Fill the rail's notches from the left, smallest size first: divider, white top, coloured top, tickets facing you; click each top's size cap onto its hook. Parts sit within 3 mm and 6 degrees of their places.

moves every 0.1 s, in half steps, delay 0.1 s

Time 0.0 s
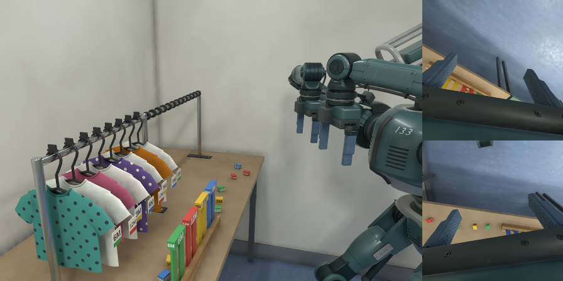C517 R579572512500600499513499401110e589530585 L574563437499600500513500401110e623521381

hold
R500496500 L500496500
R500490500e500490500 L500488500e500490500
R500478500e500478500 L500478500e500476500
R500468500e500466500 L500468500e500464500
R500460500e500460500 L500460500e500460500
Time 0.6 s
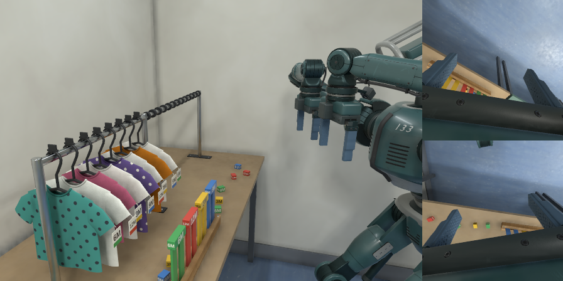C517 R579569512500600499513499401110e589527585 L574559437499600500513500401110e623519381

R500450500e502454500 L500450500e500456502
R500446500e502454498 L500446500e500456502
R500452500e500458500 L500452500e500458502
R500462500e500460500 L500462500e500460500
R500462500e500460500 L500464500e500460500
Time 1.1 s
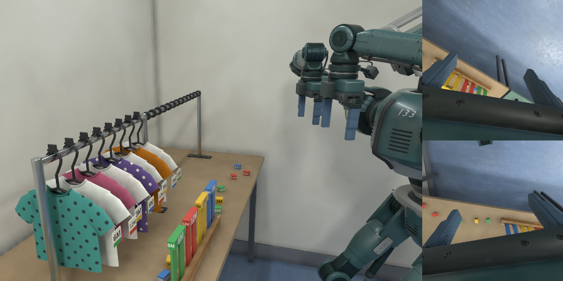C517 R579556512500600499513499401110e590516585 L574546437499600500513500401110e623507382

R500462500e500460500 L500462500e500460498
R500460500e500460500 L500460500e500460500
R500462500e500460500 L500460500e500460500
R500460500e500460500 L500460500e500460500
R500460500e500460500 L500460500e500460500
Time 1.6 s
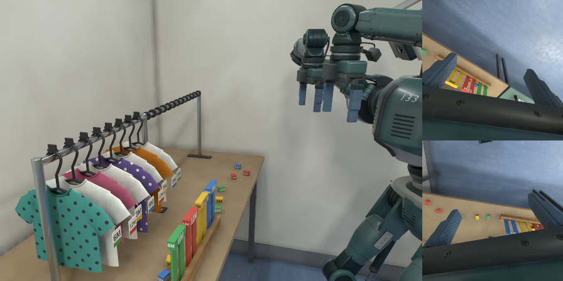C517 R579547512500600499513499401110e590505585 L574537437499600500513500401110e623497382

R500462500e500462500 L500462500e500462500
R500462500e500462500 L500462500e500462500
R500460500e500460500 L500460500e500460500
R500458500e500460500 L500460500e500458500
R500462500e498462500 L500462500e500460500
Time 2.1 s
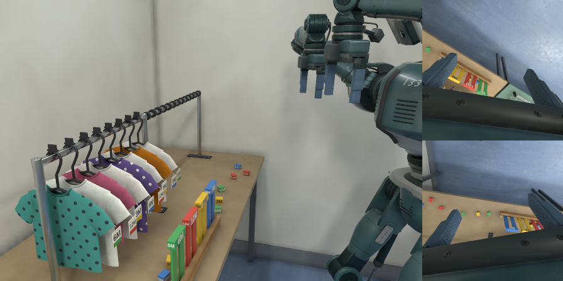C517 R579535512500600499513499401110e590495585 L574525437499600500513500401110e623486382

R500460500e500460500 L500460500e500460500
R500462500e500460500 L500462500e500462500
R500462500e500460500 L500462500e500462500
R500464500e500460500 L500464500e500462498
R500470500e498462502 L500470500e498462498
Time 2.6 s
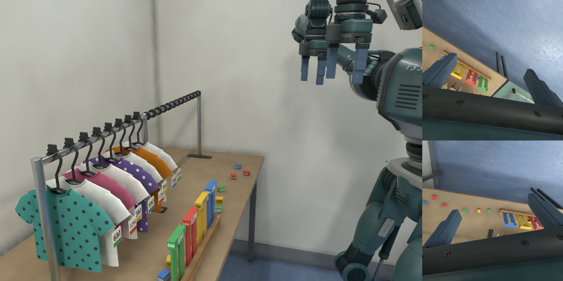C517 R579524512500600499513499401110e590484585 L574515437499600500513500401110e623475382

R500480500e498474502 L500482500e498472498
L500492500
hold
hold
hold
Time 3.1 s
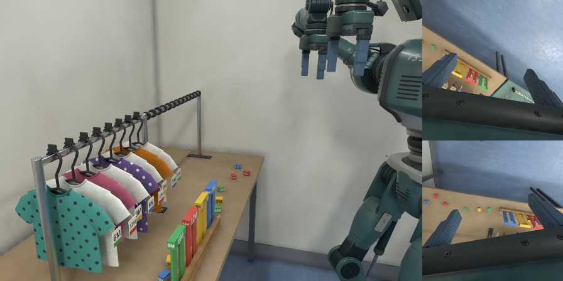C517 R579521512500600499513499401110e589479585 L574512437499600500513500401110e623470381

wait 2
R502500498498500498500
R509504493494502494500
R517508483489506489500
R526510474483510483500e498510506
R537510467480512474500e497512508
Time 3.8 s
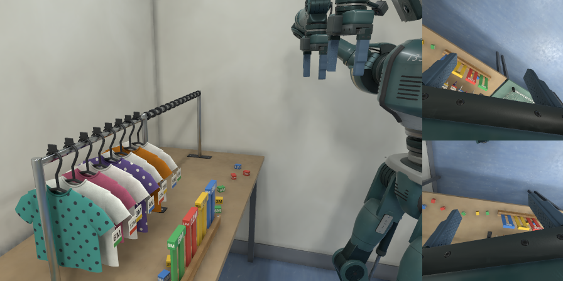C517 R581522510504600495511495401110e589480586 L574511437499600500513500401110e623470381

R545508459475516466500e497516510
R552502450469522459500e495524514
R555492442466530451500e495530516
R555478438466534445500e495532516
R551464436467540437500e497534518
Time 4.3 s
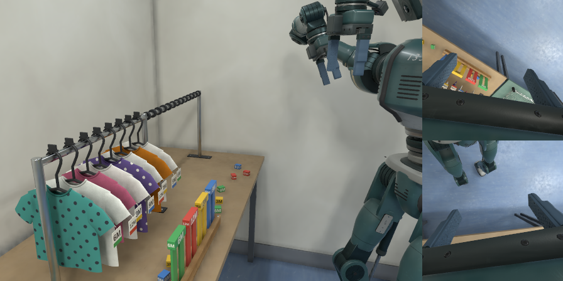C517 R593523498532589468487471405110e588485589 L574511437499600500513500401110e623470381

R541450435467546429500e498536520
R523436436468552419500e500540524
R499428440471558411500e502542522
R474426446475562404500e506544527
R445430456482564396500e506546525
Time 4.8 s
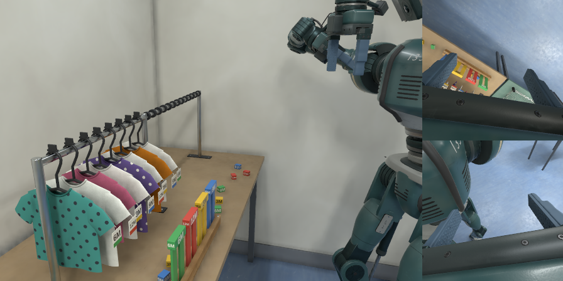C517 R601509481554542427429476434110e587494594 L574511437499600500513500401110e623470381

R416444467486564393500e508544525
R391468481491566387500e512544525
R376500496497566385500e516542527
R369534512501564384500e518542527
R374568526503562382500e518538522
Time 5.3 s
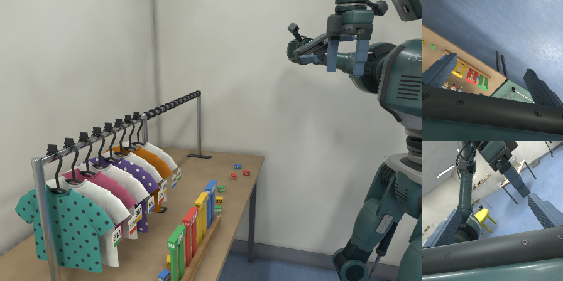C517 R577498474515493401419557484110e590506600 L574512437499600500513500401110e623470381

R387600539509562382500e520536522
R410628551513558385500e522536524
R437646561515554387500e525532520
R469654566518550393500e523526520
R501658568522546397500e523524518
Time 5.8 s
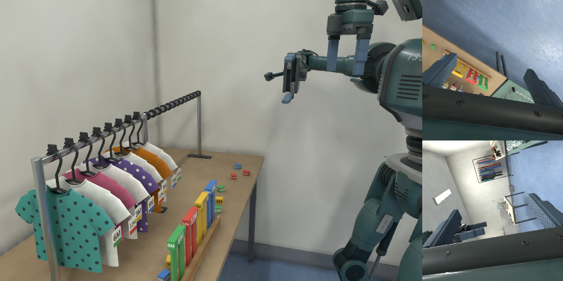C517 R551525485462516409513598512110e596515606 L574511437499600500513500401110e623470381

R527648568523542406500e521520516
R549636568523538412500e521518514
R563614565524532422500e519512512
R572596560524528430500e517512509
R574580552523522438500
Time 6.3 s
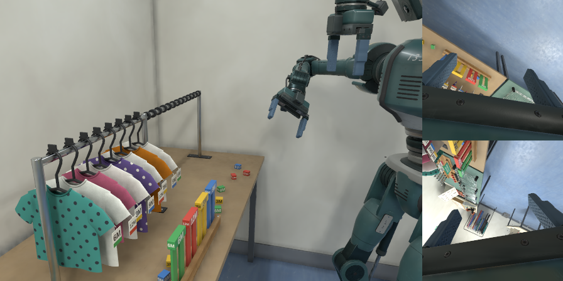C517 R558563503468566432586550508110e602520610 L574511437499600500513500401110e623470381

R571560544520518447500
R563544537517514457500
R550532530513510467500
R534520521510506477500
R519510512505504486500
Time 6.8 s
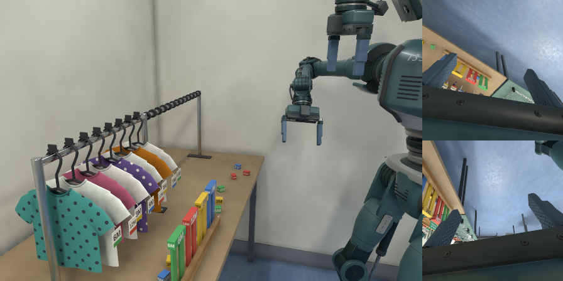C517 R576578514493585448600506497110e605522613 L574511437499600500513500401110e623470381

hold
hold
hold
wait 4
B501501500
B506504498
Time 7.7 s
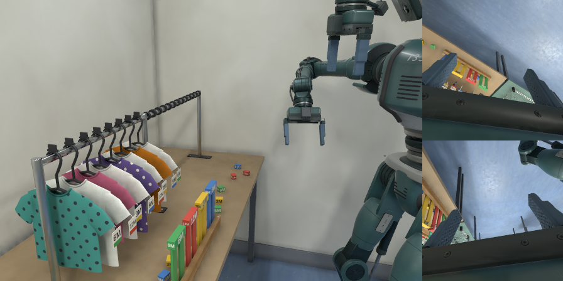C517 R578580516498586450600500495110e606522613 L574511437499600500513500401110e623470381

B512509496
B518513493
B524518491
B530522489
R498500498 B535525488
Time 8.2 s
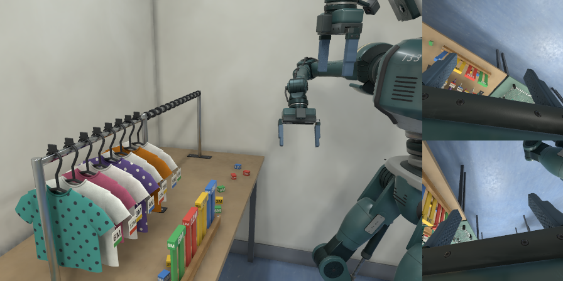C517 R571580510496586450600500493110e602522608 L565511432499600500510500401110e615470376

B540528486
B544531484
B547533483
B550536483
B551537482
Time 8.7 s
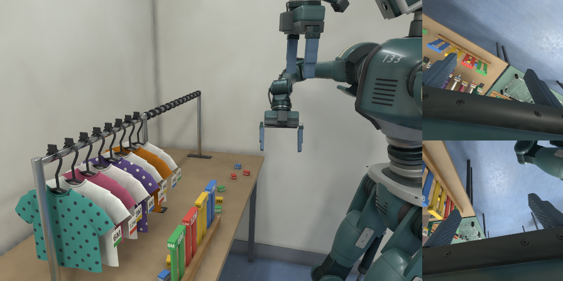C517 R551580497494586450599500487110e588522593 L541511419499600500505500400110e589470361

B552537482
B552537481
B552537481
B551536482
B549534483
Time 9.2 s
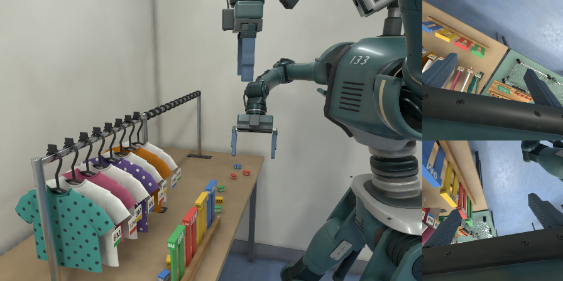C517 R527580481490586451598500481110e570522575 L511511404499600500498500400110e554470343

B546533484
B542531485
B538527487
B534524488
B528520490
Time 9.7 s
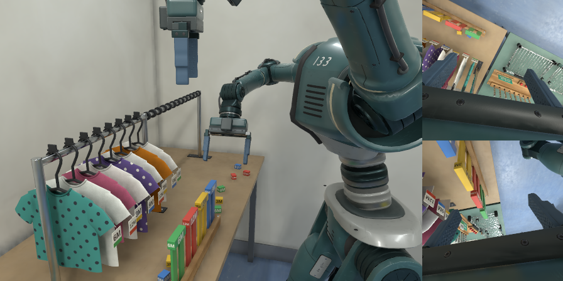C517 R505580470488587451597500475110e553522561 L485512394499600500492500400110e524470330

B523517491
B517512494
B510508496
hold
hold
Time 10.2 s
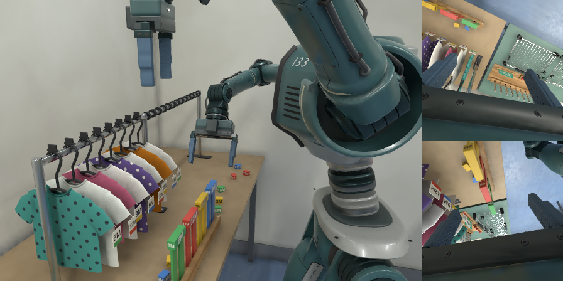C517 R496580466487587452596500473110e545522554 L474512390499600500490500401110e510470325

hold
hold
hold
hold
hold
R496516506500500500460 L501496484
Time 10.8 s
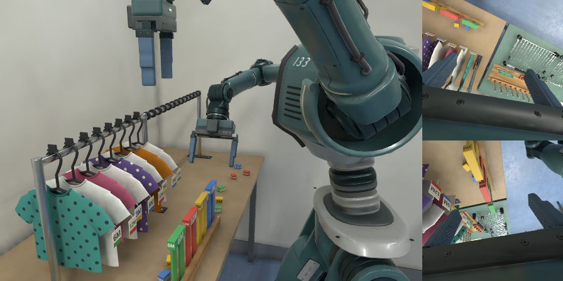C517 R497580466486586452596500473110e545522554 L475511390499600500490500401110e510470325

R491536511500500500460 L501492464
R487556517500500500460 L503488438
R484564521500500500460 L504484420
R486556519500500500460 L503482406e540526445
R491540513502500500461 L504480400e542528447
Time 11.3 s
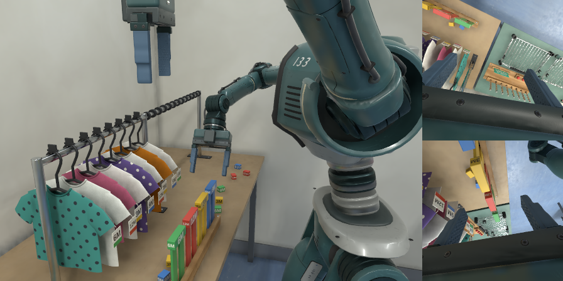C517 R494590469486586451596500473083e545525554 L475509378499600500490500401110e514474317

R495522508 L504478396e542532449
L504478396e538534455
L504480396e537530461
L504478398e549512470
L503480406e556492480
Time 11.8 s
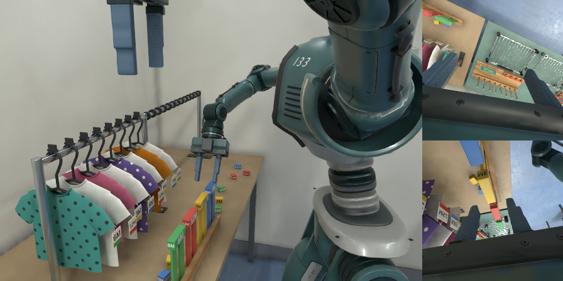C517 R492595471486587452596500473044e545527554 L476504351499600501490501401110e525482304

L505482416e553484490
L503486436e539486495
L501490458e524488498
L500496480e512492501
hold
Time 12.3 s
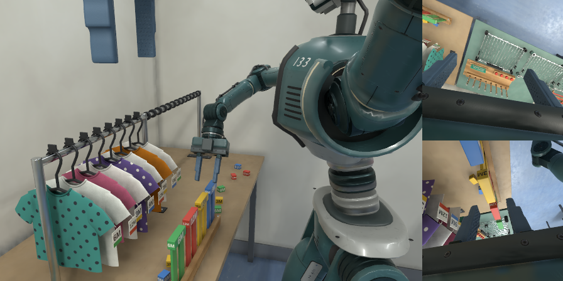C517 R492595471486587452596500473044e545527554 L477499332499600501490501401110e536480301

hold
hold
R496518498500498500492
R492538497
R492552499
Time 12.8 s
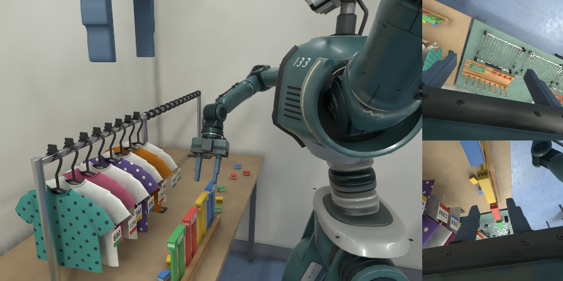C517 R492597471486587452596500473044e544527553 L477499331499600500490500400110e537479301

R492556497498500500500
R494550496
R496540494
R498520498
R500506500
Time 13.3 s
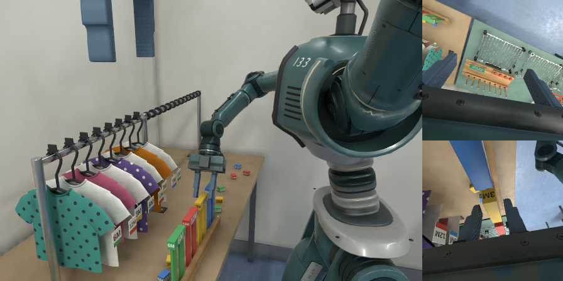C517 R490609470487586451596500473036e540533551 L477499331499600500490500400110e537479301

R500500500
R500500500500498500464
hold
hold
hold
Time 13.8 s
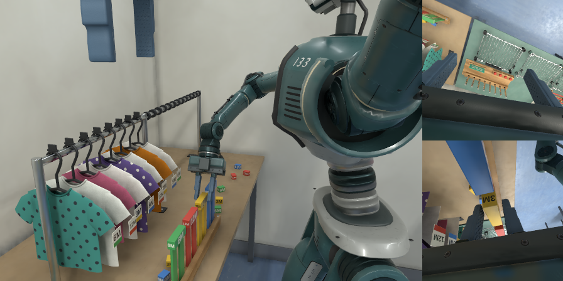C517 R490610470487586451597500474026e540533551 L477499331499600500490500400110e537479301

hold
hold
R500496500
R500482500e500488502
R500464500e504482504
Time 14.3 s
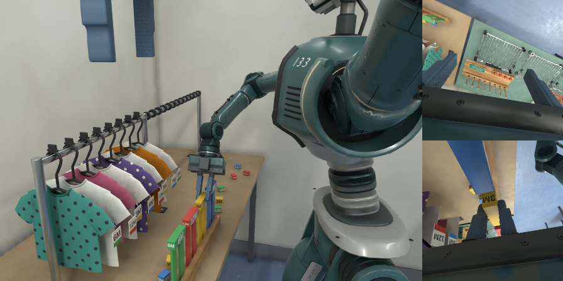C517 R490610470487586451597500474019e540533551 L477499331499600500490500400110e537479301

R500442500e508474507
R500420500
R498404502500502500500
R498398500
R498396500500500500500
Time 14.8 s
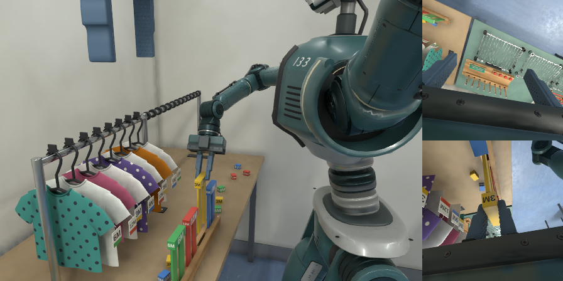C517 R490590470487586451596500473019e543526553 L477499331499600500490500400110e537479301

R498396500
R498404500
R498416500
R498438500
R500458500
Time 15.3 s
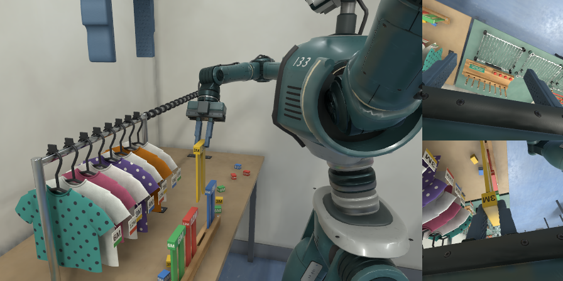C517 R490565470487586452597500474019e545519554 L477499331499600500490500400110e537479301

R500480500
hold
hold
hold
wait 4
R500496506500506500500
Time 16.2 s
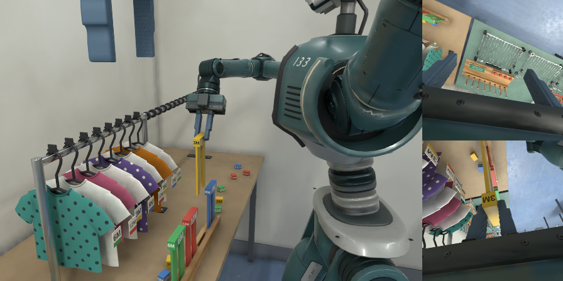C517 R490562470487586451597500474019e545518554 L477499331499600500490500400110e537479301

R499490512500512500500
R496480520500520502500
R494474528500528502500
R493470534500532500500
R493466536500534500500
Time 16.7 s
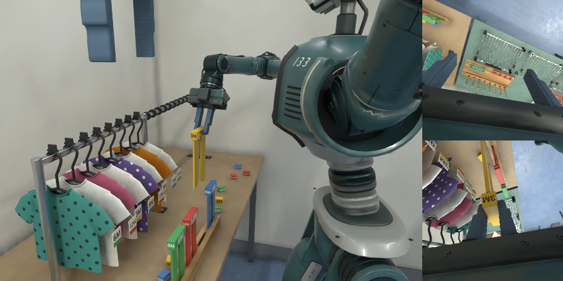C517 R489557475478586454591500458019e550517556 L477499331499600500490500400110e537479301

R493466536500536502500
R493466538500536502500
R493466538498536502500
R493468538498536502500
R493466538500536502500
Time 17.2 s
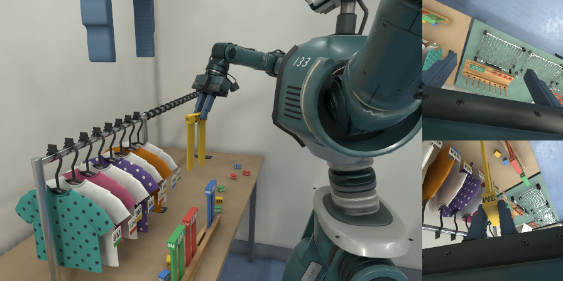C517 R488548485464585463572501431019e559515557 L477499331499600500490500400110e537479301

R493466538500536500500
R493466538500536500500
R495468538500534502500
R495466540500534502500
R495466540500536502500
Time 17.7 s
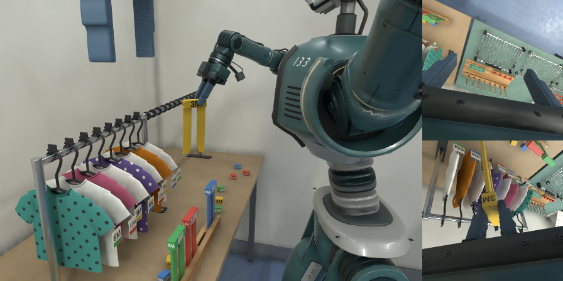C517 R486539495453585476546501411019e564514557 L477499331499600500490500400110e537479301

R495466538500536502500
R495468538500536500500
R495466540500536500500
R495466538500534502500
R497470534500532502500
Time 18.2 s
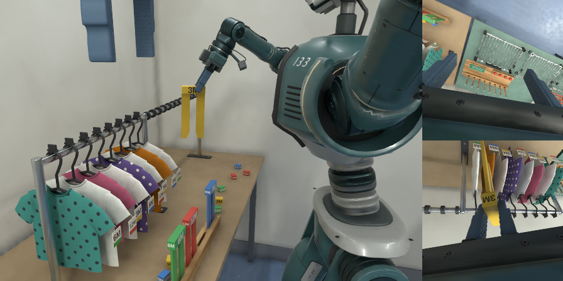C517 R485530506447584493514501401019e564513557 L477499331499600500490500400110e537479301

R498474530500528502500
R498480524500522500500
R499486516500514500500
R499494508
R500498502500502500500
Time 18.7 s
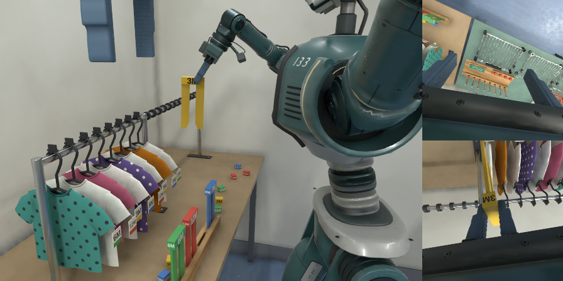C517 R485525512446584503494500400019e562512557 L477499331499600500490500400110e537479301

hold
hold
R493492510502504504500
R484480523501508510500
R473466536503514516500
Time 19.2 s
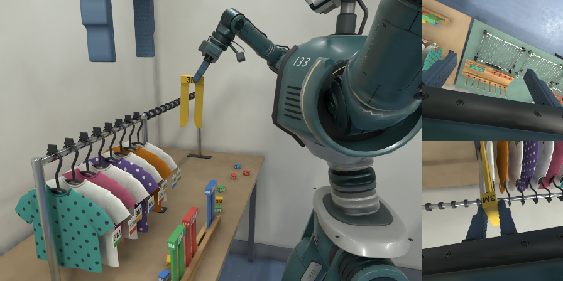C517 R484524513444583505492501400019e562512557 L477499331499600500490500400110e537479301

R464456547504518520500
R455452557504520524500e502494498
R447452562504520524500e498494500
R435460565504514522500e490492497
R425478558505508516500
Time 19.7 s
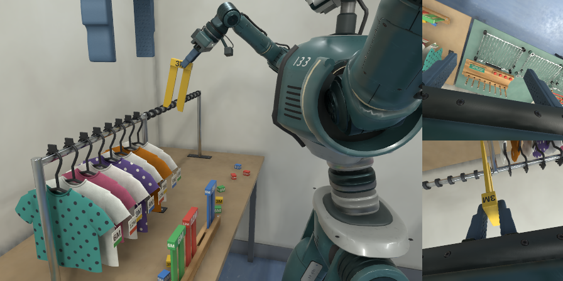C517 R472512527431571518475500403019e562511557 L477499331499600500490500400110e537479301

R428498547503504512500
R441520534503500508500
R458540521
R471554512
R477562506
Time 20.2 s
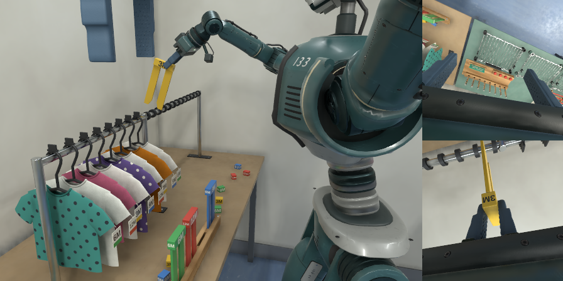C517 R457516538426564521473500404019e558511557 L477499331499600500490500400110e537479301

R480564504
R477564506498500498500
R473566508496500494500
R469572508497500486500
R467570507496500480500
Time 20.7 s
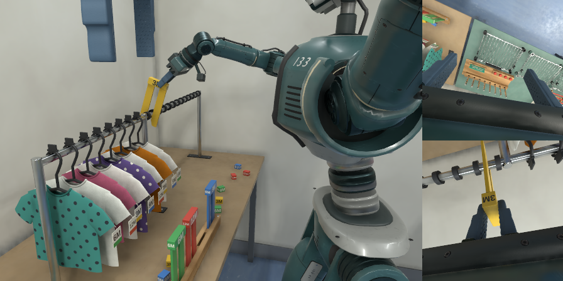C517 R450533540428567520473500404019e557514557 L477499331499600500490500400110e537479301

R471562506494500475500
R480552504492500473500
R486548505492500473500
R488542505494500473500e459494487
R492534503494500477500e461492487
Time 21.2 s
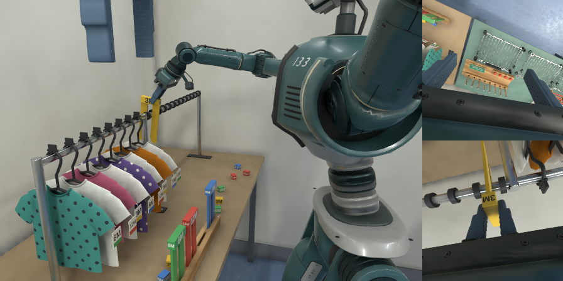C517 R442547541443581515473500404019e546515555 L477499331499600500490500400110e537479301

R496522500495500484500
R498510500499500492500
hold
R502500500
hold
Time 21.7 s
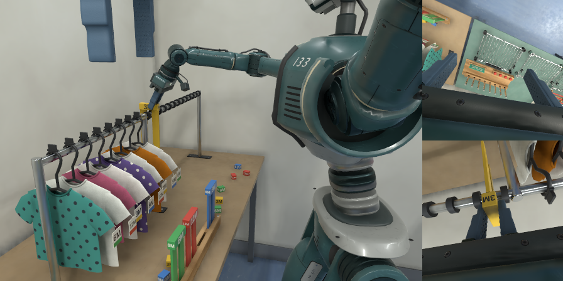C517 R441552542451586514473500404019e540514552 L477499331499600500490500400110e537479301

R502500500
R504508500
R504516500
R504514500
R504506500498500498510
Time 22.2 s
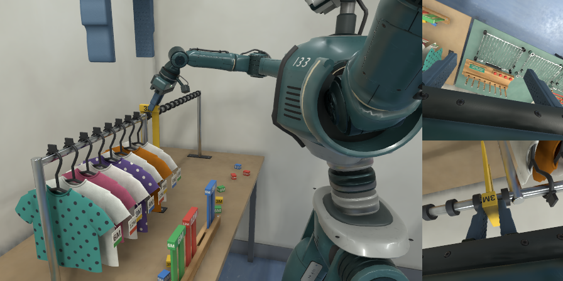C517 R441554542451586514473500404019e540515553 L477499331499600500490500400110e537479301

hold
hold
hold
R500496498
R506482496
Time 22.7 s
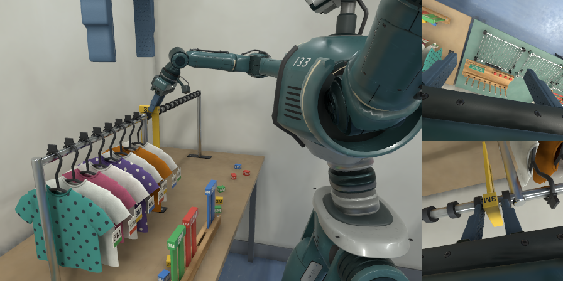C517 R442554542451586513473500404029e541515553 L477499331499600500490500400110e537479301

R514466495
R525454494
R531448492
R531454492
R527472494
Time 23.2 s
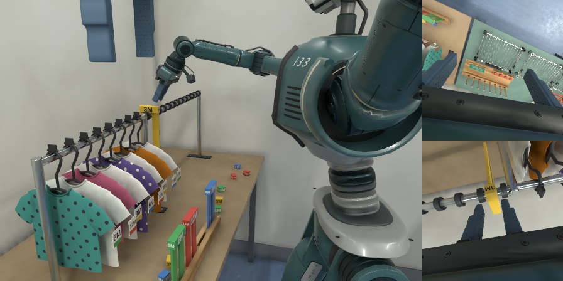C517 R447543540451586513473500404029e544513554 L477499331499600500490500400110e537479301

R514486497
R504496498
hold
hold
R495500482502500502493
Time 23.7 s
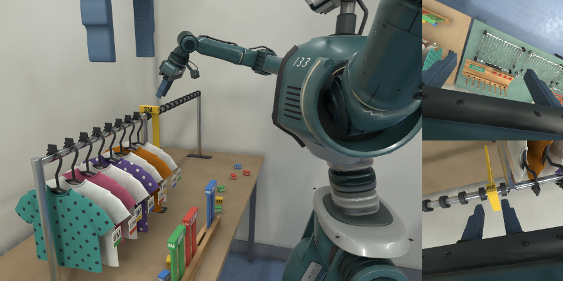C517 R450541539451586513473500404029e546512554 L477499331499600500490500400110e537479301

R489500461504500506500
R479502434503500512500
R473502414505500516500e465494487
R470502399505500518500e455490482
R468500391504500520500
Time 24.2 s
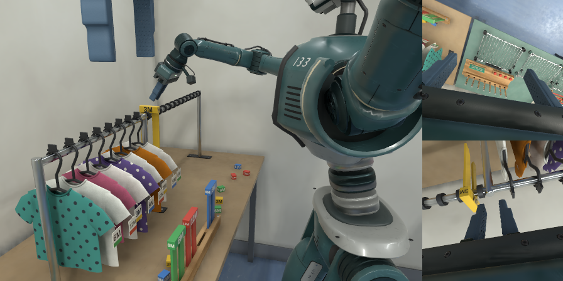C517 R445541524444581516473501404022e541512553 L477499331499600500490500400110e537479301

R466502391505500518500
R464508393505500516500
R459516405503500512500
R458522420503500508500
R464520443502500504500
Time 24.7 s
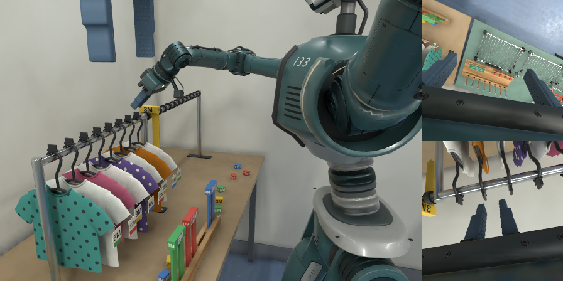C517 R435543497433571520473501404022e523512544 L477499331499600500490500400110e537479301

R477516464e468502473
R487508483e485498487
Re496496496
R500500500 L500500500
hold
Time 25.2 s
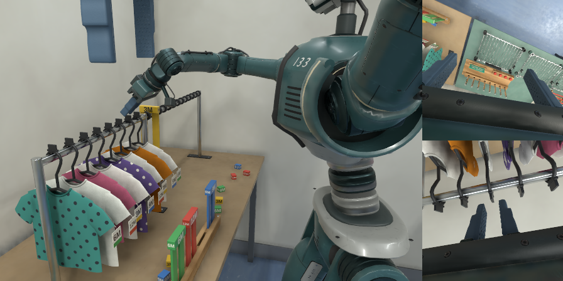C517 R431546490432571520472501404022e515513537 L477500331499600500490500400110e537479301

hold
hold
hold
R500498502
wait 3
R494510502
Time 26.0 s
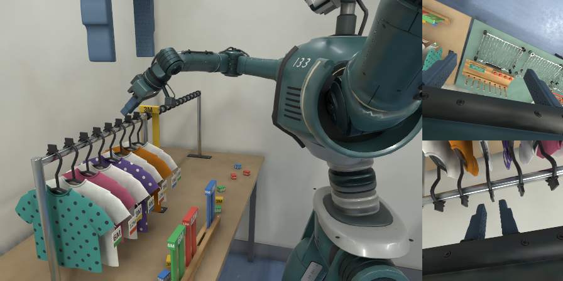C517 R431546491432571520473501404022e515512538 L477499331499600500490500400110e537479301

R488522505
R481530507
R477532506
R479528506
R486522505498498502500
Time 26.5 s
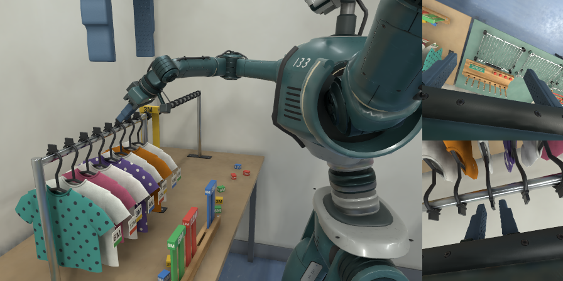C517 R427552492432571520472501404022e514515537 L477499331499600500490500400110e537479301

R494512502
R498504502500500500500
hold
R500500500500500500478
hold
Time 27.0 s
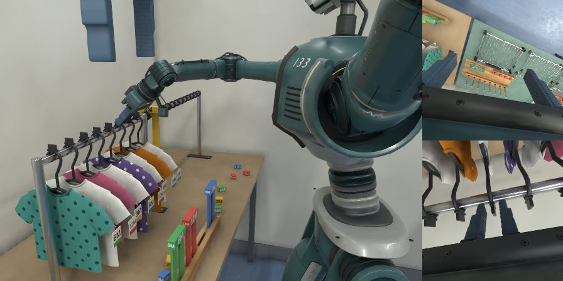C517 R425554493432571519473500404020e514517536 L477499331499600500490500400110e537479301

R500500500
hold
R500498498
R504486498
R510472497
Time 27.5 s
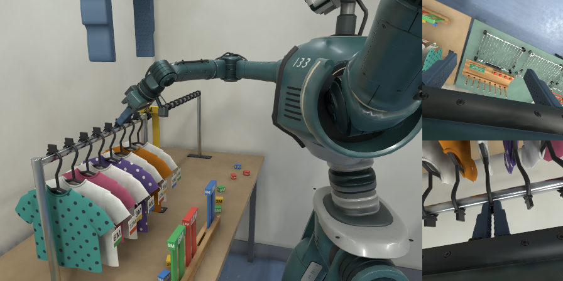C517 R425554492432571519473500404006e514517536 L477499331499600500490500400110e537479301

R520462496
R531460492
R543460487e513480511
R553460486e515476511
R564452483e517474511
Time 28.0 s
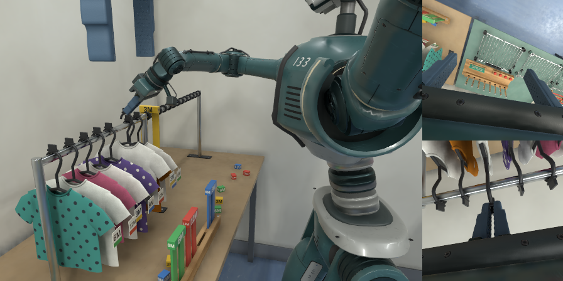C517 R434544490432570519473500404006e516513538 L477499331499600500490500400110e537479301

R570446481e517476511
R576438478e517468509
R580434478
R580434478
R580434476
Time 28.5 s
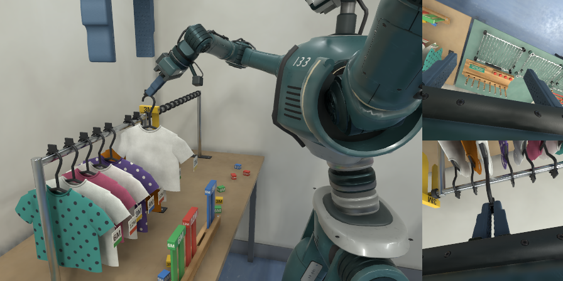C517 R453529485432570519473500404006e521505541 L477499331499600500490500400110e537479301

R578434476
R578434476e509452493
R580434476e521432492
R580434478e537416491
R574438480e545416489
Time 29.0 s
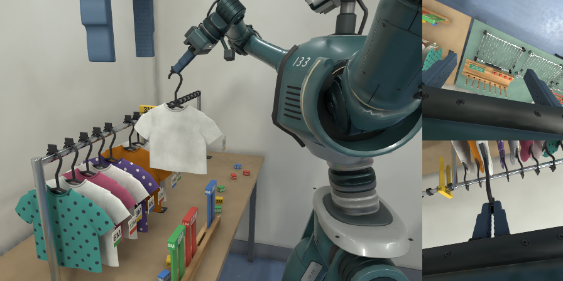C517 R475512479432570519473500404006e524493540 L477499331499600500490500400110e537479301

R564446481e543428487
R547460486e537446489
R533472491e525466492
R516486495
hold
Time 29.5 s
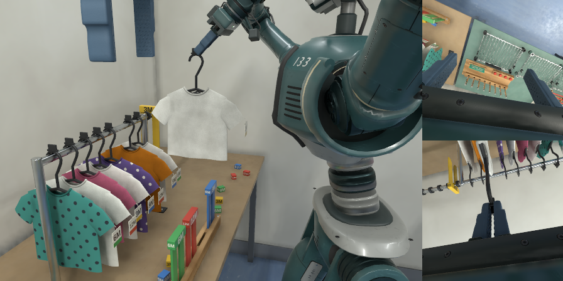C517 R488501475432570519473500404006e534477538 L477499331499600500490500400110e537479301

hold
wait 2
R505500516
R509500537
R517500564
R522500582500502500500
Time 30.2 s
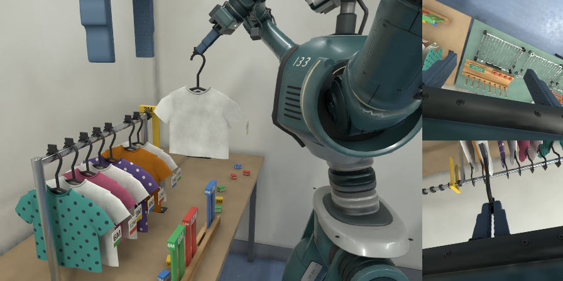C517 R489501478432570519473500404006e537479540 L477499331499600500490500400110e537479301

R527498594
R528500601
R528500605
R528500606
R528498606
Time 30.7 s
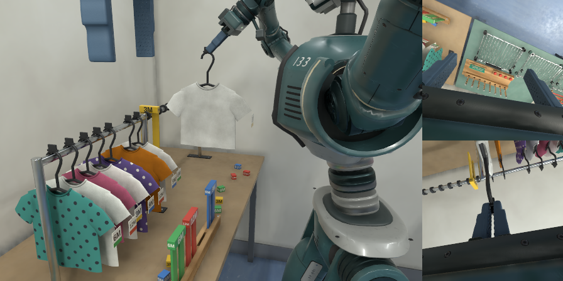C517 R496501503432570519473500404006e557498554 L477499331499600500490500400110e537479301

R528500605
R522504602
R510512597
R486526581e541546495
R463542563e525534494
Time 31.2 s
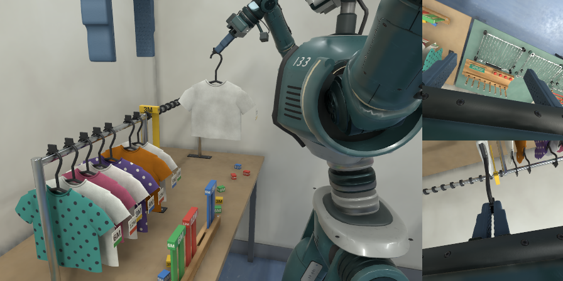C517 R502502531431570519473500404006e577517557 L477499331499600500490500400110e537479301

R440554543
R425560530
R416568523
R416566520
R416566518
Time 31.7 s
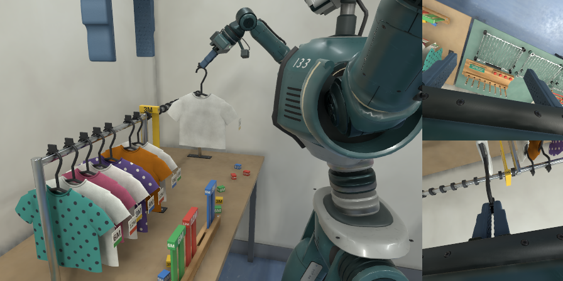C517 R486516543431570519472500404006e580521556 L477499331499600500490500400110e537480301

R414568519
R414568519
R416566518
R425560516
R433554513e452480498
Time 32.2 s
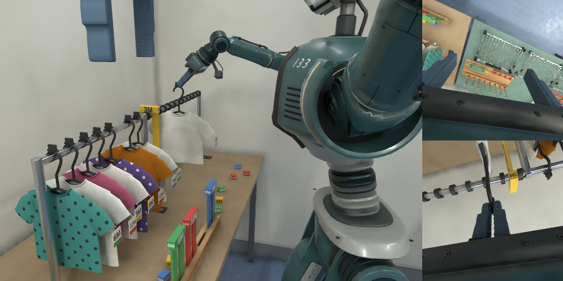C517 R465534549431570519472499404006e571517557 L477499331499600500490500400110e537480301

R447540508e460482497
R464526503
R482514499
R494504498
hold
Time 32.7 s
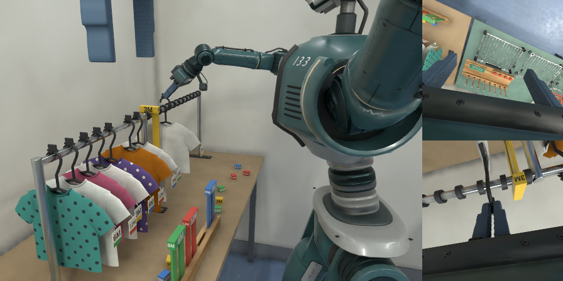C517 R453543552431570519472499404006e563513557 L477499331499600500490500400110e537479301

R498498498
R496500500
R484508503
R471520506
R461528509
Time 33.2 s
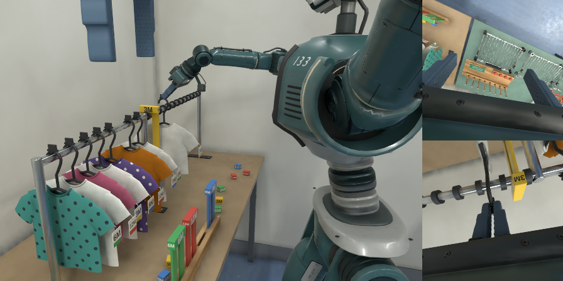C517 R450544553431570519472499404006e562513557 L477499331499600500490500400110e537479301

R461530509502500498500
R471530506
R482530505500500500500
R490526503
R496518502
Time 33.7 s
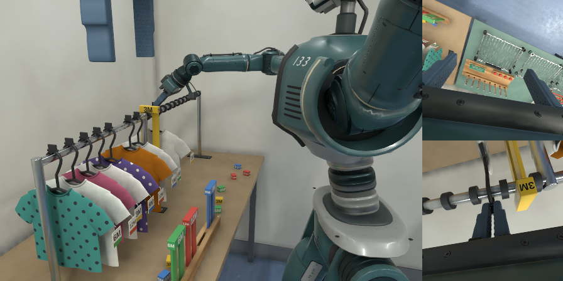C517 R442553555432570520472500404006e554512556 L477499331499600500490500400110e537479301

R498508500
R500502500500500500510
R500502500500500500508
hold
R500500500
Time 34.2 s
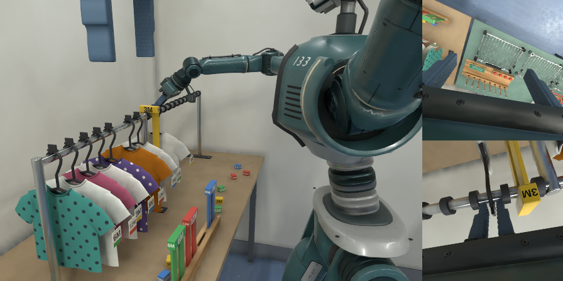C517 R442554555432570520472500404014e553513556 L477499331499600500490500400110e537479301

R502496500
R512486497
R525474492
R535458491
R539450491
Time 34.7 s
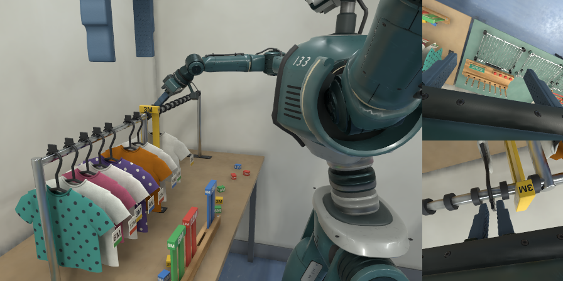C517 R446550554432570520472500404014e556513557 L477499331499600500490500400110e537479301

R533456491
R525466492
R512482497
R504494500
hold
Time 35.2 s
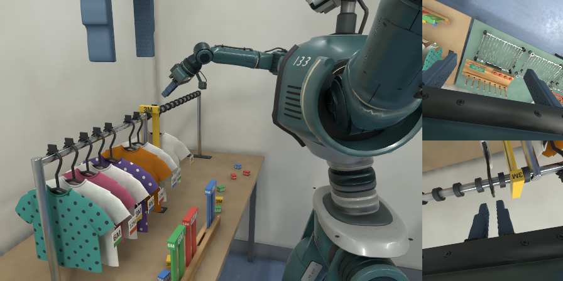C517 R452542552432570520472500404014e562513557 L477499331499600500490500400110e537479301

hold
hold
R495500484500500500508
R489500463
R483500436e466480493
R478500416
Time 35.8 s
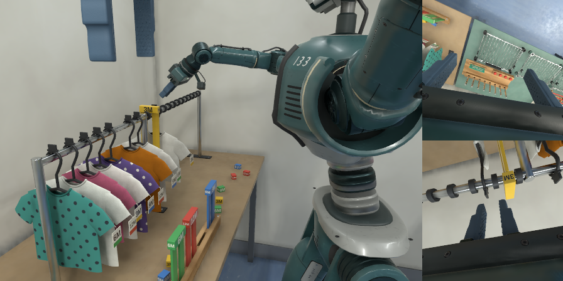C517 R451542547432570519472500404022e560513557 L477499331499600500490500400110e537479301

R473496404
R472500397
R472500395
R472500394
R472500395e421474464
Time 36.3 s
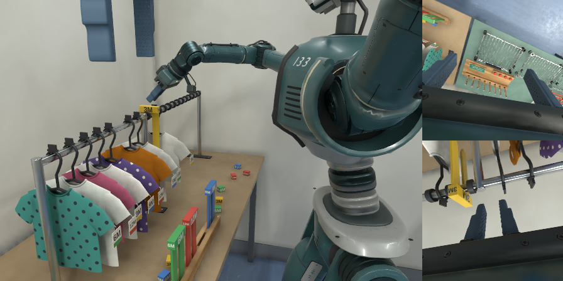C517 R444541520432571520472500404022e544506553 L477499331499600500490500400110e537479301

R472498395e421470458
R472498395e420474450
R472498394e422476444
R472500394500498500500e425480438
R472498395e429480432
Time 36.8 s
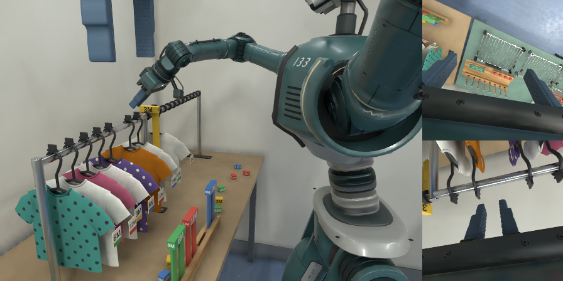C517 R436541492432571520472500404022e522500541 L477499331499600500490500400110e537479301

R472500395
R472500395
R470502395
R466506397e447498414
R463516411e456502418
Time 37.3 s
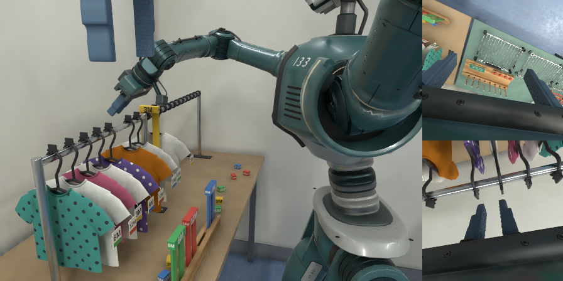C517 R428541464432571520473501404022e504497520 L477499331499600500490500400110e537479301

R462520427e464512427
R468520447e474514444
R479514466
R489508485
hold
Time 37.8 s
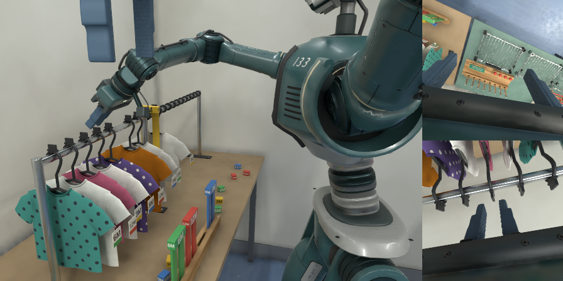C517 R420546449432571520473501404022e495499503 L477499331499600500490500400110e537479301

hold
R500500500
R498502500
R492510501
R486520505
R479528508
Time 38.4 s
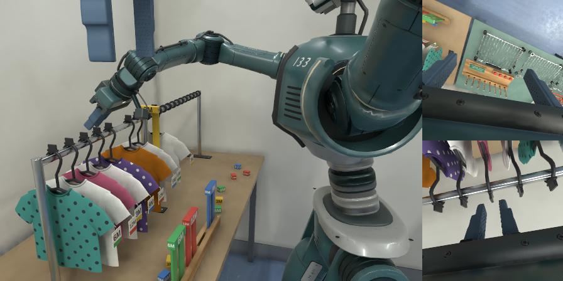C517 R419547449432571519473500404022e495500502 L477499331499600500490500400110e537479301

R477532508498498502500
R479528508
R483522507
hold
R498504500
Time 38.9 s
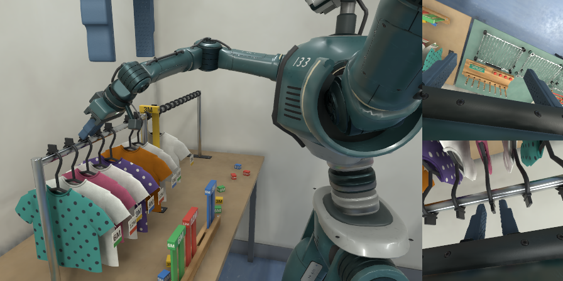C517 R414554451432571518473499404022e494505502 L477499331499600500490500400110e537479301

hold
R500500500500500500478
hold
hold
hold
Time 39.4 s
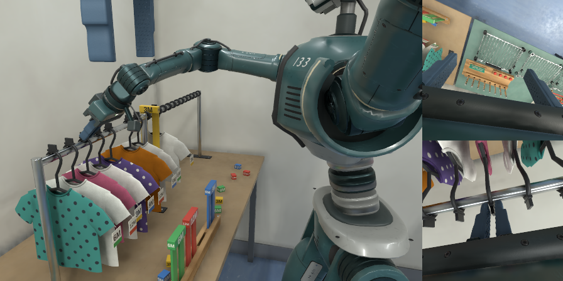C517 R413554451431571518474499404007e494505502 L477499331499600500490500400110e537479301

hold
hold
R504492498
R508478499
R514466497e506476504
R525462494e506470502
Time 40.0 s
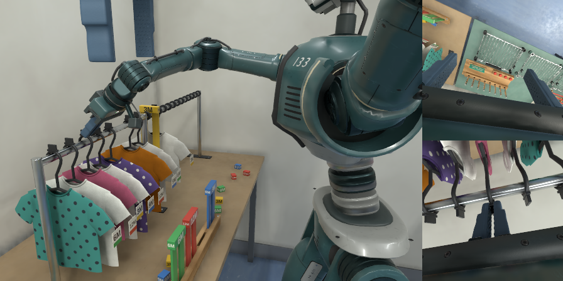C517 R415551451432571518474499404006e494504502 L477499331499600500490500400110e537479301

R537462491
R547460488
R557456484
R568450481
R574440480e516458505
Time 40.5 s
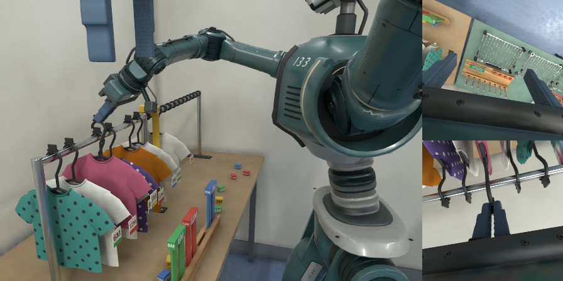C517 R427541448431571518474499403006e496497504 L477499331499600500490500400110e537479301

R578436478e518452501
R578434478500502500500
R580434478
R580434478
R580436478
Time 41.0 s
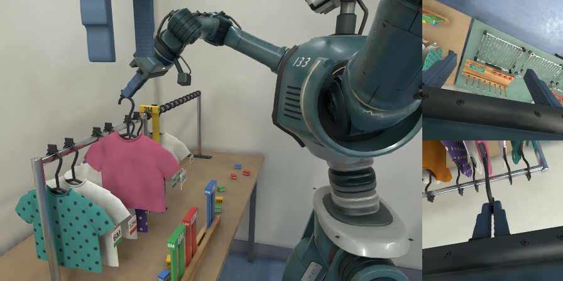C517 R446525442432571518473499404006e501485505 L477499331499600500490500400110e537479301

R580434476e521452486
R580434476e527444482
R578436478e540432481
R570442481e552426482
R557452484e549436484
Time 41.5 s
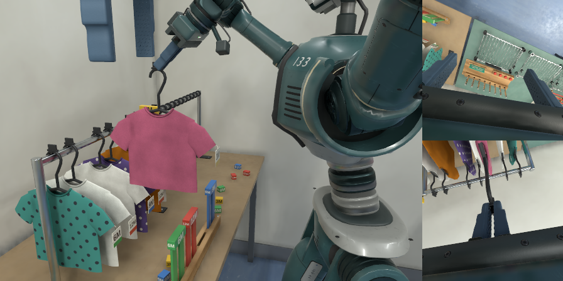C517 R469507436432571519473500404006e508472501 L477499331499600500490500400110e537479301

R541466487e533462489
R523482492
hold
R500498500
hold
hold
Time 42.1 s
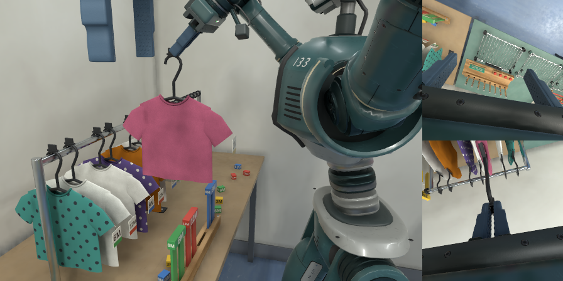C517 R477501434432571519473500404006e515462498 L477499331499600500490500400110e537479301

R505500518
R511500541
R519498568
R523498588
R526500600
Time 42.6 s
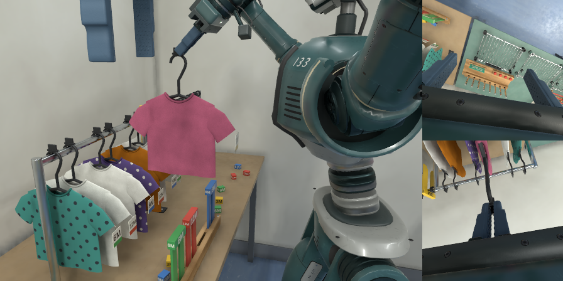C517 R480501444431570518474499404006e517464506 L477499331499600500490500400110e537479301

R530500607e552528602
R532500609e562536601
R531498611e568548600
R530498609e571558592
R528498608e578564584
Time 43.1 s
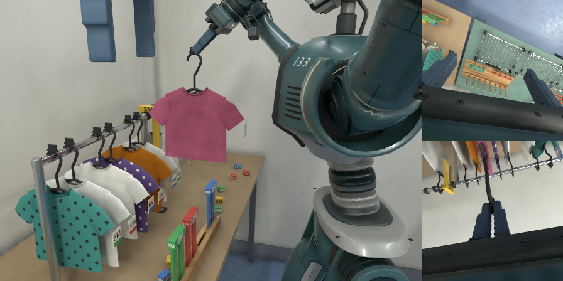C517 R488501473431570518474499404006e531473534 L477499331499600500490500400110e537479301

R530500609
R532500609
R531500611500502498500
R529498611
R530498609
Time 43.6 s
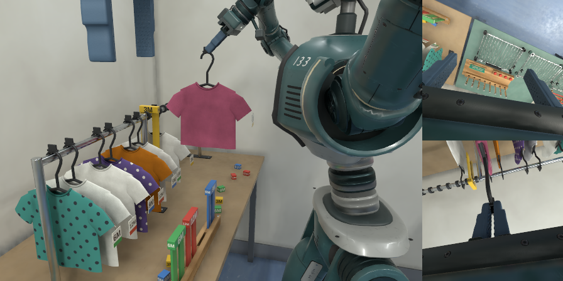C517 R495501499432571518474500404006e554494553 L477499331499600500490500400110e537479301

R529500611
R529500611
R529500611502502500500
R528500608
R522506606e545558491
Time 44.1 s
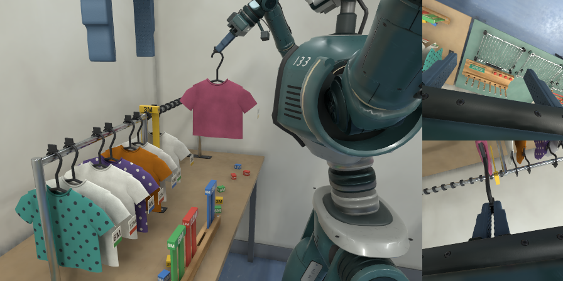C517 R504501531432571519473500404006e575515557 L477499331499600500490500400110e537479301

R501518594
R476532578
R447550558
R427562538
R416568527
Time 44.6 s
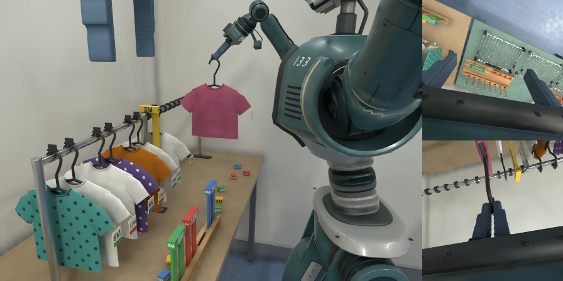C517 R498509552432570519473500404006e584525555 L477499331499600500490500400110e537479301

R412570523
R412570519
R410572519
R410570519
R412568519500498500500
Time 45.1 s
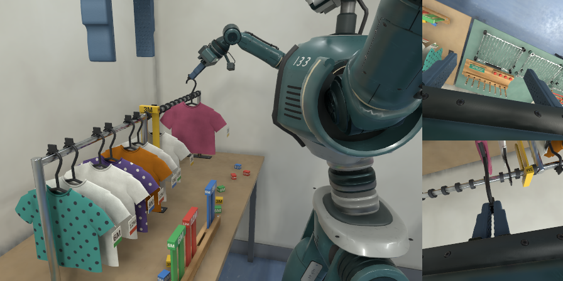C517 R478526558432570520472500404006e581521556 L477499331499600500490500400110e537479301

R416566518
R427560514
R443544510
R459528505
R480512500
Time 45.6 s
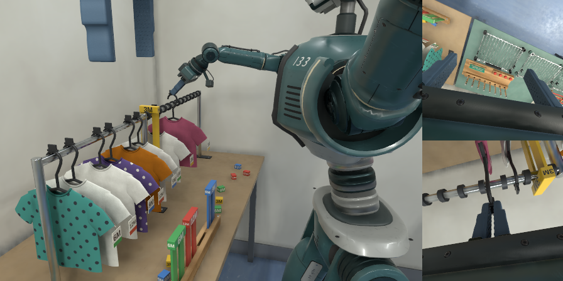C517 R457542564432570519473500404006e570516558 L477499331499600500490500400110e537479301

R492504497
hold
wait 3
R500500498
hold
R500500498
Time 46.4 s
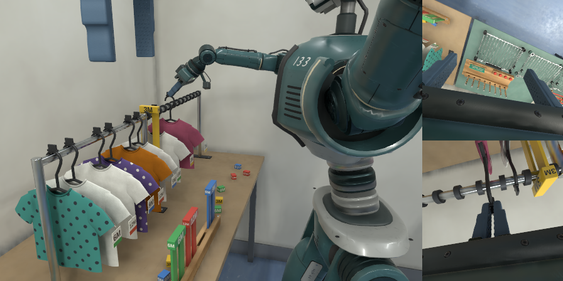C517 R456543564432570519473500404006e567515558 L477499331499600500490500400110e537479301

hold
hold
R486508505
R471520510
R461528511
R461530511
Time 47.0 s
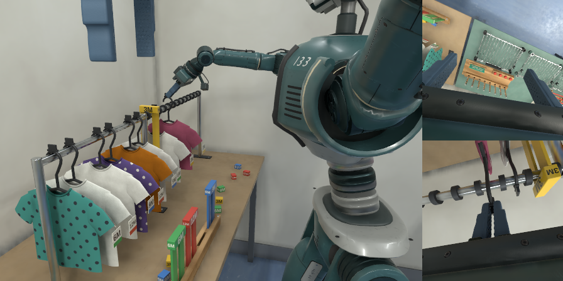C517 R453545565432570519473500404006e564514557 L477499331499600500490500400110e537479301

R471530508
R483530507e480492496
R492524503
R494516502
R498510500
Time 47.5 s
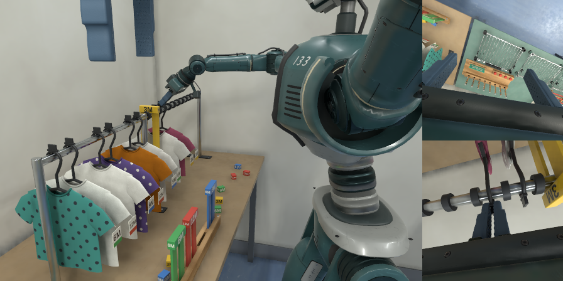C517 R446553567432570519473500404006e558512557 L477499331499600500490500400110e537479301

R500504500500500498510
R500502500500500498508
R500502500500500500500
hold
R504498500
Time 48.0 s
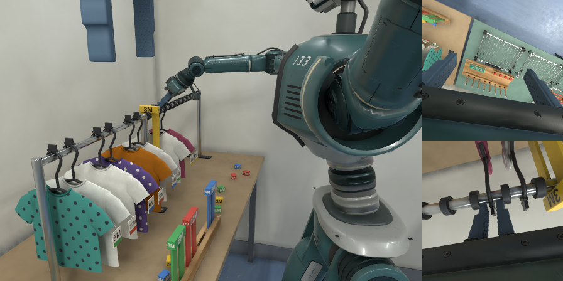C517 R445554567432571519473500404014e557512557 L477499331499600500490500400110e537479301

R512486497
R525472494
R533458491
R539450489
R533456491
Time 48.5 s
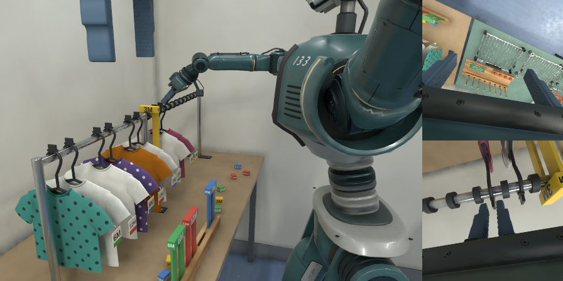C517 R450549566432570519473500404014e562513557 L477499331499600500490500400110e537479301

R525466494
R512480497
hold
hold
hold
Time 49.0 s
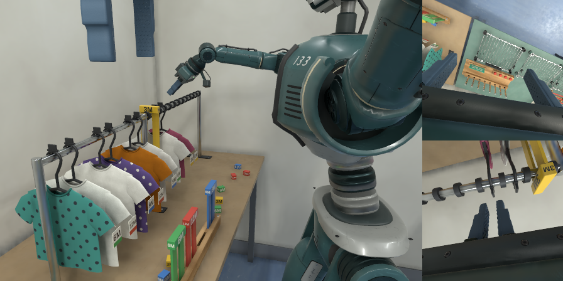C517 R456542564432570519473500404014e567514558 L477499331499600500490500400110e537479301

hold
hold
hold
R500502500
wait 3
R503506482500494498530
R509514461502488498500
R513522435502480498500
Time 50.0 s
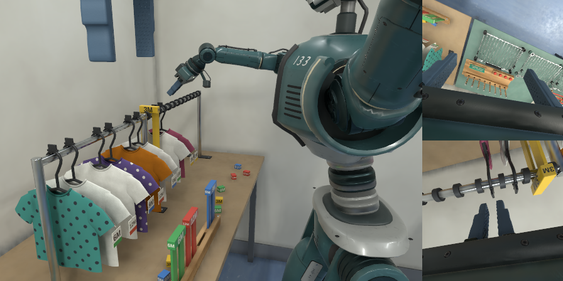C517 R456542563432571518475500403014e567514558 L477499331499600500490500400110e537479301

R517528417502474496500
R520534401502470494500
R522536395502468494500
R525538392502466494500
R525538392502466494500
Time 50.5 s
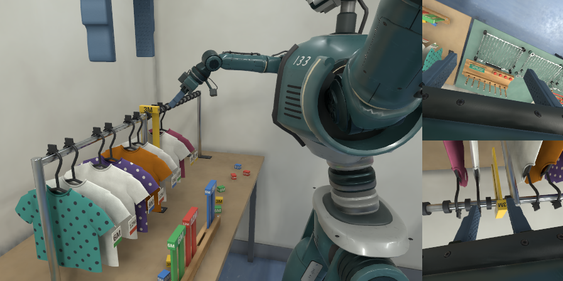C517 R460550540432573504498504400044e570516558 L477499331499600500490500400110e537479301

R525538392502466494500
R525538390500464494500
R525538392500466494500
R525538392502466494500
R527536392502466494500e450484496 Le500500502
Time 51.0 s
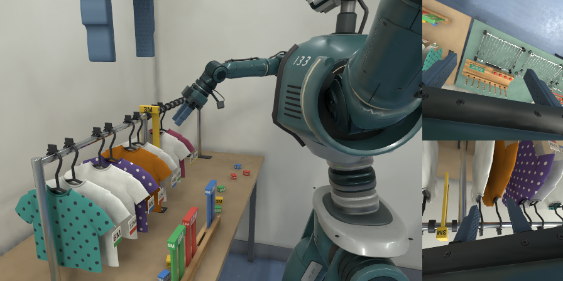C517 R467560511437576485529505404044e566516558 L477499331499600500490500400110e537479301

R527536392502466494500
R526534394502466494500
R529540392503466492500
R526538394502466494500
R526538394502466494500e408488469
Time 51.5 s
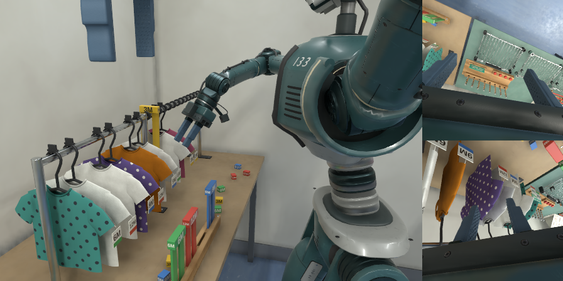C517 R474570482449580470557506418044e549512555 L477499331499600500490500400110e537479301

R522540395502466494500e403490460
R518542395502466494500e400500450
R514546397502466494500e399508438
R508548398502466494500e403510432
R504554400502466494500
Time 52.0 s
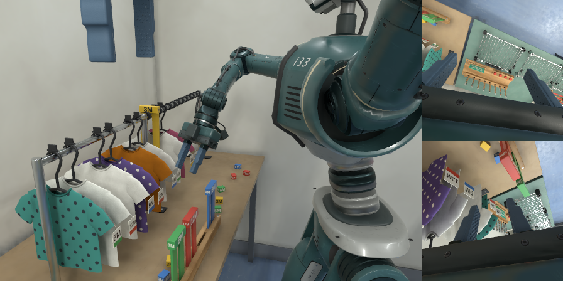C517 R479581457463584459578504438044e523511543 L477499331499600500490500400110e537479301

R500554404500466494500
R497550411500468494500
R496546421502472496500
R497536442502478498500
R499524462500486498500e475506458
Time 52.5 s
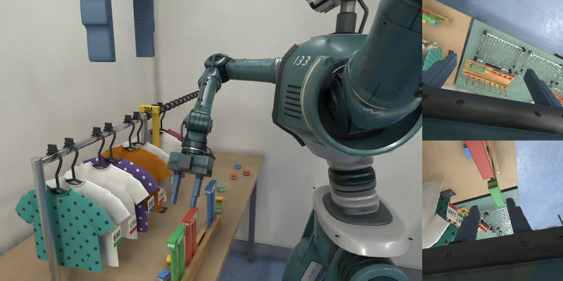C517 R478596430483586453594501467044e502517522 L477499331499600500490500400110e537479301

R499510482
R498502494500498500500
hold
hold
R498514498500500500492
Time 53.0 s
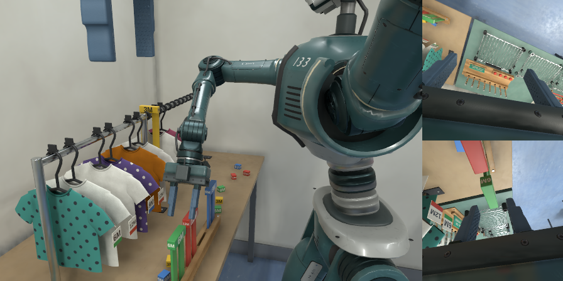C517 R478599424487587452596500473044e498518516 L477499331499600500490500400110e537479301

R494528496
R494540494500502500500
R494544494
R496538494
R496530494500500502500
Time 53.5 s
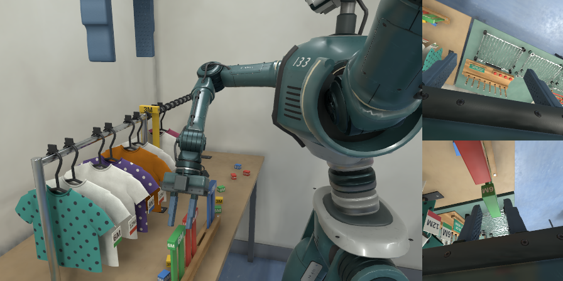C517 R477606423486587452596500472036e497523514 L477499331499600500490500400110e537479301

R498516496
hold
R500500500
R500500500500500500464
hold
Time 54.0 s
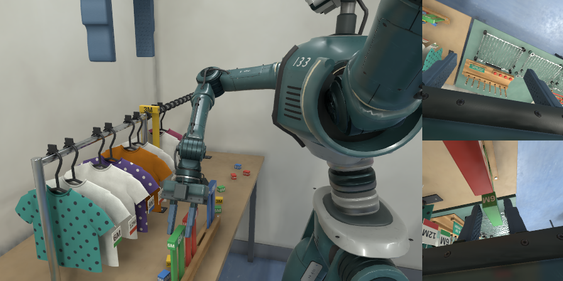C517 R477610422486587452596501472036e497526512 L477499331499600500490500400110e537479301

hold
hold
hold
hold
R500496500
R500482500
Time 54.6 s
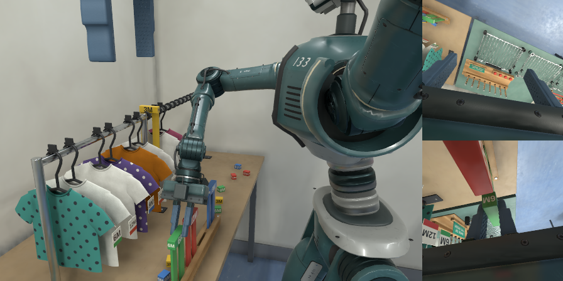C517 R477610422486587452596500472019e497526512 L477499331499600500490500400110e537479301

R500464500
R500440500e500456506
R498422500e501442510
R498406500
R500398500
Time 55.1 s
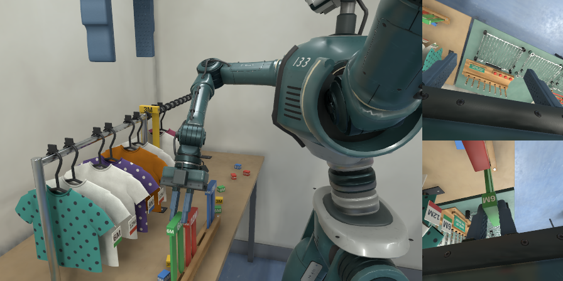C517 R476599422486587452596501472019e497518514 L477499331499600500490500400110e537479301

R500394500
R498396500
R498404500e515444507
R500416500
R500438500
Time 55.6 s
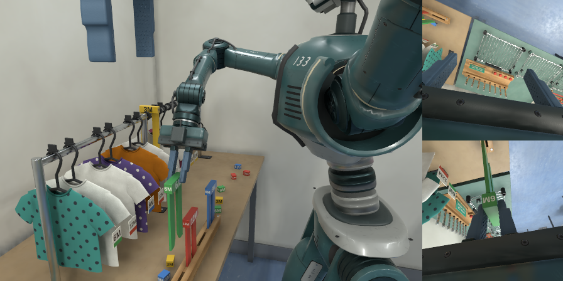C517 R477571422486587452596500472019e501502518 L477499331499600500490500400110e537479301

R500458500
R498480500
hold
hold
hold
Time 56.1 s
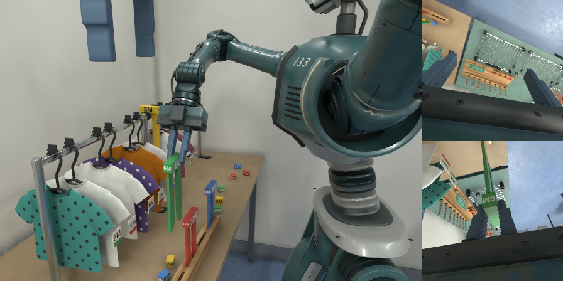C517 R477562422486586452596500473019e503498519 L477499331499600500490500400110e537479301

R501494518500506500500
R501484538500514502500
R501474564498522504500
R501468584498528506500e563482569
R502464598498532506500e578484576
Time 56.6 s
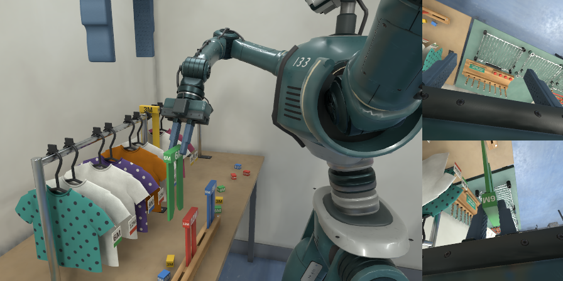C517 R477559430480586453593502464019e508496526 L477499331499600500490500400110e537479301

R502460604498534506500e588494577
R504460607498536506500e596506576
R501458610498536506500e603514570
R502460608498536506500e602522560
R502460608498536506500e600530550
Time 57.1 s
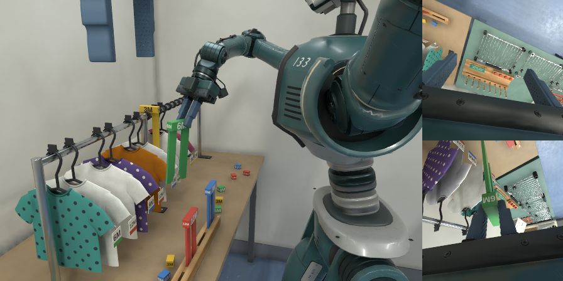C517 R478547460459582460575505434019e533496546 L477499331499600500490500400110e537479301

R503458611498536506500e601538542
R503458613498536506500e596542532
R503460611498536506500
R503458613498536506500
R503458613498536506500
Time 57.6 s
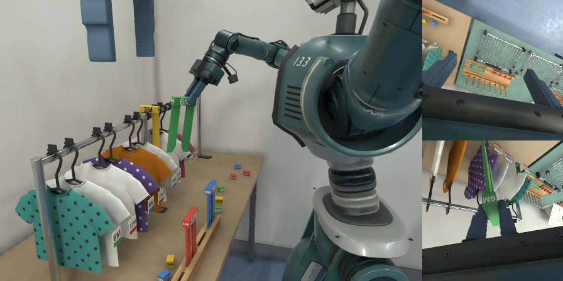C517 R479536489444578474549506413019e559506556 L477499331499600500490500400110e537479301

R503458613498536506500
R503458613498536506500
R505458613498536506500
R505458613498536506500
R505458615498538506500
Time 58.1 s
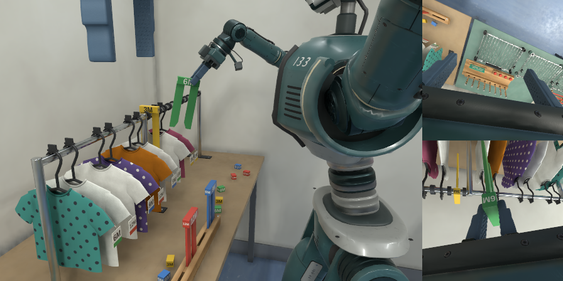C517 R480526516435575489522505403019e574517557 L477499331499600500490500400110e537479301

R505458613498536506500
R505458611498536506500e506516496
R505458611498536506500
R501460610499534508500
R484466607499528508500
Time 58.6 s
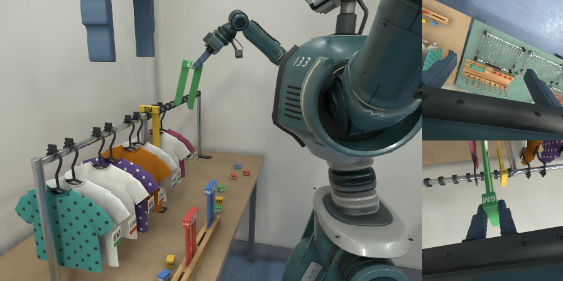C517 R482515546430571509489502401019e578521557 L477499331499600500490500400110e537479301

R464472601501522508500
R447486584503512510500
R439500565503504510500
R446524544
R458544523502500504500
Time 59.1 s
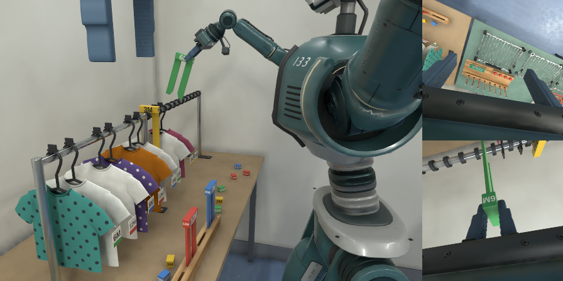C517 R471510572427565521472500404019e574517557 L477499331499600500490500400110e537479301

R467560511
R475564508
R477568506500498498500
R473570506498498496500
R467572507497500490500
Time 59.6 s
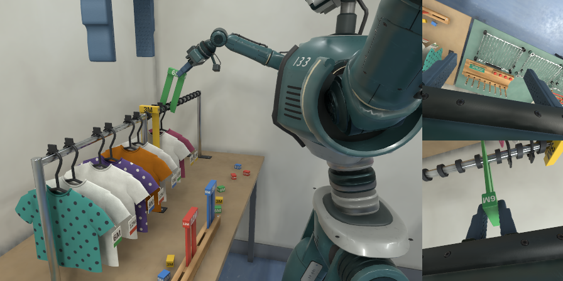C517 R463527575427565521473500404019e574517557 L477499331499600500490500400110e537479301

R465576509495500482500
R469568508494500475500
R475558506492500471500
R482552505492500469500e438468493
R488550505492500469500e439468491
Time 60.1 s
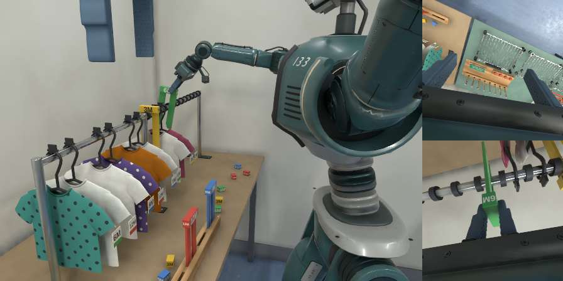C517 R454544577439577517473500404019e563513557 L477499331499600500490500400110e537479301

R492536503494500475500e453474490
R496528502495500482500
hold
R502504500498500494500
R504500498
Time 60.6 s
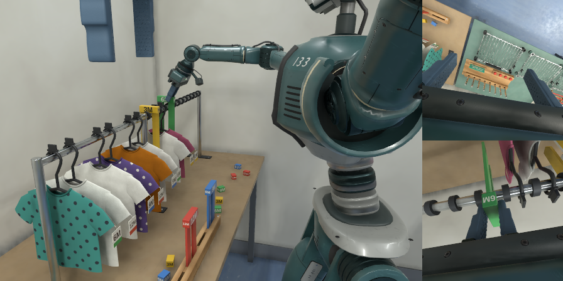C517 R452551578451586514473500404019e552507556 L477499331499600500490500400110e537479301

hold
R504500498
R504506498
R504512496
R504516496
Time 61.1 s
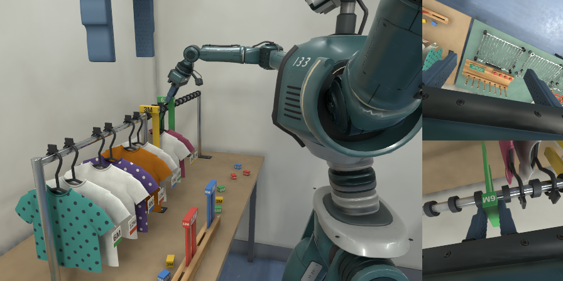C517 R452552578451586514473500404019e552507555 L477499331499600500490500400110e537479301

R504514496
R504508496
R506504496498500498510
hold
hold
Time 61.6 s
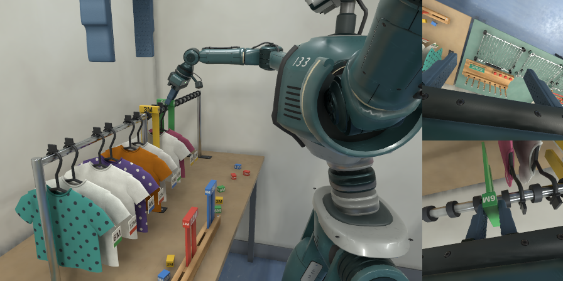C517 R452554578451586514473500404024e552508556 L477499331499600500490500400110e537479301

hold
R500496500
R506482498
R514466495
R523452492
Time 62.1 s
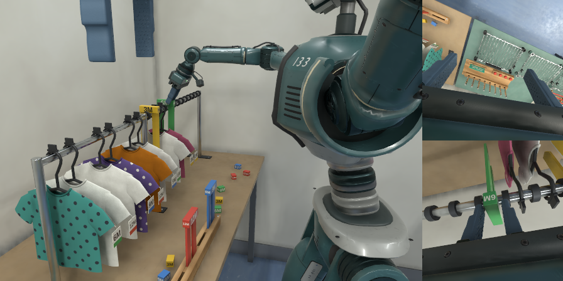C517 R453553577452587514473500404029e553508556 L477499331499600500490500400110e537479301

R531448492
R531456492
R527472494
R514486495
hold
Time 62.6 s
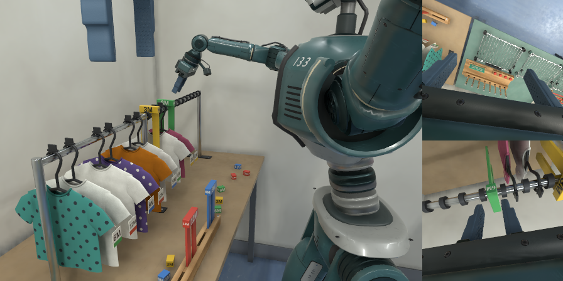C517 R460541575452586514473500404029e559509557 L477499331499600500490500400110e537479301

R500500500
hold
R498500498502500500493
R495500484502500502500
R489500463502500506500
R481500440501500510500
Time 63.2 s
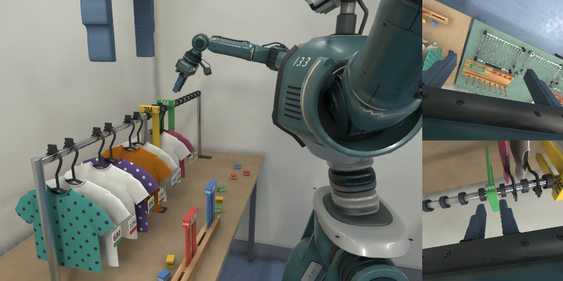C517 R460541574451586514473501404022e560509557 L477499331499600500490500400110e537479301

R476500420503500512500
R471500405505500514500
R470500397505500516500e486488497
R468498395503500516500
R468498397503498516500
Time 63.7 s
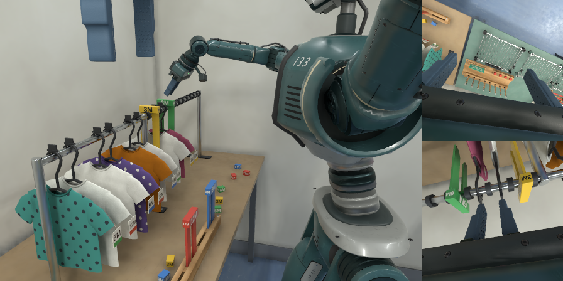C517 R454541552442580517472501404022e558508557 L477499331499600500490500400110e537479301

R466504399503498514500
R464508399503500512500
R461516409501500510500e437472479
R460520425
R466520447
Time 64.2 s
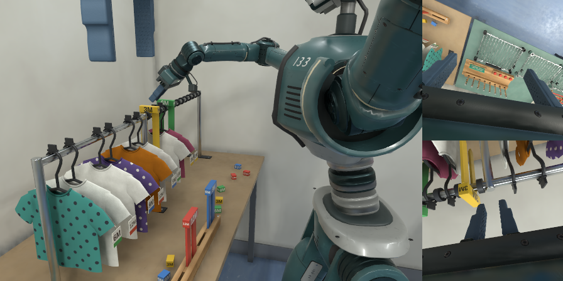C517 R445542528433572520472501404022e546503553 L477499331499600500490500400110e537479301

R477516466
R489508485
R496502496
hold
hold
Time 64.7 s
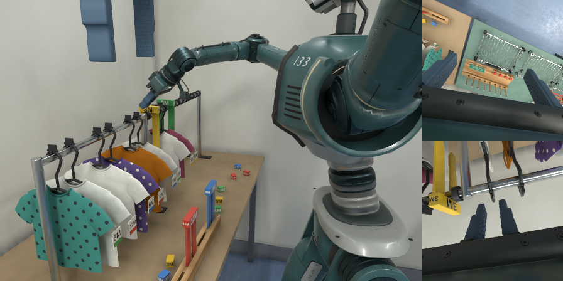C517 R439546518432571519472500404022e537501550 L477499331499600500490500400110e537479301

R494510504
R486520505502498502500
R479528506
R477532506
R480528504
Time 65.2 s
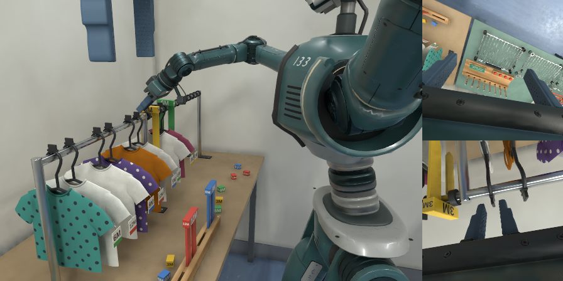C517 R435550519432570519473501404022e535502549 L477499331499600500490500400110e537479301

R486522503
R492510503
R498504502
hold
R500500498500500500478
hold
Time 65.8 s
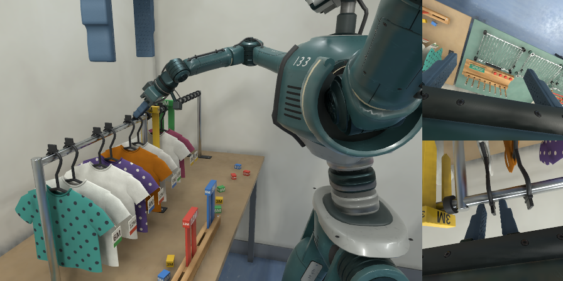C517 R433554520432570519473501404022e533503548 L477499331499600500490500400110e537479301

R500500500
hold
hold
hold
R502498500
R506486498
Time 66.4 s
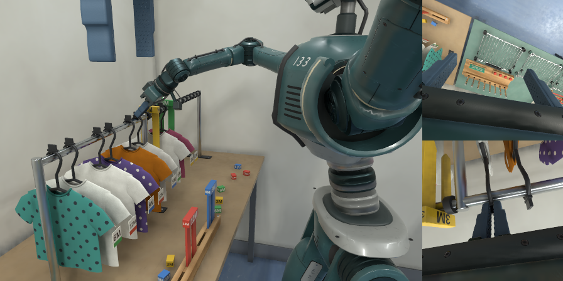C517 R433554520432570519473501404006e533503548 L477499331499600500490500400110e537479301

R510472497
R519462493e518484505
R531462492e527486510
R543462489e533492513
R553460486e537498515
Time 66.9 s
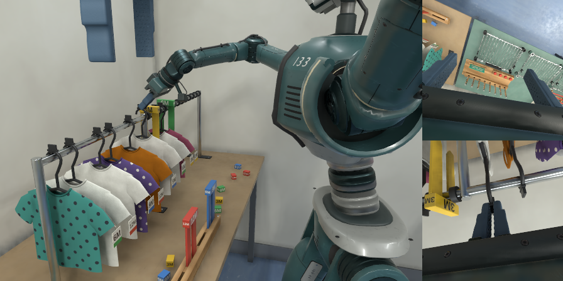C517 R438547518432570519473501404006e536501549 L477499331499600500490500400110e537479301

R562452483e541496515
R570442479e545496516
R576438480e547496514
R580436478e547498514
R582434478e541498509
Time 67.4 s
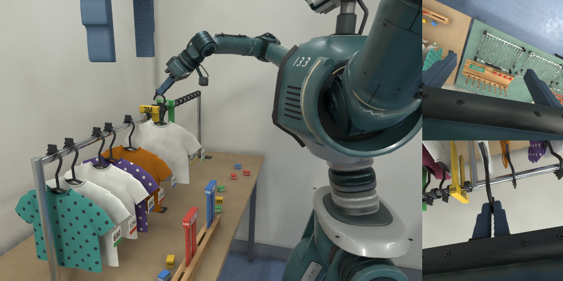C517 R456532513432570519474501404006e547500553 L477499331499600500490500400110e537479301

R580434478e538494507
R580434478
R580434478
R580434478498500502500
R578434478
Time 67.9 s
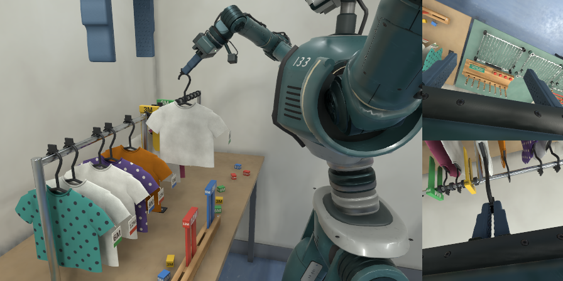C517 R478515507432570519474501403006e557499555 L477499331499600500490500400110e537479301

R574438480
R566446481
R547460484
R531472488500502500500
R514486495
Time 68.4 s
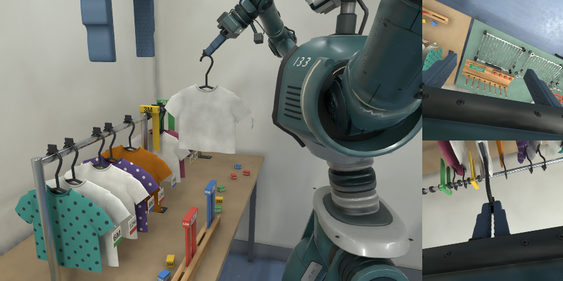C517 R495502502431570519474500403006e561495554 L477499331499600500490500400110e537479301

hold
R500498500
hold
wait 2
R505500518
R511500541
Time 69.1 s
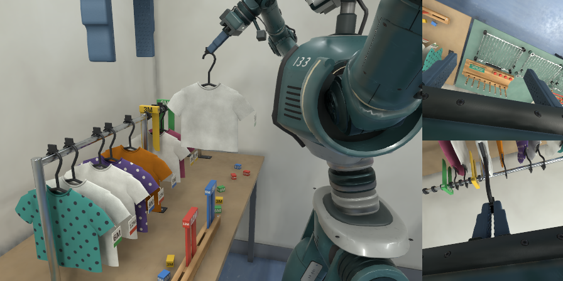C517 R496501502431570519473500404006e561494554 L477499331499600500490500400110e537479301

R519500568
R523500590
R526500604
R528498608500500498500
R529498611
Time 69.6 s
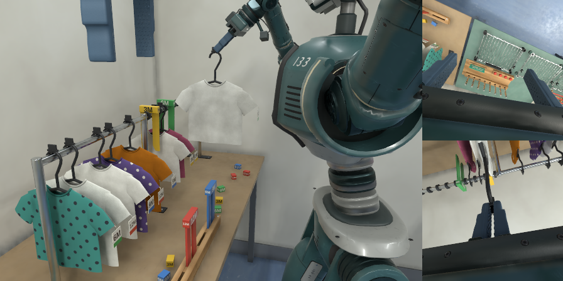C517 R501501521431570519474500404006e572511557 L477499331499600500490500400110e537479301

R529498613
R529500611
R529498611500502500500e537534491
R527500612e533524491
R521504610e519518493
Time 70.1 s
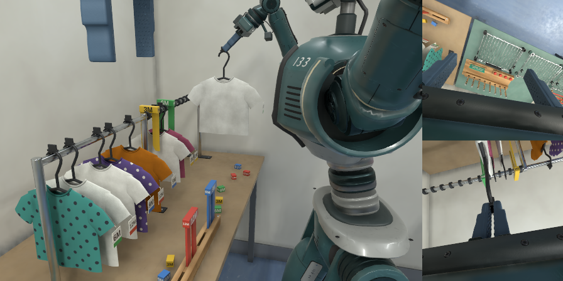C517 R510501553432571518474500404006e582526556 L477499331499600500490500400110e537479301

R504514599
R479528583
R451546562
R428560543
R413570529
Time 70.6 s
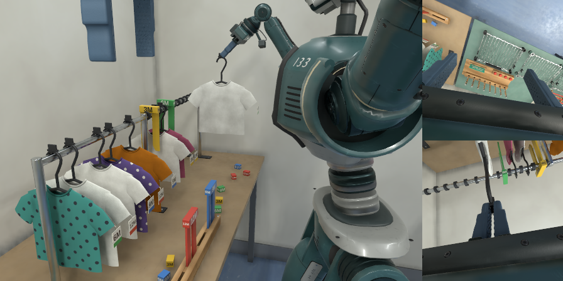C517 R505509575431570519474500404006e586530554 L477499331499600500490500400110e537479301

R410570523502500498500e486490505
R410570521
R410570521
R410570521
R410570521
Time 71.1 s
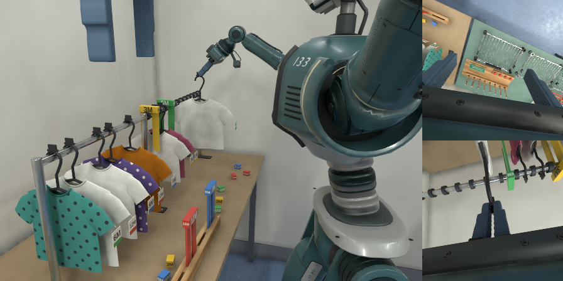C517 R482527583432571519473500404006e583526555 L477499331499600500490500400110e537479301

R416564518
R425558516
R441544511
R459530505
R478514500
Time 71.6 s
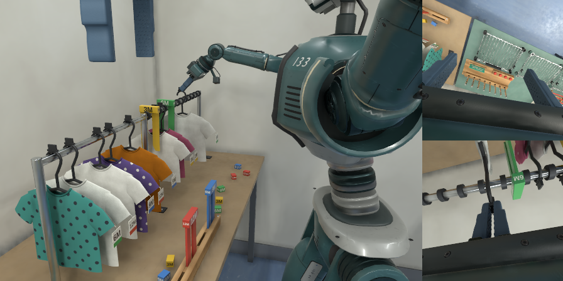C517 R464542588432571519473500404006e573518557 L477499331499600500490500400110e537479301

hold
hold
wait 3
R498498498
hold
hold
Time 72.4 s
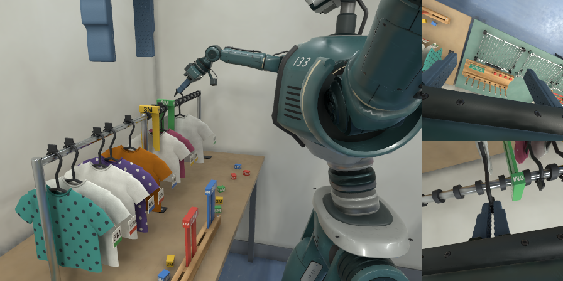C517 R462543588432571519473500404006e571516557 L477499331499600500490500400110e537479301

R500500500
hold
R498502500
R486510505
R471518510
R463526511
R463532511
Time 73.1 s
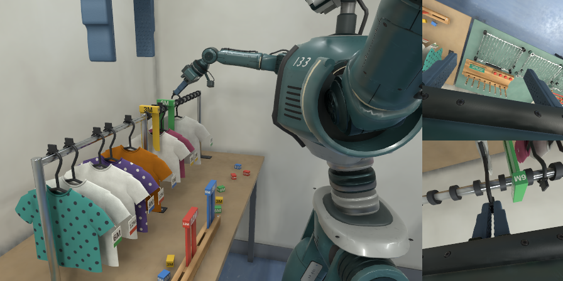C517 R458546589432571519473500404006e568515558 L477499331499600500490500400110e537479301

R473532510
R483530507
R490524503
R494518500
R498508500
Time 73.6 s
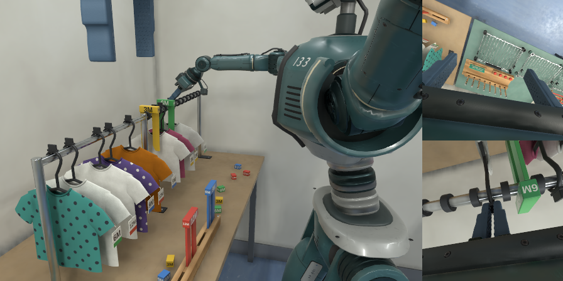C517 R452554591432571519473500404006e561513557 L477499331499600500490500400110e537479301

R500502500500498500510
R500502500500498500508
R500502500500500500500
hold
R502498500
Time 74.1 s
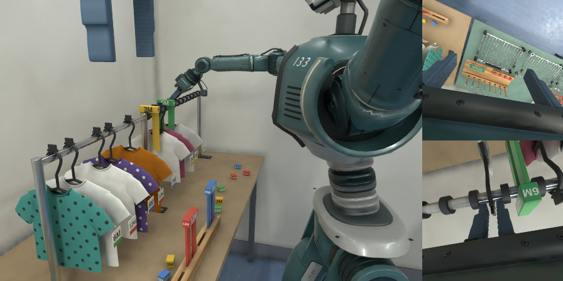C517 R452554591432571519473500404014e560513557 L477499331499600500490500400110e537479301

R512486497
R525472494
R535458491
R539450491
R533456493
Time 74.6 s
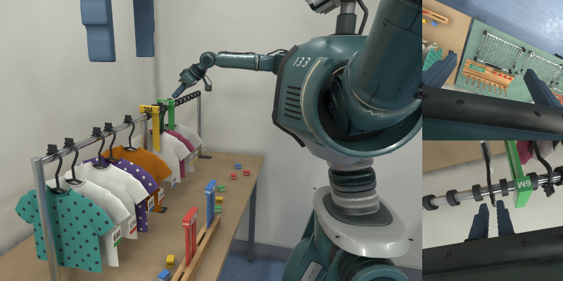C517 R458548589432571519473500404014e566514558 L477499331499600500490500400110e537479301

R525468494
R512482497
hold
R500500500
hold
hold
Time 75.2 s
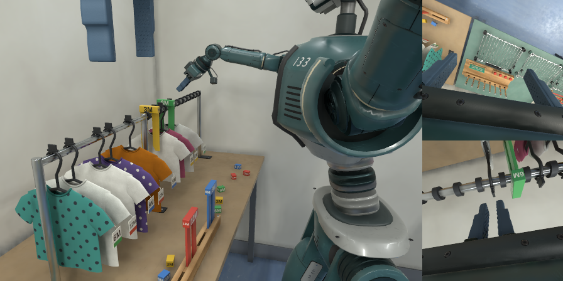C517 R462542588432571519473500404014e570516558 L477499331499600500490500400110e537479301

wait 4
R495500482500500500508
R489500459
R481500432
R477500414
R472500397
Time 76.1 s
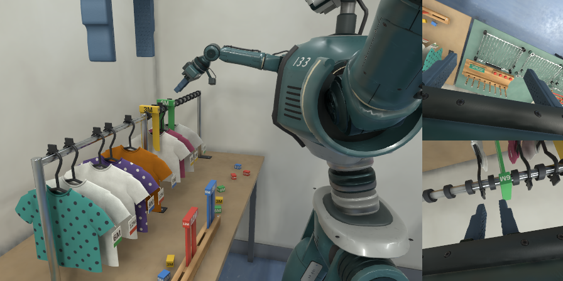C517 R460542580432571519473500404022e570516558 L477499331499600500490500400110e537479301

R470498391
R471498389e466474499 Le500500500
R470500391
R470496393
R470502391
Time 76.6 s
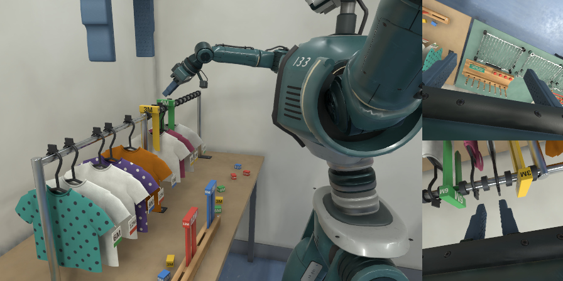C517 R452541552432571519473501404022e562511557 L477499331499600500490500400110e537479301

R469500389
R469500387498500502500e429458478
R471498389e428456472
R472498392e424460466
R471500389e417464457
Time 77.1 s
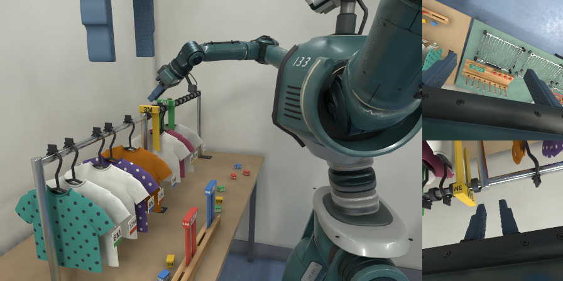C517 R444541523432571519473500404022e545501552 L477499331499600500490500400110e537479301

R468500391e418468451
R470500391e418470443
R471498389e419474435
R472500392e425474430
R471500389
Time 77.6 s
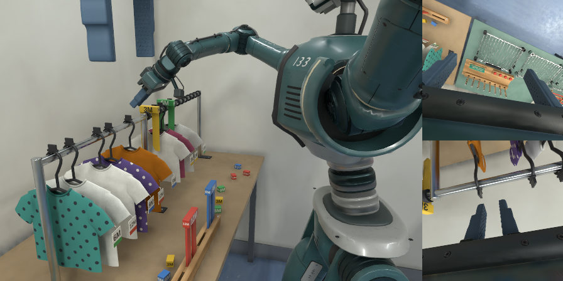C517 R436541494432571519473500404022e522492538 L477499331499600500490500400110e537479301

R471498389
R470500391
R471498389e443492409
R471500389e449494404
R472498392e457500404
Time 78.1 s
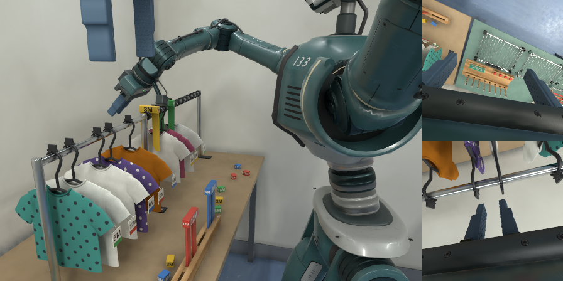C517 R428541464432571519473500404022e504489516 L477499331499600500490500400110e537479301

R472500392e462508401
R468500393e468512397
R466506395e474518396
R461514407e480526398
R458520418
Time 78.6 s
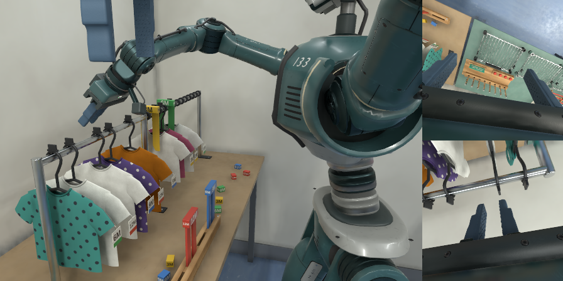C517 R420542436433571519473500404022e494491488 L477499331499600500490500400110e537479301

R466520443
R475516464
R485508485
hold
R498500502500500502500
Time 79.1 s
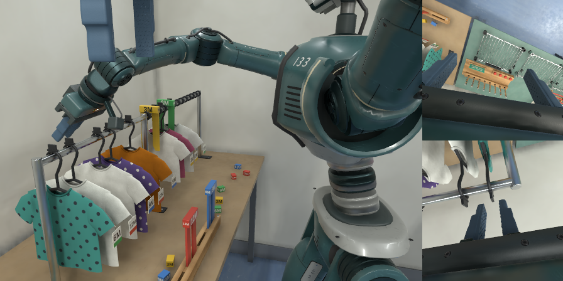C517 R412546421432571519473500404022e492498471 L477499331499600500490500400110e537479301

hold
hold
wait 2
R500498502
hold
hold
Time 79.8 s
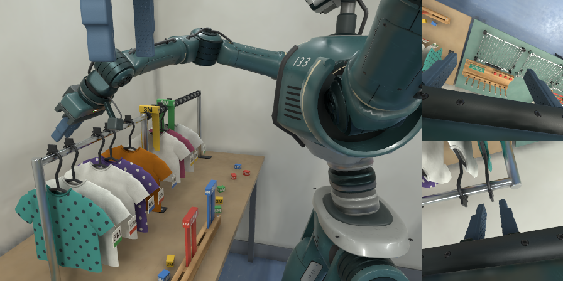C517 R412546422432571519473500404022e492498472 L477499331499600500490500400110e537479301

hold
R494510502
R486520505
R479530506
R477534508
R481530507
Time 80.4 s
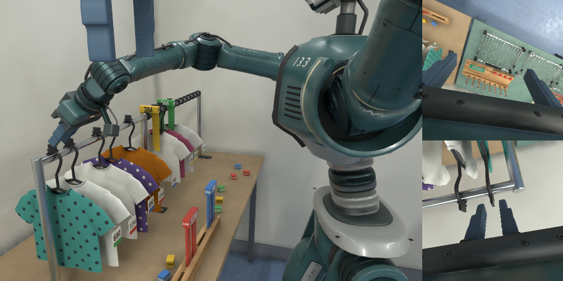C517 R408550423432571519473500404022e492501471 L477499331499600500490500400110e537479301

R488522503
R492512501
hold
hold
R502500500500500500478
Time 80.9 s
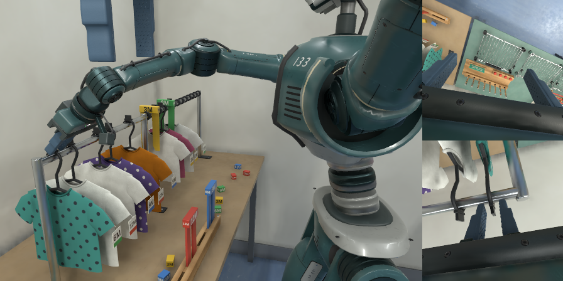C517 R406554424432571519473500404022e491505470 L477499331499600500490500400110e537479301

hold
hold
hold
hold
hold
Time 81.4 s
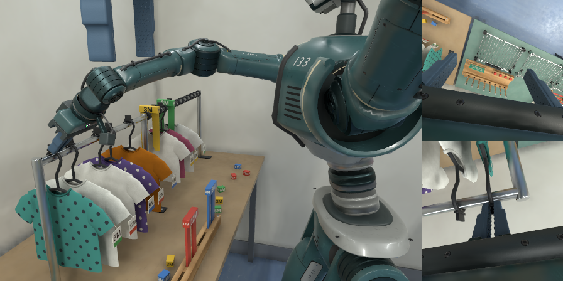C517 R406554424432571519473500404006e491505470 L477499331499600500490500400110e537479301

R500496500
R504484498
R510472497
R520464496e505468508
R531462492
R541460489
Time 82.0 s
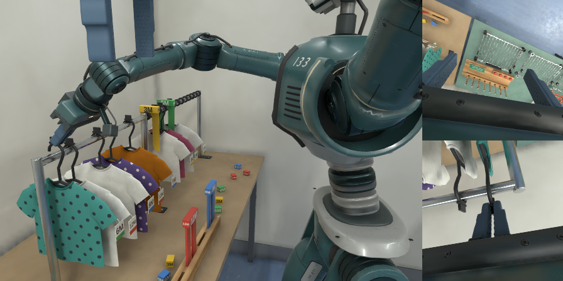C517 R409548423432571519473500404006e492501471 L477499331499600500490500400110e537479301

R553460484
R564452483
R570444479e515450511
R576438480e519446510
R580436478e522448506
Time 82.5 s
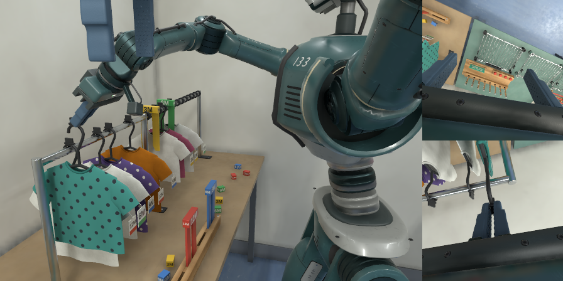C517 R425536418432571519473500404006e494491475 L477499331499600500490500400110e537479301

R580434476e522452502
R580434476e524454498
R582434476e526454496
R580434478e527456492
R580432478e527458490
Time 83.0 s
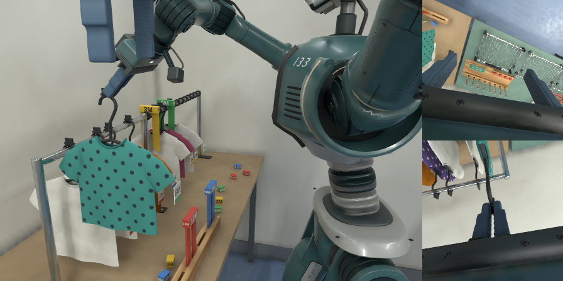C517 R447518412432571519473500404006e500478475 L477499331499600500490500400110e537479301

R580436476e529460486
R574440478e529464484
R564448481e527470486
R545460487e521478490
R531474492e515484493
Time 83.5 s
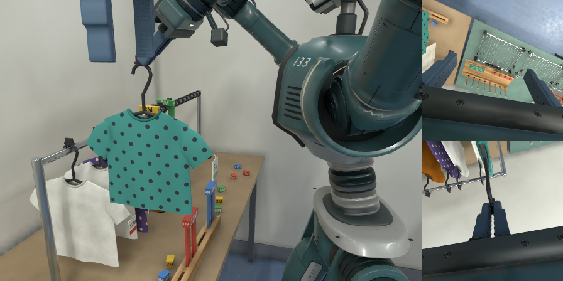C517 R465504407432571519473500404006e508468471 L477499331499600500490500400110e537479301

R516486495
hold
hold
hold
R503500518
R509500539e509484541
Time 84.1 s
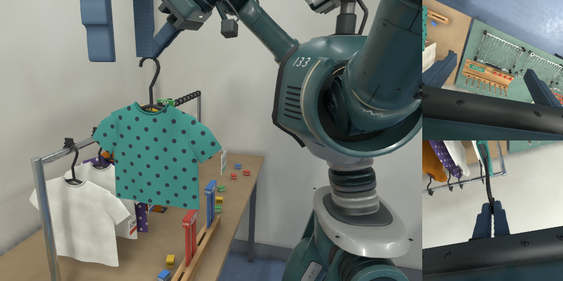C517 R469500406432571519473500404006e510465470 L477499331499600500490500400110e537479301

R517500564e519474564
R523500584e520478584
R527500596e516492598
R526500604e518500604
R528500606e524506606
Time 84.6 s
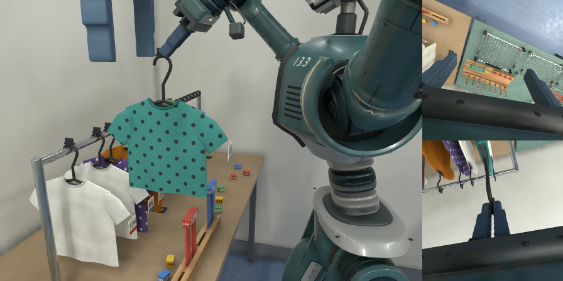C517 R474501424431570519474500404006e513461488 L477499331499600500490500400110e537479301

R530498607
R530498607
R530500609
R530500609
R530500607e558538601
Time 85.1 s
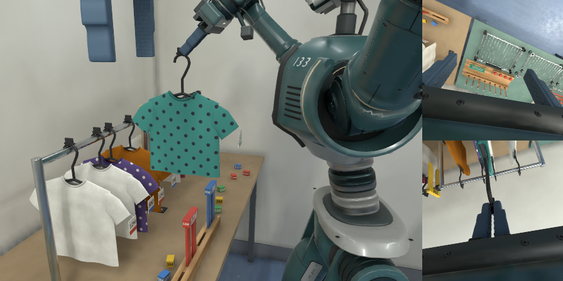C517 R482501452431570519474500404006e522466517 L477499331499600500490500400110e537479301

R528500605e567544598
R528498605
R528498608
R528500606
R530500607
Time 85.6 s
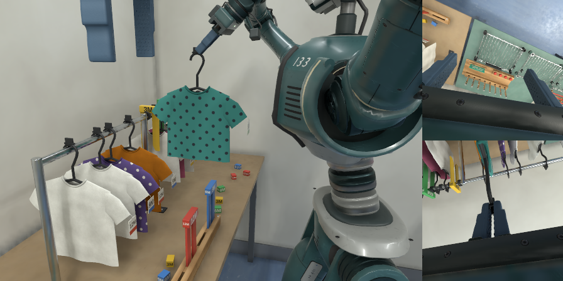C517 R489501481431570519474500404006e539480542 L477499331499600500490500400110e537479301

R530500609
R530500609
R528500606
R528500606498502500500
R530500609
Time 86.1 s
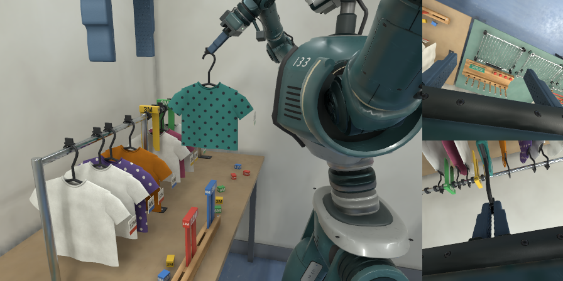C517 R497501509431570519474500403006e562502556 L477499331499600500490500400110e537479301

R530500607
R528500605
R530500607
R530500607e539544489
R530500607e529540490
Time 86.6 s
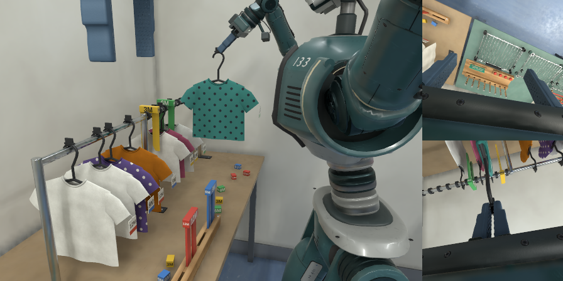C517 R505501538431570518473499404006e581520556 L477499331499600500490500400110e537479301

R528500606e521530492
R528500606
R528498606
R524502606
R514508601502500498500
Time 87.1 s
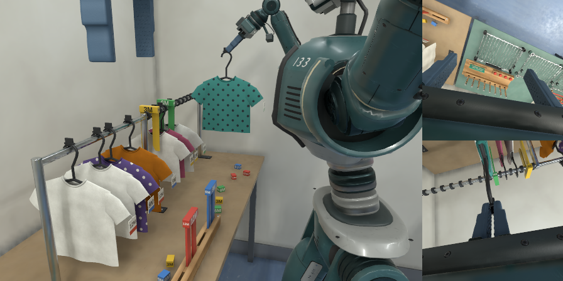C517 R513502566431570518473499404006e587528554 L477499331499600500490500400110e537479301

R491522586e494500502
R467536568
R440550549
R425560534
R414566523
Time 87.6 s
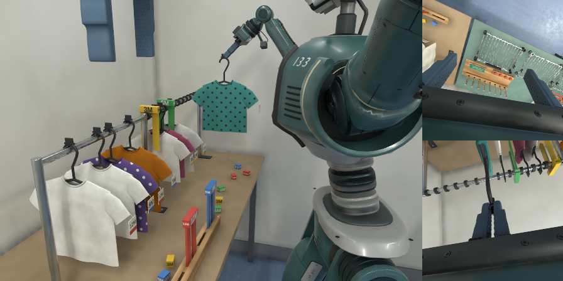C517 R509509587432571518473499404006e587529554 L477499331499600500490500400110e537479301

R412568521
R412566519
R412568519
R410568519
R412566517
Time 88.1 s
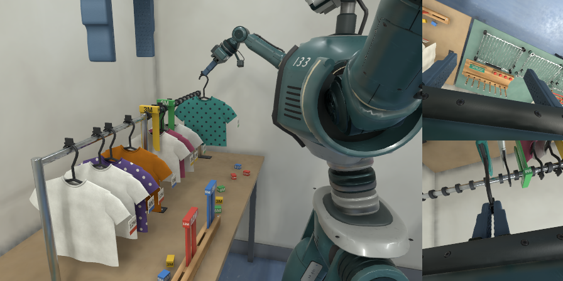C517 R487527594432571519473500404006e584524555 L477499331499600500490500400110e537479301

R419560516
R427554514
R443540510
R461526505
R478512500
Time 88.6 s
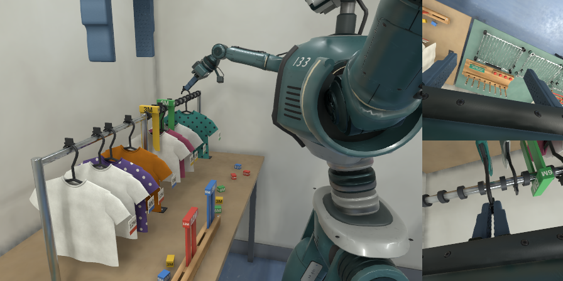C517 R469542600432571519473499404006e572517557 L477499331499600500490500400110e537479301

hold
hold
hold
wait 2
R498498496
hold
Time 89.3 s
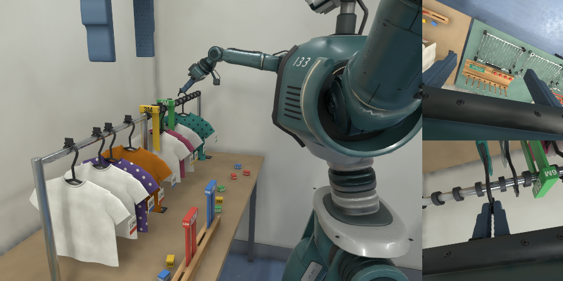C517 R465544600432571519473499404006e569516558 L477499331499600500490500400110e537479301

hold
hold
R486508505
R473518510
R465526513
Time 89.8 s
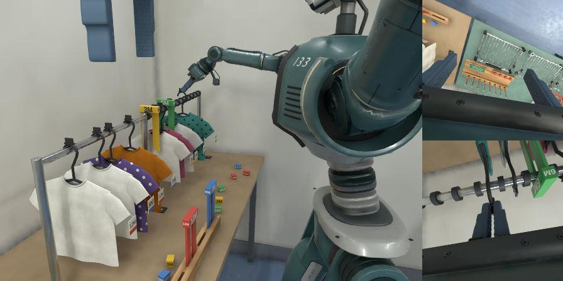C517 R464545600432570519473499404006e568515558 L477499331499600500490500400110e537479301

R465528513
R473530510
R486530505e480492496
R492524503
R494514502
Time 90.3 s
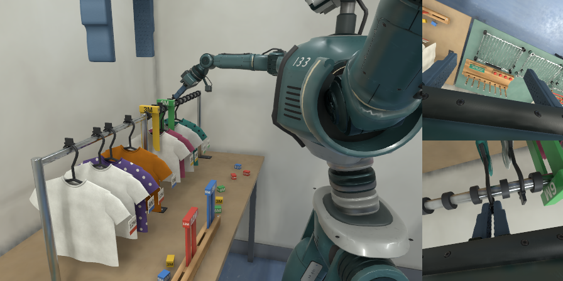C517 R456552603432571519473499404006e560513557 L477499331499600500490500400110e537479301

R498510500
R500504500500500500510
R500504500500498500508
R500502500
R500500500500500500500
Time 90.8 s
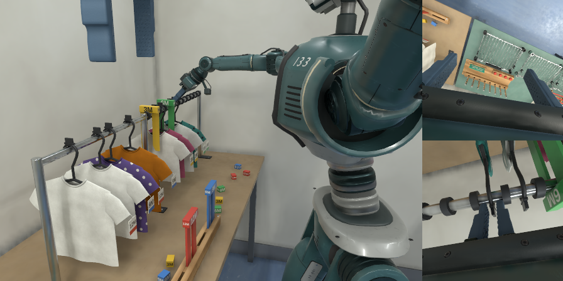C517 R455555603431570519473499404016e559513557 L477499331499600500490500400110e537479301

R502496498
R512486495
R525472494
R535458493
R539450491
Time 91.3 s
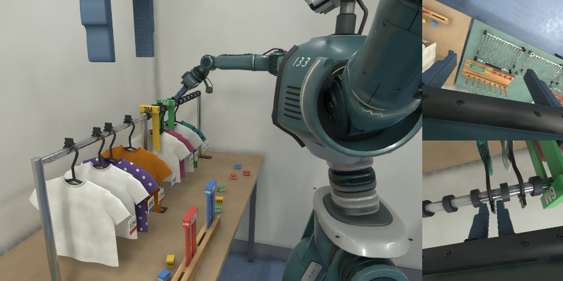C517 R458552602432570519473500404014e562513557 L477499331499600500490500400110e537479301

R533456491
R525466492
R512482495
hold
hold
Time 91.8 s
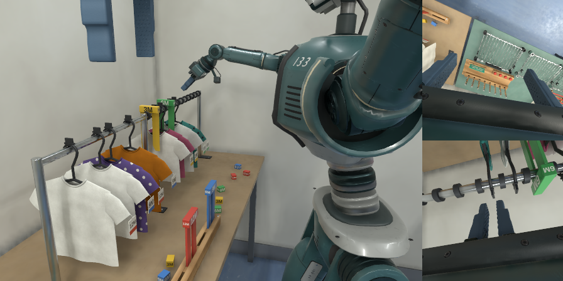C517 R466542600431570519473500404014e570516558 L477499331499600500490500400110e537479301

hold
hold
hold
R500502502
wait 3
R505506484500494498530
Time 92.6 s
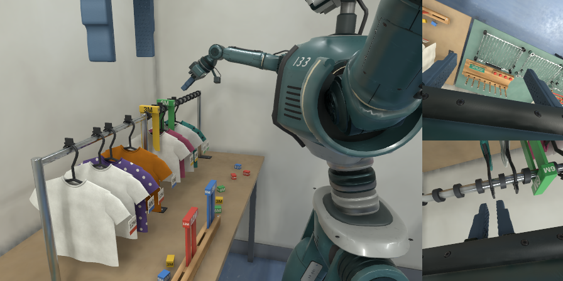C517 R466542600431570519473499404014e570516558 L477499331499600500490500400110e537479301

R513514467502488498500
R520524447502478496500
R527532432502472494500
R530538420502466494500
R533540414502464494500e543530491
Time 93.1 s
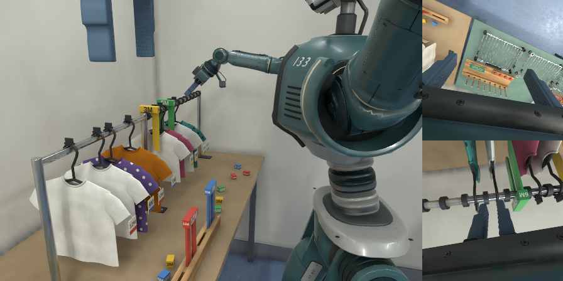C517 R470548588432572508490502400020e576519557 L477499331499600500490500400110e537479301

R535540410502464494500e539530491
R535542408502462494500e535526491
R535542412500462494500e531522490
R535542410501462492500
R535540412503462492500
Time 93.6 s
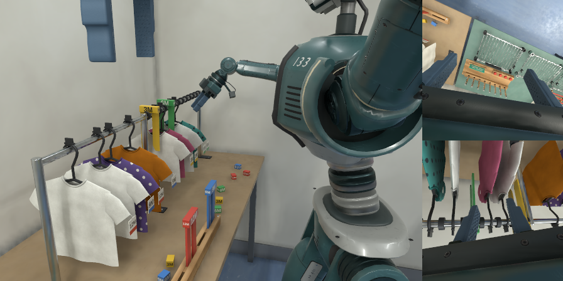C517 R479559564436576488524505403044e586526555 L477499331499600500490500400110e537479301

R537542413502464494500
R537540413502464494500
R537540411503462492500e517512493
R537542413503462492500
R535542414502462494500
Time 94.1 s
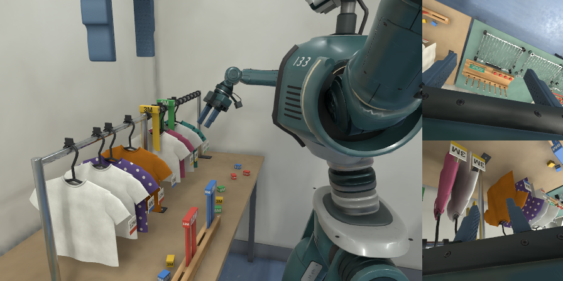C517 R489570540448580470556506417044e592529553 L477499331499600500490500400110e537479301

R535542414502464494500
R531544414502464494500
R525548418503462492500
R518552421503462492500e454466518
R514556423502464494500e436462519
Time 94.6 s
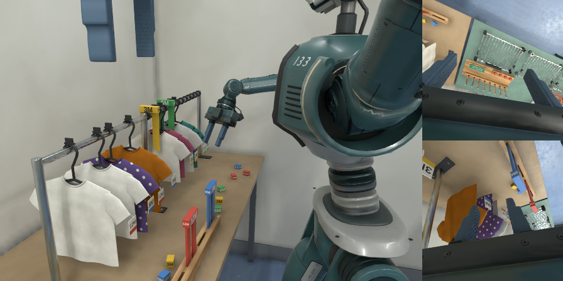C517 R496582518465584458581504441044e590527553 L477499331499600500490500400110e537479301

R510558423502464494500e420464520
R505554430502466494500
R503550438502470494500
R502538454502476496500
R500524470500484498500
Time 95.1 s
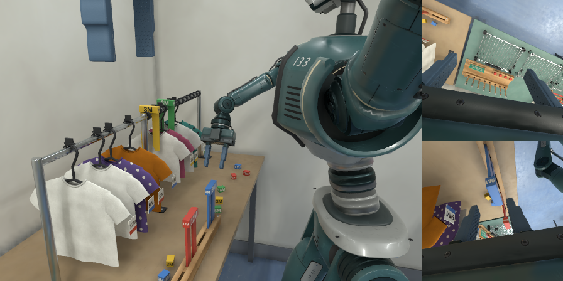C517 R498596499484586453595500468044e570519558 L477499331499600500490500400110e537479301

R501512486
R500504496
hold
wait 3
R500498502
hold
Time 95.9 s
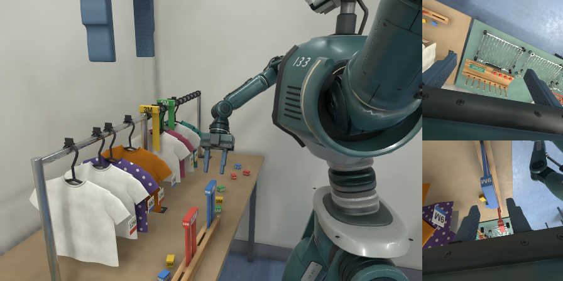C517 R498599496486587452596500473044e564519557 L477499331499600500490500400110e537479301

hold
hold
R498516496500500500492
R495530492
R495542490
R495544490e470514496
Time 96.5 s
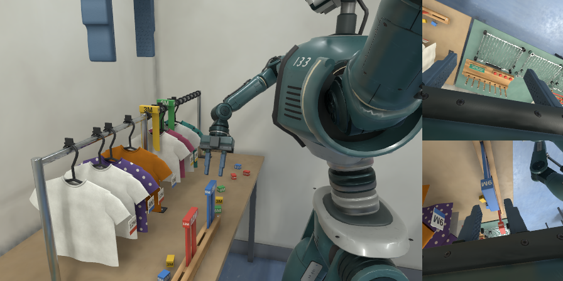C517 R498602496486587452596500473036e561519557 L477499331499600500490500400110e537479301

R497540492e474518494
R496530494e484514497
R498516496
R500506500
hold
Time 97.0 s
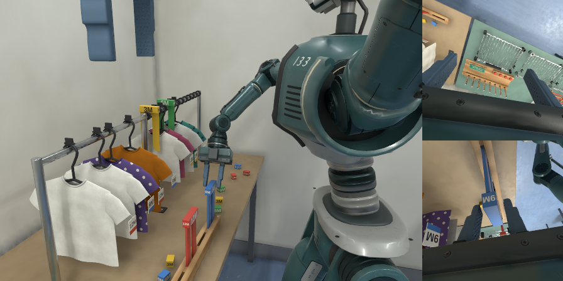C517 R497611494487587452596500473036e555522556 L477499331499600500490500400110e537479301

R500500500500500502464
hold
hold
hold
hold
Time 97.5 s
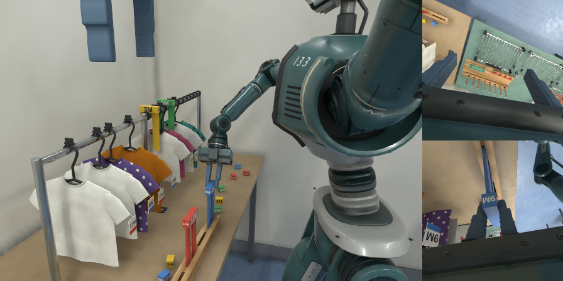C517 R497611494486586452596501473019e555522556 L477499331499600500490500400110e537479301

hold
R500496500
R500482500
R500464500
R500440500
R498420500
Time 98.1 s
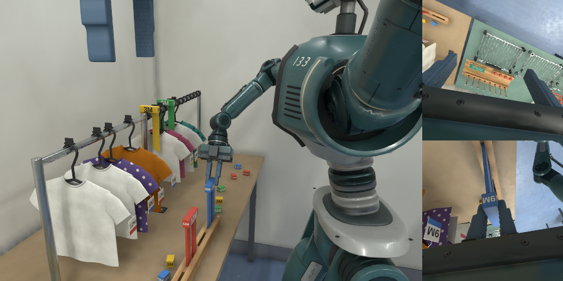C517 R497607494486586452596501473019e557521557 L477499331499600500490500400110e537479301

R498406500
R498398500
R498394500
R498398500500500498500
R500404500
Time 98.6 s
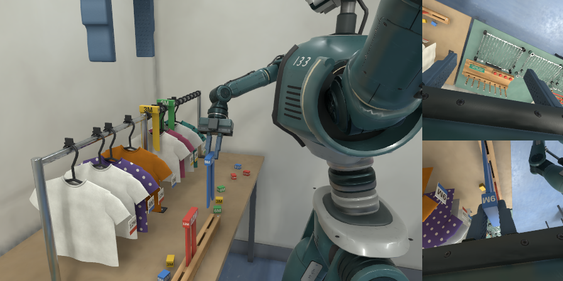C517 R497585494486587452596501473019e567518558 L477499331499600500490500400110e537479301

R500416498
R498438500
R498458500
R498480500
hold
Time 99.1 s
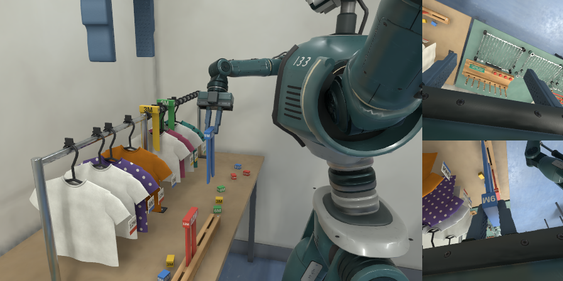C517 R497563494487587452596500473019e569516558 L477499331499600500490500400110e537479301

R500500500
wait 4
R500502498
hold
hold
hold
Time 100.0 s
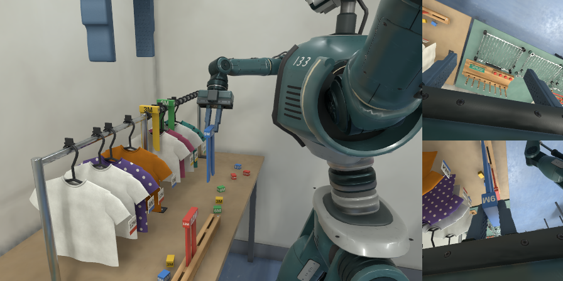C517 R497562494487587452596500473019e569516558 L477499331499600500490500400110e537479301

B499498500
B499492500
B498485500
B497477500
B496472501
B495468501
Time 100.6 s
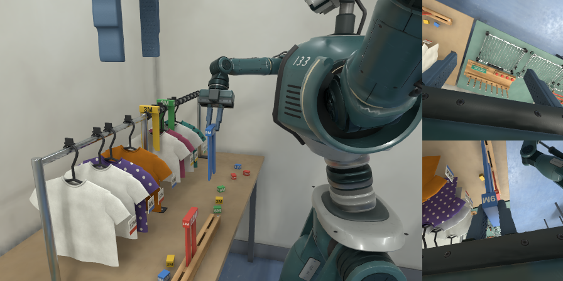C517 R498562499487587452596500473019e570516563 L478500336499600500490500400110e538479306

B495468501
B495470500
B496475500
B497480500
B499488500
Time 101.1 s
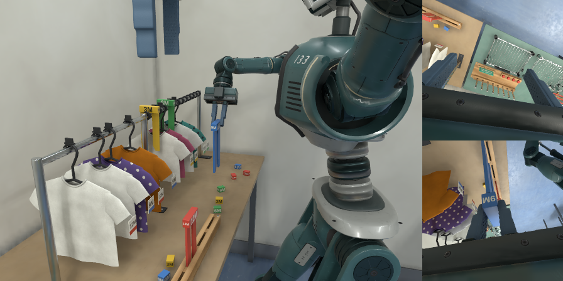C517 R502562515487587452596500473019e574516579 L483499352499600500490500400110e543479322

hold
hold
hold
hold
hold
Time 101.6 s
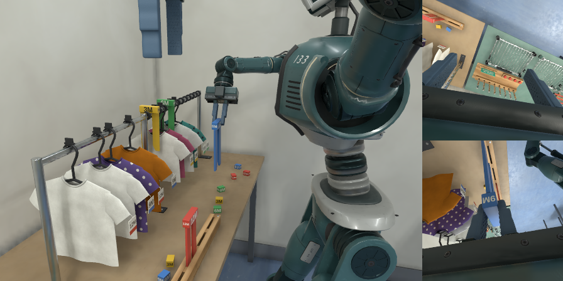C517 R503562517487587452596500473019e575516582 L483500355499600500490500400110e543479325

hold
hold
R499492510500506502500
R496484522498514502500
R493476536498522504500
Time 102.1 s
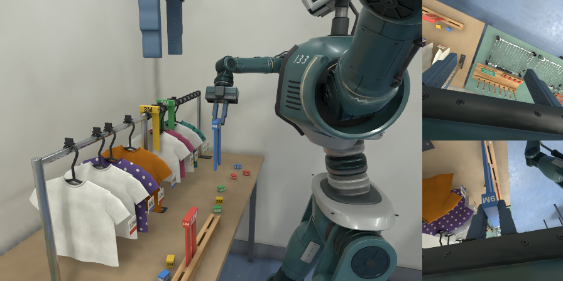C517 R503561518485587452596500472019e576516582 L483499355499600500490500400110e543479325

R490468547498528506500
R489460557498532506500
R489460559498536506500
R489458561498536506500
R489458561496536506500
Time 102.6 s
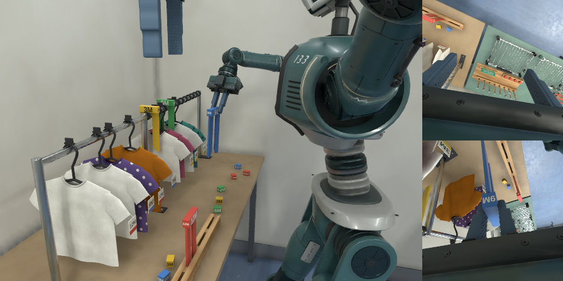C517 R500553531469584456585504447019e587518581 L483499355499600500490500400110e543479325

R489458563496536506500
R489458563497538508500
R489458563497538508500
R491458563498536506500e514512495
R491458563498536506500
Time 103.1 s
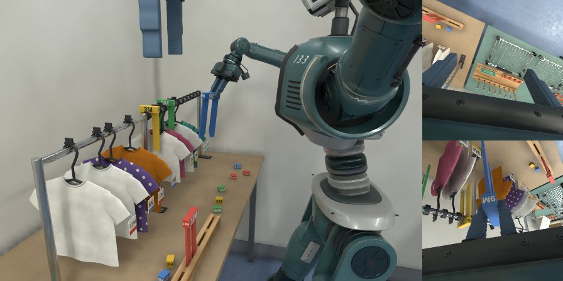C517 R498541548451580467562506422019e595520579 L483499355499600500490500400110e543479325

R491458563497536508500
R491458565497536508500
R491458563496536506500
R491458563496538506500
R491458565497538508500
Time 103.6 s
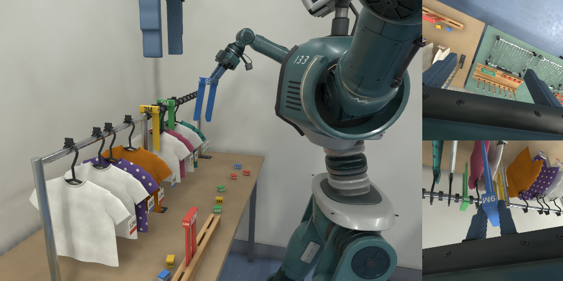C517 R496531564439577481536506407019e597521578 L483499355499600500490500400110e543479325

R493458566497536508500
R493458566498536506500
R493458566498538506500
R493458566497536508500
R491460563497534508500
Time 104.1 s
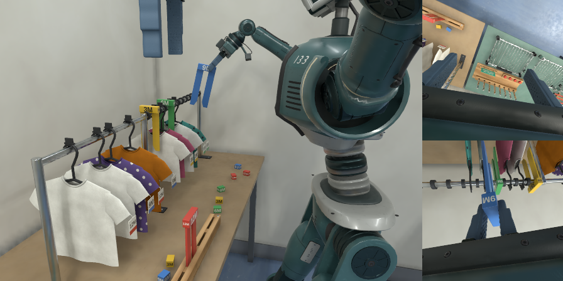C517 R494519583431572503499503400019e595520579 L483499355499600500490500400110e543479325

R487462565497532508500
R466470570499524508500
R448478572501516508500
R439492567503508510500
R441508556503502508500
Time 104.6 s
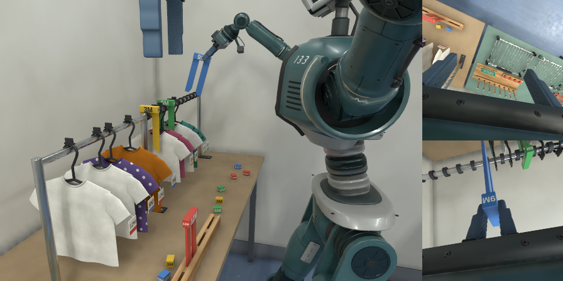C517 R487510601429568519474500403019e586516581 L483499355499600500490500400110e543479325

R455530537504500506500
R466550519
R475562510
R477566506
R476566504498500498500
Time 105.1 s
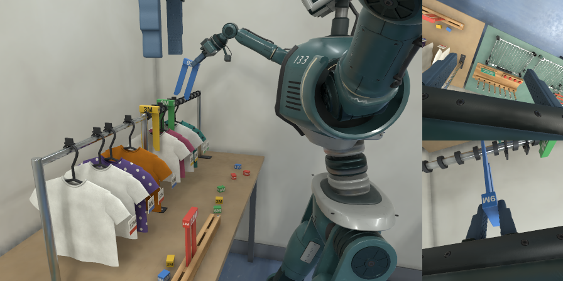C517 R476519610426564521473500404019e582516581 L483499355499600500490500400110e543479325

R473566506498500494500
R469572508497500488500
R465574509495500482500
R471568508494500475500
R477556506492500471500e436492499
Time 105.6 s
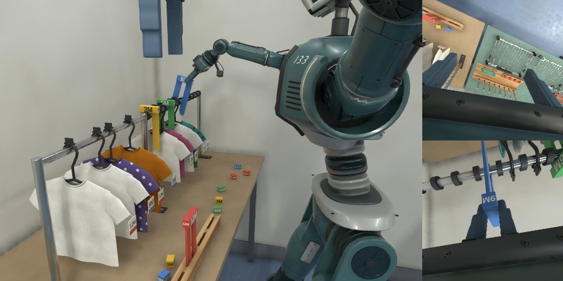C517 R467537612431569520473500404019e576516582 L483499355499600500490500400110e543479325

R484548505492500471500e438488495 Le500496498
R488546503492500471500
R492538503494500475500
R496526502495500482500
R500512502
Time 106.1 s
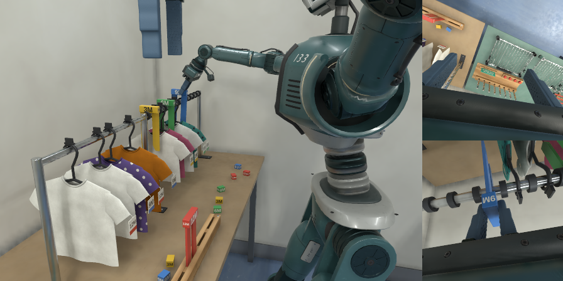C517 R462550614448584514473500404019e560514581 L483500355499600500490500400110e543479325

hold
R502500500500500498500
hold
hold
R502504500
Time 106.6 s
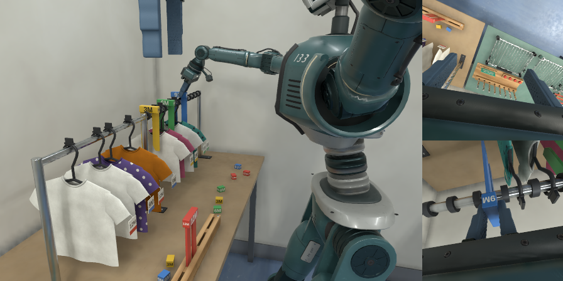C517 R461551614451586514473500404019e557514580 L483499355499600500490500400110e543479325

R502510500
R502514500
R502512500
R502508500
R502504500500500500510
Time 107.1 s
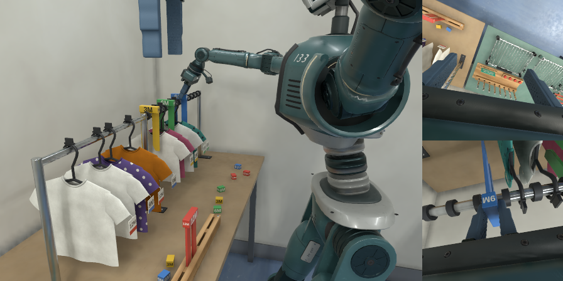C517 R461554614451586514473500404019e557515580 L483499355499600500490500400110e543479325

hold
hold
hold
R500496500
R506482498
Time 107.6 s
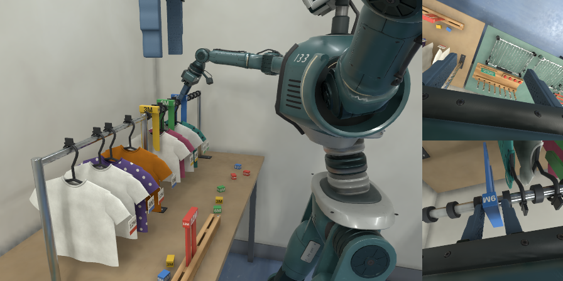C517 R462554614451586514473500404029e558515580 L483499355499600500490500400110e543479325

R514466495
R525452492
R531448490
R531458492
R525470494
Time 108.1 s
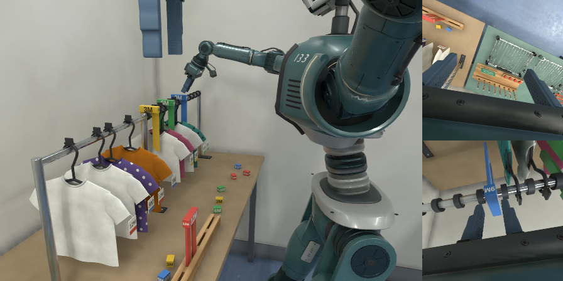C517 R466545613451586514473500404029e562514581 L483499355499600500490500400110e543479325

R514484497
R504494498
hold
hold
R495500484500500500493
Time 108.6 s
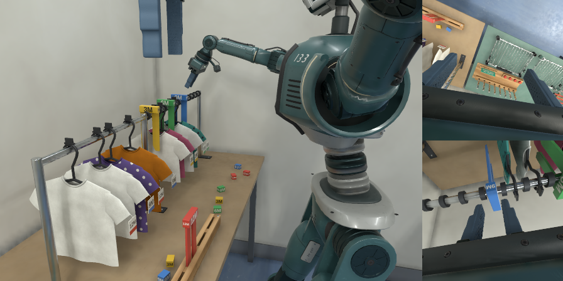C517 R470541612451586514473500404029e565513581 L483499355499600500490500400110e543479325

R489500461500500502500
R483500436
R476500418500500504500
R471500403502500506500
R470500395502500506500
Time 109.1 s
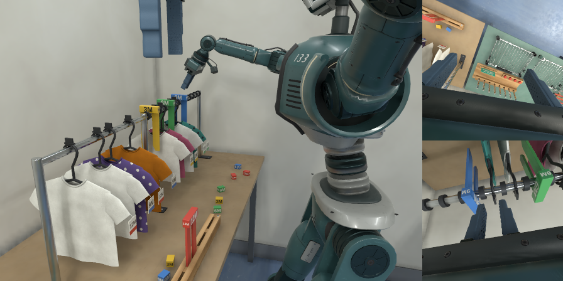C517 R466541597449585514473500404022e565514581 L483499355499600500490500400110e543479325

R470500395502500506500
R470500393502500506500e474492494
R470500393500500506500e466490493
R470498393500500506500e457490491
R470500395502500504500e451488488
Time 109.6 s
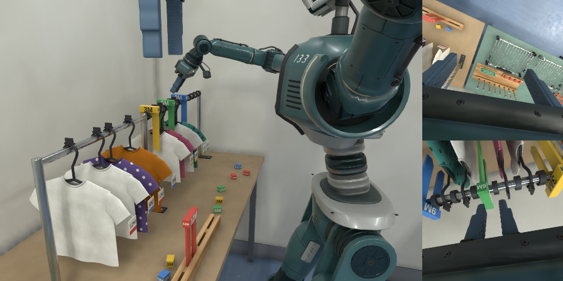C517 R458541569445582516473500404022e559513581 L483500355499600500490500400110e543479325

R470498395502498504500
R470500393500498506500
R470500393500500506500
R470500395502500506500
R470500393502500506500
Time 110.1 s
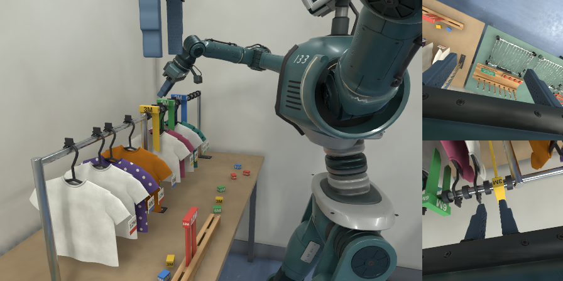C517 R450541541441579516473500404022e544510576 L483499355499600500490500400110e543479325

R472500394502500506500e427484456
R472498395502500506500
R470498393
R470500395500500504500
R470500393502500506500
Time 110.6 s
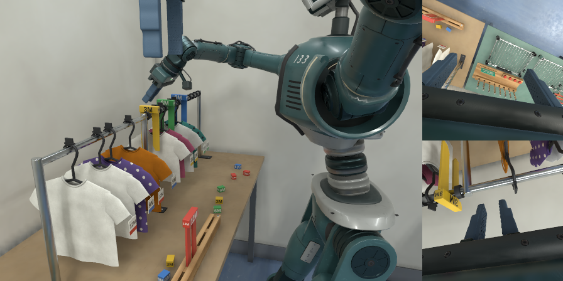C517 R442541512438576518473500404022e523507563 L483499355499600500490500400110e543479325

R472500395502500506500e438492427
R472500394502498506500e440486417
R470498393502498506500
R468502395502500506500
R466508399500500506500
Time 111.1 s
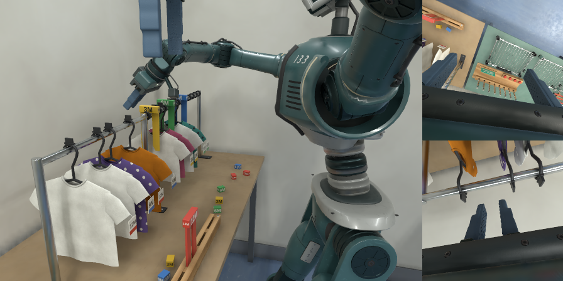C517 R434541484434573519473500404022e506505542 L483499355499600500490500400110e543479325

R463514411
R462520425e474506420
R468520447
R475514466
R487508485
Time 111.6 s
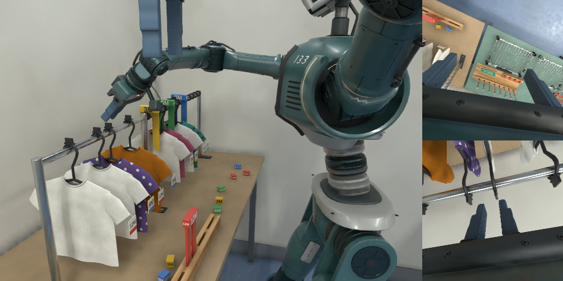C517 R424545464433571519472499404022e498507520 L483499355499600500490500400110e543479325

hold
hold
hold
R492510503502500502500
R485522507
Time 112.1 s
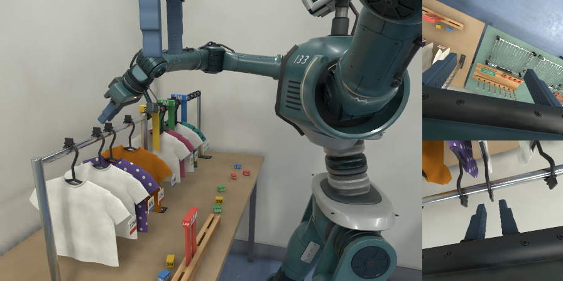C517 R423546463432571519473499404022e497508518 L483499355499600500490500400110e543479325

R479530508
R477532508
R481530507502498500500
R486524505
R492514503
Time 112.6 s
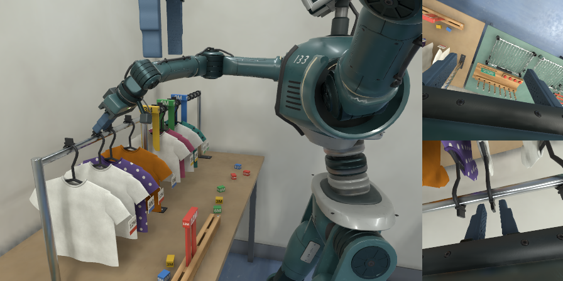C517 R418553465432570519473501404022e497512517 L483499355499600500490500400110e543479325

R498504502500500502500
R500498500
R500498500500500500478
hold
hold
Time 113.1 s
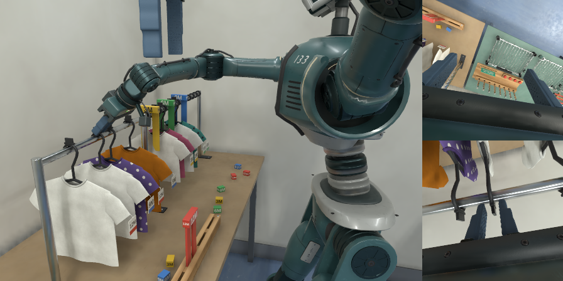C517 R417554465431570519473501404017e497513517 L483499355499600500490500400110e543479325

hold
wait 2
R500498500
R504486498
R510472497
R521464494
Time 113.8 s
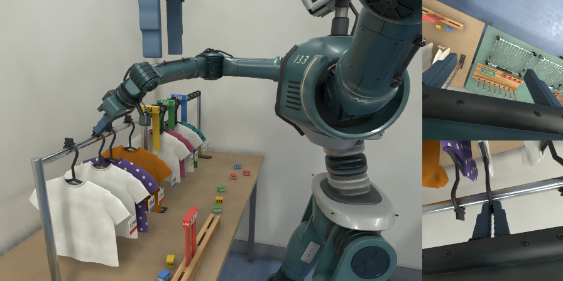C517 R417554465432570519473501404006e497513517 L483499355499600500490500400110e543479325

R531464492e503474508
R543460489e505468510
R553460486
R564452481
R570444479
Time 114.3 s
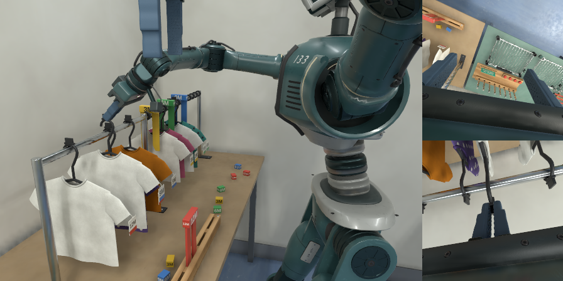C517 R427543463431570519473501404006e498506519 L483499355499600500490500400110e543479325

R578438478
R580436478e508458497
R580436478e510454495
R580434478e511452489
R580436476e519434485
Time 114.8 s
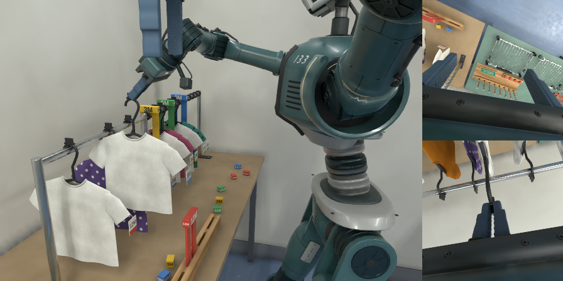C517 R445529457431570519474501404006e500496519 L483499355499600500490500400110e543479325

R582434476498500500500e533410485
R582434476e550394482
R580434478e560394479
R574440480e562406479
R566448481e550432480
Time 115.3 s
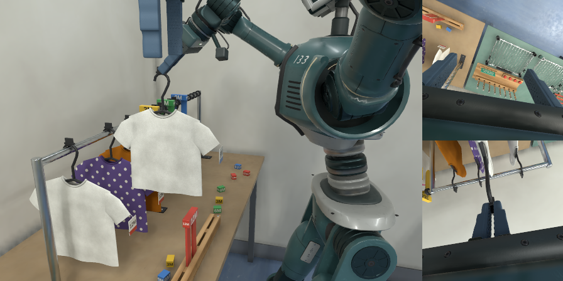C517 R469510451431570519474500404006e510473515 L483499355499600500490500400110e543479325

R547460486e531460484
R529474492e525472490
R514486497
hold
hold
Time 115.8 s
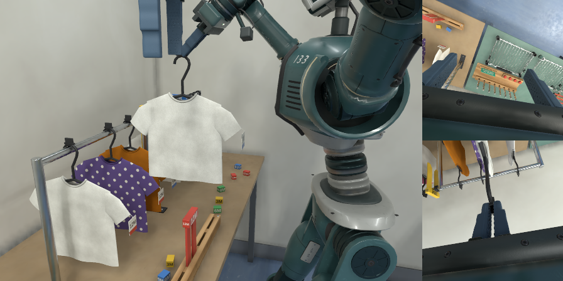C517 R481501448432570519474500404006e519462512 L483499355499600500490500400110e543479325

hold
hold
R505500518
R511498539
R519498566
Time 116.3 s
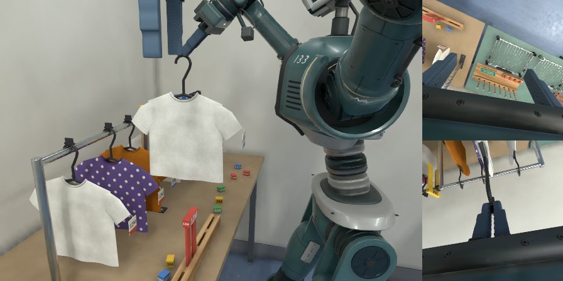C517 R481501450431570519474500404006e519462513 L483499355499600500490500400110e543479325

R523498586500502500500e526500582
R528498603e551492596
R530498609e560500605
R532500609e556518605
R531500611
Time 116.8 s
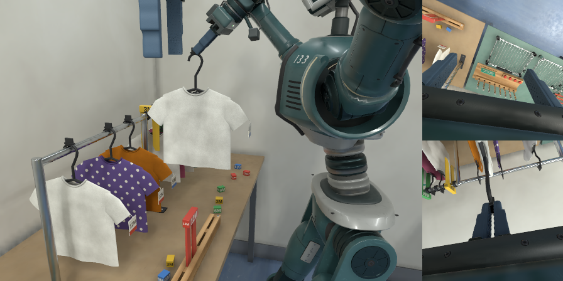C517 R487501472431570519473500404006e528462536 L483499355499600500490500400110e543479325

R530498609
R530496609
R532498609
R532498609
R530498609e584576575
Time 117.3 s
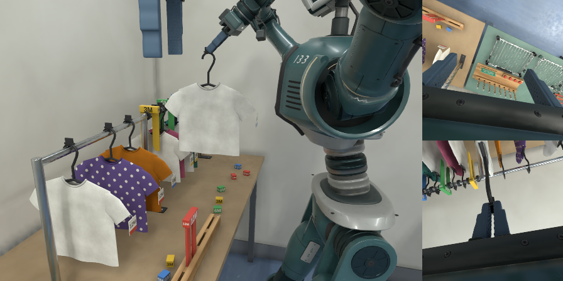C517 R497501504431570519474500404006e544475563 L483499355499600500490500400110e543479325

R529498611e591584565
R531498611
R531498611500502498500
R530498609
R530498609
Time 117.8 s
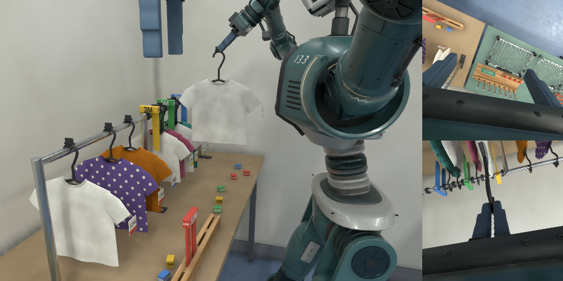C517 R505501533432571519473500404006e567499579 L483499355499600500490500400110e543479325

R529498611
R529498611
R531498611
R532500609
R529500611502502500500
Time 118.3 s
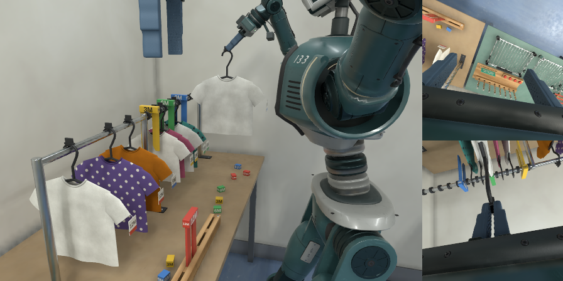C517 R513501562432571519473500404006e584519581 L483499355499600500490500400110e543479325

R529498611e521536492
R530498607500502500500e517528493
R528498606e527510492
R526500608e531496492
R520504608e520490496
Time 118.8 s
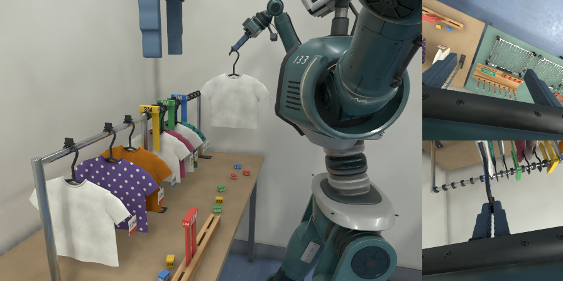C517 R521501591432571519473500404006e592528579 L483499355499600500490500400110e543479325

R499516594
R476530578
R447548556
R425560540
R413568529500500498500
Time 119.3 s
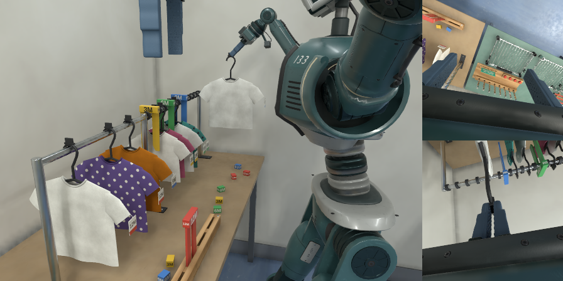C517 R516509612431570520472500404006e596528578 L483499355499600500490500400110e543479325

R410568523
R410568521
R408570521
R408570521
R410568519
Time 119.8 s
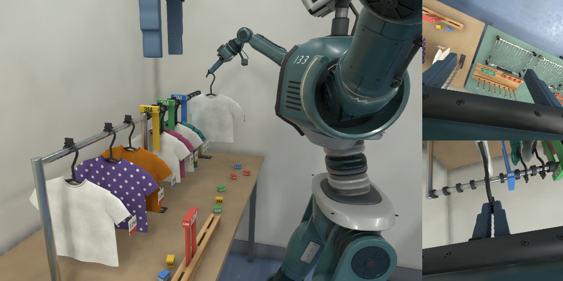C517 R493527619432571520472500404006e592523579 L483499355499600500490500400110e543479325

R416564518
R425558516
R441544511502500500500
R459528507
R478512500
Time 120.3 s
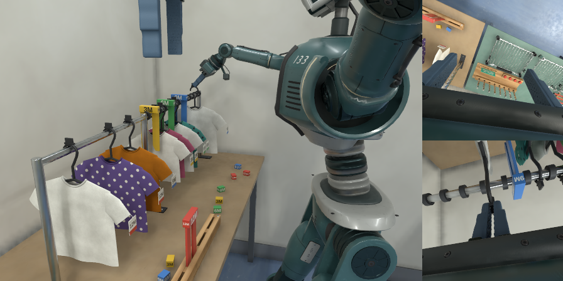C517 R475542624432571520472501404006e580517582 L483499355499600500490500400110e543479325

hold
hold
hold
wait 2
R496498498
hold
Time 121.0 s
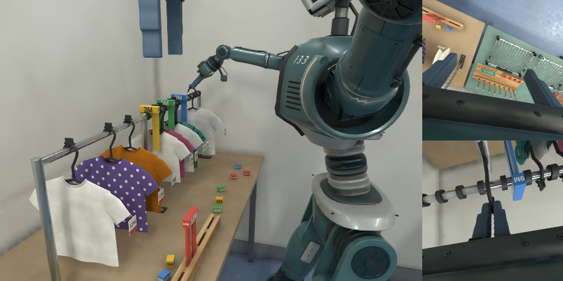C517 R473543624432571520472500404006e578517582 L483499355499600500490500400110e543479325

hold
hold
R490508503
R477516506
R467522509
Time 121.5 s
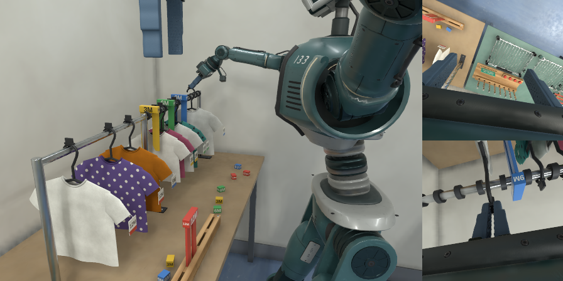C517 R472544624432570520472500404006e576516582 L483499355499600500490500400110e543479325

R463524509500498500500
R467524507
R475526506e472490496
R484526505e480490496
R490524503
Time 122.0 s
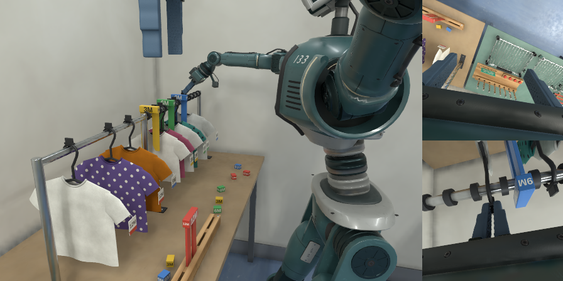C517 R463550627432570519473500404006e568514582 L483499355499600500490500400110e543479325

R496520502
R496514500
R498506500
R498502500500500500510
R500502500500500500508
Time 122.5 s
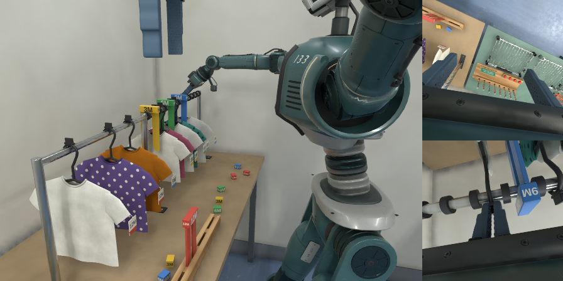C517 R462554627432570520473500404006e566514581 L483499355499600500490500400110e543479325

hold
hold
R502496500
R512486497
R525474494
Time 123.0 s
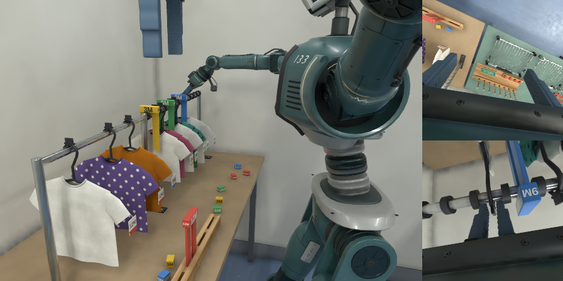C517 R462554627432570520473500404014e566514581 L483499355499600500490500400110e543479325

R535458491
R539450489
R535454491
R525466494
R512482499
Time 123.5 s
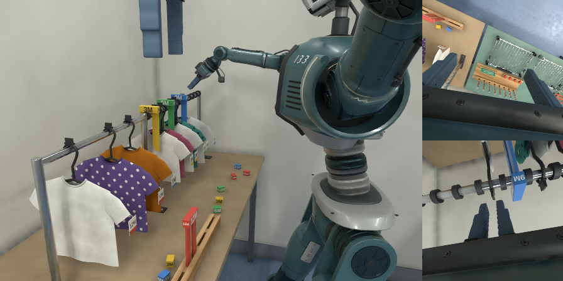C517 R471543624432570520473500404014e575516582 L483499355499600500490500400110e543479325

hold
hold
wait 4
R500502500
hold
hold
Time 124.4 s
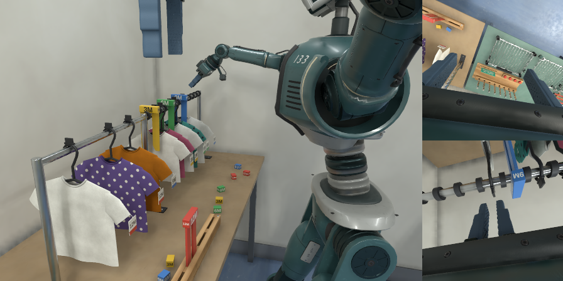C517 R472542624432570520473500404014e576516582 L483499355499600500490500400110e543479325

hold
R495500482500500500508
R489498459
R483498434
R477498414
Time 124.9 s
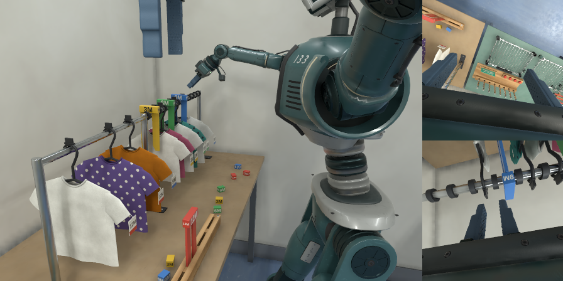C517 R471542619432570520473500404022e577516582 L483499355499600500490500400110e543479325

R472498399
R470498391
R469500387
R471500389
R471498387498500500500
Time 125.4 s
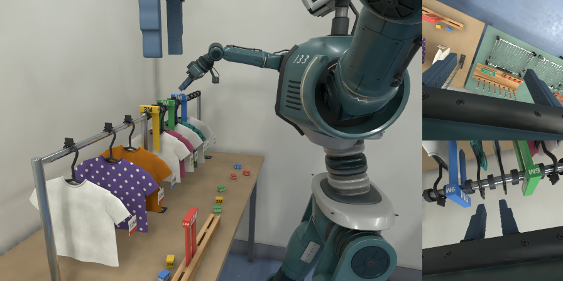C517 R463542591432571520473501404022e575516582 L483499355499600500490500400110e543479325

R470498391
R469500389e450474494
R468500391e440468491
R470496391e435466487
R471500387
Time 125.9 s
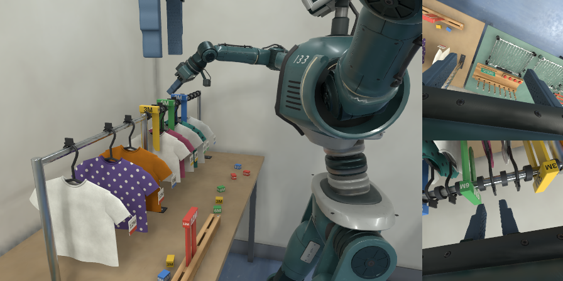C517 R455541562432571520472500404022e563510581 L483499355499600500490500400110e543479325

R471498387
R471498389
R471498389e417470461
R470500391500500502500e417468453
R468502393e418472447
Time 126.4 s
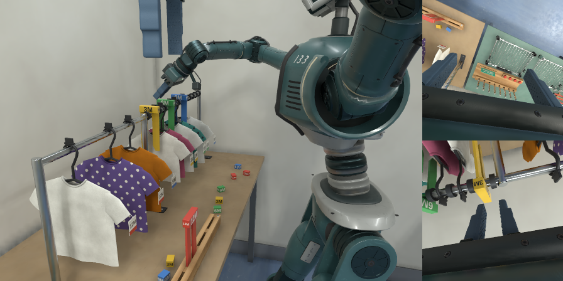C517 R447541532432571520472500404022e541502574 L483499355499600500490500400110e543479325

R464504393e416480439
R459512405e421488436
R458522418e433494439
R465522441e451502454
R475518462e470508472
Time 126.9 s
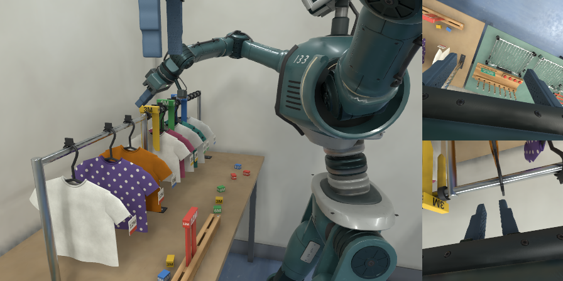C517 R437544507432571520472500404022e520497557 L483499355499600500490500400110e543479325

R487508483e487504487
hold
hold
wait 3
R500498502
hold
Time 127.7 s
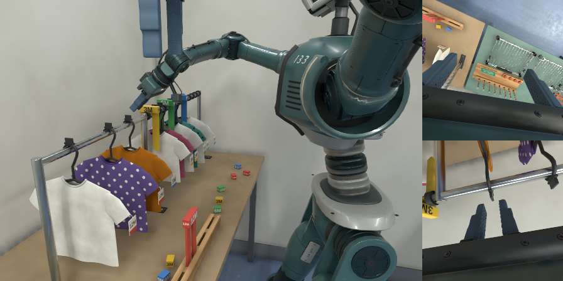C517 R435546504432571520472500404022e516498553 L483499355499600500490500400110e543479325

hold
hold
R494512502
R488524503498498500500
R482532505
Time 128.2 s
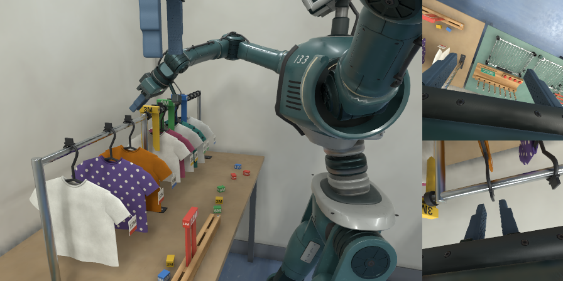C517 R434547505432571520472500404022e516498553 L483499355499600500490500400110e543479325

R479532506
R482530505
R486522505
R492512503
R498504500
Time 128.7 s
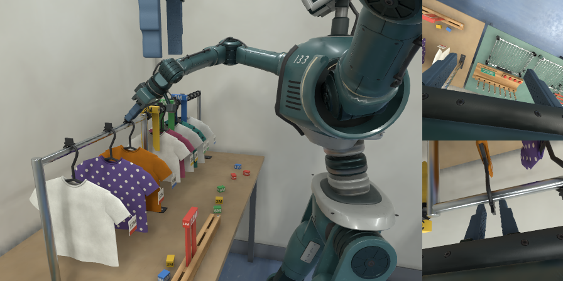C517 R429554506432571519473499404022e514503552 L483499355499600500490500400110e543479325

hold
R500500500500498500478
R500500500
R500500500500500500500
hold
hold
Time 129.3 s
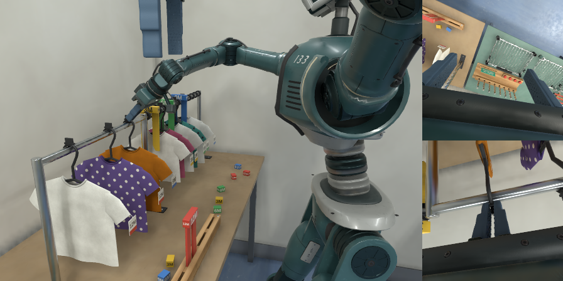C517 R429554506432571518474499404007e514503552 L483499355499600500490500400110e543479325

hold
R502498500
R504486498
R510472497
R521462494e510476505
R531460492e513472507
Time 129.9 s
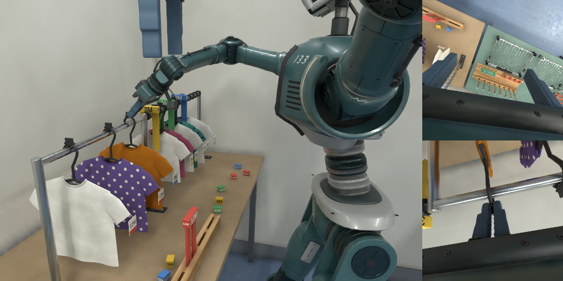C517 R431551505432571518474499404006e514502553 L483499355499600500490500400110e543479325

R543462491
R551460486
R562452483
R570444479
R576438478e524462506
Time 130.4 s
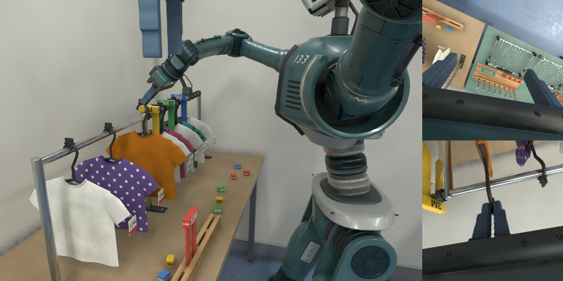C517 R442541502432571518474499404006e519496556 L483499355499600500490500400110e543479325

R578434478e526458504
R582432478e526458502
R580432478e524460500
R580434478e522460496
R580434478500502500500e523458494
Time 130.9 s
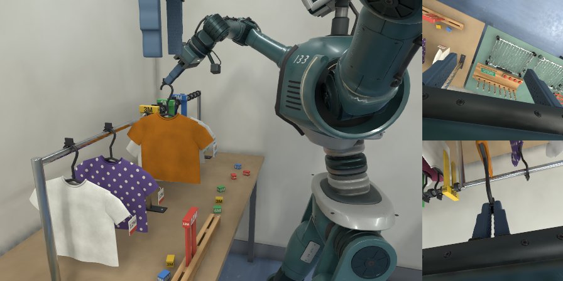C517 R466522496432571518474500403006e526485557 L483499355499600500490500400110e543479325

R580434478e523456490
R580434476e523456488
R574438478e523458486
R564446481e523462486
R547458486
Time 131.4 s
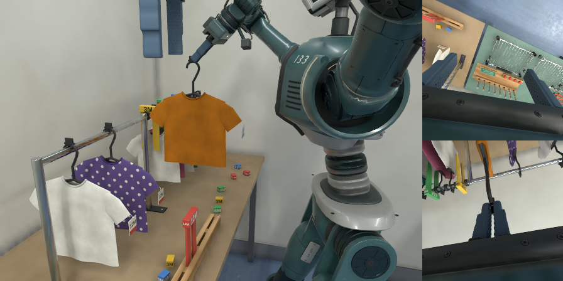C517 R486505490432571519473500404006e532474555 L483499355499600500490500400110e543479325

R531474490
R514486495
hold
hold
R500500500
R502500502
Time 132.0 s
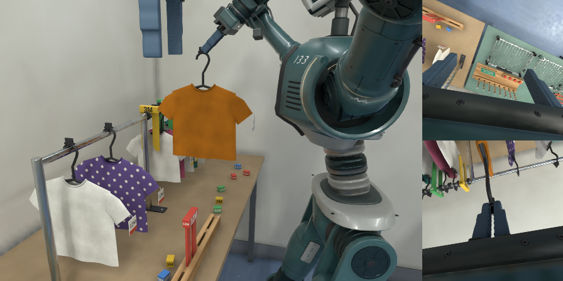C517 R492501489432571519473500404006e535470553 L483499355499600500490500400110e543479325

R505500516
R509498537
R517500564
R523500584
R527500596
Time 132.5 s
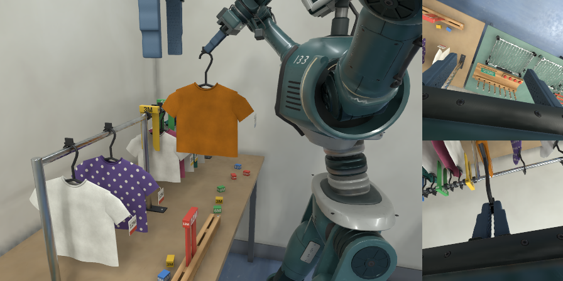C517 R495501499432571519473500404006e539474560 L483499355499600500490500400110e543479325

R528500603
R528500606e589578565
R530498607e592580553
R530498605
R530500607
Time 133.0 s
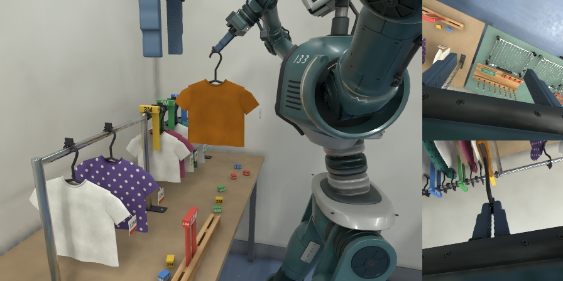C517 R503501526432571518474500404006e561494577 L483499355499600500490500400110e543479325

R528500606
R528498606
R528500608
R528500606
R530500607e543556491
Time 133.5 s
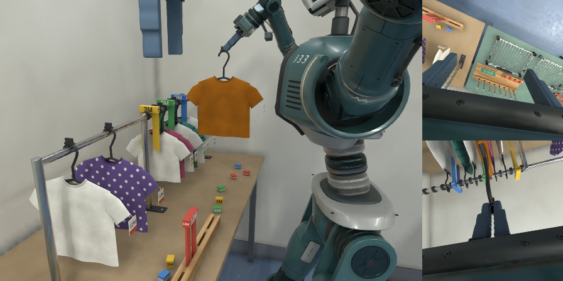C517 R510501555432571518474499404006e581515581 L483499355499600500490500400110e543479325

R530498607
R528498605
R528500605
R528500605
R528498606500502498500
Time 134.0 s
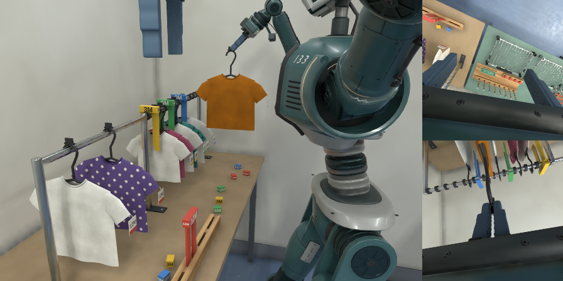C517 R518501583431570518474499403006e591527579 L483499355499600500490500400110e543479325

R528498606
R526500604
R520502604
R512508599
R489520585
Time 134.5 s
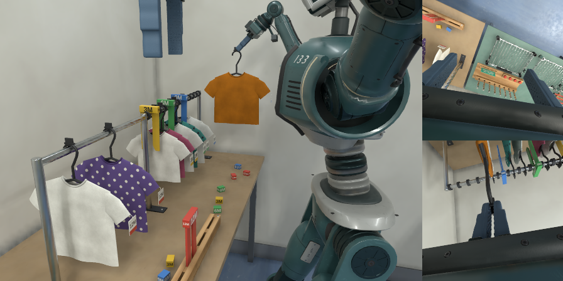C517 R525502611432571518473499404006e593527578 L483499355499600500490500400110e543479325

R464536569
R438552549502500500500
R423560532
R414564523e486498503
R410566519
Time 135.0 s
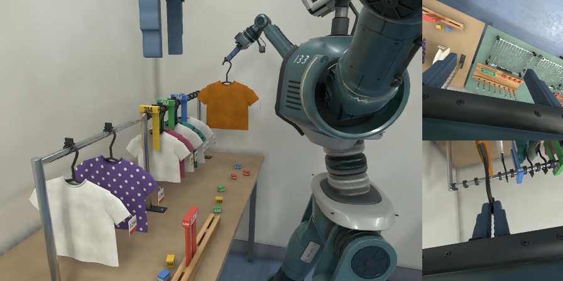C517 R513514626432571519473500404006e592525579 L483499355499600500490500400110e543479325

R410566519
R412568519
R412566519
R410566517
R417562516
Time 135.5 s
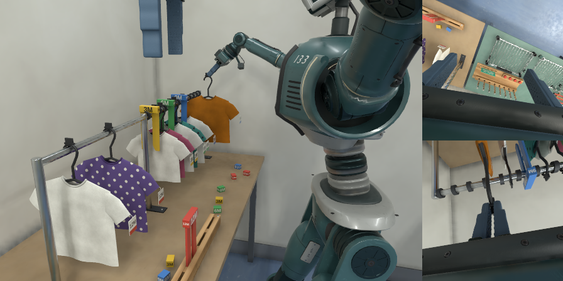C517 R490532633432571519473499404006e586521581 L483499355499600500490500400110e543479325

R427554514
R443540510
R459526505
R478512500
hold
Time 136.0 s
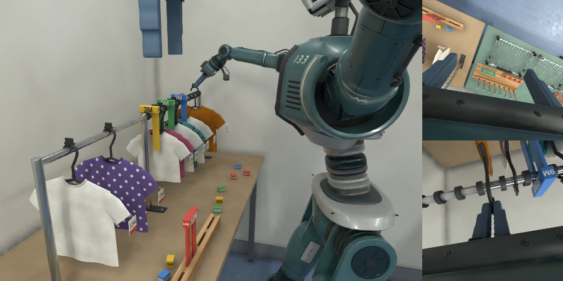C517 R476543636432571519473499404006e574515582 L483499355499600500490500400110e543479325

hold
R498498498
hold
hold
R498500498
hold
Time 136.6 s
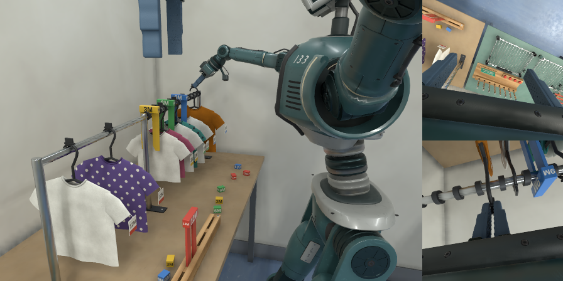C517 R475543636432571519473499404006e573515582 L483499355499600500490500400110e543479325

hold
hold
R486508505
R471518510
R463526513502500500500
R465530513
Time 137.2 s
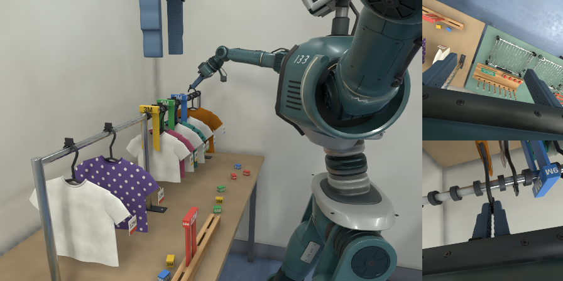C517 R472545637431570519473499404006e569514582 L483499355499600500490500400110e543479325

R473530508
R484530505
R490524503
R496518502
R498508500
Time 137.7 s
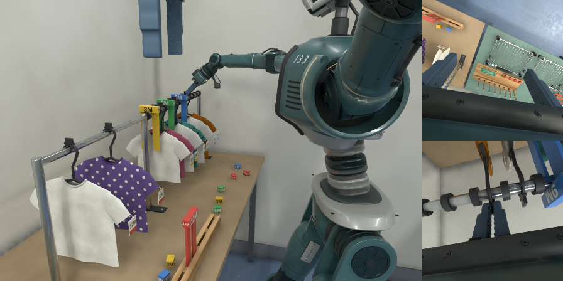C517 R466553639432570519473500404006e561513581 L483499355499600500490500400110e543479325

R500502500500500500510
R500502500500500498508
hold
R500500500
R502496500
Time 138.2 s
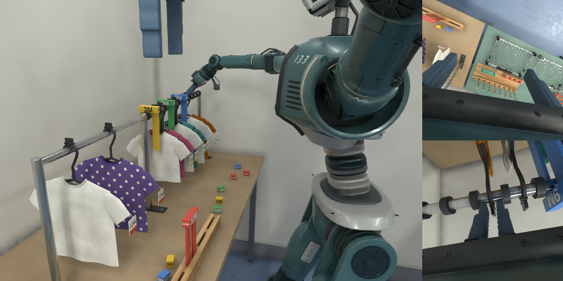C517 R465554639432571519473500404014e561513581 L483499355499600500490500400110e543479325

R512486497
R525474494
R535460491
R539452489
R533456491
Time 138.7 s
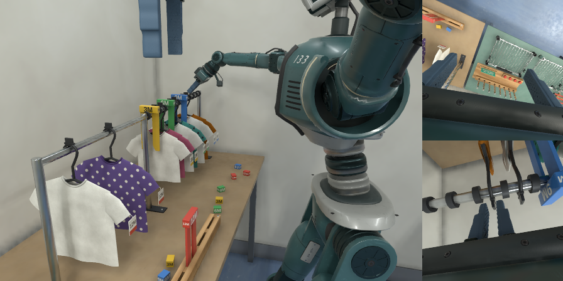C517 R470549638432571519473500404014e567514582 L483499355499600500490500400110e543479325

R525466494
R514482497
hold
hold
R498500500
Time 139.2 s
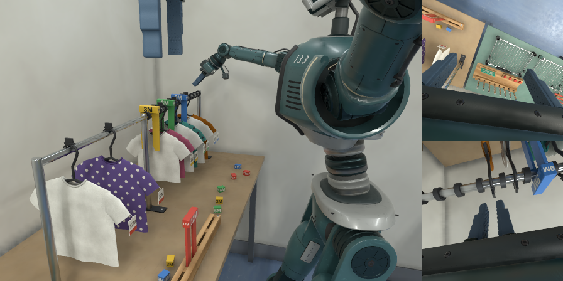C517 R476542636432571519473500404014e573514582 L483499355499600500490500400110e543479325

R498500496500498500530
R502504480500496500500
R505510462500492500500
R507518438500486498500
R507522416500480496500
R508526398502476496500e542526495
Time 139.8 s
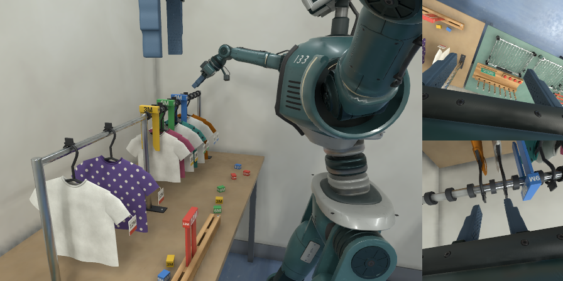C517 R476544629431571515479501402042e577516582 L483499355499600500490500400110e543479325

R510528392502474496500e539528493
R511528390500474496500e535526493
R511526390500474496500
R511530388500474496500
R511530390502474496500
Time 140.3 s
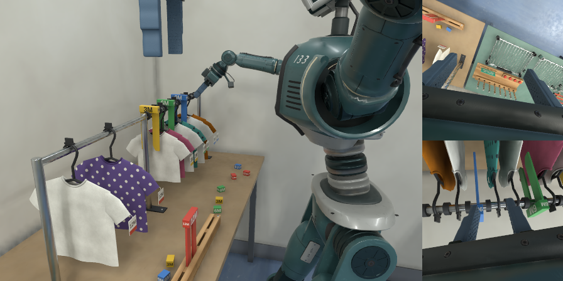C517 R478550603432573503499503400044e587523580 L483499355499600500490500400110e543479325

R511528390502472496500
R513528391500472494500
R513528391500474494500
R511528388500474496500e498504500
R511528390502474496500
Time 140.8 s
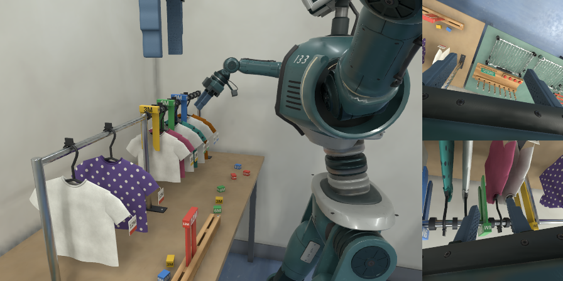C517 R482559571437576487525505403044e591523579 L483499355499600500490500400110e543479325

R512528393502474496500
R513530391502474496500
R512528393500474496500
R513528391500474496500
R513528391502474496500
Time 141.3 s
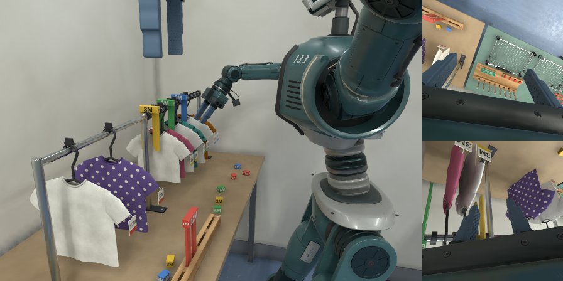C517 R485566542444579475547506412044e586521581 L483499355499600500490500400110e543479325

R513528391502474496500
R515528389500472496500
R514528393500474496500
R512528393502474496500e400470490
R511530390502474496500e383466479
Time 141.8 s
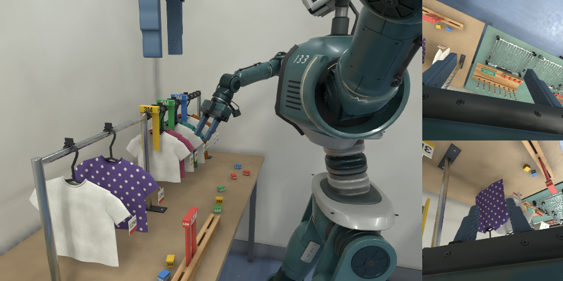C517 R488574513454581464567505426044e568516582 L483499355499600500490500400110e543479325

R506530394502474496500e380476469
R502534394500474494500e377490456
R498536396500474496500e378500442
R496540395502474496500e383506435
R492540397502474496500e392510425
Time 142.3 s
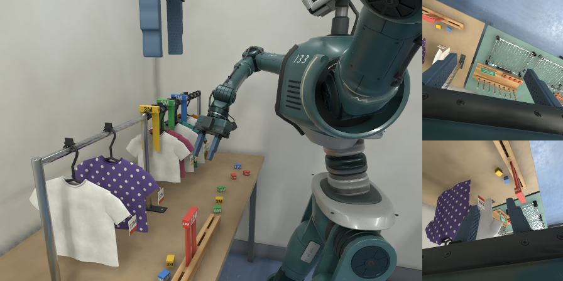C517 R489583484467584456583504444044e536511572 L483499355499600500490500400110e543479325

R490542397502474496500
R490542399502474496500
R491538409500476496500
R490534419500478498500
R493526439500484498500
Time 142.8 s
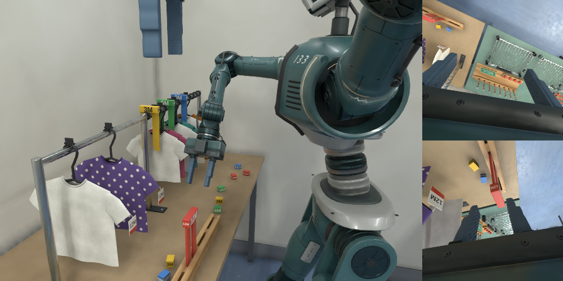C517 R487594458481586452594501465044e510515550 L483499355499600500490500400110e543479325

R495516459500490500500e473502456
R498508480500494500500e488498479
hold
hold
hold
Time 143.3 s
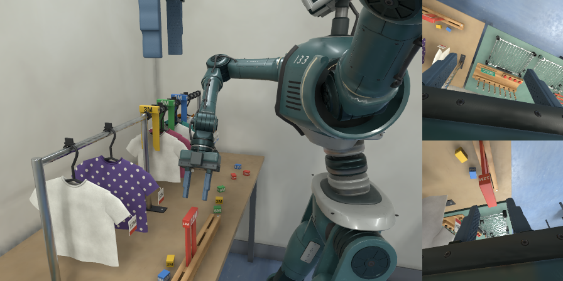C517 R485598448487586451597500474044e504517540 L483499355499600500490500400110e543479325

hold
hold
R502500502
hold
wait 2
R496516498500502500492
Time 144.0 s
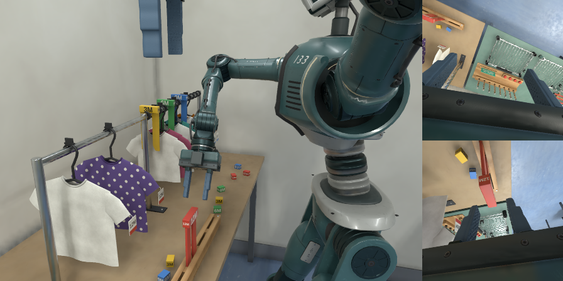C517 R486598448487586451597500474044e504517541 L483499355499600500490500400110e543479325

R492532495
R492542495502502500500
R492544493
R494540494
R496530494
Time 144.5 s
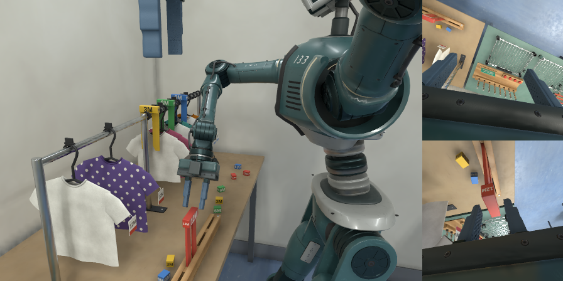C517 R484606447486587452596501473036e503523538 L483499355499600500490500400110e543479325

R498518496
hold
hold
R500498502500500500464
hold
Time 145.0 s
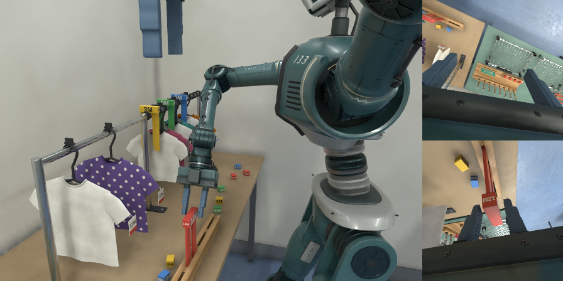C517 R483610446486587452596501473036e503526536 L483499355499600500490500400110e543479325

R500500500
hold
hold
hold
R500498500
R500484500
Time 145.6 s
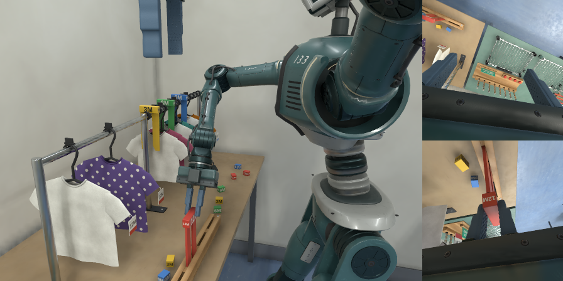C517 R483610446486587452596501473019e503526537 L483499355499600500490500400110e543479325

R500464500
R500438500e500454506
R500420500e501440510
R498406500e507434515
R498398500e511434515
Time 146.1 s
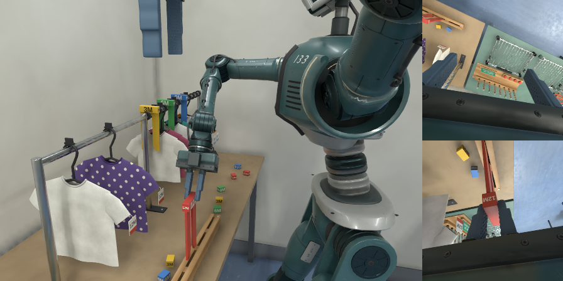C517 R484596446486587452596501473019e503517538 L483499355499600500490500400110e543479325

R498396500e515438517
R498396498e515442511
R500404500e517448511
R500418500
R500438500
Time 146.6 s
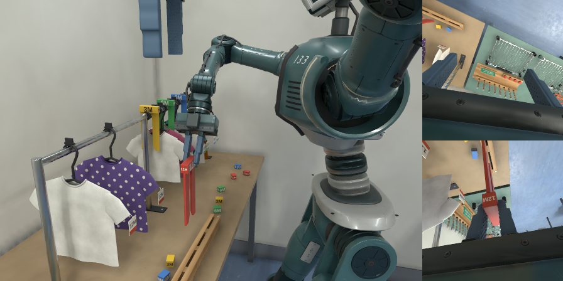C517 R484571446486587452596501473019e507501542 L483499355499600500490500400110e543479325

R498458500500502498500
R498480500
R498494498500500500500
hold
hold
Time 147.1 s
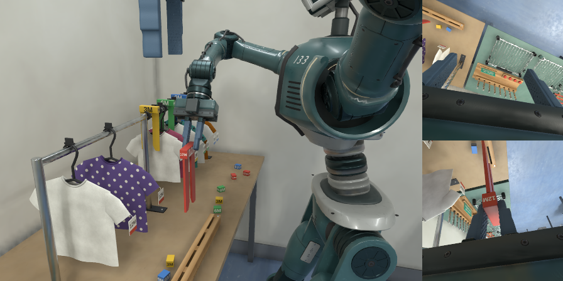C517 R484561446486587452596500472019e509497543 L483499355499600500490500400110e543479325

hold
B499496500
B498489500
B497480500
B495474499
B494469499
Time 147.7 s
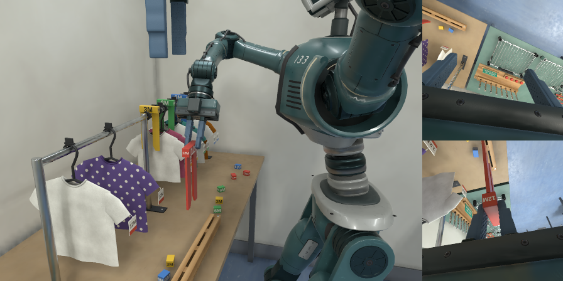C517 R485562451486587452596500472019e510497547 L485500360499600500490500400110e544479329

B494468499
B495468500
B495472500
R500500500 B496477500
B497484499
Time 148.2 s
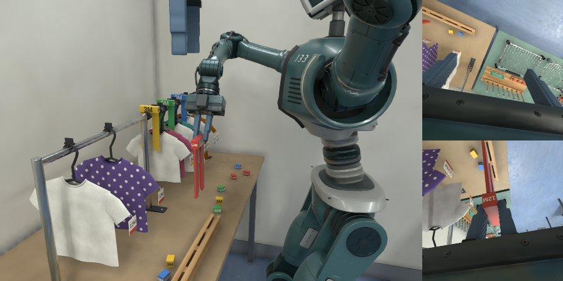C517 R490562468486587452596500472019e515497563 L489499377499600500490500400110e549479345

B499492500
hold
hold
hold
hold
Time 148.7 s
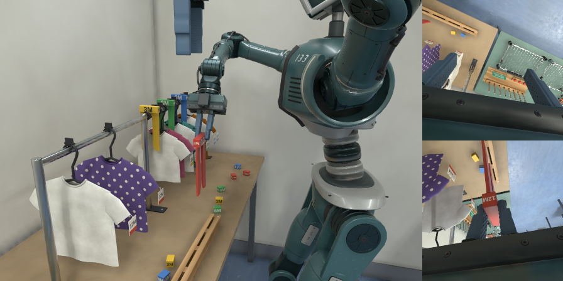C517 R490562471486587452596500472019e516497568 L490499379499600500490500400110e550479349

hold
hold
hold
R501494518500506500500
R503486540498512502500
R505478567498518504500
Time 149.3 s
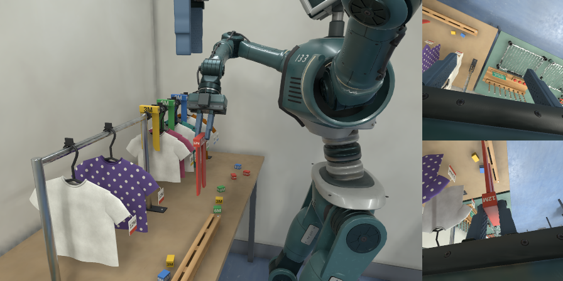C517 R490561471486587452596500472019e517497569 L490499379499600500490500400110e550479349

R505474585498522504500
R504468599498528504500e580490580
R506466605498530504500e590496577
R506464609498530506500e602506578
R506466609498530506500
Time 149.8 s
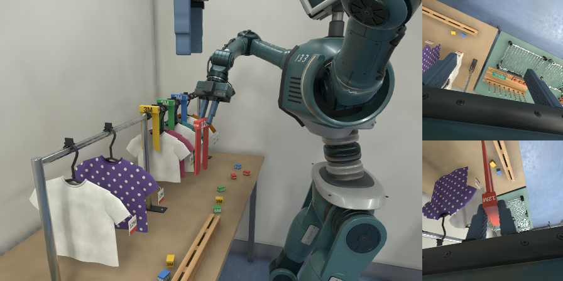C517 R492555492473585454588502453019e535495588 L490499380499600500490500400110e550479349

R505466611500530504500
R505466611500530504500
R505466611498532506500
R508464609498532506500
R507464611498532504500
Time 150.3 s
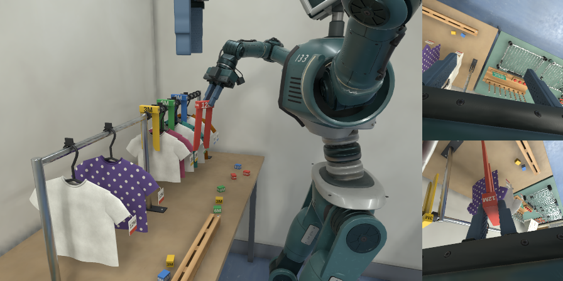C517 R494545524456582463570505428019e563504603 L490499380499600500490500400110e550479349

R505466611498530504500
R505464613498530506500
R507464613500530506500
R507464613500532506500
R505464613498532504500e543538493
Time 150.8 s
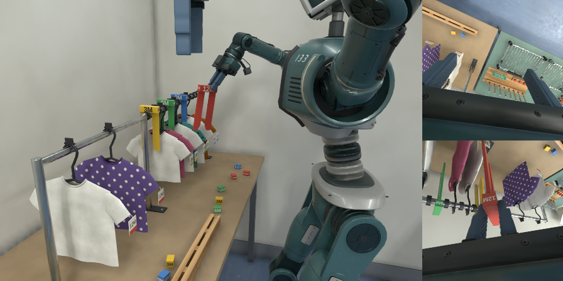C517 R496535553443578475547506412019e586517606 L490499380499600500490500400110e550479349

R505464613498530504500
R507464613498530506500
R509466613498532506500
R509464611498532506500
R507464611498530504500e506510498
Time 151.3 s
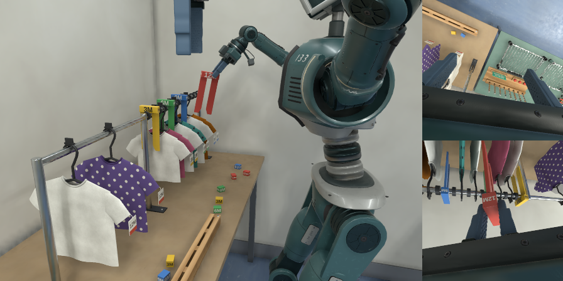C517 R498526583434575490520505402019e596525604 L490499380499600500490500400110e550479349

R507464613498530504500e500508500
R509464613500532506500
R509464611500532506500
R509464611498530506500
R503464611498530506500
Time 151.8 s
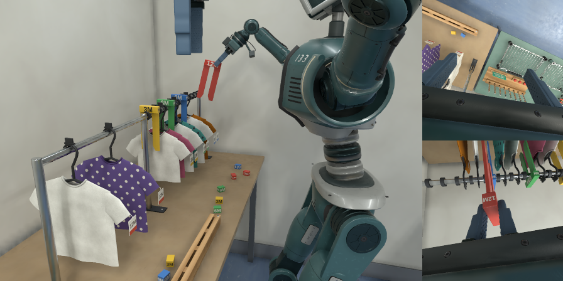C517 R501517613431572507492502400019e596526604 L490499380499600500490500400110e550479349

R484472607501524508500
R462478599503518510500
R445488584503510510500
R439500565503504508500
R447524540504500506500
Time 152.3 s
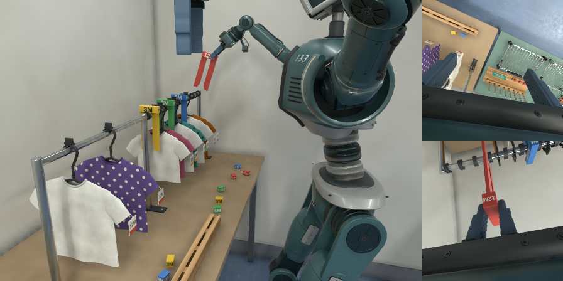C517 R495510640428567520473500404019e589519606 L490499380499600500490500400110e550479349

R458546523
R469560512
R475564506
R475566506
R473568506498500496500
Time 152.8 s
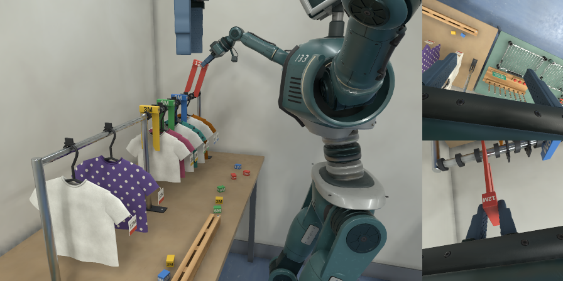C517 R485521647426564521473500404019e587517606 L490499380499600500490500400110e550479349

R467572507497500488500
R463574509495500482500
R467568507494500477500
R475556506492500475500e438470495
R481548507492500473500e434470493
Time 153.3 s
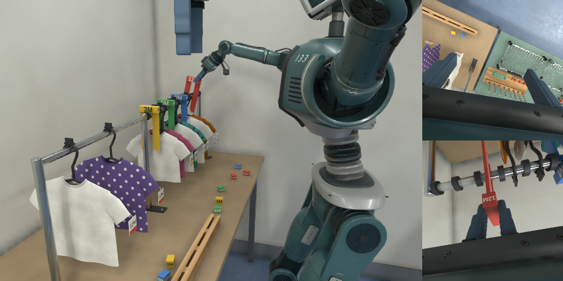C517 R476540649434573518473500404019e578514606 L490499380499600500490500400110e550479349

R485542507494500473500e435472489
R488536503496500478500
R492522501495500484500
R496512500
hold
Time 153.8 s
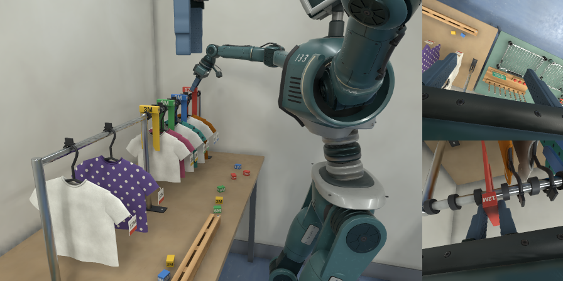C517 R472551650451586514473500404019e562508604 L490499380499600500490500400110e550479349

hold
hold
R500504500
R500510500
R500514500
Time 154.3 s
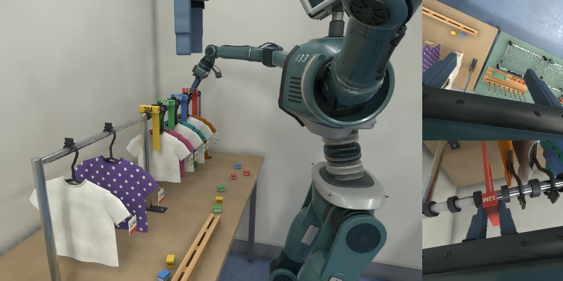C517 R472552650451586513473500404019e562508604 L490499380499600500490500400110e550479349

R500512500
hold
R500502500500500500510
hold
hold
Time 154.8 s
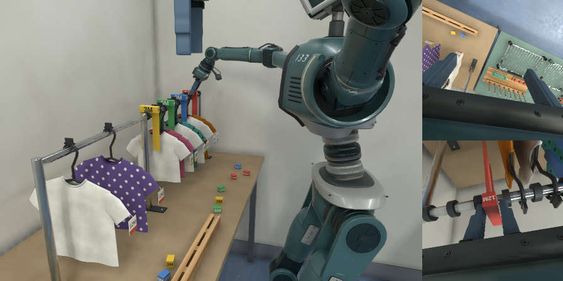C517 R472554650451586513473500404028e562509604 L490499380499600500490500400110e550479349

hold
R502498500
R508484499
R514466497
R525452494
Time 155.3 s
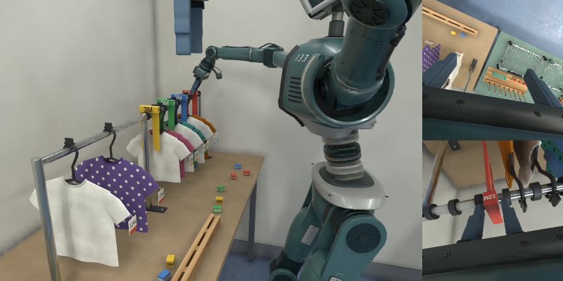C517 R473552650451586513473500404029e563509604 L490499380499600500490500400110e550479349

R531448490
R533456491
R527470494
R514486497
hold
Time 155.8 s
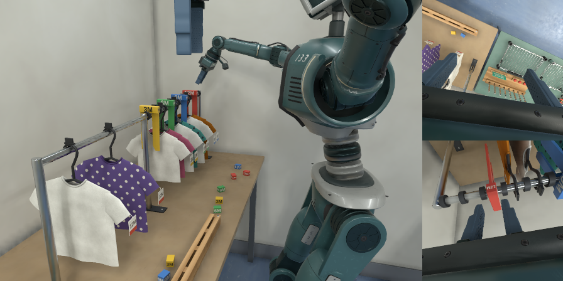C517 R480541648451586513473500404029e570509605 L490499379499600500490500400110e550479349

hold
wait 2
B501504500
B502510500
B503517500
B504523500
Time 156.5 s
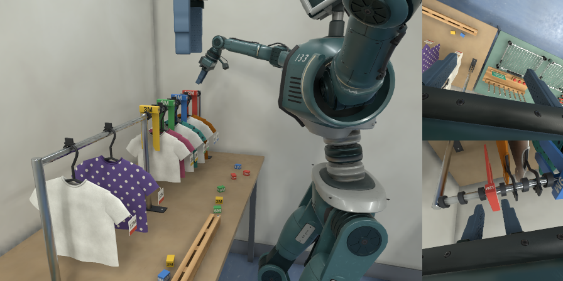C517 R480541647451586513473499404029e570509604 L489499378499600500490500400110e549479348

B505528500
B505532500
R500500498 B505534500
B506534500
B506533500
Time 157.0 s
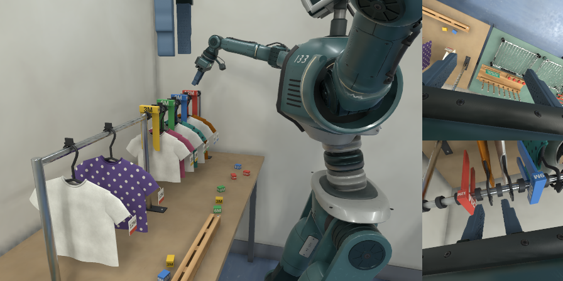C517 R475541631451586513473500404029e566509589 L485499363499600500490500400110e545479333

B506531500
B505527500
B504523500
B502517500
B501510500
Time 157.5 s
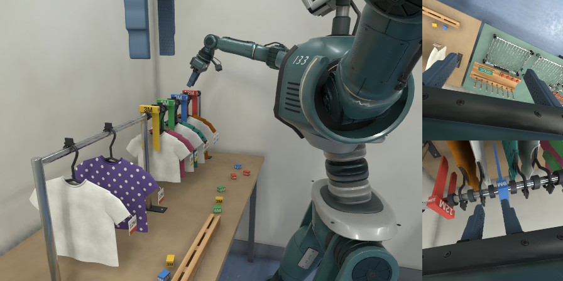C517 R471541616451586513473500404029e562509573 L481499347499600500490500400110e541479318

hold
hold
hold
hold
hold
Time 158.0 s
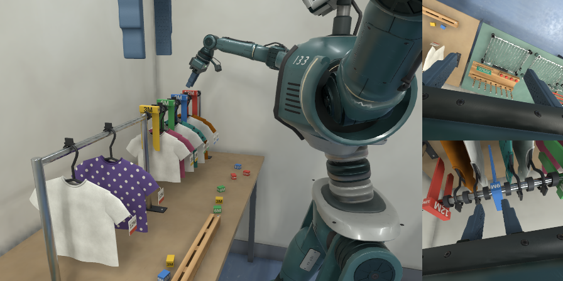C517 R471541614451586513473500404029e562509571 L480499345499600500490500400110e540479315

R495500482500500500493
R489500461500500502500
R481500434502500504500
R475500414502500504500
R472500397502500504500
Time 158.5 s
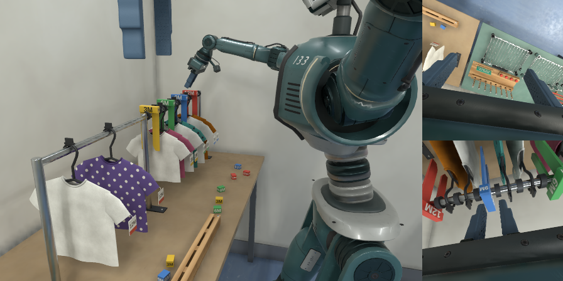C517 R469541606450586514473500404022e564510571 L480499345499600500490500400110e540479315

R470500391500500504500
R469500389500500504500
R468500391502500506500
R468500391502498506500e478486496
R469500389500498504500e470476494
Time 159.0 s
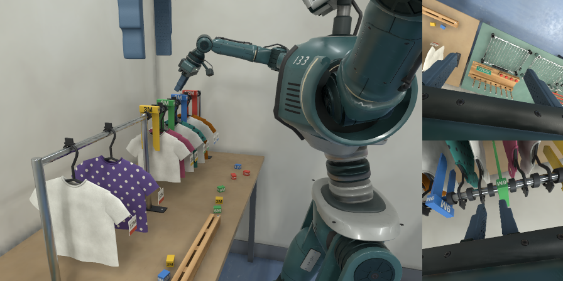C517 R461541578447583515473500404022e563510571 L480499345499600500490500400110e540479315

R469500389500500504500
R469500389502500506500
R469500389
R470502391500500504500e441472479
R470500391500500506500e438468473
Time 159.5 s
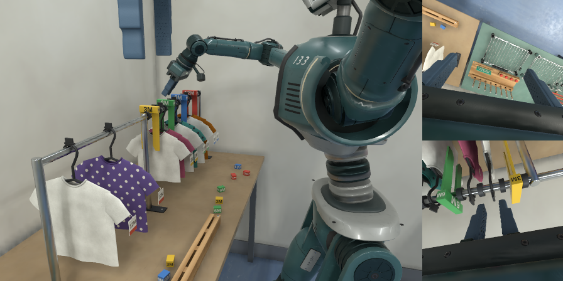C517 R452541548444581516473500404022e552504568 L480499345499600500490500400110e540479315

R471500389502500506500e432468467
R470500391502500504500e427470460
R469500387500498504500e425472454
R469500389500498506500e424474446
R469500389502500506500e426476440
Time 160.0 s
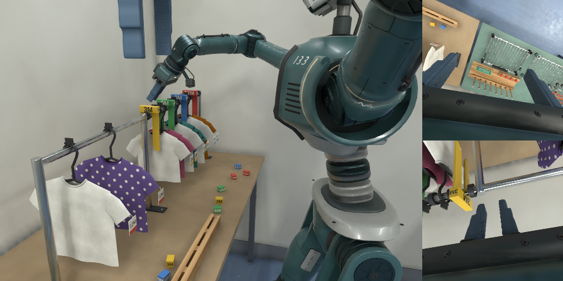C517 R444541519440578517473500404022e533496559 L480499345499600500490500400110e540479315

R469498389502500506500e425482432
R471500389e430484426
R470500391500500504500e434484421
R470500391502500506500e438488415
R471498389502500506500e445494411
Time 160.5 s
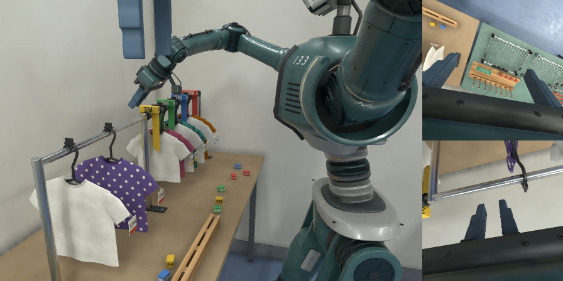C517 R436541490437576518473500404022e514490540 L480499345499600500490500400110e540479315

R471498389502498506500e449498406
R470500391e456502402
R469500389500500504500e462506399
R468502391500500506500e468510395
R466506393502500506500
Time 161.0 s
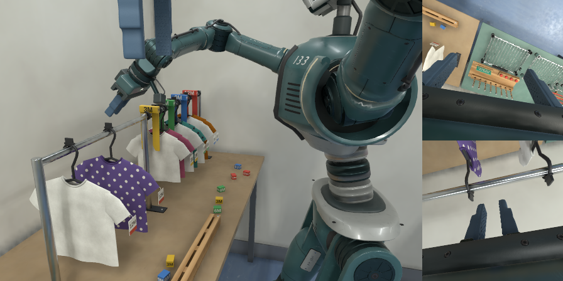C517 R428541460434573519473500404022e500490514 L480499345499600500490500400110e540479315

R461514407
R458522420500498502500
R464520443
R475516464
R485508485
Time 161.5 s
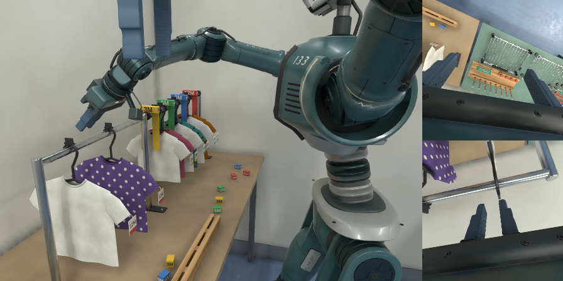C517 R419544438432571519473500404022e496498489 L480499345499600500490500400110e540479315

hold
hold
hold
hold
R492510501
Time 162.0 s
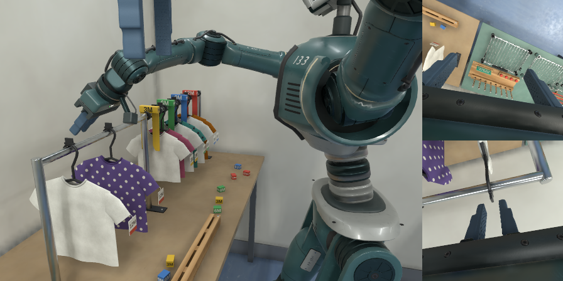C517 R416546435432571519473500404022e495499486 L480499345499600500490500400110e540479315

R484520505
R479530508
R477532510e497516490
R479528506
R484520505
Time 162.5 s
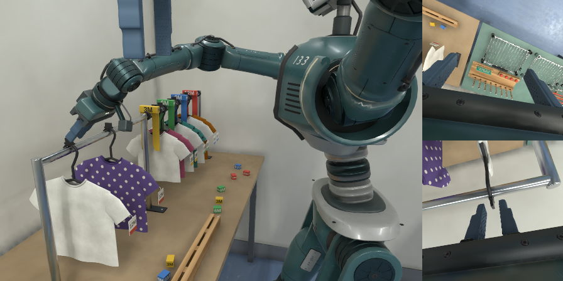C517 R412551437432571519473500404022e495503485 L480499345499600500490500400110e540479315

R492512503
hold
hold
R500500500500500502478
hold
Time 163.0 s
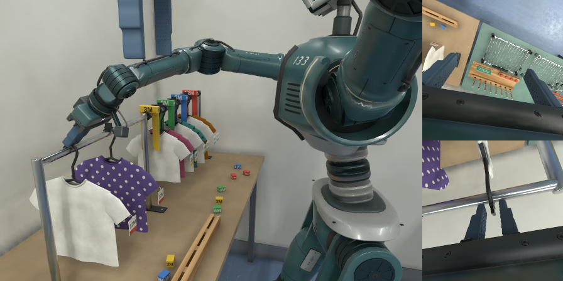C517 R410554437432571519473500404022e495505484 L480499345499600500490500400110e540479315

hold
hold
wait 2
R500498500
R504486498
R510470497
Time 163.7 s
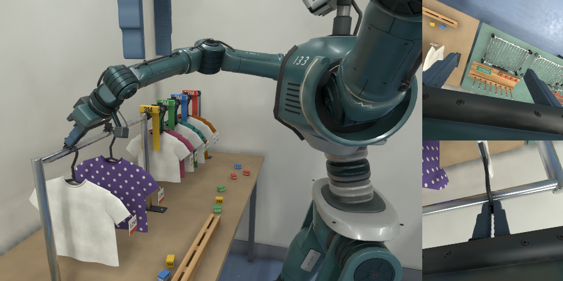C517 R409554438431570519473500404006e495505484 L480499345499600500490500400110e540479315

R521462494
R531462492
R543462487
R553460486
R564452483e511452509
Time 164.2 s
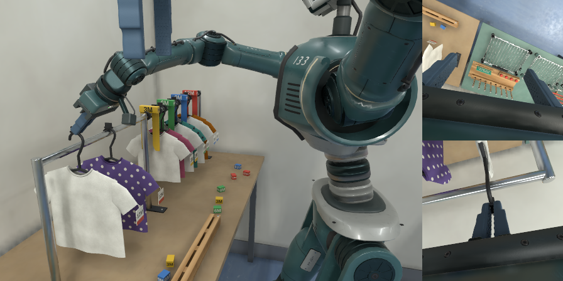C517 R416545436431570519473500404006e495499487 L480499345499600500490500400110e540479315

R570444479
R576438480
R578438478
R580434478500502500500
R580434476e523452494
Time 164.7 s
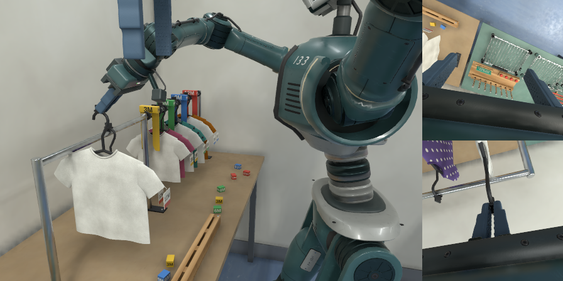C517 R435531430431570519474500404006e499486490 L480499345499600500490500400110e540479315

R580436476e525452490
R580436476e527456488
R580434476e527458486
R580434476e529460484
R574440480e527464484
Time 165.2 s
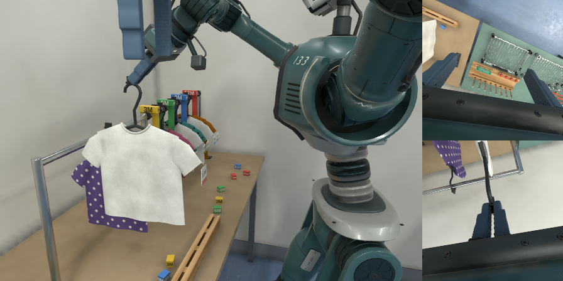C517 R457513424432570519473500404006e506474487 L480499345499600500490500400110e540479315

R564448483e527468484
R547460486e529466486
R533474491e531466490
R514488495e520478496
R504496498
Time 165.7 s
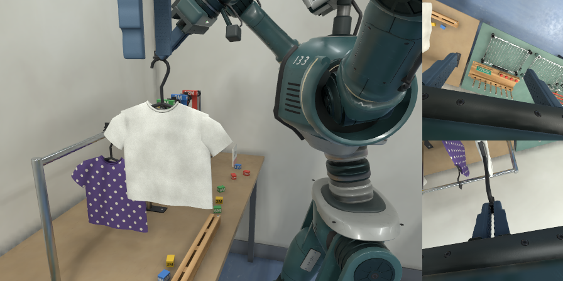C517 R472501420432570519473500404006e514465484 L480499345499600500490500400110e540479315

hold
hold
B500499500
B499496500
B498490500
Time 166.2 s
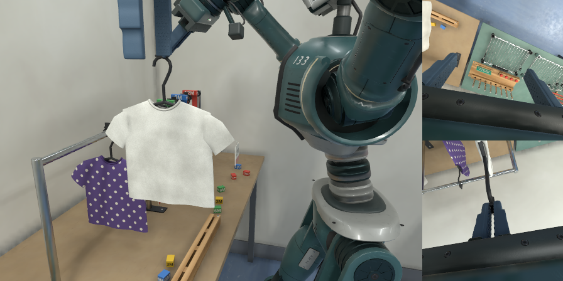C517 R473501420431570519473500404006e515464484 L480499345499600500490500400110e540479315

B497484500
B496477500
B495472500
B495468500
B495466500
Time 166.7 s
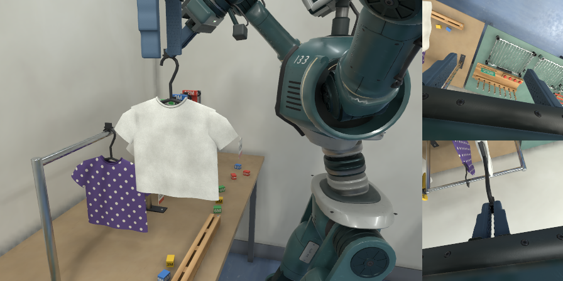C517 R476501430432570519473500404006e517464493 L484499356499600500490500400110e543479324

B494465500
B494466500
B494469500
B495473500
B496478500
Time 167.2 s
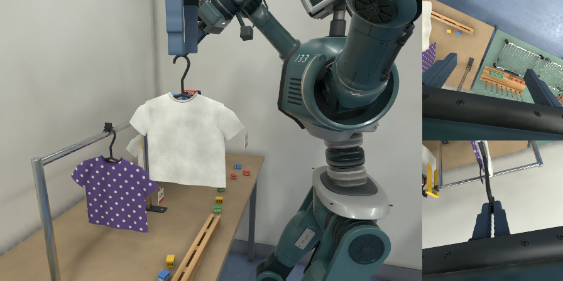C517 R481501448431570519473500404006e522464510 L488499374499600500490500400110e548479342

B497483500
B498490500
hold
hold
hold
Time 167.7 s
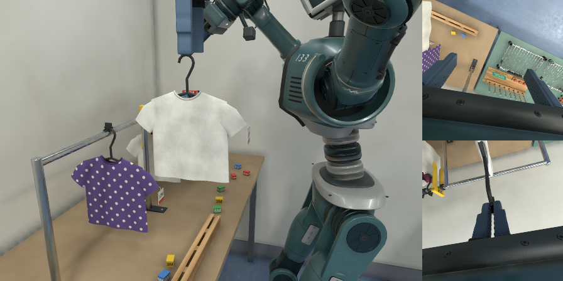C517 R483501454431570519473500404006e524464518 L490499380499600500490500400110e550479350

hold
hold
R507500519
R511500539
R517498564
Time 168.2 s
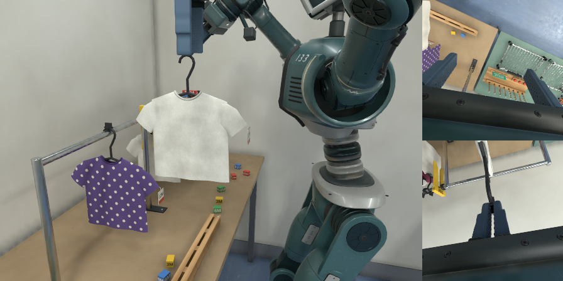C517 R483501456431570519473500404006e524464519 L490499379499600500490500400110e550479349

R522498584
R526500598e523482596
R528500605e540476603
R530498607e540488603
R530498609e536506605
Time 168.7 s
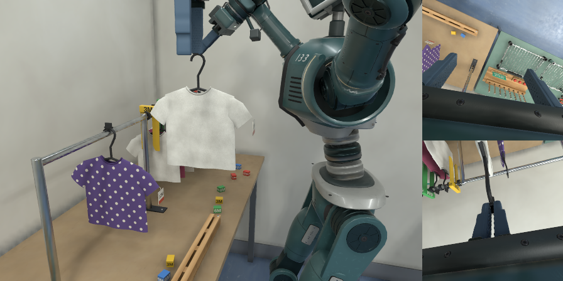C517 R490501480431570519473500404006e528460542 L490499379499600500490500400110e550479349

R530500609e536518607
R530500609e542526606
R530498607e548532602
R530498605e554540601
R530498607e562550599
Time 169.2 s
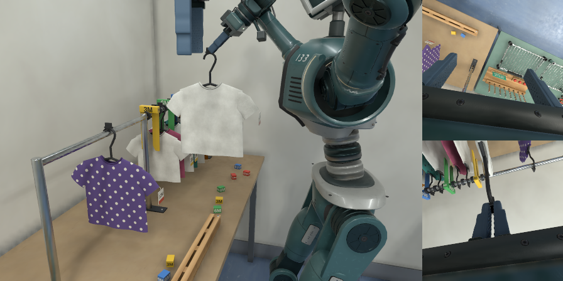C517 R498501509431570519473500404006e539465570 L490499379499600500490500400110e550479349

R528498608e569560594
R528498606e573568586
R530498609500502498500e578576580
R530498607e581580569
R530498609e586586559
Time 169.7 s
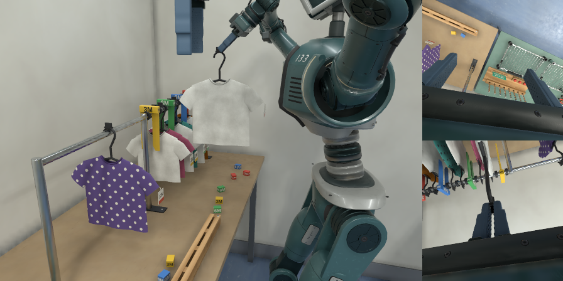C517 R506501537432571519473500404006e558482594 L490499379499600500490500401110e550479349

R530498609
R530500607
R530500607
R530500609
R530500609
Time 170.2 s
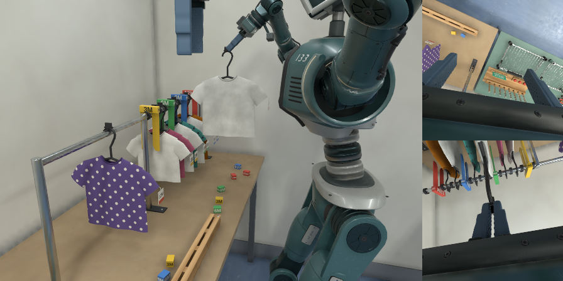C517 R514501566432570519473500404006e580506605 L490499379499600500490500400110e550479349

R528498606
R528498606
R530498607
R530500609500500498500e527542492
R530500609
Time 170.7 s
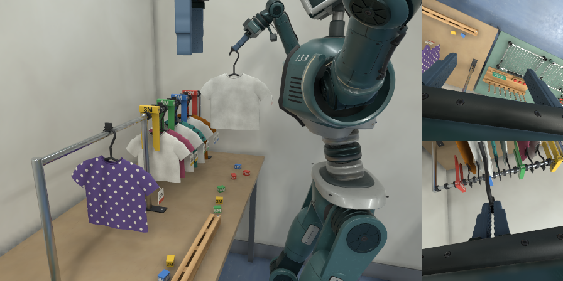C517 R522501595432570519473500404006e595523604 L490499379499600500490500400110e550479349

R528500606
R528498605
R528496606
R528498606
R524502606
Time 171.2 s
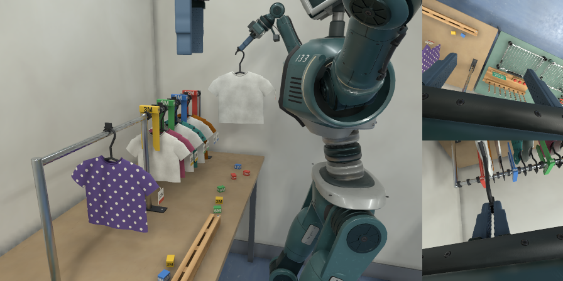C517 R530501623432571518474500404006e599529603 L490499379499600500490500400110e550479349

R514506603
R493518588
R468534572
R442550552
R423560534e490496503
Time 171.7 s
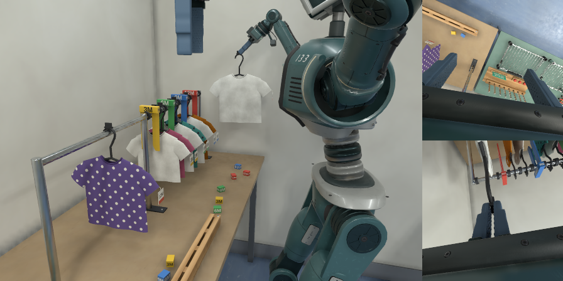C517 R530506645431570519473500404006e599527603 L490499380499600500490500400110e550479349

R414566525e484496505
R410566521
R410566519
R412566519
R410566519
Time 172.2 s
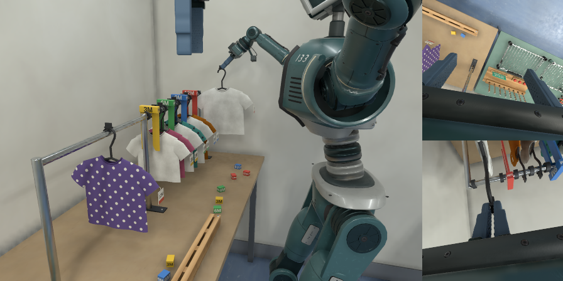C517 R507525654432570519473500404006e596525604 L490499380499600500490500400110e550479349

R410566519
R416562518
R425556516
R441542511
R459526505
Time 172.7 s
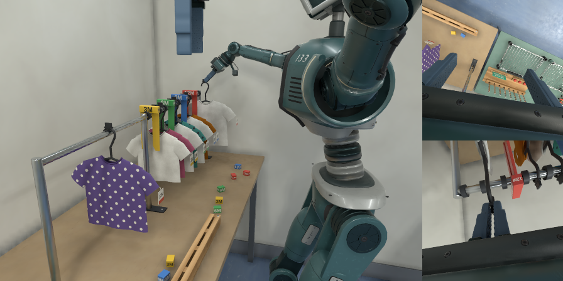C517 R487541660432570519473500404006e585517606 L490499380499600500490500400110e550479349

R478510500
hold
hold
R498500498
R496502500
R484508503
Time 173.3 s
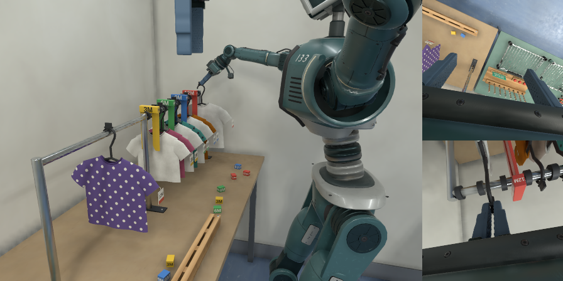C517 R483544661432570519473500404006e580515606 L490499380499600500490500400110e550479349

R469516506
R459524507502500498500
R457528509
R469530506
R482530505e474496496
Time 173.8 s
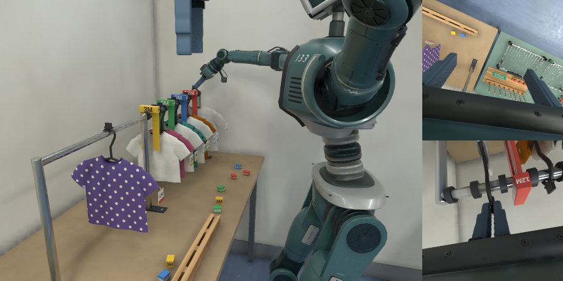C517 R474549662432571519473500404006e571512606 L490499379499600500490500400110e550479349

R492526503e482494499
R494516502e490498499
R498508500
R500504500500500500510
R500502500498500500508
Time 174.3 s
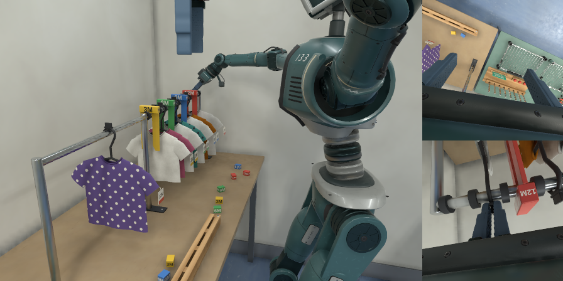C517 R472554663432571520473500404006e567512605 L490499379499600500490500400110e550479349

hold
R498500500500498500500
R500498498
R512486495
R525472492
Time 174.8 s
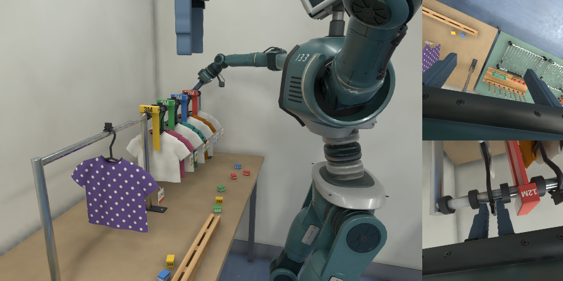C517 R472554663432571519473500404014e567512605 L490499380499600500490500400110e550479349

R535456489
R539450491
R535456493
R525466494
R512482497
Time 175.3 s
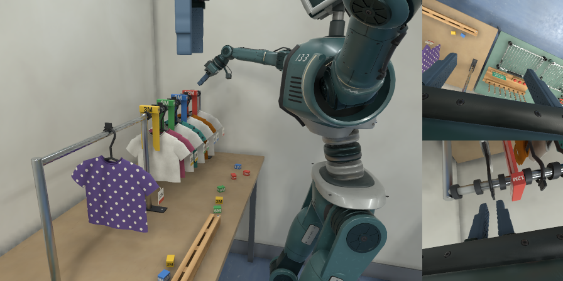C517 R481543660432571519473500404014e578513606 L490499380499600500490500400110e550479349

hold
R500500500
R500500500500502500500
hold
hold
R495500482500500500508
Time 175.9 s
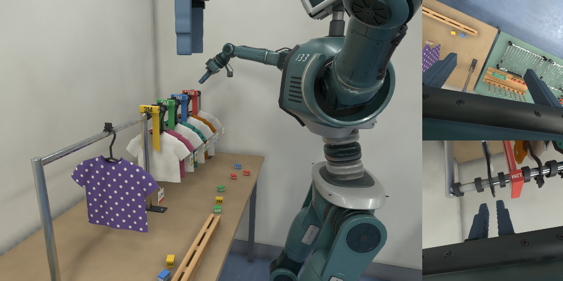C517 R482542660432571519473500404014e579514606 L490499379499600500490500400110e550479349

R489500461
R483500436
R478500418
R473500404
R472500395
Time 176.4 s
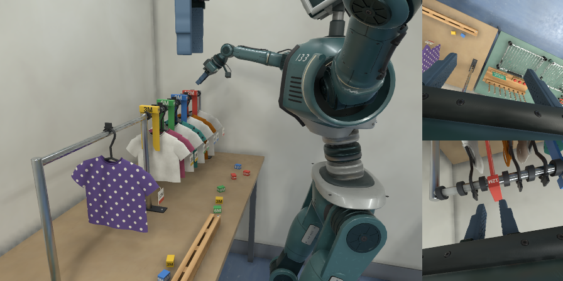C517 R479542648432571520473500404022e583516606 L490499379499600500490500400110e550479349

R472500392500498500500
R472500394
R472498394
R470500391
R472500394
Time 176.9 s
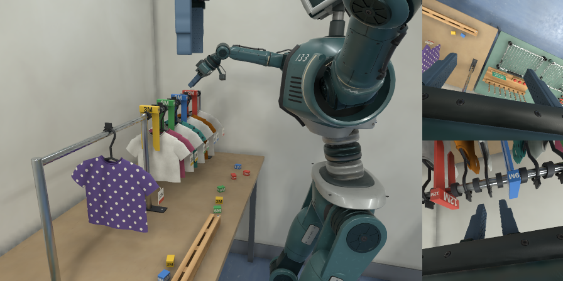C517 R472541623432571519473501404022e582515606 L490499379499600500490500400110e550479349

R470500391e462478497
R472498394498500502500e456472495
R472498394e448468492
R472500395e443470489
R470500393e435466485
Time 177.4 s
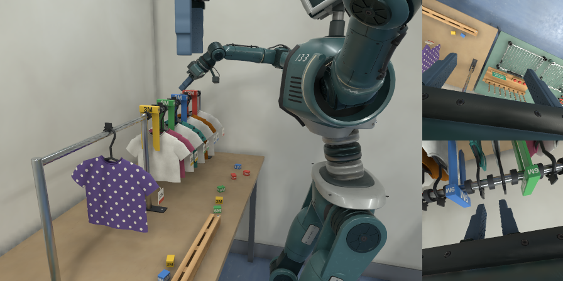C517 R464541591432570519473500404022e571509605 L490500379499600500490500400110e550479349

R472500394e429464478
R472500394e422462470
R472500392e422462466
R472500392
R472500392
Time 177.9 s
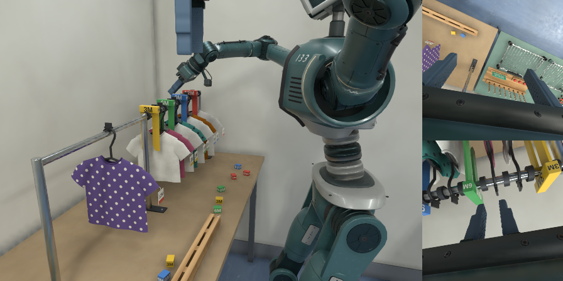C517 R456541563432571519473500404022e552500599 L490499380499600500490500401110e550479349

R470500395
R470498393e421474436
R472498394e425474430
R474500394500498502500e432480426
R474500394e434488421
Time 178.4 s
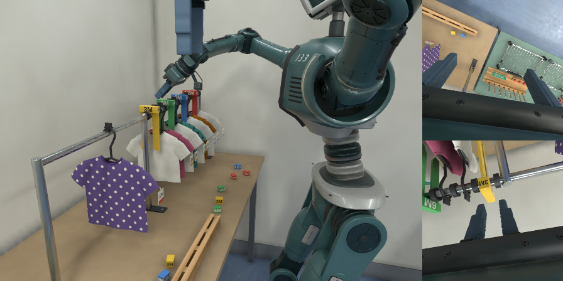C517 R448541535432571519473500404022e530493583 L490499379499600500490500400110e550479349

R472500394e438490415
R472500394e443494409
R472498392e449498406
R472498394e455502404
R470502395e461506403
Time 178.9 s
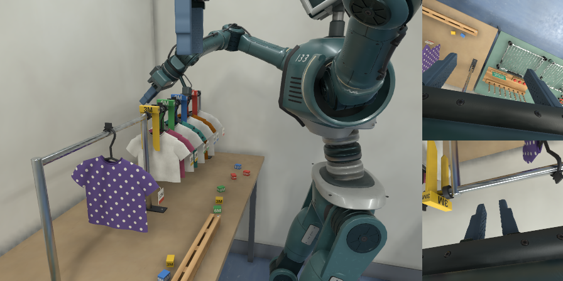C517 R441541506432571519473500404022e514490560 L490499379499600500490500400110e550479349

R468508399e468512401
R463516409
R460520425
R466518447
R477516466
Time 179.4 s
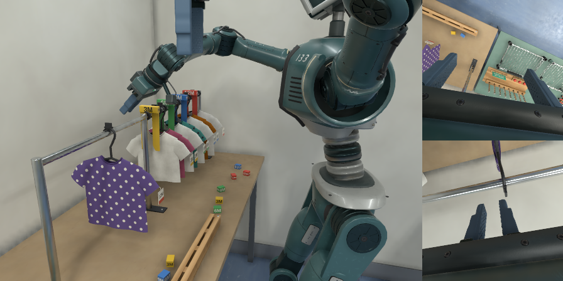C517 R432544481432571519473500404022e506495535 L490499379499600500490500400110e550479349

R487508485
hold
hold
hold
R492510503
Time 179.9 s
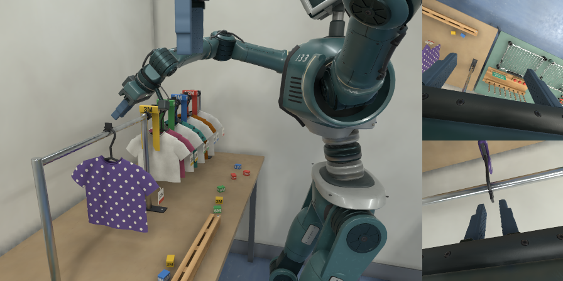C517 R428546476432571519473500404022e505498529 L490499379499600500490500400110e550479349

R481522507
R475530508
R475532508
R477528508
R481522507
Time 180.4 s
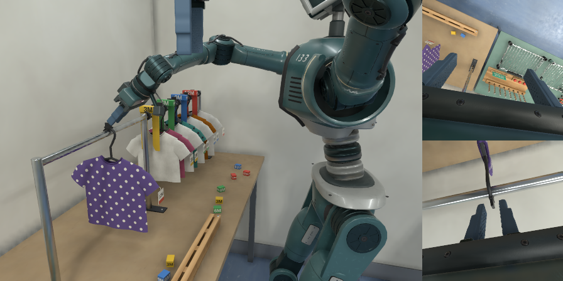C517 R424551478432571519473500404022e504502528 L490499379499600500490500400110e550479349

R490512503
hold
hold
R500498502500500500478
Re500494498
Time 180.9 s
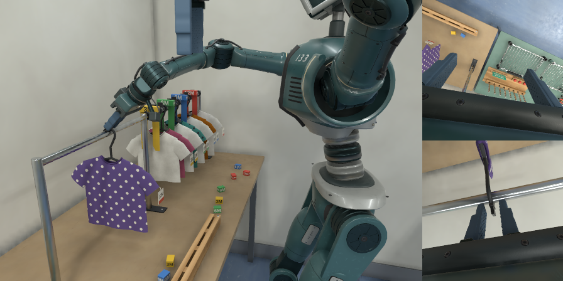C517 R421554479432571519474500404022e504504527 L490499379499600500490500400110e550479349

R500500500
hold
hold
hold
R502500500
R506488498
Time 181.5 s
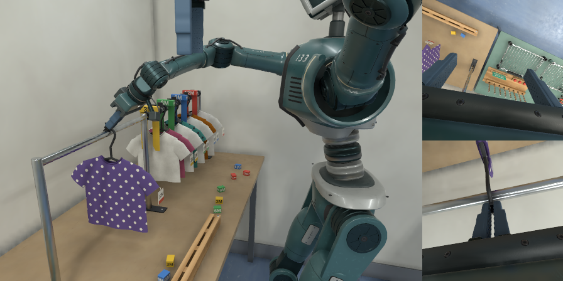C517 R421554479432570519473500404006e504504527 L490499380499600500490500400110e550479349

R510472497
R518462495
R531460492
R543460489
R551458484e511458509
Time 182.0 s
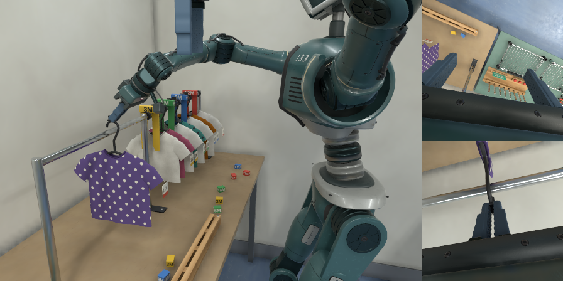C517 R425548478432571519474500404006e505499529 L490499379499600500490500400110e550479349

R564452481
R572444482500502500500
R576440480
R578436478
R580434476e522450498
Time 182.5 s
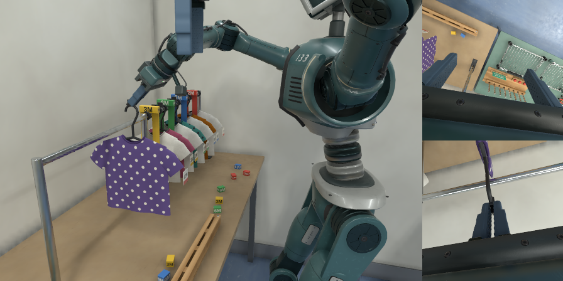C517 R443534473432571519473500404006e508488531 L490499380499600500490500400110e550479349

R580432476e525450494
R580434476e525454492
R580434478e525456490
R580434478e527458488
R580436476e527460484
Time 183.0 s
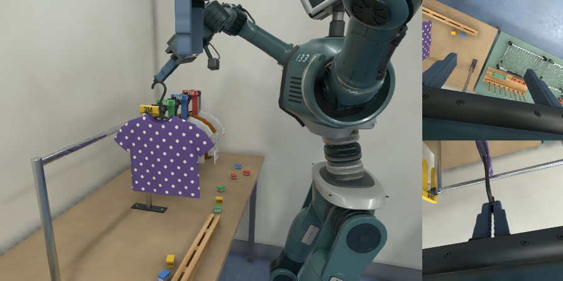C517 R464517467432571519473500404006e514476530 L490499379499600500490500400110e550479349

R574440478e527462482
R564446483e533456485
R547462488e537458487
R531474490e529470490
R514486495
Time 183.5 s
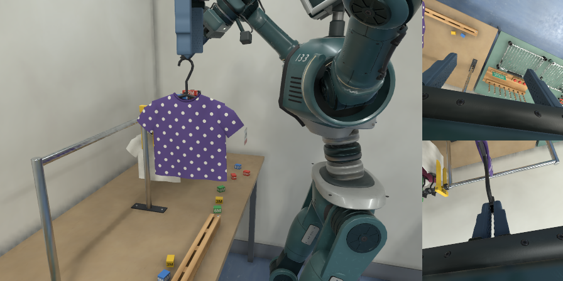C517 R482502462432571519473500404006e523465526 L490499379499600500490500400110e550479349

hold
hold
hold
R500500500
B499495500
B498487500
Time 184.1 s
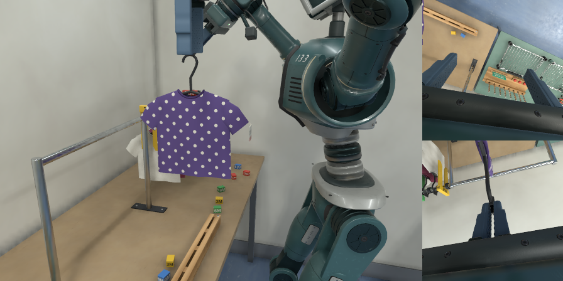C517 R484501461432571519473500404006e524463526 L490499379499600500490500400110e550479349

B497479500
B496475500
B496476500
B497482500
B498491500
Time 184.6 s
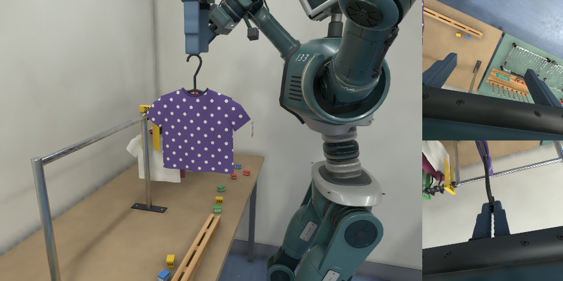C517 R487501472432571519473500404006e527463535 L493499390499600500490500400110e553479359

hold
hold
hold
hold
hold
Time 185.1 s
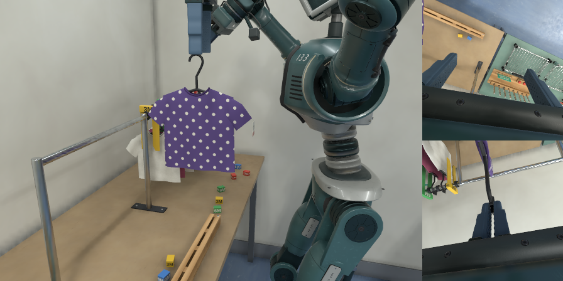C517 R488501473432571519473500404006e528463538 L493499391499600500490500400110e553479361

hold
hold
R505500518
R511500541
R519498568
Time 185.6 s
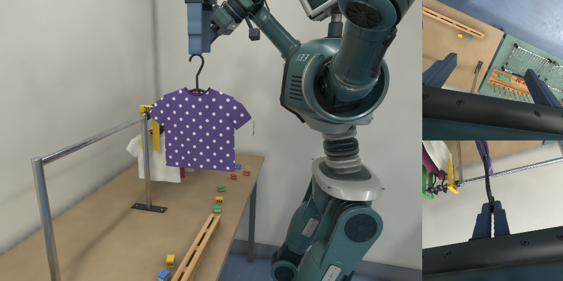C517 R488501476432571519473500404006e528463539 L493499391499600500490500400110e553479361

R523498586e523486584
R528500601e541480597
R530500607e542492604
R532498609e538508605
R530498609e540520605
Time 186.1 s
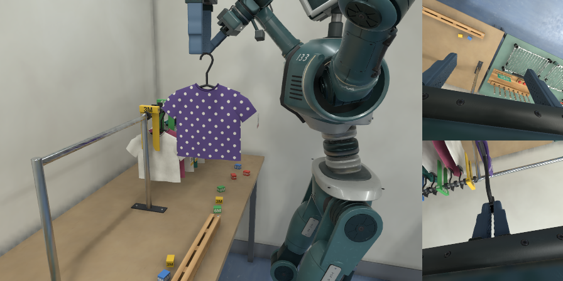C517 R495501500432570519474500404006e534461562 L494499392499600500490500400110e553479361

R530498609e546528606
R530498607e550536602
R530498609e558546601
R529500611e567554598
R529498611
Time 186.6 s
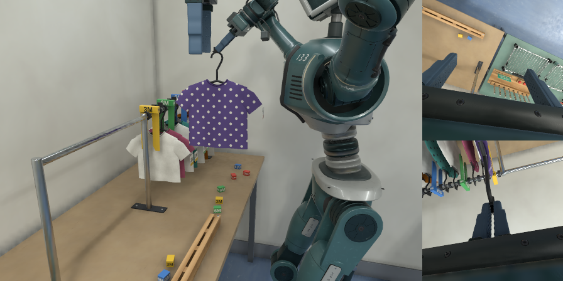C517 R503501529432570519474500404006e547469590 L493499392499600500490500400110e553479361

R529498611
R530498609
R530498609
R530498609
R531500611
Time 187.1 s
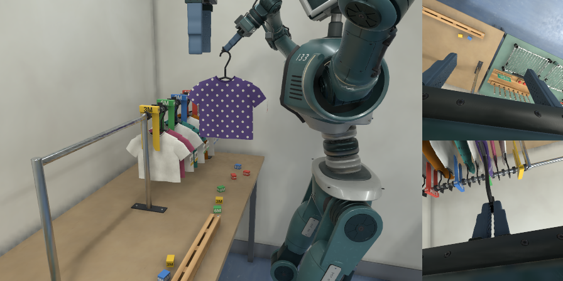C517 R511501558431570519474500403006e568490612 L493499392499600500490500400110e553479361

R531500611
R530498609
R530498609500502498500
R530500609
R530500609
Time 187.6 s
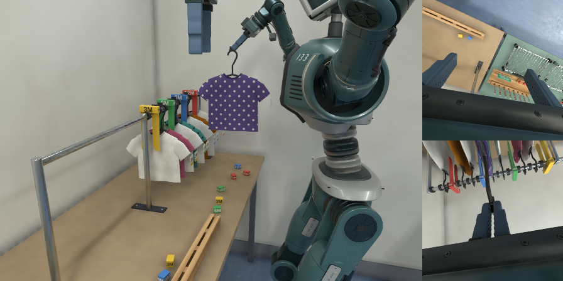C517 R519501587432571519474500404006e589513618 L493499392499600500490500400110e553479361

R530498609e543556493
R530498609e531548492
R530498609
R530498609
R530500609
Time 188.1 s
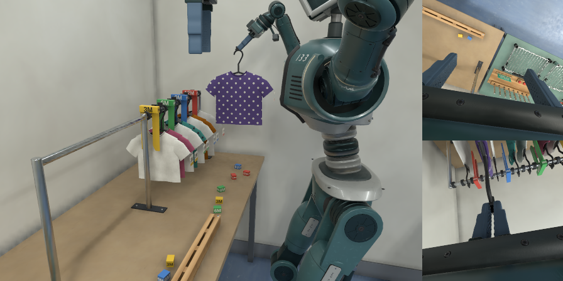C517 R528500616432571518474500404006e600526616 L493499392499600500490500401110e553479362

R528498606
R528498606
R524500608
R518504606
R497516592
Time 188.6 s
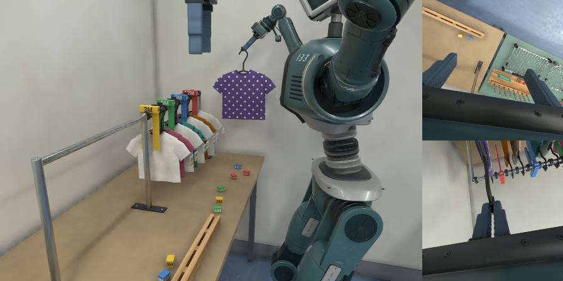C517 R535501645431571518474500404006e603528615 L493499392499600500490500400110e553479362

R474530576e490494503
R446548554e488500503
R425558536
R414566527
R410568523
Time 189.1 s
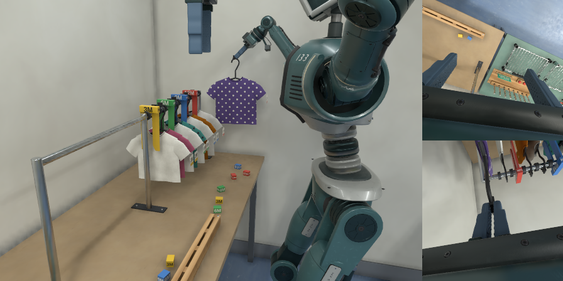C517 R526511661431570519473500404006e602527615 L493499392499600500490500400110e553479362

R408568521
R410566521
R408568519
R408568519
R416562518502500498500
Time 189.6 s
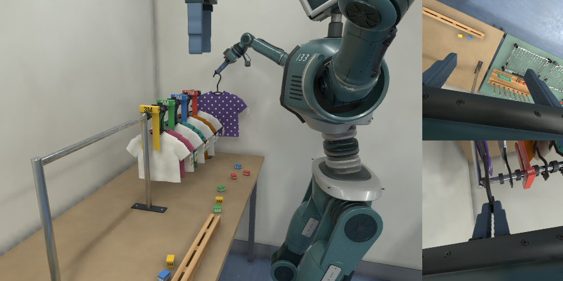C517 R501531668431570519473499404006e596522617 L493499392499600500490500400110e553479362

R425554516
R441542511
R459528507
R476512500
hold
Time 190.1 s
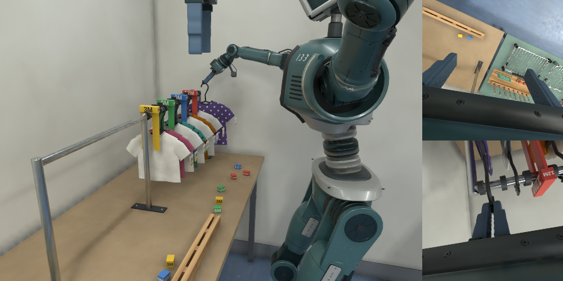C517 R487543672432571520473500404006e585515618 L493499392499600500490500400110e553479361

hold
hold
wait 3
R498498498
hold
hold
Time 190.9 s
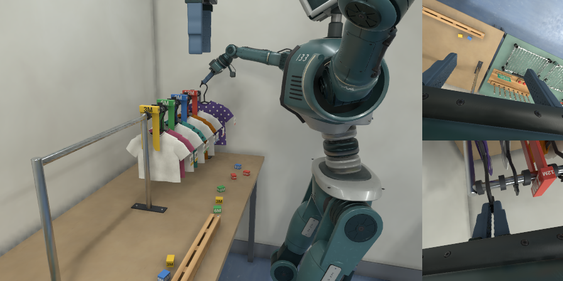C517 R486543672432571520473500404006e584515618 L493499392499600500490500400110e553479362

R500500500
hold
R492506503
R479514508
R467522511
R459528513
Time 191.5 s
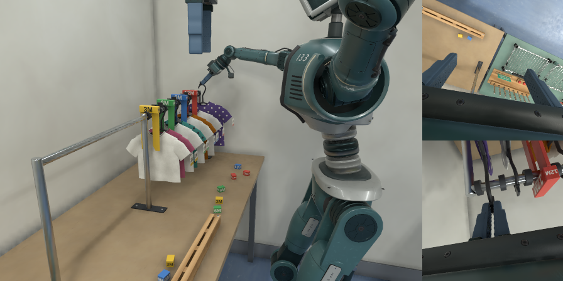C517 R483545673432571519473500404006e581514618 L493499392499600500490500400110e553479362

R465532511
R475532506500500500500e466492495
R488528503
R494520504
R496514502
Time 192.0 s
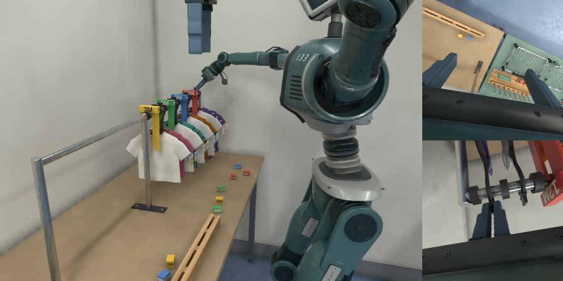C517 R476553675432570519473500404006e572512617 L493499392499600500490500400110e553479362

R498506500
R500502500500500500510
R500502500500500500508
hold
hold
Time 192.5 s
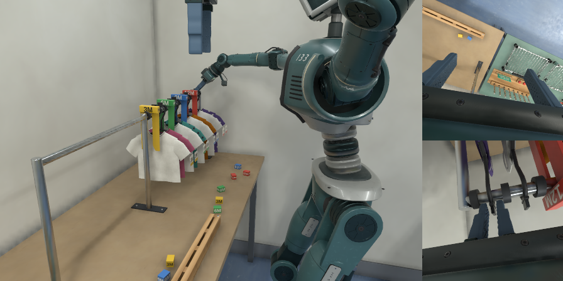C517 R475554675432570520473500404014e571512617 L493499392499600500490500400110e553479361

R506492496
R518480495
R531466492
R539454491
R537452491
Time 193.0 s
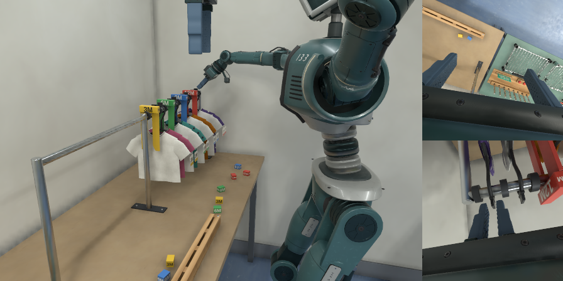C517 R480549674432570520473500404014e576513618 L493499392499600500490500400110e553479361

R531460492
R518474495
hold
hold
R500502500
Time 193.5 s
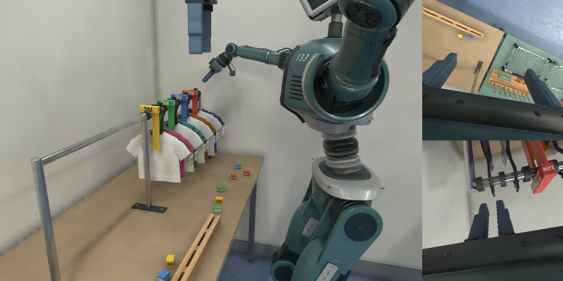C517 R485541673432570519473500404014e583514618 L493499392499600500490500400110e553479361

hold
B500502500
B502509500
B503518500
B505525500
B505527500
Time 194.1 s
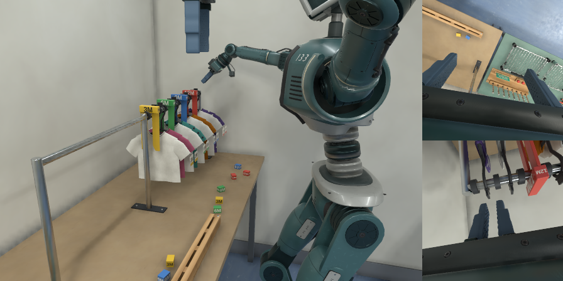C517 R484542668432571519473500404014e582514615 L492499387499600500490500401110e552479358

R500498498 B505525500
B503520500
B502512500
hold
hold
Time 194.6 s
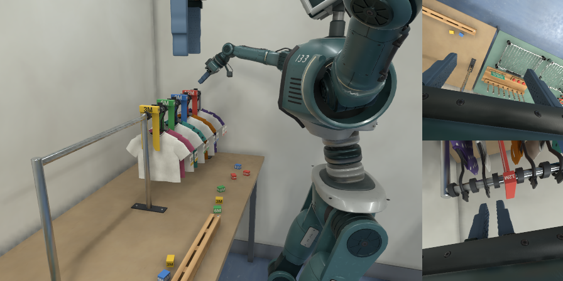C517 R481541657432570520473500404014e579514603 L489500376499600500490500400110e549479347

hold
hold
hold
hold
hold
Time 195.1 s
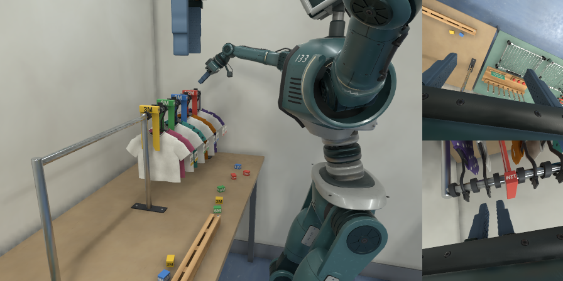C517 R481541658432570519473500404014e579514604 L489499377499600500490500400110e549479347

R501504482500496500530
R505508458500490498500
R507512432502482498500
R509516412502476496500
R512520399502472496500
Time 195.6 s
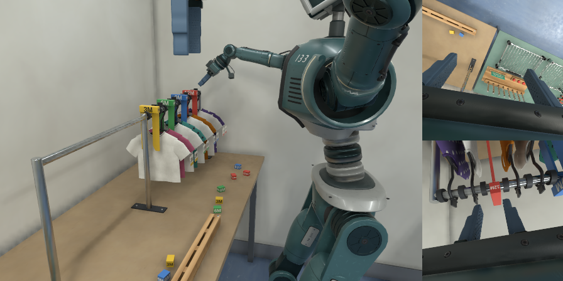C517 R482543647431571514482502402038e583517603 L489499377499600500490500400110e549479347

R513520391502470496500
R513522387502470496500
R513524385500468494500e527520494
R515524385500468494500e525520494
R515522385502468496500e523516494
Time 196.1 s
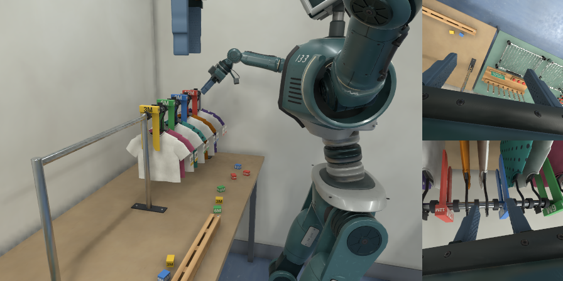C517 R486549618433574497509505401044e593522602 L489499377499600500490500400110e549479347

R515522387502468496500e518510495
R515522387500470494500
R515522387500470494500
R515522387502468496500
R515522389502468496500
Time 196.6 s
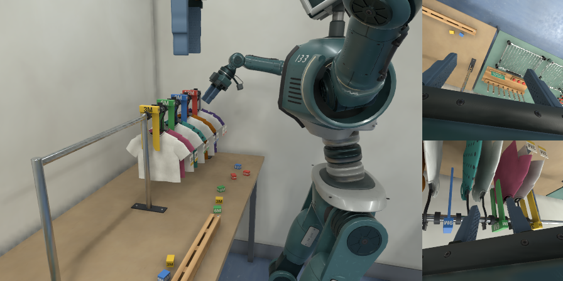C517 R490555588439577481536506407044e597525601 L489499377499600500490500400110e549479347

R515522387502470496500
R515522389502470496500
R517522389502470494500
R517520389500470494500
R517520389500470496500
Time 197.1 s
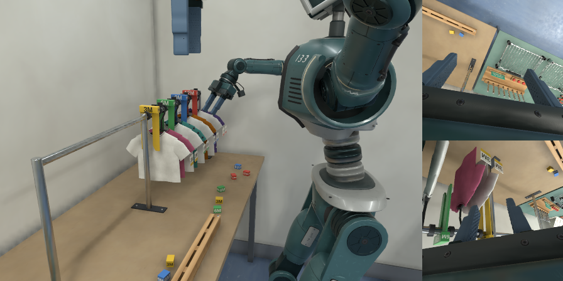C517 R494561558449580468561507421044e593521602 L489499377499600500490500400110e549479347

R517522387502468496500
R517520391502470496500
R515522389502470496500e414466497
R515524391502470496500e399460488
R511530390502470496500e385460479
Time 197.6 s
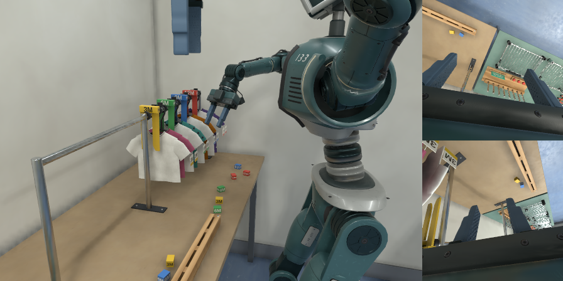C517 R498567528463582457581506441044e575515603 L489499377499600500490500401110e549479347

R504538396500472496500e382470469
R496546399500474496500
R487554405502478496500
R481562410502480498500
R474568420500482498500
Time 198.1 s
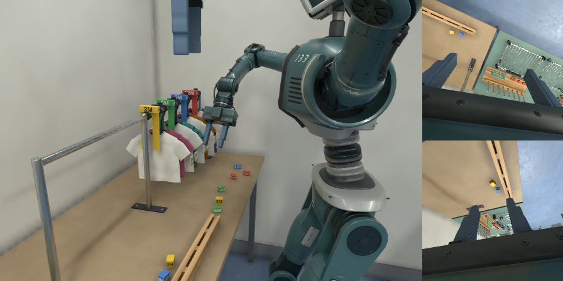C517 R497579501477585452592504462044e542508593 L489499377499600500490500400110e549479347

R466574427500484498500e411534431
R461578435500486500500e422538426
R459580437500488500500e432542426
R459580439500490500500e442550423
R459582439502490498500
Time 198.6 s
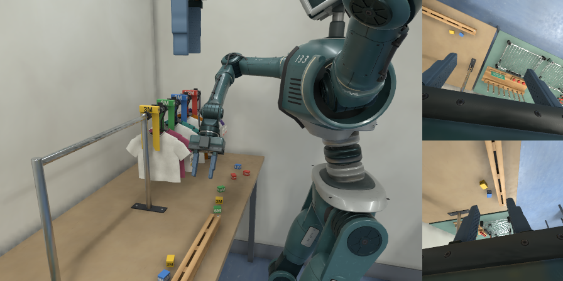C517 R488599482485585450597502475044e519516574 L489499377499600500490500400110e549479347

R457582436502488498500
R457582436500488500500
R457580438500488500500
R459580441502490500500
R459580439502490500500
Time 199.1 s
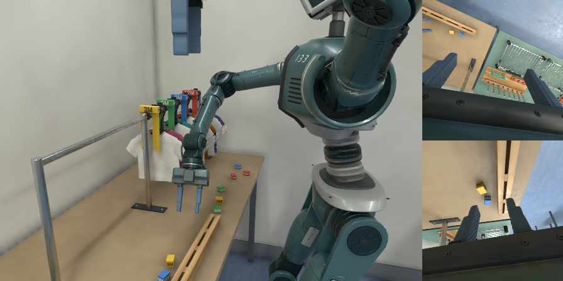C517 R477621465492586450599501486044e508533553 L489499377499600500490500400110e549479347

R460574445502490500500
R464566451500490500500
R473550464500494500500
R482534478502496500500
R489516493
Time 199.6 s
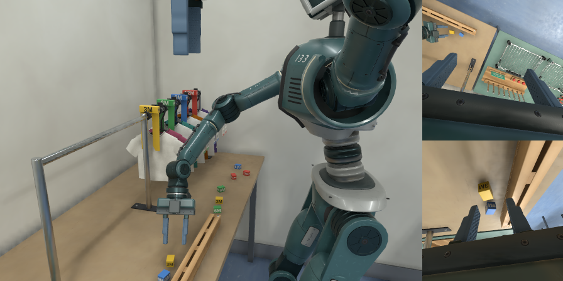C517 R469637451497586450600500495044e510552531 L489499377499600500490500400110e549479347

R496506500500500500500
hold
hold
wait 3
R500500502
hold
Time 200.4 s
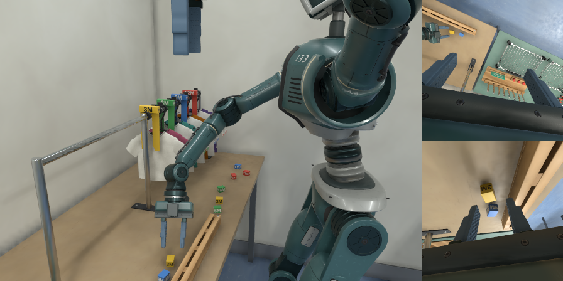C517 R468639451498587450600500495044e511554528 L489499377499600500490500400110e549479347

hold
hold
R496512494500496500496
R491526485500494500500
R491534481500494500500
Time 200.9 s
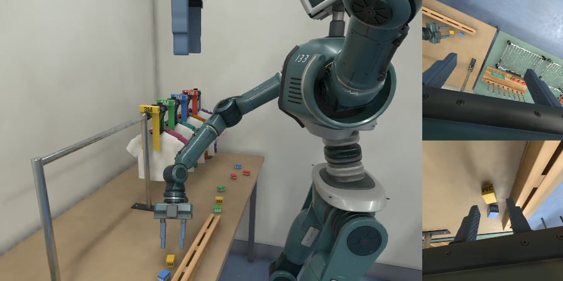C517 R467640450498587450600500497040e512555527 L489499377499600500490500400110e549479347

R495538486500496500500
R499536490
R501528492
R500516496
hold
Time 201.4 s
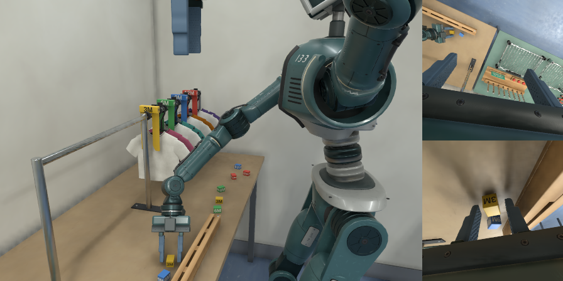C517 R466649447500586450600500500040e517561514 L489499377499600500490500400110e549479347

hold
R500500500500498500460
hold
hold
hold
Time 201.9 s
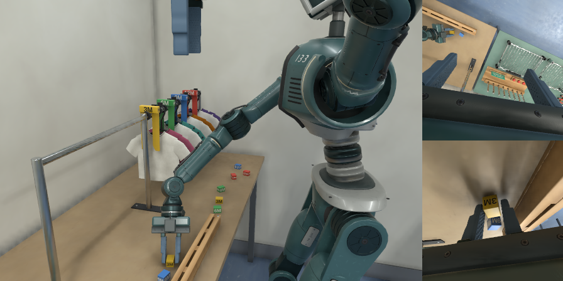C517 R466649447500586450600500500023e517562512 L489499377499600500490500400110e549479347

hold
hold
R500498500
R500484500
R502468500e477476534
R516464495e472468546
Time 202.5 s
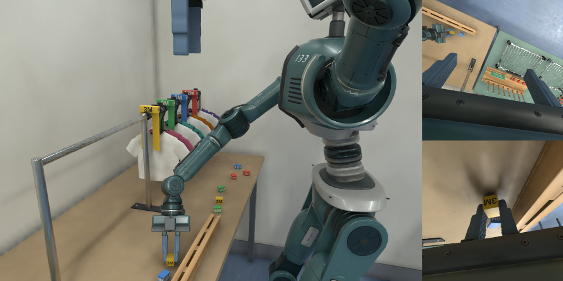C517 R467647447500587450600500500021e517561514 L489499377499600500490500400110e549479347

R535468491e476470548
R555472484
R564474483500500500500
R555482484
R549486484
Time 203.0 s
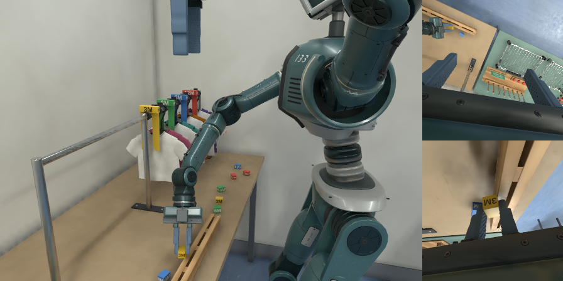C517 R478639444500587450600500500021e510553526 L489499377499600500490500400110e549479347

R520492496
hold
hold
hold
R499486508500506500500
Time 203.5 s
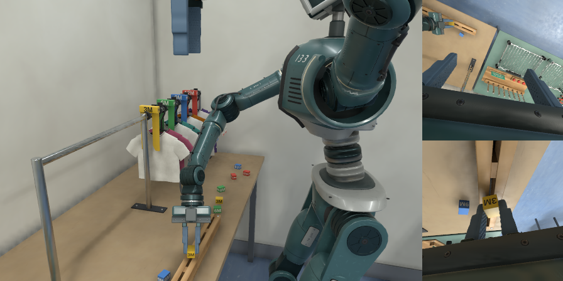C517 R482638443500587450600500500021e509551527 L489499377499600500490500400110e549479347

R501468518500514502500
R501448532498522502500e475430538
R505434544498528502500e476418548
R506422553498534502500e489428567
R510418555498538502500e504450583
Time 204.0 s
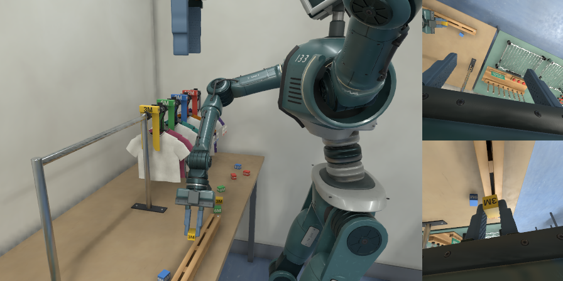C517 R483626451489586450598502483021e505538535 L489499377499600500490500400110e549479347

R506414557496538502500
R504414556496538502500
R506412557498538504500
R506414557498538504500
R505416559498538502500e526468558
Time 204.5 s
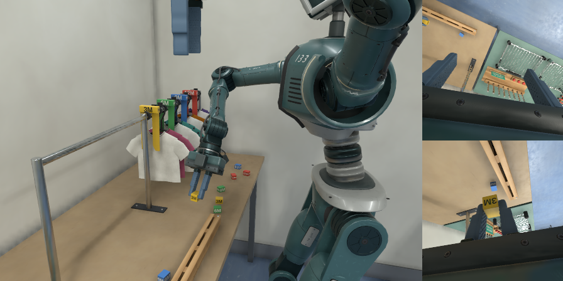C517 R485603466470584455586504450021e509529557 L489499377499600500490500400110e549479347

R505418559498538502500e526464554
R501416560498538504500e528460552
R497420562498538504500
R491424565498538502500
R485430569498538502500
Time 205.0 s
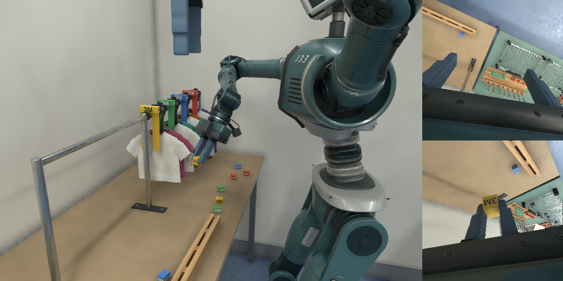C517 R486581482453582466564505423021e517519572 L489499377499600500490500400110e549479347

R476434572498536502500
R470436576498536502500
R462440581500538504500e539468537
R455446585500538504500e540470533
R447450586498538504500e538476529
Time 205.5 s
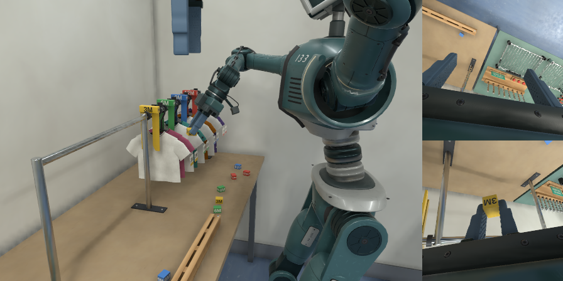C517 R479563503442580482534504406021e527511583 L489499377499600500490500401110e549479347

R443450588498538504500
R443450590498538504500
R443452590500538502500
R445452588500536502500
R445454588498536504500e515482507
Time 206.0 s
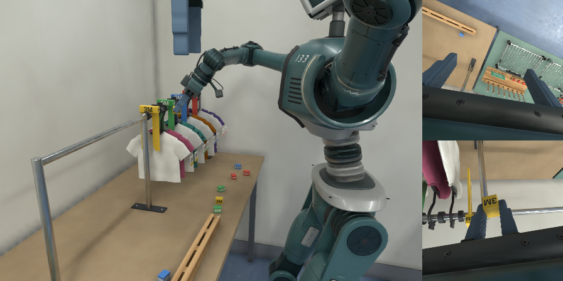C517 R464550526438578502500502400021e536506589 L489499377499600500490500400110e549479347

R441458590498534504500
R439468587500530504500
R438484579500522502500
R441500568500512502500
R452508548500506502500
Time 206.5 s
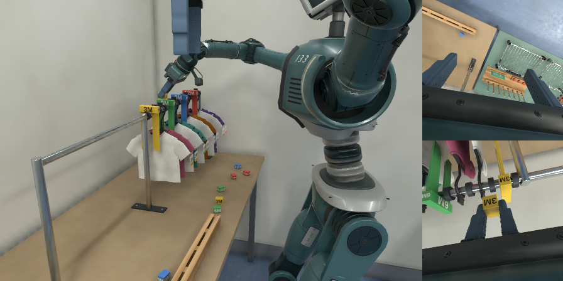C517 R448542549438577516474500403021e537504590 L489499377499600500490500400110e549479347

R470508530
R485506513
R496502504
hold
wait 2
R496508502
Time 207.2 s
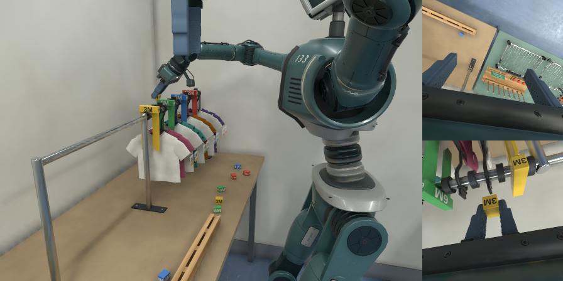C517 R442543555438576517473500404021e536506590 L489499377499600500490500400110e549479347

R492516503
R494520502
R498518500500498500500
R500516500
R498514502
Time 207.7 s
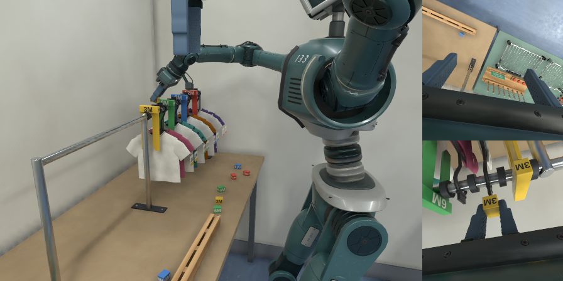C517 R441547555438576517473500404021e536507589 L489499377499600500490500400110e549479347

R494510502
R492508501498500498500
R494510502497500490500
R498510502495500482500e483490487
R500506500495500484500
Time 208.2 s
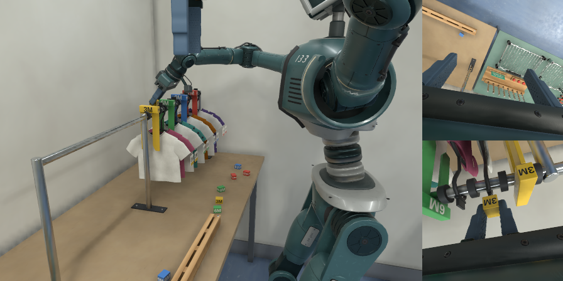C517 R440550555440579516473499404021e534508589 L489499377499600500490500400110e549479347

hold
hold
hold
hold
hold
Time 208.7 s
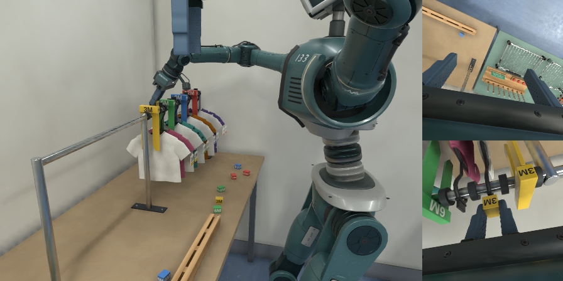C517 R440550555446583514473499404021e533507587 L489499377499600500490500400110e549479347

hold
R500502500500500498500
R500504500498500494500
R500506500499500492500
R500506500498500494500
R500510500498500494500
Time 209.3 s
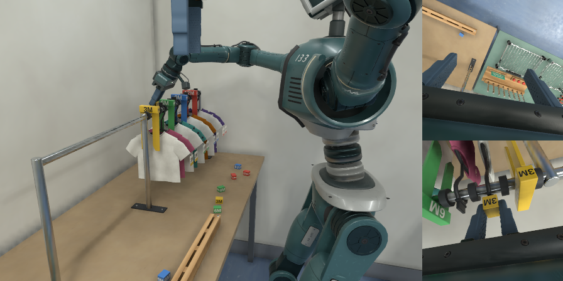C517 R440551555449585514473499404021e532507587 L489499377499600500490500400110e549479347

R500514500498500494500
R500520500498500494500
R500528500498500494500
R502528500
hold
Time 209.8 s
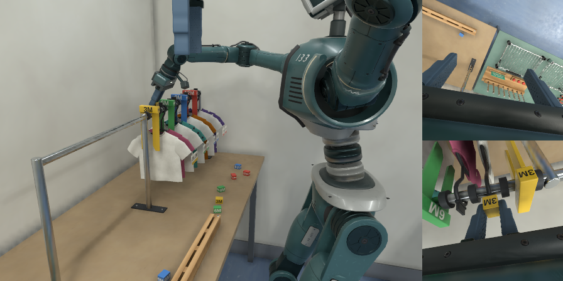C517 R440552555452587513473499404021e531507586 L490499377499600500490500400110e549479347

hold
R500518500500500498500
R500508500
R502502500
R504500500500500500500
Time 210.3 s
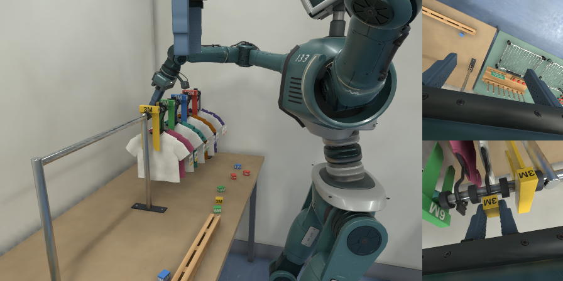C517 R440552555452587513473499404021e531507586 L489499377499600500490500400110e549479347

R504498500
R502498500500500500510
hold
hold
hold
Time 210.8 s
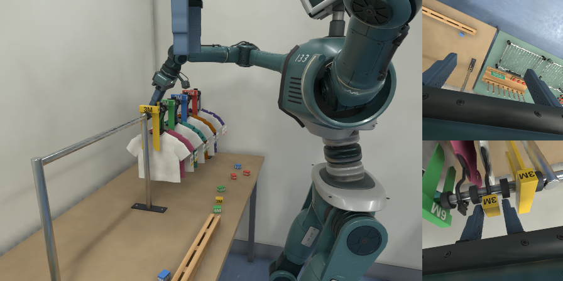C517 R441552555452587513473499404031e531507586 L489499377499600500490500400110e549479347

R500498500
R506484498
R514468495
R529456492
R537450491e519476510
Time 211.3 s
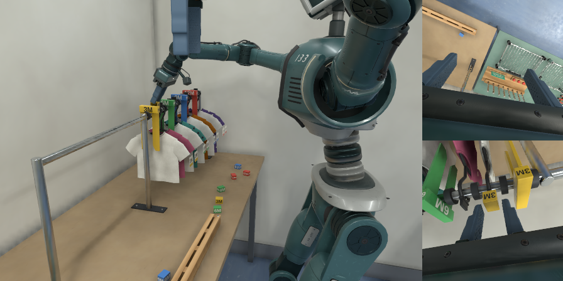C517 R443547555452587513474499404031e532506587 L489499377499600500490500400110e549479347

R535458491
R527472492
R514486495
hold
hold
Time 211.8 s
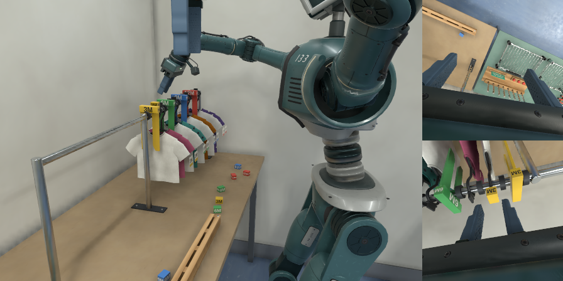C517 R450539553452587513474500404031e536502589 L489499377499600500490500400110e549479347

hold
R500500500
R502502500500500500513
R512512499
R524526496
R541544493500498500500
R557558490
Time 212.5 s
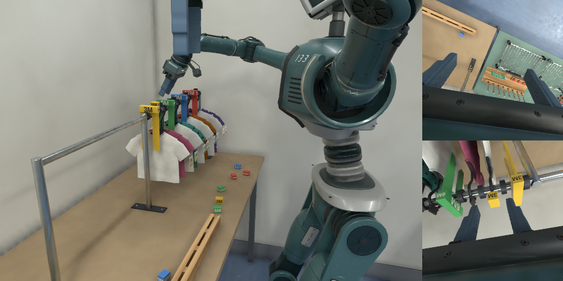C517 R452542552452587513474500404044e538503590 L489499377499600500490500400110e549479347

R569570489500498500500
R571574488500496500500
R573576488e544524526
R575576488500496500500e541522519
R573578486e539522519
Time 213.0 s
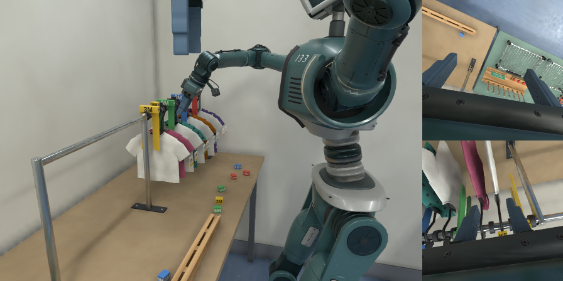C517 R470560549452587512476500403044e548510597 L489499377499600500490500400110e549479347

R571580486498496500500
R567582489498496500500
R563584491500494498500
R559590493500494498500
R555594494500494500500
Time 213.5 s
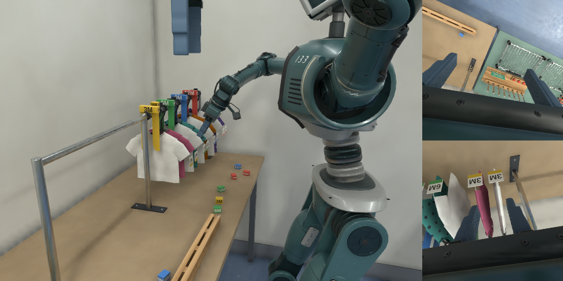C517 R488582546451587510480500402044e557518600 L489499377499600500490500400110e549479347

R546596496500492500500
R542598497500492500500e498528496
R534600499500492500500
R530600498500490500500
R528602502500490500500
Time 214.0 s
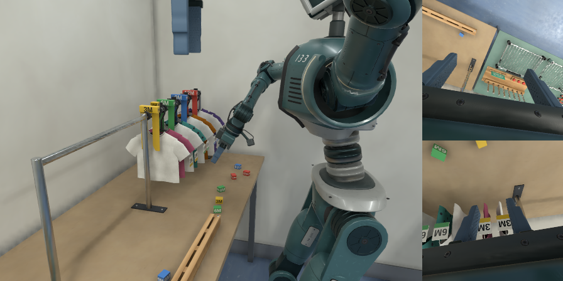C517 R500608545450587507486500401044e558526600 L489499377499600500490500401110e549479347

R528602502500490500500
R524594502500490500500e481540484
R520582500500492500500
R516562501500494500500
R512540501
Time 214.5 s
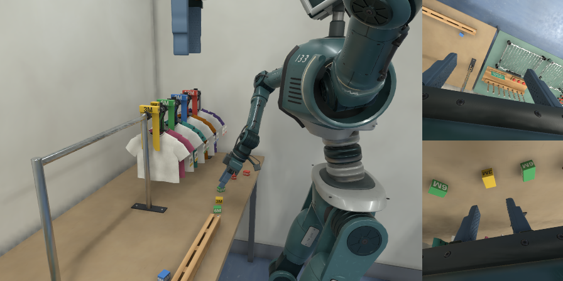C517 R506633546450586503494500400044e554537597 L489499377499600500490500400110e549479347

R506518500
hold
R500500500
hold
R498502500500500500496
R490514501
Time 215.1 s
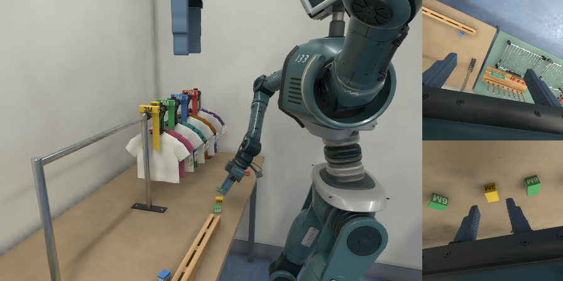C517 R507639546450586502496500400044e554540596 L489499377499600500490500400110e549479347

R484526501498498500500
R482536501
R484538501
R488536501e481518484
R492530499
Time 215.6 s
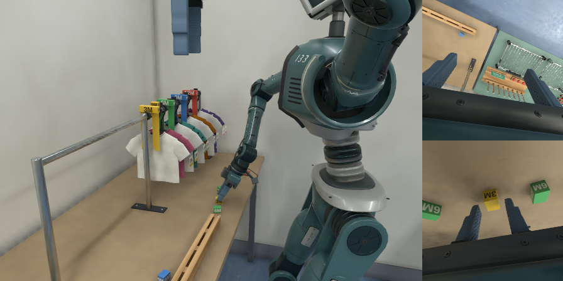C517 R503647546450587501496499400040e551544593 L489499377499600500490500400110e549479347

R496516500
hold
hold
R500500500500500500460
hold
hold
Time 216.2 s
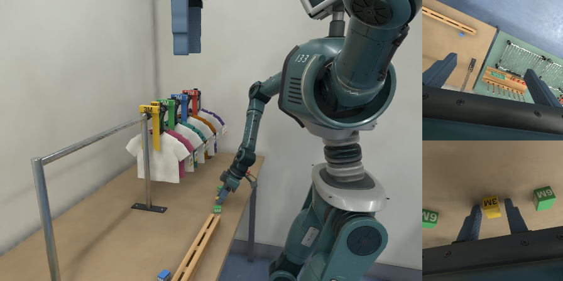C517 R503650546450586501496499400034e549546591 L489499377499600500490500400110e549479347

hold
hold
hold
R500498500
R500486500
R500474500
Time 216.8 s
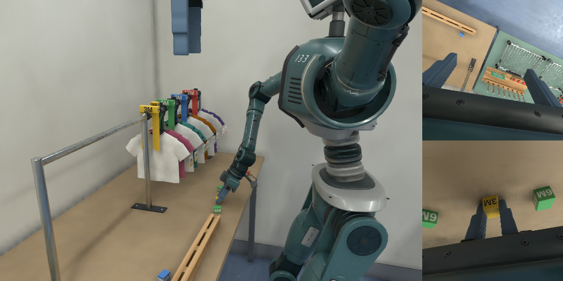C517 R503649546450586501497499400021e549546591 L489499377499600500490500400110e549479347

R500462502
R500456502
R500460500
R498472500
R498486502
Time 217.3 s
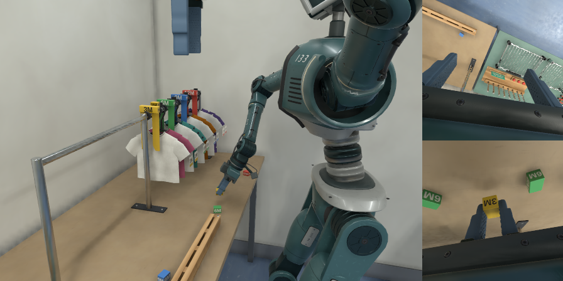C517 R503640546450587501497499400021e552541594 L489499377499600500490500400110e549479347

R500496500
hold
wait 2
R498482500500502502500e498486504
R494460502502504504500e503478508
R488434503502508504500
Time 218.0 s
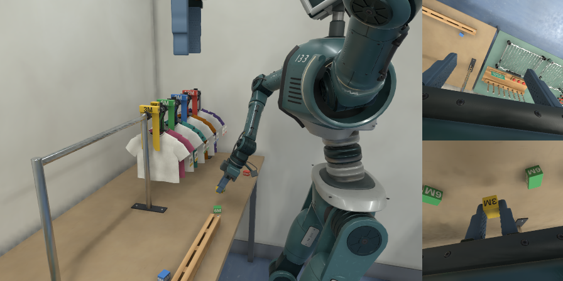C517 R503637546449586501496499400021e552539595 L489499377499600500490500400110e549479347

R486414505502510506500
R486398505501510508500
R484394505501512508500
R479390506501512508500e527458514
R477390508503510508500
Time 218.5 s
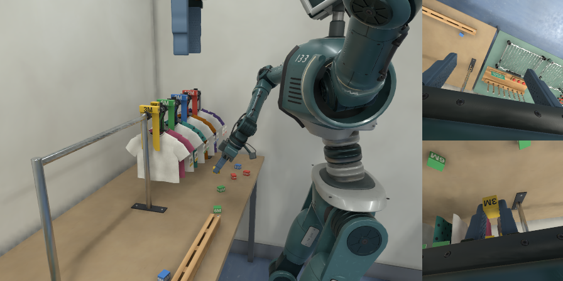C517 R500614547445583507487500401021e559529600 L489499377499600500490500400110e549479347

R471392510503510508500
R465396513502510506500
R457398517502508506500
R450402518502508504500
R444406520502506504500
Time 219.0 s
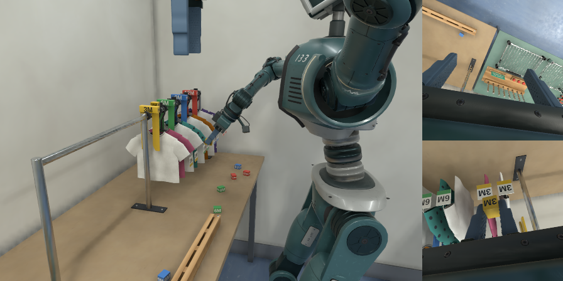C517 R492585550441579513479501402021e565521602 L489499377499600500490500400110e549479347

R438410521500504504500e486470497 Le502500500
R432414525500504504500
R430416527
R430418527502502502500
R430418527502504502500
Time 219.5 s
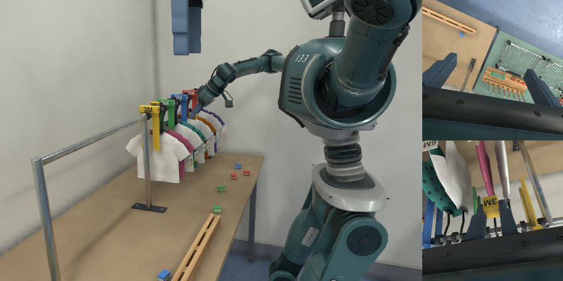C517 R475561556439578516475500403021e560514601 L489499377499600500490500400110e549479347

R426422526
R422430528500502502500
R421458530e457478481
R422480528
R438498521
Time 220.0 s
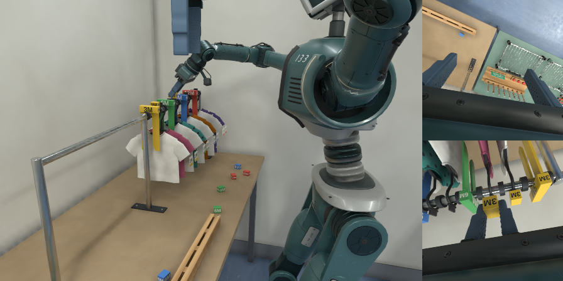C517 R455543563439577517473500404021e550508597 L489499377499600500490500400110e549479347

R459508513
R479508506
hold
hold
hold
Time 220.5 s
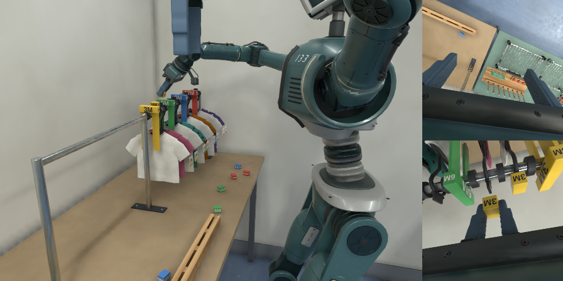C517 R445543567438577517473500404021e544507594 L489499377499600500490500400110e549479347

hold
R498510504500502500500
R496518504
R496522504
R498520500
R500516500
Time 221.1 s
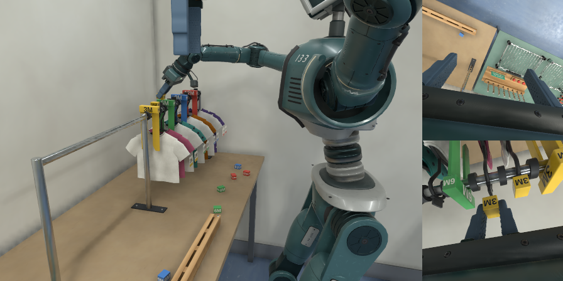C517 R445546567438577518472500404021e544508594 L489499377499600500490500400110e549479347

R498512500
R494510502
R492510503
R494510502497500490500
R498508500493500481500
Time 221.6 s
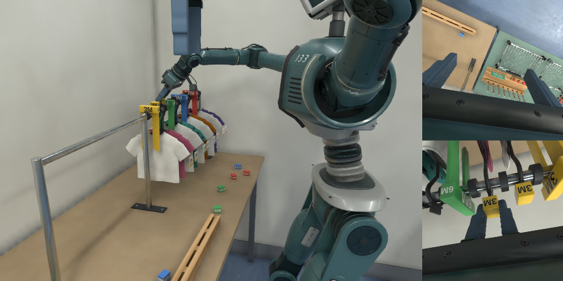C517 R444550568438577518472500404021e543509594 L489499377499600500490500400110e549479347

R500504498495500486500
R502502500498500494500
hold
hold
hold
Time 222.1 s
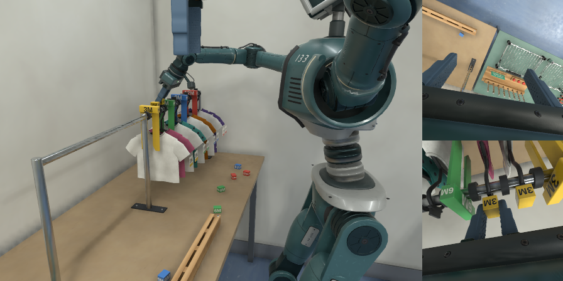C517 R444551567446583515472500404021e540509593 L489499377499600500490500400110e549479347

hold
R500502500498500496500
R500504500498500494500
R500506500498500494500
R500508500498500494500
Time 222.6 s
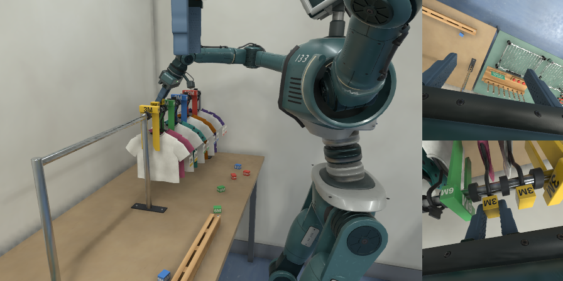C517 R444551568448584514473499404021e540509592 L489499377499600500490500400110e549479347

R500512500499500492500
R500516500499500492500
R500524500498500494500
R500530500
R500532500498500494500
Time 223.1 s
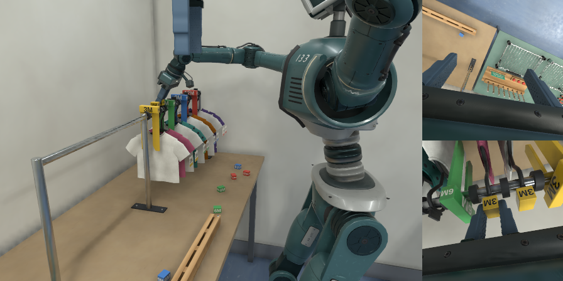C517 R444552567451586514472500404021e538509591 L490499377499600500490500400110e549479347

R502532502498500494500
hold
hold
R502538502499500492500e492500495
R502546502
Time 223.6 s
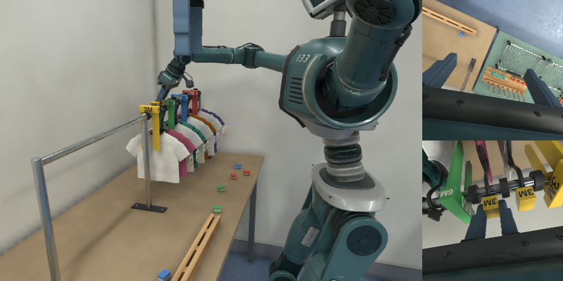C517 R443552567451586513473499404021e538509591 L490499377499600500490500400110e549479347

R500546502499500492500
hold
hold
hold
R500538502
R500530500498500494500
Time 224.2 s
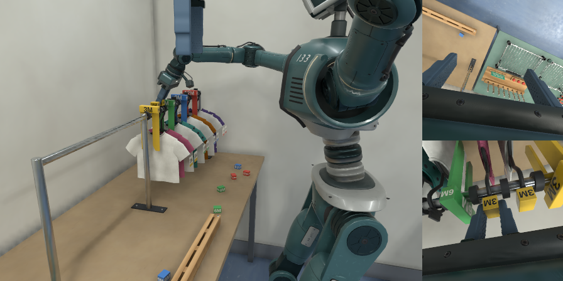C517 R444552567452587513472500404021e537508591 L490499376499600500490500400110e549479347

R502522500498500496500
R502514500500500498500
R502506500500500500500
R502500500
R500498502
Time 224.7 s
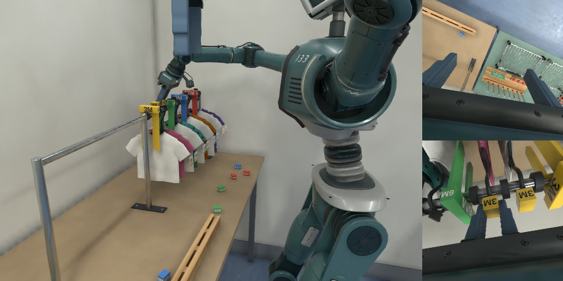C517 R444552567452587513473500404021e538508591 L489499377499600500490500400110e549479347

R500498502500500502510
hold
R500500500500500500500
hold
R500498498
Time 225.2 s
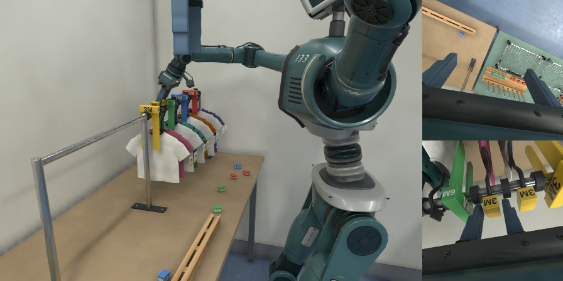C517 R444552568452587513473499404031e538508591 L489499377499600500490500400110e549479347

R508484497
R516468495
R529454492
R535452491
R533460491
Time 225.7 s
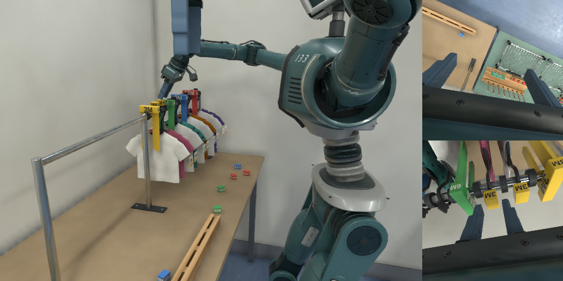C517 R447546566452587513473499404031e540506592 L489499377499600500490500400110e549479347

R527472492
R516486495
hold
R500500500
hold
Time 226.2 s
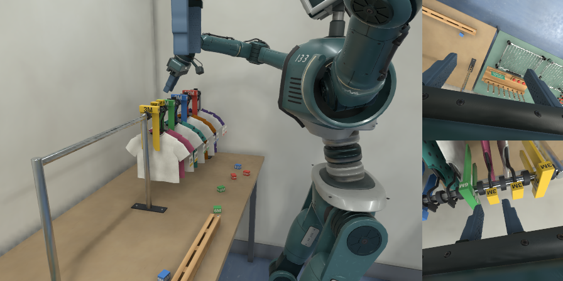C517 R453540565452587513473499404031e544505594 L489499377499600500490500400110e549479347

R500502498500500500513
R511512493
R523528486500498500500
R538546475e521510512
R549558466500496500500e525514514
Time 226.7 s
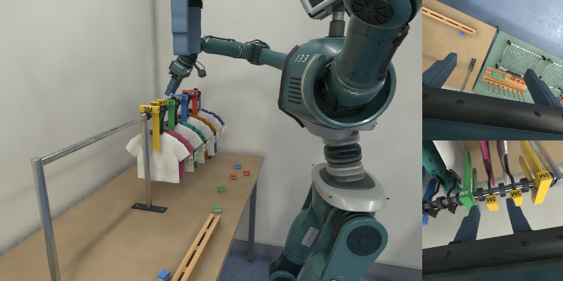C517 R456543563452587513473500404044e545506595 L489499377499600500490500400110e549479347

R557566458e525518514
R563574459500496500500
R566578457500494500500
R566576455498494500500
R564576455498494500500
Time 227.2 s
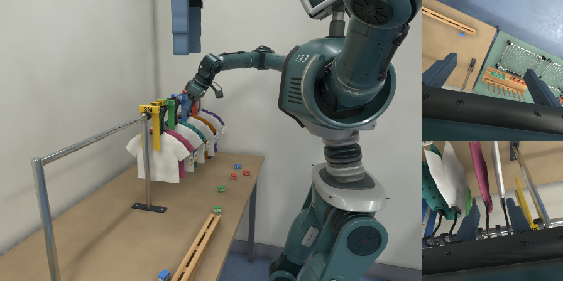C517 R472562552451586511477500403044e551511598 L489499377499600500490500400110e549479347

R564576457500494500500
R559580459500494500500
R557584460500494500500e492524497
R553588464500492498500
R549590466500490498500
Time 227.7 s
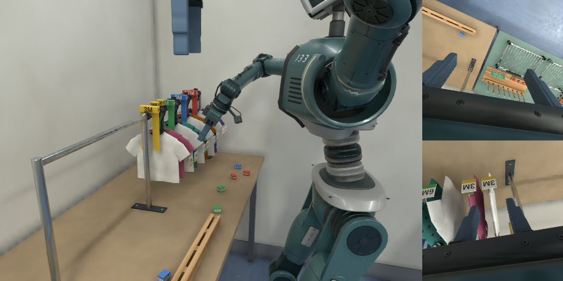C517 R488584541450586509482500402044e552518599 L489499377499600500490500401110e549479347

R543596467498488500500
R538598471498488500500
R532600476500488500500e479546484
R530602478500488500500e475546480
R528602478500486500500e480550478
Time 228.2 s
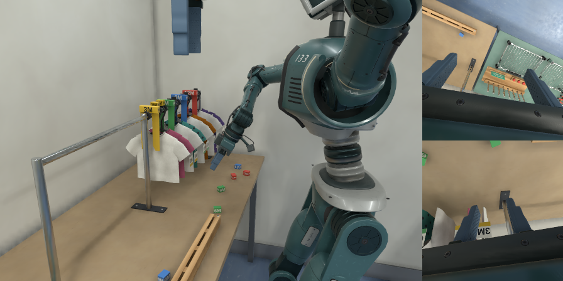C517 R498610533450587504493500400044e548530596 L489499377499600500490500400110e549479347

R528602478500486500500e484554477
R526594480500488500500e486554475
R521582484500490500500e490548477
R517562487500492500500e493536481
R511540491500494500500
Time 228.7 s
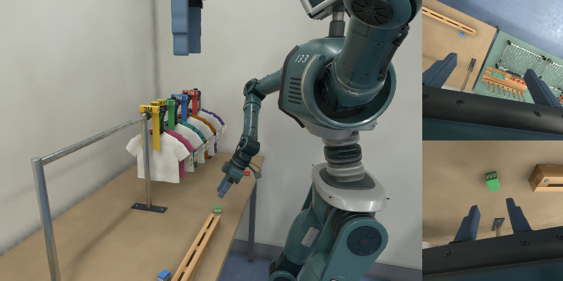C517 R504635528450587499503500400044e543543589 L489499377499600500490500400110e549479347

R506520494
hold
hold
hold
R490512501500498500496
R482526501
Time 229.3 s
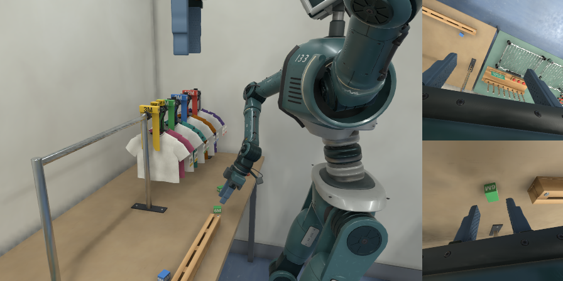C517 R505639527450587498505500400044e543547588 L489499377499600500490500400110e549479347

R482536499
R484538497
R488536499
R492528499
R496516500e492504493
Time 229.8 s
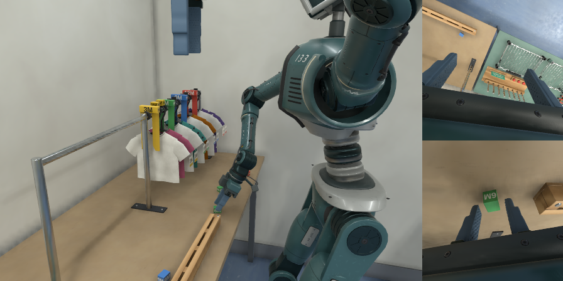C517 R501647527450587497506500400040e541551584 L489499377499600500490500400110e549479347

R500506500
hold
R502500500500500500460
hold
hold
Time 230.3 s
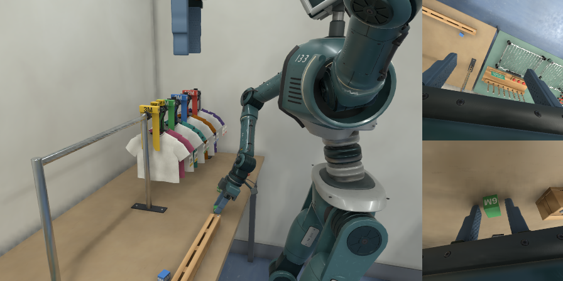C517 R501649527450586497506500400039e540552583 L489499377499600500490500400110e549479347

hold
hold
hold
R500498500
R500486500
R498474500
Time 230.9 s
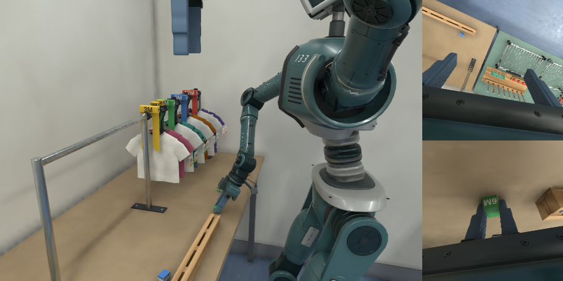C517 R501649527450587497506500400021e540552583 L489499377499600500490500400110e549479347

R498462502
R498456500
R500462500
R500472500e499480510
R500484500
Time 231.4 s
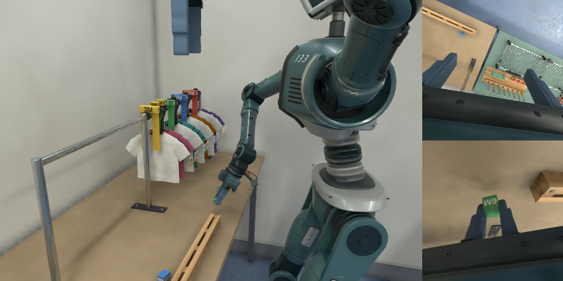C517 R501640527450587497506500400021e541547586 L489499377499600500490500400110e549479347

hold
hold
hold
R496484504
R491462511500504502500
R484438519500508504500
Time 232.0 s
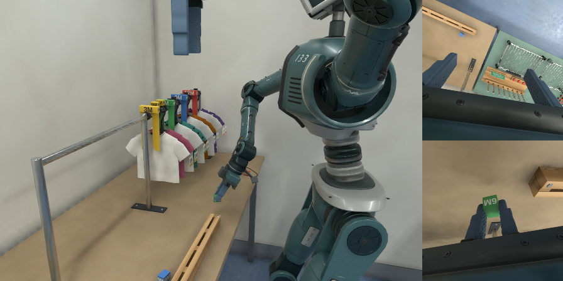C517 R501637527450587497506500400021e541545587 L489499377499600500490500400110e549479347

R480418523500510506500e516454525
R476404524502510506500e518446527
R474398528502512506500e522446526
R474396528502512506500e528448526
R474394528502512506500e530452522
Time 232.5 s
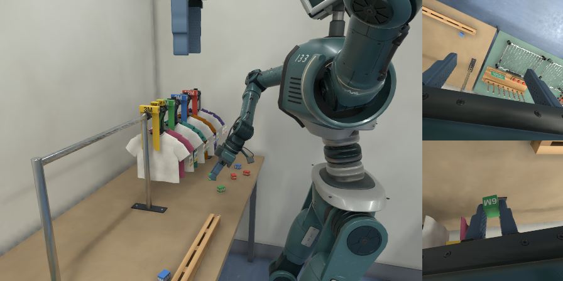C517 R496615533446584502497500400021e546533594 L489499377499600500490500400110e549479347

R474396528502512506500e529454518
R472396530502514506500e529456518
R471400534502512506500e533460517
R469400540502512506500e535464515
R464404547500510506500e537470515
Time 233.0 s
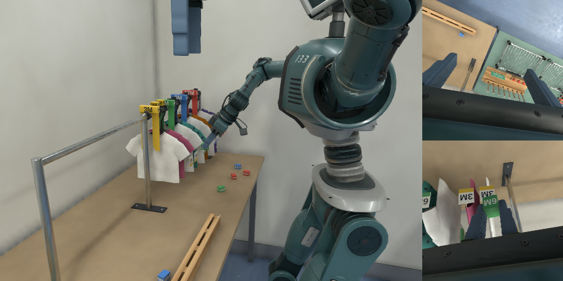C517 R490590540442581508487501401021e554521599 L489499377499600500490500400110e549479347

R462410553500510504500e537474509
R459416559502508504500e533482509
R457422563502506504500e530484506
R454428571502506504500
R452430574500506502500
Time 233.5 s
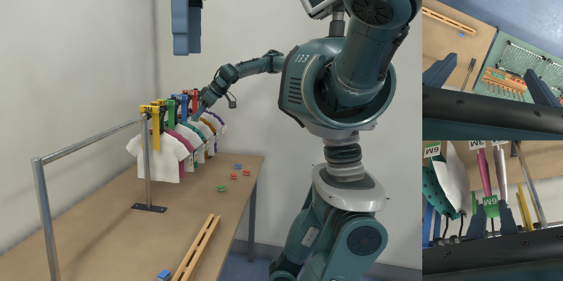C517 R479563555439578513479500402021e564514602 L489499377499600500490500400110e549479347

R452436574500504502500
R450436576502504502500
R446444580502504502500
R442454580502504502500
R438474573
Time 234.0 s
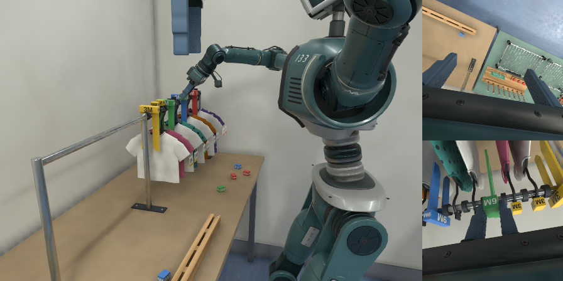C517 R466546576439577516475500403021e565512602 L489499377499600500490500400110e549479347

R441494564500502502500
R454506547e473490492
R470508530
R485504515
hold
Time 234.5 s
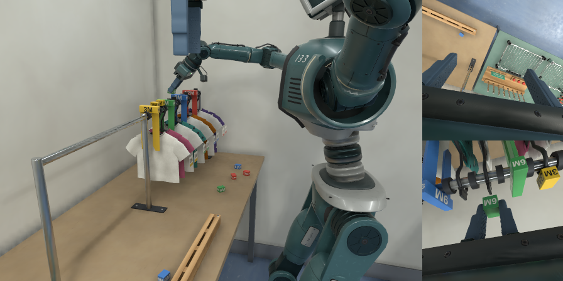C517 R453543591438577516474499404021e559509600 L489499377499600500490500400110e549479347

hold
hold
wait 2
R500502498
hold
hold
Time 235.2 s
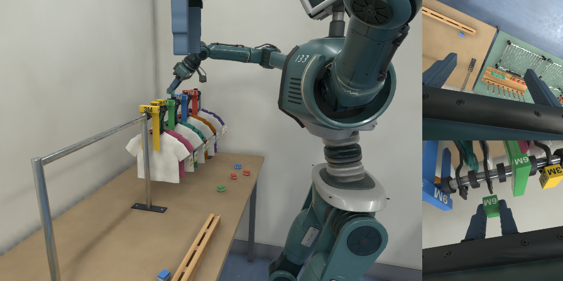C517 R452544591438577517474499404021e558510600 L489499377499600500490500400110e549479347

hold
R500514500
R498526500
R498526500
R496514500
R494510502
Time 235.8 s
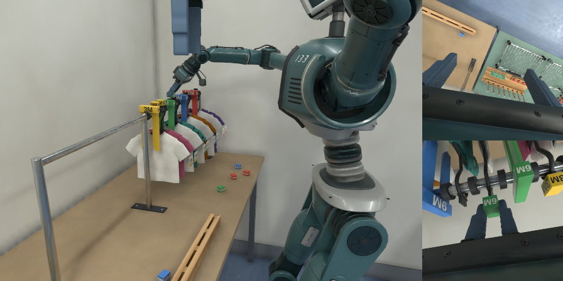C517 R452547591438577517474499404021e558511600 L489499377499600500490500400110e549479347

R492510503500502498500
R494510504497502490500
R498510502493500481500
R500504498495500484500
hold
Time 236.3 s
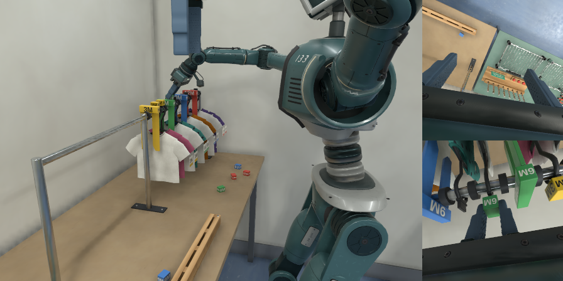C517 R450550591444581515473499404021e554510599 L489499377499600500490500400110e549479347

hold
hold
hold
hold
hold
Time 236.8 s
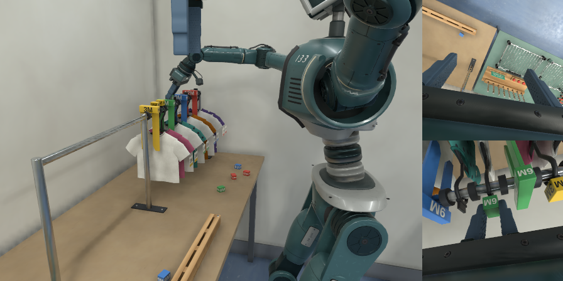C517 R450550591446583515473499404021e553510599 L489499377499600500490500400110e549479347

R500502500500500498500
R500506500498500494500
R500508500497500492500
R500508500497500492500
R500514500499500492500
R500522500498500494500
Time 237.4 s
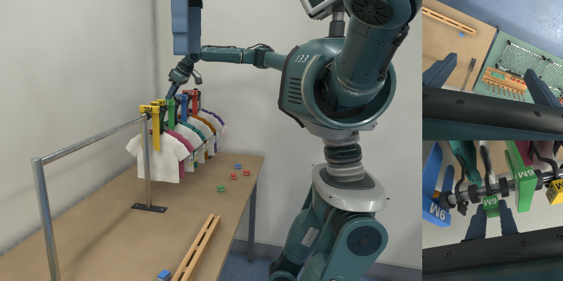C517 R450551591451586513473499404021e551509598 L489499377499600500490500400110e549479347

R500530500498500494500
R500538500499500492500
R502540500
hold
hold
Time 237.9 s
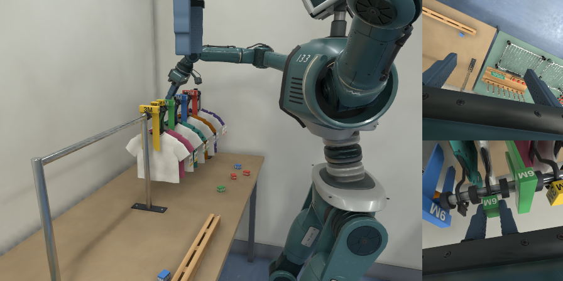C517 R450552591452587514472500404021e550509597 L490499376499600500490500401110e549479347

hold
R500526500498498496500
R500514500498498498500
R502506502
R504500502500500500500
hold
R502498500500500500510
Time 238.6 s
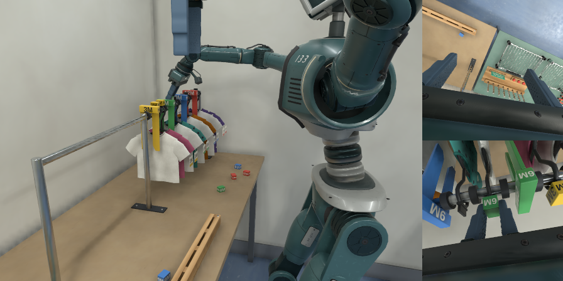C517 R451552591452587512473499404021e550510598 L489499377499600500490500400110e549479347

hold
hold
hold
R500498500
R506484498
R514468495
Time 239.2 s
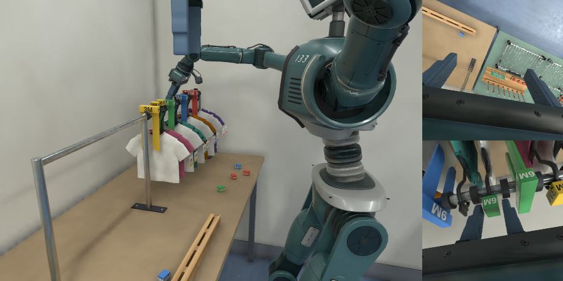C517 R451551591452587513473499404031e551510598 L489499377499600500490500400110e549479347

R529456492
R537452491
R535460491
R527472492e522490506
R514484495
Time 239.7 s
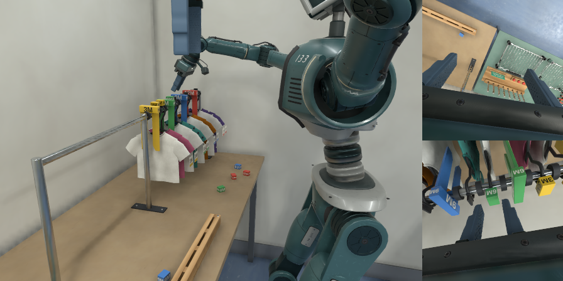C517 R458541589452587513473499404031e556508599 L489499377499600500490500400110e549479347

hold
hold
hold
B499500499
B490502494
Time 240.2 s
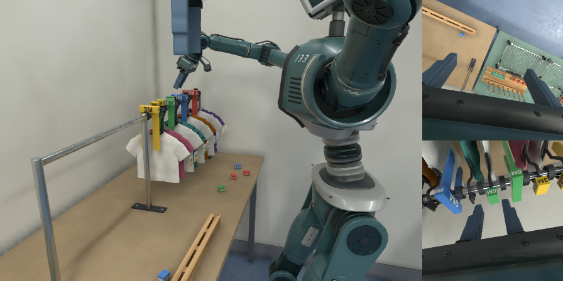C517 R460539589452587513473499404031e557507600 L489499377499600500490500400110e549479347

B476506484
B463509475
B459510473
B465509478
B480505487
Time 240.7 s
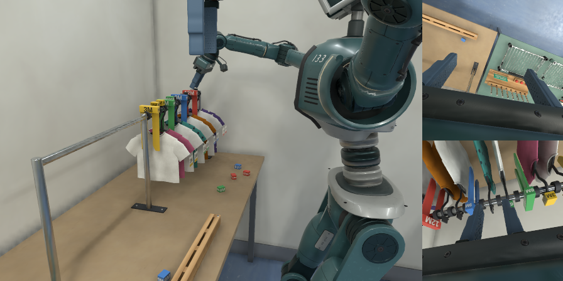C517 R481539592453587516467499405031e578507597 L497499378499600500484500401110e555479345

hold
hold
hold
hold
hold
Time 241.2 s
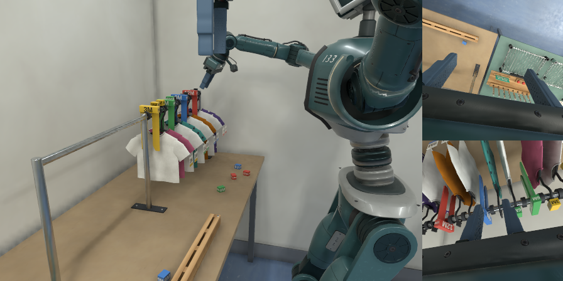C517 R488540592453587517465499406031e586507595 L499500379499600500482500402110e557479344

hold
hold
hold
hold
R506518494500494500513
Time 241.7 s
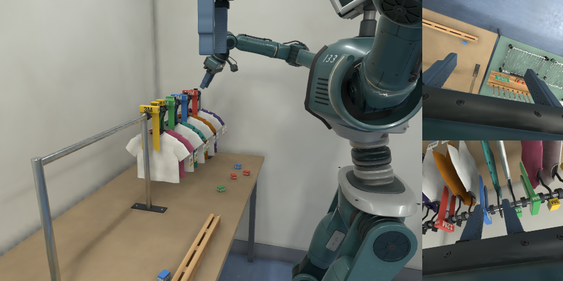C517 R488539592453587517465499406031e586507595 L499499379499600500482500402110e557479344

R513540489500488500500
R522566482500480500500
R528582474500472500500
R534596471500466500500
R537602469500466500500
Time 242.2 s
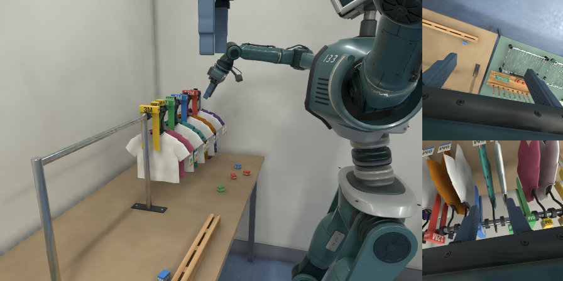C517 R492552588451587510479500402044e592511597 L499499379499600500482500402110e557479344

R537608469500466500500
R534606471500466500500
R532606474498466500500
R528608476498468500500
R525612482500468500500
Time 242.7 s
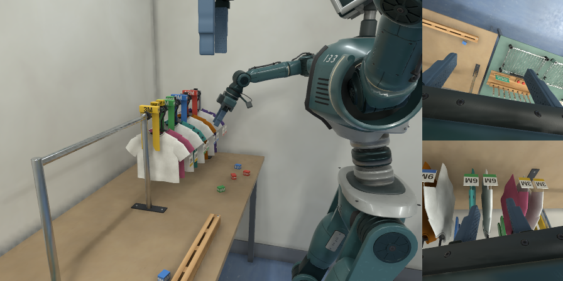C517 R500577581450587497507500400044e600518597 L499499379499600500482500402110e557479344

R523612484500468500500e480512500
R521610488500470500500e470512498
R517610489500472500500
R517612491500472500500
R515610493500472500500
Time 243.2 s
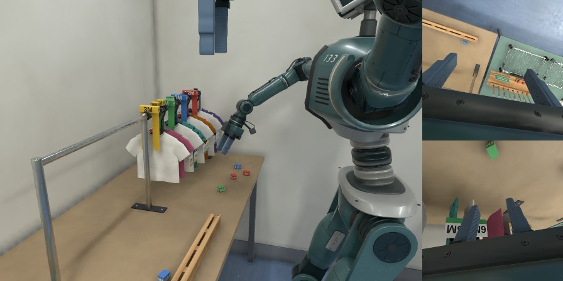C517 R506610577454587481537500407044e594522597 L499499379499600500482500402110e557479344

R515606493500474500500
R510594495500476500500
R508572497500482500500
R506546496500488500500
R504522498
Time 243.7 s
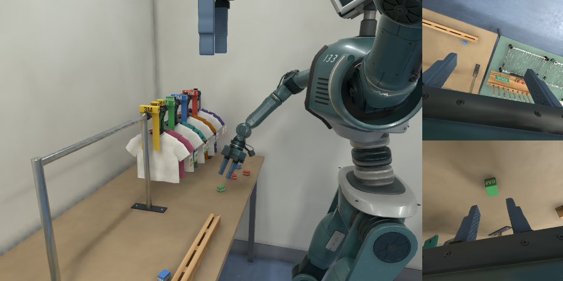C517 R509636575459587472556500417044e585536593 L499499379499600500482500402110e557479344

hold
hold
hold
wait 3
R498498502
hold
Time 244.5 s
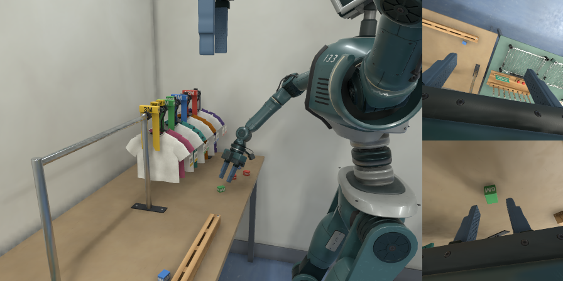C517 R510639575460587471558500419044e585538592 L499499379499600500482500402110e557479344

hold
hold
R492512493500504502496
R485526489500508502500
R483536487500508500500
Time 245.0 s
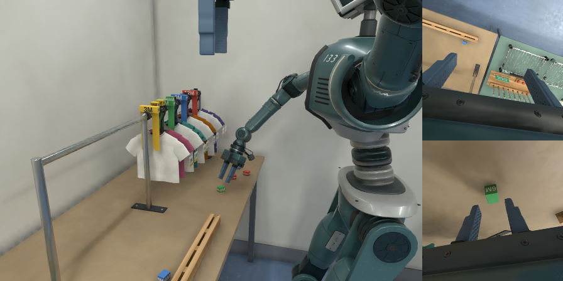C517 R509640575458586472557500418040e584538592 L499499379499600500482500402110e557479344

R485538489500506500500e471522484
R489534491e477522484
R494528496e487522487
R498518498e494514494
Re498506498
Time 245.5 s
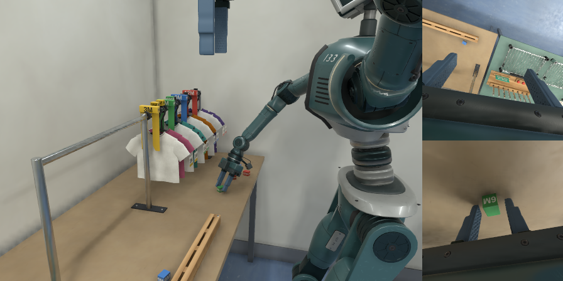C517 R505649572457586473554500416040e578545588 L499499379499600500482500402110e557479344

hold
R500498500500500500460
R500500500
hold
hold
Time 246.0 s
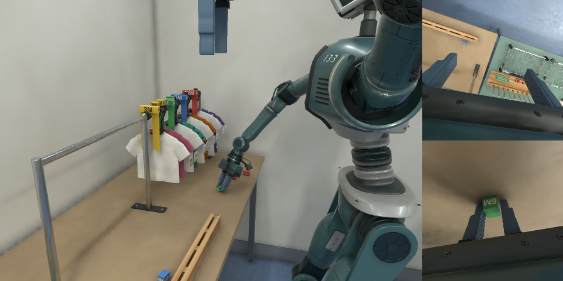C517 R505649572457586473554500416022e578545588 L499499379499600500482500402110e557479344

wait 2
R500498500
R500486500
R502472500
R510458499
R518454495
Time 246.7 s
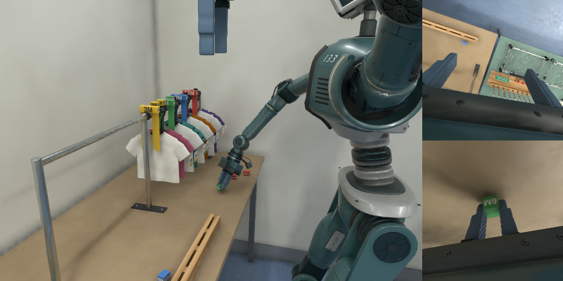C517 R505646572457586473554500416021e579543589 L499499379499600500482500402110e557479344

R520462496
R518476495
R510488497
hold
hold
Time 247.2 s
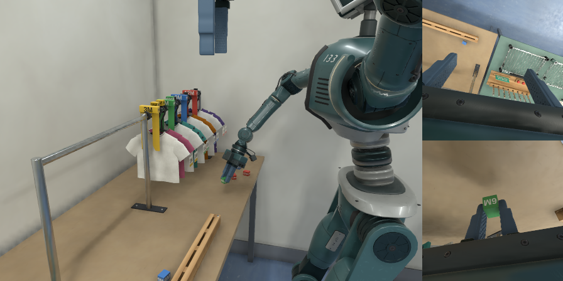C517 R510638571457586473554500416021e583535593 L499499379499600500482500402110e557479344

R500500500
R500496500
R498482504500502500500
R493462510500504500500
R487434517500508502500
R482414521500510502500e525450514
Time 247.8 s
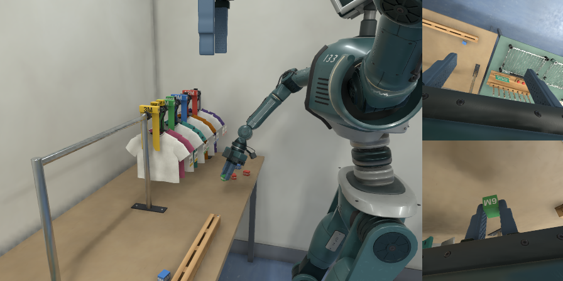C517 R509634572457586474553500415021e584532594 L499499379499600500482500402110e557479344

R480400525500510502500e531452512
R478392526500512502500e539458511
R478392528500512502500e539464509
R478392526500512502500
R476392526500512502500
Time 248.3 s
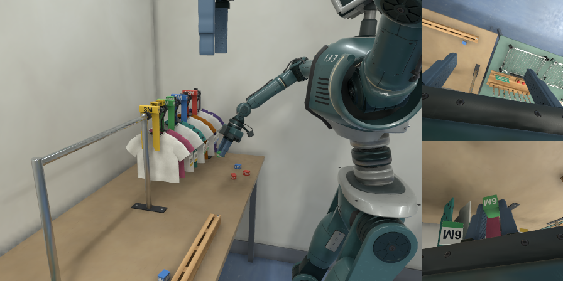C517 R504608578453585478544501410021e593521597 L499499379499600500482500402110e557479344

R474392528500514502500
R470392528500516504500
R464396527500520504500
R454400526500524506500
R446402528500528506500
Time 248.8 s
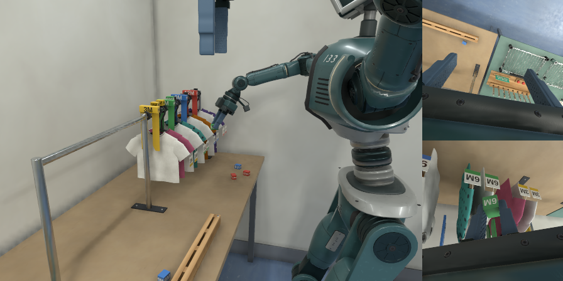C517 R497579586448584485530502405021e599516597 L499499379499600500482500402110e557479344

R438406527499532508500
R434414525499536508500e454468492
R430422523501538508500e447466490
R430428523501538508500
R428434524499536508500
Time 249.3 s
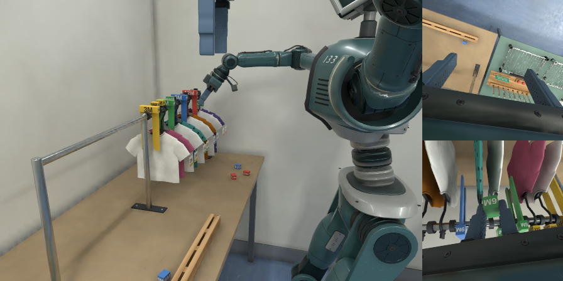C517 R483557592441581499504502400021e589510596 L499499379499600500482500402110e557479344

R426442526499534508500
R421462530500526506500
R421486532500518504500
R436500527
R458508519502502502500e460496479
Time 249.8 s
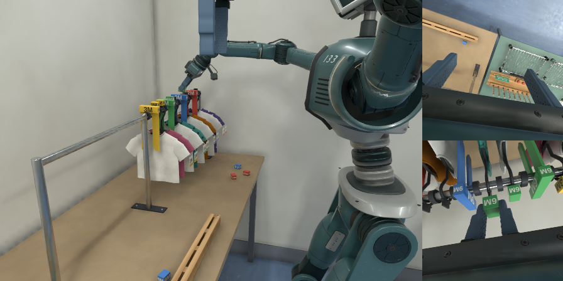C517 R461542600439577516474500403021e569504589 L499499379499600500482500402110e557479344

R479506510
hold
R500502500
hold
hold
hold
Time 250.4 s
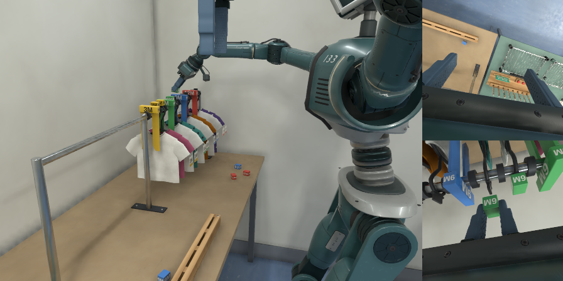C517 R455543603438577518473500404021e564504586 L499499379499600500482500402110e557479344

R498508502498500500500
R496516504
R496518502498500502500
R498516500
R500516500
R498514502
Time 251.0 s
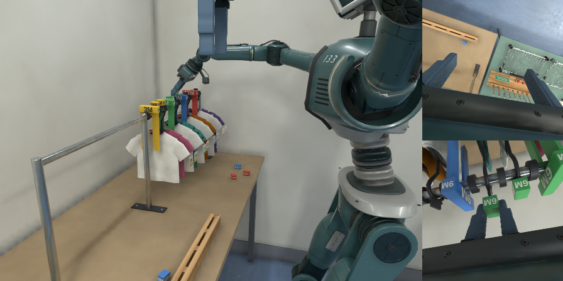C517 R455546603438576516473499404021e563506586 L499499379499600500482500402110e557479344

R494510504
R490508503500500498500
R494510502497500488500
R500510500496500480500
R500506498495500484500
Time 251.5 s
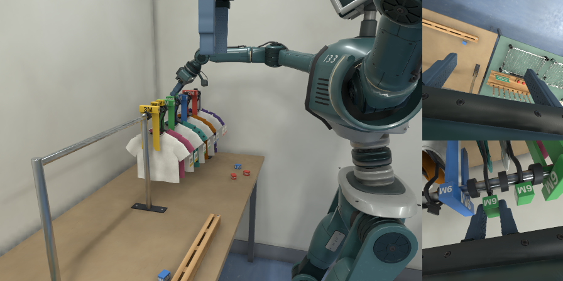C517 R453549604440579516473499404021e560507585 L499499379499600500482500402110e557479344

hold
hold
hold
hold
hold
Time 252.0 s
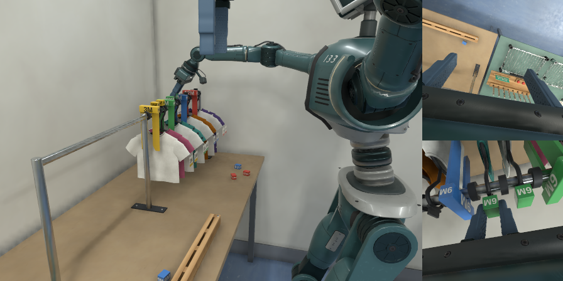C517 R453550603446583514473499404021e557507582 L499499379499600500482500402110e557479344

hold
hold
R500502500500500498500
R500506500498500494500
R500508500497500492500
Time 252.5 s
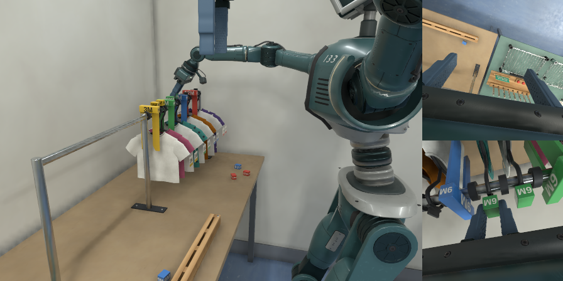C517 R453550603446583514473499404021e556507582 L499499379499600500482500402110e557479344

R500510500497500492500
R500514500499500492500
R500524500498500494500
R500532500498500494500
R502540500499500492500
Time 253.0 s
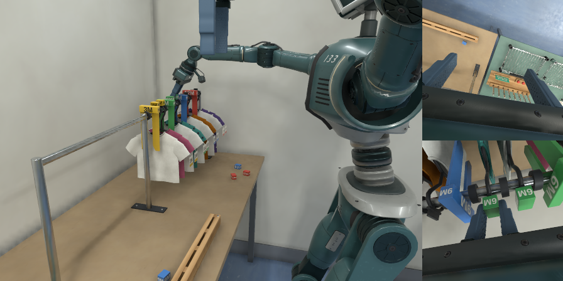C517 R453551603451586512473499404021e553507579 L500499378499600500482500402110e557479344

R502542500
hold
hold
R500532500498500496500
R500524500
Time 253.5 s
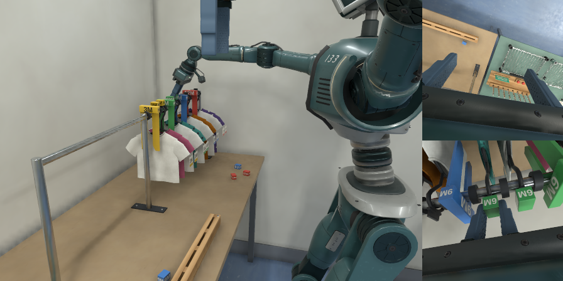C517 R453552603452587513473499404021e552508578 L500499378499600500482500402110e557479344

R500514500498500498500
R500506500500500500500
R502502500
R504500500
R504498500
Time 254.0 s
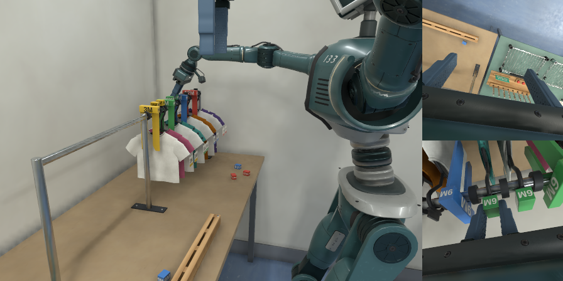C517 R454552603452587513473499404021e553507580 L499499379499600500482500402110e557479344

R502498500500500500510
hold
hold
hold
R500498500
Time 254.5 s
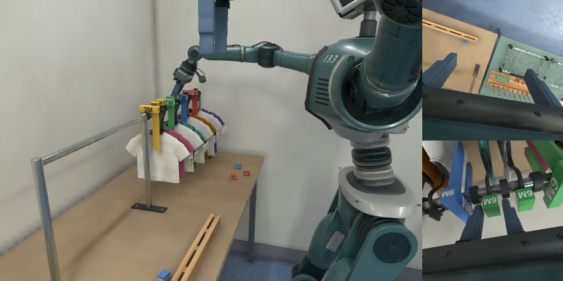C517 R454551603452587513473499404031e554507580 L499499379499600500482500402110e557479344

R506484498
R516468495
R529456492e531472518
R537450491e540468521
R535458491
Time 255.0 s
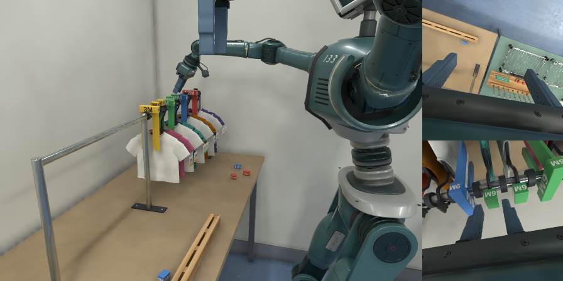C517 R458544602452587513473499404031e557504582 L499499379499600500482500402110e557479344

R527472492
R514486497
hold
hold
hold
hold
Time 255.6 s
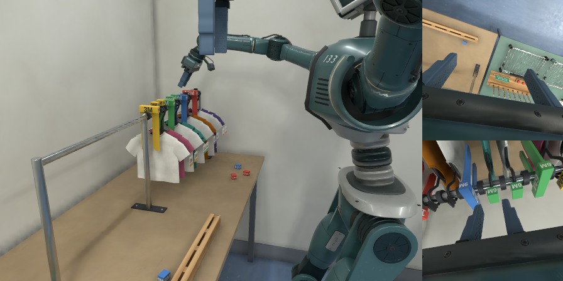C517 R463539601452587513473499404031e564500585 L499499379499600500482500402110e557479344

R488512501
R478526504500502500500
R471536506502502502500
R469536508502502502500
R475534506
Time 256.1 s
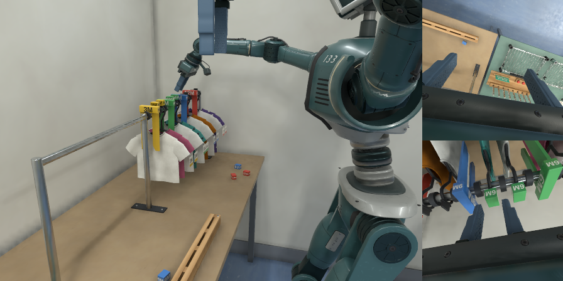C517 R459544602451586514472499404031e560502583 L499499379499600500482500402110e557479344

R484530505
R488528503
R490524503
R494516502
hold
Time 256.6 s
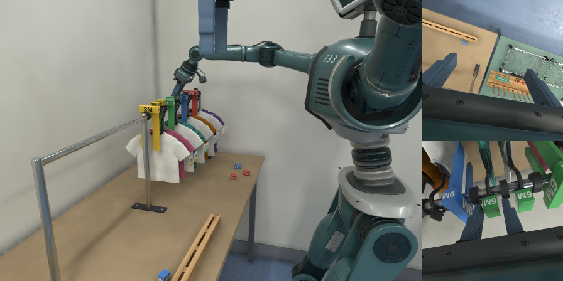C517 R455552603451586514471499404031e555507581 L499499379499600500482500402110e557479344

hold
R500500498500500500469
R500500500
hold
hold
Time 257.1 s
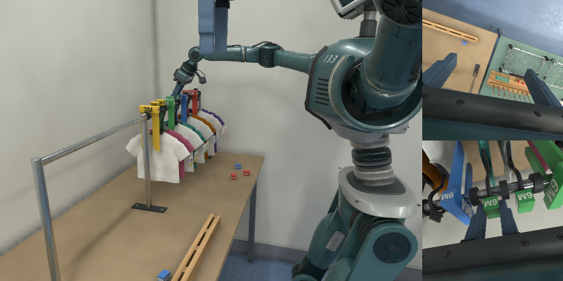C517 R454552603451586514471499404021e555507581 L499499379499600500482500402110e557479344

hold
R500498500
R498496500500498498500
hold
R498500500500498498500
R500502500
R500502500500500500510
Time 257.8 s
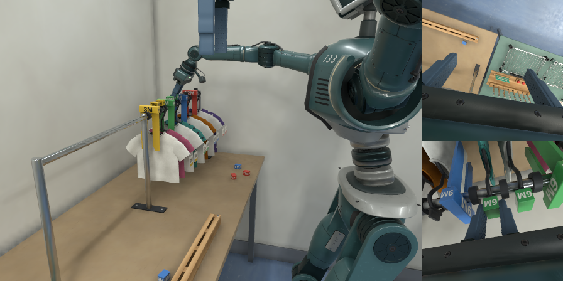C517 R454552603452587513473500404021e553507580 L499499379499600500482500402110e557479344

hold
hold
hold
R502498500
R508484499
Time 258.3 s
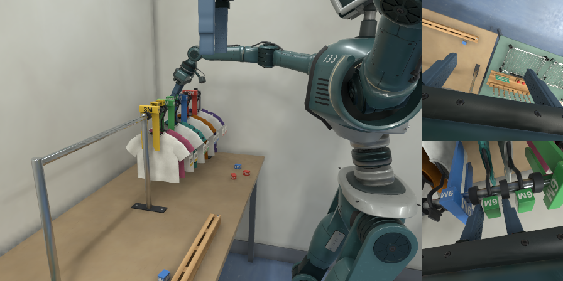C517 R454552603452587513473500404031e553507580 L499499379499600500482500402110e557479344

R516466495
R527454492
R535452491e536470521
R535458493
R527470492
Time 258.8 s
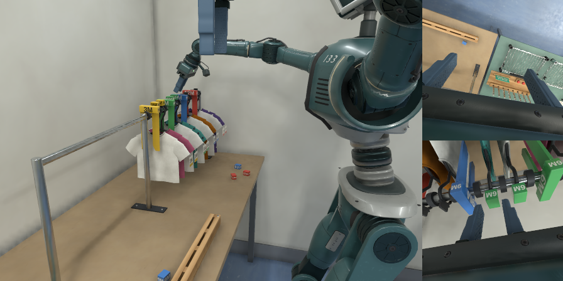C517 R458545602452587514473500404031e559502583 L499499379499600500482500402110e557479344

R514486495
R504496498
hold
hold
hold
B501503500
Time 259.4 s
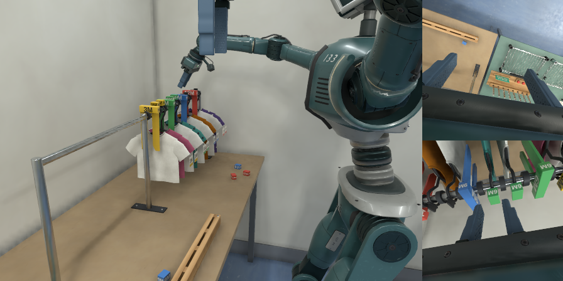C517 R463539601452587513473500404031e563500585 L499499379499600500482500402110e557479344

B501509500
B501516500
B502522500
B502527499
B502530499
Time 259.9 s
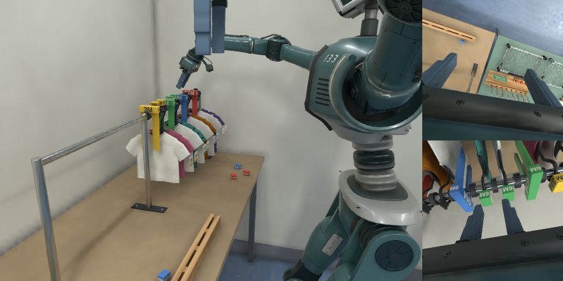C517 R462539595452587513473500404031e562500580 L498499373499600500482500402110e555479338

B503533499
B503535500
B503536500
B503535500
B503532499
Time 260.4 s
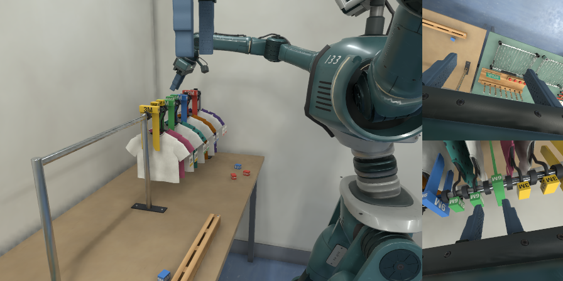C517 R457539578452587513473500404031e557500562 L493499356499600500482500402110e550479321

B502529499
B502525499
B502520500
B501514500
B501507500
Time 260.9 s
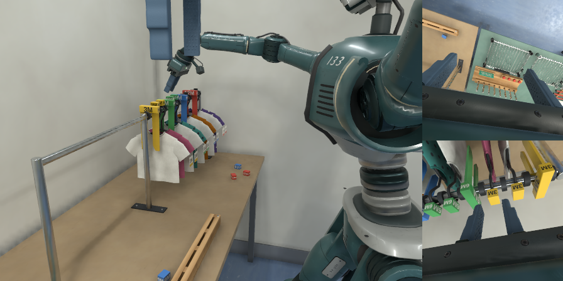C517 R454539564452587514472500404031e554500548 L489499342499600500481500402110e546479307

hold
hold
hold
hold
hold
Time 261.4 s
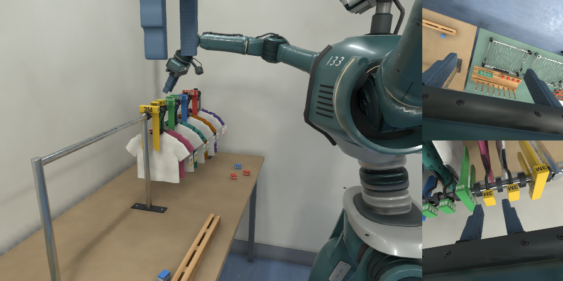C517 R453539563452587514472500404031e553500547 L488499341499600500481500402110e545479305

R509510485500496500513
R518522469500492500500
R530538448500486500500
R537548433500482500500
R544556421500480500500
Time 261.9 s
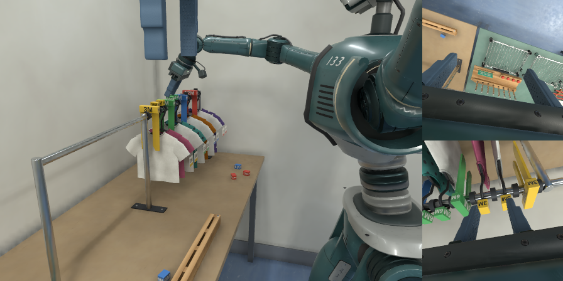C517 R457544556451587511478500402044e558502549 L488499340499600500481500402110e545479305

R547558415498478500500
R549560412498478500500e533514515
R547562411500478500500
R543564411500476500500
R537566411498474498500
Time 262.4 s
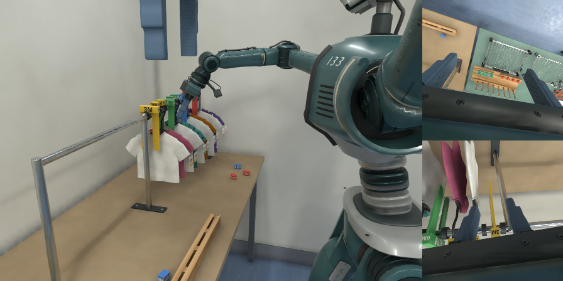C517 R467558536450587503495500400044e567507554 L488499340499600500481500402110e545479305

R527566410498474500500
R521570405500474500500
R513570407500472500500e463510487
R507570408500472500500
R499570410498472500500
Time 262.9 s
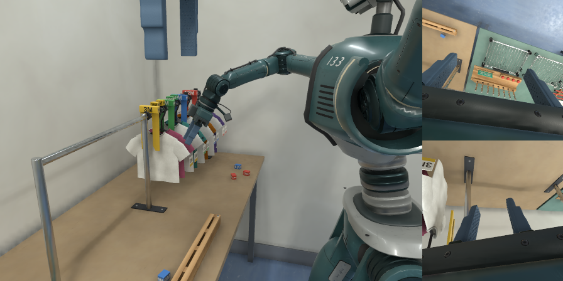C517 R475578509451587490521501402044e563511553 L488499340499600500481500402110e545479305

R493572407498472500500
R489572411500472500500
R489572411500470500500
R489572409500470500500e435534453
R489572409500472500500e434532445
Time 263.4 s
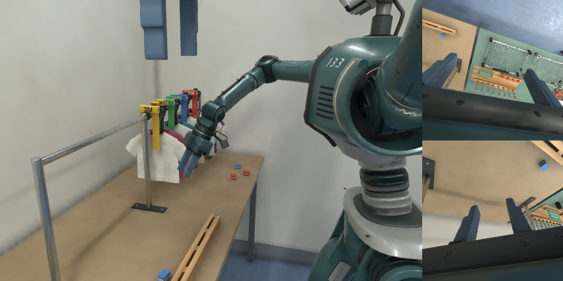C517 R474595488455587479543500410044e547519545 L488499340499600500481500402110e545479305

R491572409500472500500
R491574411500472500500
R489572411498472500500
R489572411498470500500
R491572409500470500500
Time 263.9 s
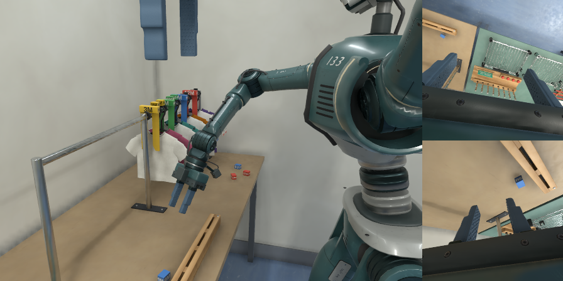C517 R470616461463587467567500426044e531530529 L488499340499600500481500402110e545479305

R491570411500472500500
R492566417500474500500e474550418
R492560427500476502500e484550423
R494544445500482502500
R495528463500488500500
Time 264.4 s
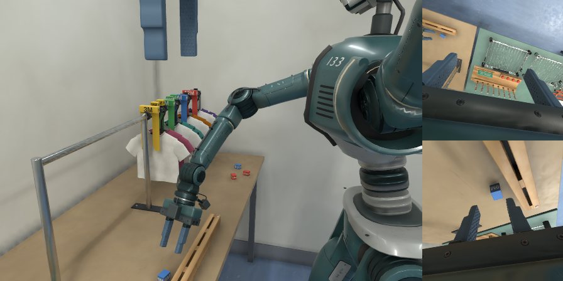C517 R467635439473587459584500445044e523544507 L488499340499600500481500402110e545479305

R497514484500494500500
hold
R500500500
hold
R498502500500500500488
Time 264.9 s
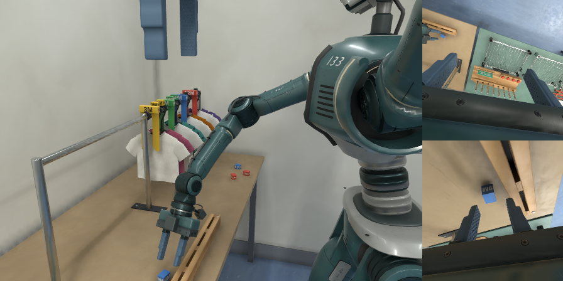C517 R467639434475587457587500450044e523549502 L488499340499600500481500402110e545479305

R492512495
R487524491
R485532487
R487536489500500502500
R491534491
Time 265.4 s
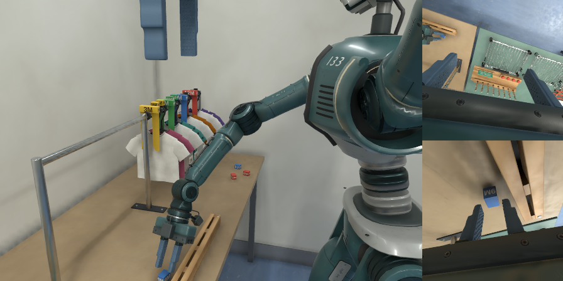C517 R464644432475587457587500450032e525553497 L488499340499600500481500402110e545479305

R494528496
R498516498
hold
hold
R500500500500500500468
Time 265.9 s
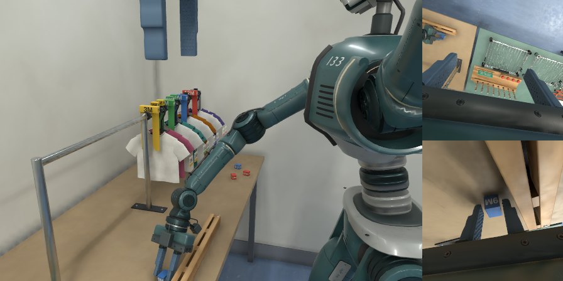C517 R463649431475586457587500450032e527559491 L488499340499600500481500402110e545479305

hold
hold
hold
R500498500
R500482498
R502466498
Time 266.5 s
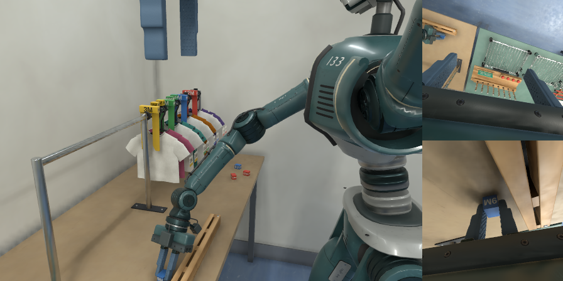C517 R463649431475586457587500450021e527559491 L488499340499600500481500402110e545479305

R518458495e479452532
R535460493e479446534
R539466491e484454529
R533476491
R518488495
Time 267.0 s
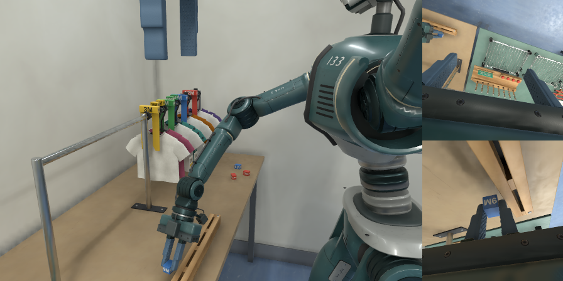C517 R469639429474586457587501450021e522548499 L488499340499600500481500402110e545479305

hold
hold
R500500500
hold
hold
B500498500
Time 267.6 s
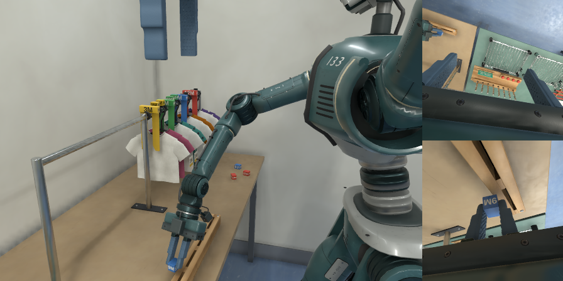C517 R471638429475587457587500450021e522546500 L488499340499600500481500402110e545479305

B501494501
R500500500 B501489502
B502485503
B502482503
B503478504
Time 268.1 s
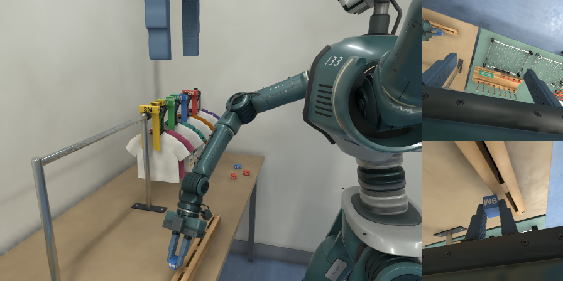C517 R472638432475587457587500450021e522546504 L489499344499600500482500402110e546479309

B503475504
B503471505
B504469505
B504466506
B505464506
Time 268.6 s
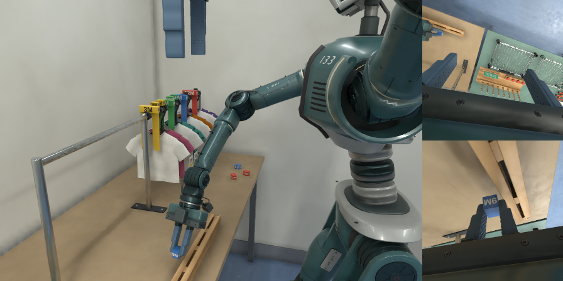C517 R473638444476587456588500452021e521546516 L491499356499600500483500401110e549479322

B505463507
B505462507
B504461507
B504461506
B505462506
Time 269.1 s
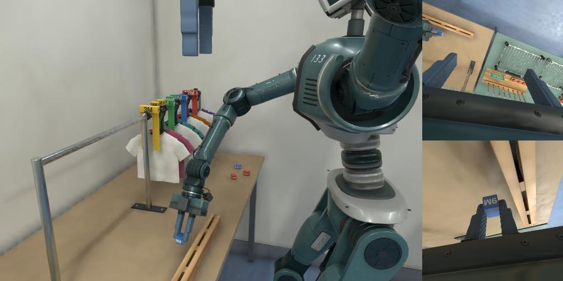C517 R473638461477587456589500454021e520546535 L494499374499600500486500401110e553479341

B505462507
B505463507
B504466506
B504468505
B503470505
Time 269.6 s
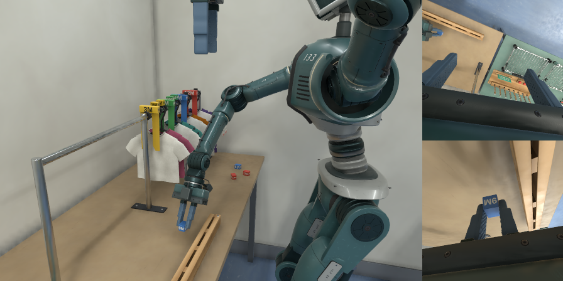C517 R473638478478586455590500456021e519546553 L496499392499600500488500401110e556479360

B503473505
B503476504
B503480504
B502484503
B501488502
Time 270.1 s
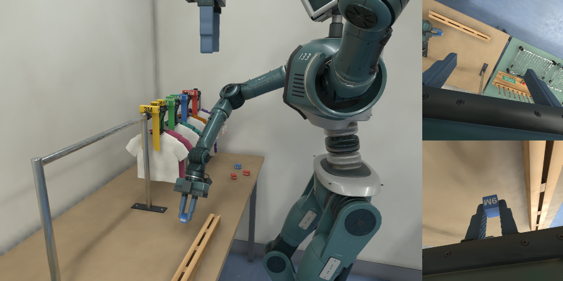C517 R473638490478586455591500458021e517546566 L498499404499600500490500401110e558479373

B501491501
hold
hold
hold
hold
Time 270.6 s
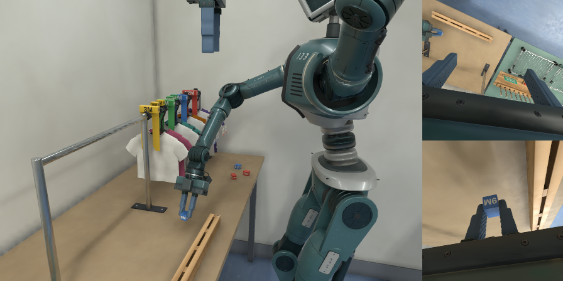C517 R473638494479586455591500458021e517546569 L498499407499600500490500400110e558479377

hold
hold
hold
R501482508500504500500
R504462520500506500500
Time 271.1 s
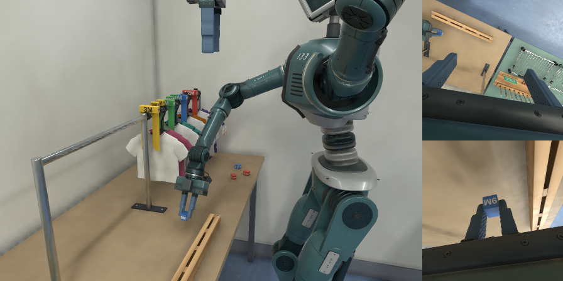C517 R473638493479587455591500458021e517546569 L498499407499600500490500400110e558479377

R505438535500510502500
R509422541498514502500
R510408549498518502500
R512402551500518502500e514438573
R510400553500518502500e520436572
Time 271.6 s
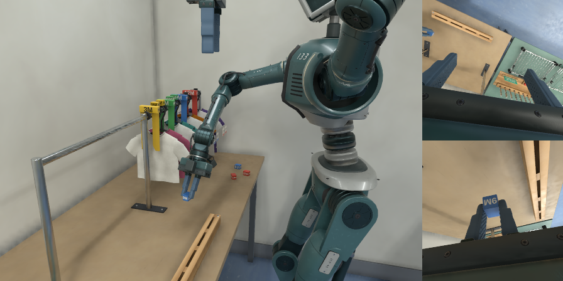C517 R475621502472586456586501448021e517534584 L498499407499600500490500400110e558479377

R510400553500518502500e525438566
R510402553498518500500e529442560
R510400553498518502500e535442561
R510402557500520502500
R507406565500522502500
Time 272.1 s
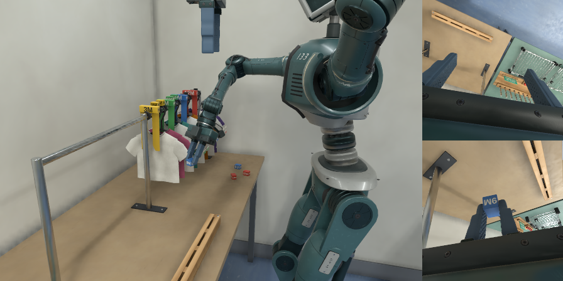C517 R478594517464585461576502435021e525518601 L498499407499600500490500400110e558479377

R502412572500524502500
R500418582498528502500
R497426590498530502500e570468558
R494436598498532504500e574474554
R492446604500532504500
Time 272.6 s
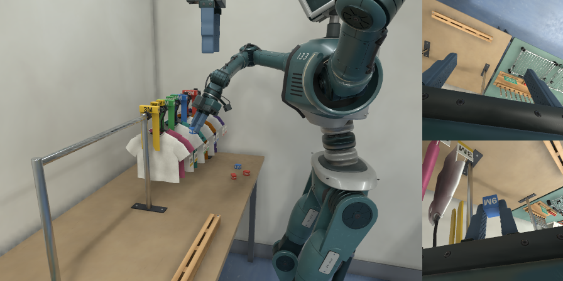C517 R480570537453583470558503419021e540507617 L498499407499600500490500400110e558479377

R490456606500534504500
R487458609500536504500
R487460611498536504500
R487460613498536504500
R487462613500536504500
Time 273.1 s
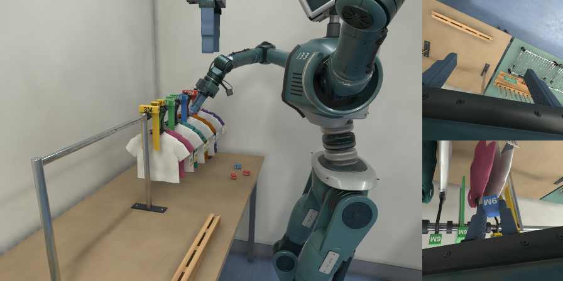C517 R478559562444581483533503406021e560506628 L498499407499600500490500400110e558479377

R487460611500536504500e547504514
R489462612500536504500e545498512
R489460612500536504500
R489462613500536504500
R483466613498534504500
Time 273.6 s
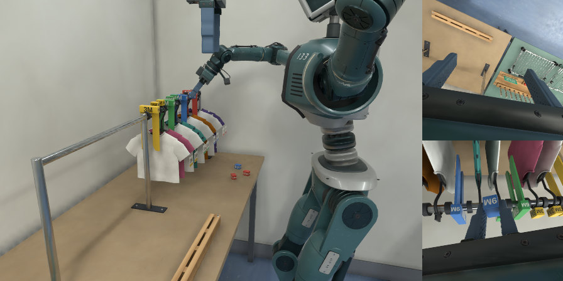C517 R475547595438578503497502400021e573508632 L498499407499600500490500400110e558479377

R477472609500530504500
R464486596500522504500
R454500579500514502500
R455508557
R465508533
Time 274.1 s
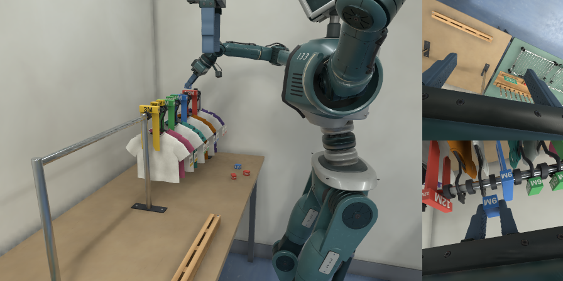C517 R467542622438577516474500404021e573508632 L498499407499600500490500400110e558479377

R483506515502500502500
hold
hold
hold
hold
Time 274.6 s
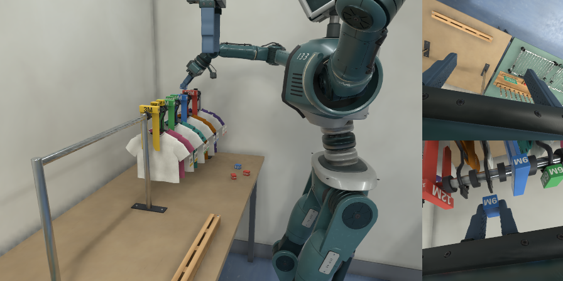C517 R463543627438576518473500404021e570508631 L498499407499600500490500400110e558479377

hold
hold
R500500498
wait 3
R498516502498500500500
R494530502
R494528502498500500500
R496516502
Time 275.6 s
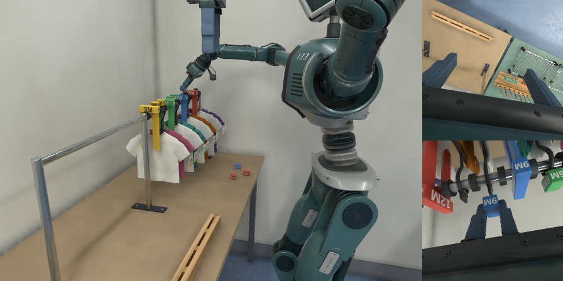C517 R462546627438576517473499404021e570509631 L498499407499600500490500400110e558479377

R496510502e494492498
R492510501500500498500e492494497
R494508502497500490500e482494495
R498510502494500479500e473486490
R500506500495500484500e481490492
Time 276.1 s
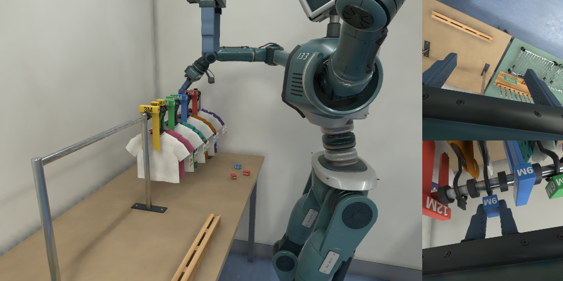C517 R460550627440579516473499404021e567508631 L498499407499600500490500400110e558479377

hold
R502500500
hold
hold
hold
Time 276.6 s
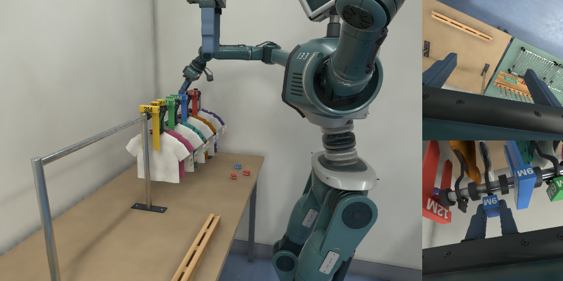C517 R461550627446583514473499404021e564506630 L498499407499600500490500400110e558479377

hold
R500504500500500496500
R500506500498500494500
R500508500497500492500
R500508500497500492500
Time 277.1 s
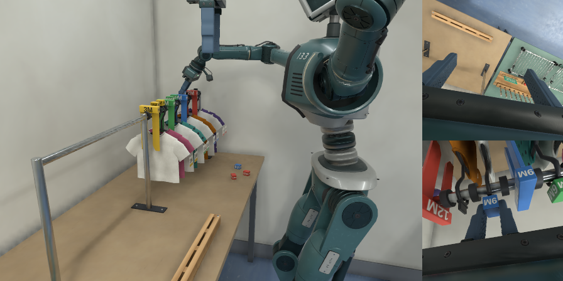C517 R461551627449585513473499404021e563506629 L498499407499600500490500400110e558479377

R500514500499500492500
R500524500500500494500
R500534500498500494500
R502540500
R500542500
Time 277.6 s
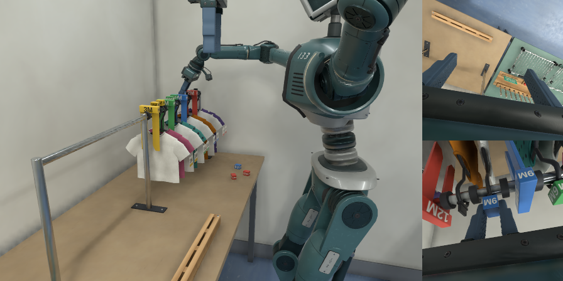C517 R461552627452587513473499404021e561506628 L499499407499600500490500400110e558479377

R500542500499500492500
hold
hold
R500542500496498494500
R500540500
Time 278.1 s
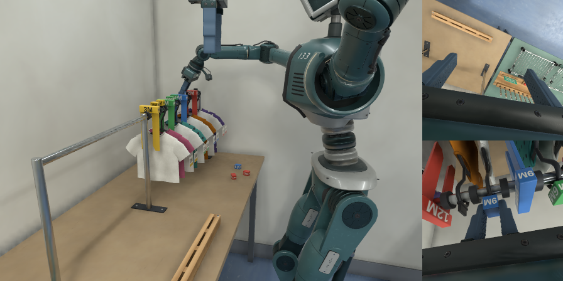C517 R461552627452587513473499404021e561506628 L499499406499600500490500400110e558479377

R500532500
R500520500498500496500
R502510500500500498500
R502502500500500500500
R502500500
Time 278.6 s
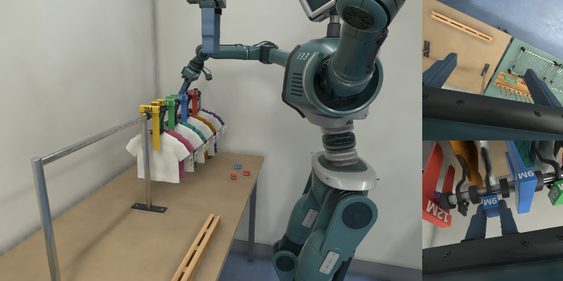C517 R461552627452587513473499404021e561506628 L498499407499600500490500400110e558479377

R500498500500500500510
hold
hold
hold
R502498500
R506484498
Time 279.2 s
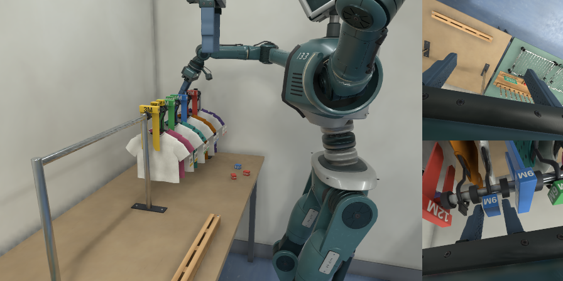C517 R461552627452587513473499404031e561506629 L498499407499600500490500400110e558479377

R514468497
R527456492
R537452491
R535460491e528488506
R527472492e520490504
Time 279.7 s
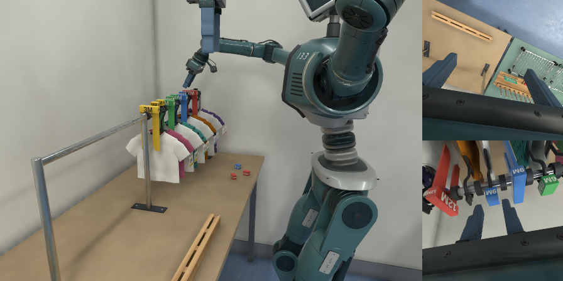C517 R467542626452587513473499404031e566505630 L498499407499600500490500400110e558479377

R514486495
hold
R500500500
R500500500
B499500499
B490503493
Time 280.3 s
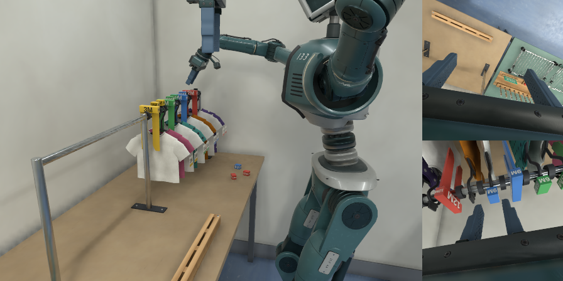C517 R470539625452587513473499404031e569504630 L498499407499600500490500400110e558479377

B476506483
B463510474
B459511471
B466509476
B481505486
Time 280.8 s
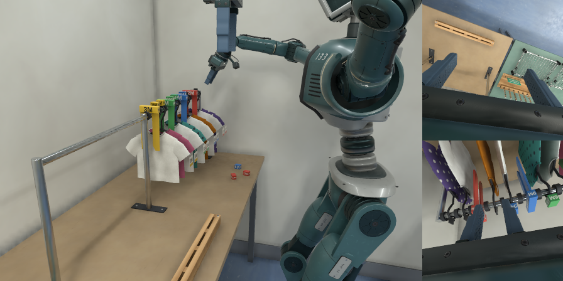C517 R495539628453587516466499406031e590504627 L507499409499600500483500402110e563479375

hold
hold
hold
hold
hold
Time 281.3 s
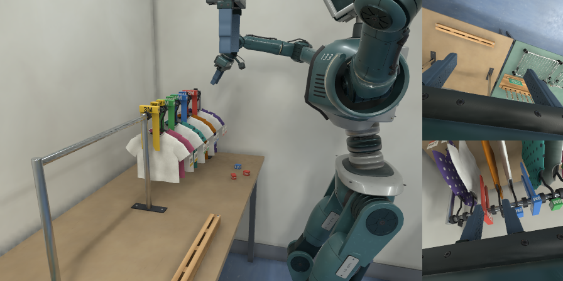C517 R499539629454587517465499406031e598504625 L507499409499600500481500402110e564479374

hold
hold
hold
hold
R506516502500504500513
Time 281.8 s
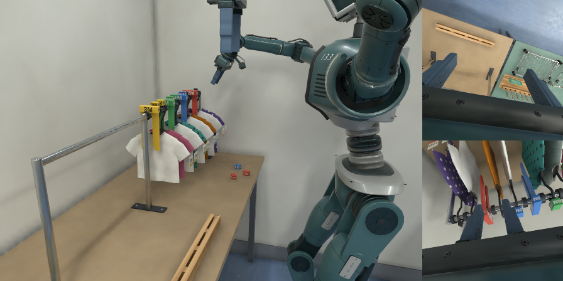C517 R499539629453587517465499406031e598504625 L507499409499600500481500402110e564479374

R512536503500510500500
R520558506500516500500
R527576508502520500500
R533590511502520500500
R533594511500520502500
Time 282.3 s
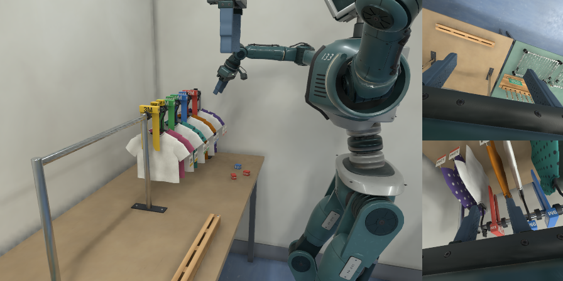C517 R504553630456587523453500412044e601508626 L507499409499600500481500402110e564479374

R535600511500520500500
R535600511500518500500
R535600511500514500500
R535598511500510500500e510514499
R535598513500508500500e506510500
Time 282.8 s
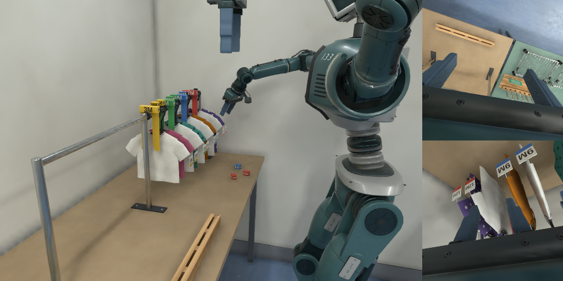C517 R513580633460587530440500420044e607515627 L507499409499600500481500402110e564479374

R535598513500506500500e500514500
R537600513500504500500e498520498
R535598511500504500500e494520498
R535600511e486522497
R533598511500502500500e484526497
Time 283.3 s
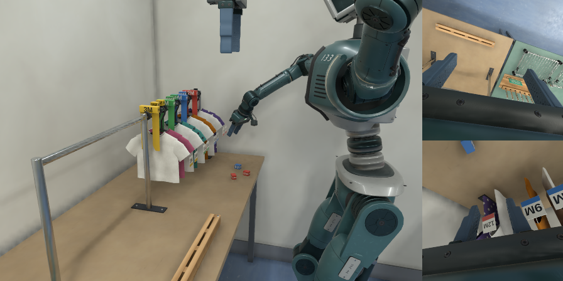C517 R522606636462587532435500424044e607519627 L507499409499600500481500402110e564479374

R533598511500502502500
R533596513500504502500
R531590510
R527578508500502500500
R520556506
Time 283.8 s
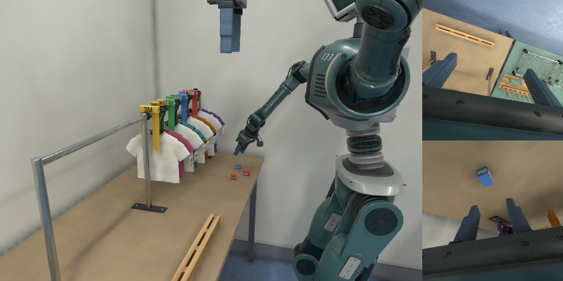C517 R531632640462586533433500425044e601527626 L507499409499600500481500402110e564479374

R514538505500502500500
R508518503
hold
R500500500
hold
R498500500500498498496
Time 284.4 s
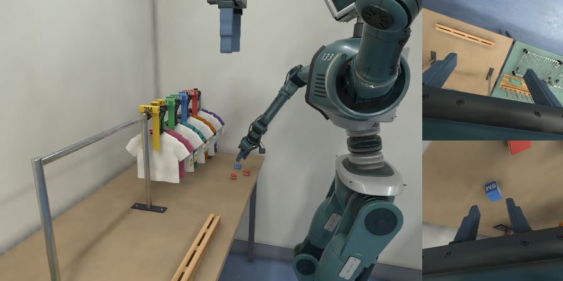C517 R533639640463586534433500426044e598531625 L507499409499600500481500402110e564479374

R496506502500494498500
R494512504500490500500
R492518503500484500500
R488520503498480500500
R490526503500482500500
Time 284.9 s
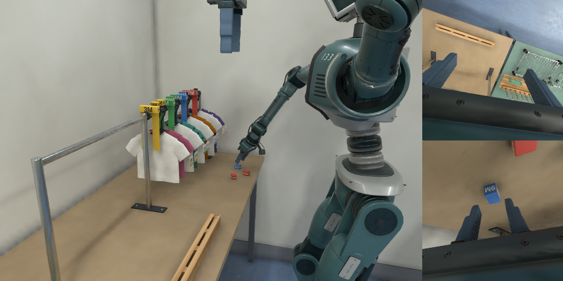C517 R531641641460587530440500420040e597532624 L507499409499600500481500402110e564479374

R492530503500488500500
R492532503
R494530504
R498520502
hold
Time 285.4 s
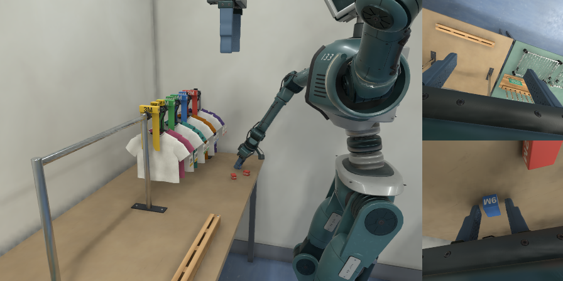C517 R529649642458587527446500416040e592538622 L507499409499600500481500402110e564479374

hold
R500498500500500500460
hold
hold
hold
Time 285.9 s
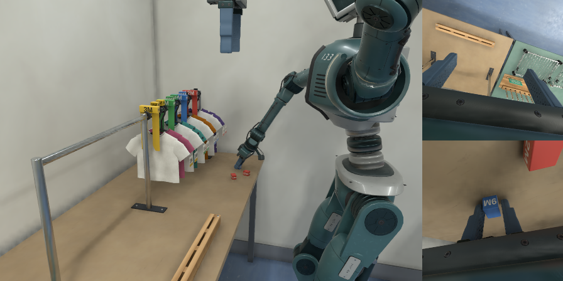C517 R529649642458587527446500416024e592539622 L507499409499600500481500402110e564479374

hold
hold
R500498500
R500488500
R500474500
R500462502
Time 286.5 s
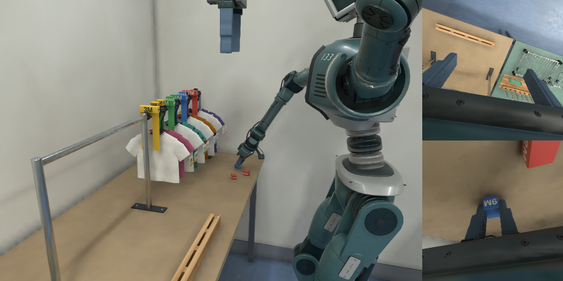C517 R529648642458587527446500416021e592538622 L507499409499600500481500402110e564479374

R498456502
R500462500
R500472500
R500486500
hold
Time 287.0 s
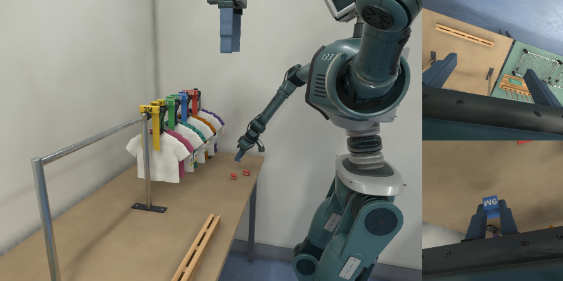C517 R529639642458587527446500416021e596531625 L507499409499600500481500402110e564479374

R500500500
hold
R498496498
R494482496
R488464495500498500500e520486506
R483438491
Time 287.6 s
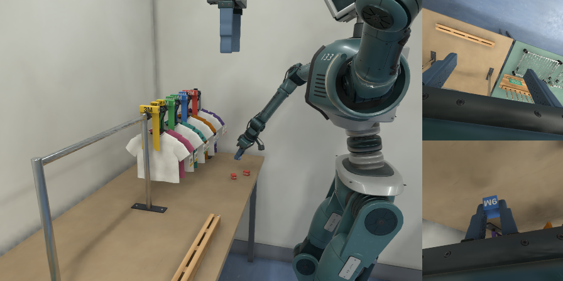C517 R528635642458587527446500416021e597529625 L507499409499600500481500402110e564479374

R477418488502496502500
R469402486
R467398483502496502500
R467396483502496502500
R469394484502496502500
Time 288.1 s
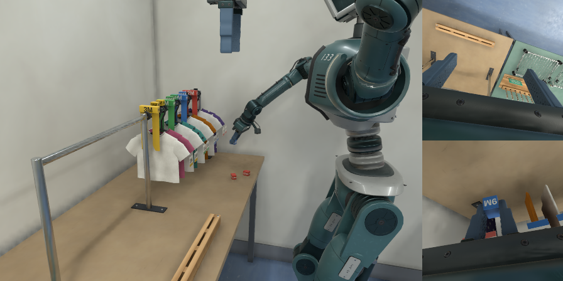C517 R522612638456586526449500414021e606522627 L507499409499600500481500402110e564479374

R469396484500496502500
R465396483500496502500
R461398487502496504500
R457398491502494504500
R450398494502492504500e480482498
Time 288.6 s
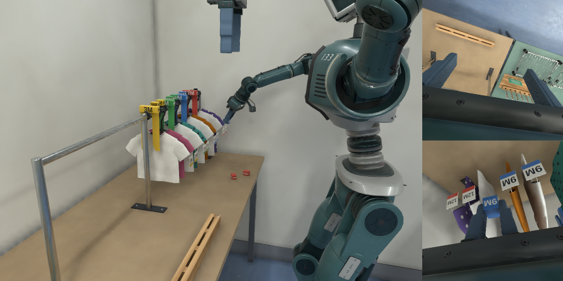C517 R513583634452584525453500412021e611518627 L507499409499600500481500402110e564479374

R444404498502492504500e470478498
R436408503504490506500e460478497
R431412509504488506500e454476494
R425414514503486508500
R421420516503486508500
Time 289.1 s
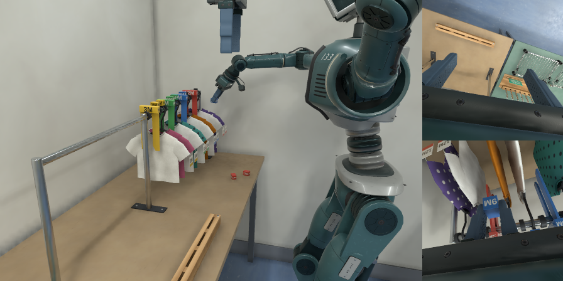C517 R497558634446581522462499408021e602513627 L507500409499600500481500402110e564479374

R415426515503486508500
R413436515503486508500
R411460513504490506500
R413484509504494504500
R431502505
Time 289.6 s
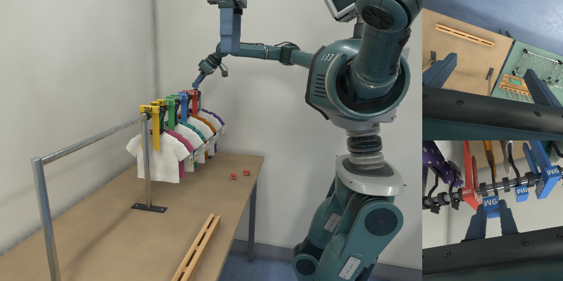C517 R474542638439577517473500404021e584507622 L507499409499600500481500402110e564479374

R456508503
R480506502
hold
hold
hold
hold
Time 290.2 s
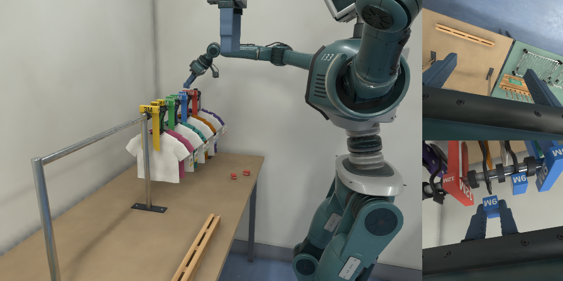C517 R465543639438577518473500404021e573508617 L507499409499600500481500402110e564479374

hold
R500502502
hold
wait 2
R498514500498500500500e500496498
R496526502496500502500e498504500
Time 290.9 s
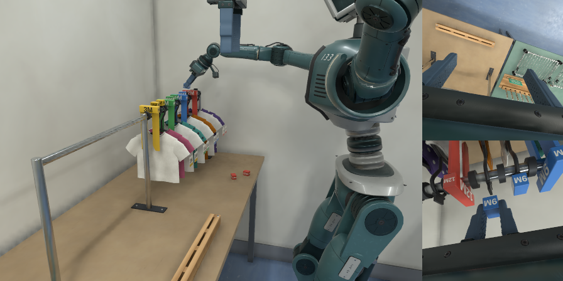C517 R465544639438577517473500404021e573508617 L507499409499600500481500402110e564479374

R496524502
R498516502
R494512502
R492510501500500498500
R494510502497500488500
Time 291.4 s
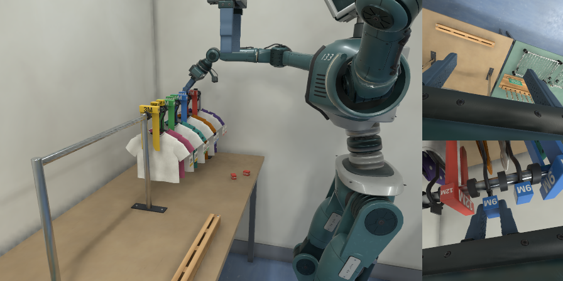C517 R464548639438576516473498404021e572509617 L507499409499600500481500402110e564479374

R498508500496500480500
R500504498497500484500
hold
hold
hold
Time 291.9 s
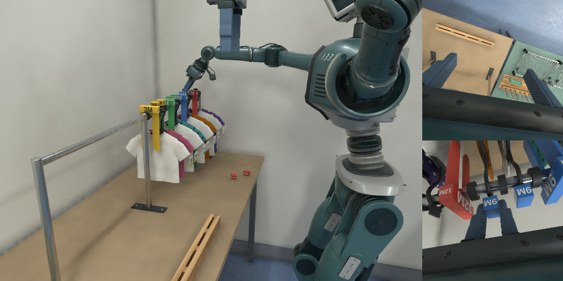C517 R464550639446583514473499404021e566509613 L507499409499600500481500402110e564479374

hold
hold
hold
hold
R500504500498500498500
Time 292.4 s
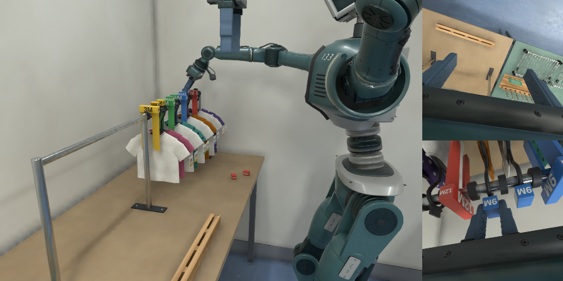C517 R464550639446583514473499404021e566509613 L507499409499600500481500402110e564479374

R500506500496500494500
R500508500497500492500
R500508500499500492500
R500514500499500492500
R500520500498500494500
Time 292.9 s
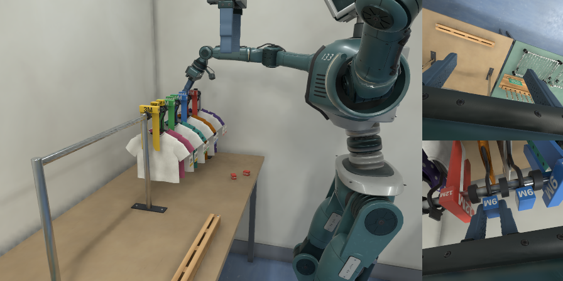C517 R464551639451586513473499404021e563509610 L507499409499600500481500402110e564479374

R500530500498500494500
R500538500499500492500
R500538500
hold
hold
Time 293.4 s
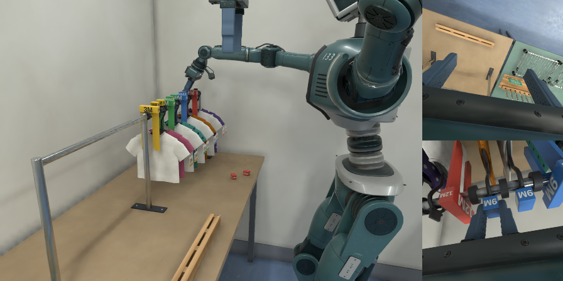C517 R464552639452587513473499404021e560509608 L508499409499600500481500402110e564479374

hold
R500526502498500496500
R500514502498500498500
R502506500500500500500
R504500500
R504498500
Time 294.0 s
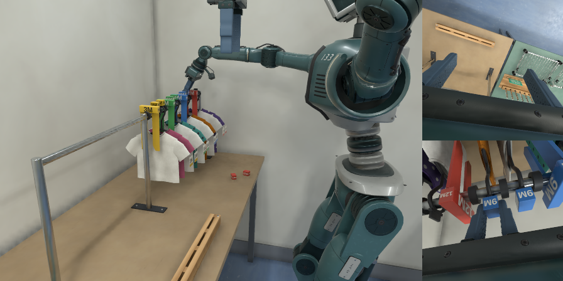C517 R464552639452587513473499404021e561509609 L507500409499600500481500402110e564479374

R502496500500500500510
R500496500
hold
hold
R500498500
R506484498
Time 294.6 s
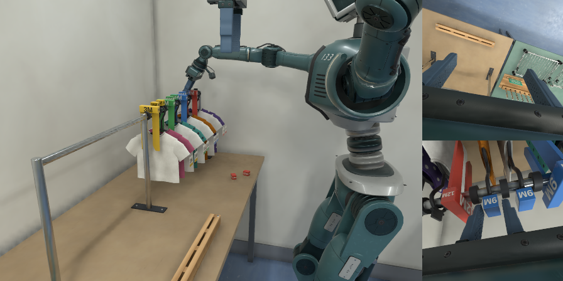C517 R464551639452587513473499404031e562509610 L507499409499600500481500402110e564479374

R514468495
R529456494
R537452491e542474525
R537460491e538478523
R527472492e529484514
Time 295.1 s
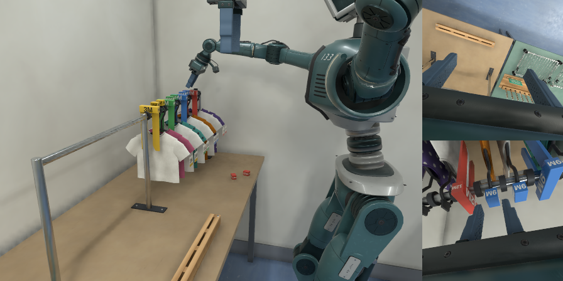C517 R470543638452587513473499404031e568505614 L507499409499600500481500402110e564479374

R514486495
hold
hold
hold
B500498500
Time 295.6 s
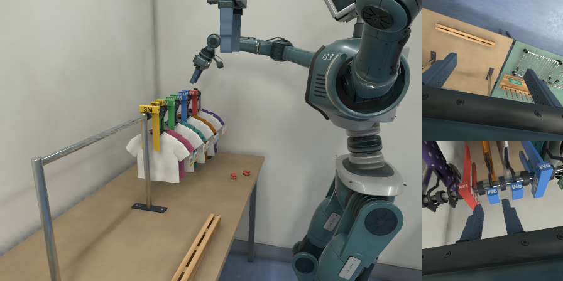C517 R474539637452587513473499404031e572503616 L507499409499600500481500402110e564479374

B500493500
R500500502 B499486500
B498478500
B497472501
B497469501
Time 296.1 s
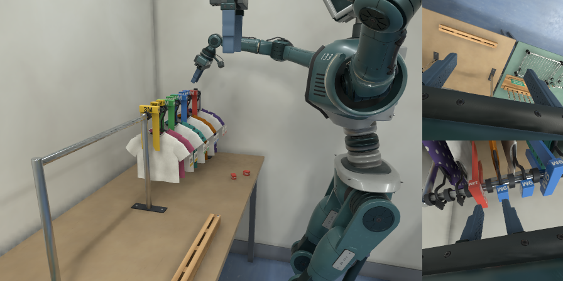C517 R475539643452587513473499404031e574503621 L509499416499600500481500402110e566479379

B497467501
B497466500
B497468501
B497472501
B498478500
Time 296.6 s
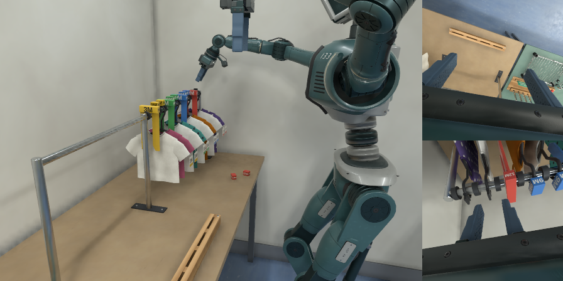C517 R480539660452587512473499404031e578503638 L514499432499600500482500402110e571479396

B498485500
B499493500
hold
hold
hold
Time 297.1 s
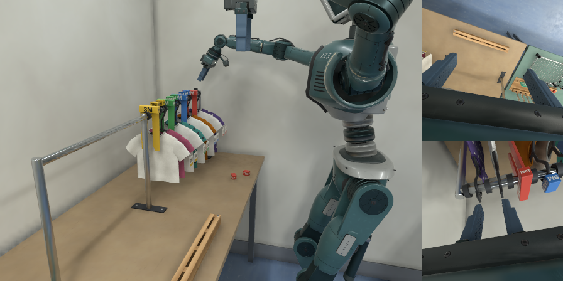C517 R481539665452587512473499404031e580503644 L516499437499600500482500402110e573479402

hold
R502502500500500500513
R511510491500502500500
R524520480500506500500
R539532467500512500500
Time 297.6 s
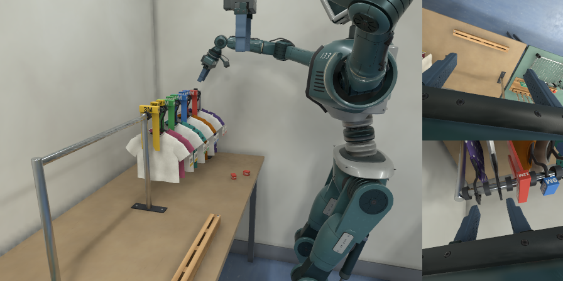C517 R483540663452587513472499404044e581503645 L516499437499600500482500402110e573479402

R552542456500514500500
R562550447500516500500
R567556441500518500500
R567558439500518500500
R567558441500518500500
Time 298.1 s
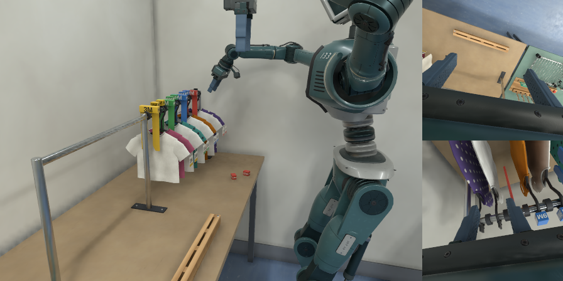C517 R498553650454587521458500409044e595507651 L516499437499600500482500402110e573479402

R565560441498518500500e529510508
R563566441498520500500
R555570444500524500500
R548578446500526500500
R538584447498528500500
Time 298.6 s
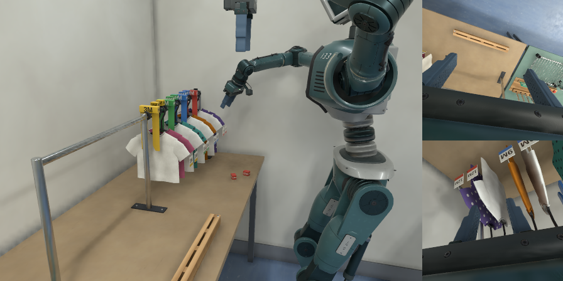C517 R514570635459586529442500419044e602511654 L516499437499600500482500402110e573479402

R532590450498530500500
R524594454500532500500e437522481
R517598457500534500500e430528474 Le500498500
R511596461500534500500e428540468
R509600463500534500500e429548462
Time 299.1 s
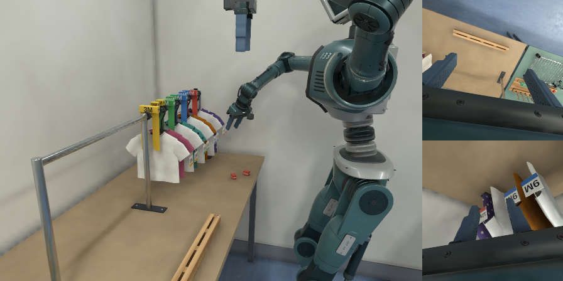C517 R520592624468587538423500436044e588517650 L516499437499600500482500402110e573479402

R507600462500534502500e431550456
R509598463500536500500
R509600461500536500500
R507596462500534502500
R509590465500530502500
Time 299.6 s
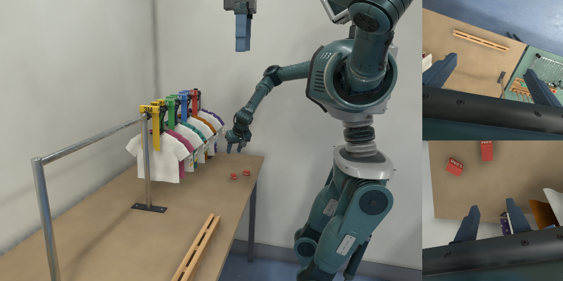C517 R522622613484586548405500468044e571532638 L516499437499600500482500402110e573479402

R506578468498526500500e472554450
R506560476498520500500e479538460
R503538484500514500500
R503520492500508500500
hold
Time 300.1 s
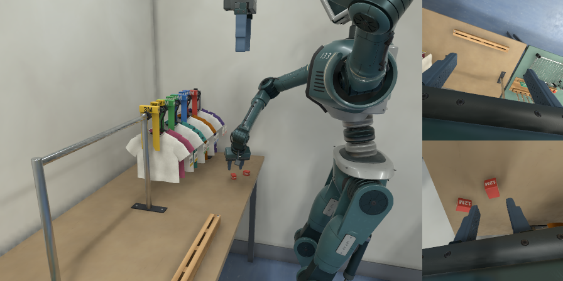C517 R524638606494586550401500487044e564546626 L516499437499600500482500402110e573479402

hold
hold
hold
R498512506500496500496
R495528510500492500500
R495538512500492500500
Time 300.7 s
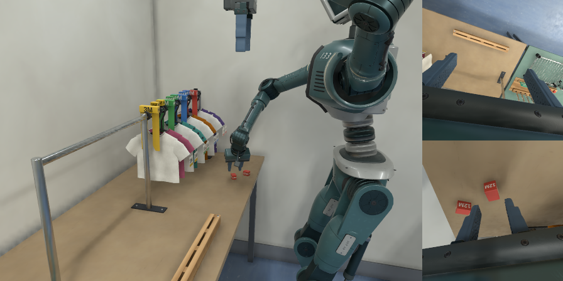C517 R523640607493587550401500486040e564547626 L516499437499600500482500402110e573479402

R495538510500494500500
R497534508
R500528506
R500516504
hold
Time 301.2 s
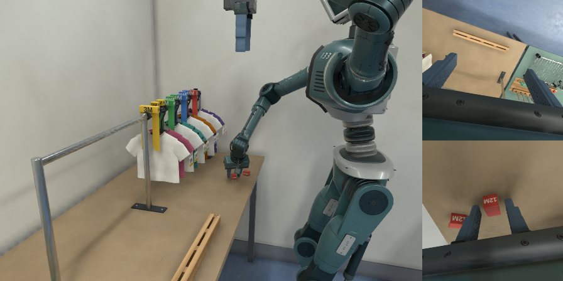C517 R522649609491587549402500482040e565552623 L516499437499600500482500402110e573479402

hold
R502500500500500500460
hold
R500500500
hold
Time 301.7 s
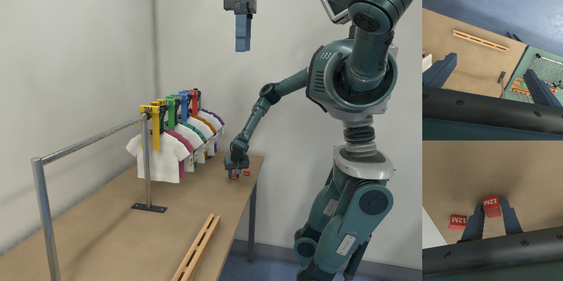C517 R522649609491587549402500482024e565552623 L516499437499600500482500402110e573479402

hold
hold
R500498500
R500488500
R500474500e497480512
R500462500e497472516
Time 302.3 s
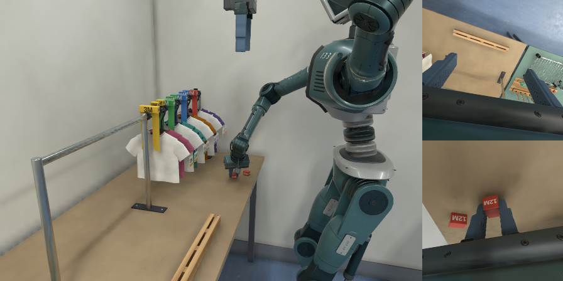C517 R522648609491586549402500482021e565551623 L516499437499600500482500402110e573479402

R500454500
R500460502
R500472502
R498486500
hold
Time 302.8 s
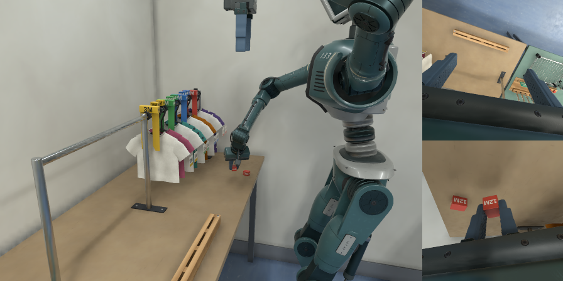C517 R522638610491587549402500482021e565545627 L516499437499600500482500402110e573479402

R500500500
hold
R500498502
R500484506500496502500
R499464514500490502500
R496440524502484502500
R496420530504480502500e523442544
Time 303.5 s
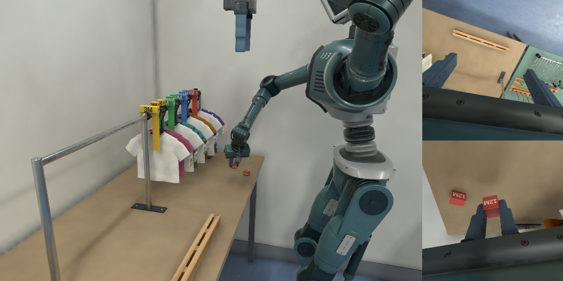C517 R522636610489587549402499480021e567543630 L516499437499600500482500402110e573479402

R495406534504476502500e530434549
R495400538504474502500e540432549
R495400540504474502500
R495396540504474502500
R495398538504474502500
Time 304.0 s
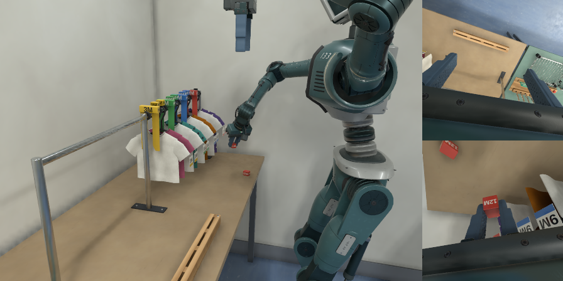C517 R521610620475585547409497458021e577526643 L516499437499600500482500402110e573479402

R493398538504472502500
R487400539504472502500e566456529 Le500500500
R481400541504472502500e564460523
R471404542504472502500e555470516
R461406543504470502500e547476512
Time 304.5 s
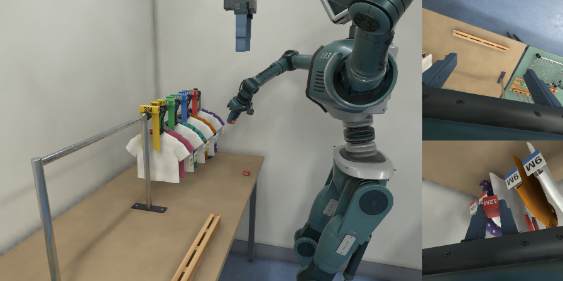C517 R519583630462582542423497436021e595514652 L516499437499600500482500402110e573479402

R450412544506468502500
R442416544506468504500
R434424543504470504500
R428428545504470502500
R424432542504468502500
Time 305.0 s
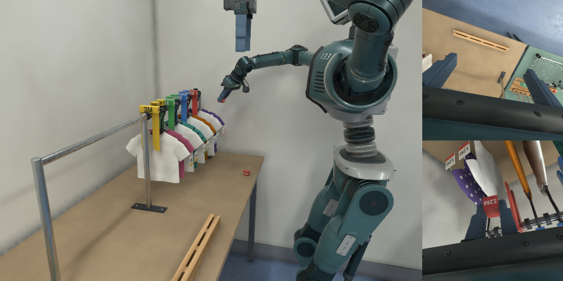C517 R505559641448579532445497417021e602509654 L516499437499600500482500402110e573479402

R422434542504470504500
R420444546506472504500e457476485
R418454552506474502500e447480480
R424474552504482502500e442492477
R432496551502490502500e442502475
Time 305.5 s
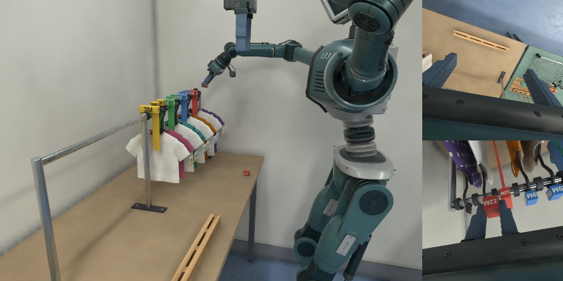C517 R485543654439577520468499405021e592504650 L516499437499600500482500402110e573479402

R449508542
R468510530
R485506515
hold
R502502500
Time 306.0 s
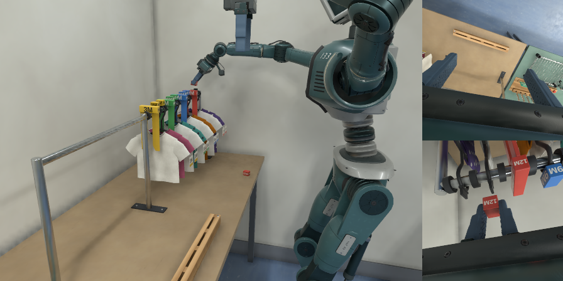C517 R473543663438576517473500404021e581505645 L516499437499600500482500402110e573479402

hold
hold
hold
R496508498498498498500
R492516497
R494520498
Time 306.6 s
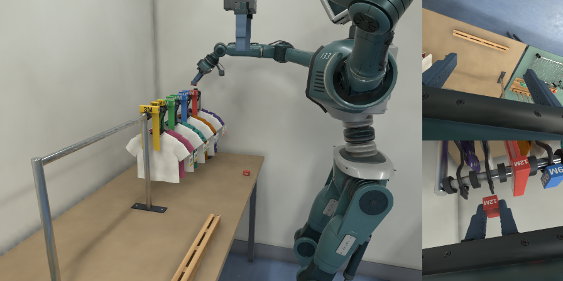C517 R473543663438576517473499404021e581505645 L516499437499600500482500402110e573479402

R498518498
R500516500
R498514502
R494512502
R490510501498500498500
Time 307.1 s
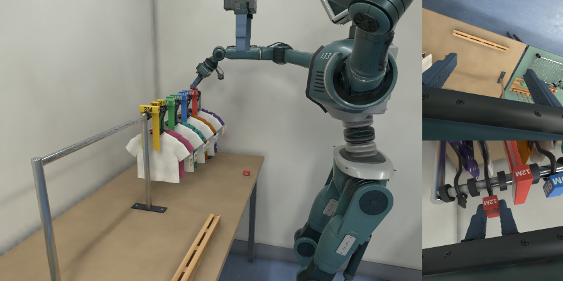C517 R472548663438577516473499404021e580507645 L516499437499600500482500402110e573479402

R494508502497500490500
R500508500496500480500
hold
R500502498498500494500
hold
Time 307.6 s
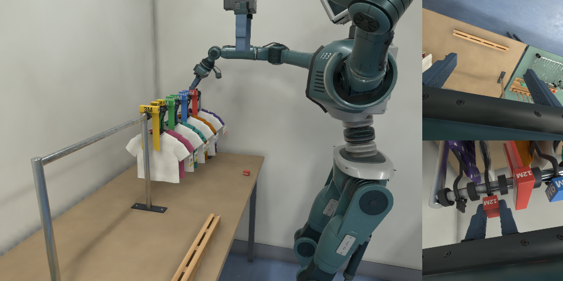C517 R470550663446583514474499404021e574508641 L516499437499600500482500402110e573479402

hold
hold
hold
R500502500498500496500
R500506500498500494500
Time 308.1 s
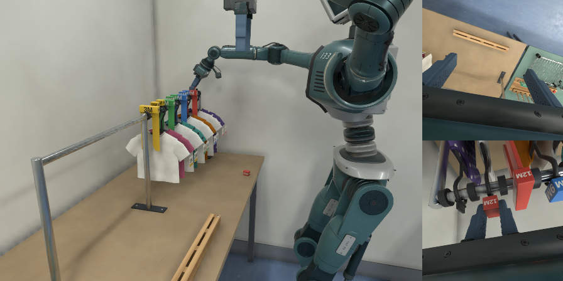C517 R470550663446583514473499404021e573508641 L516499437499600500482500402110e573479402

R500508500499500492500
R500508500499500492500
R500514500497500492500
R500524500498500494500
R500534500498500494500
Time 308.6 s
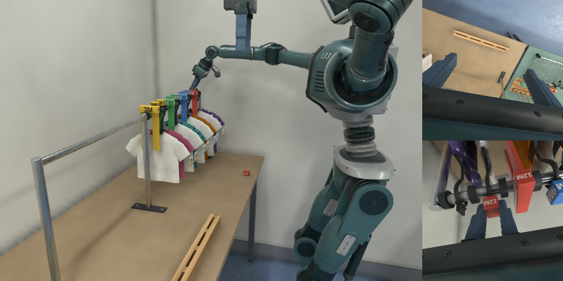C517 R470551663451586512473499404021e569508638 L516499437499600500482500402110e573479402

R502542500499500492500
R502544500
hold
hold
R500534502
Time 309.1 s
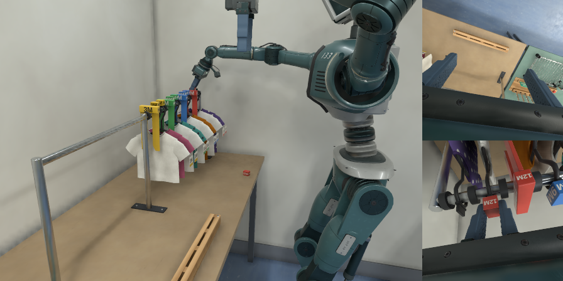C517 R470552663452587513473499404021e568508637 L517499437499600500482500402110e573479402

R500524502498500496500
R500516502
R500506502500500500500
R502502502
R504500502
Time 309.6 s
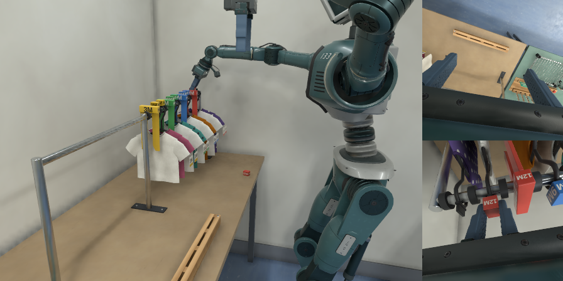C517 R470552663452587512473499404021e569508637 L516499437499600500482500402110e573479402

hold
R502498502500500500510
hold
hold
hold
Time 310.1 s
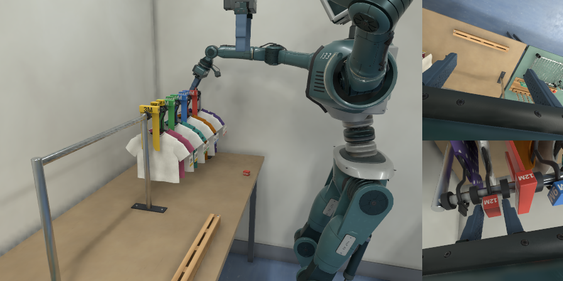C517 R471552664452587512473499404031e569508638 L516499437499600500482500402110e573479402

R500498500
R506484498e506486504
R516468495e519476512
R529454492
R537452491
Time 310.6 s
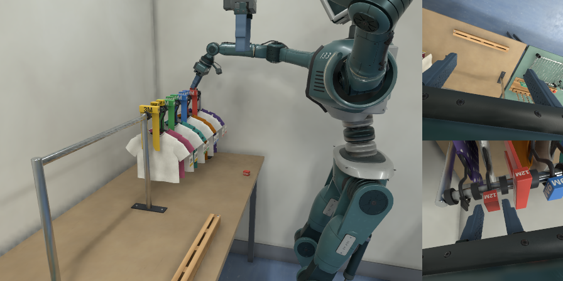C517 R472548663452587512473499404031e571505639 L516499437499600500482500402110e573479402

R535458493
R527470492
R514486495
hold
hold
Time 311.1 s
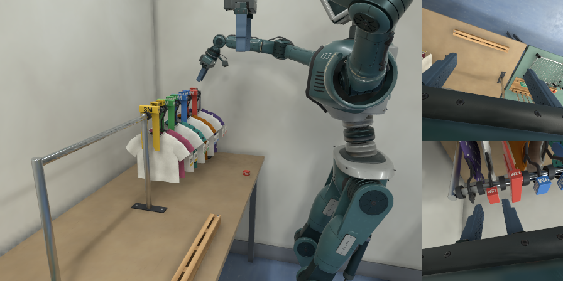C517 R480539661452587512474499404031e580501644 L516499437499600500482500402110e573479402

hold
R513510493500502500513
R527522484500506500500
R544534475500508500500
R557544466500510500500
R567552461500512502500
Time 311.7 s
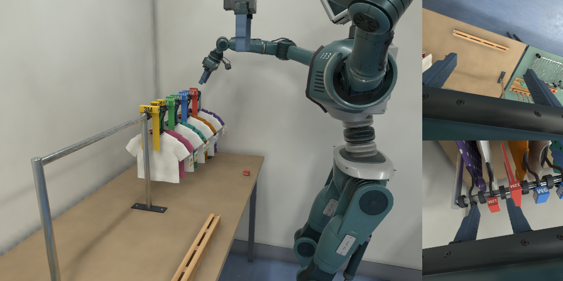C517 R485543658453587514470499405044e586503647 L516499437499600500482500402110e573479402

R572556457500512502500e564512525
R576560456500512500500e561516521
R576562454500512500500e553520516
R574566454500512500500
R568566455498512500500
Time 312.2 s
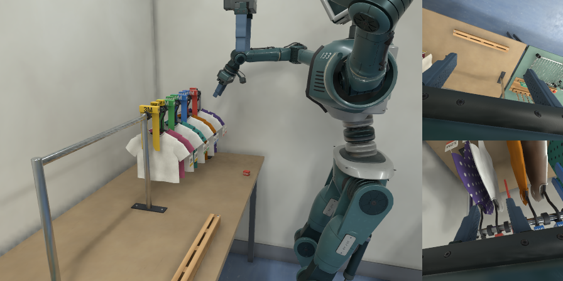C517 R502557648454586520460500408044e602508654 L516499437499600500482500402110e573479402

R565574459498510498500
R559578463500510498500
R555584462500508500500
R549586464500506500500
R543592467500504500500
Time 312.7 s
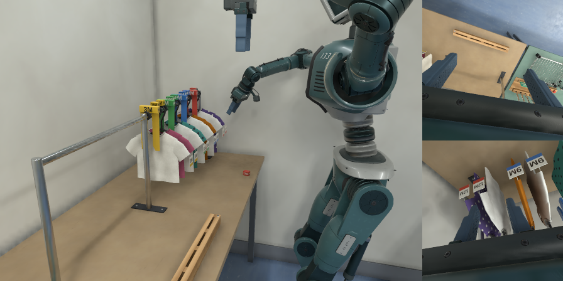C517 R520576637456587524451500413044e610514655 L516499437499600500482500402110e573479402

R537594469500504500500e482516499
R534596471e472516496
R534598471498502500500e470526494
R532598472498502500500e474540494
R532596472
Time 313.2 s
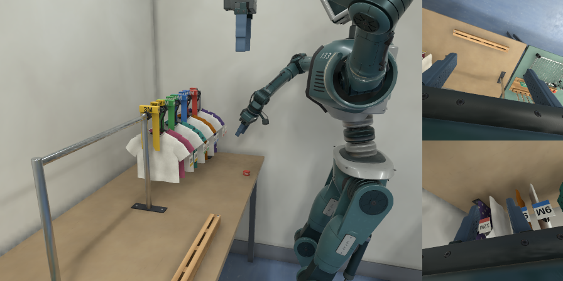C517 R531604628457587526448500415044e605520655 L516499437499600500482500402110e573479402

R532598470500502500500
R532596472500504500500
R530588474
R526576476e471542482
R519556483e473532482
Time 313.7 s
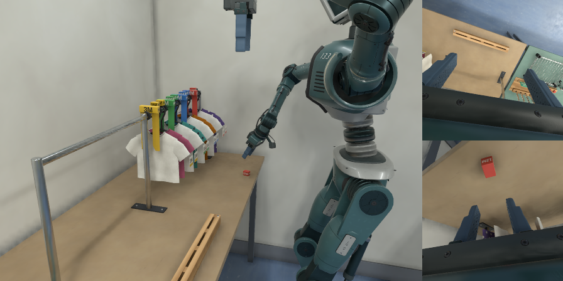C517 R539629621458587527445500416044e596533651 L516499437499600500482500402110e573479402

R513538489500502500500
R506520494
hold
hold
hold
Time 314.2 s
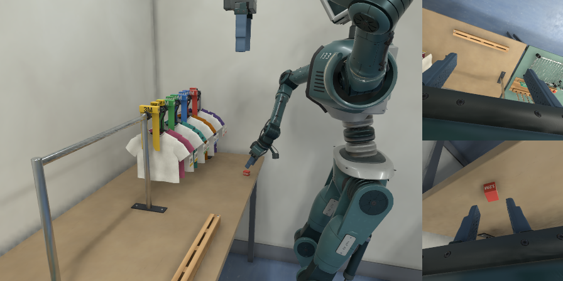C517 R542639618458586528445500417044e592539648 L516499437499600500482500402110e573479402

hold
R494512506500498500496
R487526509500496500500
R487536507
R490540505500498500500
R492536505
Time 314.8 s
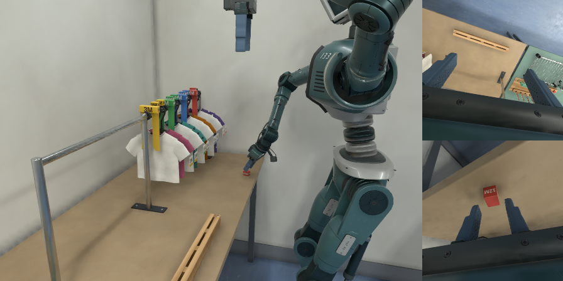C517 R540643619458586527446500416040e591541647 L516499437499600500482500402110e573479402

R494528504
R496516502
R500506500
hold
R500500500500500500460
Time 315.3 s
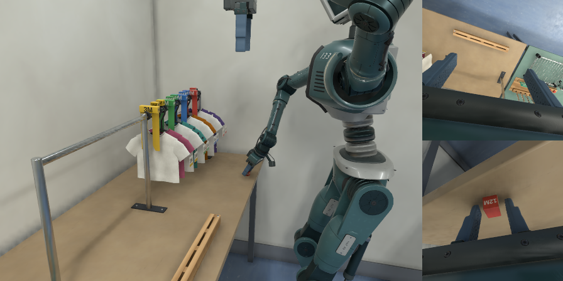C517 R538649620457586527446500416040e589545645 L516499437499600500482500402110e573479402

R500500500
hold
hold
hold
hold
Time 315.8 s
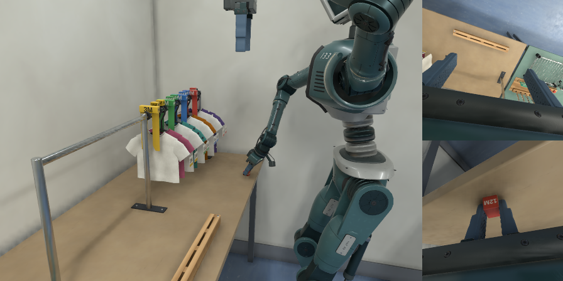C517 R538649620457586527446500416021e589545645 L516499437499600500482500402110e573479402

R500498500
R500488500
R500474502
R500462502e507472513
R500454502e507466515
R498462500e509474513
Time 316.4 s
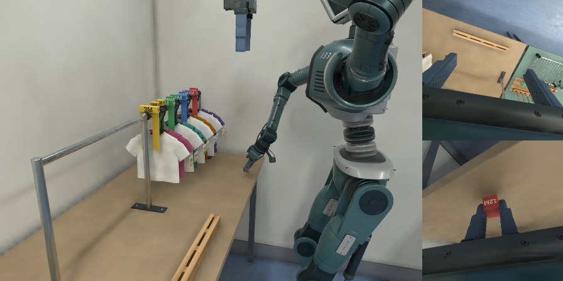C517 R539643620457586527446500416021e590541646 L516499437499600500482500402110e573479402

R500472500
R500486500
R500494500
hold
hold
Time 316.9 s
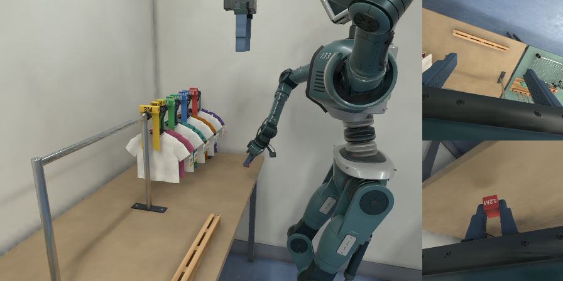C517 R539638620458586527446500416021e592537648 L516499437499600500482500402110e573479402

B501500501
B510498506
B524495516
B537493524
B542492527
R498502500 B536493523
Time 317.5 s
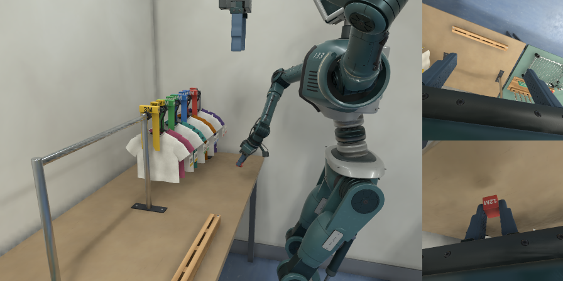C517 R530638620456586526449500414021e579537650 L513499436499600500485500401110e570479404

B521495513
hold
hold
hold
hold
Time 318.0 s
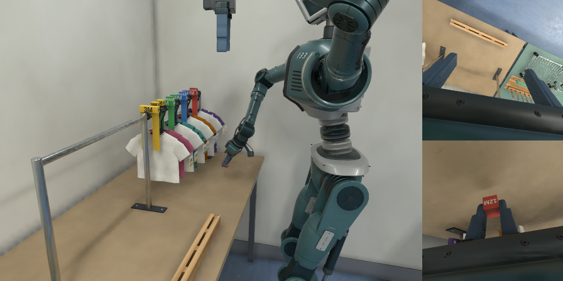C517 R512638620455586523454500411021e563537652 L505499436499600500490500401110e565479406

hold
hold
hold
hold
R500498500
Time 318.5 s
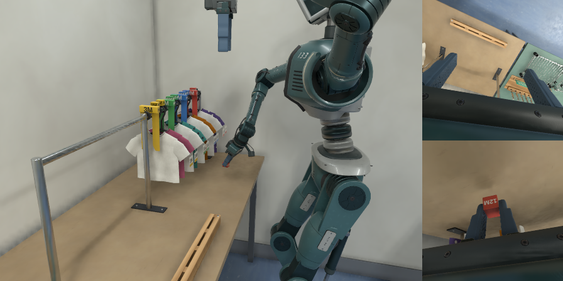C517 R513638620455586523454500411021e563537652 L505499436499600500490500401110e565479406

R502482500
R502460502
R502434504500498502500
R504412506502498502500
R506398504502498502500e548450526
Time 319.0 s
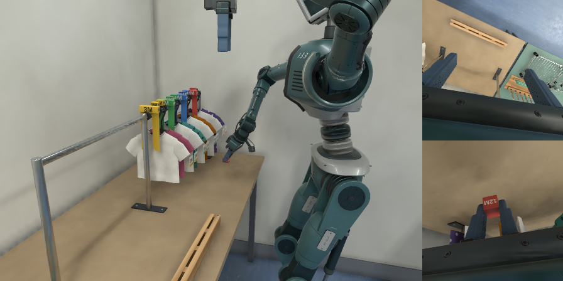C517 R513632620455586523454500411021e567533655 L505499436499600500490500401110e565479406

R506390504502496502500e556450524
R506390506e563456521
R506390506502498502500
R503388508502498502500
R499390512502496502500
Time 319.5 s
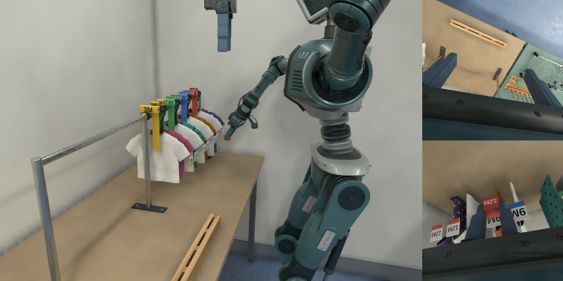C517 R515601621452585522457499410021e583521661 L505499436499600500490500401110e565479405

R492392521502496504500
R486396531502496504500
R474402544502496504500
R466408555504494504500
R457418565504494504500
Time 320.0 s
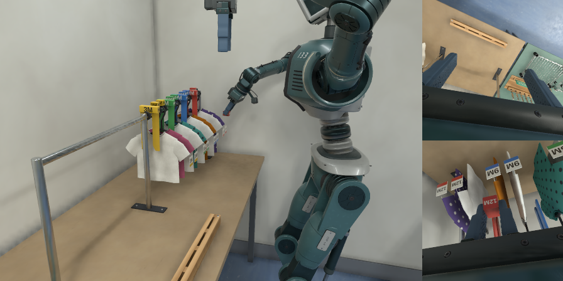C517 R512573628449583521460499408021e599518662 L505499436499600500490500401110e565479405

R452430570502494506500
R446436576502492506500
R444440580504492506500
R444444580504492506500
R444446580504492506500
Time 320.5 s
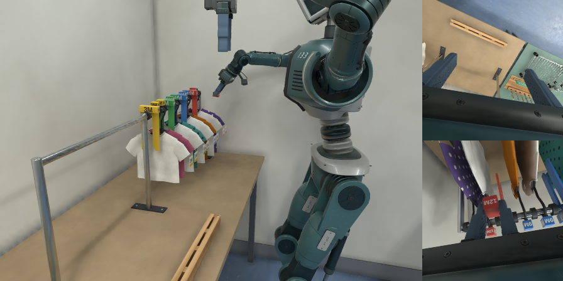C517 R501555645444581519466499406021e601517662 L505499436499600500490500401110e565479405

R441450582504494506500
R438458579504494504500
R434476575504496504500
R437494565e446482494
R450508546e456486495
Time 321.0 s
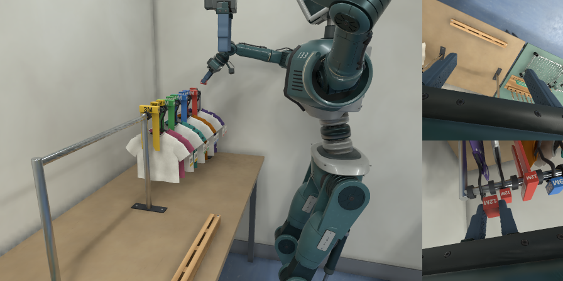C517 R484542668439577517473500404021e590514662 L505499436499600500490500401110e565479405

R466508529e466492495
R483508515e484496497
hold
hold
hold
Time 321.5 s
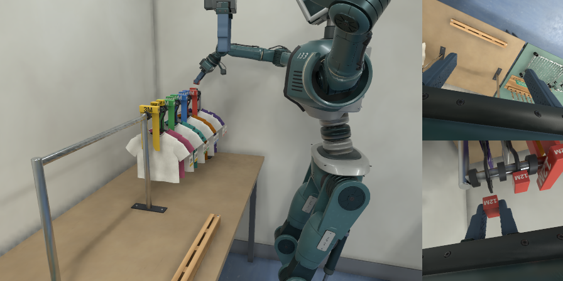C517 R475543675438576518473500404021e583512661 L505499436499600500490500401110e565479406

hold
hold
R500516498498498500500
R500530498
R500530500
R498518500
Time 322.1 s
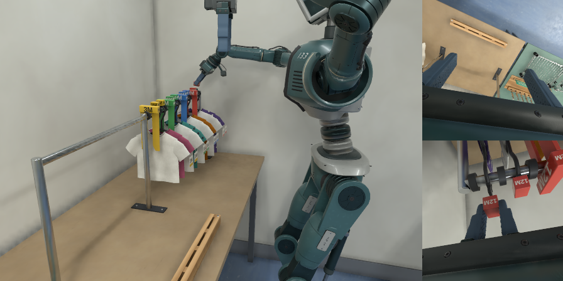C517 R476546675438577517473499404021e584512661 L505499436499600500490500401110e565479406

R494510502
R490508501498500498500
R492508501497500488500
R498508502496500480500
R500504500495500486500
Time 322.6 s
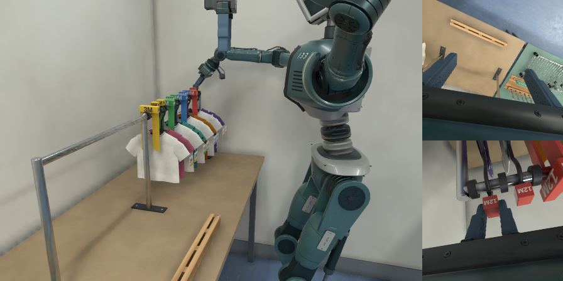C517 R474550675441579516473499404021e581512661 L505499436499600500490500401110e565479406

hold
R502500500
hold
hold
hold
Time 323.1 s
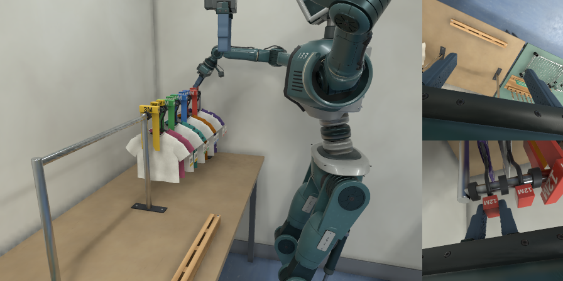C517 R474550675446583514473499404021e578511660 L505499436499600500490500401110e565479406

R500504500500500496500
R500506500498500494500
R500508500499500492500
R500508500499500492500
R500514500499500492500
R500522500498500494500
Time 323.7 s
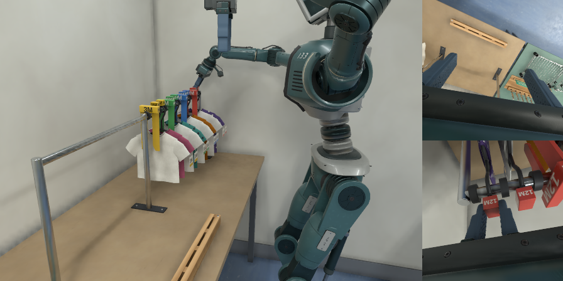C517 R474551675450586513473499404021e575511659 L505499436499600500490500401110e565479406

R500532500498500494500
R500540500497500492500
R502540500
hold
hold
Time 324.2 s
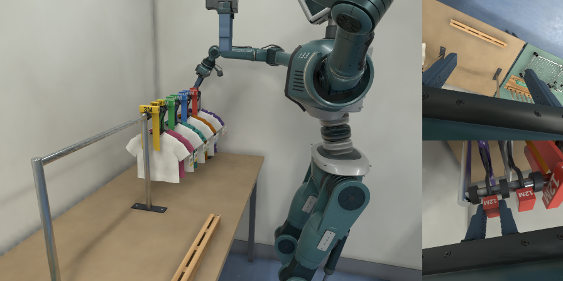C517 R474552675452587513473499404021e574511659 L506499435499600500490500401110e565479406

R500530502498500494500
R502520502498500496500
R502510500498500498500
R502502500498500500500
R502500500500500500500
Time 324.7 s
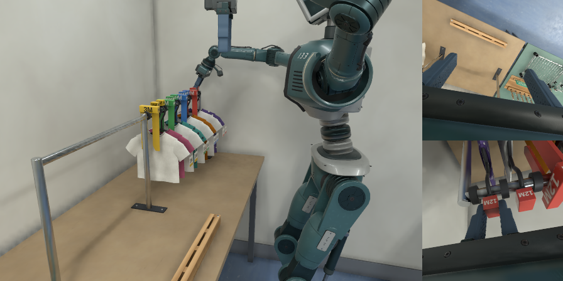C517 R474552675452587513473499404021e574511659 L505500435499600500490500401110e565479406

R500500500500500500510
hold
hold
R500498500
R502496500
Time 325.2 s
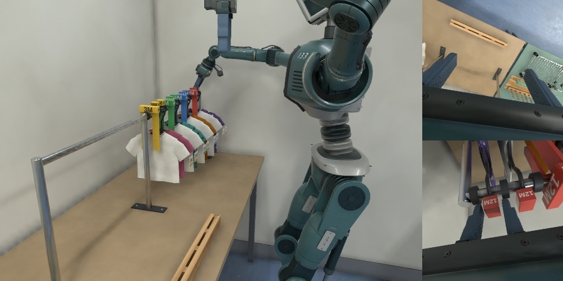C517 R474552675452587512473499404031e574511659 L505499436499600500490500401110e565479406

R508484499
R514468497
R527456492
R537452491
R535458491
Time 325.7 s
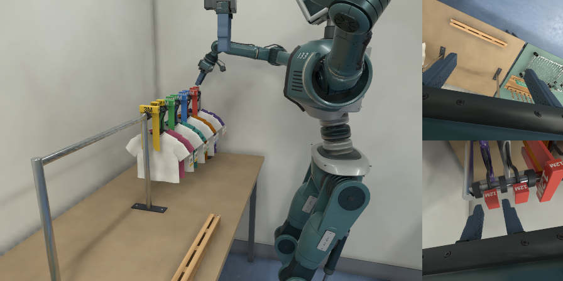C517 R479545674452587512473499404031e577510660 L505499436499600500490500401110e565479406

R527470494
R514486497
hold
hold
hold
R505496482500500500540
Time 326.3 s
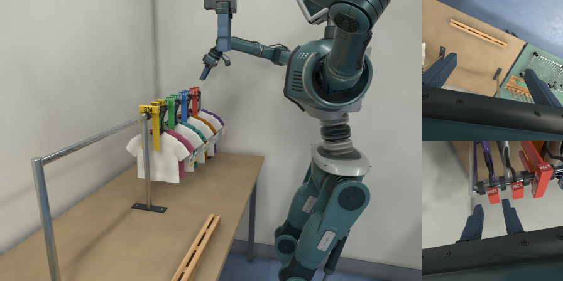C517 R484539673452587512473499404031e582510661 L505499436499600500490500401110e565479406

R511490463500500500540
R519480441500500500540e518492501
R524476424500500500540
R529472410500500500540
R532470404500500500540
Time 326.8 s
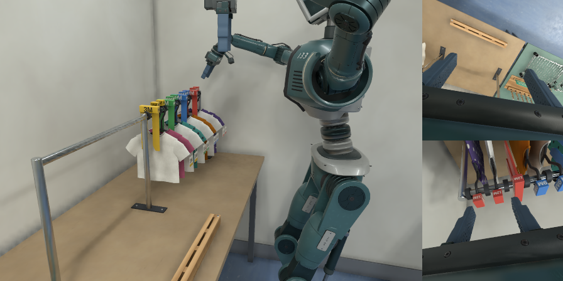C517 R488535659452587513473499404064e585509661 L505499436499600500490500401110e565479406

R530468402500500500540
R530468400500500500532
R530470398
R532470398
R532468400
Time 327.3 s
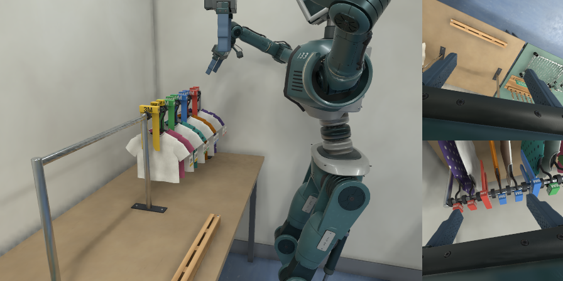C517 R496527632452587513473500404109e584507661 L505499436499600500490500401110e565479406

R532468400e469462488
R530468398500500500500
R530470402
R529472408
R526476420
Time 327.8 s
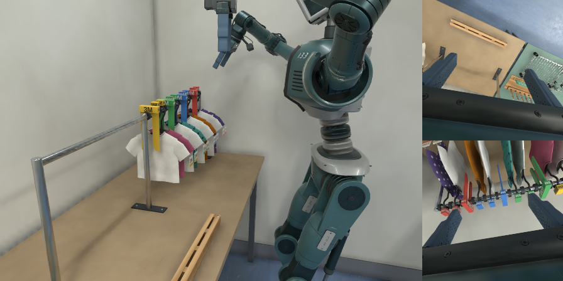C517 R505519606452587514473500404110e574497656 L505499436499600500490500401110e565479406

R519482439
R511488459
R506494480
hold
R500500500
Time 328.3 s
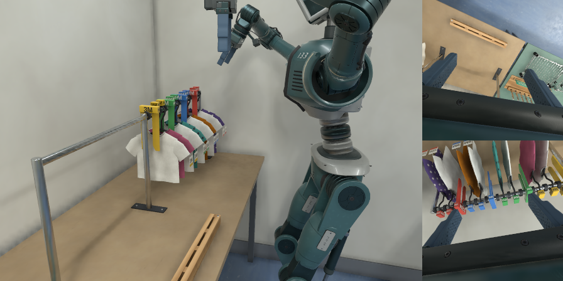C517 R509515594452587514473500404110e566490651 L505499435499600500490500401110e565479406

hold
hold
hold
hold
hold
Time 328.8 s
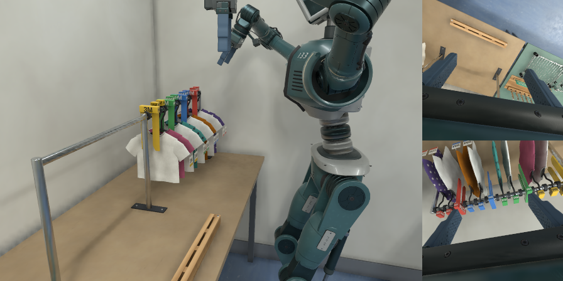C517 R509515594452587514473500404110e566490651 L505499436499600500490500401110e565479406

hold
hold
hold
hold
hold
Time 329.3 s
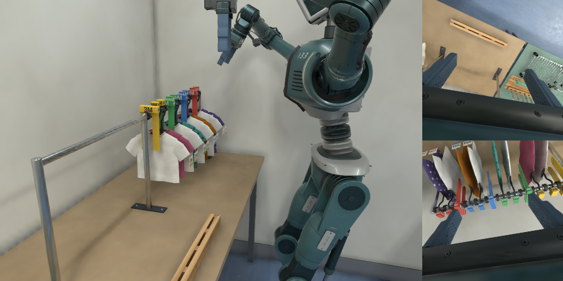C517 R509515594452587514473500404110e566490651 L505499436499600500490500401110e565479406

done
